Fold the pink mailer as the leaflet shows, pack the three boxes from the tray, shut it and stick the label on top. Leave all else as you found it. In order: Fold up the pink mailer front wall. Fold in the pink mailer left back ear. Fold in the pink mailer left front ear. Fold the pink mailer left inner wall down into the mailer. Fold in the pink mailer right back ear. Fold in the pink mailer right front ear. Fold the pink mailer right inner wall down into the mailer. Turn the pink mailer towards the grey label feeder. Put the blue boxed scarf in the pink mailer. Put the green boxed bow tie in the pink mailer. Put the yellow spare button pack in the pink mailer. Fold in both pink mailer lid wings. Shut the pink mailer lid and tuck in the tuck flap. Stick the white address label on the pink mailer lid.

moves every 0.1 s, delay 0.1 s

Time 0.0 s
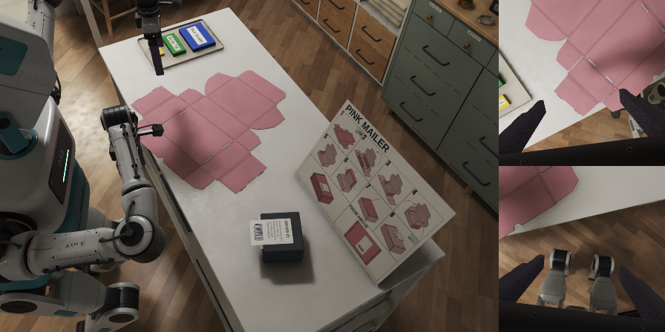C553 R421752421500600500513500401128e443696350 L425729527500600500513500401128e351671533

hold
R500498500 L500498500
R500493500e500493500 L500493500e500493500
R500487500e500486500 L500487500e500486500
R500481500e500481500 L500481500e500481500
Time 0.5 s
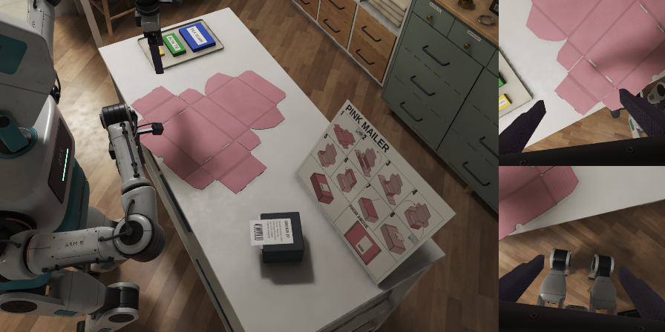C553 R421749421500600500513500401128e443695350 L425726527500600500513500401128e351670533

R500477500e500478500 L500477500e500479499
R500475500e500477500 L500475500e500478499
R500477500e500479500 L500477500e500479500
R500478500e500479500 L500478500e500478500
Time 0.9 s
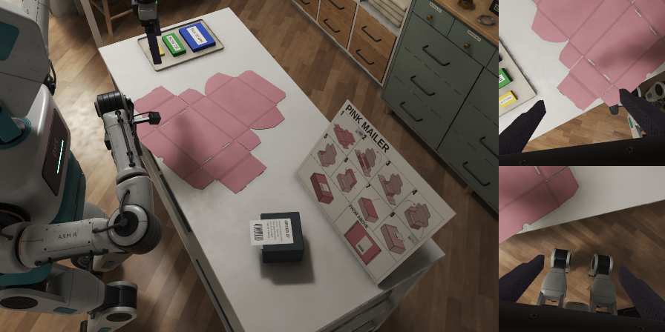C553 R421739421500600500513500401128e443686350 L425716527500600500513500401128e351661533

R500479500e500479500 L500479500e500478500
R500480500e500479500 L500479500e500479500
R500481500e500480500 L500480500e500480500
R500480500e500480500 L500481500e500480500
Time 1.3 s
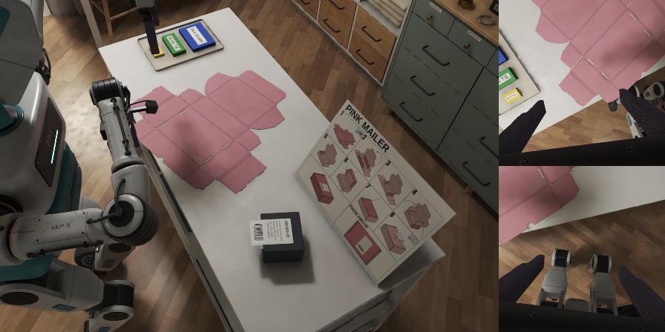C553 R421730421500600500513500401128e443676350 L425707526500600500513500401128e351652533

R500479500e500479500 L500480500e500479500
R500479500e500479500 L500479500e500479500
R500480500e500479500 L500479500e500479500
R500480500e500480500 L500480500e500480500
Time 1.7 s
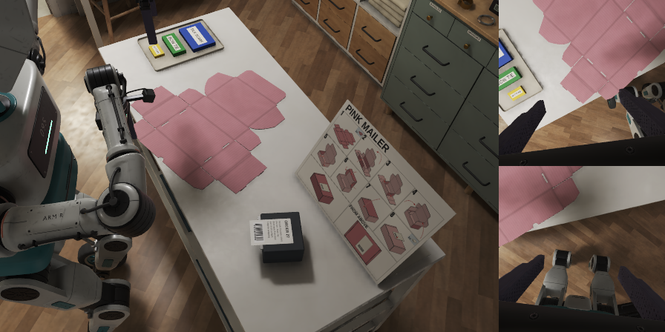C553 R421721421500600500513500401128e443667350 L425698526500600500513500401128e351643533

R500482500e500481500 L500482500e500481501
R500486500e501483500 L500486500e500482502
R500492500e501491499 L500492500
Re500497500 L500498500
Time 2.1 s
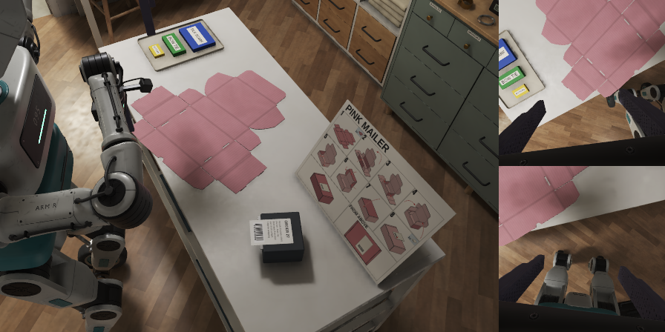C553 R421714421500600500513500401128e443659350 L425691527500600500514500401128e351634533

R500500500
hold
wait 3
L500500501
L499500502499499499500
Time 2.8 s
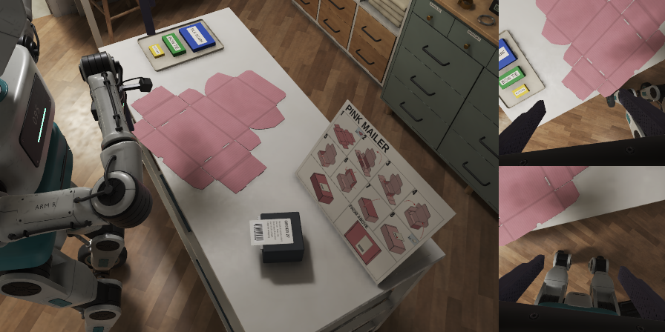C553 R421714421500600500513500401128e443658350 L425691527500600500513500401128e351634533

L498500503498498498500
L498501505497497498500
L498502506496496497500e492508504
L498502506496496496500e489510505
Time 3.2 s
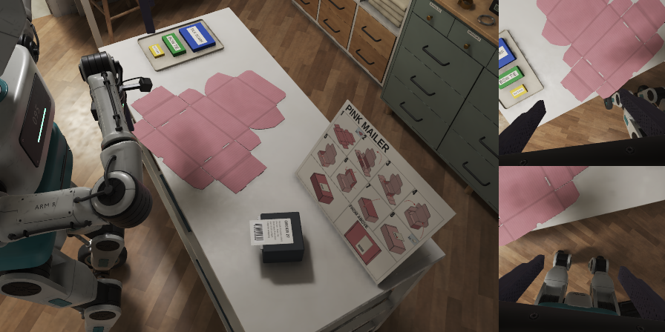C553 R421714421500600500513500401128e443658350 L424691528502600497516497401128e349636535

L497503506495496496500e489513506
L498504506494495496500e490515506
L500505506493495495500e490519507
L501507505492495495500e491523508
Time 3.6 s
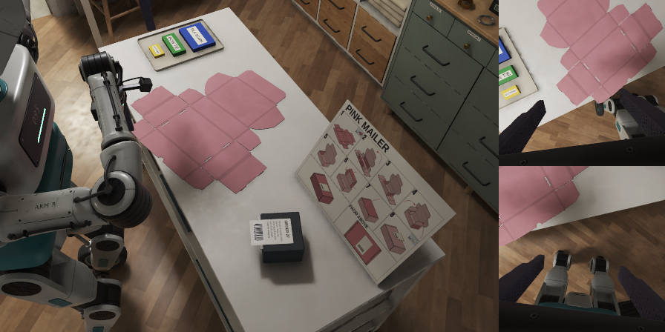C553 R421714421500600500513500401128e443658350 L423692531509599490522488403128e344642537

L502508503491495495500e493526508
L504509500491496495500e495526507
L507510496490497495500
L511510493489498494500
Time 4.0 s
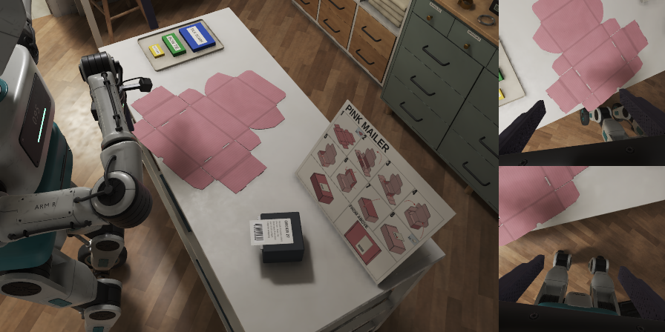C553 R421714421500600500513500401128e443658350 L424696532518596477527473408128e341653541

L515510489489499494500e505533506
L518509485489501494500e511533506
L521508480489502495500e515533504
Re500500499 L525505474490503495500e521531502
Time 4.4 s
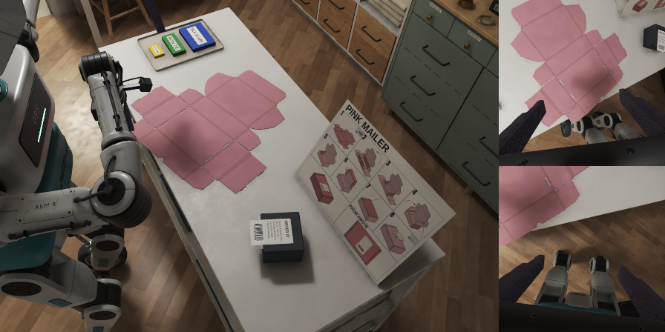C553 R421714421500600500513500401128e443658350 L431700527527588462525455414128e343667543

L528502469490505495500e527527501
L531497464491507494500e532522499
L532494460492508494500e535520496
L531490455494509495500e540514494
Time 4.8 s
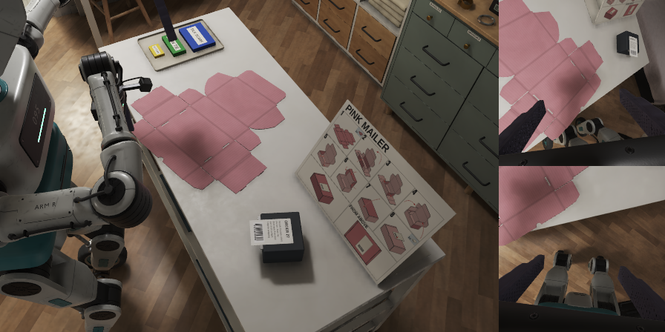C553 R421714421500600500513500401128e443658350 L443701514530579447515441420128e355679543

L531488451495511496500e542505492
L530488447496512498500e545500489
L528491443497512500500e548495485
L524496443499511503500e547491482
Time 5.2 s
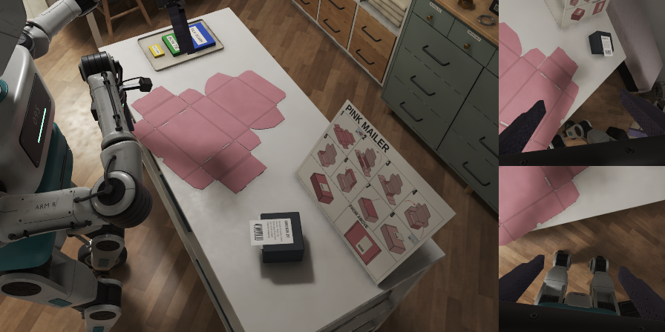C553 R421714421500600500513500401128e443658350 L456696492524574436499435424128e374682540

L520503447501510506500e546486479
L516509453503508508500e541483478
L513513460505506509500e535480478
Re500500500 L511515466507505509500e531478477
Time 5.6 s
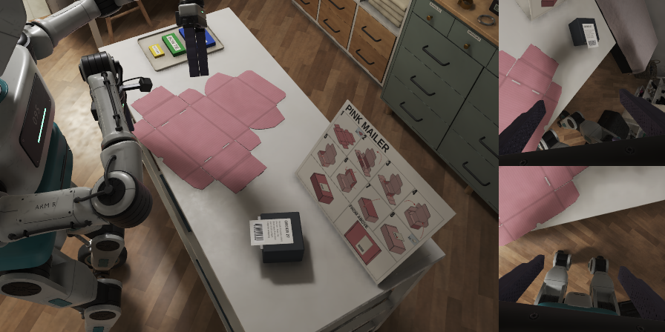C553 R421714421500600500513500401128e443658350 L465697469507576435493436424128e394677530

L511516472508503508500e528476476
L510515478510502507500e525476475
L510512484512501506500e520476475
L510510490513500505500e518475474
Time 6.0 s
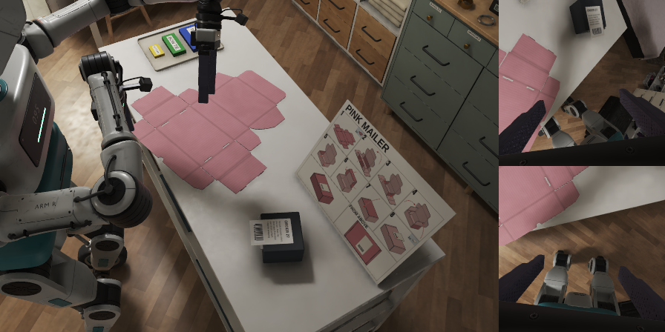C553 R421714421500600500513500401128e443658350 L470704456493583445496445417128e407667520

L511507495513498503500e515473475
L512505500513497501500e512473476
L512501503513497500500e508474477
L512498506513497499500e507475477
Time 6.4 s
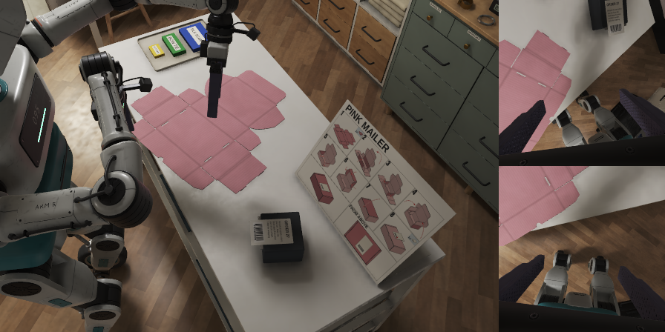C553 R421714421500600500513500401128e443658350 L474707454488591460500460408128e414655508

L513496509513496498500e505477478
L513493511512496498500e503479479
L512491511511496497500e502481481
L511490510510496497500e500483483
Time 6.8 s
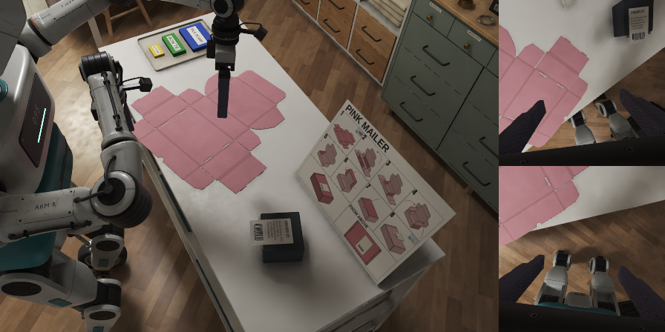C553 R421714421500600500513500401128e443658350 L480706457492598480506480402128e416645498

L510490510509496497500e500485484
L509489510508497497500e499487487
L507490509507498497500e498489489
L505492507506498497500e498491492
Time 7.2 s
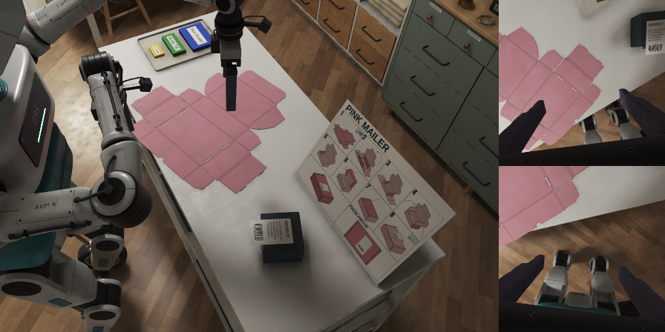C553 R421714421500600500513500401128e443658350 L485701462497600493511494401128e416639491

L505493505504498498500e499494493
L503495503502499499500
hold
hold
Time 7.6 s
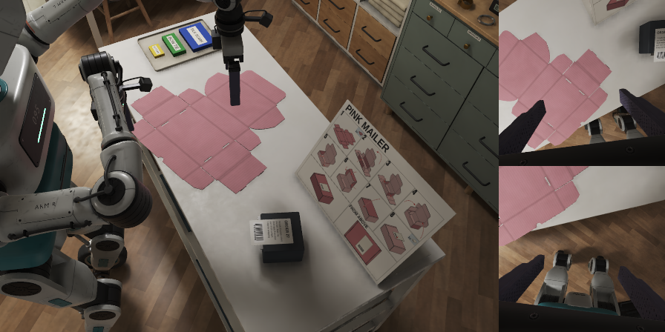C553 R421714421500600500513500401128e443658350 L487698464500600500513500401128e416636488

hold
B500500503
B502500511
B504500524
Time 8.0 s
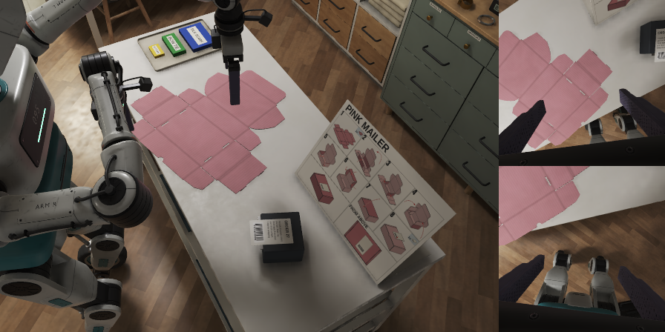C553 R421714421500600500514500401128e443658350 L486698465500600500514500401128e415636489

L500501502 B506500536
B507500547
R500500501 B508501557
B510501565
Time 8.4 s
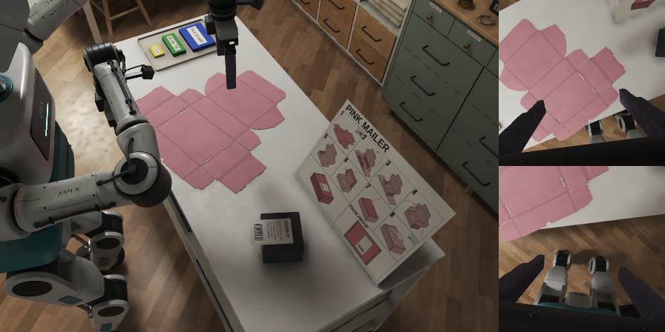C553 R421714430500600500526500403128e450658361 L481698482500600500525500403128e409636496

L499500502500499500500 B511501571
B511500574
B511501576
R499500500 B511501576
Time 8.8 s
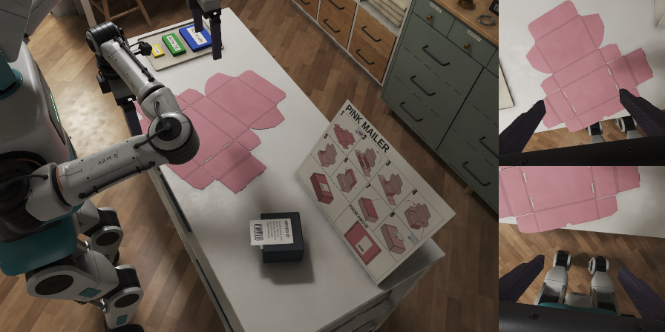C553 R418714447500600500546500411128e462658385 L465698511500600500546500411128e392636508

B511501573
B511500568
B510500561
L501500499 B508500553
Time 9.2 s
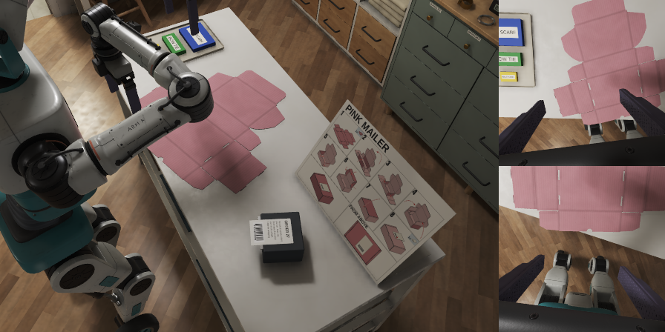C553 R412714463500600500564500423128e468658412 L444698535500600500564500424128e373636517

B506501543
B504501531
L501499499 B503500519
R501500499
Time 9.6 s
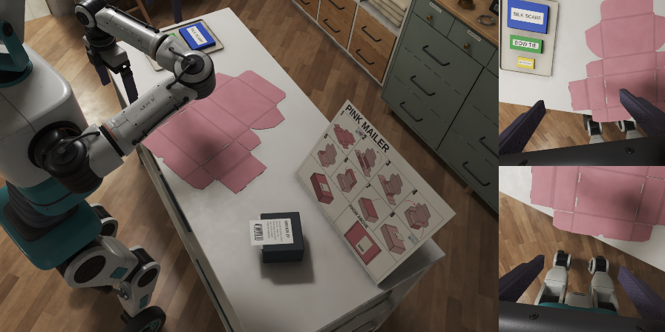C553 R407714471500600500573500431128e468658429 L430698546500600500573499432128e360636520

L502500498
L501500499500501500500
hold
R500500500
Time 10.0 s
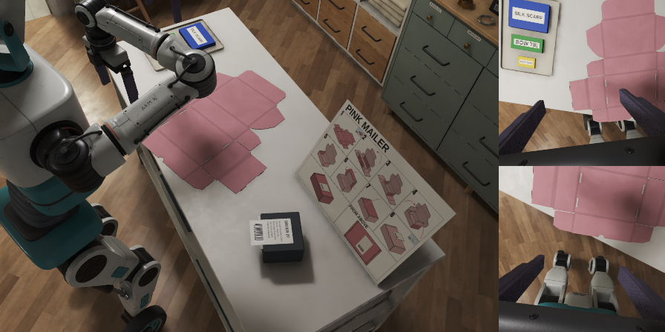C553 R407714471500600500573500432128e469658430 L430698546500600500573500431128e360636520

hold
hold
hold
R506503496500500500460 L500505500500500500460
R515508492500500500460 L500511500500500500460
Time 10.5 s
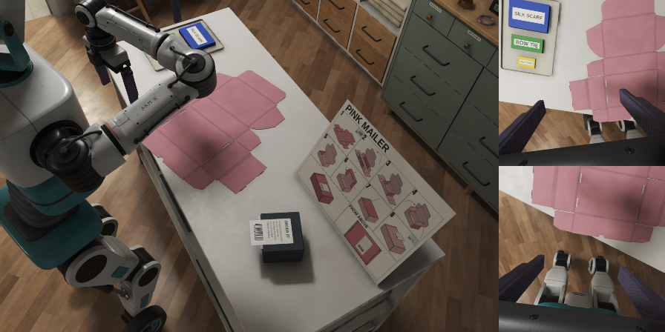C553 R407714471500600500573500432128e469658430 L430698546500600500573500431128e360636520

R527514486500500500460 L500520499500500500460
R536518481 L500527500500500500460
R542521477 L500532500500500500460
R544523475 L500534499500500500460e499509505
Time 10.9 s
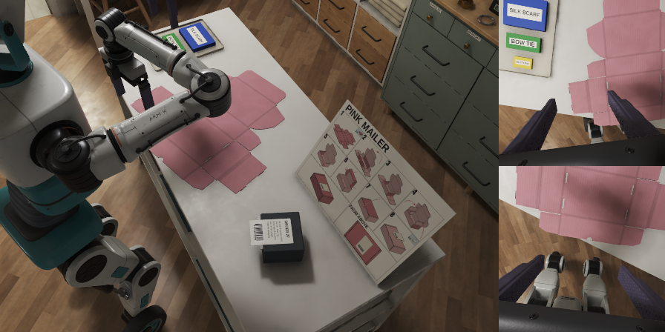C553 R420720464500600500573500432128e477663421 L430708546500600500573500431086e359639522

R545523475 L500534499500500500460
R546523475500500499460 L500534499500500500460
R546523475500500499460 L500534500500500500464e499520510
R545523475499500500460 L500534499
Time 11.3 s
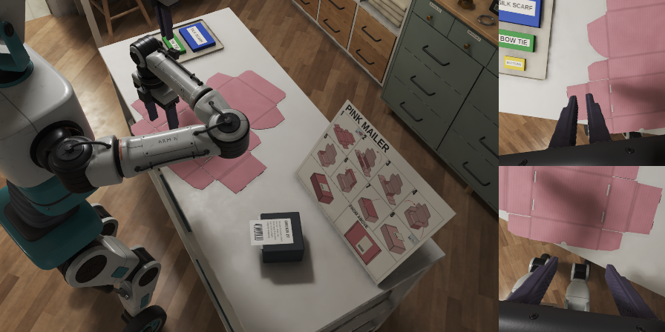C553 R440731453500600501573501432072e487671399 L430723546500600500573500431004e359644525

R545523476499500500460 L500534499
R545523476500500499460 L500534500
R544522477500500499478 L500533500501499500500
R540520478e496501462 L500530500
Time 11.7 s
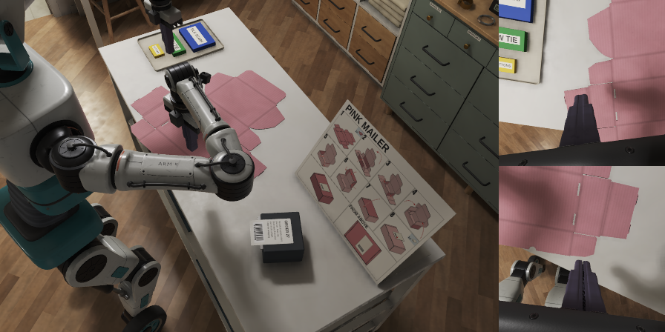C553 R459741442500600501573501432000e490676376 L430738546500600500573500432000e359652528

R530515484 L500522499e504508500
R519509490 L500514500
R509504495 L500506500
hold
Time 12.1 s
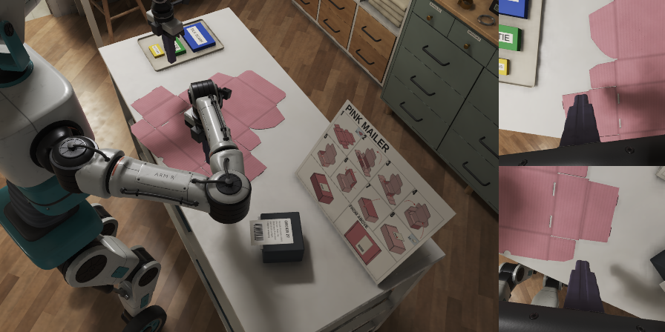C553 R471747436499600500573500432000e488676363 L430747546500600500573500432000e360656528

hold
hold
R499509500 L500509500
R499521500 L500520500
R500535500 L500535500
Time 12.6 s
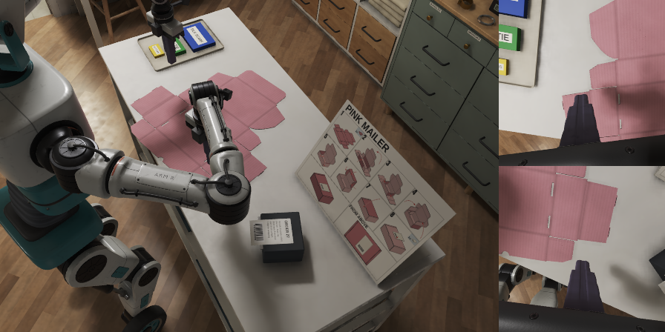C553 R471748436500600500573500432000e488677363 L430748546500600500573500432000e360657529

R500545501 L500546501e506533502
R500548500 L500549500e505533500
R500544500 L500545499e508527498
R500536501 L501536499
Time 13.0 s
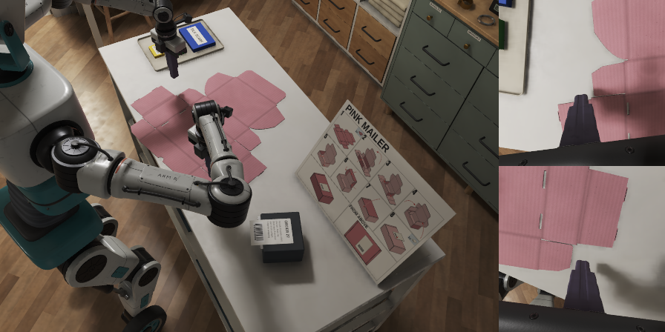C553 R471766436500600500573500432000e487683364 L430766546500600500573500432000e363669529

R500528501 L501528499
R500520501 L500519500
R500514500 L500513500
R500508500 L500509500
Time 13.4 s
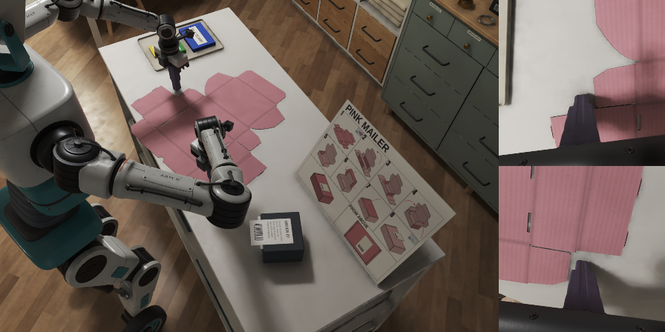C553 R471779437500600500573500432000e487689367 L430779545500600500573500432000e365678527

R500505500 L500505500
L500505500
hold
hold
R499504501 L501504499
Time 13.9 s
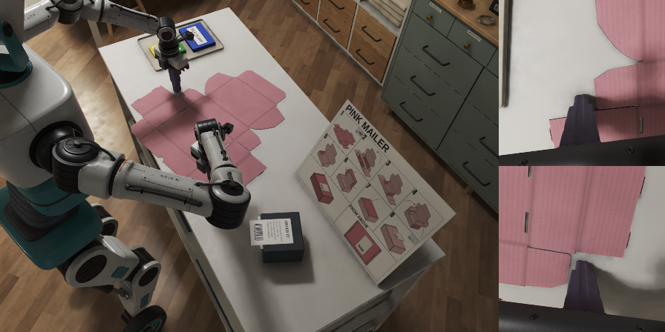C553 R471781437500600500573500432000e487690367 L430780545500600500573500432000e366679527

R498503503 L502503497
R497503507 L502503494
R495502511 L501503491
R490502517 L495503494
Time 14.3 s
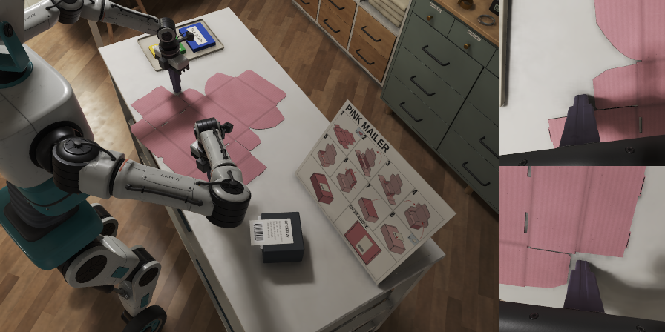C553 R471780437501600499573499432000e487690368 L430780545500600501573501432000e366679527

R486502517 L487503500
R480502518 L478503508
R474502519 L474503514
R471502519e499505525 L474502517
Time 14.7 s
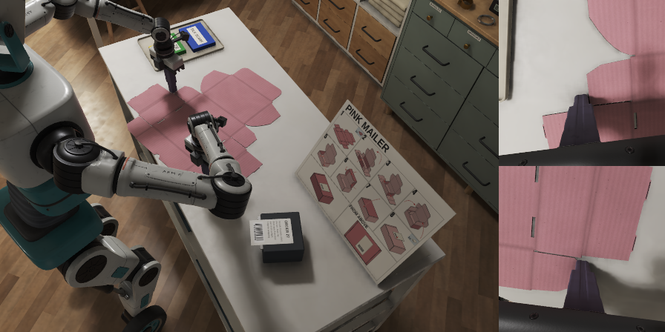C553 R465780443501600499573499432000e487692374 L425780546501600500573500432000e361677530

R472502518 L474502518e479503510
R476501515 L479502514e483502507
R481501512 L485501510
R490500507 L491500506
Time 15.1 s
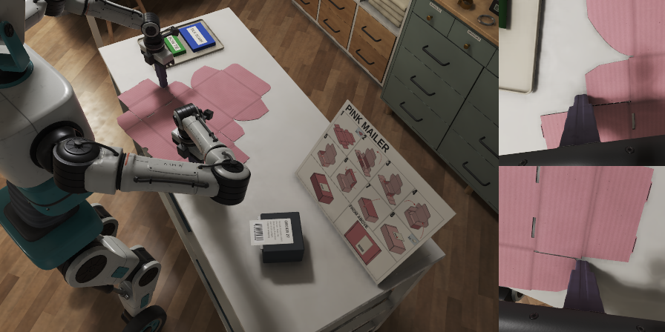C553 R456780449500600500573500432000e487694384 L417780551501600500573500432000e353677534

hold
R499499501 L499499500
hold
hold
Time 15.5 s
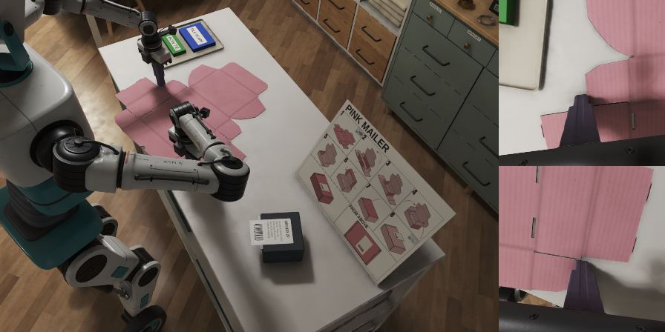C553 R453780451500600500573500432000e486695386 L414780553500600500573500432000e351677534

R500500500
hold
hold
L501500499
hold
L501500499
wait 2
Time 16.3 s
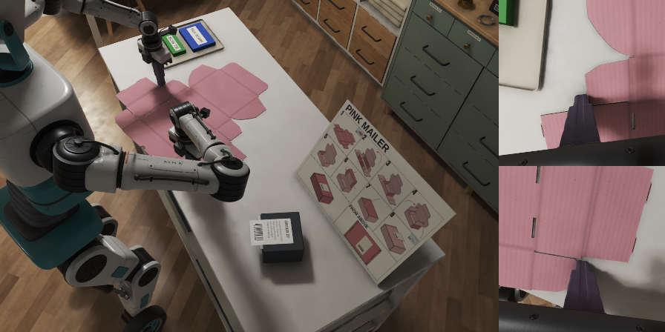C553 R453780451500600500573500432000e486694386 L415780553500600501573501432000e351676534

R500499499 L500500501
R500498497 L499498502
R501494494 L497494505
R502489493 L495489506
R502483495 L495483504500502499500
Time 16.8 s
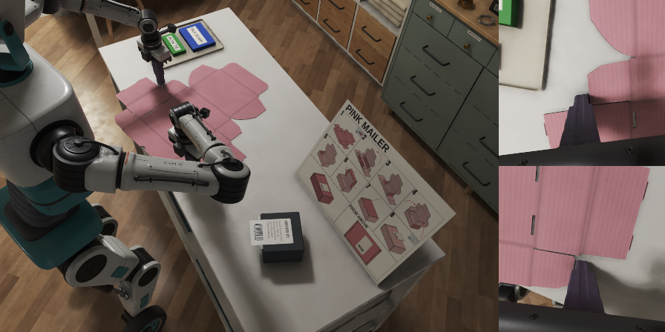C553 R453778449500600500573500432000e486694385 L414778554500600500573500432000e351676534

R501479499500500500540 L497478500501504498540
R499480508500501499540 L496481490504509495540
R498485519501501499540 L495486478507516491540
R497492529502500498540 L493493467508523488540e461488507
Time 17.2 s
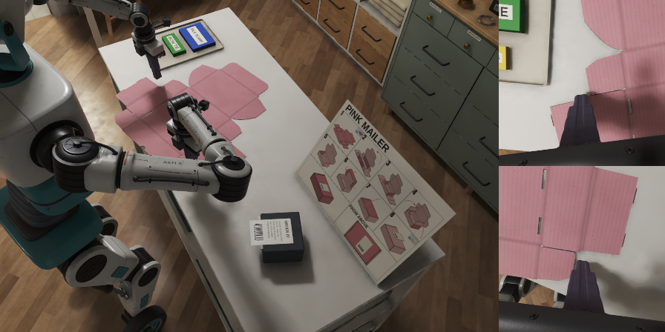C553 R453770451501600501573500431000e487690384 L412770552506600504566499425004e344670537

R495496535502500498540 L493496459510527486540e459495505
R495498537502501498540e493501534 L494498453510529484540e457506503
R496498537502501498540 L494498451510530484540e456516502
R495498538503500497540 L494498452511530484533e461517500
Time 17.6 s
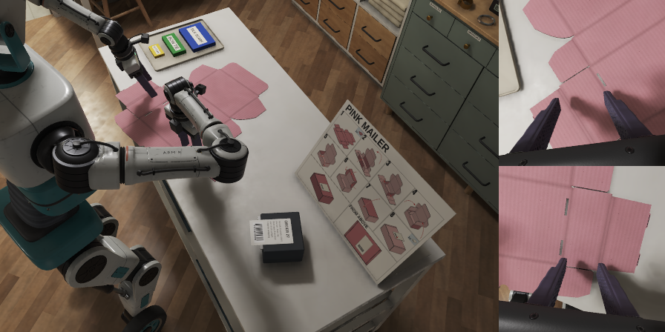C553 R452768466503600503572500431063e486691397 L409768534531594512530502405086e326668539

R495499538503500497527e495501517 L494498451511530484500e465516497
R496498537503501498500e488501529 L494496450511530484500
R496498537502501498500 L493496451511530484500
R495498536502500498500 L493497453510529484500
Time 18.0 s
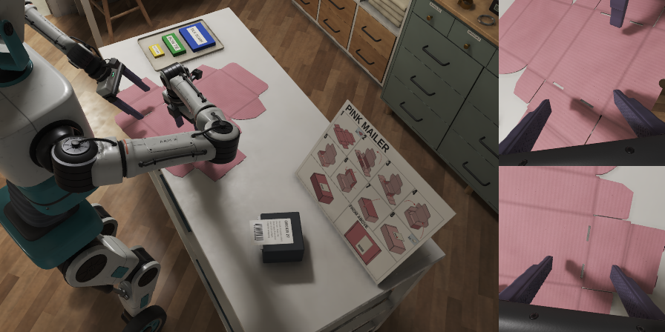C553 R450768482507600507572500430100e481691410 L406767512557582507488517402108e310675538

R496498533503500498500 L494496457509526486500
R497498524 L495497467507519489500
R499499516502500499500 L496498478505513493500
R500500508501500499500 L498499490502507496500
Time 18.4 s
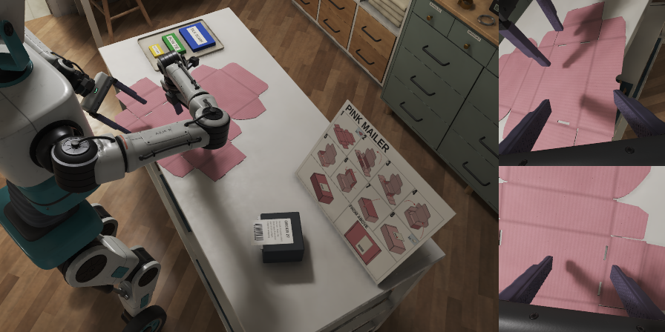C553 R448767495509599509571500430100e475691421 L403766496572570494461533414108e299683535

R500500502 L500500497
L501501500500500500500
hold
hold
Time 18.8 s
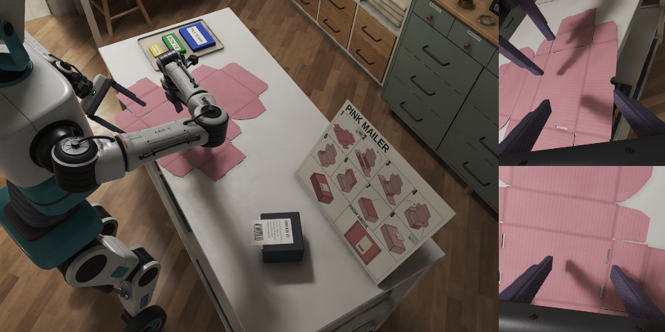C553 R448767496510599510572500430100e474691422 L403766494573568492458535416108e298684534

hold
hold
L499500501
hold
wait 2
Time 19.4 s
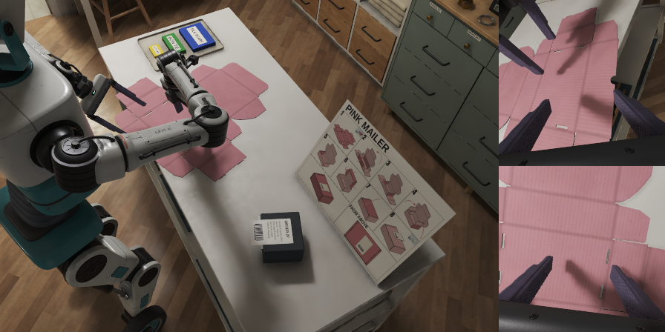C553 R448767496510599510572500430100e474691422 L403766494573568492458535416108e298684534

R500506500 L500507500
R500512500 L500515500
R500519500 L501524500e508514500
R500524500 L501529500
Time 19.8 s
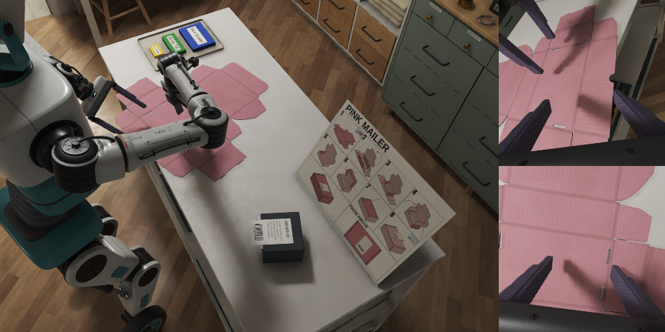C553 R448769496510599510571500430100e474693422 L403769494573568492458535416108e298686534

R500525500 L501527501
R500520500 L502520503
R501515500 L504510504
R500511500 L505503505
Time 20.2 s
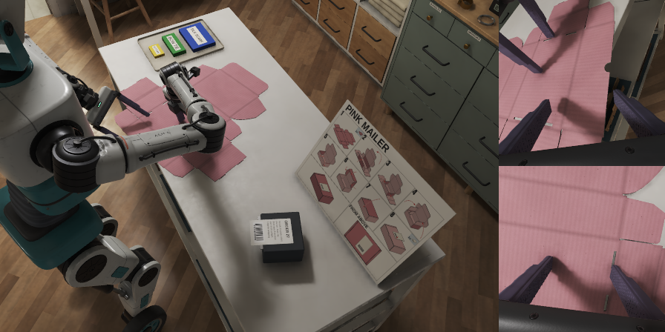C553 R448778496510599510572500430100e472698422 L404779494573568492458535416108e301693533

R500511500 L506501506
L506500506
L503496504
L500493502
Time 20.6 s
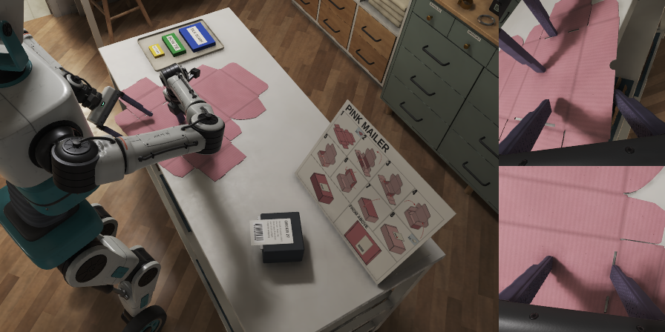C553 R448779496510599510572500430100e471698422 L406781497573568492458535416108e303693534

L500488502
L501485503500500501500
L502483503500500502500
R500511500 L504481505501501503500
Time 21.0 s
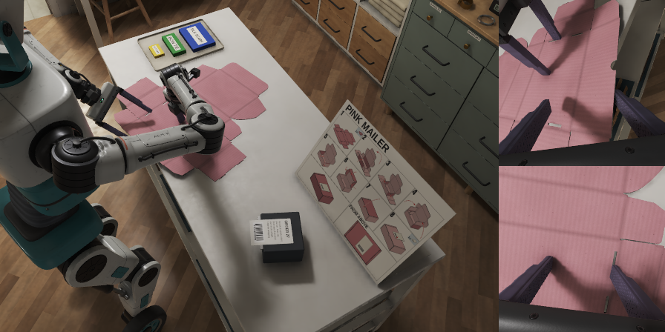C553 R448779496510599510571500430100e471698422 L406776497572569492458535416109e303689534

L508478508502502505500
L512476511502502508500e521469508
Re500501500 L517478514502502509500e524469507
Re500501499 L520481518503503510500e528470505
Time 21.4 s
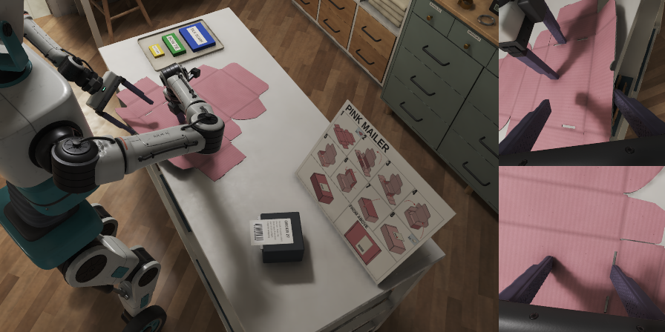C553 R448779496510599510571500430100e471698422 L408767500566575493453534418109e308678538

L522485521503503510500e532471503
L523490524503502511500e533478501
L524497525504501510500e532489500
L524502526503501509500e527499500
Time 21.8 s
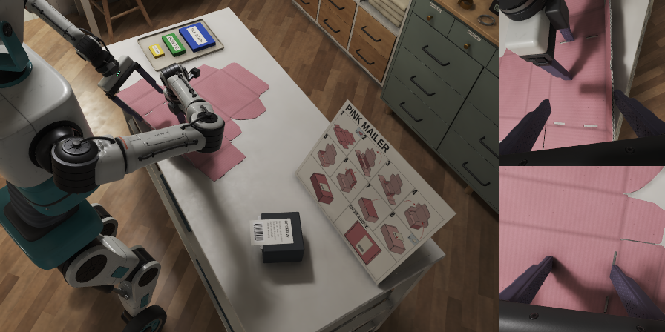C553 R448779496510599510571500429100e471697423 L416761507553584493444529422109e322666539

L523508524502501506500e524505499
L521512522
L515514517
L511514513
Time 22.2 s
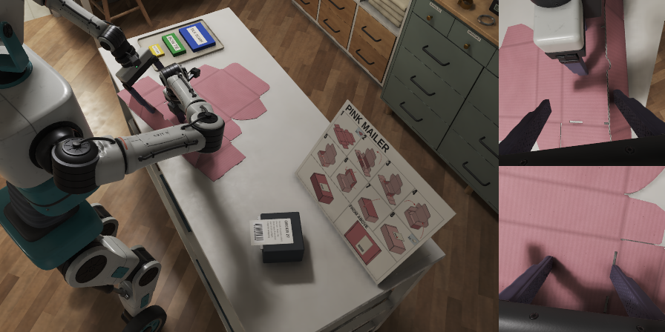C553 R448779496510599510571500429100e472698423 L425763516545589494440525424109e332666539

L508513510
L507512509
L506511508
L504508506
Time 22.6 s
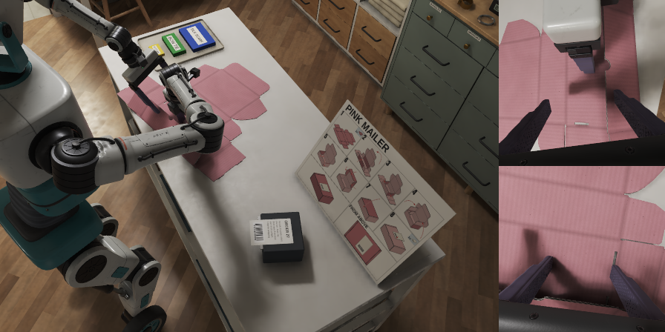C553 R448779496511599510571500429100e472698423 L428766519544589493440524424109e335669538

L500501502
L494493497
L486487488502499497500
L479485480501499496500
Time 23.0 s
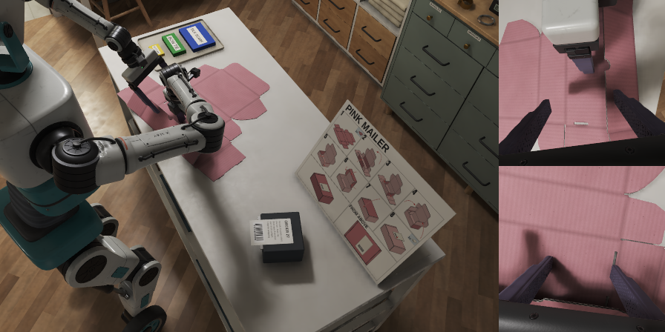C553 R448779496510599510571500429100e472698423 L427765518544589493440524424108e334668539

L474489474499499493500
L475493474497498490500
L479494478497498490500
L486494484498498493500
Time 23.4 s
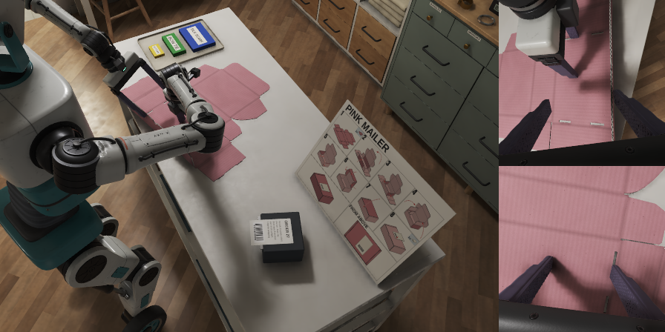C553 R448779496510599510571500429100e472698423 L416760508553584494445529422108e319670539

L493497492
L499500498499500499500
hold
hold
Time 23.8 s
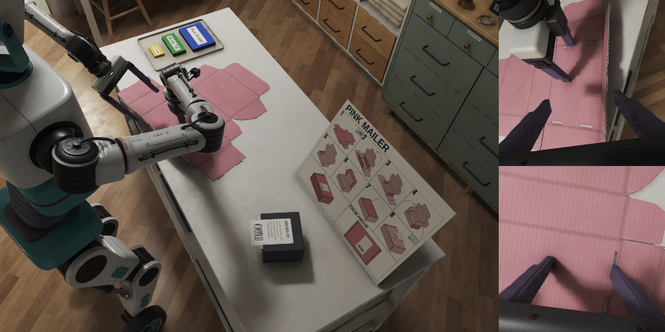C553 R448779496510599510571500429100e472698423 L412758503559580494448532421108e311673538

hold
hold
L500502501e503497500
L501503501
hold
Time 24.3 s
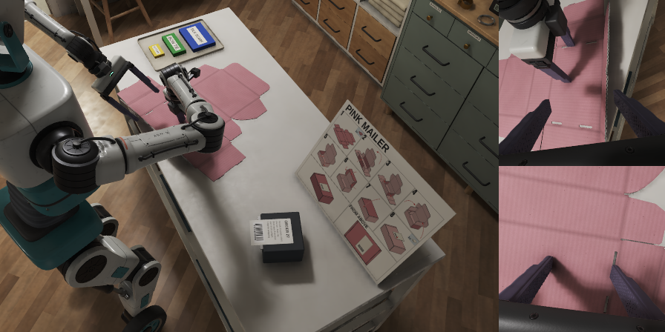C553 R448779496510599510571500429100e472697423 L412758503559580493448531420108e311673538

L501501501
hold
hold
L501494503
L501488506499499501462
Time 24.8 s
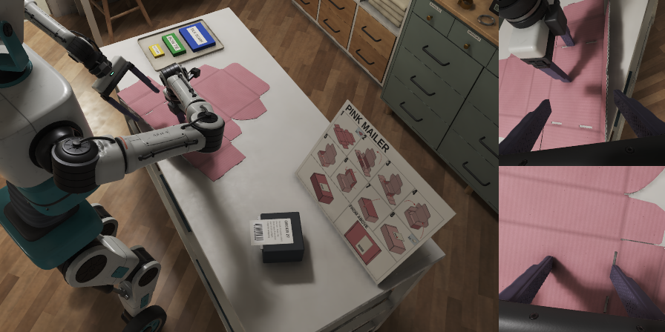C553 R448779496510599510571500429100e471697423 L412758503559580493448531421108e312673538

L499487513498495504500
L497490521496489507500
L495499530493480510500
L493509536491474513500
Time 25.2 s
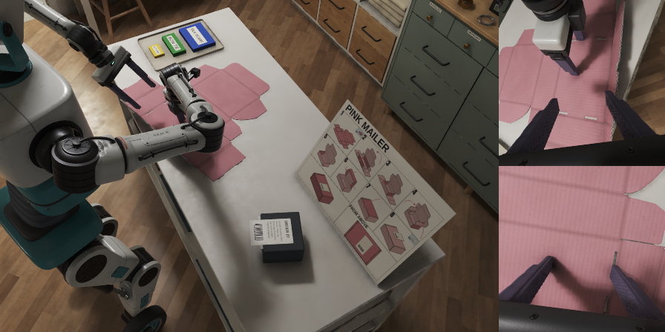C553 R448779496510599510571500429100e471697423 L411753510554584496456524413071e311668538

L493515538490471515500
L495516539490469515500e522495502
L502517539490468514500e530496502
L510518540490468513500
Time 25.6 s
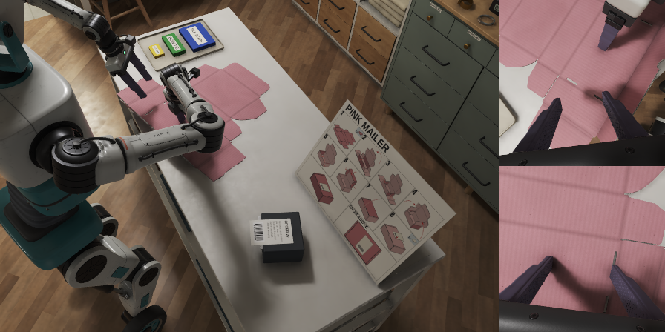C553 R448779496510599510571500429100e472698423 L409759527535594503496504400070e317666539

L519519540490468513500
L526520539491468512500
L527519535493470511500
L525518532493473510500
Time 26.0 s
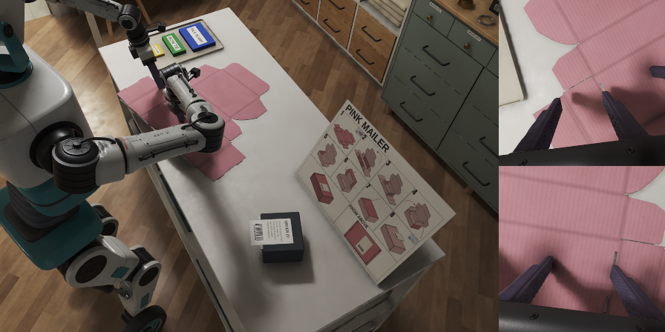C553 R448779496510599510571500429100e472698423 L418767543515599500543493410070e336669538

L520520526495478507500
L515523520497484505500
L510522512499491503500
L505520506500497501500
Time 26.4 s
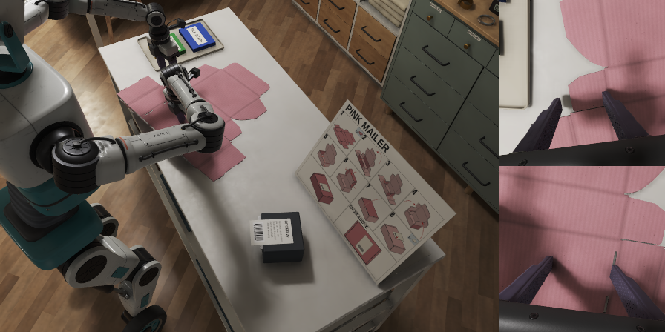C553 R448779496510599510571500429100e472698423 L425775552505600495569493428070e355679533

L501514503e506507497
L501508502e502500498
L501504501
hold
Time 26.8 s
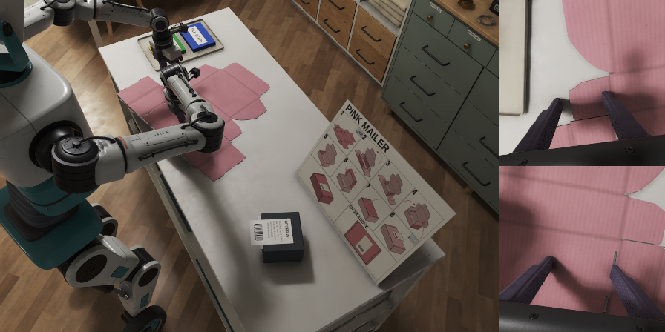C553 R448779496510599510571500429100e471697423 L426780553505600495569493428070e359683530

hold
L503504499
L505503496
L509503493
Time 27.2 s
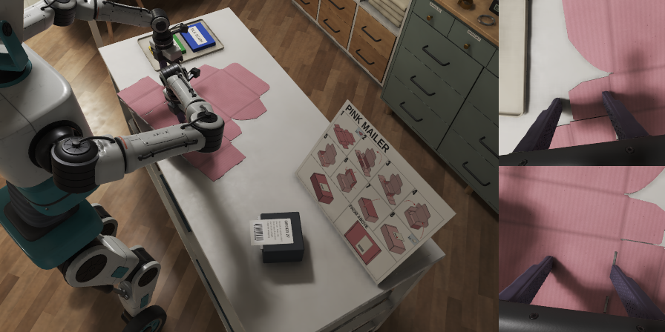C553 R448779496510599510571500429100e471697423 L426780553504600496570494428071e359683530

L511503490499500499500
L510503490
L507502493
L505498496498500499500
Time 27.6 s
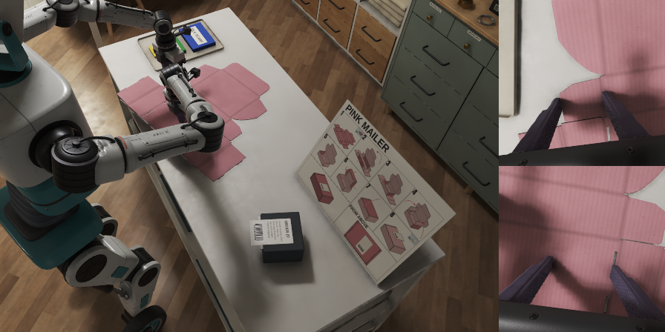C553 R448779496510599510571500429100e471697423 L429780550504600497570495429071e362683529

L505494495497500498500
L506489494497500497500
L507485493496500496500
L510482490494501494500
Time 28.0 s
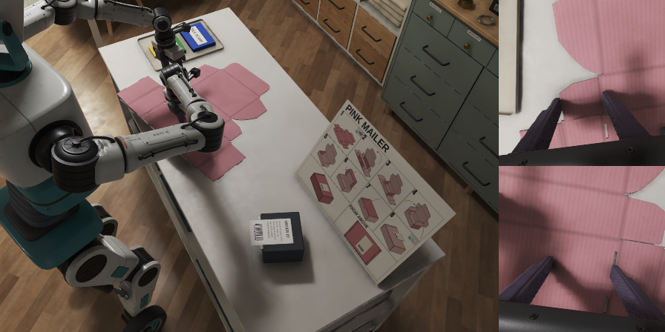C553 R448779496510599510571500429100e472697423 L429776550506600495570492429072e360682530

L514481486493501493500
L519482480492500493500
L523484475490500492500
L525489475490500491500e499500500
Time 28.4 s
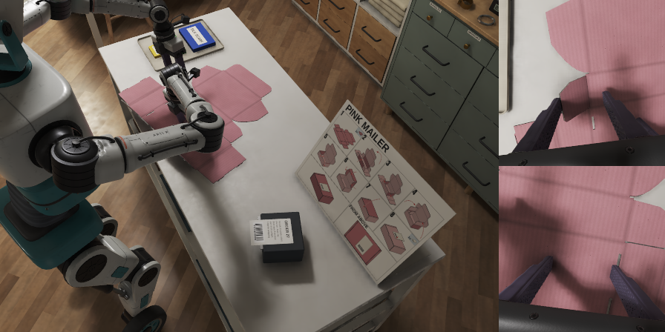C553 R448779496510599510571500430100e472697423 L434768545514598486569480430071e357679531

L524496476491500491500
L524503476492500492500
L523510478492500493500
L519516482494500495500
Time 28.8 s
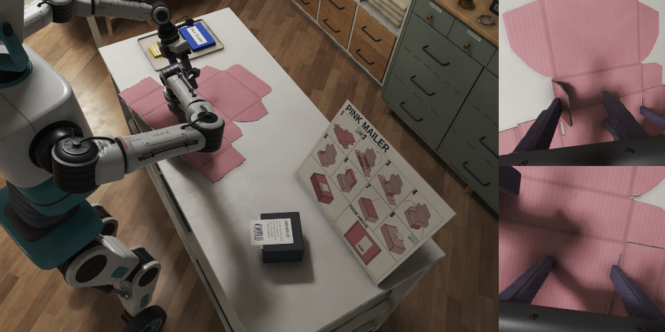C553 R448779496510599510571500430100e472697423 L444767534525593474565464433070e358681531

L514520487497500497500
L509519492499500498500
L505516497
L503509499
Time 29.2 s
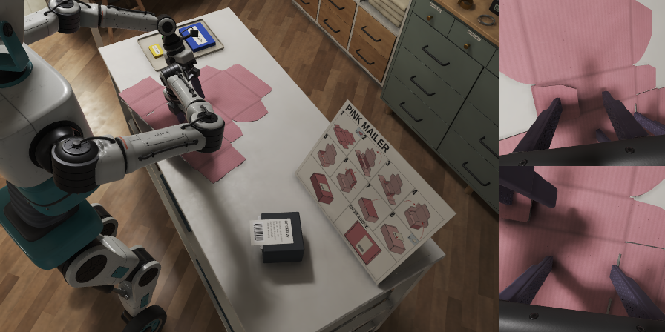C553 R448779496510599510571500430100e471697423 L449774529529591470563458435070e362688528

L502505500
L499497503
L496488506500500501474
L489483514503500504500e496482506
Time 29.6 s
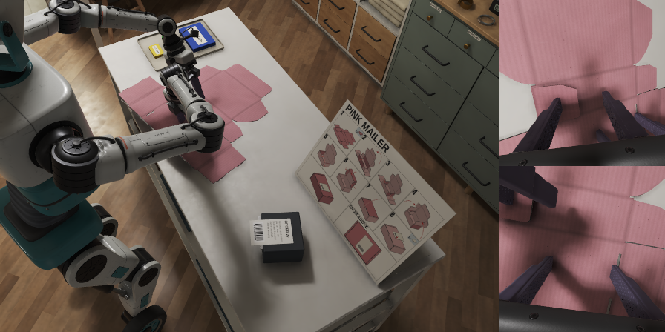C553 R448779496510599510571500430100e471697423 L449773529529591471564459435070e362688528

L484486520506500508500e500478503
L479497526511501515500
L478507529515501521500
L482509526514501520500
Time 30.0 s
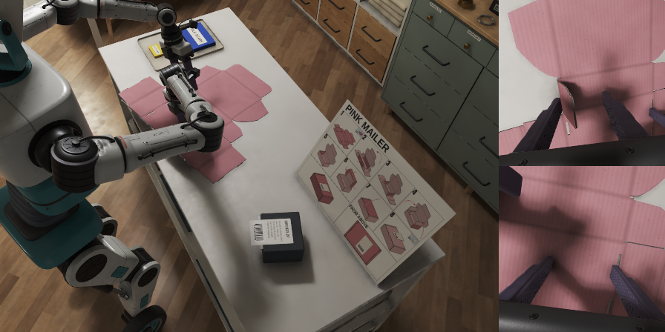C553 R448779496510599510571500430100e471697423 L441769538513597482568478430070e363681528

L487507520511501515500
L493504511506500508500
L498502504
hold
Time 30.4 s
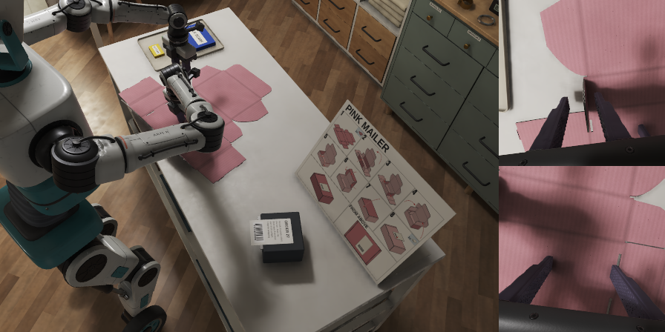C553 R448779496510599510571500430100e471697423 L436771545495600495570500428044e373682521

hold
L501501501
hold
hold
L501501501500500500494
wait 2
L500501500500500500494
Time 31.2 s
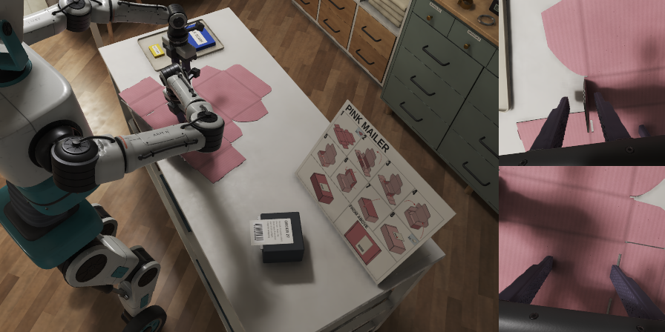C553 R448779496510599510571500430100e471697423 L436771545495600495570500429038e373681521

hold
L501502501500500501494
hold
L501501500500500500494
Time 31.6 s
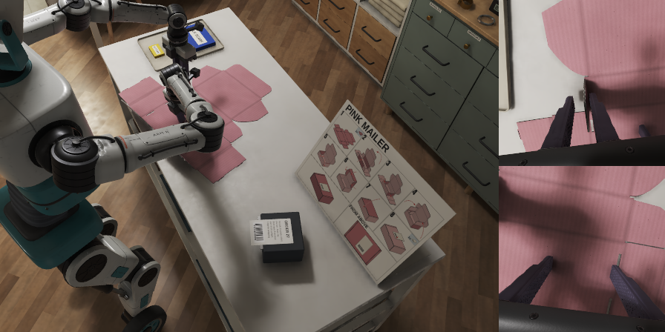C553 R448779496510599510571500430100e471697423 L436771545495600496570500429026e374681521

hold
L500501501500500500494
hold
L501502501499500500495
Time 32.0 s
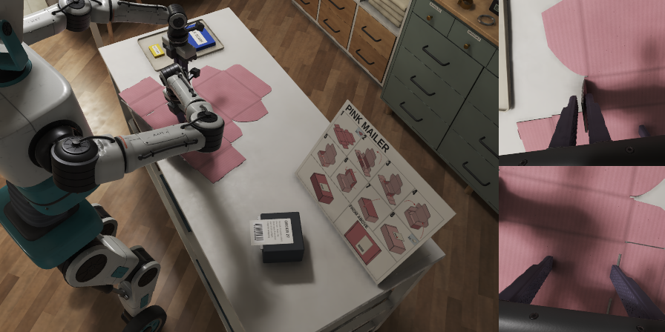C553 R448779496510599510571500430100e471697423 L436771545495600496570500429014e373681521

hold
L500501501500500500497
hold
L498502505501500501497
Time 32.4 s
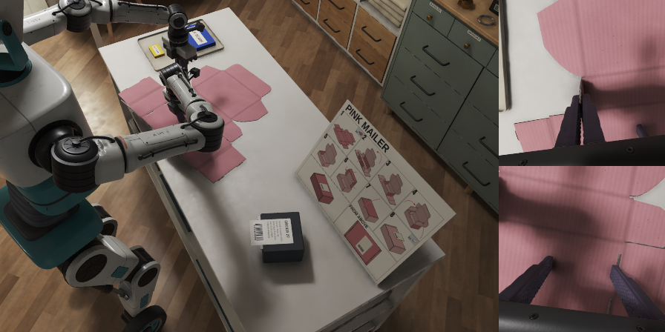C553 R448779497510599510571500430100e471697423 L437771544496600494570499428004e373681521

hold
hold
hold
L498501505503499501500
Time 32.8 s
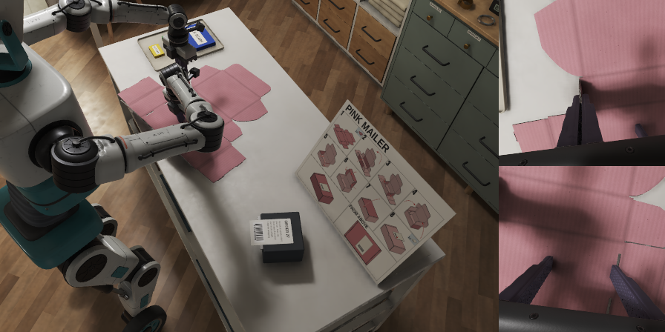C553 R448779497510599510572500430100e471697423 L437771544496600494569498428002e373682521

L498501505504500499504
L498499503508500495500
L498498501511500492500
L498498499513501489500e471473520
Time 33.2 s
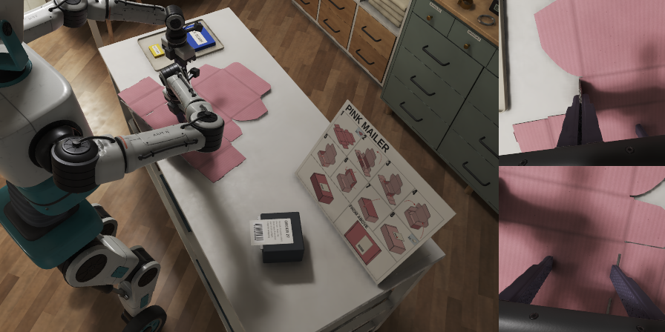C553 R448779497510599510572500430100e471697423 L437770543500600498569499428002e369678525

L496497498515501486500
L494497496517501483500e466478516
L492498494517501482500e469489513
L491499493516500483500e474499510
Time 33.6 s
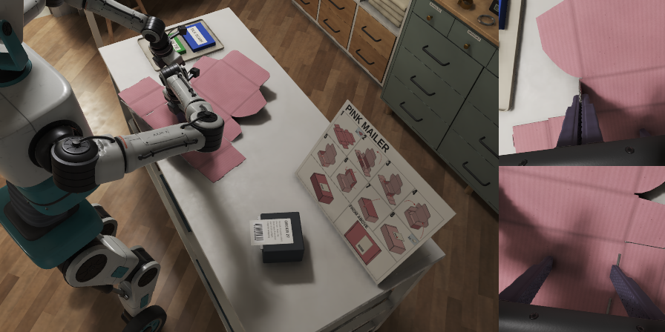C553 R448779497510599510571500430100e471697423 L435768542521596520569501427002e355668533

L490501492516501484500
Re500503498 L489503490515501484500e477527508
L488505490514501485500e477536506
L487507489513500487500
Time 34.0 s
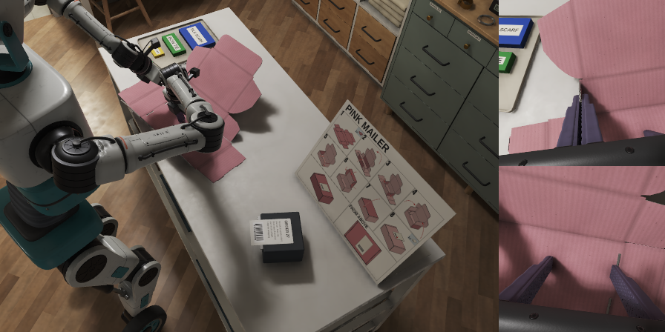C553 R448779497510599510571500430100e471697423 L432766538546577544569500427002e344672537

L485510486511500489500
L483514484508501492500e488534497
L482519483505501494500e487535495
L483522483503500497500
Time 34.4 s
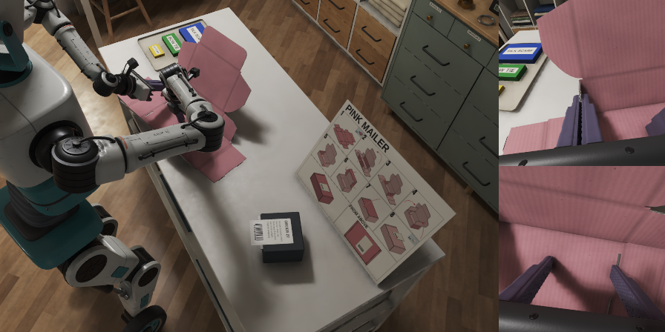C553 R448779497510599510572500431100e472697423 L427765534561554558568500427002e338688536

L486522485500501501504
L490520489497501504500
L493516493
hold
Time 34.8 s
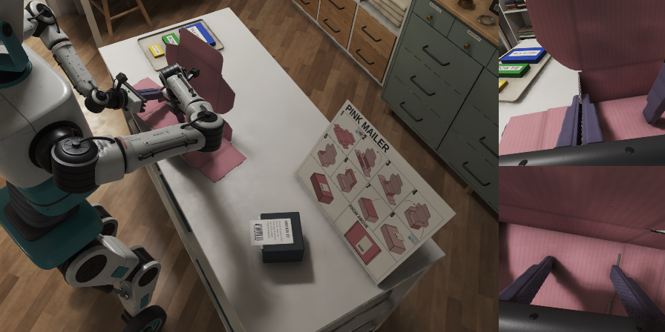C553 R448779497510599510572500431100e472697423 L423769530565545561569500427003e336697534

L497511496
hold
hold
hold
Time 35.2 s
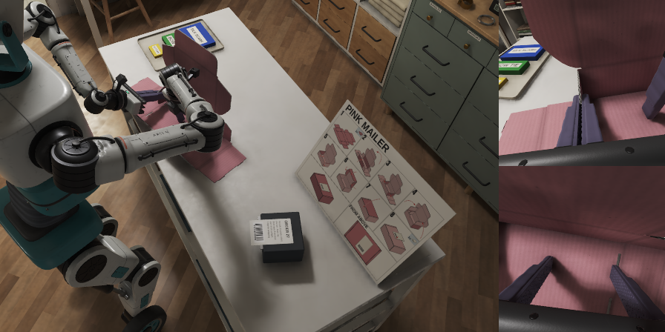C553 R448779497510599510572500431100e472697423 L422770529564547561569500427002e336697534

R503501496 L499509497497501503490
R506491493501500501460
R513481486506495504460
R520477477511489507460
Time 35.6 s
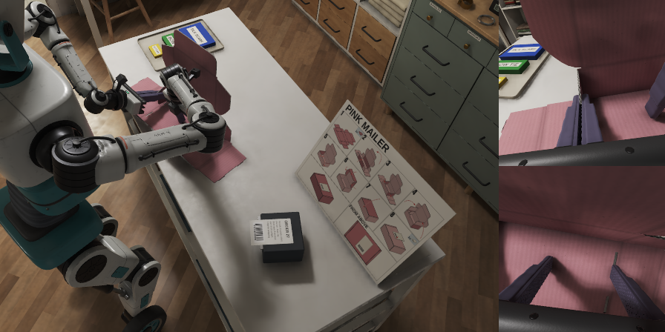C553 R449778495510599511572500431100e473696421 L422770529564547561569500427002e336697534

R525481469515483510500
R526486465517479512460
R526490468518477510476
R526492474519476506500
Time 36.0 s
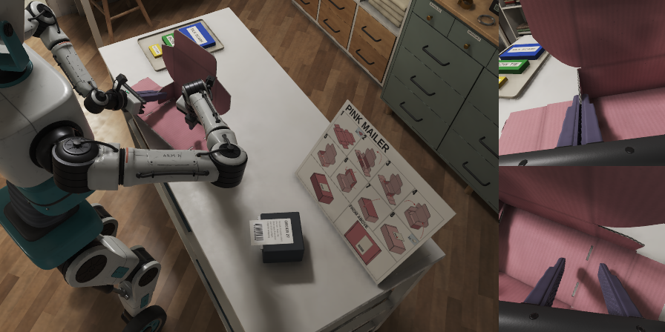C553 R457770484495596528583520448057e486694390 L422770529564548561569500427002e336697534

R525494482519475503500
R523497488519475501500
R521498491519475499500
R521498491519475498500e492517486
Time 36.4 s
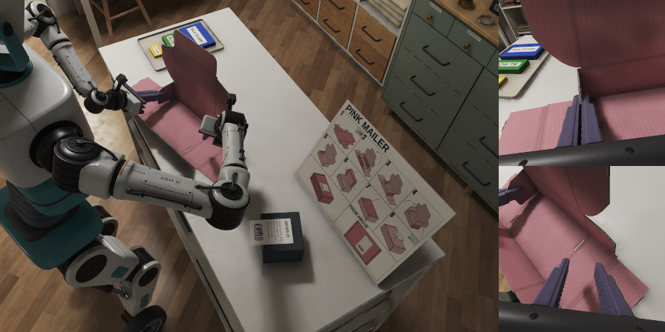C553 R469766474470581550592538494044e486693367 L422770529564548561569500427002e336697534

R521497494520475498500e490525495
R522498501523474498500
R521498509525475497500
R519499516524479497500
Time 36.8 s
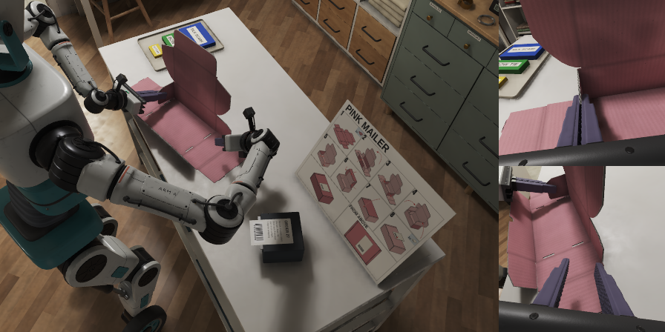C553 R479765471451565558587530539044e482702365 L422770529564548561569500427002e336696534

R515500519522482496500
R507501518516487497500
R500502515509493498500
R499502509
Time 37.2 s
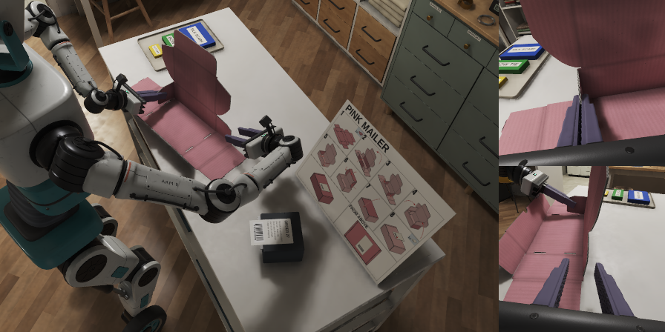C553 R484764478437548561573510568044e480710383 L422770529564548561569500427002e336697534

hold
hold
hold
hold
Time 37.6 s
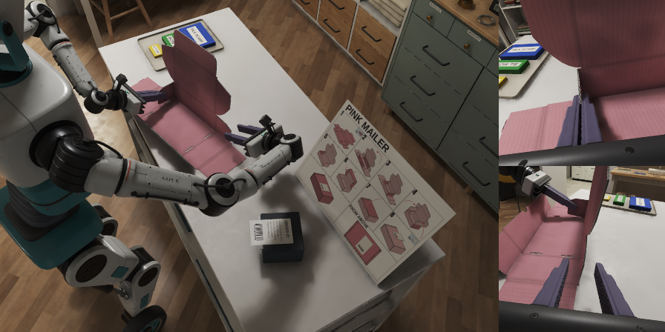C553 R484764480436547561572507570044e479711386 L422770529564548561569500427002e336697534

hold
R501502501
R502502501
hold
hold
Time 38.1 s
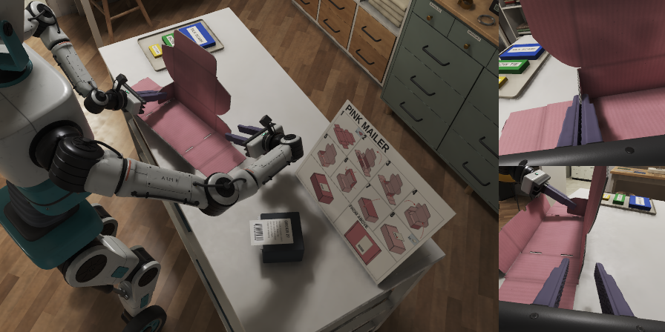C553 R484765481436547561572507569044e479711386 L422770529564548561569500427002e336697534

hold
R493502507
R485503514500499500500
R476504522
R471504527500500500482
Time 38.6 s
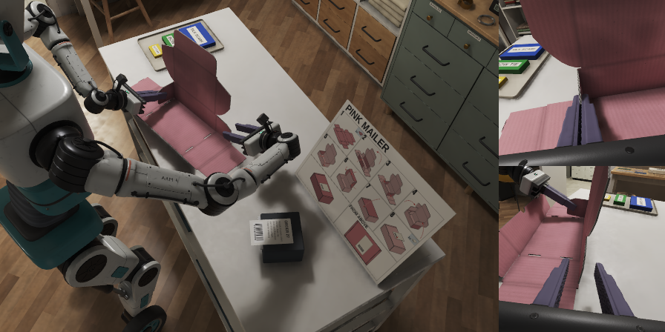C553 R481765483436547561571507570044e479712387 L422770529564548561569500427002e336697534

R472504527500500500500e496504509
R476504524e497503511
R481503521e497503510
R484503517500500500474
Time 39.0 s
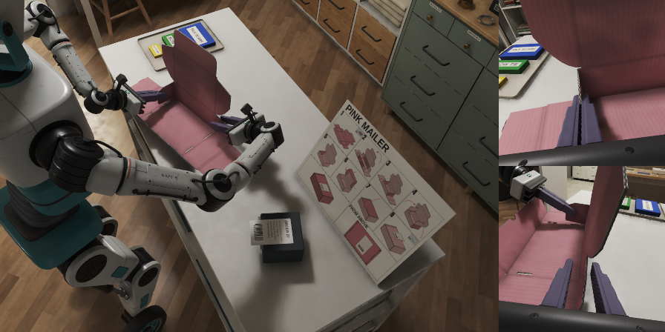C553 R469767494436547561571507570026e477714391 L422770529564547561569500427002e336697534

R491502510
hold
R498501503
hold
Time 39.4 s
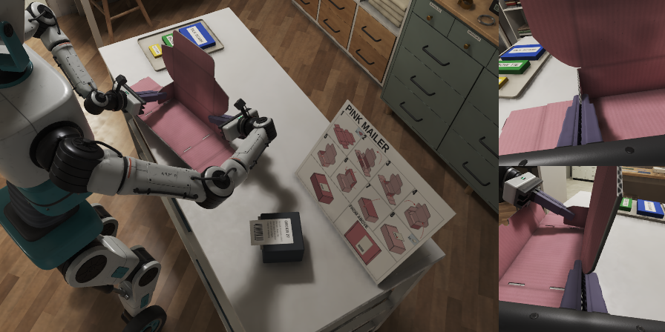C553 R465767498436547560571508570003e476715394 L422770529564547561569501428002e336697534

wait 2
R497503503
R497505503
R497508503
R497510502
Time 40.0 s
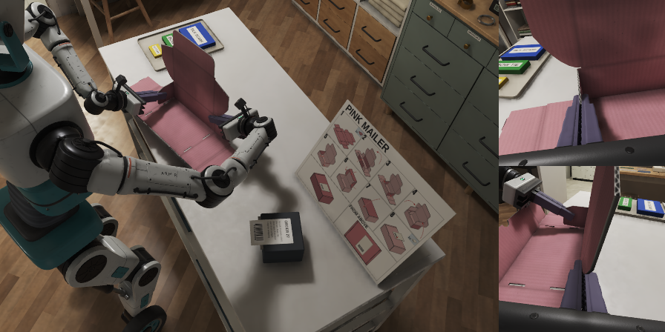C553 R465767499435547560571509570003e476714394 L422770529564547561569501428002e336697534

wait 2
L500508498497501503528
L500507498
L500506498
L499503497
L498494496
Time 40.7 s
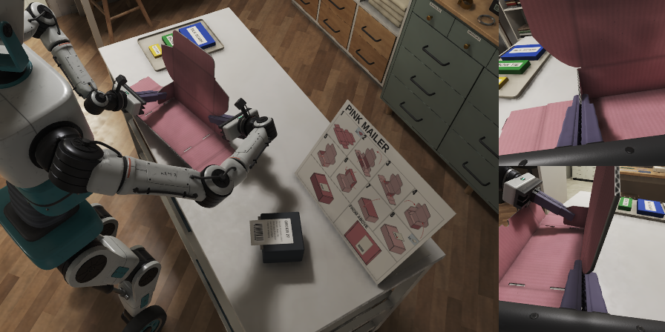C553 R465767499435547560571509570003e476714395 L422770529564547561569501428002e336697534

L498480497498499501531
L495473495496497501500e495483506
L491471494493495501500e492480507
L484477494483491501500e480478508
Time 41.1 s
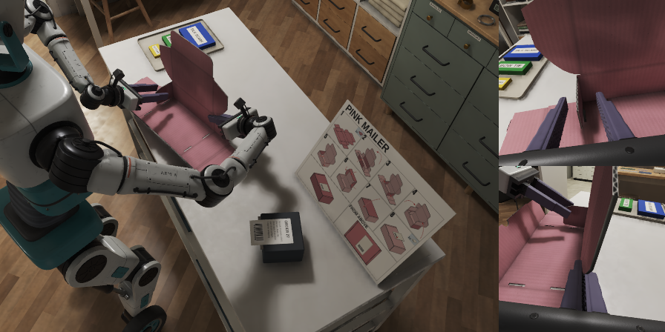C553 R465767499435547560571508570002e476715395 L420765528562550560570500428050e334693536

L478485494473487502500e469476508
L475489492467485502500e463476505
L473491490465483502520e461476502
L472494488466479502500
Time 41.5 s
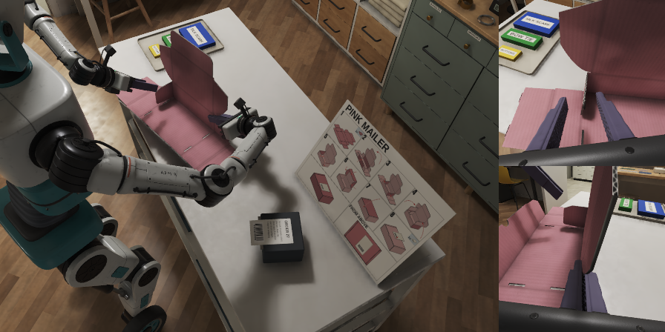C553 R465767499435547560571508570002e475714395 L411755524551571548581478446050e323683539

L472497486469476503500
L473500485471473504500
L472502484471471505500
L472503483472471505500e479495496
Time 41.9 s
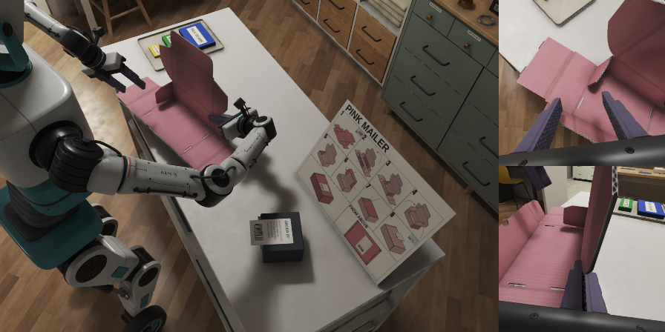C553 R465767499435547560571508570002e475714395 L399753518536590524593465492070e310678538

L472504481474471506500
L470509476476469508500
L469514472479469510500
L473514474485475510500
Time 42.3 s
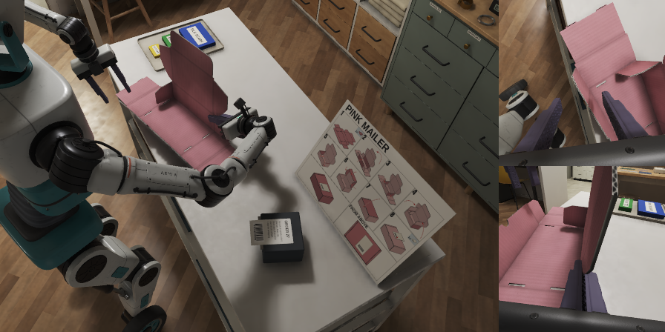C553 R465767499435547560571508570002e476715395 L386754509522598500587481546070e302677536

L481511481490483508500
L491506491494491505500
L497503498
hold
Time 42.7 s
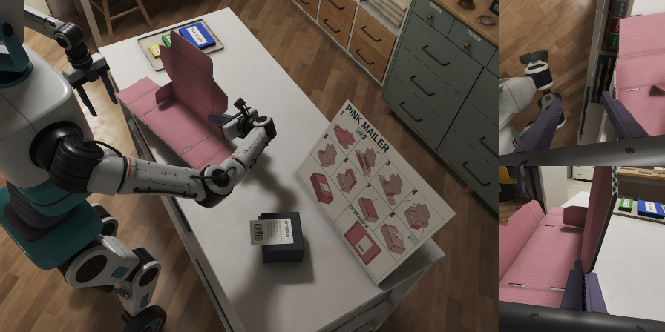C553 R465767499435547560571508570002e475715395 L377759501513598488572499570070e300679535

hold
L502509503
L503518507500501500506
L504526511
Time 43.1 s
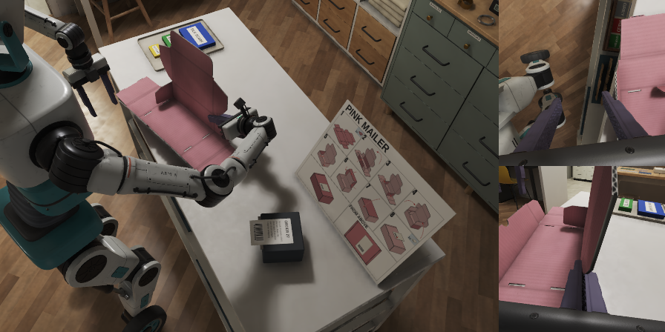C553 R465767499435547560571508570002e475715395 L377759501512598488571500570070e300680535

L506529514e508507501
L512522517e513503503
L519511520500501500507e515503504
L523504519e518504504
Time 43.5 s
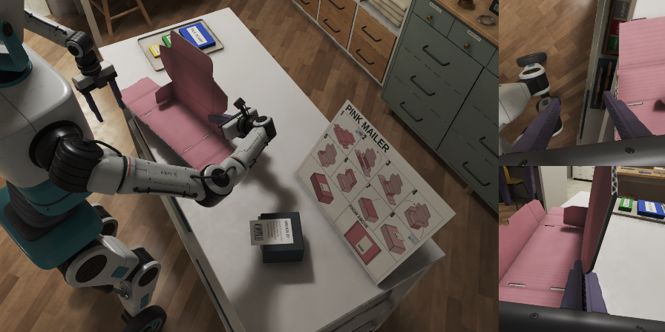C553 R465767499435547560571508570002e475714395 L380771506512598487572500570075e303682536

L525502516e522503504
L527501508501500500500e526503504
L527501499502500500480e528501504
L526501491502500501500e531502503
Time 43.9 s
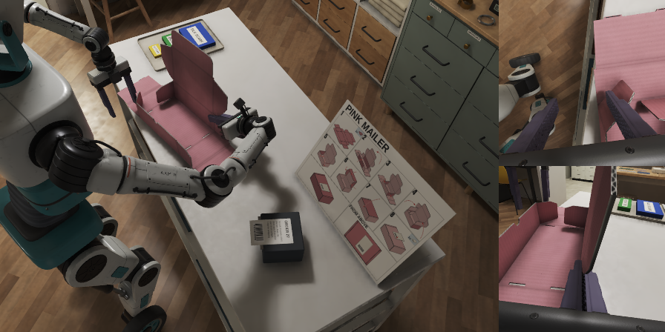C553 R465767499436547561572508569002e475715394 L390772512511599488572500569082e313684538

L526500487503500502464
L527500486504500503500
L526500488504500504460
L524501488504500504500
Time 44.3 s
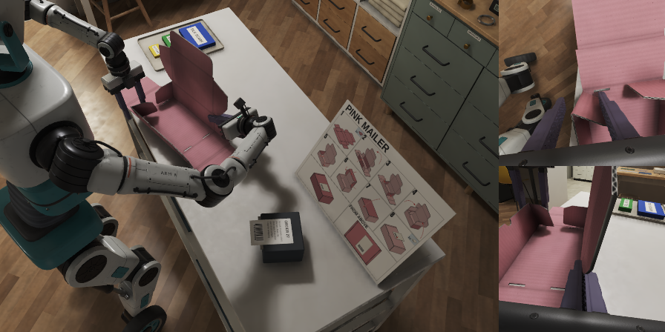C553 R465767499435547560571508570002e475715395 L401772508508599492572500569047e328685538

L521501489503500503500
L513501491503500503500
L506500494503500503485
L501501496502500502500
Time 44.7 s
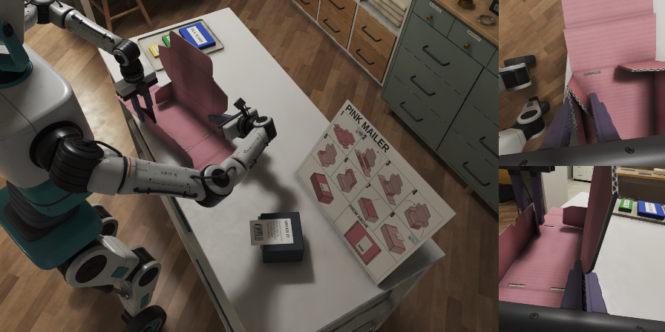C553 R465767499435546560571508570002e475715395 L410772503502600498572500569028e342686536

L500501498501500501500
L499501498
L499501498
L499501499500500500500
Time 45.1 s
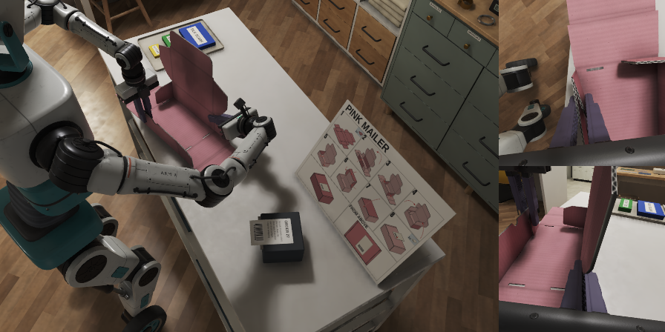C553 R465767499435546560571508570002e475715395 L409772501500600500572500569013e345686535

hold
L500501500
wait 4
L500500500
hold
hold
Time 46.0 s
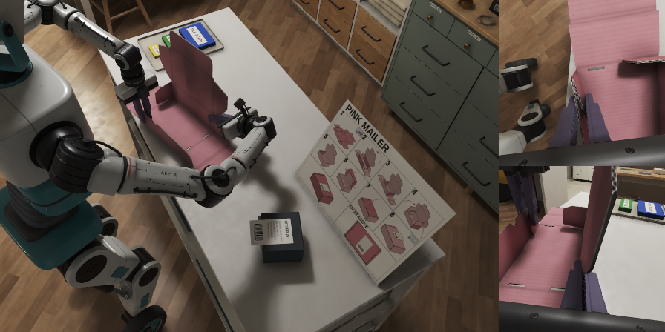C553 R465767499435546560571508570002e475715395 L409772501500600500572500569014e345686535

hold
L500500500500500500534
hold
hold
hold
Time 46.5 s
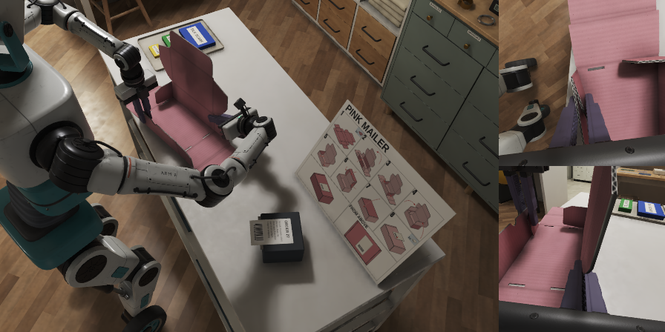C553 R465767499435546560571508570002e475715395 L409772500501600501572499570014e345686535

hold
hold
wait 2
L501500501
L501498501
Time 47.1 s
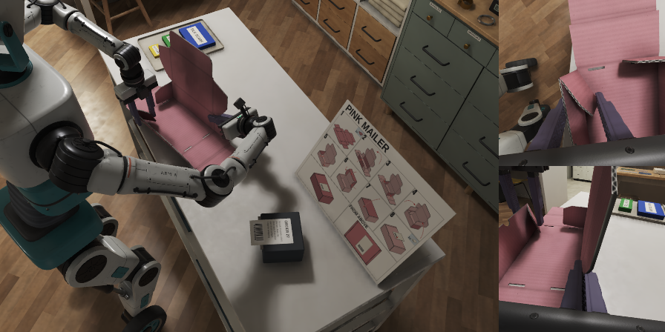C553 R465767499435547560571508570002e475715395 L409772500500600500572499569048e345686535

L502491502500500500524
L504480504
L503471506e498482503
L499467506499500500500e494479504
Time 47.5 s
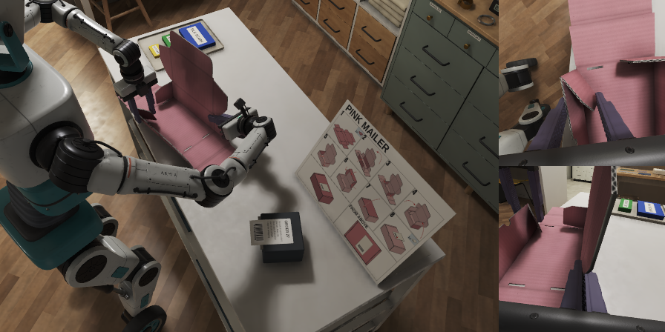C553 R465767499435546560571508570002e475715395 L410767501501600501572499570056e345684536

L491471512497500498533
R499509500 L482482524494500495500
R500508499 L474491534492500493500
R500506499501500500500 L470496538491500492500
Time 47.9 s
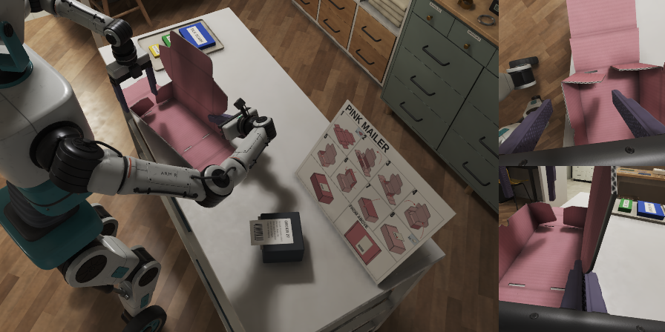C553 R465767499435546560571508570002e475715395 L406755507505600496572499569105e334678539

R500505499 L468498539490500491521
R500504499502500501500 L468500540490500491500
R501503499504500502500 L468504539490500491500
R501502498505500504500 L468510537490501490500
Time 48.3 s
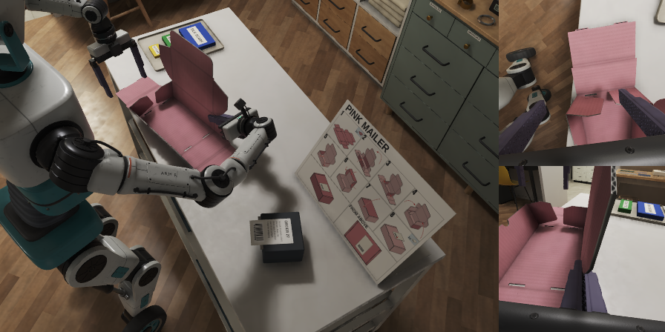C553 R465767499435545561571508570002e475715395 L392753524518597482572500570126e306679537

R502502497507500505500 L467514537489501490500
R502503497508500507500 L468516536489500490500e478503490
R502505497508500506500 L473514532491500490500e486502493
R502506496507500505500 L479511524493500492500
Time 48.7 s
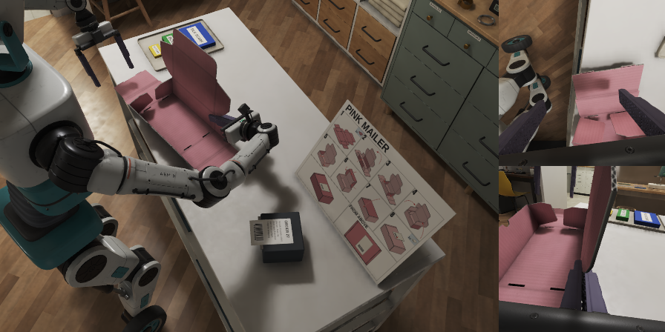C553 R466765499432537564570507571003e473717396 L378758540532588466572500569126e291680531

L487507514496500496500
R502507496503500502500 L496504506
hold
hold
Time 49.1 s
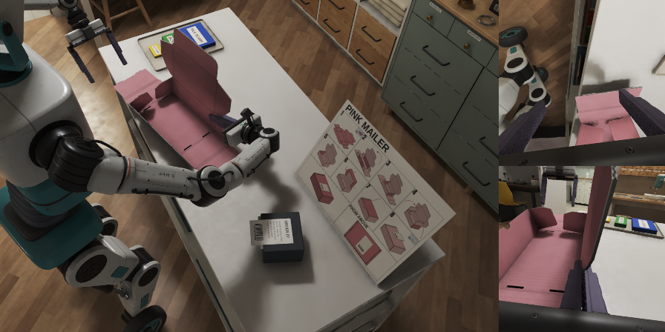C553 R466765499431531565570507571003e472718397 L371762547539583460572500570126e289681530

L501500500500500500500
hold
hold
L500508500498500499500
L501517500497500498500
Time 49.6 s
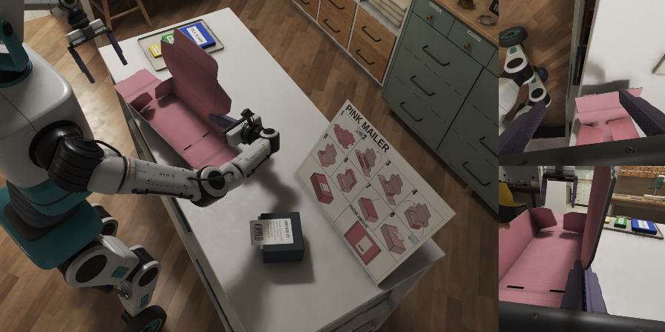C553 R466765499431530566570507571002e472718397 L371762547539583460572499570126e289682530

L502526500496500496500
L502531499495500495500
L505529496495499495500
L510521492496499496500
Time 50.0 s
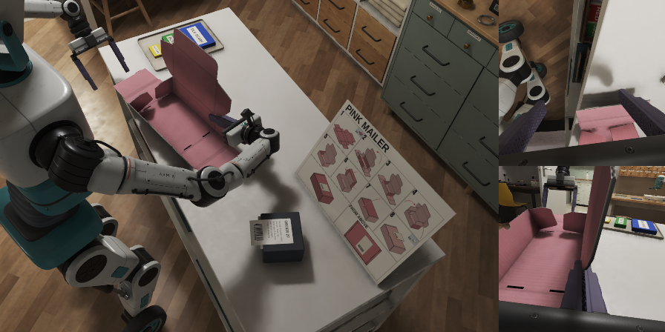C553 R466765499431530566570507571002e472718397 L372772547544578455572500569126e292687531

L514510487
R502508496501500500500 L517501483500500499500
R501509498499500498500 L517491483502500499500
R500510499496500495500 L516484486504500498500
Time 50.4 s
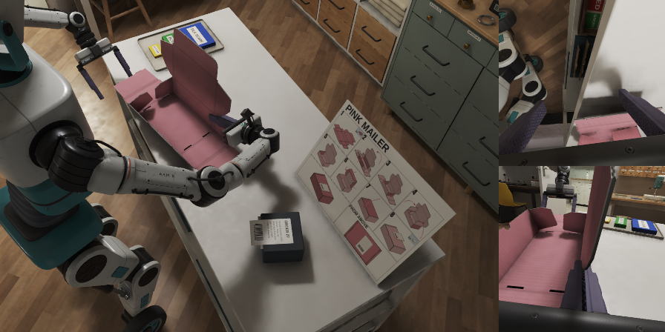C553 R466765499431531565570507571002e472718397 L377777541547574453571499570126e295690531

R498510500495500494500 L516479486507501496500
R498509501494500494500 L515478486509501495500
R498511501494500494500 L515479486511501495500
R498512500494500494500 L516482485512501496500e490486497
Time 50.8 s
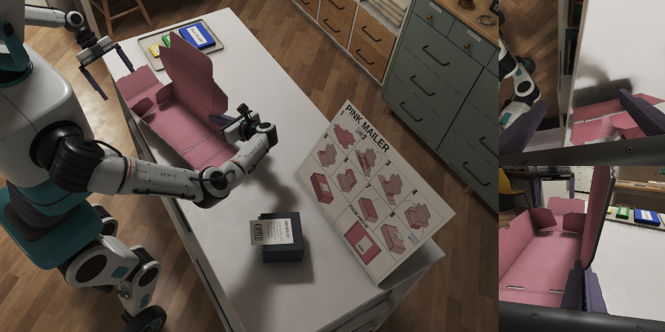C553 R465767499433540563571507570003e474717395 L384769535551576460571489569126e289686530

L519486483513501497500
R499511499 L521490480513501498500
L521495479512501500500
L522498479510500502500
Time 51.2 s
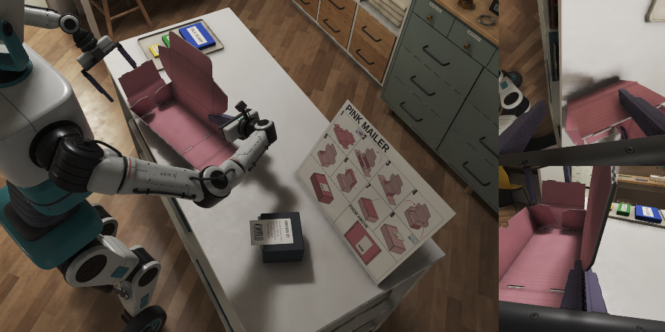C553 R465767499434543562571507570002e474716395 L391762528554580476571472565126e286681529

L523500479508500504500
L523501481507500504489
L522501487507499503500
L521501492506499502483
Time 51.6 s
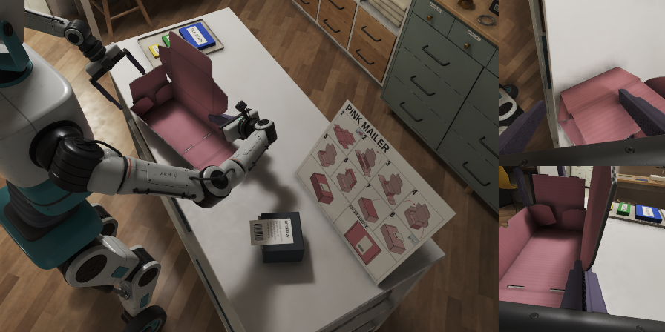C553 R465767499434543562571507570002e474716395 L401761518551585487572466561126e295683533

L521501498505501501500
L519502501504503502485
L516505499505507506500
L514505498507511510505e538496508
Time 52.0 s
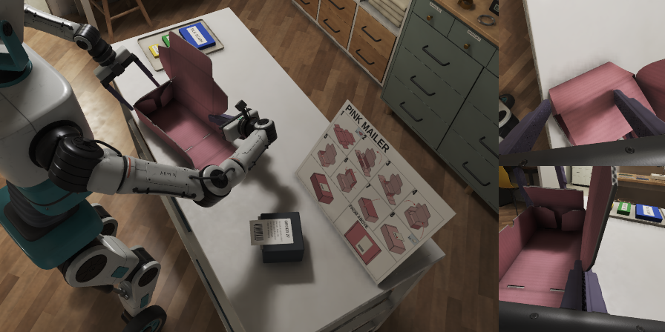C553 R465767500434543562571507570003e474716395 L408762517548587494573464558109e305685536

L511507497508512514500
L508509498508512515500
L506511498508511516500
L504512498507509516500
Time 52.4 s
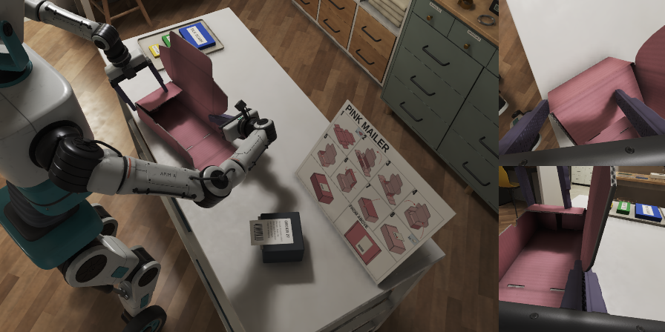C553 R465767500435544562571507570002e474716395 L412764516529596499587474541114e323684538

L503512500503505514500
L502511500499502510500
L501511499498501507500
hold
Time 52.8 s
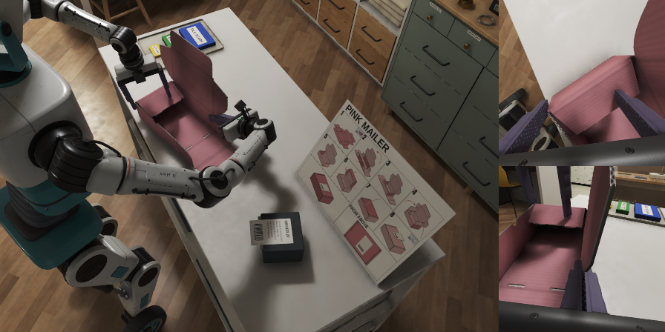C553 R465767500435544562572507569002e474716395 L413765515511599505594488533114e337683537

hold
hold
L499506500496501508500
L499501500496502514509
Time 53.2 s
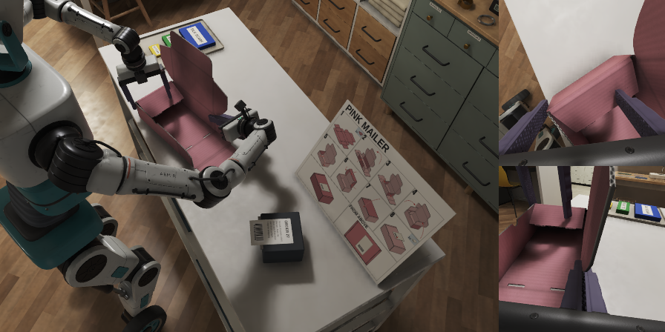C553 R465767499435544562572507569002e474716395 L414766515509599506594490532115e339683537

L498495500497504520500
L497488502498506522503
L498489506499513518500
L499495511501520511481e522493491
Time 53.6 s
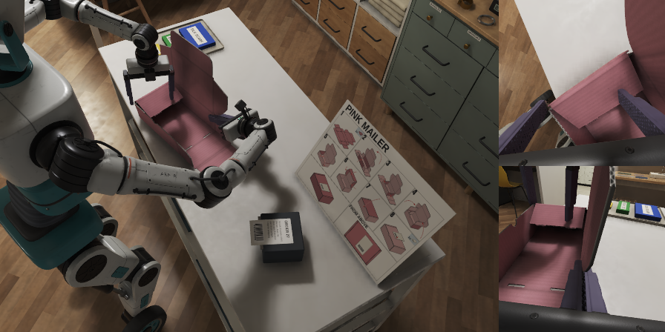C553 R465767500435544562572507570002e475716395 L413763516484599503595514527124e353681533

L501500514504524505500e512493495
L502503516507525501489e503493499
L507505516509523496500e497494502
L508507515510522491493e488496506
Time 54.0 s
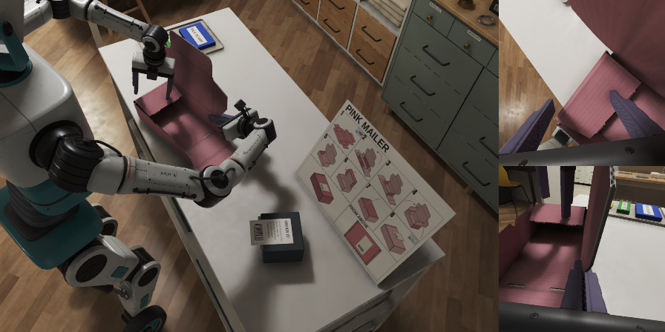C553 R465767500435544562571507570002e474716395 L413761521478596516597523495094e359677531

R499510498498499498500 L510508514510521488500e480498509
L509507513510520486491e476499510
L509508512510518484500e476500509
L509507511511516483482
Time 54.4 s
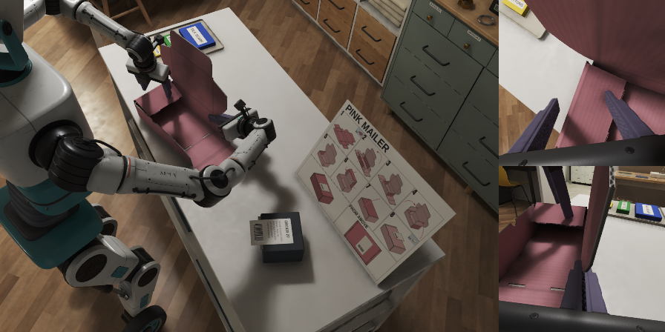C553 R465767500435545562571507570002e474715395 L417764526502594534594510466078e352676534

R499510498 L511506510511514481500
L509507510510513480487
L510507508509512478500
L508507508507511478489
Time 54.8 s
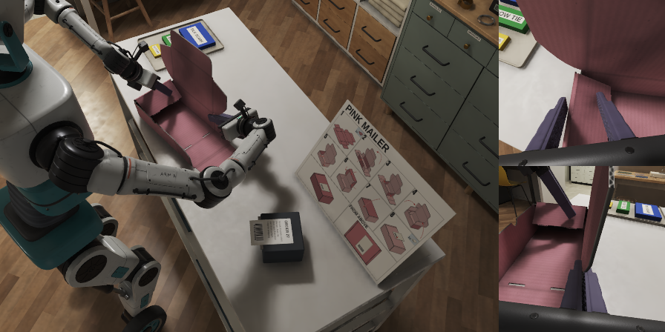C553 R465767500436545562572507569002e475716395 L422765529536582543583492445048e340679537

L506507506506509480500
L505507506507507485500e479519498
L504507504509504493500
L502507504509501500500
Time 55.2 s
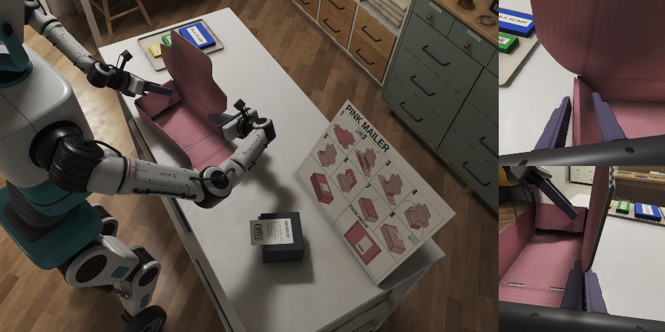C553 R465767500436545562572507569002e475716395 L425768532564563544570477432037e327688538

L501505503506499502500
L500503502502499501497
hold
hold
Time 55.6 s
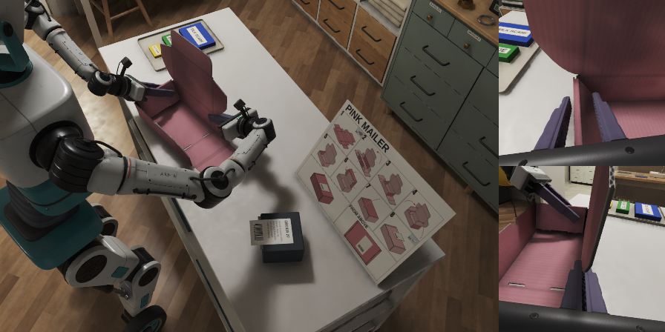C553 R465767500436545562572507569002e475716394 L425769532564559549569483430037e329691537

hold
hold
hold
L501505502504500502500
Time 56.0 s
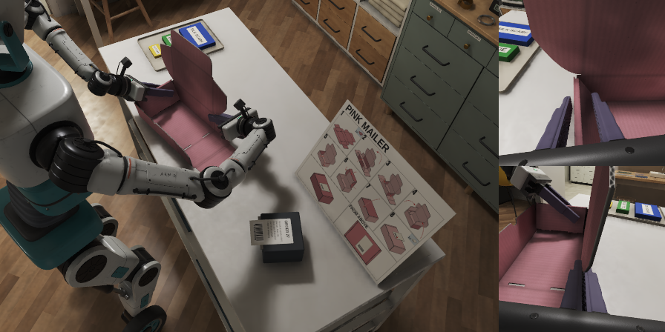C553 R465767500436545562572507569002e475716395 L425769532564559549569483430035e329691537

L502509502507501504489
L502513501509501506500
L503515500510501506476
L501512501507501504500
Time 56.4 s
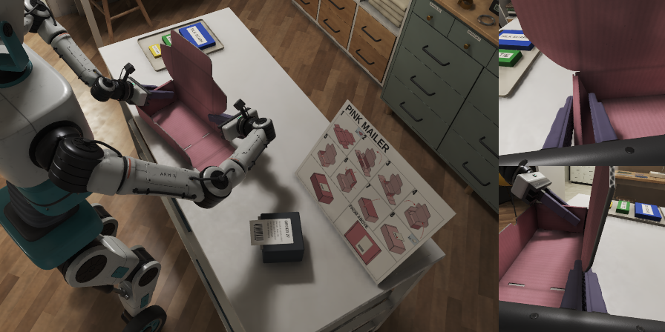C553 R465767500436545562572507569002e475716395 L426772533562556555569495428022e333693536

L499512503503501503500e507502498
L498512505
L497512505
L497511506
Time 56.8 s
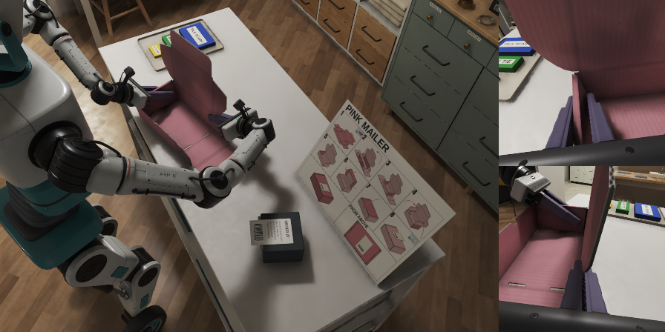C553 R465767500436545562572506569002e474716395 L425772533563554556568498427019e335694535

L497510505
L498509505
L498508505
hold
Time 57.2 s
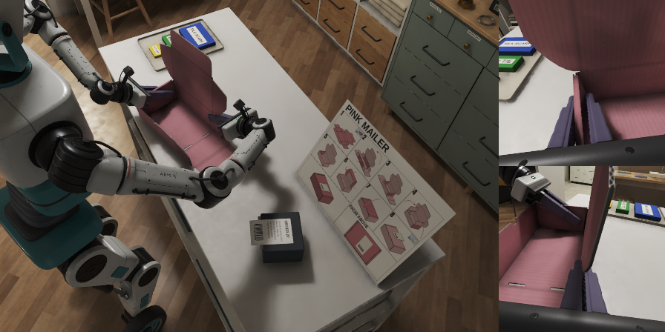C553 R465767500436545562572506569002e474716395 L425772534563554556568497427016e334694536

L498508504501499504492
L500510502
L499512502
L499516502
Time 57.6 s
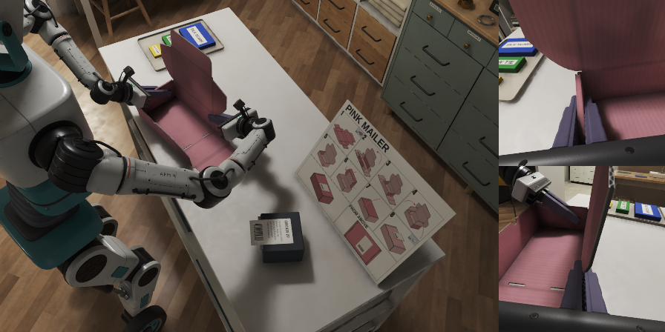C553 R465767500436545562572507569002e474716395 L425772534562554557568500427009e334694536

L498520502
L498521502
L497521503
L497520503500499501503
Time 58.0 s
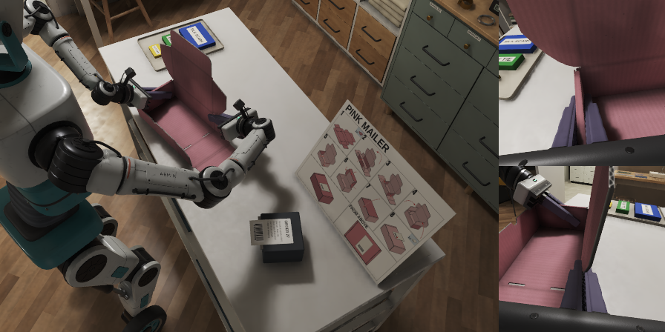C553 R465767500436545562572506569002e474716395 L425774534561555556568500427010e335695535

L497521504500499500497
L498518504502499498496
L498517506
hold
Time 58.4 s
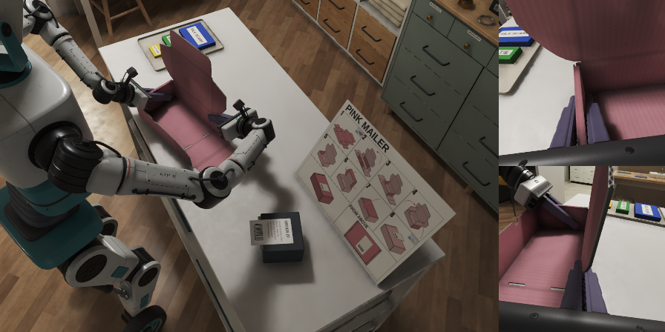C553 R465767500436545563572506569002e474716395 L424776534558560555568500427013e335694535

L499515506
R501502502500500500500 L501502502500500500497
hold
hold
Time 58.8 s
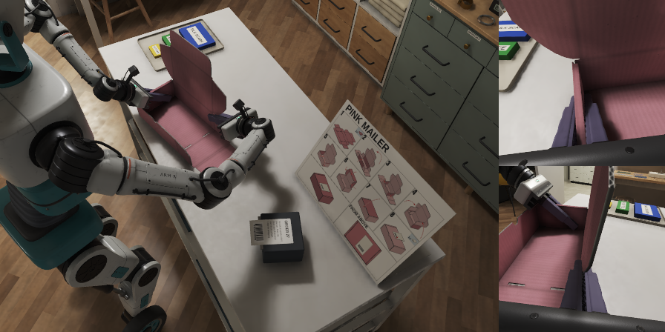C553 R465767501436545563572506569002e475716394 L424777534556564552568500427010e335693536

L501499500503500497506
hold
R500503498499499501538 L501501500502500498492
R499503498 L501500500502500497500
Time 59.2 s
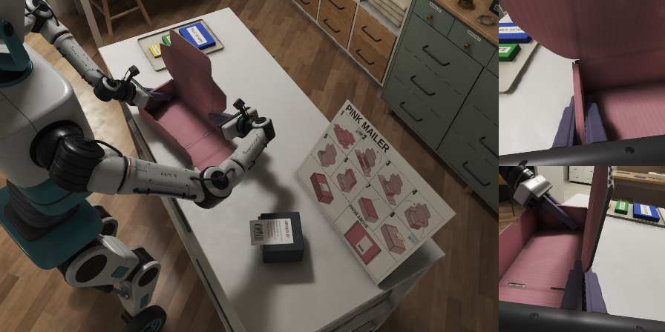C553 R465767501437545563572506569002e475716394 L424777534557563553568500427009e335693536

R498503498499500500500 L501500500503500496500
R497504498 L502500499504500495500
R496505498498499500540 L502501499505500494500
R499502498498500499537 L502503499505499494500
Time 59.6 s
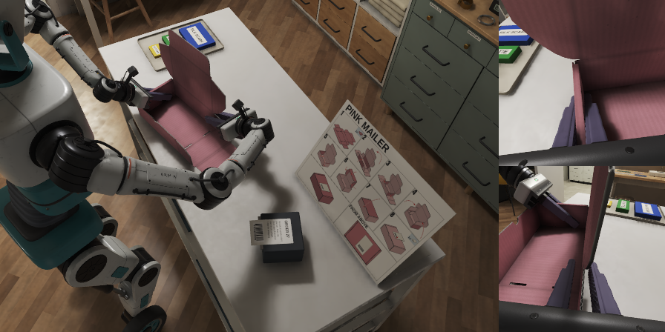C553 R464768500436545562572507569034e474716394 L424776534559560554568500427009e334694536

R503503493498500498500 L502505500505499494500
R509505484499500497500 L502506500505499494500
R516505476499500496500
R517505472500500495500
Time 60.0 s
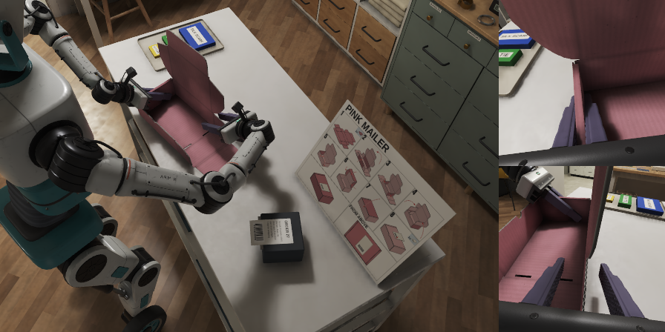C553 R466769495438549562573505569061e475716390 L424775534560559555568500426009e334695535

R513505471500499495500
R503504475e504494474
R491502479499500499497
R483501485499501499497
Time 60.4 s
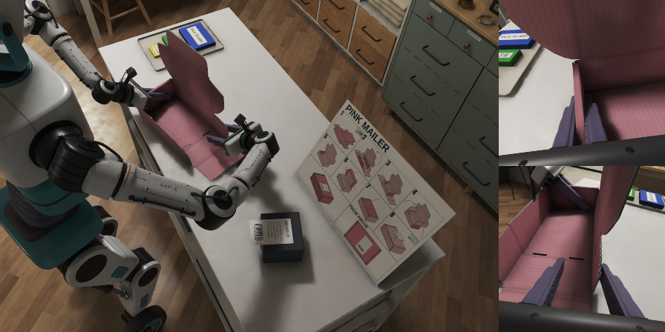C553 R470770485441553561572501569061e478714379 L424775534560558555568500426009e334695535

R478501490498501498500
R475501496497503498500
R475501503496507498492
R478501510496511498500
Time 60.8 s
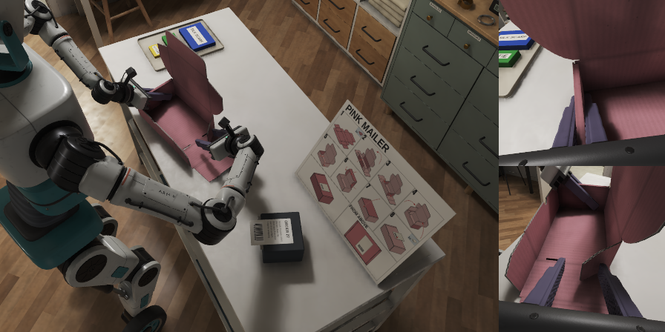C553 R460771480446557562576501565050e478712369 L424775534560558554567500426009e334695535

R481501516497515498495
R484501520497517498500
R488500521497517498500
R491500522497516499497
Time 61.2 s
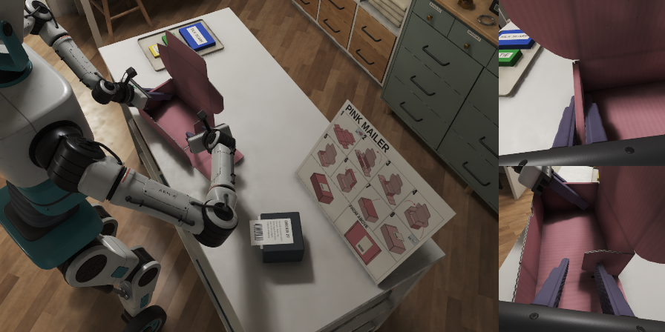C553 R452771487464562569589500546045e479710367 L424775534560558555568500426009e334695535

R493500525497517499500
R497501526496517499500
R503501525497515500500
R507501520498511500500
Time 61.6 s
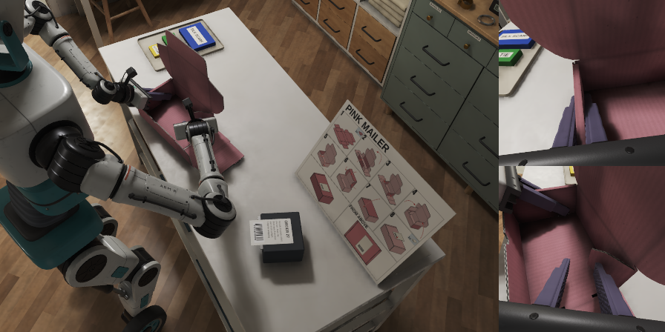C553 R449770497482566573597501523042e478713374 L424775534560558555568500427009e334695535

R505501512498506500500
R502501505499503500500
hold
hold
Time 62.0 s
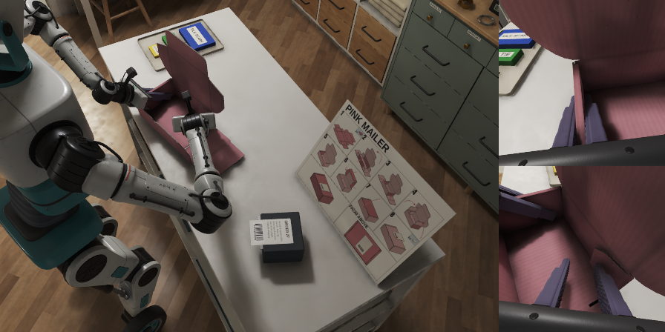C553 R450770501488567573599501515042e475718379 L424775534559559555568500427009e334695535

hold
R501494498
R500485495
R499476490
R498471484497499499528
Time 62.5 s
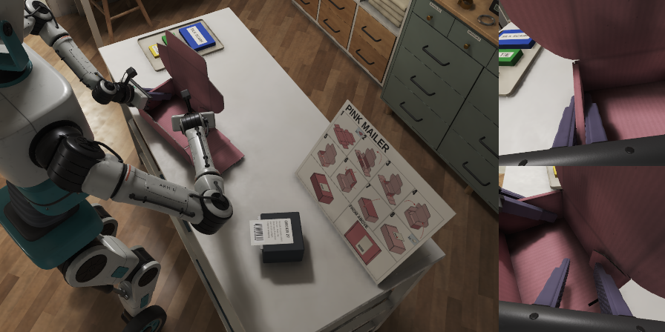C553 R450767500488567573599501515042e476716378 L424775534560558555568500427009e334695535

R499472476492497497500
R498478467486493496500
R495487456481487494500
R492494447477482491500
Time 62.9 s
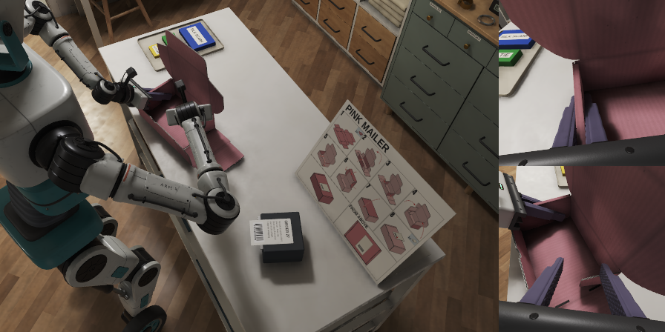C553 R450755489488575565598499520070e481708374 L424775534560558555568500427009e334695535

R488499444477480490500e511474505
R484503445478479491500
R478508448481479493500
R473511452484479494500
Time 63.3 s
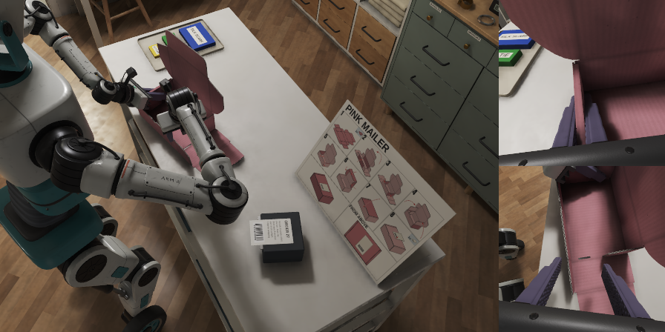C553 R445754466486593534588496547070e485697375 L424775534560558555568500426009e334695535

R476510462488483495500
R483507475491488497500
R492504488495494499500
R497502496498498500500
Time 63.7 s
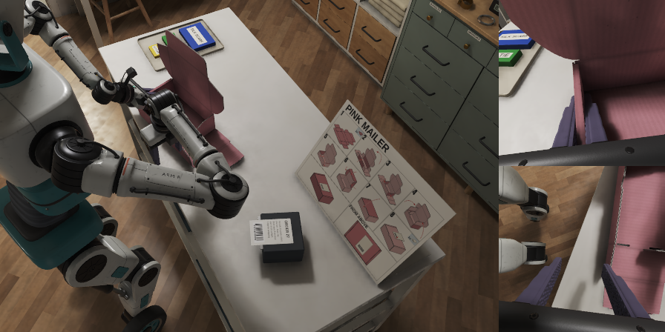C553 R435757449488598514574500567070e485697378 L424775534560558555568500426009e334695535

hold
hold
R501501501
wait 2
R500501502
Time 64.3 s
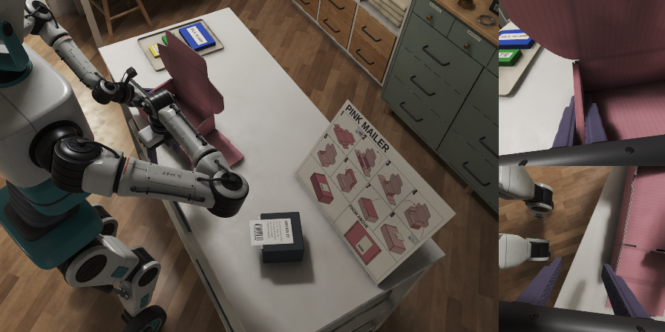C553 R434758448488599512573501569070e485698379 L424775534560558555568500426009e334695535

hold
hold
hold
R500509501 L501508501504499496500
R500519501500500500506 L501509501503499497500
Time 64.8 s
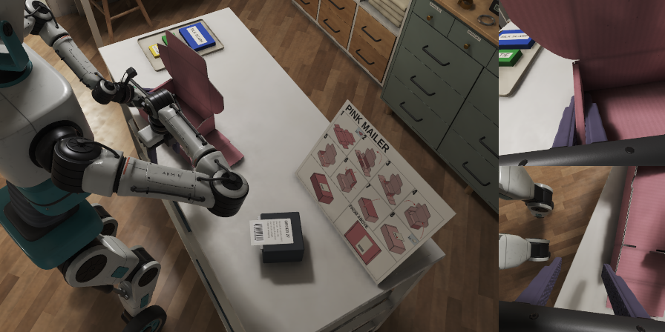C553 R434758448488599512573501569070e485698379 L424775534560558555568500426009e334695535

R500528502500501500500 L501510501502499497500
R502531504500502500500 L501510501502499497500
R509523510 L501510501
R516512516500500500512 L501509501503498497500
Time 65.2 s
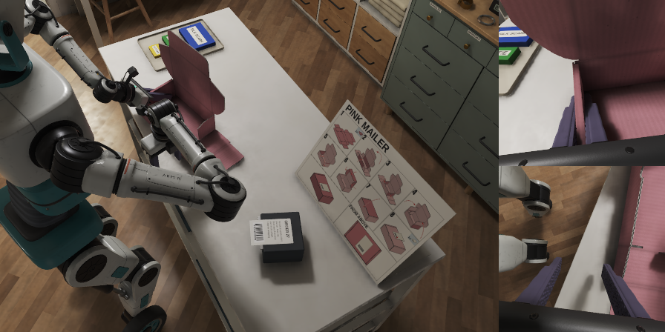C553 R434768449488599512574501568071e484702378 L424776534559561554568500426009e334694535

R518505521500500500500
R516502524
R508501527
R500501527499500499479
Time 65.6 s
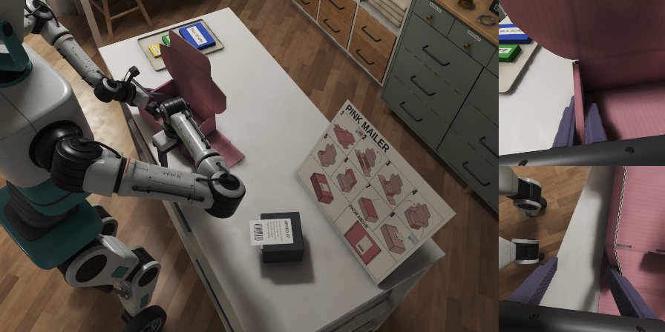C553 R441772457488599512574501567083e483703382 L424777534557562554569500427009e335694535

R492501526498500498500 L502507499504501495500
R488501526497500497463
R488501527497500496500
R489500527496500496460e488498539
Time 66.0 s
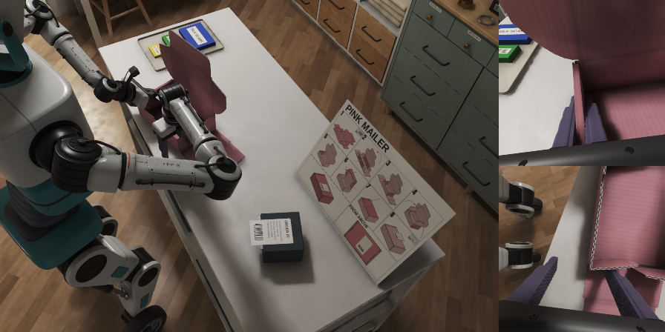C553 R438772468490599509574501567082e480705396 L424777534557562554568500427009e335694535

R490500525496500496468e487496537
R490501521497500497500
R492501512497500497500
R494500505497500497485
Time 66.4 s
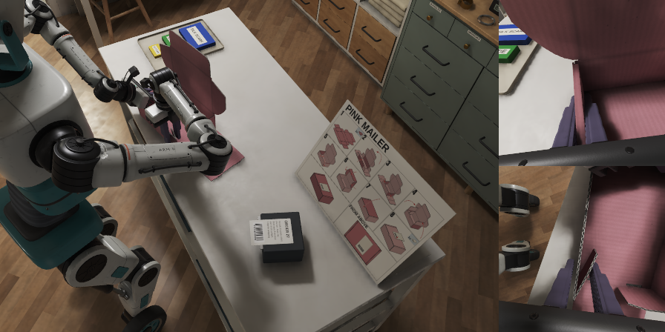C553 R434772479496600503574501567028e475704412 L424777534558562553568500426009e335694535

R496500501498500498500
R497501500499500499500
R497501499
R497501499
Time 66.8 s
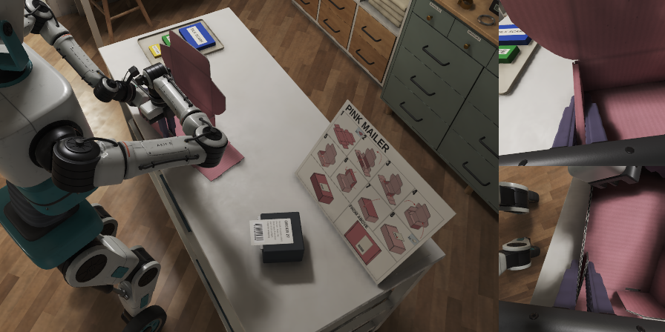C553 R432772480500600500574500567013e472704417 L424777534558562553567500426009e335694535

hold
R498501500
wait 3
R498501500500499501535
hold
R498500500
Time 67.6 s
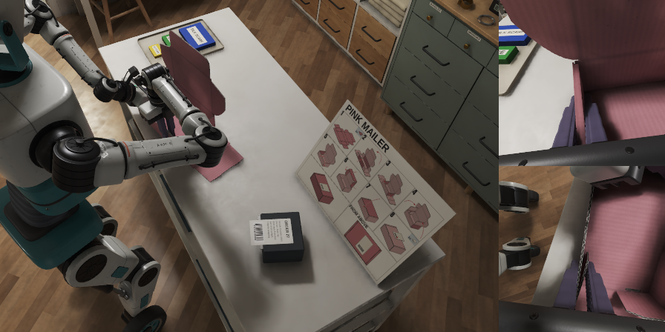C553 R431772479500600500574500567013e472704417 L425777534559562553567500426009e334694535

hold
hold
hold
R501500501
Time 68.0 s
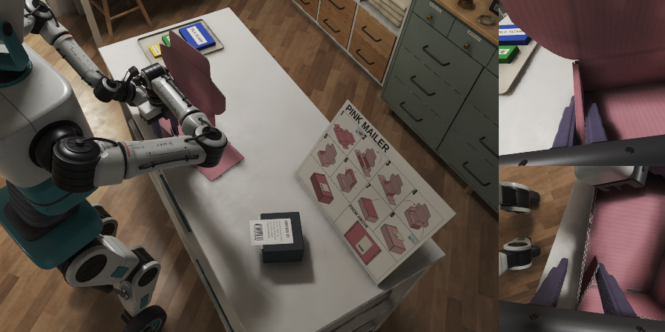C553 R431771479500600500574501568048e472704417 L424777534558562553568500426009e335694535

R501497501
R503489502500500500524
R504477504
R506469502500502501472
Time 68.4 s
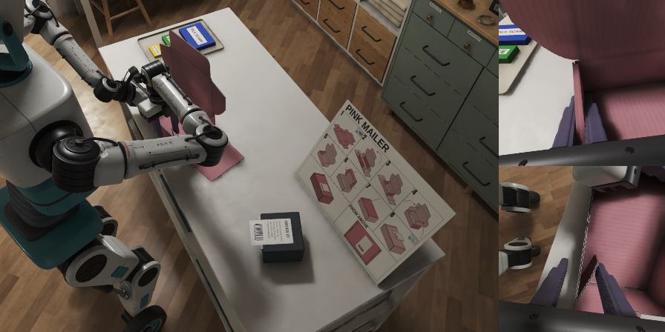C553 R431768480500600500574500567048e473703417 L424777534558562553568500426009e335694535

R509466499501504501500
R519473492505511503500 L501507501503498495500
R532484484510522505500
R543493478513530508500 L501506501502499494500
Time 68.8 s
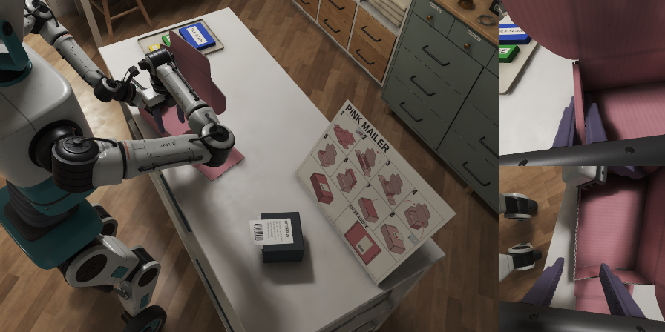C553 R438755478497600506582499557051e477698413 L424777534558562553568499427009e335694535

R548496477515533509500 L501505501502499493500
R548497478514533509490 L501505501502499493500e499510497
R547499478513532510500e503492424 L501505501501499494500e500508498
R545504481513532514500 L501505501501499494500
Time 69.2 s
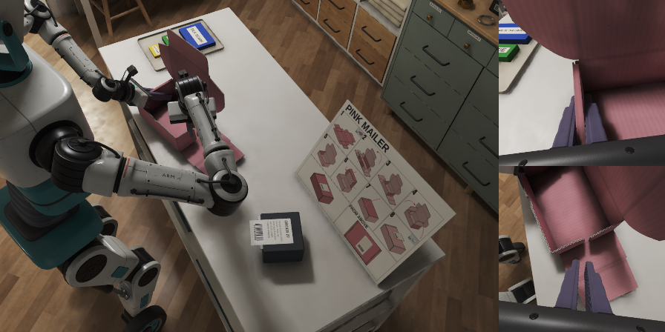C553 R458753468492595530599504512011e485699380 L424776534560561552568496427009e333694536

R540508485512531518500
R538511488511530520500 L501504501502499495500
R538512489511529521500 L501505501501499495500
R538512489511529521500 L501504501501499494500
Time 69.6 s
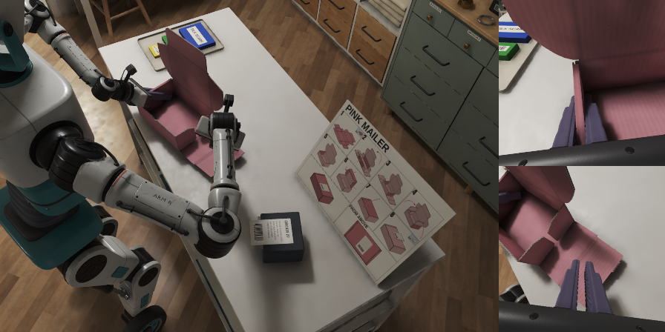C553 R475756461487585551589533469011e482695353 L424776534561561551568494427009e332694536

R538511489512530521500 L501504501501499494500
R534510491510527518500
R528508493508520513500
R518505496505512508500 L502504500502499496500
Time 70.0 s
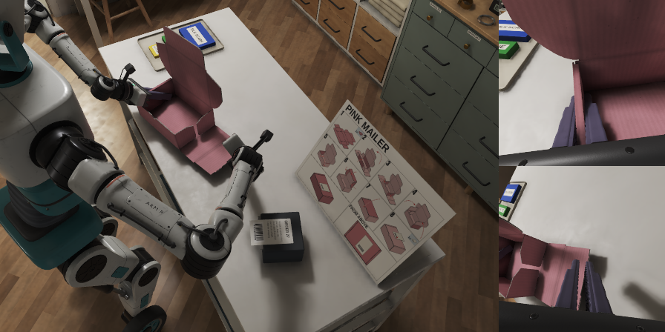C553 R490761456489571569557561446011e477691341 L424776534562560550568491427009e331694536

R508502498502505503500
hold
hold
hold
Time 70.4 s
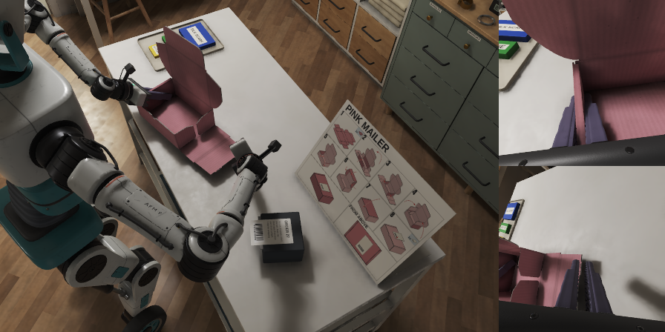C553 R494761455491568572550566444011e476691339 L424776534562560550568491427009e331694536

hold
hold
R499501500
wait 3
R500509501
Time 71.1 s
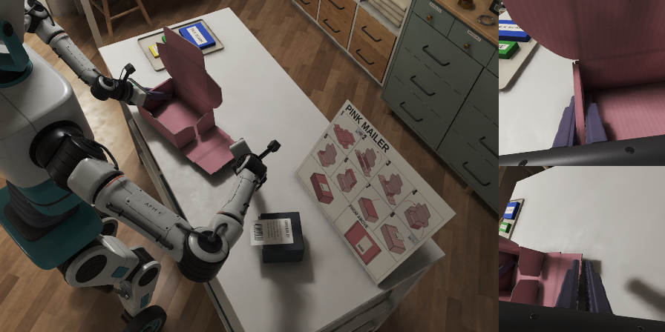C553 R493761455491568572551566444011e476691339 L424776534562560550568491427009e331694536

R500518502
R499528503
R499532504
R495527509
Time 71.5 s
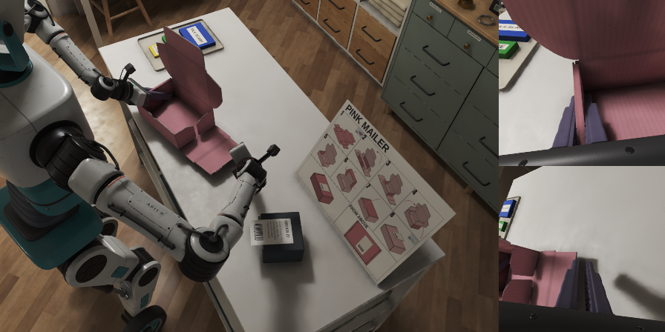C553 R493768456491568572551566444011e476694341 L424776534562561550568491427009e331694536

R490518514500500500500e502511513
R485507518
R484499520500500500510
R484489519501501499500 L502505500504499498500
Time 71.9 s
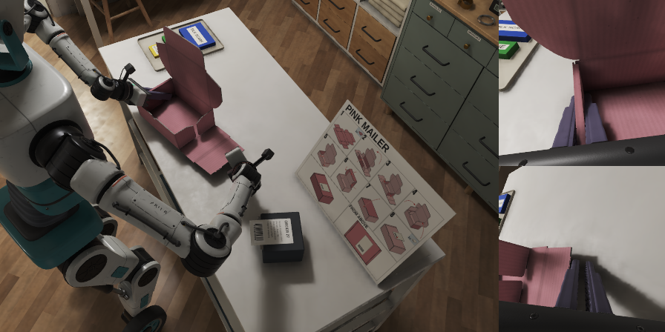C553 R489776461491568572551566444010e476700346 L424776534562560550568491427009e331694536

R486481517502502498500 L503506499506500499500
R487477515501503497500 L503507499507500500500
R488475516500503495512 L503507499506500499500
R488475518500504493500 L502507499505500497500
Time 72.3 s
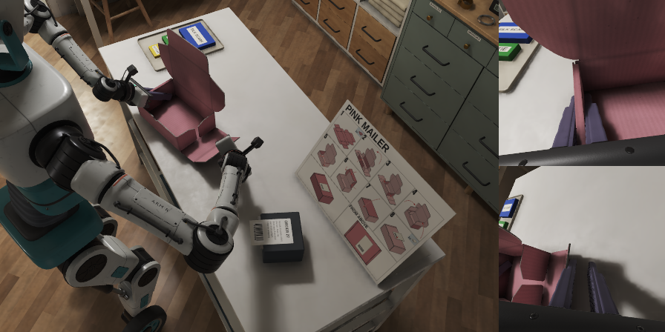C553 R483769468495567574551565444020e477699348 L424777534558561553569498427009e334694536

R485478521500505492519 L502507499504500496500
R483484524501505491500
R481492526500505489500
R481497525499506488500
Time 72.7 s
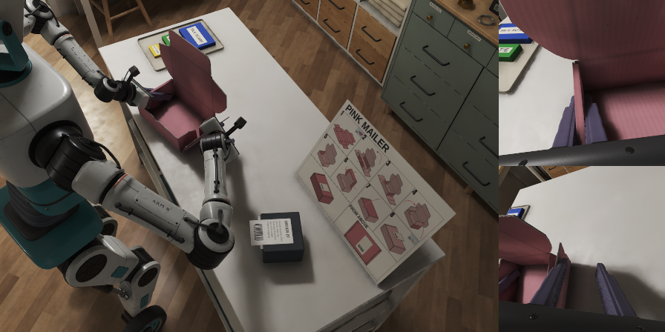C553 R478758476507567574554560441049e477703352 L424777535556562554569500428009e335694535

R482500523499506488500 L503506498
R484504519499504491500
R482511519499502495500
R482517519499501497500
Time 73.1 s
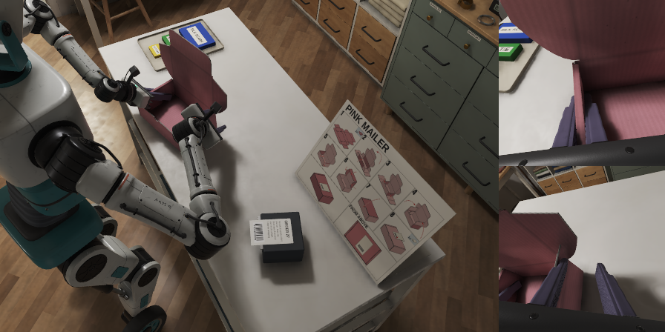C553 R471753484523564573558552437048e474715363 L424777535556562555570500428009e335694535

R488508516501502496500
R490509512501502496500
R490511512501501496494
R492516509498502492500e490513516
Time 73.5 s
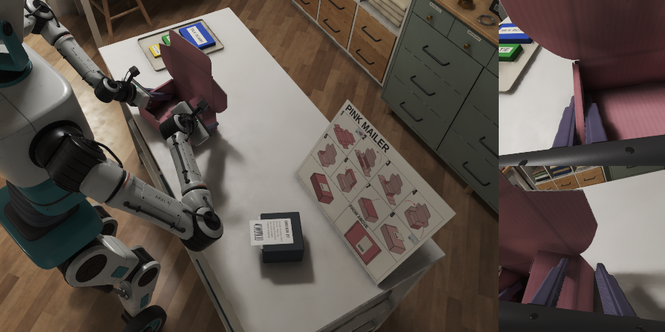C553 R465758491528562573558549436048e469724371 L424777535556562555570500428009e335694535

R494519506494502488486e489513521
R498521503491502485500
R502521500489502483500
R502519499490502486500
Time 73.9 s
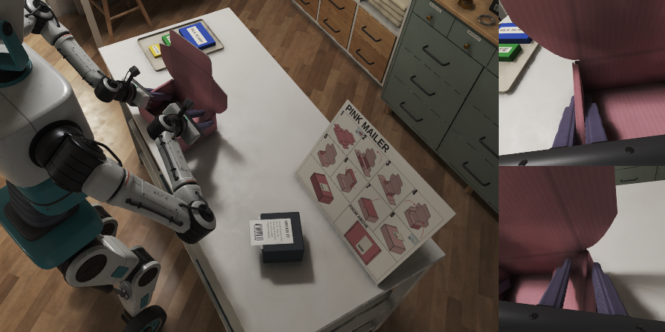C553 R462764495540560569564536432035e464730379 L424777534557562554569500428009e335694535

R503516498492501489500
R503510498494501494500
R503506498
hold
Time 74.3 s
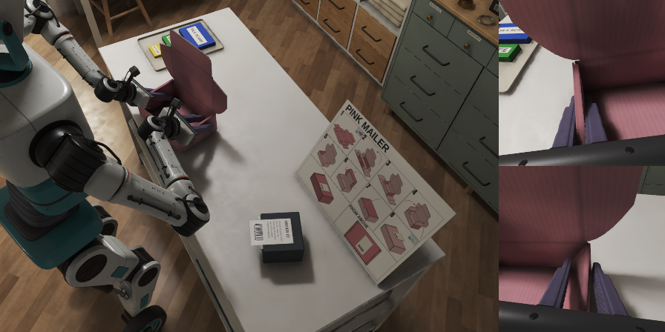C553 R462769495551559562567518428035e460733385 L424777534557562554569500427009e335694535

hold
R503507499497500497500
R503512499495500493489
R503515499494501490500
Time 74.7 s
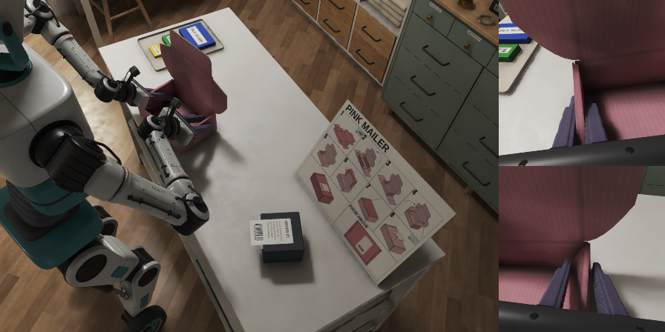C553 R462770495552559561567516428035e460733386 L424777534557562554569500427009e335694535

R503515498493501490465e494503512
R503511497494500493500
R505505496
R506504495498501499500
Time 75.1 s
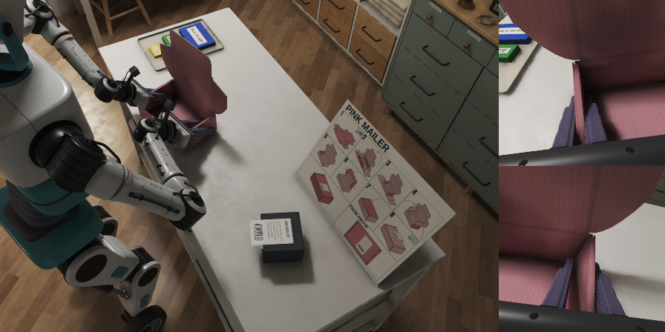C553 R462774494560556557568502427027e458734390 L424777534557562554568500427009e335694535

R505504495
R504503497
R502502499
R502501499
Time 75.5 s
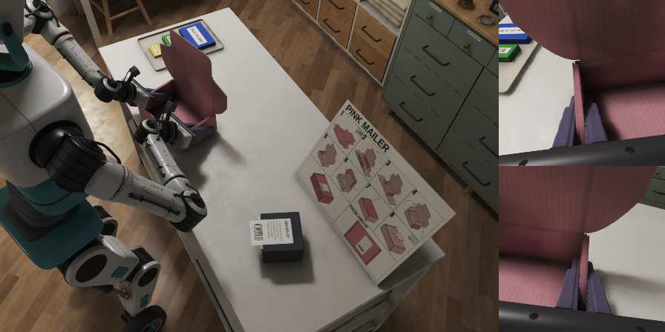C553 R464774493560556557568501427009e458734388 L424777534557562554569500427009e335694535

hold
R502500499
R502501499499501500507
R502503500
R502505499
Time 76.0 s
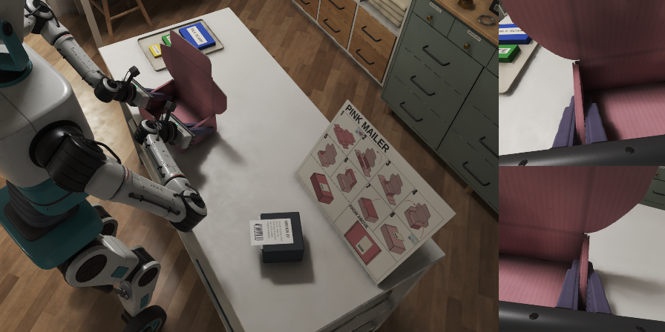C553 R464774493561556556568500427009e458734388 L424777534557562554568500427009e335694535

R502509499
R503513498
R503516497
R503517497
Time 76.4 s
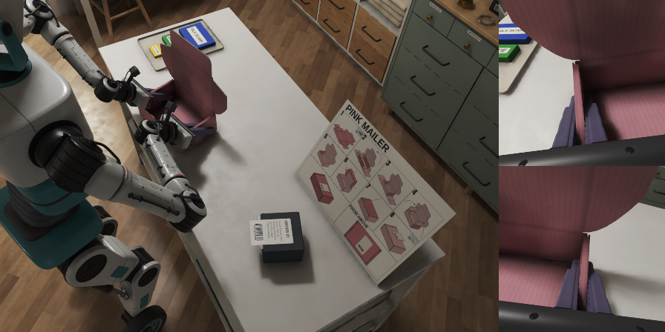C553 R464774493560557556568501427010e458734388 L424777534557562554568500427009e335694535

R504519496
R505519496
R505520496
R506520496
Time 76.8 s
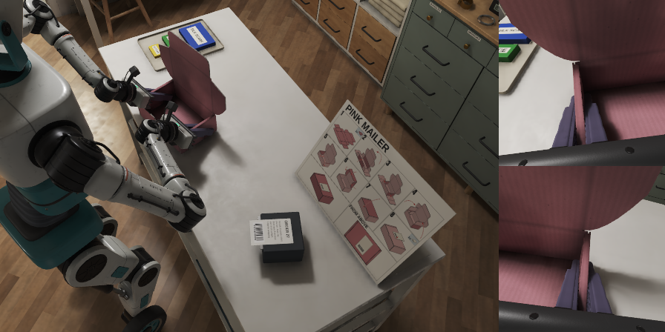C553 R464776492559559555568501427010e458734388 L424777534557562554568500427009e335694535

hold
R506519496
hold
hold
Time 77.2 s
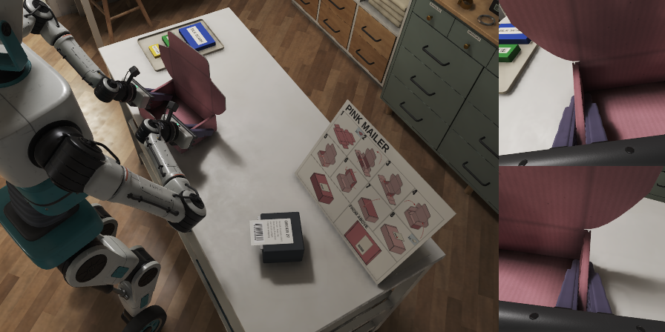C553 R464776492558560555568501427010e458734388 L424777534557562554569500427009e335694535

R506516497503501496490 L501505501505500495500
R505513497 L502504501
R504509498 L503501502506501494500
R503504499e500500498 L505498503507501493500
R503501499 L506496503
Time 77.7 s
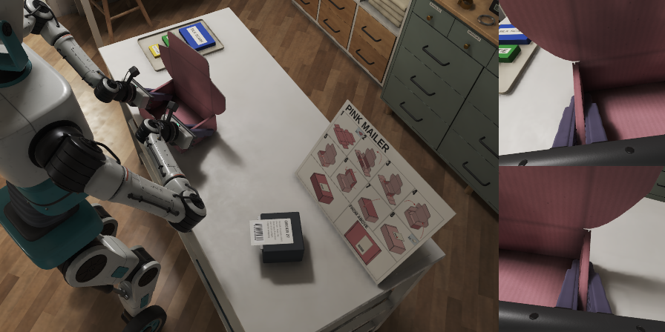C553 R464776492558560555568501427009e458734388 L424777534558561554568500427009e335694535

R502498500 L505493503506501494500
R501491501 L504487503e499498501
R500483500 L502479502e497492503
R500475499 L501471500e496487504
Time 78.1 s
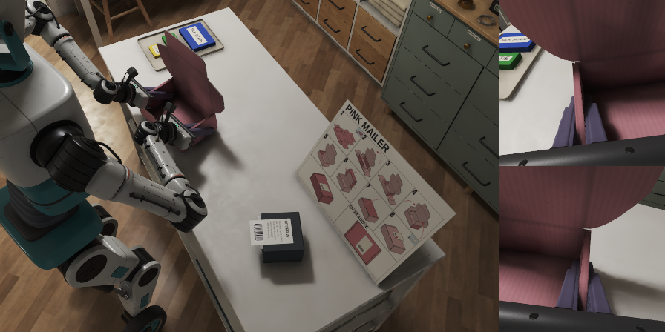C553 R464774492561556556567500426009e458734388 L426775535561557556568500426009e335695535

R500471500 L500467500e493484505
R500469500 L500466501e492483505
R500469500 L500467500e493484504
R500471500 L500468500e493486503
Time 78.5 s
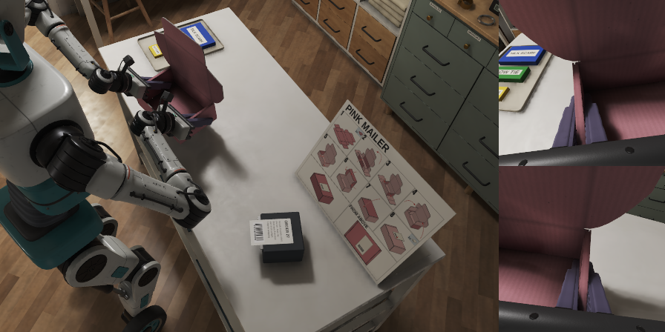C553 R464761492561555557568501426009e461731390 L425761535561556556568500426009e332687537

R501473500 L501471500e494485503
R501480500 L501478500502501497500
R500488500 L500486500
R500495500 L500493500502501497500
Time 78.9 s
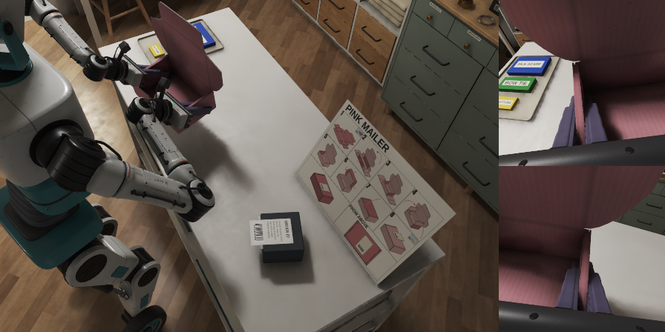C553 R464749492561555557568500427009e463729393 L425749535561556557568500427009e330680539

hold
hold
hold
B500500499
B500500495
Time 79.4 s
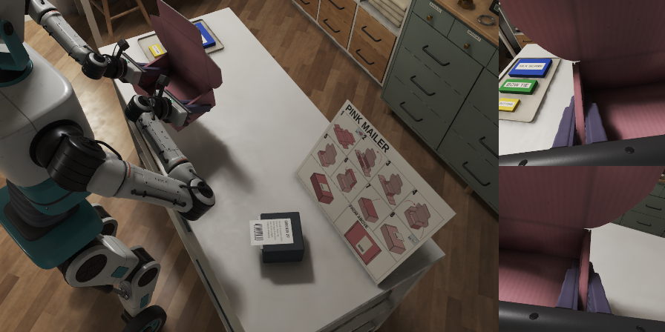C553 R464747493561554557568500427009e463728393 L425747535561555557568500427009e330680539

B500500488
B500500482
B500500476
R501502499 L501499499 B500500470
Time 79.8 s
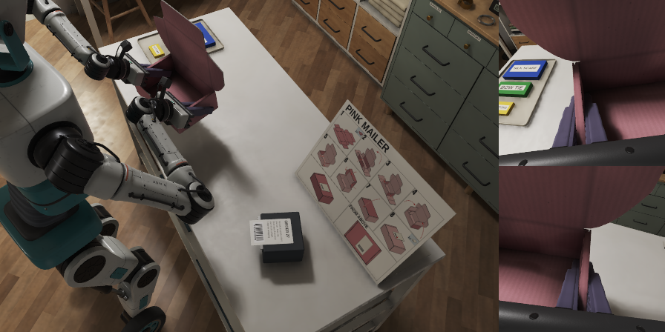C553 R467747489563554555566500425009e463728390 L429747533563555555566500425009e334680540

B500500464
B500500459
R500501499 L501498500 B500500454
B500500449
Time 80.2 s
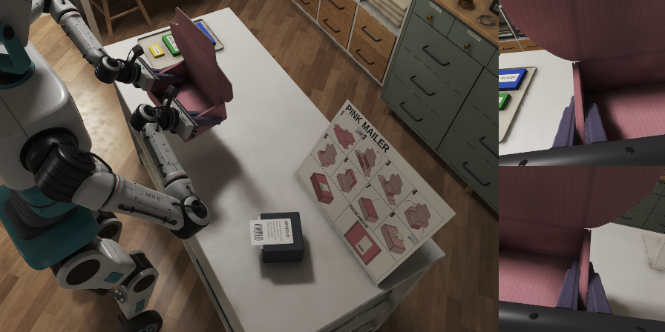C553 R475747477569554548557501418009e460728379 L442747524568555548557500418009e348680542

B500500444
B500500439
L501499499 B500500435
R500502499 B500500431
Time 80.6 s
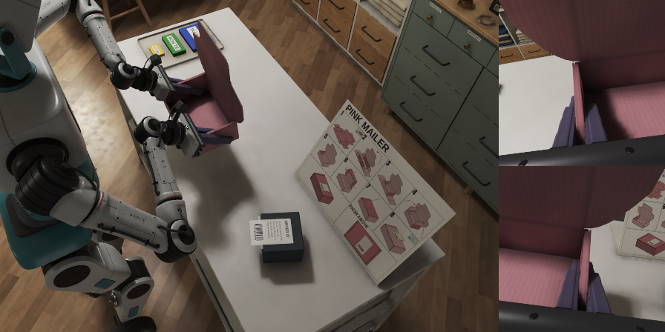C553 R484747457576554536542501409009e453728362 L460747509575555536543500409009e370680542

B500500428
B500500425
R500501500 B500500422
B500500420
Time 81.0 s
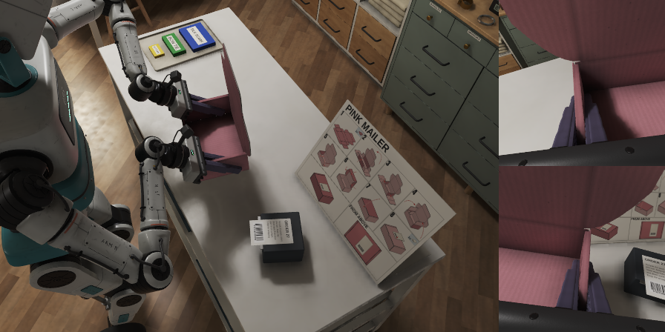C553 R491747428582554519522501402009e440728343 L479747484581555518522500402009e398680536

B500500418
B500500417
B500500416
B500500415
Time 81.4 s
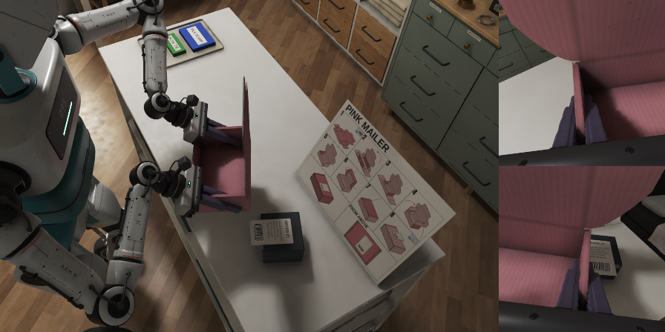C553 R491747395584555498497501400009e421728325 L493747453583555498497500400009e428680523

B500500415
B500500416
B500500417
B500500418
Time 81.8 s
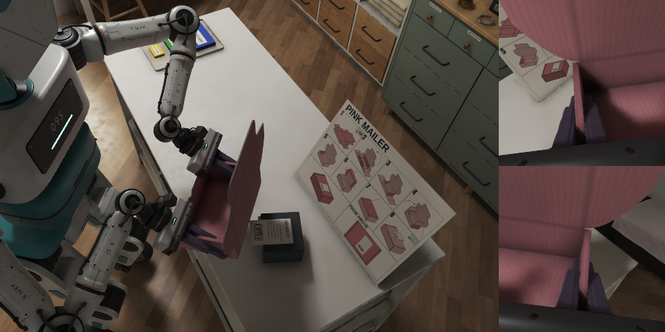C553 R483747362580555476471501404009e396728312 L499747417580555476471500404009e454680501

B500500419
L500498499499501498500 B500500422
B500500425
B500500427
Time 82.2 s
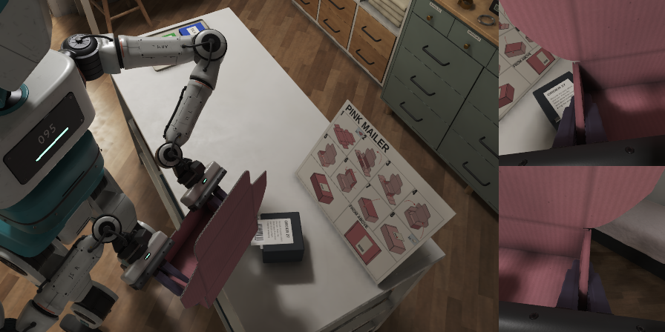C553 R467747333572555457449501414009e371728306 L496747383572556458449500414009e473680475

L500499500 B500500430
B500500435
B500500439
B500500443
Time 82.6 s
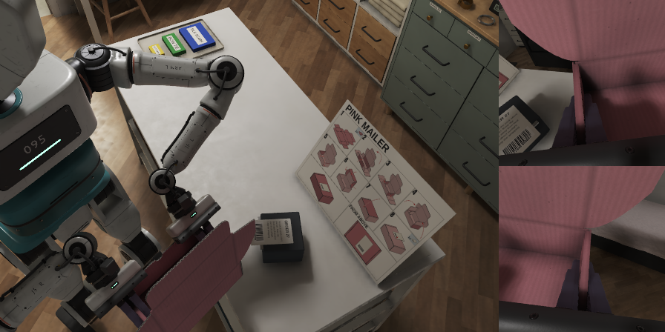C553 R448747312561555443432501427009e349728306 L487747354561556443432501427009e484680450

L500499500 B500500448
B500500453
B500500458
B500500463
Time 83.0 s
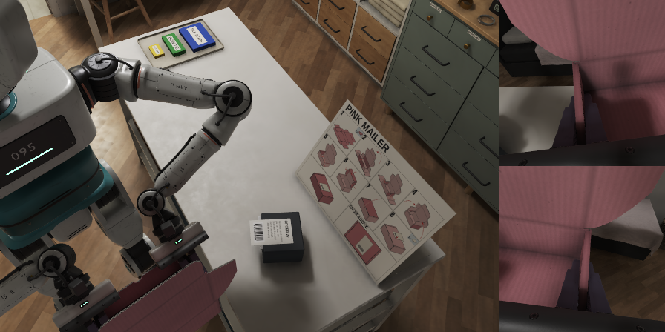C553 R430747300551555434421501439009e332728309 L476747334551556434421500439009e489680429

R500501500 B500500469
L500499501 B500500475
R501501501 B500500481
B500500487
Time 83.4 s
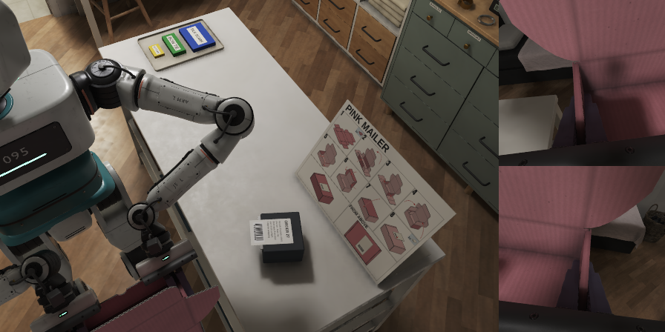C553 R419747293545555429415501447009e322728313 L468747323544556430415500447009e490680416

L500498500 B500500493
R500501500502500502500 L500498500 B497500499
L500499500498501499500 B489500503
B476500506
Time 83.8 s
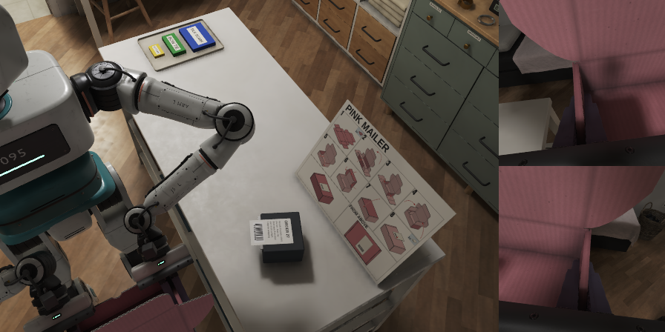C553 R416747292543555428414500449009e319728314 L466747321543556429414500449009e490680414

B464500508
L499497501 B454499510
B446499511
B440499513
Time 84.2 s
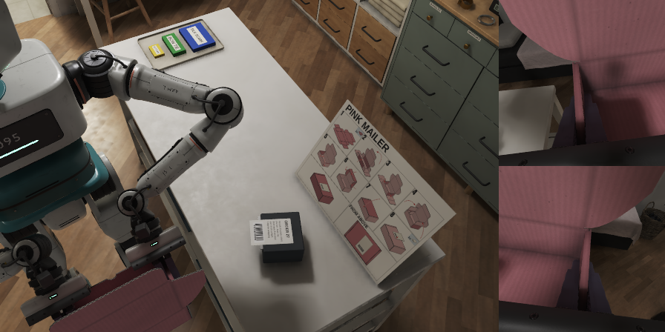C553 R412747303544555429415500447009e314728325 L461747333544556430415500447009e482680428

B436500514
B436500514
B438499513
B443499512
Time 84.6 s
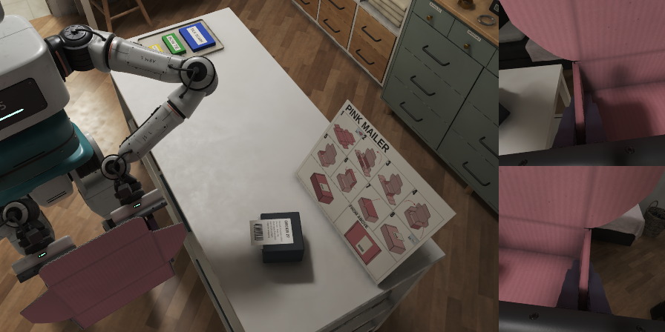C553 R399747330547555431417500444009e301728345 L447747362547556432417500444009e465680455

B450499511
B459500509
B470500507
B482500504
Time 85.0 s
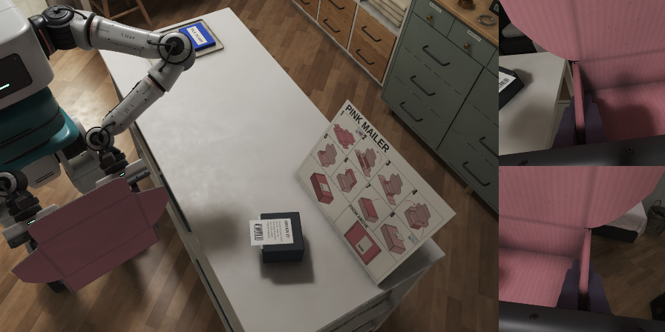C553 R388747349550555433419500441009e290728361 L435747383549556433419500441009e450680477

L501500498497502498500 B493500503
B501500507
B505500516
B507500528
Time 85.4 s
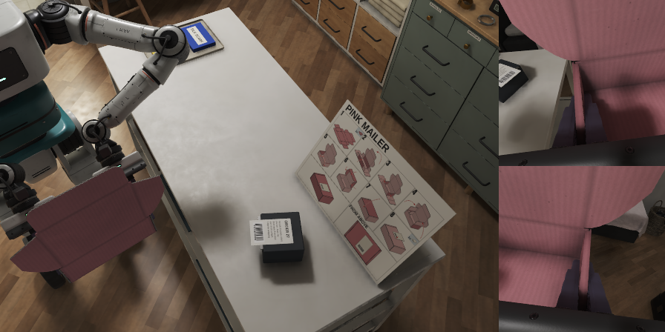C553 R387747354551554433420500440009e289729364 L433747388550555434420500440009e447680483

R501501500 L500498501497501498500 B508500540
B509500549
B511501557
R500501500 L500498500 B513501565
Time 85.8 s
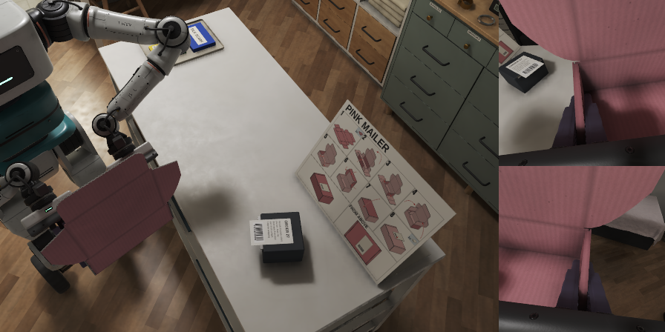C553 R402747360558554439428500431009e303728359 L444747399558555440428500431009e447680495

B515501571
B516501575
R500501500 L500499500 B516501577
B516501577
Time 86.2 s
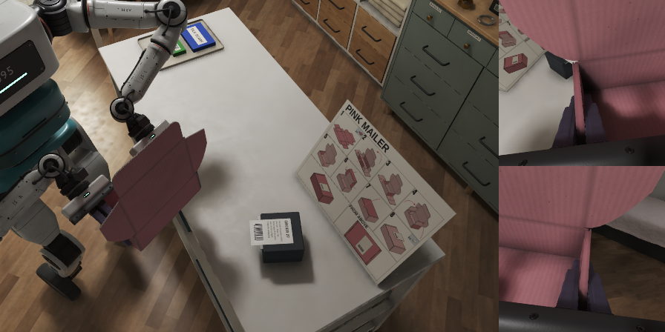C553 R424747373568554451442500419009e330728354 L458747420568555451442500419009e442680517

B516501576
L500498499498502498500 B516501574
B515501570
B513501564
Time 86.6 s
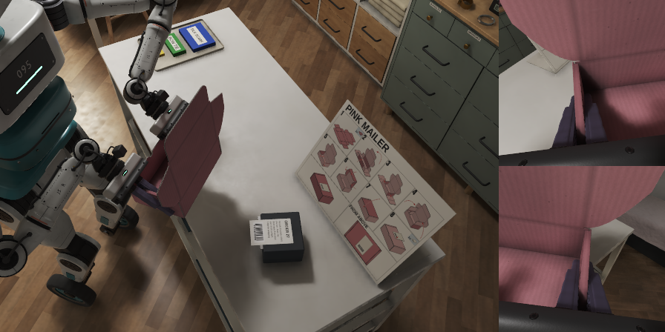C553 R451747399578555470465500406009e361729356 L471747453578555470465500406009e432680540

L499498499 B511501556
B510501547
R500502498 B508500538
R500502498 L500499498 B506500528
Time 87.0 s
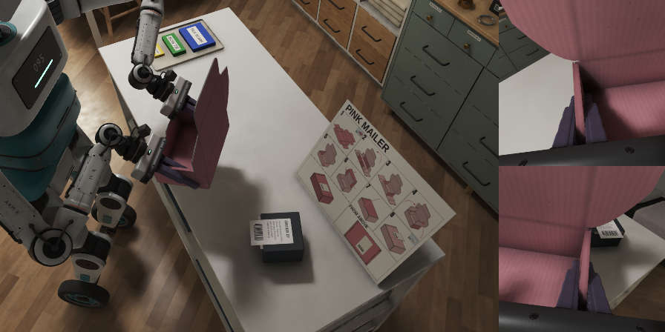C553 R464747420582555484481500402009e384728362 L475747476582555484481500402009e421680556

B503500516
R499501498 L500498498
hold
hold
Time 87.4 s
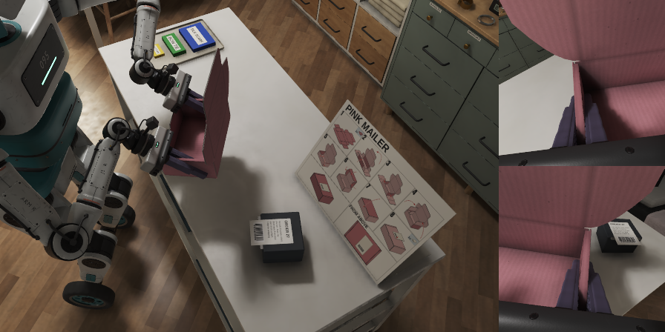C553 R467747427583555489487500401009e390728364 L475747484583555489487500401009e417680560

hold
hold
R506501501500499500500 L504501501499500499500
R512504502500498500500 L508503503499499499500
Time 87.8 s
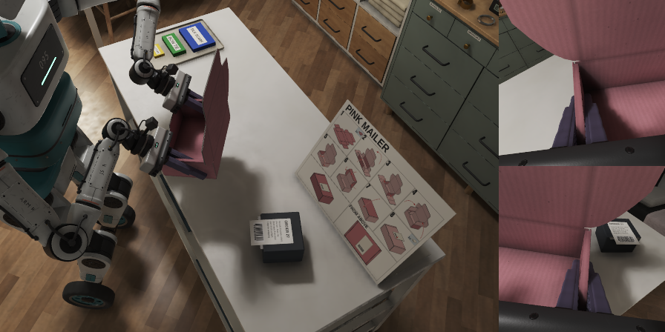C553 R467747426583555489487500401009e390728364 L475747483583555489487500401009e417680560

R520510503500496500500 L512510504499497499500
R524518504500496501500 L515518505499496499500
R522528503500496501500 L514527504499497500500e504512490
R517534503500497501500 L511534504499498500500e504515488
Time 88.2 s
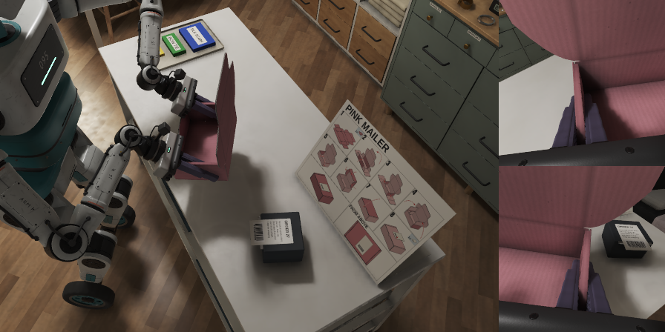C553 R476753428584554494492500400009e391728364 L481753485583555493492500400009e418683558

R511539502 L507538502499499499500e502521489
R507539501500499500500 L504539502e499525490
R503534500 L501533501499500500500e499521490
R501527500 L500526500e498517493
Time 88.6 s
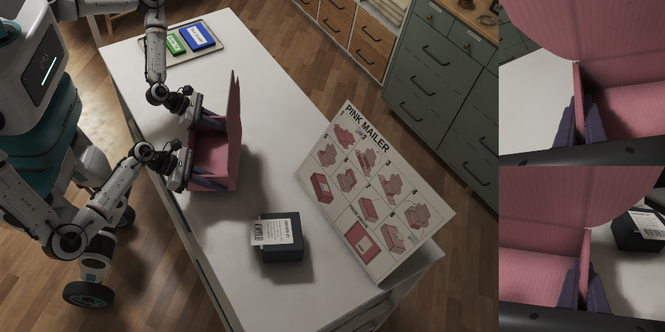C553 R481769429584554496495501400009e389730365 L484769486584555495495500400009e420691552

R500517500 L499517500
R499508500 L499508500
R499506500500500500500 L499505500
hold
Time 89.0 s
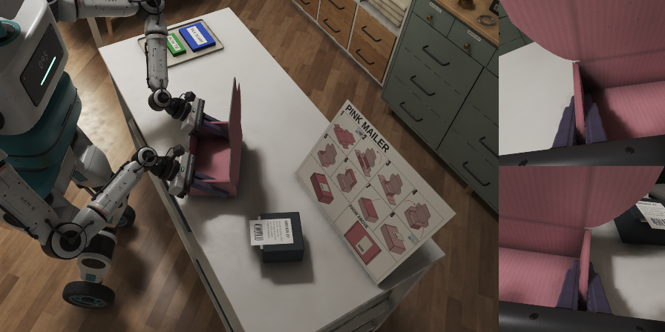C553 R481774429583555496495500400009e388731366 L484775486583556495495499400009e419695551

hold
R500500500500500500500 L500500500499501499500
hold
R501500500
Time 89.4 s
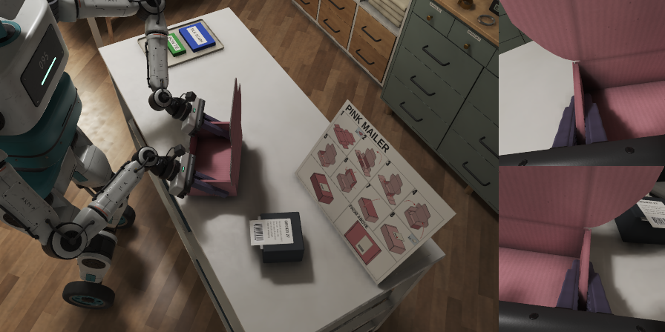C553 R481774429583556496495500400009e388731366 L484775486582557495495499400009e419695551

L500500500
R500500500 L500500500
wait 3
R500500500500500500525 L500500500499501499525
L500500500500500500500
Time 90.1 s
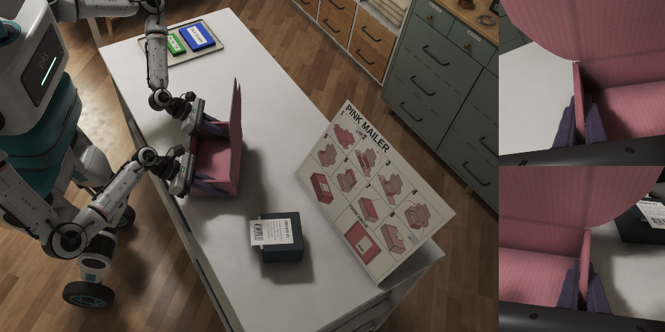C553 R481774429583556496495500400009e388732366 L484775486582556495495499400009e419695551

hold
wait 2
R500502500 L500502500
R499503500500500499500 L499503500500500499500
R498499500500500500500 L497498500501500500500
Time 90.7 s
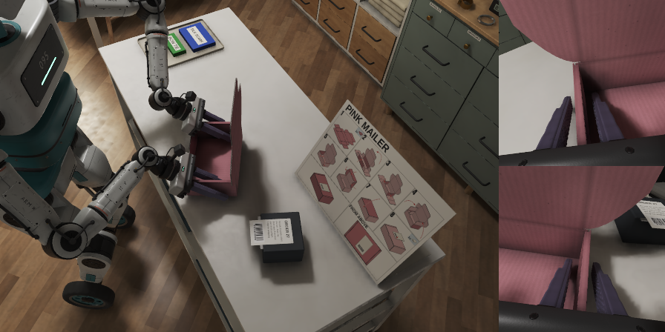C553 R481774429583556496495500400034e388731366 L484775486582557495495499400034e419695551

R497490500500500503500 L496490500501500503500
R495477499500500509500 L495476500501500509500
R489467500501500517496 L490466501501500516540e504460510
R484462498503501523500 L484463506502501521540
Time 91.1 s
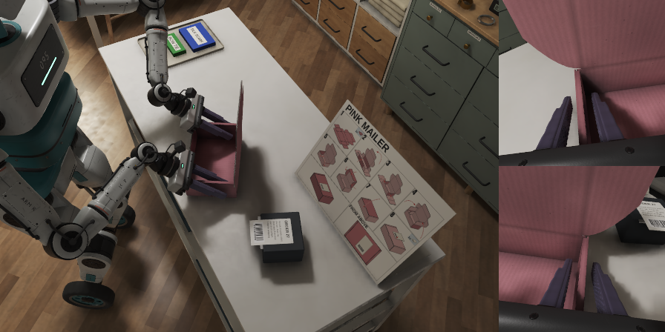C553 R479770428579561496495500400034e389730366 L482770486578562496495500400034e420690553

R481462495506502527500 L480466514503503524540
R482462489510504527500 L479473528503506522540
R484463481515508524500e514480492 L480482543503509516540
R488465476519511521500 L482492555504512511540
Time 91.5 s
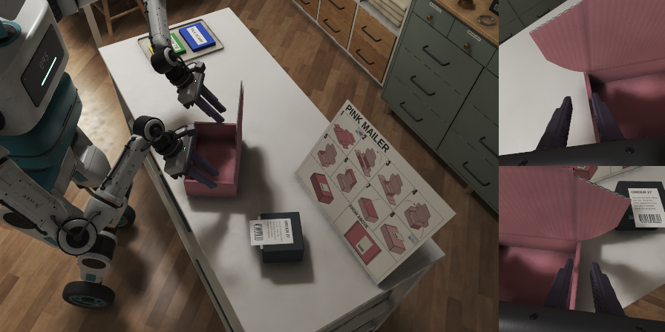C553 R472753426552586501490507401030e399722366 L475756493555584496490502401034e416671562

R491466475520512518500 L483499562505513509540e454489542
R494470478521513517500e501482479 L484502564505513508540
R497475483521514516500e501478475 L484504565505514507540
R499478487521514515500e499485482 L484506565505514507500
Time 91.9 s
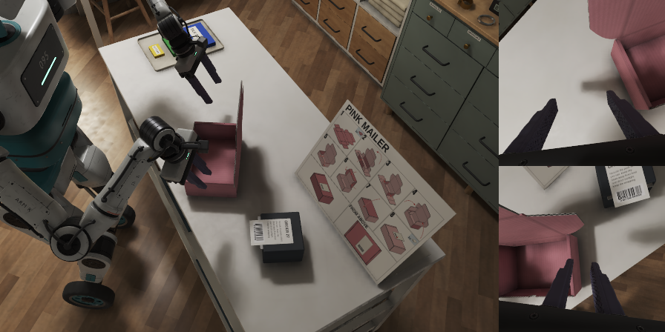C553 R468739416528594522469530410030e401714358 L467754518541591492471505404096e397666580

R500479490521514514500e496489485 L484506565505514507500
R501479490522515514500e494491485 L484507565505514507500
R501479489522515515500 L484507565505514507500
R501480490521514515500 L484507565505514507500
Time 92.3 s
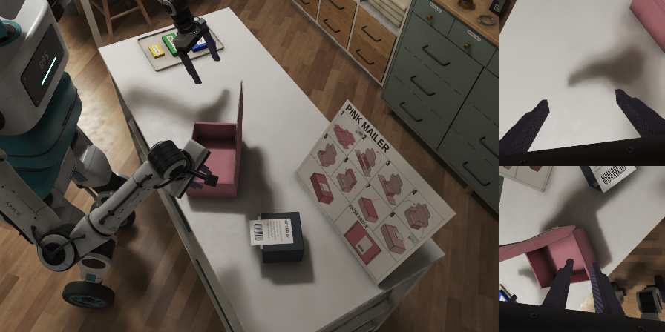C553 R468729411515587547443546432030e399709351 L460756547530595491451507413115e378669589

R502481492521514515500 L484506565505514507500
R502482494521513516500 L484506566506514507500
R502483495521511517500 L484507566506514507500
R503484497521509518500 L484506565505515507500
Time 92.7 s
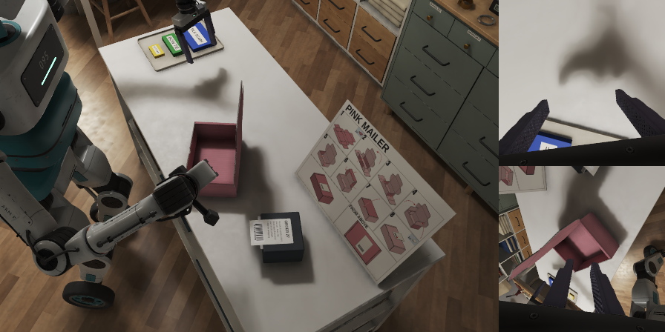C553 R468721407509571570420547463030e398709350 L453759575518598492434506425115e370672591

R503484497521509518500 L484506565505515507500
R503484497520509518500 L485506564506514507500
R503485496519509517500 L486505561506513506500
R503488497515507513500 L488504550504510505500
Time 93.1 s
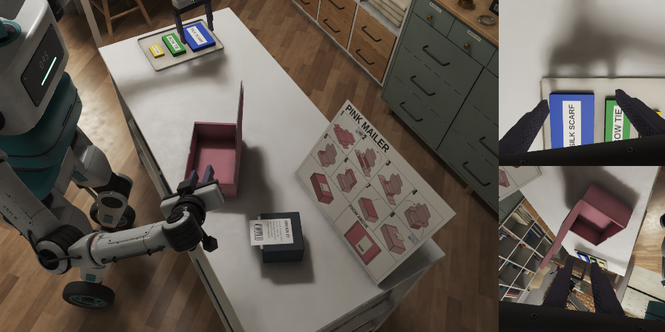C553 R470713405503547588406530488030e398711351 L446762604506600496419502442115e372672591

R502492498511505509500 L492503535503507504500
R502496499506503505500 L496502519503504502500
R501498499502501502500 L499501507
hold
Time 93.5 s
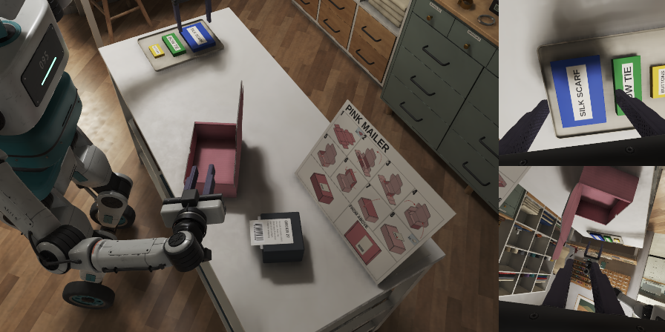C553 R471710404505531595401517500030e397713352 L442763620500600499413500451115e378673589

R500500500
hold
L500504500
L501510501
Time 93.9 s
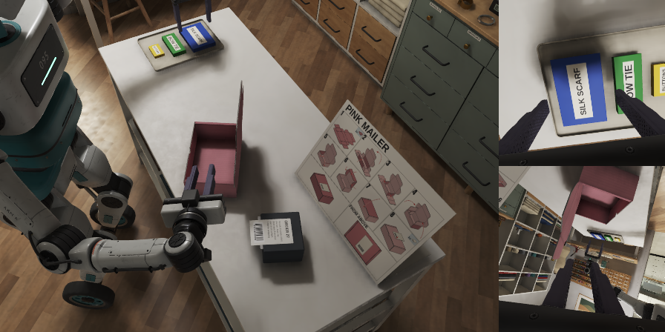C553 R471709404505531595401517500030e397713352 L442763620500600500413500451115e377673589

L501518501
L501525500
L501526500
L501522500
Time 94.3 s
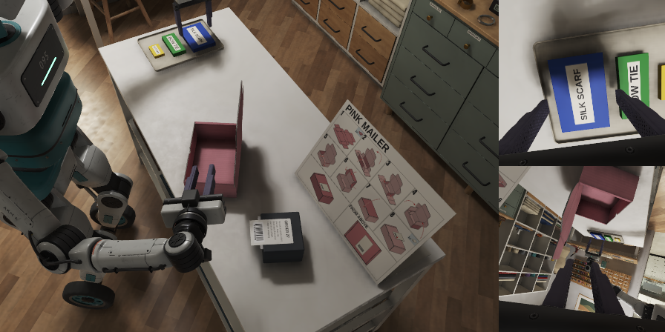C553 R471709404505531595401517500030e397713352 L442770620500600500413500451115e381675588

L500516500e509503497
L500511500
L501505500
hold
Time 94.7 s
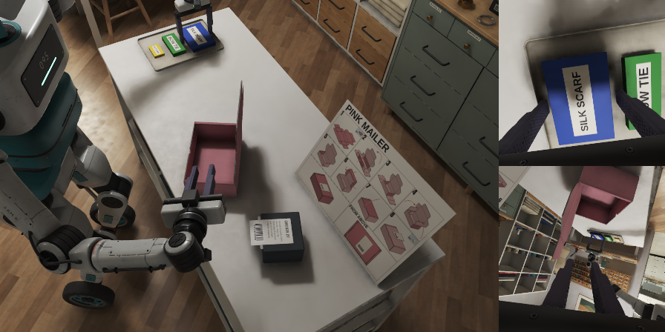C553 R471709404505531595401517500030e397713352 L443778620500600500413500451115e385677586

hold
L500500500
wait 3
L500499501500500500497
R500499500
L500500500
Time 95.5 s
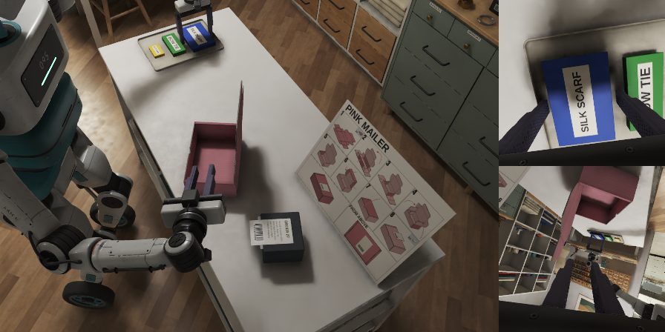C553 R471709404505531595401517500030e397713352 L443778620500600500413500451115e385677586

hold
L500500500500500500497
hold
L500500500500500500497
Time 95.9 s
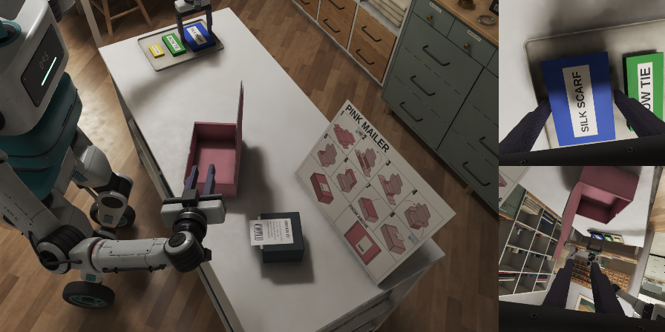C553 R471709404505531595401517500030e397713352 L443778620500600500413500451109e385677586

hold
L500500500500500500497
hold
L500500500500500500497
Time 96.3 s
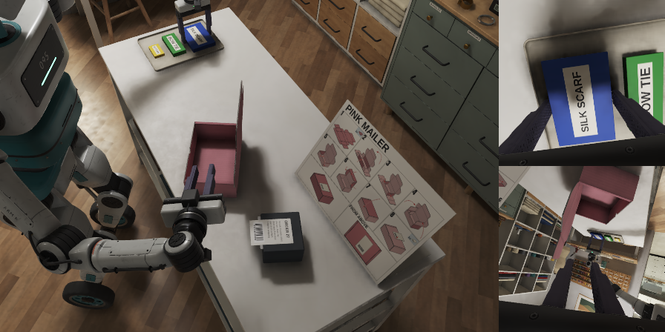C553 R471709404505531595401517500030e397713352 L443778620500600500413500451103e385677586

hold
L500500500500500500497
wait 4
L500497500
L500493499
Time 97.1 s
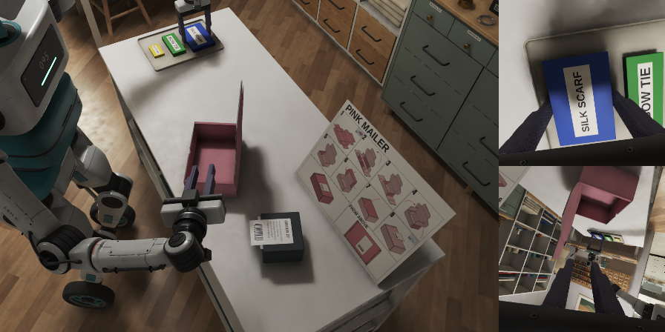C553 R471709404505531595401517500030e397713352 L443778620500600500413500451099e385677586

L501485494500501500500
L502479487500502500500
L504478474500503500500
L506480459499504500500
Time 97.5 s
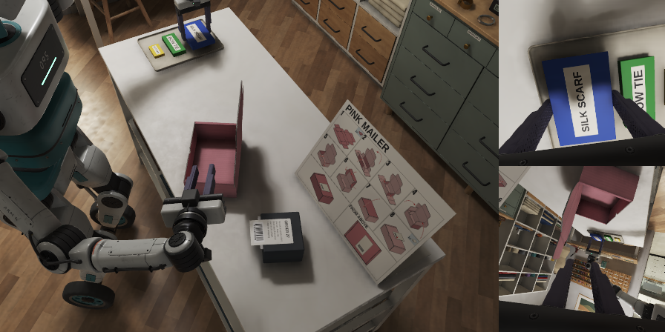C553 R471709404505531595401517500030e397713352 L443773618500600500412500453099e381674588

L508483448499505500500
L509485443500505500500
L509487440500506501500
L509488439499506501500
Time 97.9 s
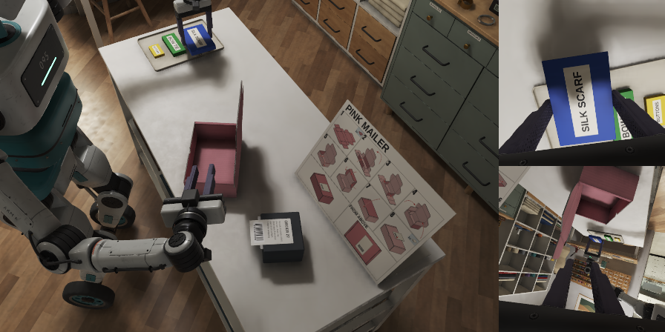C553 R471709404505531595401517500030e397713352 L446765597501600501409501459099e375672590

L509489439499506500500
L509489440499506500500
L509490439499506500500
L509491439499506501500
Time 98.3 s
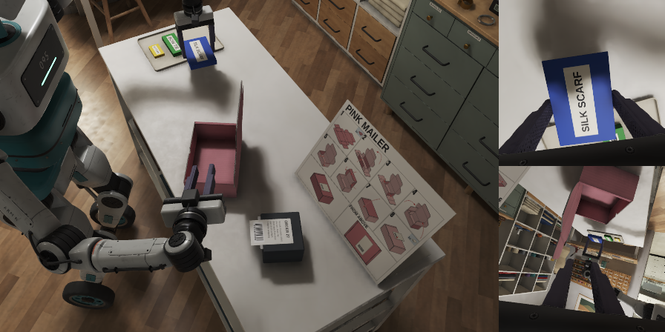C553 R471709404505531595401517500030e397713352 L450760570500600501405501467099e380671588

L509492439499506501500e530493486
L509493439499506500500e532490483
L509494439500506500500
L510496439500506500500
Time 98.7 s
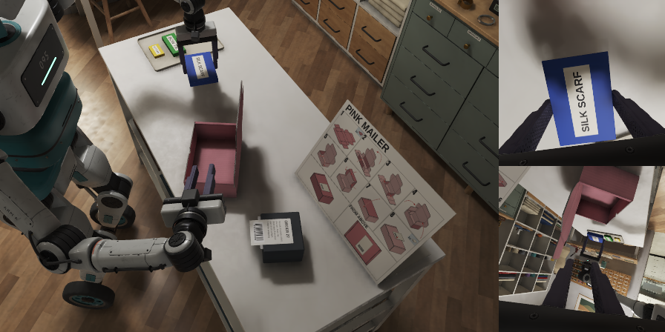C553 R471709404505531595401517500030e397713352 L454756544500600500403500476099e393668582

L510497439499506500500
L509498439499506500500e535495468
L509499439499506500500e536495462
L510499439500506500500
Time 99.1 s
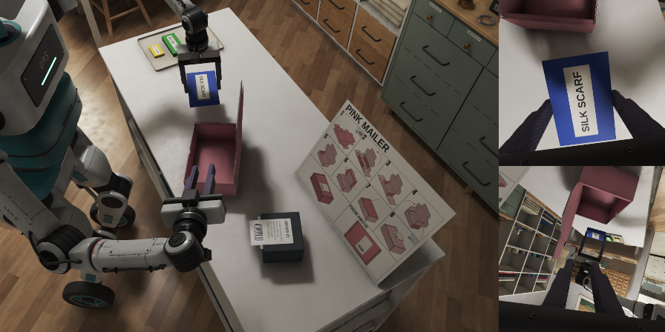C553 R471709404505531595401517500030e397713352 L458755517500600500401500485099e409666569

L509500439499506500500
L509500439499506499500
L509500439499506499500e524501452
L510500439500506499500
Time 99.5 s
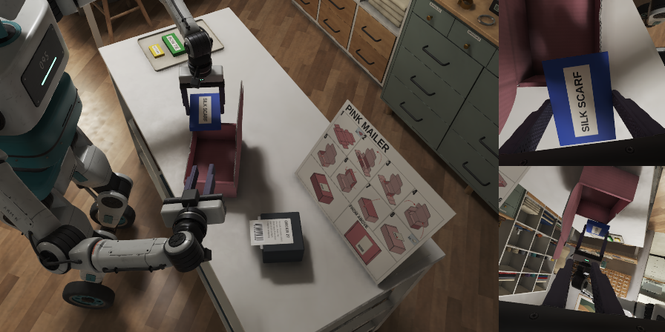C553 R471709404505531595401517500030e397713352 L462755490499600500400500494099e423667550

L509501442500505500500
L508503448499505500500
L506502462499504499500
L504501476
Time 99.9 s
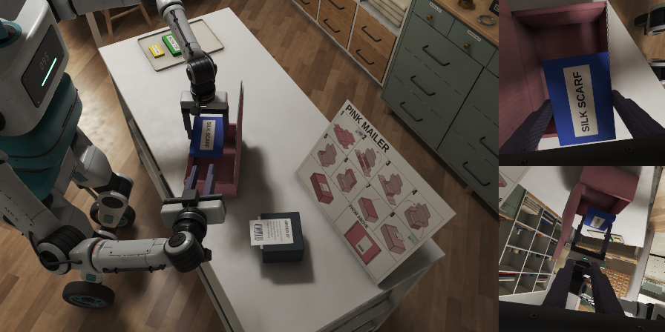C553 R471709404505531595401517500030e397713352 L466756465499600501400499502099e431669528

L502500490499501499500e502498489
hold
hold
L500500500500500500500
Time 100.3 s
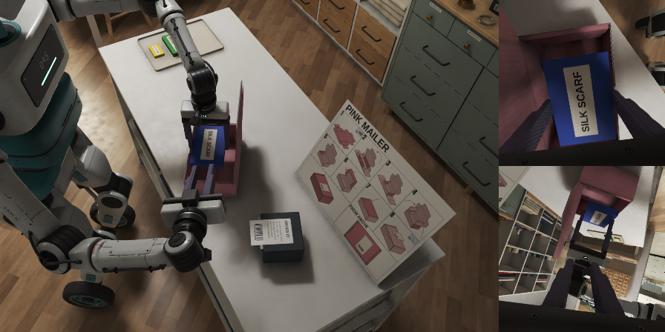C553 R471709404505531595401517500030e397713352 L467756458500600500400500504099e432669522

hold
L500500500
L501501501
L504506501
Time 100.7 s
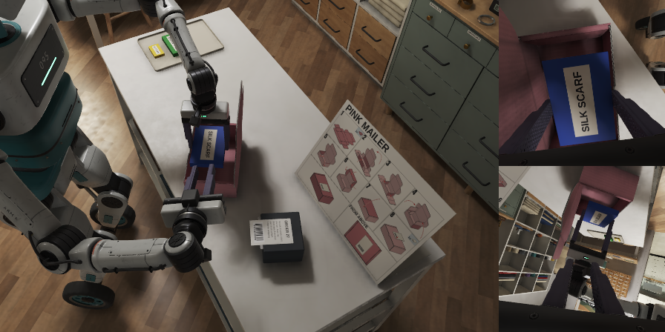C553 R471709404505531595401517500030e397713352 L467756458500600500400500504099e432669522

L507512500
L506521500
L504528500
L502532500
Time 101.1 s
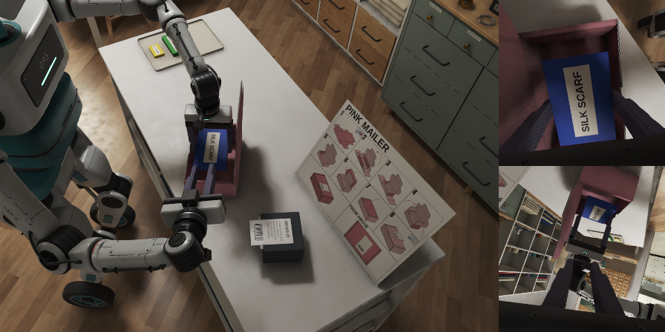C553 R471709404505531595401517500030e397713352 L469761459500600500400500504099e432673520

L501531500
L500527500
L500521500
L500513500e499505498
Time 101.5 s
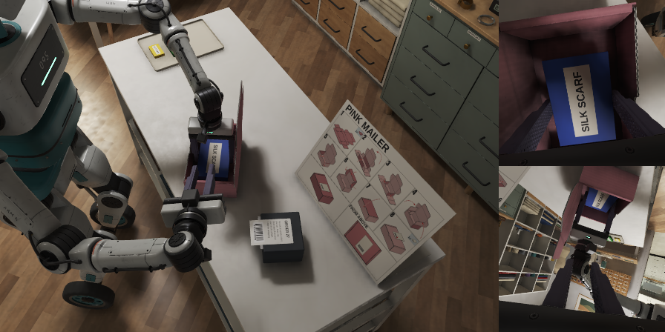C553 R471709404505531595401517500030e397713352 L470775459500600500400500504099e431681518

L500507500e500500497
hold
hold
R500501500
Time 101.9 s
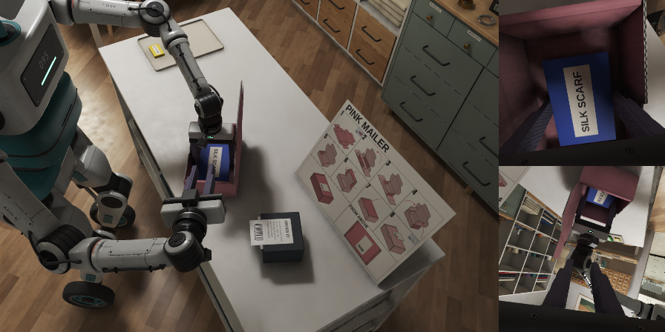C553 R471709404505531595401517500030e397713352 L470779459500600500400500505099e431683516

hold
L500501500500500500508
hold
hold
hold
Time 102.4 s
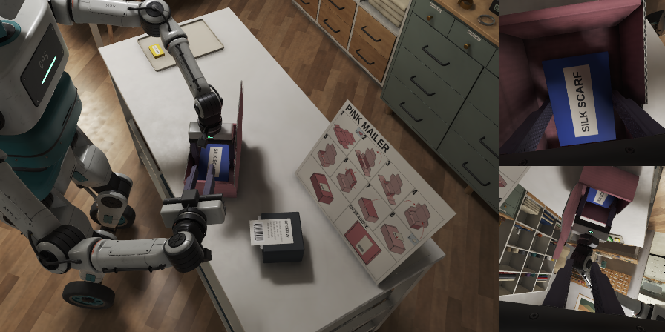C553 R471709404505531595401517500030e397713352 L470779459500600500400500505099e431683516

L500500500
L500499500
L500497500
L500490500
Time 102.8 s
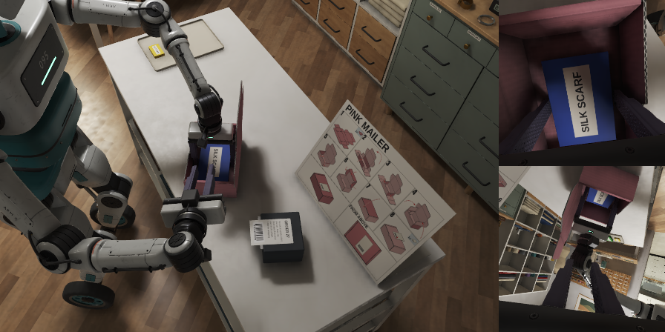C553 R471709404505531595401517500030e397713352 L470779459500600500400500505107e431683516

L500481500
L500470500
L499462501
L496460503
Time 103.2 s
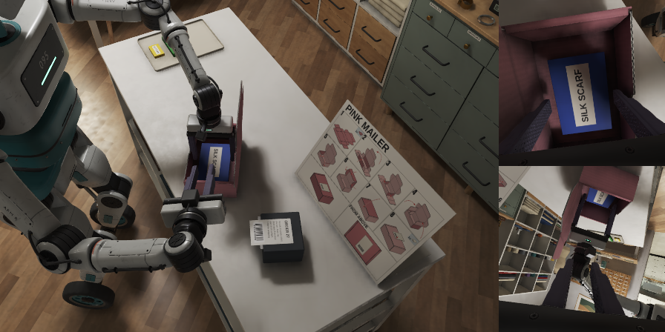C553 R471709404505531595401517500030e397713352 L470769459500600500400500505107e432678519

Re500500499 L493463508500499501463e499476514
L489472520500498501500
L484481534500496500500
L481491549500495500500
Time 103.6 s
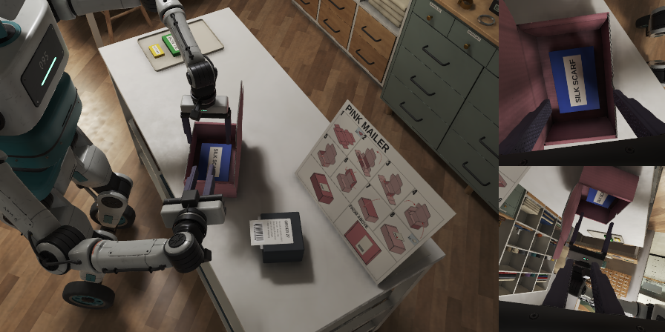C553 R471709404505531595401517500030e397713352 L466754465500600500400500502107e431669526

L481498559500494501500e482491554
L480501562500493501500
L480501563501493501500
L480502564501494501500
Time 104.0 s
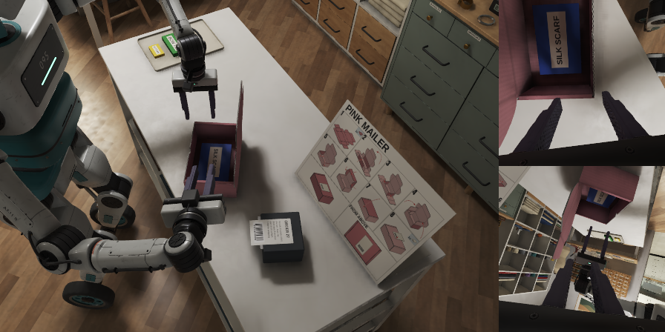C553 R471709404505531595401517500030e397713352 L457753490501600499400501493070e423664550

L480502563501494501500
L480503563501493501500e458502545
L480504563500493501500e455503540
L480505562500494501500e452505536
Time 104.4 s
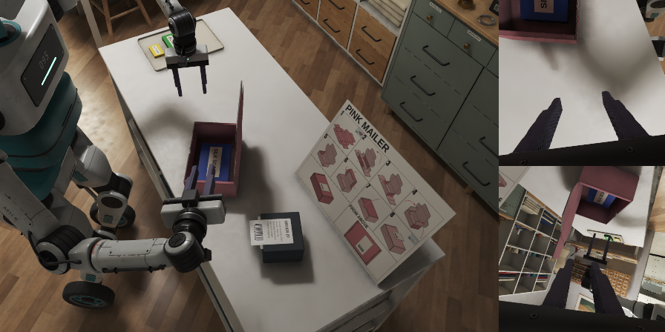C553 R471709404505531595401517500030e397713352 L449754518501600500401500483070e406665572

L480506563501494500500e450508531
L480506563501493500500e450509525
L480506562501493501500
L480506562501493501500
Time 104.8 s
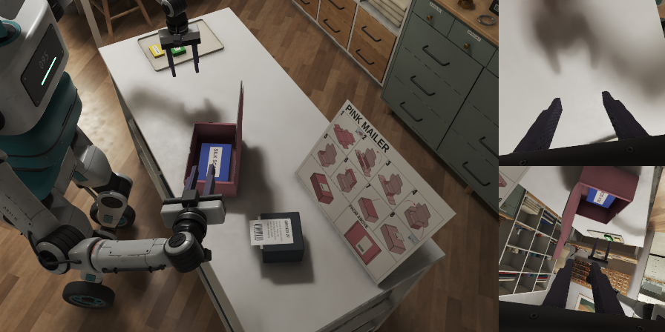C553 R471709404505531595401517500030e397713352 L440756545500600499404500473070e384669587

L480506563501494500500
L481506563501494500500
L480507563501493500500
L481507562500493500500
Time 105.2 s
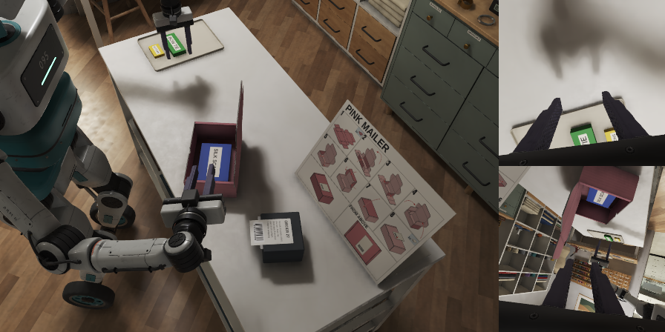C553 R471709404505531595401517500030e397713352 L431759572500600500407500464070e363673592

L481506562500494500500e474509499
L482506559501494500500
L483505552501494500500
L487504539501496501500
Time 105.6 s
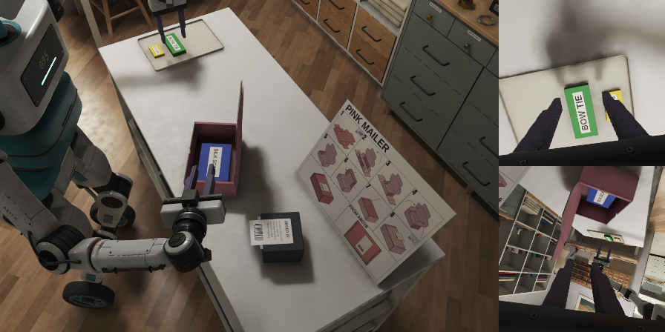C553 R471709404505531595401517500030e397713352 L423762599500600499411500455070e351677592

L493502525501497500500
L497501512
L499500503501500500500
hold
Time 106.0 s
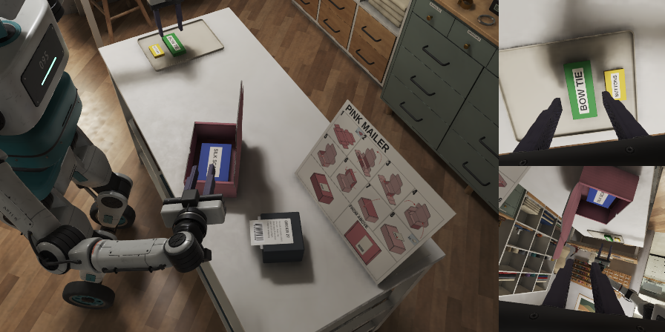C553 R471709404505531595401517500030e397713352 L420763608500600500412500452070e348677592

hold
hold
L500501500
L500507500
L500513500
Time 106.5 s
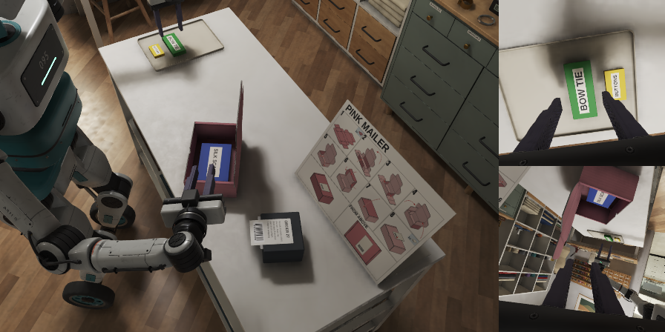C553 R471709404505531595401517500030e397713352 L420763608500600500412500452070e349677592

L500520500
L500526500
L501525500
L500520500
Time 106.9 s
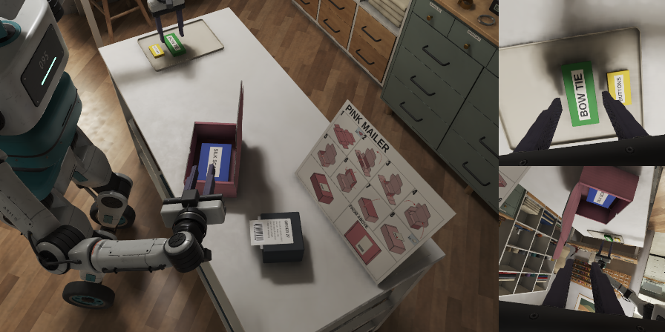C553 R471709404505531595401517500030e397713352 L420771608500600500412500452070e352676593

L500514500
L500509500
hold
L500501500
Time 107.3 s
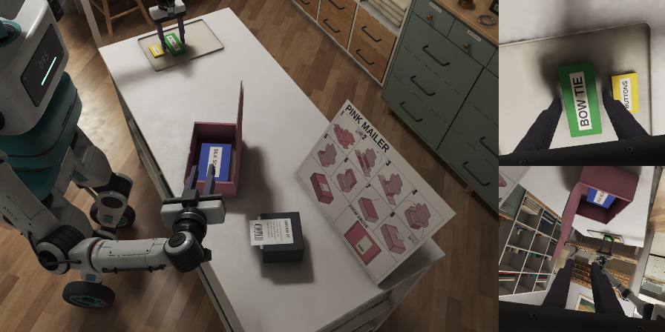C553 R471709404505531595401517500030e397713352 L420778608500600500412500452070e355675593

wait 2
L500500500500499500497
hold
L500500500500500500500
hold
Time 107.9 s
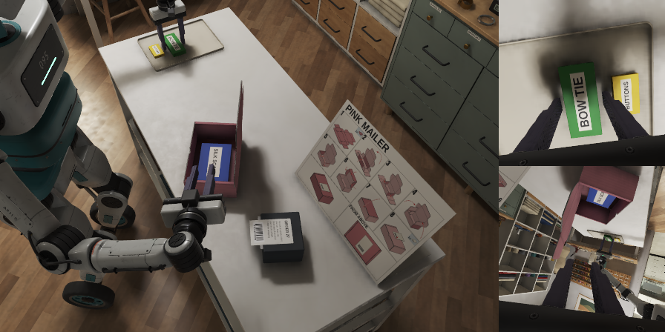C553 R471709404505531595401517500030e397713352 L420778608500600500413500451070e355675593

L500500500500500500497
hold
L500500500500500500497
hold
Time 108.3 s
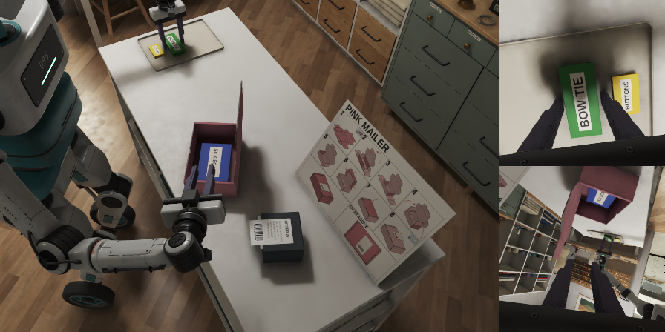C553 R471709404505531595401517500030e397713352 L420778608500600500413500452064e355675593

L499500500500500500497
hold
L500500500500500500497
hold
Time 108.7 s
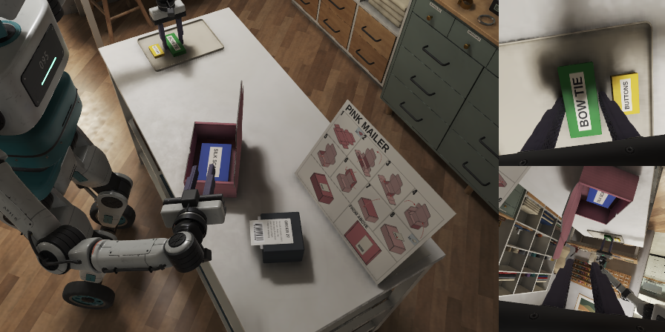C553 R471709404505531595401517500030e397713352 L420778608500600500412500452058e355675593

L500500500500500500497
hold
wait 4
L500498500
L500495500
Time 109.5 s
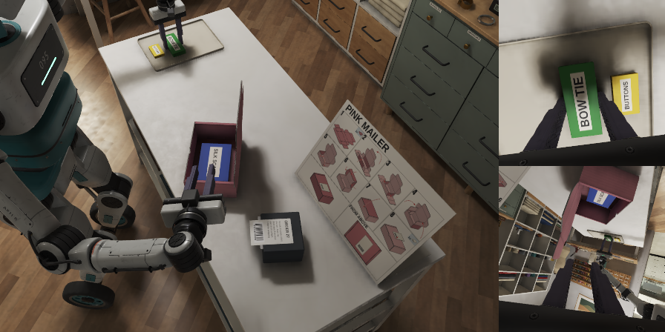C553 R471709404505531595401517500030e397713352 L420778608500600500412500452054e355675593

L501489497
L503481491500501500500
L507477479500503500500
L512478464500504500500
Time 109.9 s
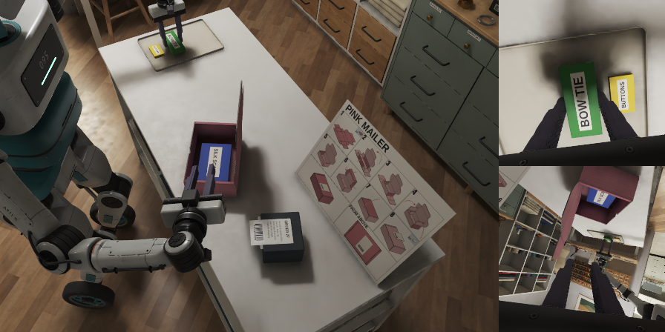C553 R471709404505531595401517500030e397713352 L420773606500600500412500452054e353676593

L515481452500505500500
L517484445500506501500
L518486442500506501500
L519487440499506500500
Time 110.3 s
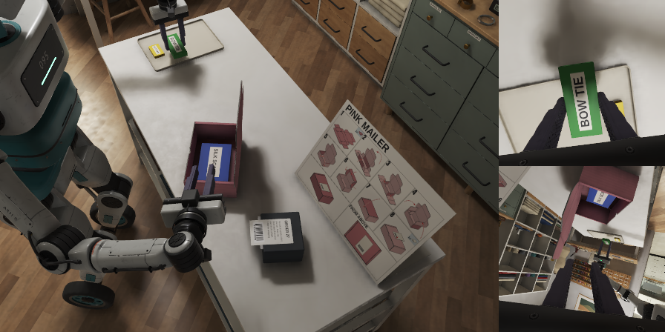C553 R471709404505531595401517500030e397713352 L426765587500600501409500459054e355675593

L518488440499506500500
L518489440499507500500
L518490440499507500500
Re501500500 L518490439499506500500e546490488
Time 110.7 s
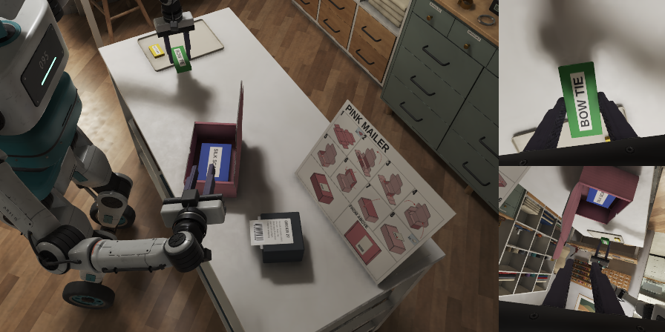C553 R471709404505531595401517500030e397713352 L434759561500600501405500468054e369673591

L518492439499506500500
L519493440500506500500
L518496439499507500500
L519497439499507500500
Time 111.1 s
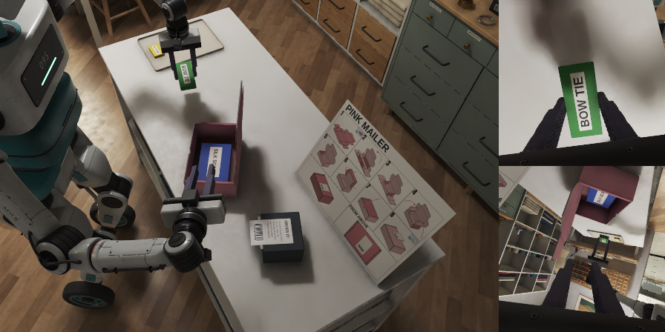C553 R471709404505531595401517500030e397713352 L442756534500600501403500477054e390669584

L519498440499506500500e548494462
L519498439499506500500e545495458
L519499439500507499500e540497456
L518500439499507499500e537501451
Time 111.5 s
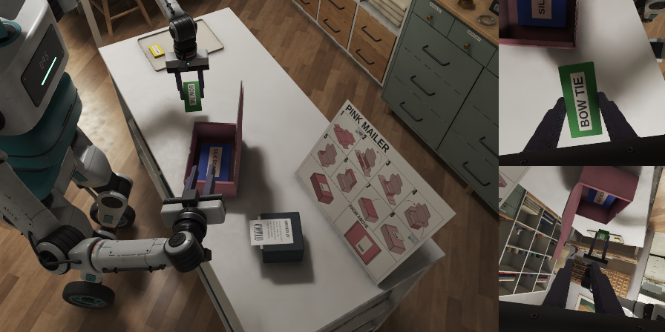C553 R471709404505531595401517500030e397713352 L451755508499600501401499486054e411667568

L519500439499506500500e532502449
L519500439499506500500
L518501441499507499500
L517502444500506499500
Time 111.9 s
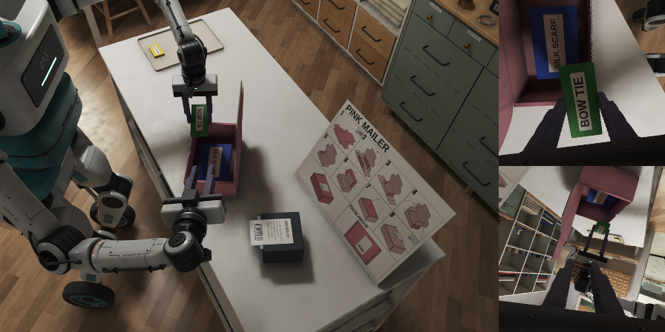C553 R471709404505531595401517500030e397713352 L459755481499600500400499496054e426667545

L515502453500505499500
L511502467499504499500e506503468
L507501482
L503500493
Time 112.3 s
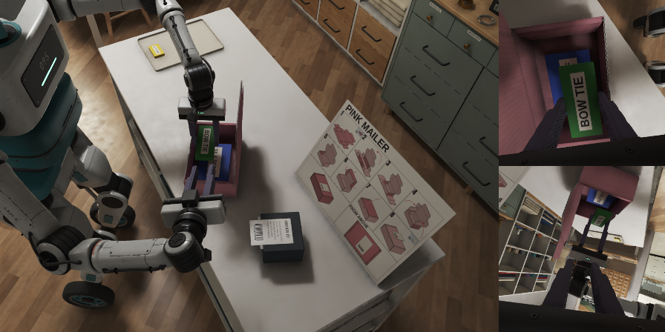C553 R471709404505531595401517500030e397713352 L465756460499600500400499504054e431670525

hold
hold
hold
L503504500
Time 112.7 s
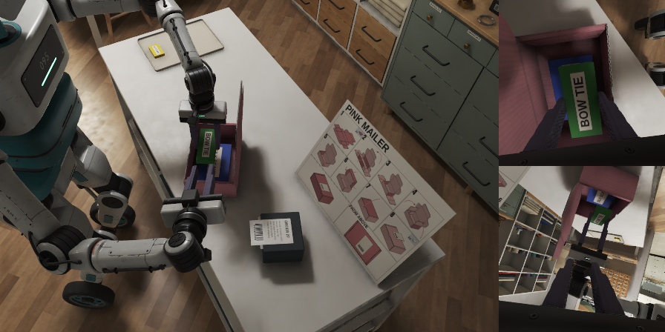C553 R471709404505531595401517500030e397713352 L466756459500600500400500504054e431671523

L506510500
L506518500
L505523500
L502526500
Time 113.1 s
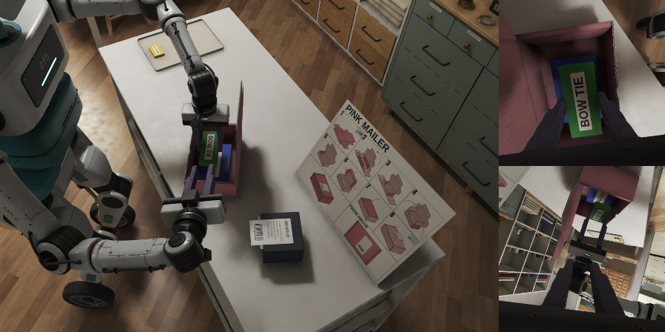C553 R471709404505531595401517500030e397713352 L468760459500600500400500504054e432673522

L501526500
L500522500
L500516500
L500510500
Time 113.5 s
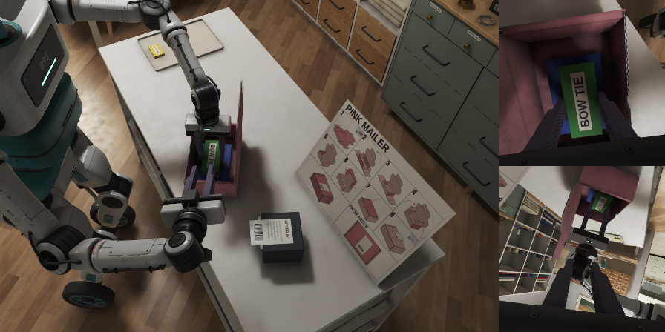C553 R471709404505531595401517500030e397713352 L468771459500600500400500504054e431680520

L500506500
hold
hold
L500501500500500500508
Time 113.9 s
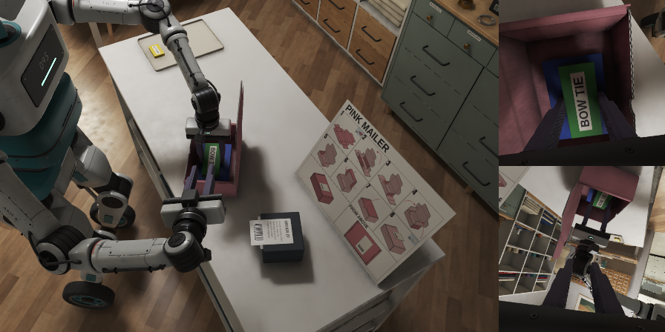C553 R471709404505531595401517500030e397713352 L468774459500600500400500504054e431682519

hold
hold
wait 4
L500499500
L500494500e501493499
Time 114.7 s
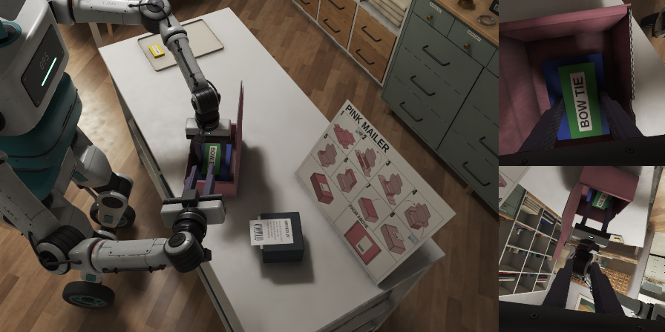C553 R471709404505531595401517500030e397713352 L468774458500600500400500504062e431682519

L501486500
L500475500
L498466501
L494462505500500500495
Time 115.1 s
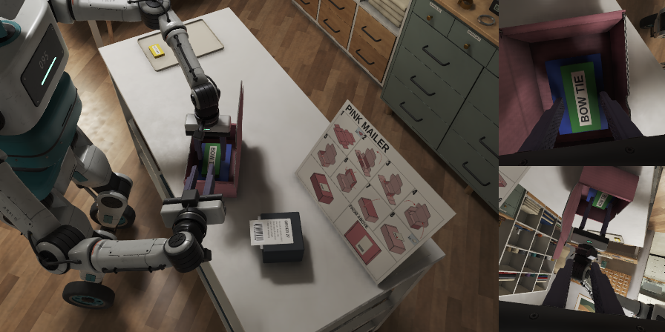C553 R471709404505531595401517500030e397713352 L468770458500600500400500504062e431678520

L488467514500499500500
L483477527500497501500e494479533
L478487543501495501500
L475495554501494501500
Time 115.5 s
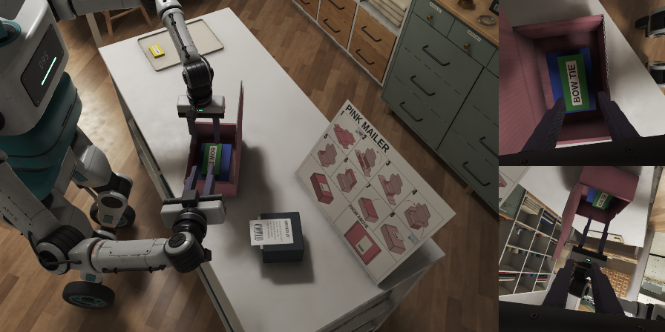C553 R471709404505531595401517500030e397713352 L463754465501600499400501502057e430669530

L473499560500493501500
L472501562500493501500
L472502562500493501500e465496555
L473502562501493501500
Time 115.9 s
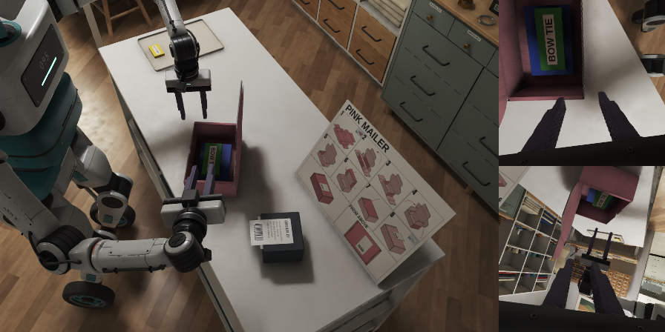C553 R471709404505531595401517500030e397713352 L452753490501600499400501492057e420666556

L473502562501493501500
L472504562501493501500
L472506563501493501500
L473507562501493500500
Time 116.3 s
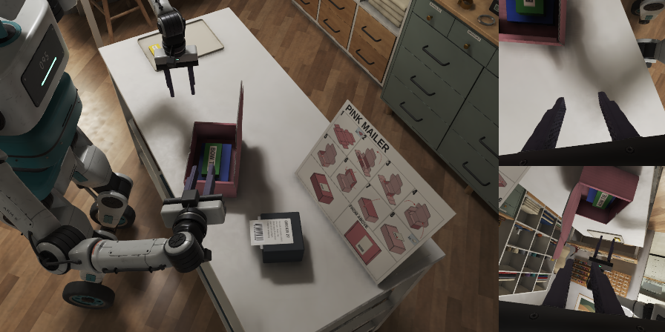C553 R471709404505531595401517500030e397713352 L440754516500600500402500482057e400667578

L473507561500493500500
L473507561500493501500
L473507562501493501500
L473507562501493501500
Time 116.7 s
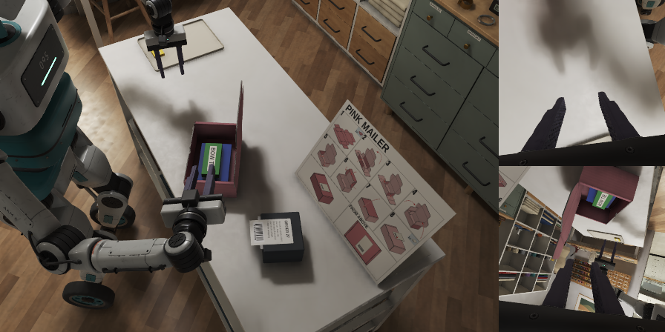C553 R471709404505531595401517500030e397713352 L428757543500600499404500472057e372672591

L473507562501493500500e442511501
L473506561501493500500e447513497
L473506561501493500500
L474507560501494500500
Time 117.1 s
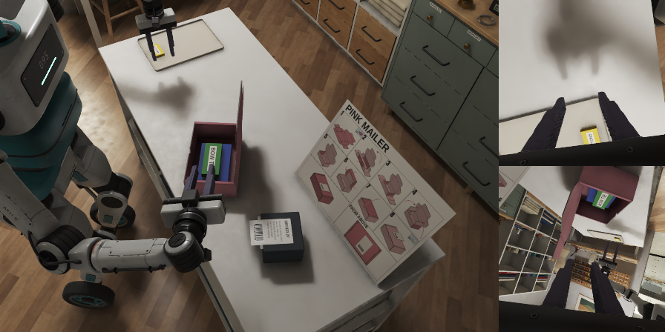C553 R471709404505531595401517500030e397713352 L416759570500600499408500462057e346677592

L475506557501494501500
L479505547501495501500e482503495
L485504533501496500500e488504496
L492502519
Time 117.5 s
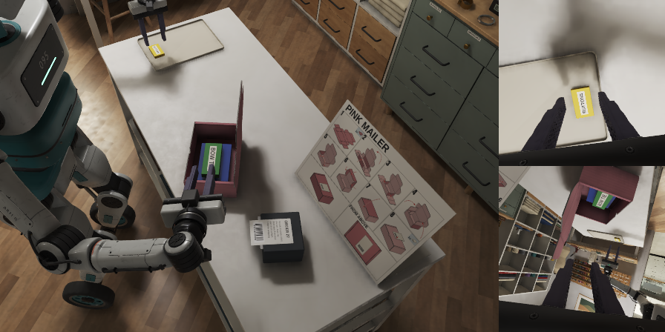C553 R471709404505531595401517500030e397713352 L406762594500600499411499454057e332679589

L497500508
hold
hold
hold
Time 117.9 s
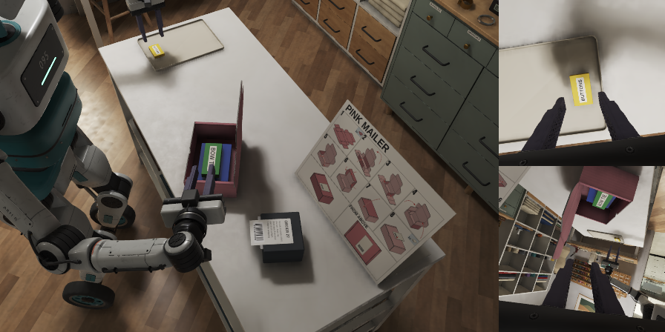C553 R471709404505531595401517500030e397713352 L403763599500600500412500452057e331679589

L500507500
L500514500
L500521500
L500525499
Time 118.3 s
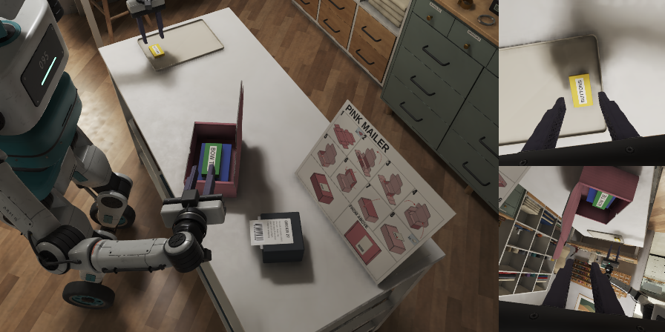C553 R471709404505531595401517500030e397713352 L403766599500600500412500452057e331679589

L500524500500499500500
L501520500e508502502
L500514500e505503501
L500509500e501503500
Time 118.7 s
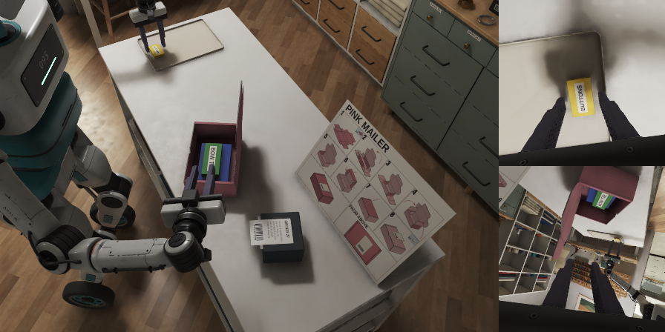C553 R471709404505531595401517500030e397713352 L403776599499600500413500451057e335679590

Le501502500
L500501500
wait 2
L500500500500500500497
hold
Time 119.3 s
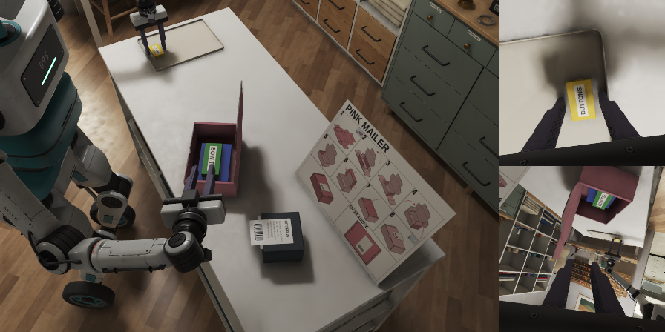C553 R471709404505531595401517500030e397713352 L403778599500600500413500451057e336680590

hold
hold
L500500500500500500497
hold
L500500500500500500497
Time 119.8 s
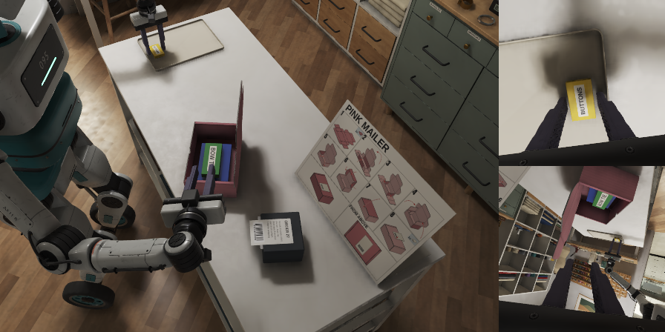C553 R471709404505531595401517500030e397713352 L403778599500600500413500451051e336680590

hold
L500500500500500500497
hold
L500500500500500500497
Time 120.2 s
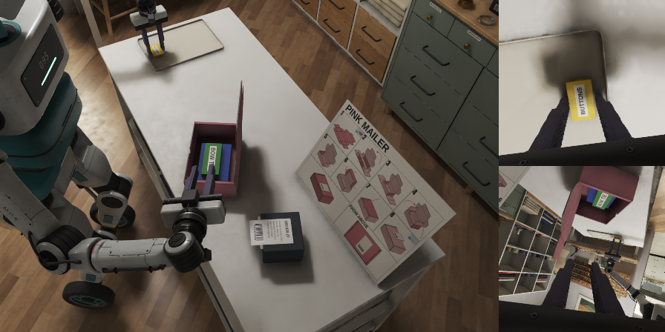C553 R471709404505531595401517500030e397713352 L403778599500600500413500451045e336680590

hold
L500500500500500500497
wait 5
L500498500
L500496500
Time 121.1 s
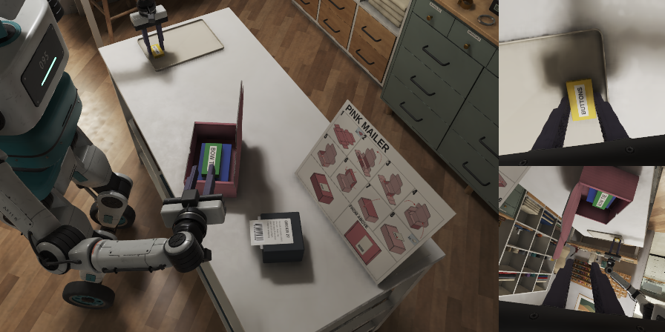C553 R471709404505531595401517500030e397713352 L403778599500600500413500451041e336680590

L501490497
L504482492500501500500
L508478482500503500500
L514478468500504500500
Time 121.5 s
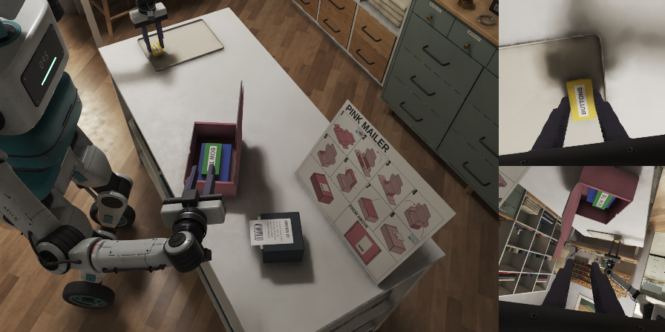C553 R471709404505531595401517500030e397713352 L404774598500600500412500452041e334679590

L520481456500505500500
L523484448500506500500e525499505
L525486444499506501500
L525486443499506500500
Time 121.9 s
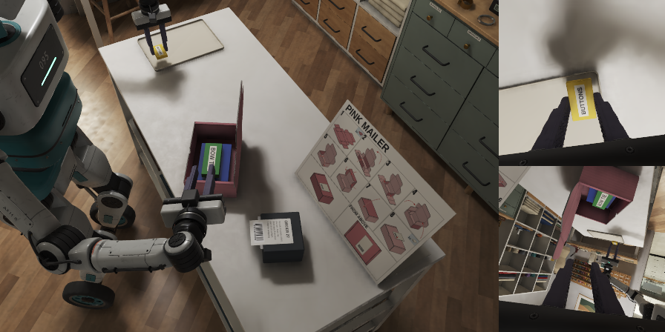C553 R471709404505531595401517500030e397713352 L412765580500600501409501459041e340678591

L525487443499506500500
L525488443499506500500
L525490443499507500500
L525491443499507500500
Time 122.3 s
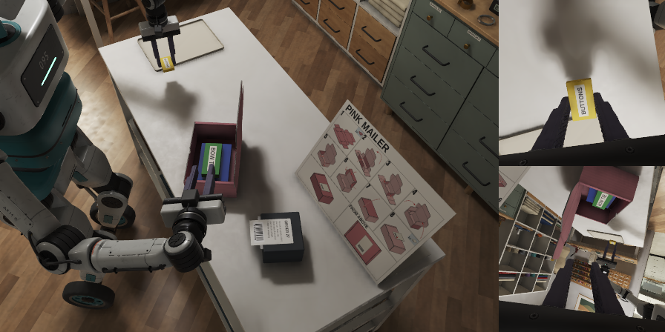C553 R471709404505531595401517500030e397713352 L423759555500600500406500467041e361674592

L525492443499506500500e561485482
L526494443500506500500
L526495443500507499500
L525497442499507500500
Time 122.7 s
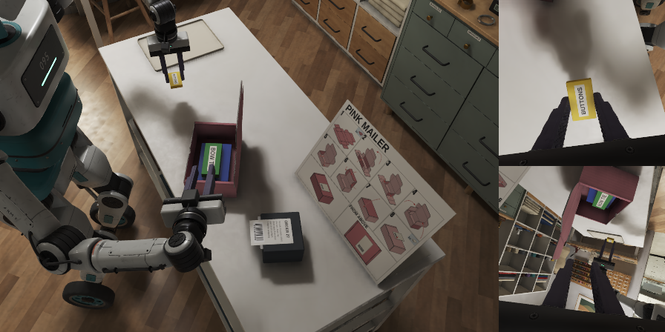C553 R471709404505531595401517500030e397713352 L434756530500600501403500476041e388668585

L525498443499506500500
L526498442499506500500e547496457
L526499442499507499500e542497454
L526500442499507499500e537499451
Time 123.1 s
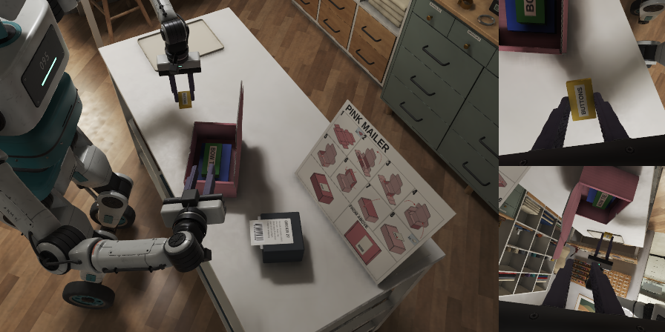C553 R471709404505531595401517500030e397713352 L445755505499600501401499486041e411665567

L526500442499507499500e532502449
L526501443500507500500e527503447
L525501444500506500500
L524502447499506499500
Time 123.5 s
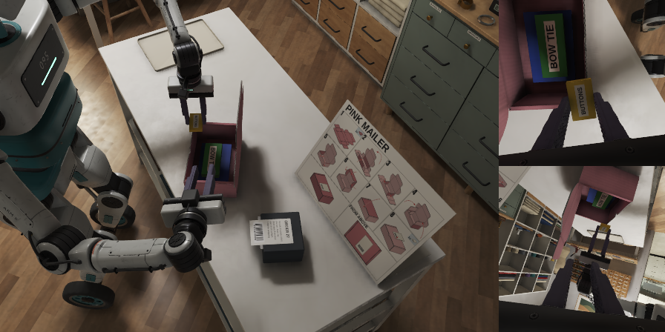C553 R471709404505531595401517500030e397713352 L456755480499600501400499496041e426666544

L520503456499505499500
L514502470500504499500
L509501483
L504500494499501499500
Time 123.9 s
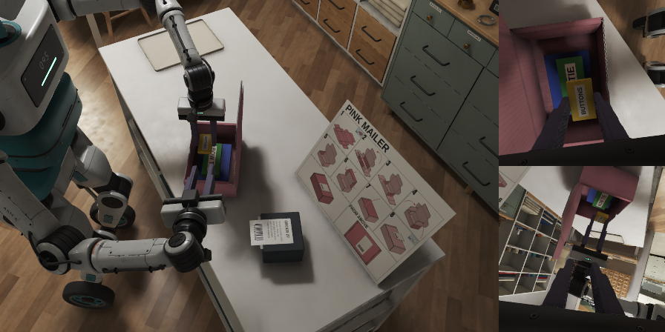C553 R471709404505531595401517500030e397713352 L464756460499600501400499504041e431670524

hold
hold
L501500500500500499500
hold
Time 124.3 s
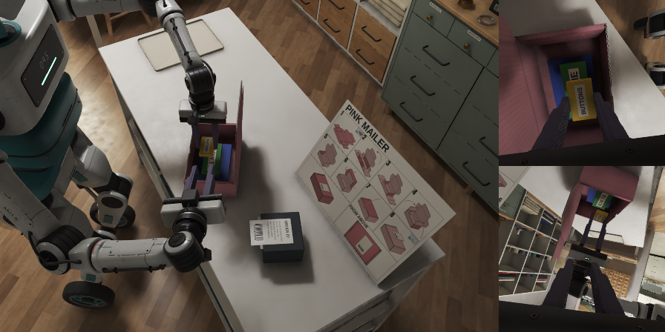C553 R471709404505531595401517500030e397713352 L465756459499600500400499505041e431670523

hold
L503505500
L506511500
L506519499e501509492
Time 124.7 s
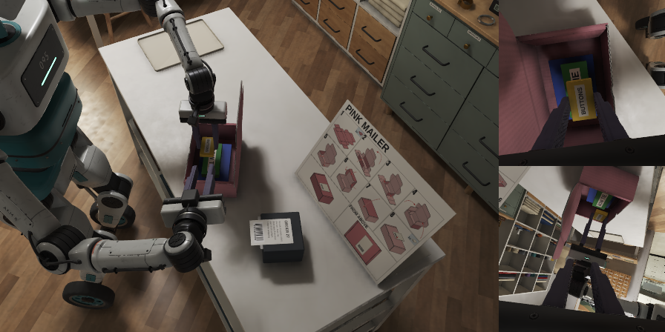C553 R471709404505531595401517500030e397713352 L466757459500600500400500504041e431671523

L505524499e501511491
L502523500
L500520501
L501512500
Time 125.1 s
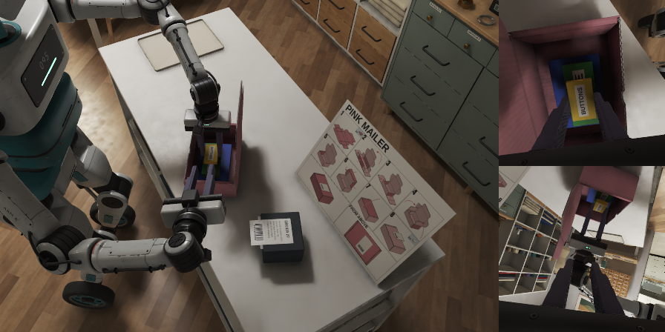C553 R471709404505531595401517500030e397713352 L468766458500600500400500505041e432675520

L500507500
hold
L500501500
hold
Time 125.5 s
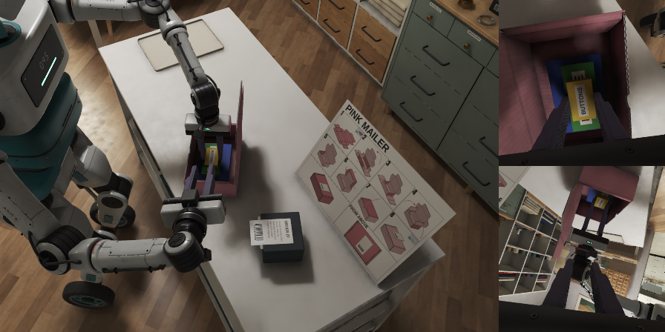C553 R471709404505531595401517500030e397713352 L468769458500600500400500505041e432677519

hold
L500501500500500500508
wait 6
L500499500
L500494500
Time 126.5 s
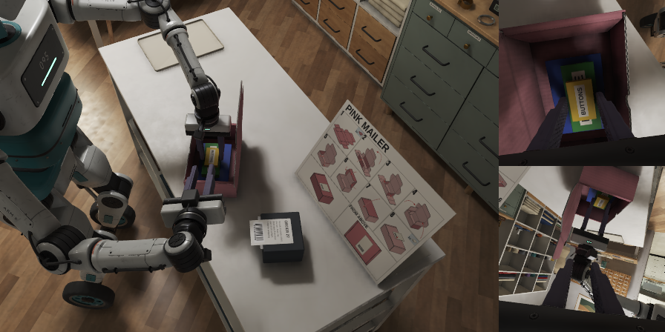C553 R471709404505531595401517500030e397713352 L468770458500600500400500505049e432678519

L500485500
L498475500
L496467500
L495468500e499481507
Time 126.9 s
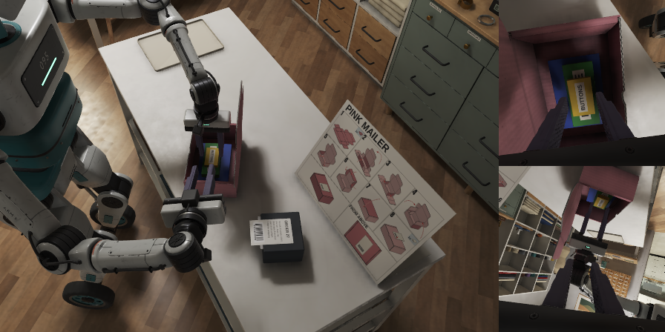C553 R471709404505531595401517500030e397713352 L468763458500600500400500505049e432674521

L495477500e499485505
L495487501e500490501
hold
hold
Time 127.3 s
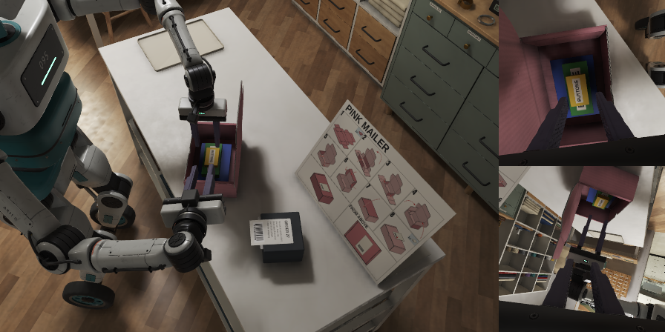C553 R471709404505531595401517500030e397713352 L466753458500600500400500505049e431668523

hold
hold
R499500498500501500500 L501500498 B500500501
R499500496 L501500496 B499500505
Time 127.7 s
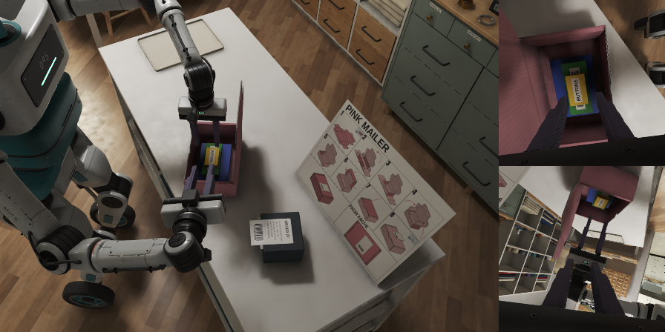C553 R471709404505531595401517500030e397713352 L466753459500600500400500504049e431668523

R500500495500501500500 L501500495500501500500 B499500510
R500500495500501500500 L502500495 B498500515
R499500494500501500500 L502500494500501500500 B498500517
R498500492500502500500 L502500492500502500500 B498500516
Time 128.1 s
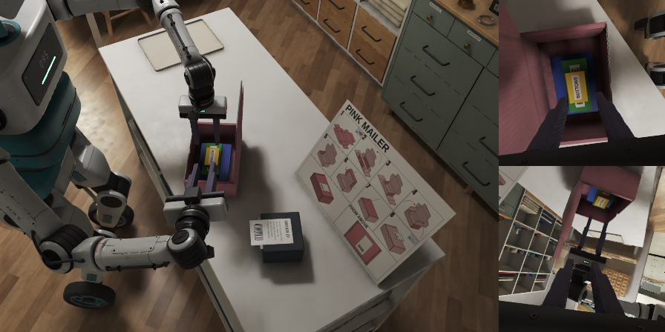C553 R472709406504531595401517498030e398713353 L466753461500600500400500502049e429668523

R498500490500502500500 L502500490500503500500 B498500513
R498500489500502500500 L502500490 B499500509
R497500490500502500500 L501500491500502500500
R497500491500502500500 L501500491500502500500
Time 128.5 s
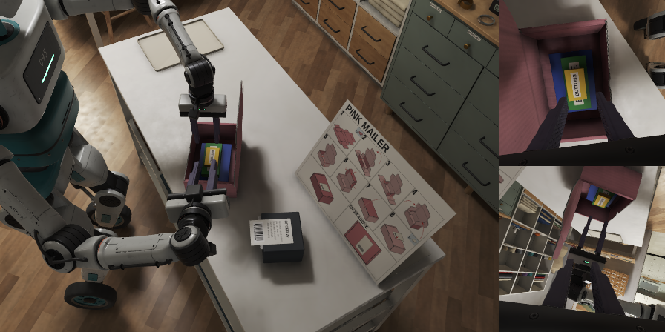C553 R472709407503531595401517498030e400713353 L466753461500600500400500502049e426669523

R497501492500502500500 L500500493500502500500
R498500495 L500500495
hold
R500500500
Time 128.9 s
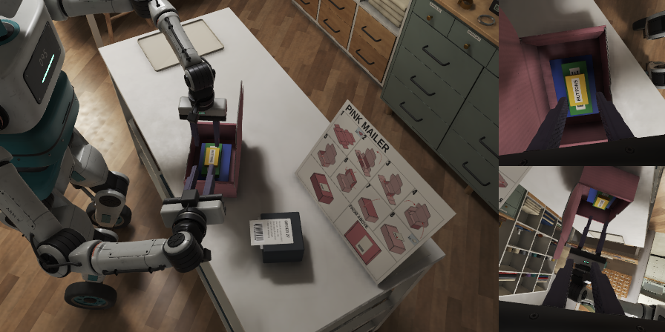C553 R471709404505531595401517500030e397714351 L466753458500600500400500504049e426670520

hold
hold
R502498506502500501500 L500494509497500500481
R504496512505500503500 L500488520494500500500
R507493520507501504500 L500481534491500500500
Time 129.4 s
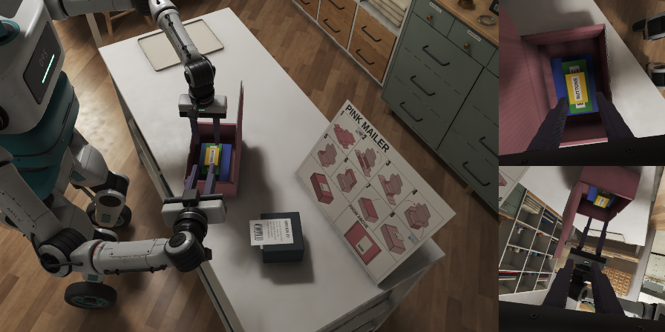C553 R471709405505529596401516500030e398714351 L466751461500600497400500504049e426669523

R509491525509501505500 L499476542489500501500
R509491527510501505500 L500473546488500501500e478494561
R510491527510501505500 L501473546487501501496e476496554
R510491526511501506500 L509475543488501502500e477499542
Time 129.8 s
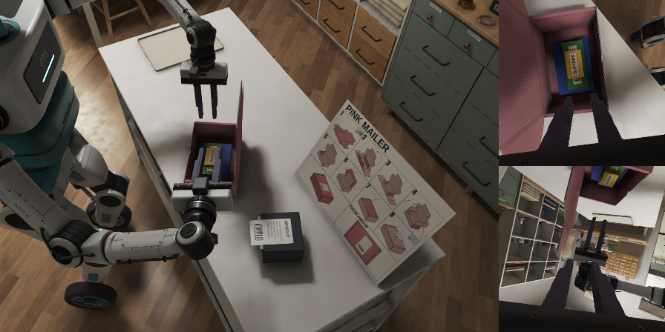C553 R475705416504516599400508503030e401717357 L466741479500598481400501504026e420667547

R510491526511501506500 L518478540489500502500
R513493524509501505500 L528481538489500502500
R515493521506501503500 L535483535490500502500
R520493518503500502500 L539486529491500501500
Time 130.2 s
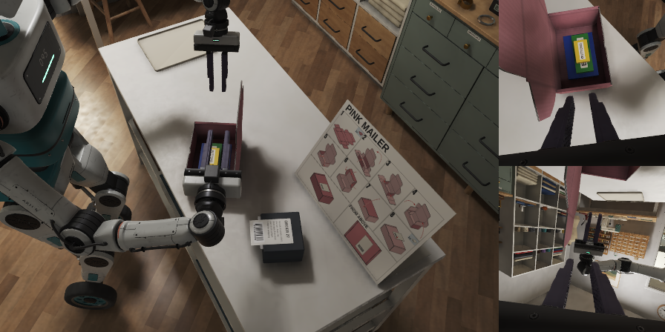C553 R479702426504503600400500504030e404719365 L473732495498594465400499505026e413668560

R523495513501500501500 L539489520493500501500
R520496510 L533494507496500500500
R514498506 L524500496
R507499503 L513501494500500500500
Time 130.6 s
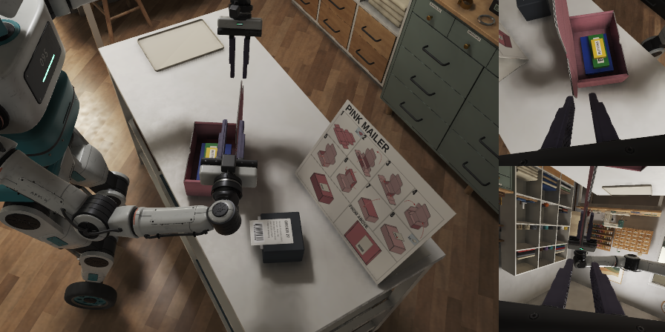C553 R489699433504500600400498504030e411713372 L490727503496589454400498505026e418670551

hold
hold
hold
R499506501 L501506497
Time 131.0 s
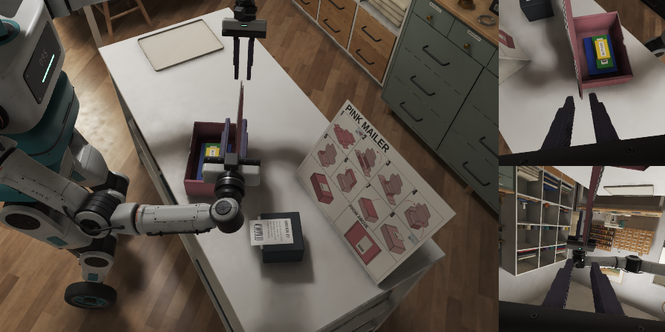C553 R490699433505500600400498505030e413711373 L492727502496589454400498505026e421670545

R499513503 L500512493
R499521505 L500519490
R499525506500501500500 L500522489e501508497
R500522506 L500520490500501500500e501507495
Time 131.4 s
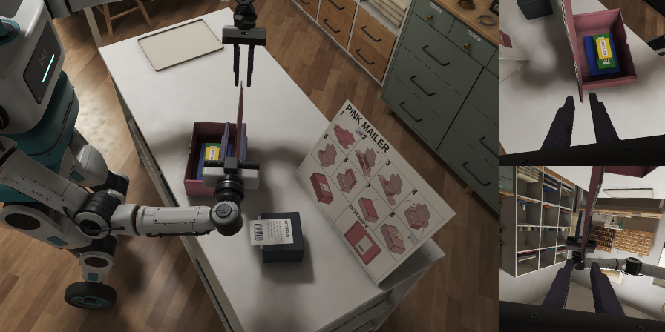C553 R489706435505500600400498505030e412713373 L492733499496589455400498505026e421673544

R500516504500501500470 L500514493500501499474e501506498
R500509502 L500507496e501503500
R500503501500500500500 L500502499500500500500
R500499500
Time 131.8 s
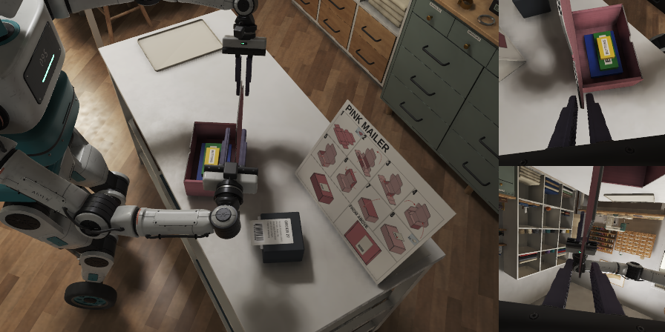C553 R489712436506500600400498506030e410716375 L492739497496589455400498506005e422675543

hold
hold
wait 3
R499500500500500499500
R498500500500500496500
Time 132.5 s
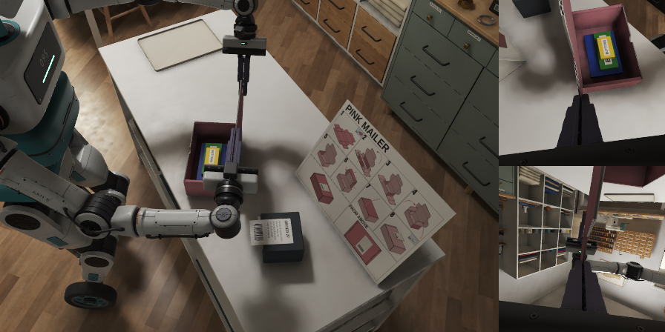C553 R489711436506500600400498506002e410716375 L492738497496589455400498506002e422675543

R494501500499500485500
R489502501498500472500
R484505501498500462500
R482509501497500455500
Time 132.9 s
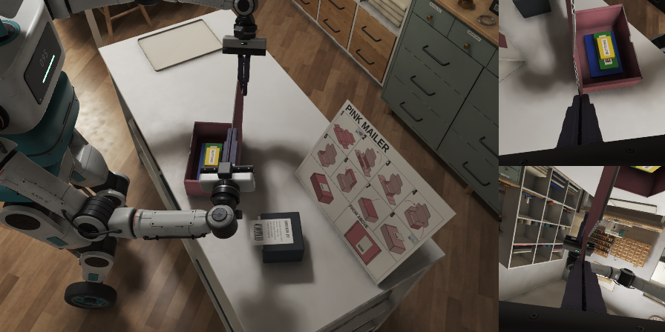C553 R487712436506500600402520506002e408720374 L493738497496589455400499506002e422675543

R483513501497499452500
R485515501496499451500
R488518501496500451500
R491520501496500452500
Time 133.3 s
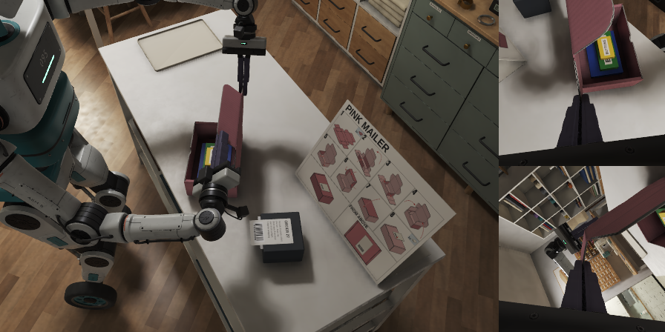C553 R480715437506499600431572505002e401727375 L492738497496589455400499506002e422675543

R495521500496500452500
R499521500496500452500
R503521500496500452500
R506521500496501451500
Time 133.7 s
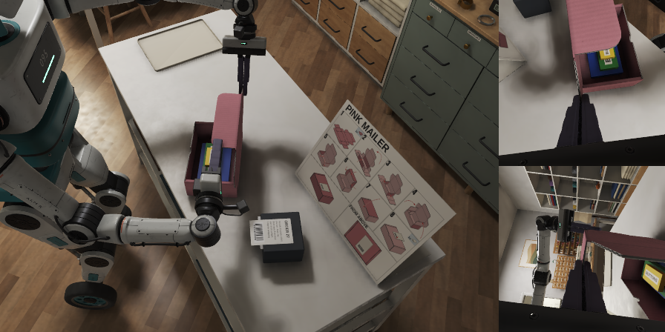C553 R477724437506499600506600501002e398730377 L492738497496589455400499506002e422675543

R509519499496501451500
R512517499496501452500
R514513499497501456500
R513510500497501463500
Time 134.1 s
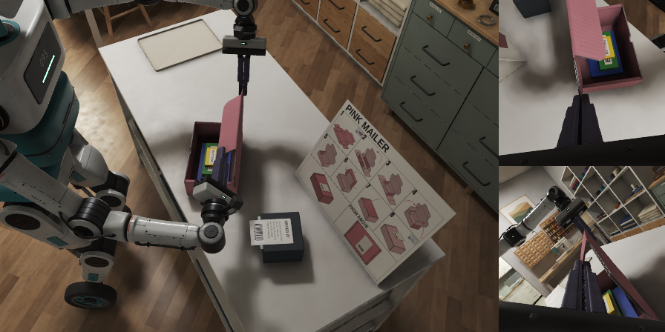C553 R480733437505499600570571497002e402727379 L492738497496589455400499506002e422675543

hold
R500500500499501500500
R493494500501501522500
R487489500502500540500e483514493
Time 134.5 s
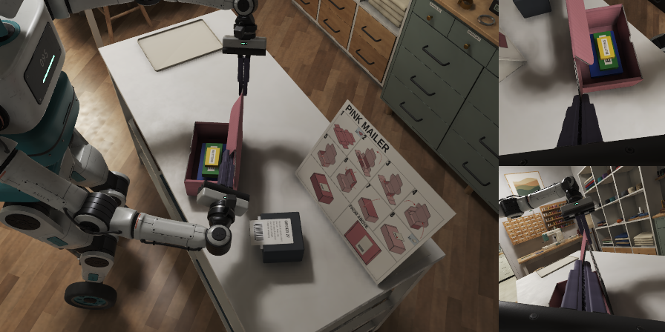C553 R483735437506500600588548495002e406724380 L493738497496589455400499506002e422675543

R487484500503500548500e483512491
R489482500503500549500e487509493
R492484500503500542500e491505495
R496488500502500530500
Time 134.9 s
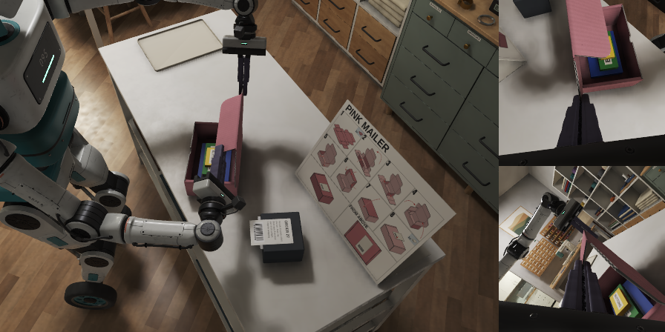C553 R478729437506500600540592497002e399729377 L492738497496589455400499506002e422675543

R498493500501500516500
hold
hold
hold
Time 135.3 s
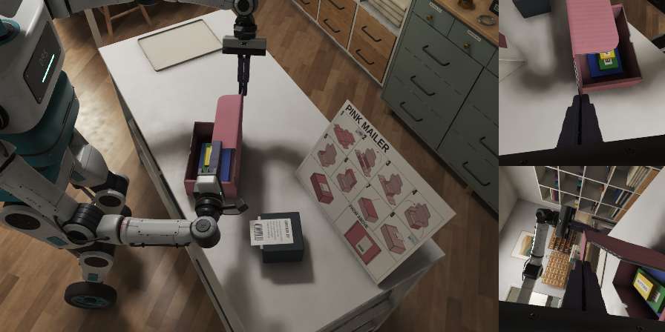C553 R476725437506500600512599499002e398730376 L492738497496589455400498506002e422675543

R500500500500500500532
hold
hold
hold
hold
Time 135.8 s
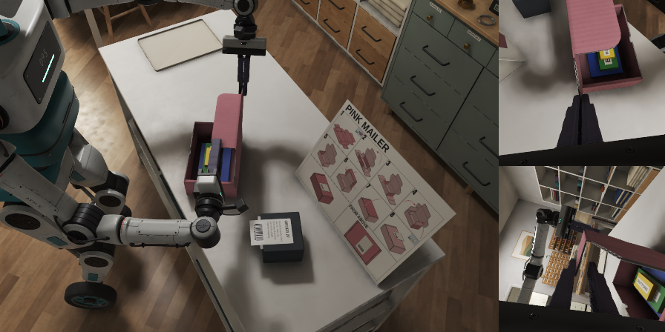C553 R477725437506500600512599500032e398730376 L492738497496589455400498506002e422675543

hold
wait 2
R494499499500500503500
R483496497500500508500
R477494492498500508496
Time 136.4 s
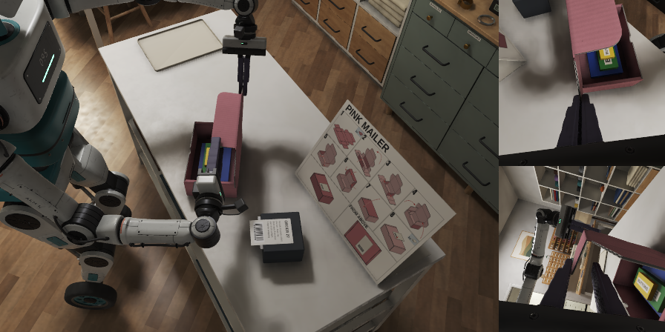C553 R476725437506500600510599499034e397731376 L492738497496589455400498506002e422675543

R478492485494499503500
R485492477487497494500
R496494469480495483500
R504495466476493476496
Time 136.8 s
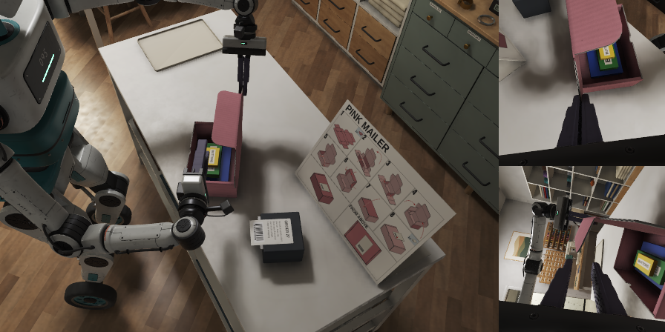C553 R467722431505511599507599489030e391732369 L492738497496589455400498506002e422675543

R508497467476491474500
R510499473477489474500
R511502481479485475500
R513503486480482476500e522466490
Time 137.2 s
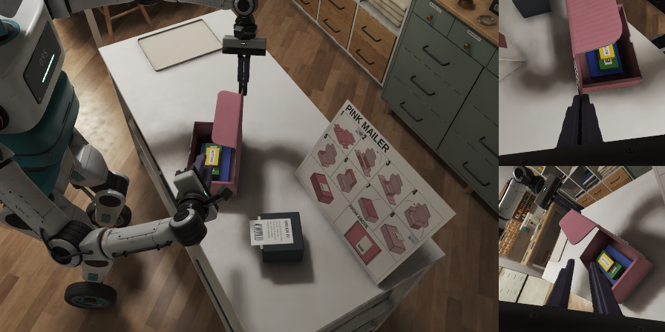C553 R470721417503543590545580460026e398720359 L492738497496589455400498506002e422675543

R515504488479481476500e520467492
R516504488479480475500
R516505489480480476500
R518506494481478478500
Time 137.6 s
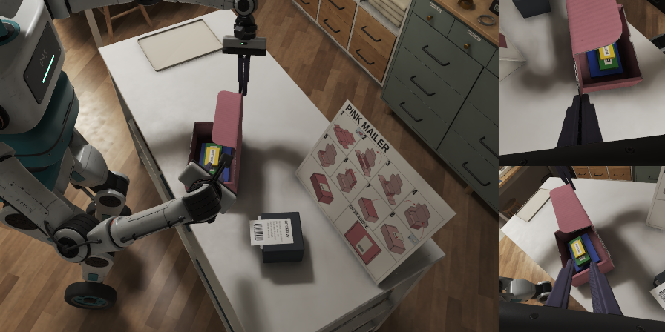C553 R476723411500569573581543459026e407707357 L492738497496589455400498506002e422675543

R521508500481476481500
R521508504484477485500
R517507505488482489500
R511505503492489493500
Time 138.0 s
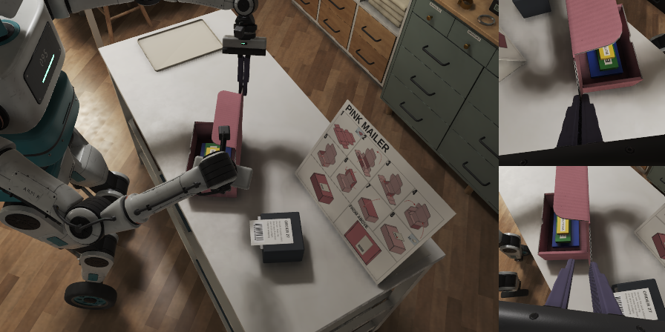C553 R484726410500586552598509484026e416697363 L492738497496589455400498506002e422675543

R505502501496495496500
R501501501
hold
hold
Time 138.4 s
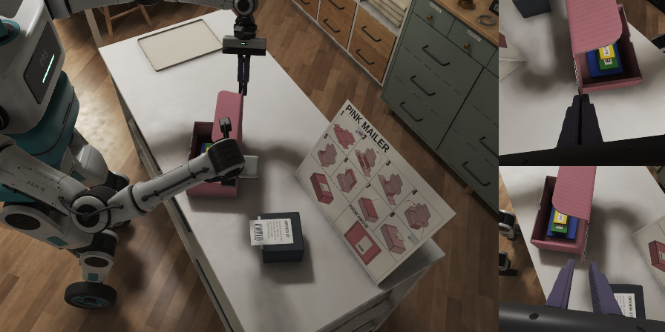C553 R487727411501589545600502495026e418694366 L492738497496589455400498506002e422675543

R500505503 L500500500500500500512
R500512506 L499500500
R500520510 L499500500500499500500
R501523512 L499500501
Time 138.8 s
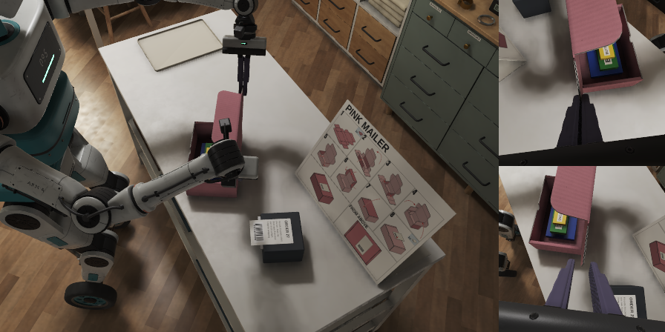C553 R487730412501589545600502494026e418696366 L492738497496589455400498506002e422675543

R501519511 L499500501
R501513508500499500474 L499500501500500500486
R500507504
hold
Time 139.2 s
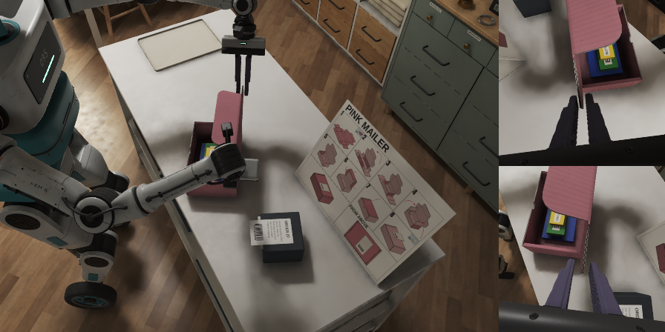C553 R488738417501589545600502495026e417699369 L492738497496589455400498505014e421675544

hold
R500500499
hold
hold
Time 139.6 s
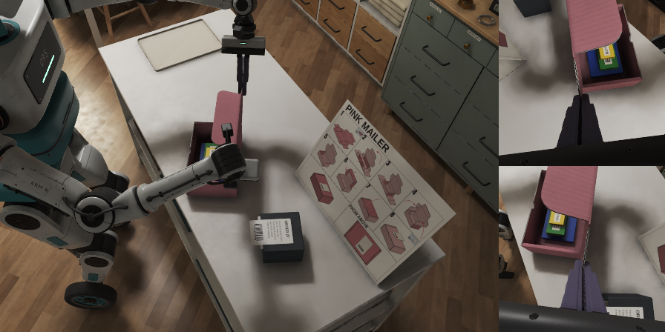C553 R488738417501589545600501495002e417700369 L492738497496589455400499505002e421675545

hold
R500500499500501500500
R499500500500503500500 L499500500500497500500
R497500500500507500500 L497500500500493500500
R493500501500515500500 L493500500500484500500
R489500503500524500500 L489500499501476500500
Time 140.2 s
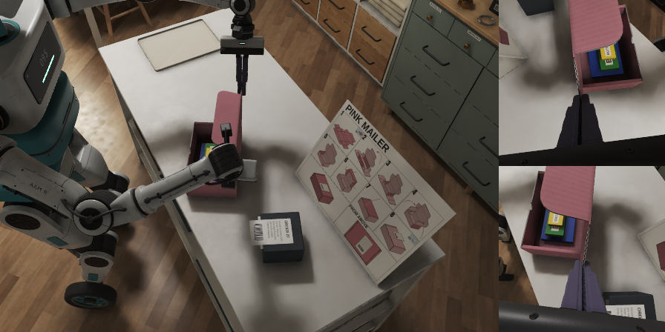C553 R487738417503589545599501490002e416701367 L491738497499589455400499500002e420675548

R486500505500531501500 L486500497501470501500
R486500507500533501500 L485500495501467501500e479486529
R487500509500534501500 L485499493501466501500e483482521
R487500510500534501500 L485499491500465502500e490482511
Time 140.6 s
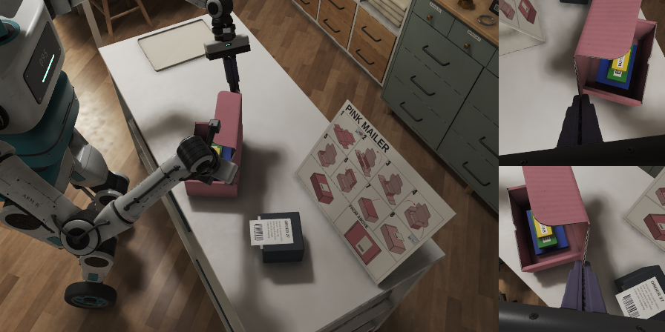C553 R482738419523589539586500449002e407711361 L486738496519589459409500459002e410671564

R489500512499534502500 L487500489500465502500
R491500513499534502500 L489500488500466502500
R492501514500534500500 L490500486500466500500
R492502514500533498500 L491501486500467499500
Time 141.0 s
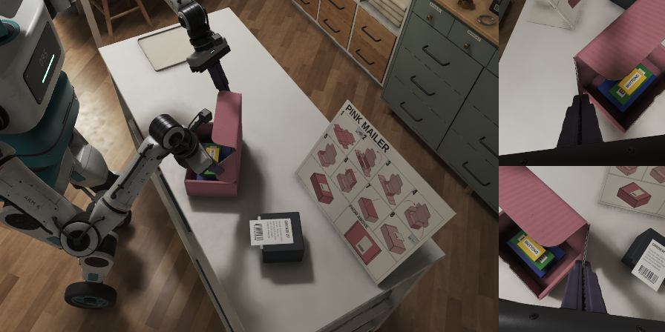C553 R477738424539590522549500413002e405717364 L481738491536589474442499418002e408664565

R490505514501531493500 L489505487499469494500
R488508513501528487500 L486509489498472488500
R485513510502521481500 L483513492496478482500
R484518506502514476500 L483518495496485477500
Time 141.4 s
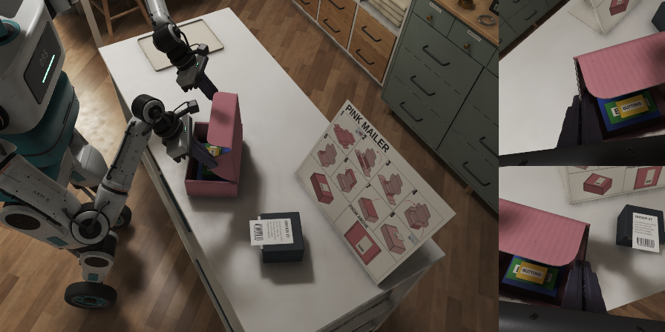C553 R473740430555584501504499400002e404724374 L476740486555584493486501401002e414663558

R484521503501508472500e461524482 L484521498497492473500e509533486
R485523500499503471500 L485523500498497472500
R488522499498501474500 L488522501498499475500e505542483
R491519500498500478500 L491518501498499479500e501541484
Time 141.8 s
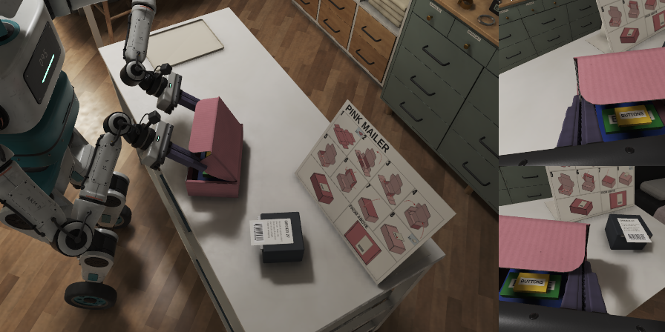C553 R466748432583555494490503401002e388734368 L468748484584555498499498400002e417678553

R494513500499500486500 L494513500499499486500e497534491
R497507500499500493500
L499501500500500499500
hold
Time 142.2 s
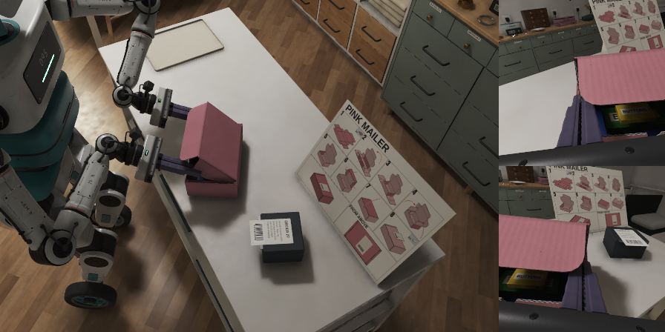C553 R463753432594534493492504400002e379737365 L465754484594534498499496400002e417692548

hold
R501500499500500500514
hold
hold
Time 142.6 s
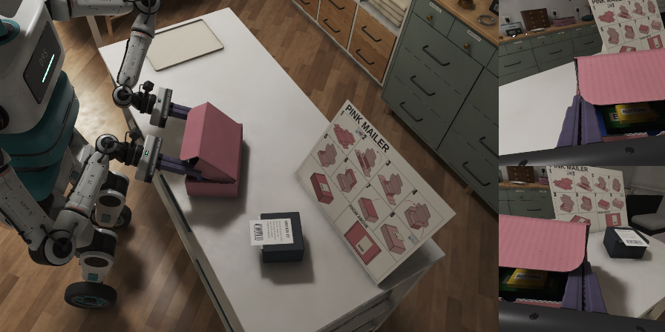C553 R463753432594535494492504400003e379737365 L465753484594534498499497400002e417692549

hold
R499500500
R498499500
R494498501
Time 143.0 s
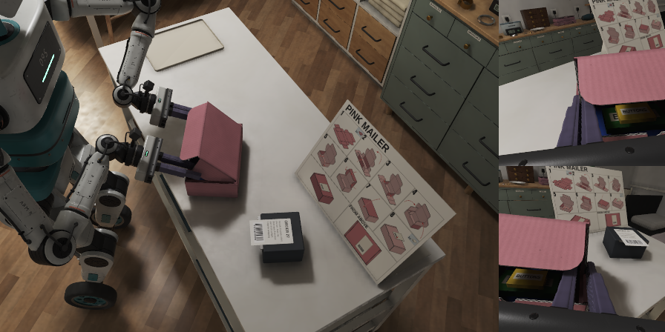C553 R462754432594534493492504400016e379737364 L465753484594535498499496400002e417692549

R487497502500501499500
R481496499499500501503
R481497492496500507500
R487497483492499514500
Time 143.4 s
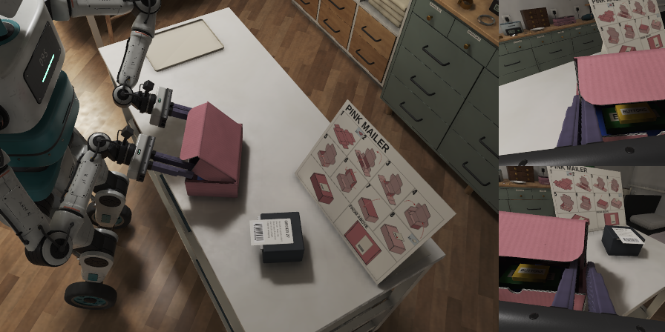C553 R456752432593536493491502400016e377738364 L465753484594535497499497400002e417692549

R494496475489497522500e516487489
R500493474489494528500e523485492
R507487483494491529500e528484498
R511481491498488529500
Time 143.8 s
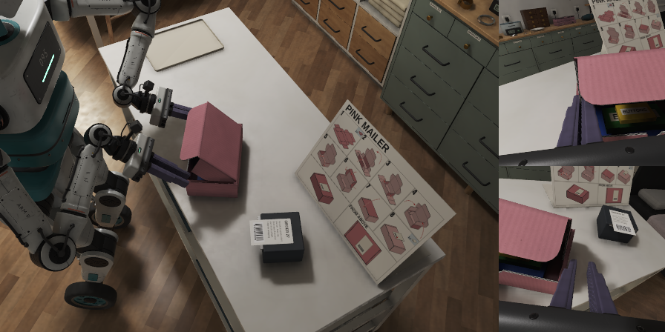C553 R454750422576564491500486401019e382733360 L465753484594535498499497400002e417692549

R513476495500485530500
R512473499501481529521e543465502
R509472504501474523500e537455489
R505472506501469516500e528449480
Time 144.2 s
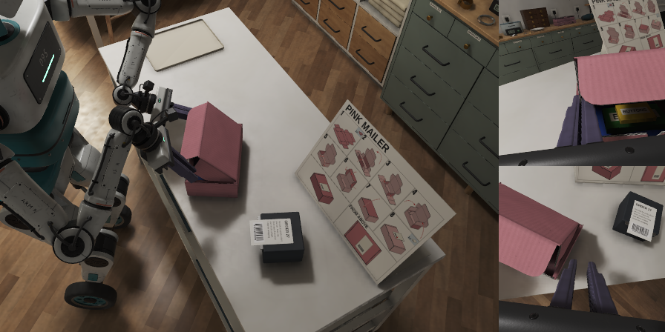C553 R460739420544590506531491405019e398722361 L465753484594535497499497400002e417692549

R503473506501466512500e520447477
R502474509502465509540e516456486
R502477516504466507523e515473502
R502483527506469505500e515482511
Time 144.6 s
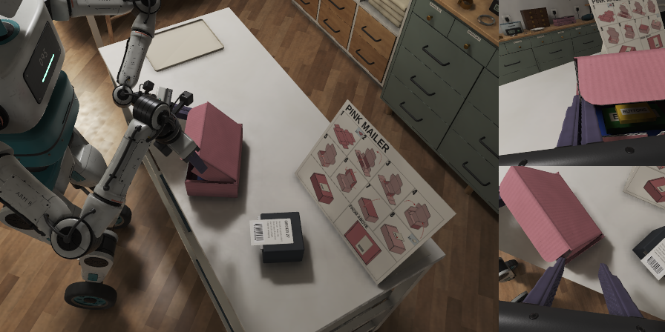C553 R462727423520595524574501433062e409701354 L465753484594534498499497400002e417692549

R502492542510473502500e514490516
R502499554513477499500e512502522
R501502559514478499500
R501503558514479499500
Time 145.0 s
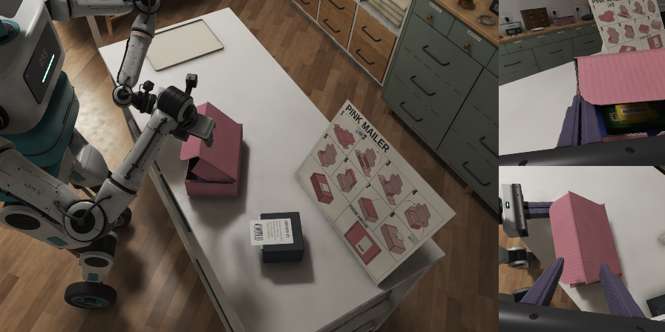C553 R463724443504590543594511468062e415696361 L465753484594534498499497400002e417692549

R501509550513482498500
R501518539510487498500
R500529522506493499500
R500533508
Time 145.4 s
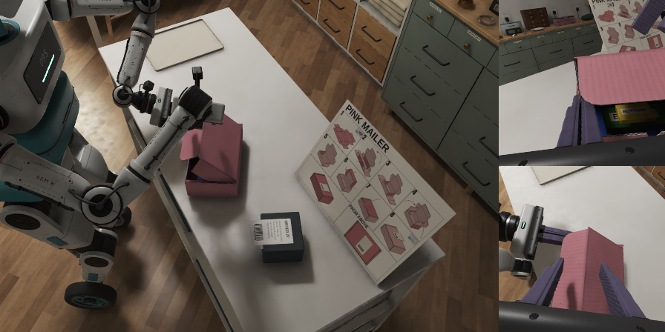C553 R463730463493582557599513494062e418701374 L465753484594535498499497400002e417692549

R500524501
R500512500500500500500
R500505499
hold
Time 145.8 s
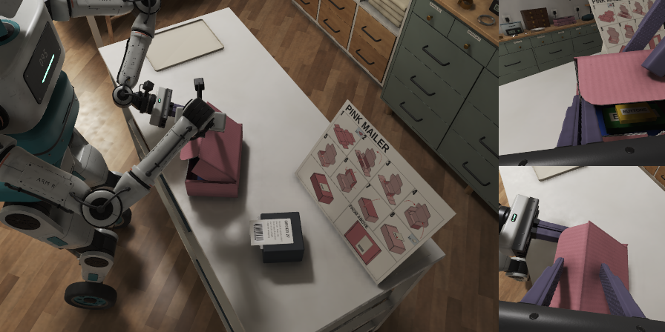C553 R463738464493581558599513495062e416706375 L465754484594534498499497400002e417692549

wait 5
L501499499
hold
hold
L501499500500500500514
hold
R499502500499500501497
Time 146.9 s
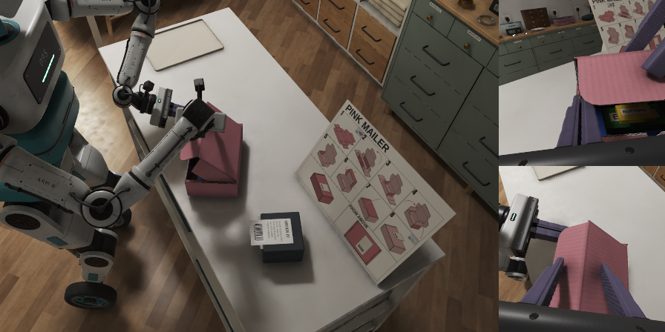C553 R463738464493581558599513495062e416707375 L465754484594534498499496400002e417692549

R498502500499500501496
R498502499499500501490
R499502499500500500503
hold
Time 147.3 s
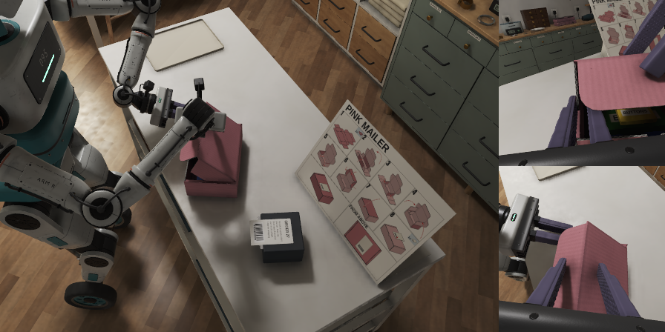C553 R463738464493581558599513495053e416706375 L466753484594534498499496400016e417692549

L498500500
L497500500e497505503
L490498500e493510508
L482497502500500500503e490514509
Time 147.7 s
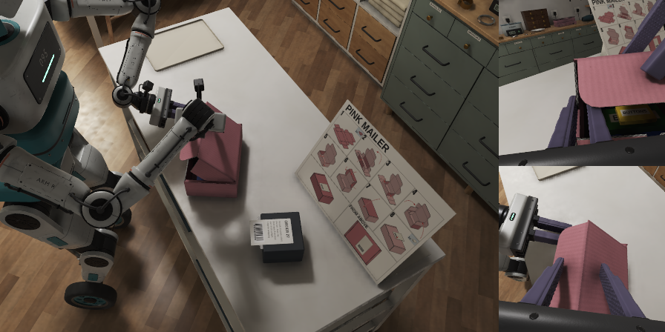C553 R463738464493581558599512495062e416707375 L465753484594534498499496400016e416693549

L481497509504501504500e491503514
R499501500499500501497 L485498519509501512484e494484520
R499501500499500500509 L497500526510502520500e492467527
R499502500 L510503527508502526500e489455533
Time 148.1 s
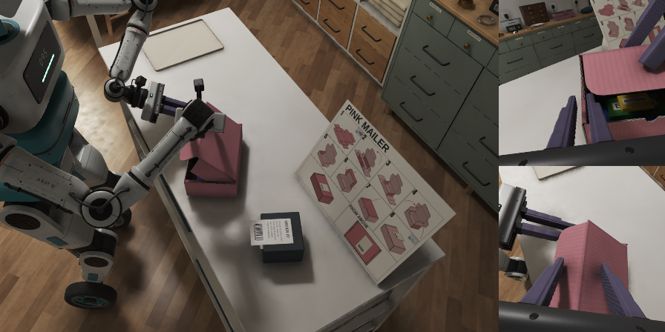C553 R463738464493581558599513494063e416707375 L458752488591542499498503400019e413693555

R499503500500500499500 L521506521500502529500e485456530
R499504500500500498500 L531507511490502529500e484463524
R498504500500500497500 L537508505484501527500e490472514
R498505500500500497500 L544509501483500524500e501485501
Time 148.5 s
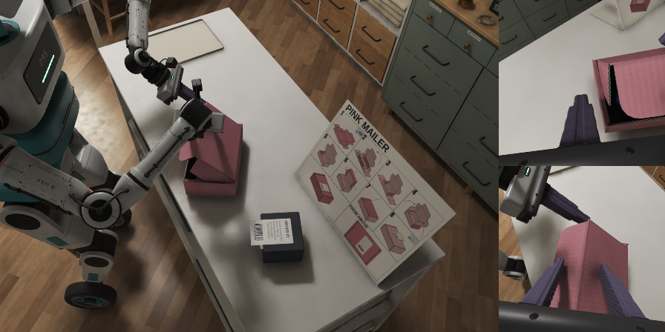C553 R463739464495581558599510494062e416707374 L466754497567574496493502400000e407675568

R498505500500499497500 L549512497484501520500e509503490
R498505500499500497500 L551516493486502513500
R498505500499500497500 L549519489487502509500
R497504500500500496500 L538518476485503510500
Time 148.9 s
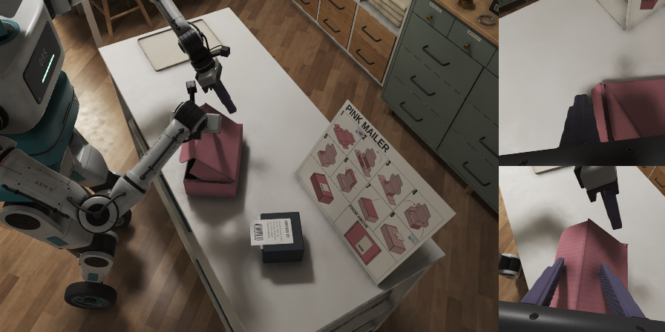C553 R462741464499582557600505495062e414709372 L487759497543587477495476403000e410674564

R496506500500500495500 L524515461482505512500
R496507500500500495500 L508510447483505511500
R496506500499500495500 L497507441486504508500
R497505500499500496500 L493505451493502504500
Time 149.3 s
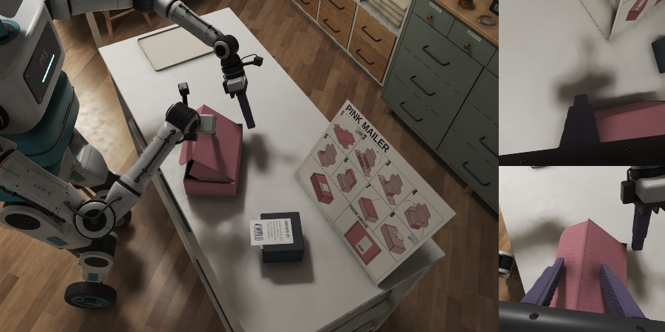C553 R461743464505582557600497495062e412711370 L500764481527584453495453412000e418687548

R498504500500500498500 L494503467
L496502483
Le501497498
hold
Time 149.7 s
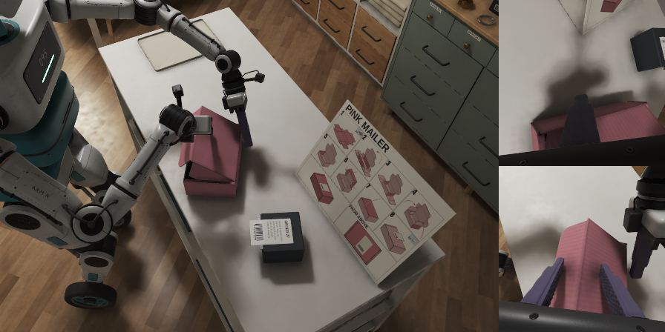C553 R460744464509582557600493494062e410712368 L497765466523582448496447415000e420690540

hold
R500502500500500499500 L497500500
R500503500500501499500 L494500500500501500500
R502506501500501498500 L494500499500502500500
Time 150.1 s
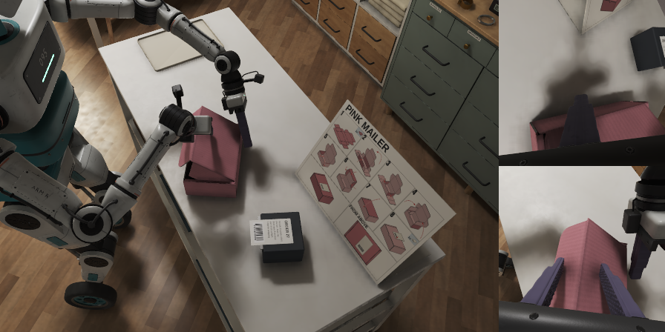C553 R460744464510581557600492495062e410712368 L497765466523582448496447415000e421690541

R504509500499501497500 L495500499
R507511500499501497500 L497500500
R509513499500501497500
R506515499500500494500
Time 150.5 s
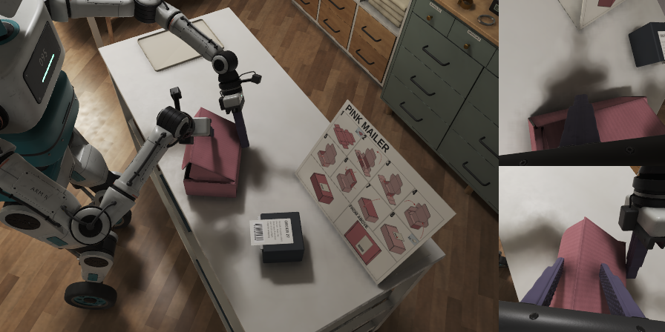C553 R461747464514581557599488493062e409714368 L495765466523582447494447415000e420689542

R502515499499500491500
R497513499498500489500
R493512500499500490500
R488510500
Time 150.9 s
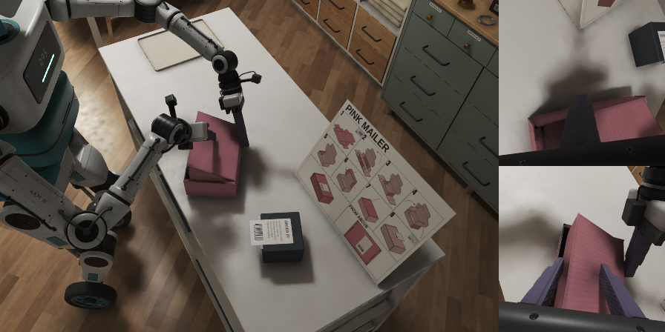C553 R462752464524579556597476493062e405717365 L495765466522582447494447415000e420689542

R484508501500500502500 L500501500
R485511501500500505500
R487516501500500507500
R491517501500500506500
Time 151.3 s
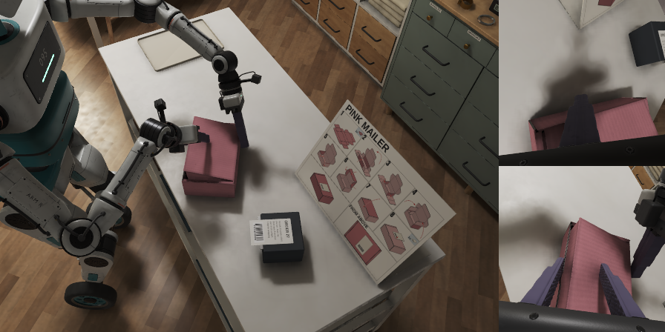C553 R456756464526579556596473493062e402720363 L494765466522582447494447415000e420689542

R495514501500500504500
R498509500
R499506500
hold
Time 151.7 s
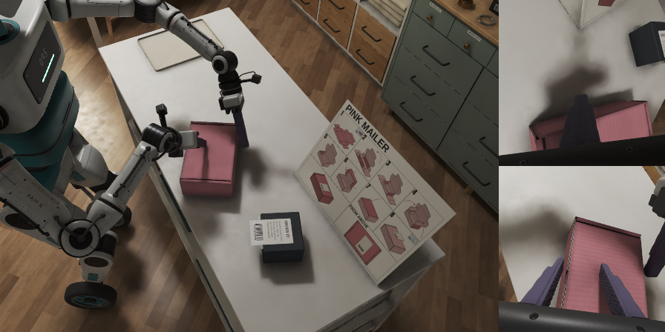C553 R454761464522580556597479493062e400721364 L495765466522582447494447415000e420689542

hold
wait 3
L500501501
hold
hold
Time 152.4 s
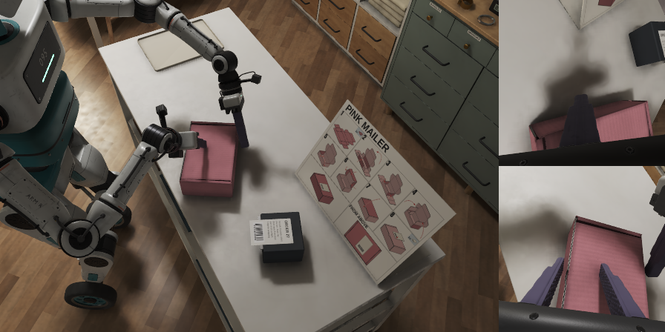C553 R454762464522580556597478493062e400722364 L495766466522582447494447415000e420689542

hold
R500498499 L501496501
R500492498499500501468 L502490503500500500522
R502480494 L503478506
R504471488500500499500 L501468508500501500500
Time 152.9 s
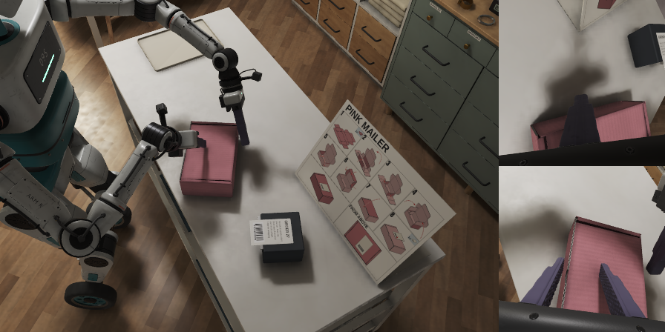C553 R454760464521580556598479493062e401721363 L495763467522582447494447415000e420689543

R511470478498501496500 L498464509501506498500
R520474469496502492500 L494466507502513495500e497482512
R531482460493504487500 L490476504504522491500
R540490452490506482500 L486487500506529488500
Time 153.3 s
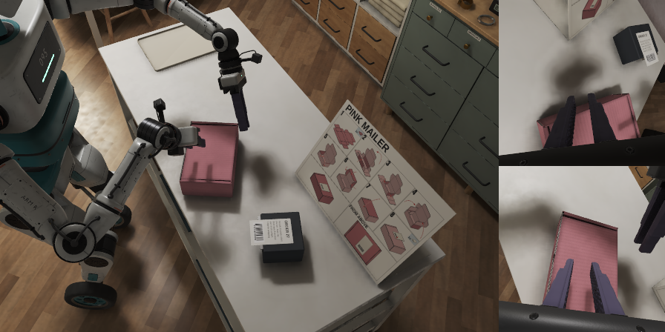C553 R460748453530580552595470492030e402715358 L494748470520582446479450416022e419681548

R543495447489506479500 L484493498506533487500
R542497443488506478500 L484495498507534486500
R539498441488507478500 L484497498507535486500e502496497
R535498440489507477500e477495476 L484499498507535486500
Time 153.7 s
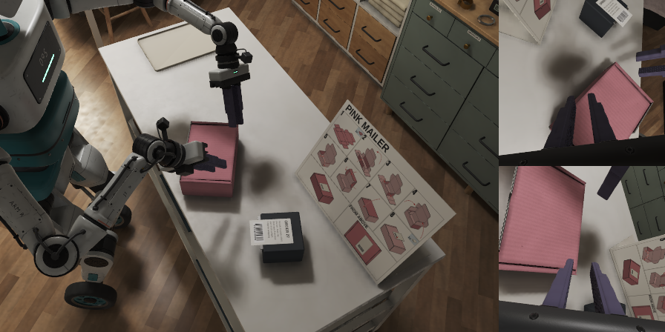C553 R479745429558574534580441491030e397711348 L487744470510584447433467434022e419681549

R531502439489507477500 L485503499507534486500
R527507439489507477500 L485505498506534486500
R523515443489507479500 L485509499506533487500
R518519449490506480500 L487509499506531488500
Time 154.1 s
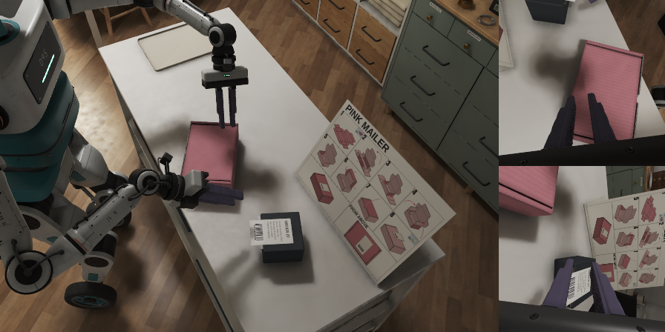C553 R491747403583554516555417496030e385710338 L480746469502588452404489475022e420680547

R512517463492505485500 L490507499505523490500
R506513476495503490500 L494505500503515494500
R503506489498502495500 L497503501501507497500
R501502496499501498500
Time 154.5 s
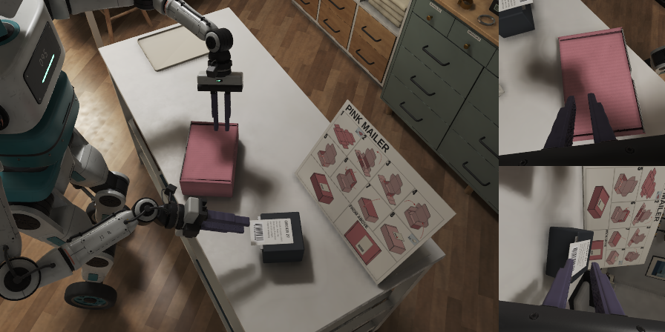C553 R496754388592538507538408502030e376716337 L476749469499591458400502506022e420681546

hold
hold
R504506500
R509512501
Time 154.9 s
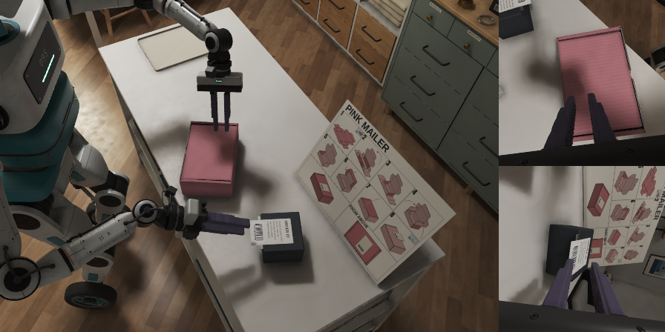C553 R496754388593537506537407503030e375717338 L476749469500591458400503506022e420681547

R512514501
R513512501
R511505501
R508498501500500500488
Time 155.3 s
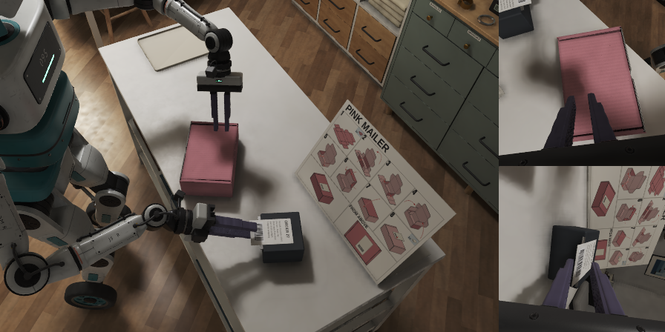C553 R502760388593537506537407503030e378720341 L476749469500591458400503506022e420681547

R503496500
R501496500500500500482
R499499500
R498503500
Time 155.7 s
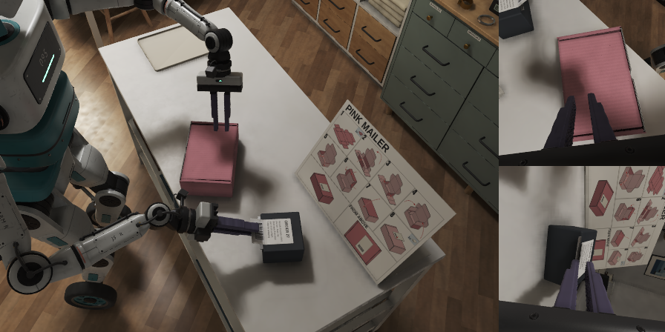C553 R503758388593537506537407503012e380720342 L476749469500591458400503506022e420681547

R497505499
R498504500
hold
R500501500
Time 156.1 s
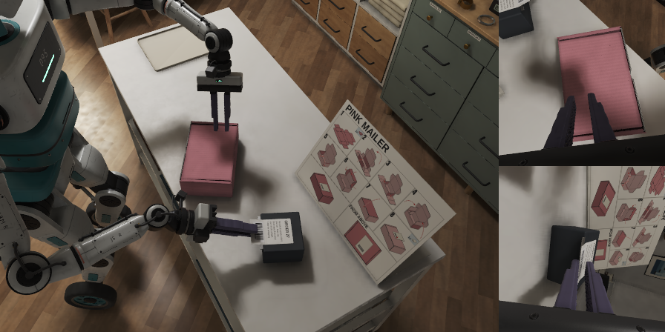C553 R502760388593537506537407503012e379721342 L476749469500591457400503506022e420681547

R500501500500500500488
hold
hold
hold
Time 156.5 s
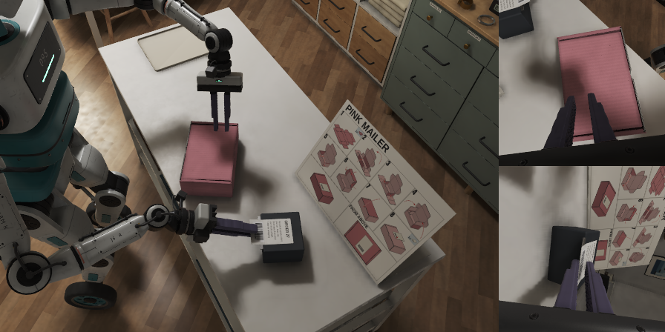C553 R502760388593537506537407503008e379721342 L476749469500591457400503506022e420681547

hold
R499502500500500501500
hold
hold
hold
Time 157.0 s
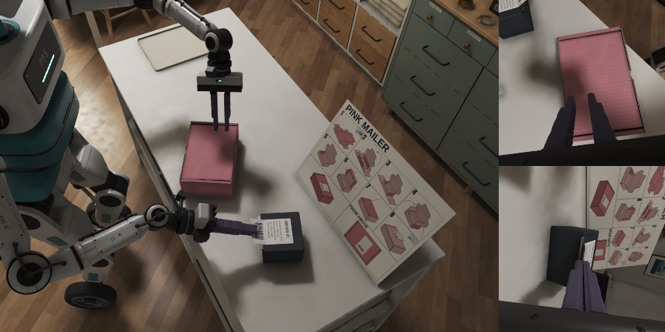C553 R502759388593537506537407502000e379721342 L476749469500591457400503506022e420681547

hold
hold
hold
hold
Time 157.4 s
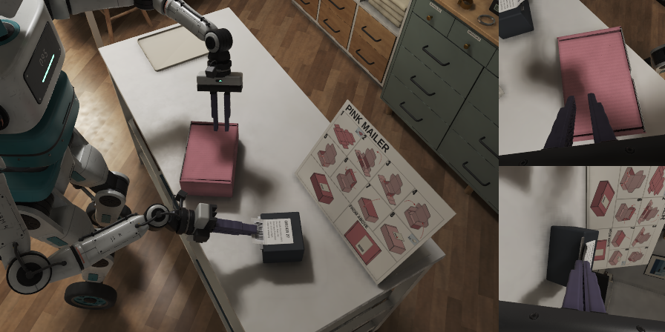C553 R502759388593537506537407502000e379721342 L476749469500591457400503506022e420681547

hold
R499498500
R500493500
R500485500
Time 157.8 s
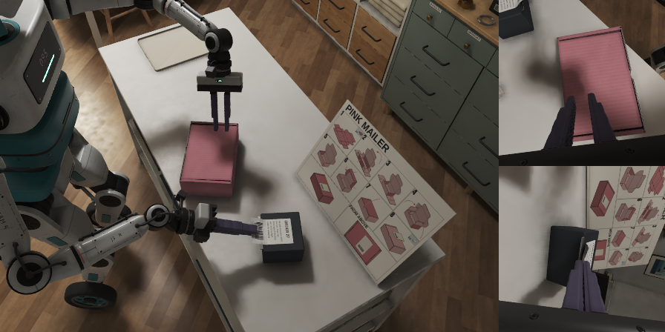C553 R502759388593537506537407502000e379721342 L476749469500591457400503506022e420681547

R501479500499500501500
R502474500
R504473500
R503474502
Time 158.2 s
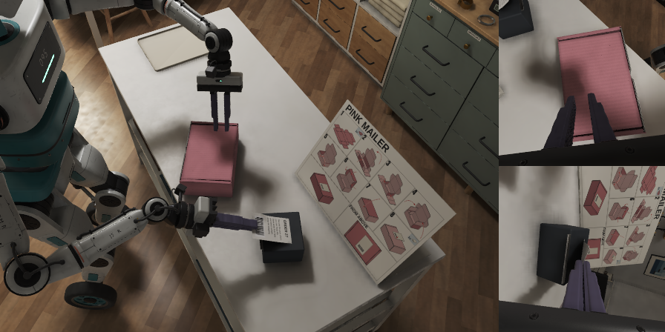C553 R503751388592538506538407503000e381716340 L476749469500591457400503506022e420681547

R501475506
R496480517
R490486530500501500500
R484494543500502500500e512515520
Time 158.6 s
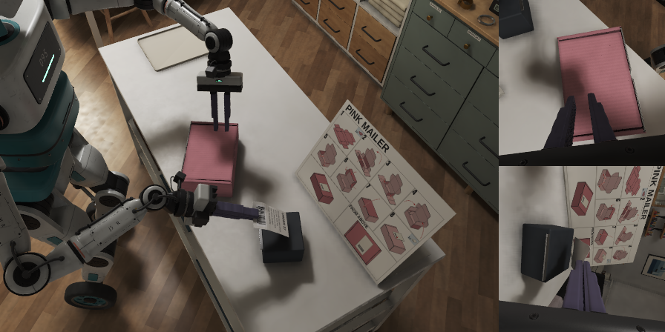C553 R503741392592538506538408503000e383713339 L476749469500591458400503506022e420681547

R479500552500503500500e513521528
R475502555500503500500e512525534
R471502555500503500500e510526537
R469501553500503500500e508525539
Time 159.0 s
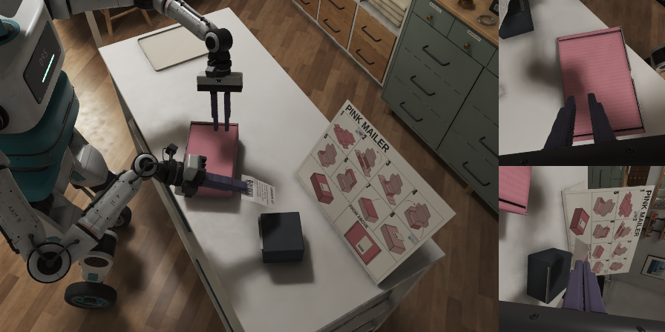C553 R494739413592538502538408502000e389721350 L476749469500591458400503506022e420681547

R467501551500503500500e506523542
R464503549500503500500e502522543
R462504547500503500500e499520544
R462506543500503500500e496518542
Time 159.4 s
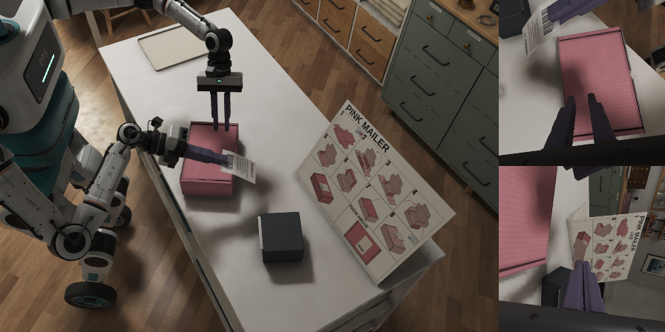C553 R479740435592538498538408500000e391732368 L476749469500591458400503506022e420681547

R463507538500503500500e493515538
R471505528
R481503518500501500500
R492503508
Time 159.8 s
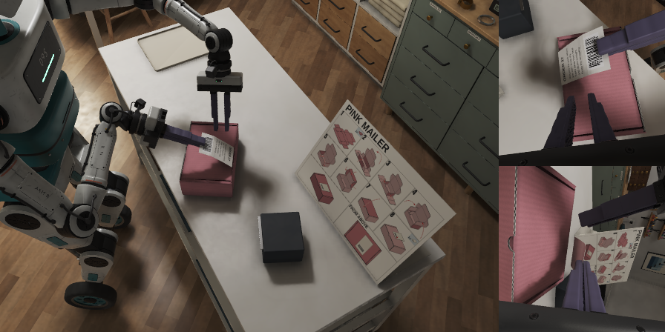C553 R464742452592538495538408498000e389738384 L476749469500591457400503506022e420681547

hold
R500500500
hold
R500500500
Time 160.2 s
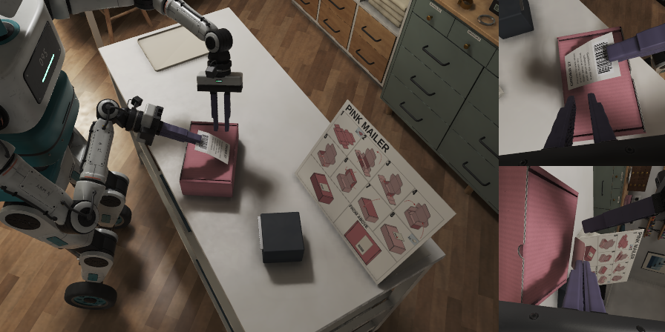C553 R461743454592538494538408498000e388739387 L476749469500591457400503506022e420681547

R500504500 L500499500
R499509500 L500499499
R498514500 L501498496500501500500
R496517500500501500500 L500498493
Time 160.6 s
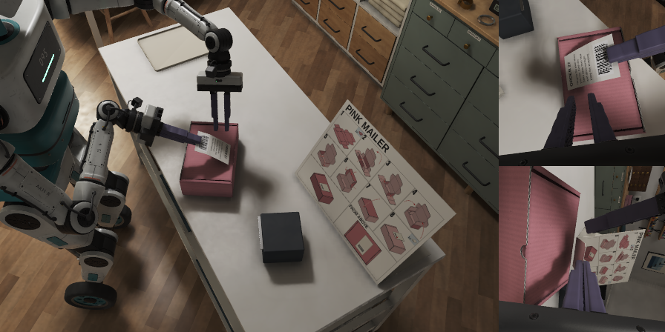C553 R461745454592538494538408498000e387739386 L476749469500591457400503506022e420681547

R495517500 L499500488
R493514501 L499502484
R494512500 L499504482e505498488
R495510500 L499505482
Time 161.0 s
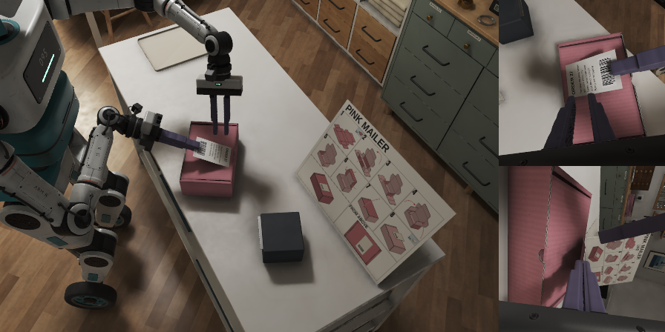C553 R460751454592538493538408498000e384741386 L476748465499591457400503507022e421681543

R496509501 L499506482
R497508501 L499507481
R498508500 L499508482
R498507499 L499510484
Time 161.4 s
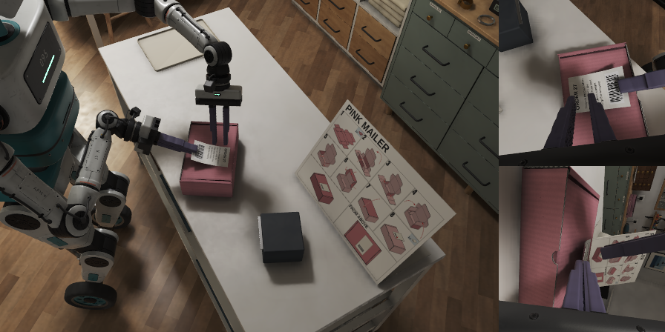C553 R457756454592538493538408498000e382742385 L476751456499591457400503507022e423682537

R498505500 L499514488
R499503500 L499517493
R499502500 L499516496
L500514499
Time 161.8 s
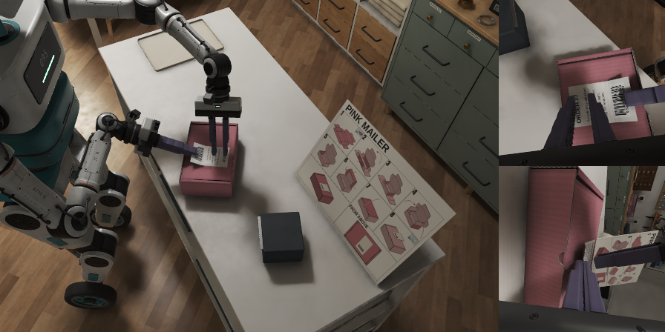C553 R457758454592538493538408498000e382742385 L475757450499591458400502507022e424685532

L501510500
L500507500
hold
hold
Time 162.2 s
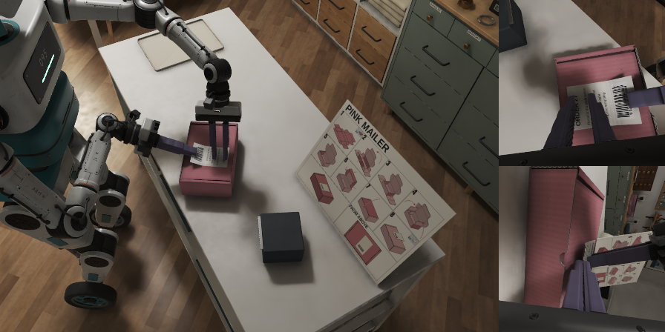C553 R457758454592538493538407498000e381742385 L475760450499590457400503507022e424687532

hold
R500499500500500500512
hold
R501498500
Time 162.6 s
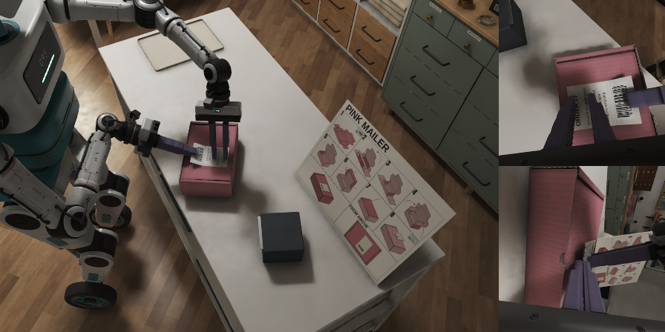C553 R457758454592538493538408498000e381742385 L475760450499590457400503507022e424687532

R501496500
R496495500
R488497500
R481495497500500502500e496500496 L501505501
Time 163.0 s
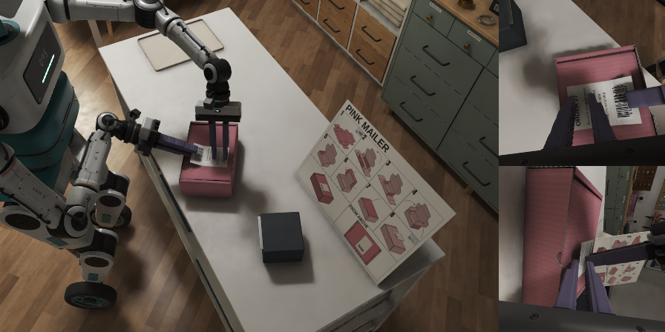C553 R457757454592538493538407498012e382742385 L475760450499590457400502507022e424687532

R481494489500500504500 L501503501
R487492475500500509500 L500498501
R494491462501501514528 L500493501
R501490456505502517500 L496490500
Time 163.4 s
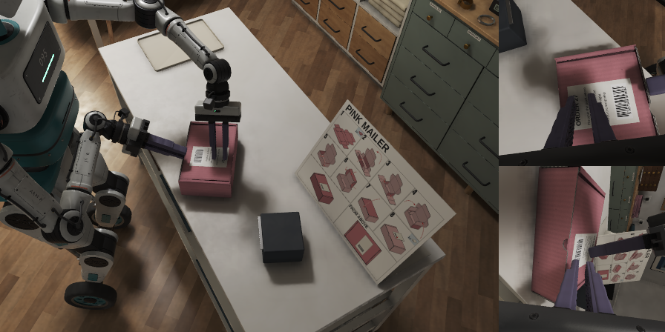C553 R449754449589544494544410498012e379742380 L475760450499591458400503507022e424687532

R505490456510503518500 L490490501
R508489457515504520500 L483493501e498492514
R511488459519506521500 L479496501e497494515
R512488460521506521500 L477498502e496495516
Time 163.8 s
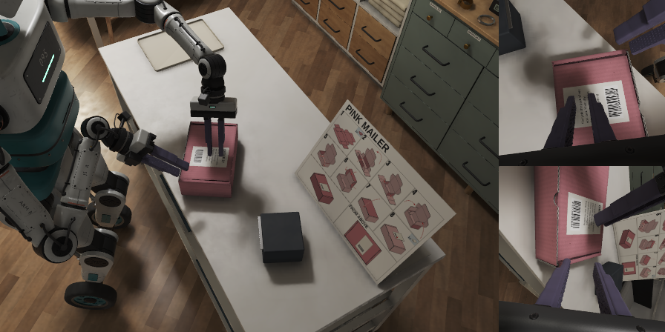C553 R451750430573568499567427484040e379738367 L471756450500591458400503507022e423684536

R511488463520506521500 L478499502
R508489471516505516500 L481504501
R506491481511504511500 L485509501
R503496491 L491513501
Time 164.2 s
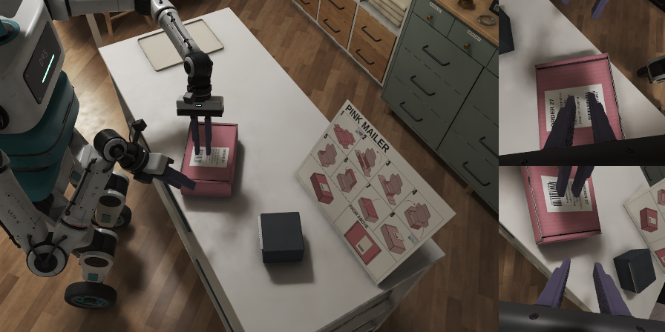C553 R455744414552584516582457461040e381733358 L462756451500591458400503507022e421683542

R501499497501501501500 L496513500
L498511500
R500500500500500500500 L500506500
L500506500
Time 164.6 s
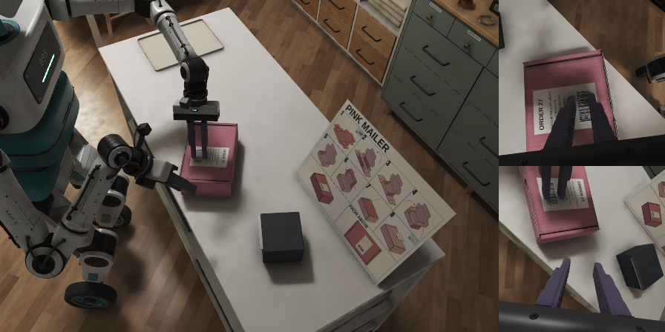C553 R456743411548586519583463458040e381732357 L459760451500590457400503507022e421685543

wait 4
R501501500
hold
hold
hold
L500502500
L500497501500500500518
R501500500 L499487507
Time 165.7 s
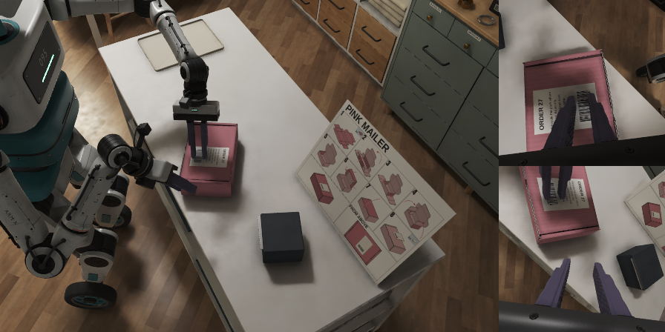C553 R456743412548586519583463458040e381732357 L459760451500590457400503507022e421685543

L499477515500500500500
L498472529e491483525
L497471539e487482531
L497470546e481485536
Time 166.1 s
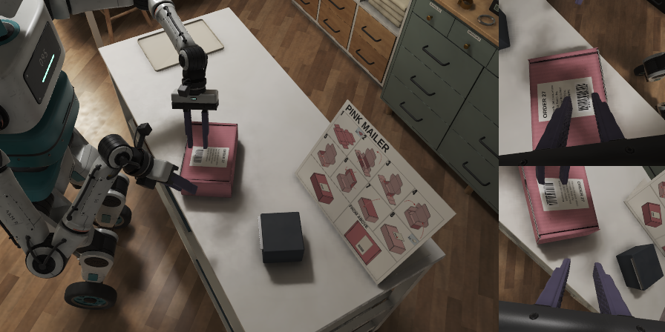C553 R456743412548586519583463458040e381732357 L459752458500591458400503507040e418681550

L496470548e479487534
L496471548e477486533
Re501501499 L497474544
L497481533
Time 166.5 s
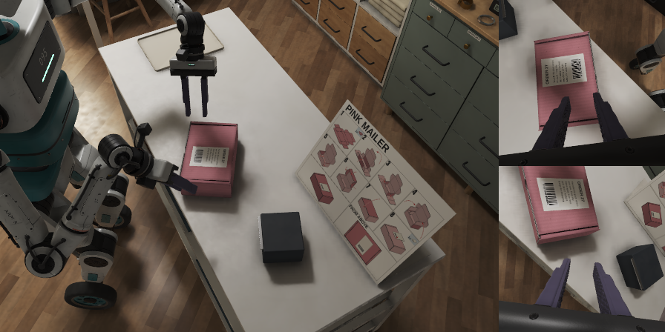C553 R456743412548586519583463458040e381732357 L457739479500590457400503507040e409674565

L498487521
L499495510
hold
hold
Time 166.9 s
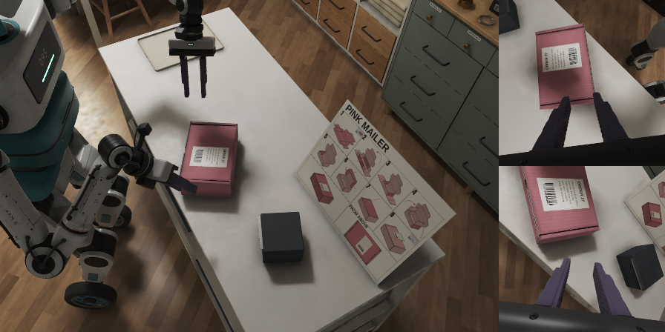C553 R456743412548586519583463458040e381732357 L456733489500590457400503507040e403671571

hold
hold
hold
hold
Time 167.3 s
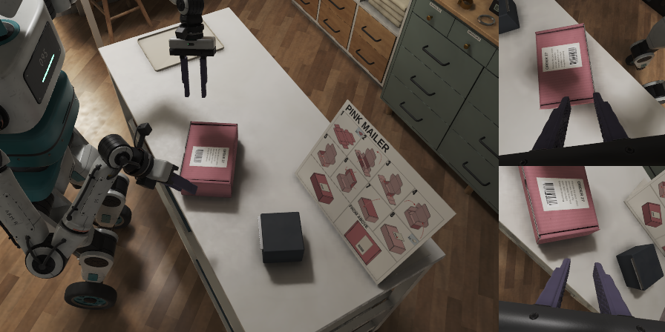C553 R456743412548586519583463458040e381732357 L456733489500590457400503507040e404671571

hold
hold
hold
hold
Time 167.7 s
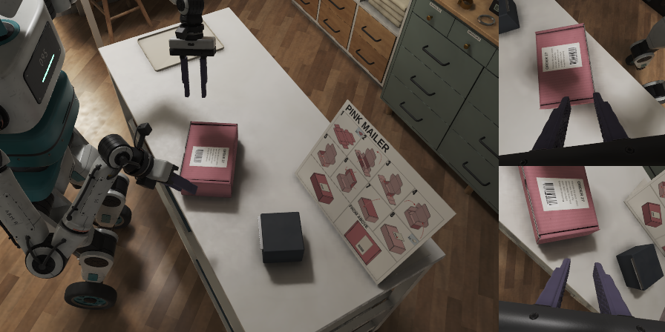C553 R456743412548586519583463458040e381732357 L456733489500590457400503507040e404671571

done
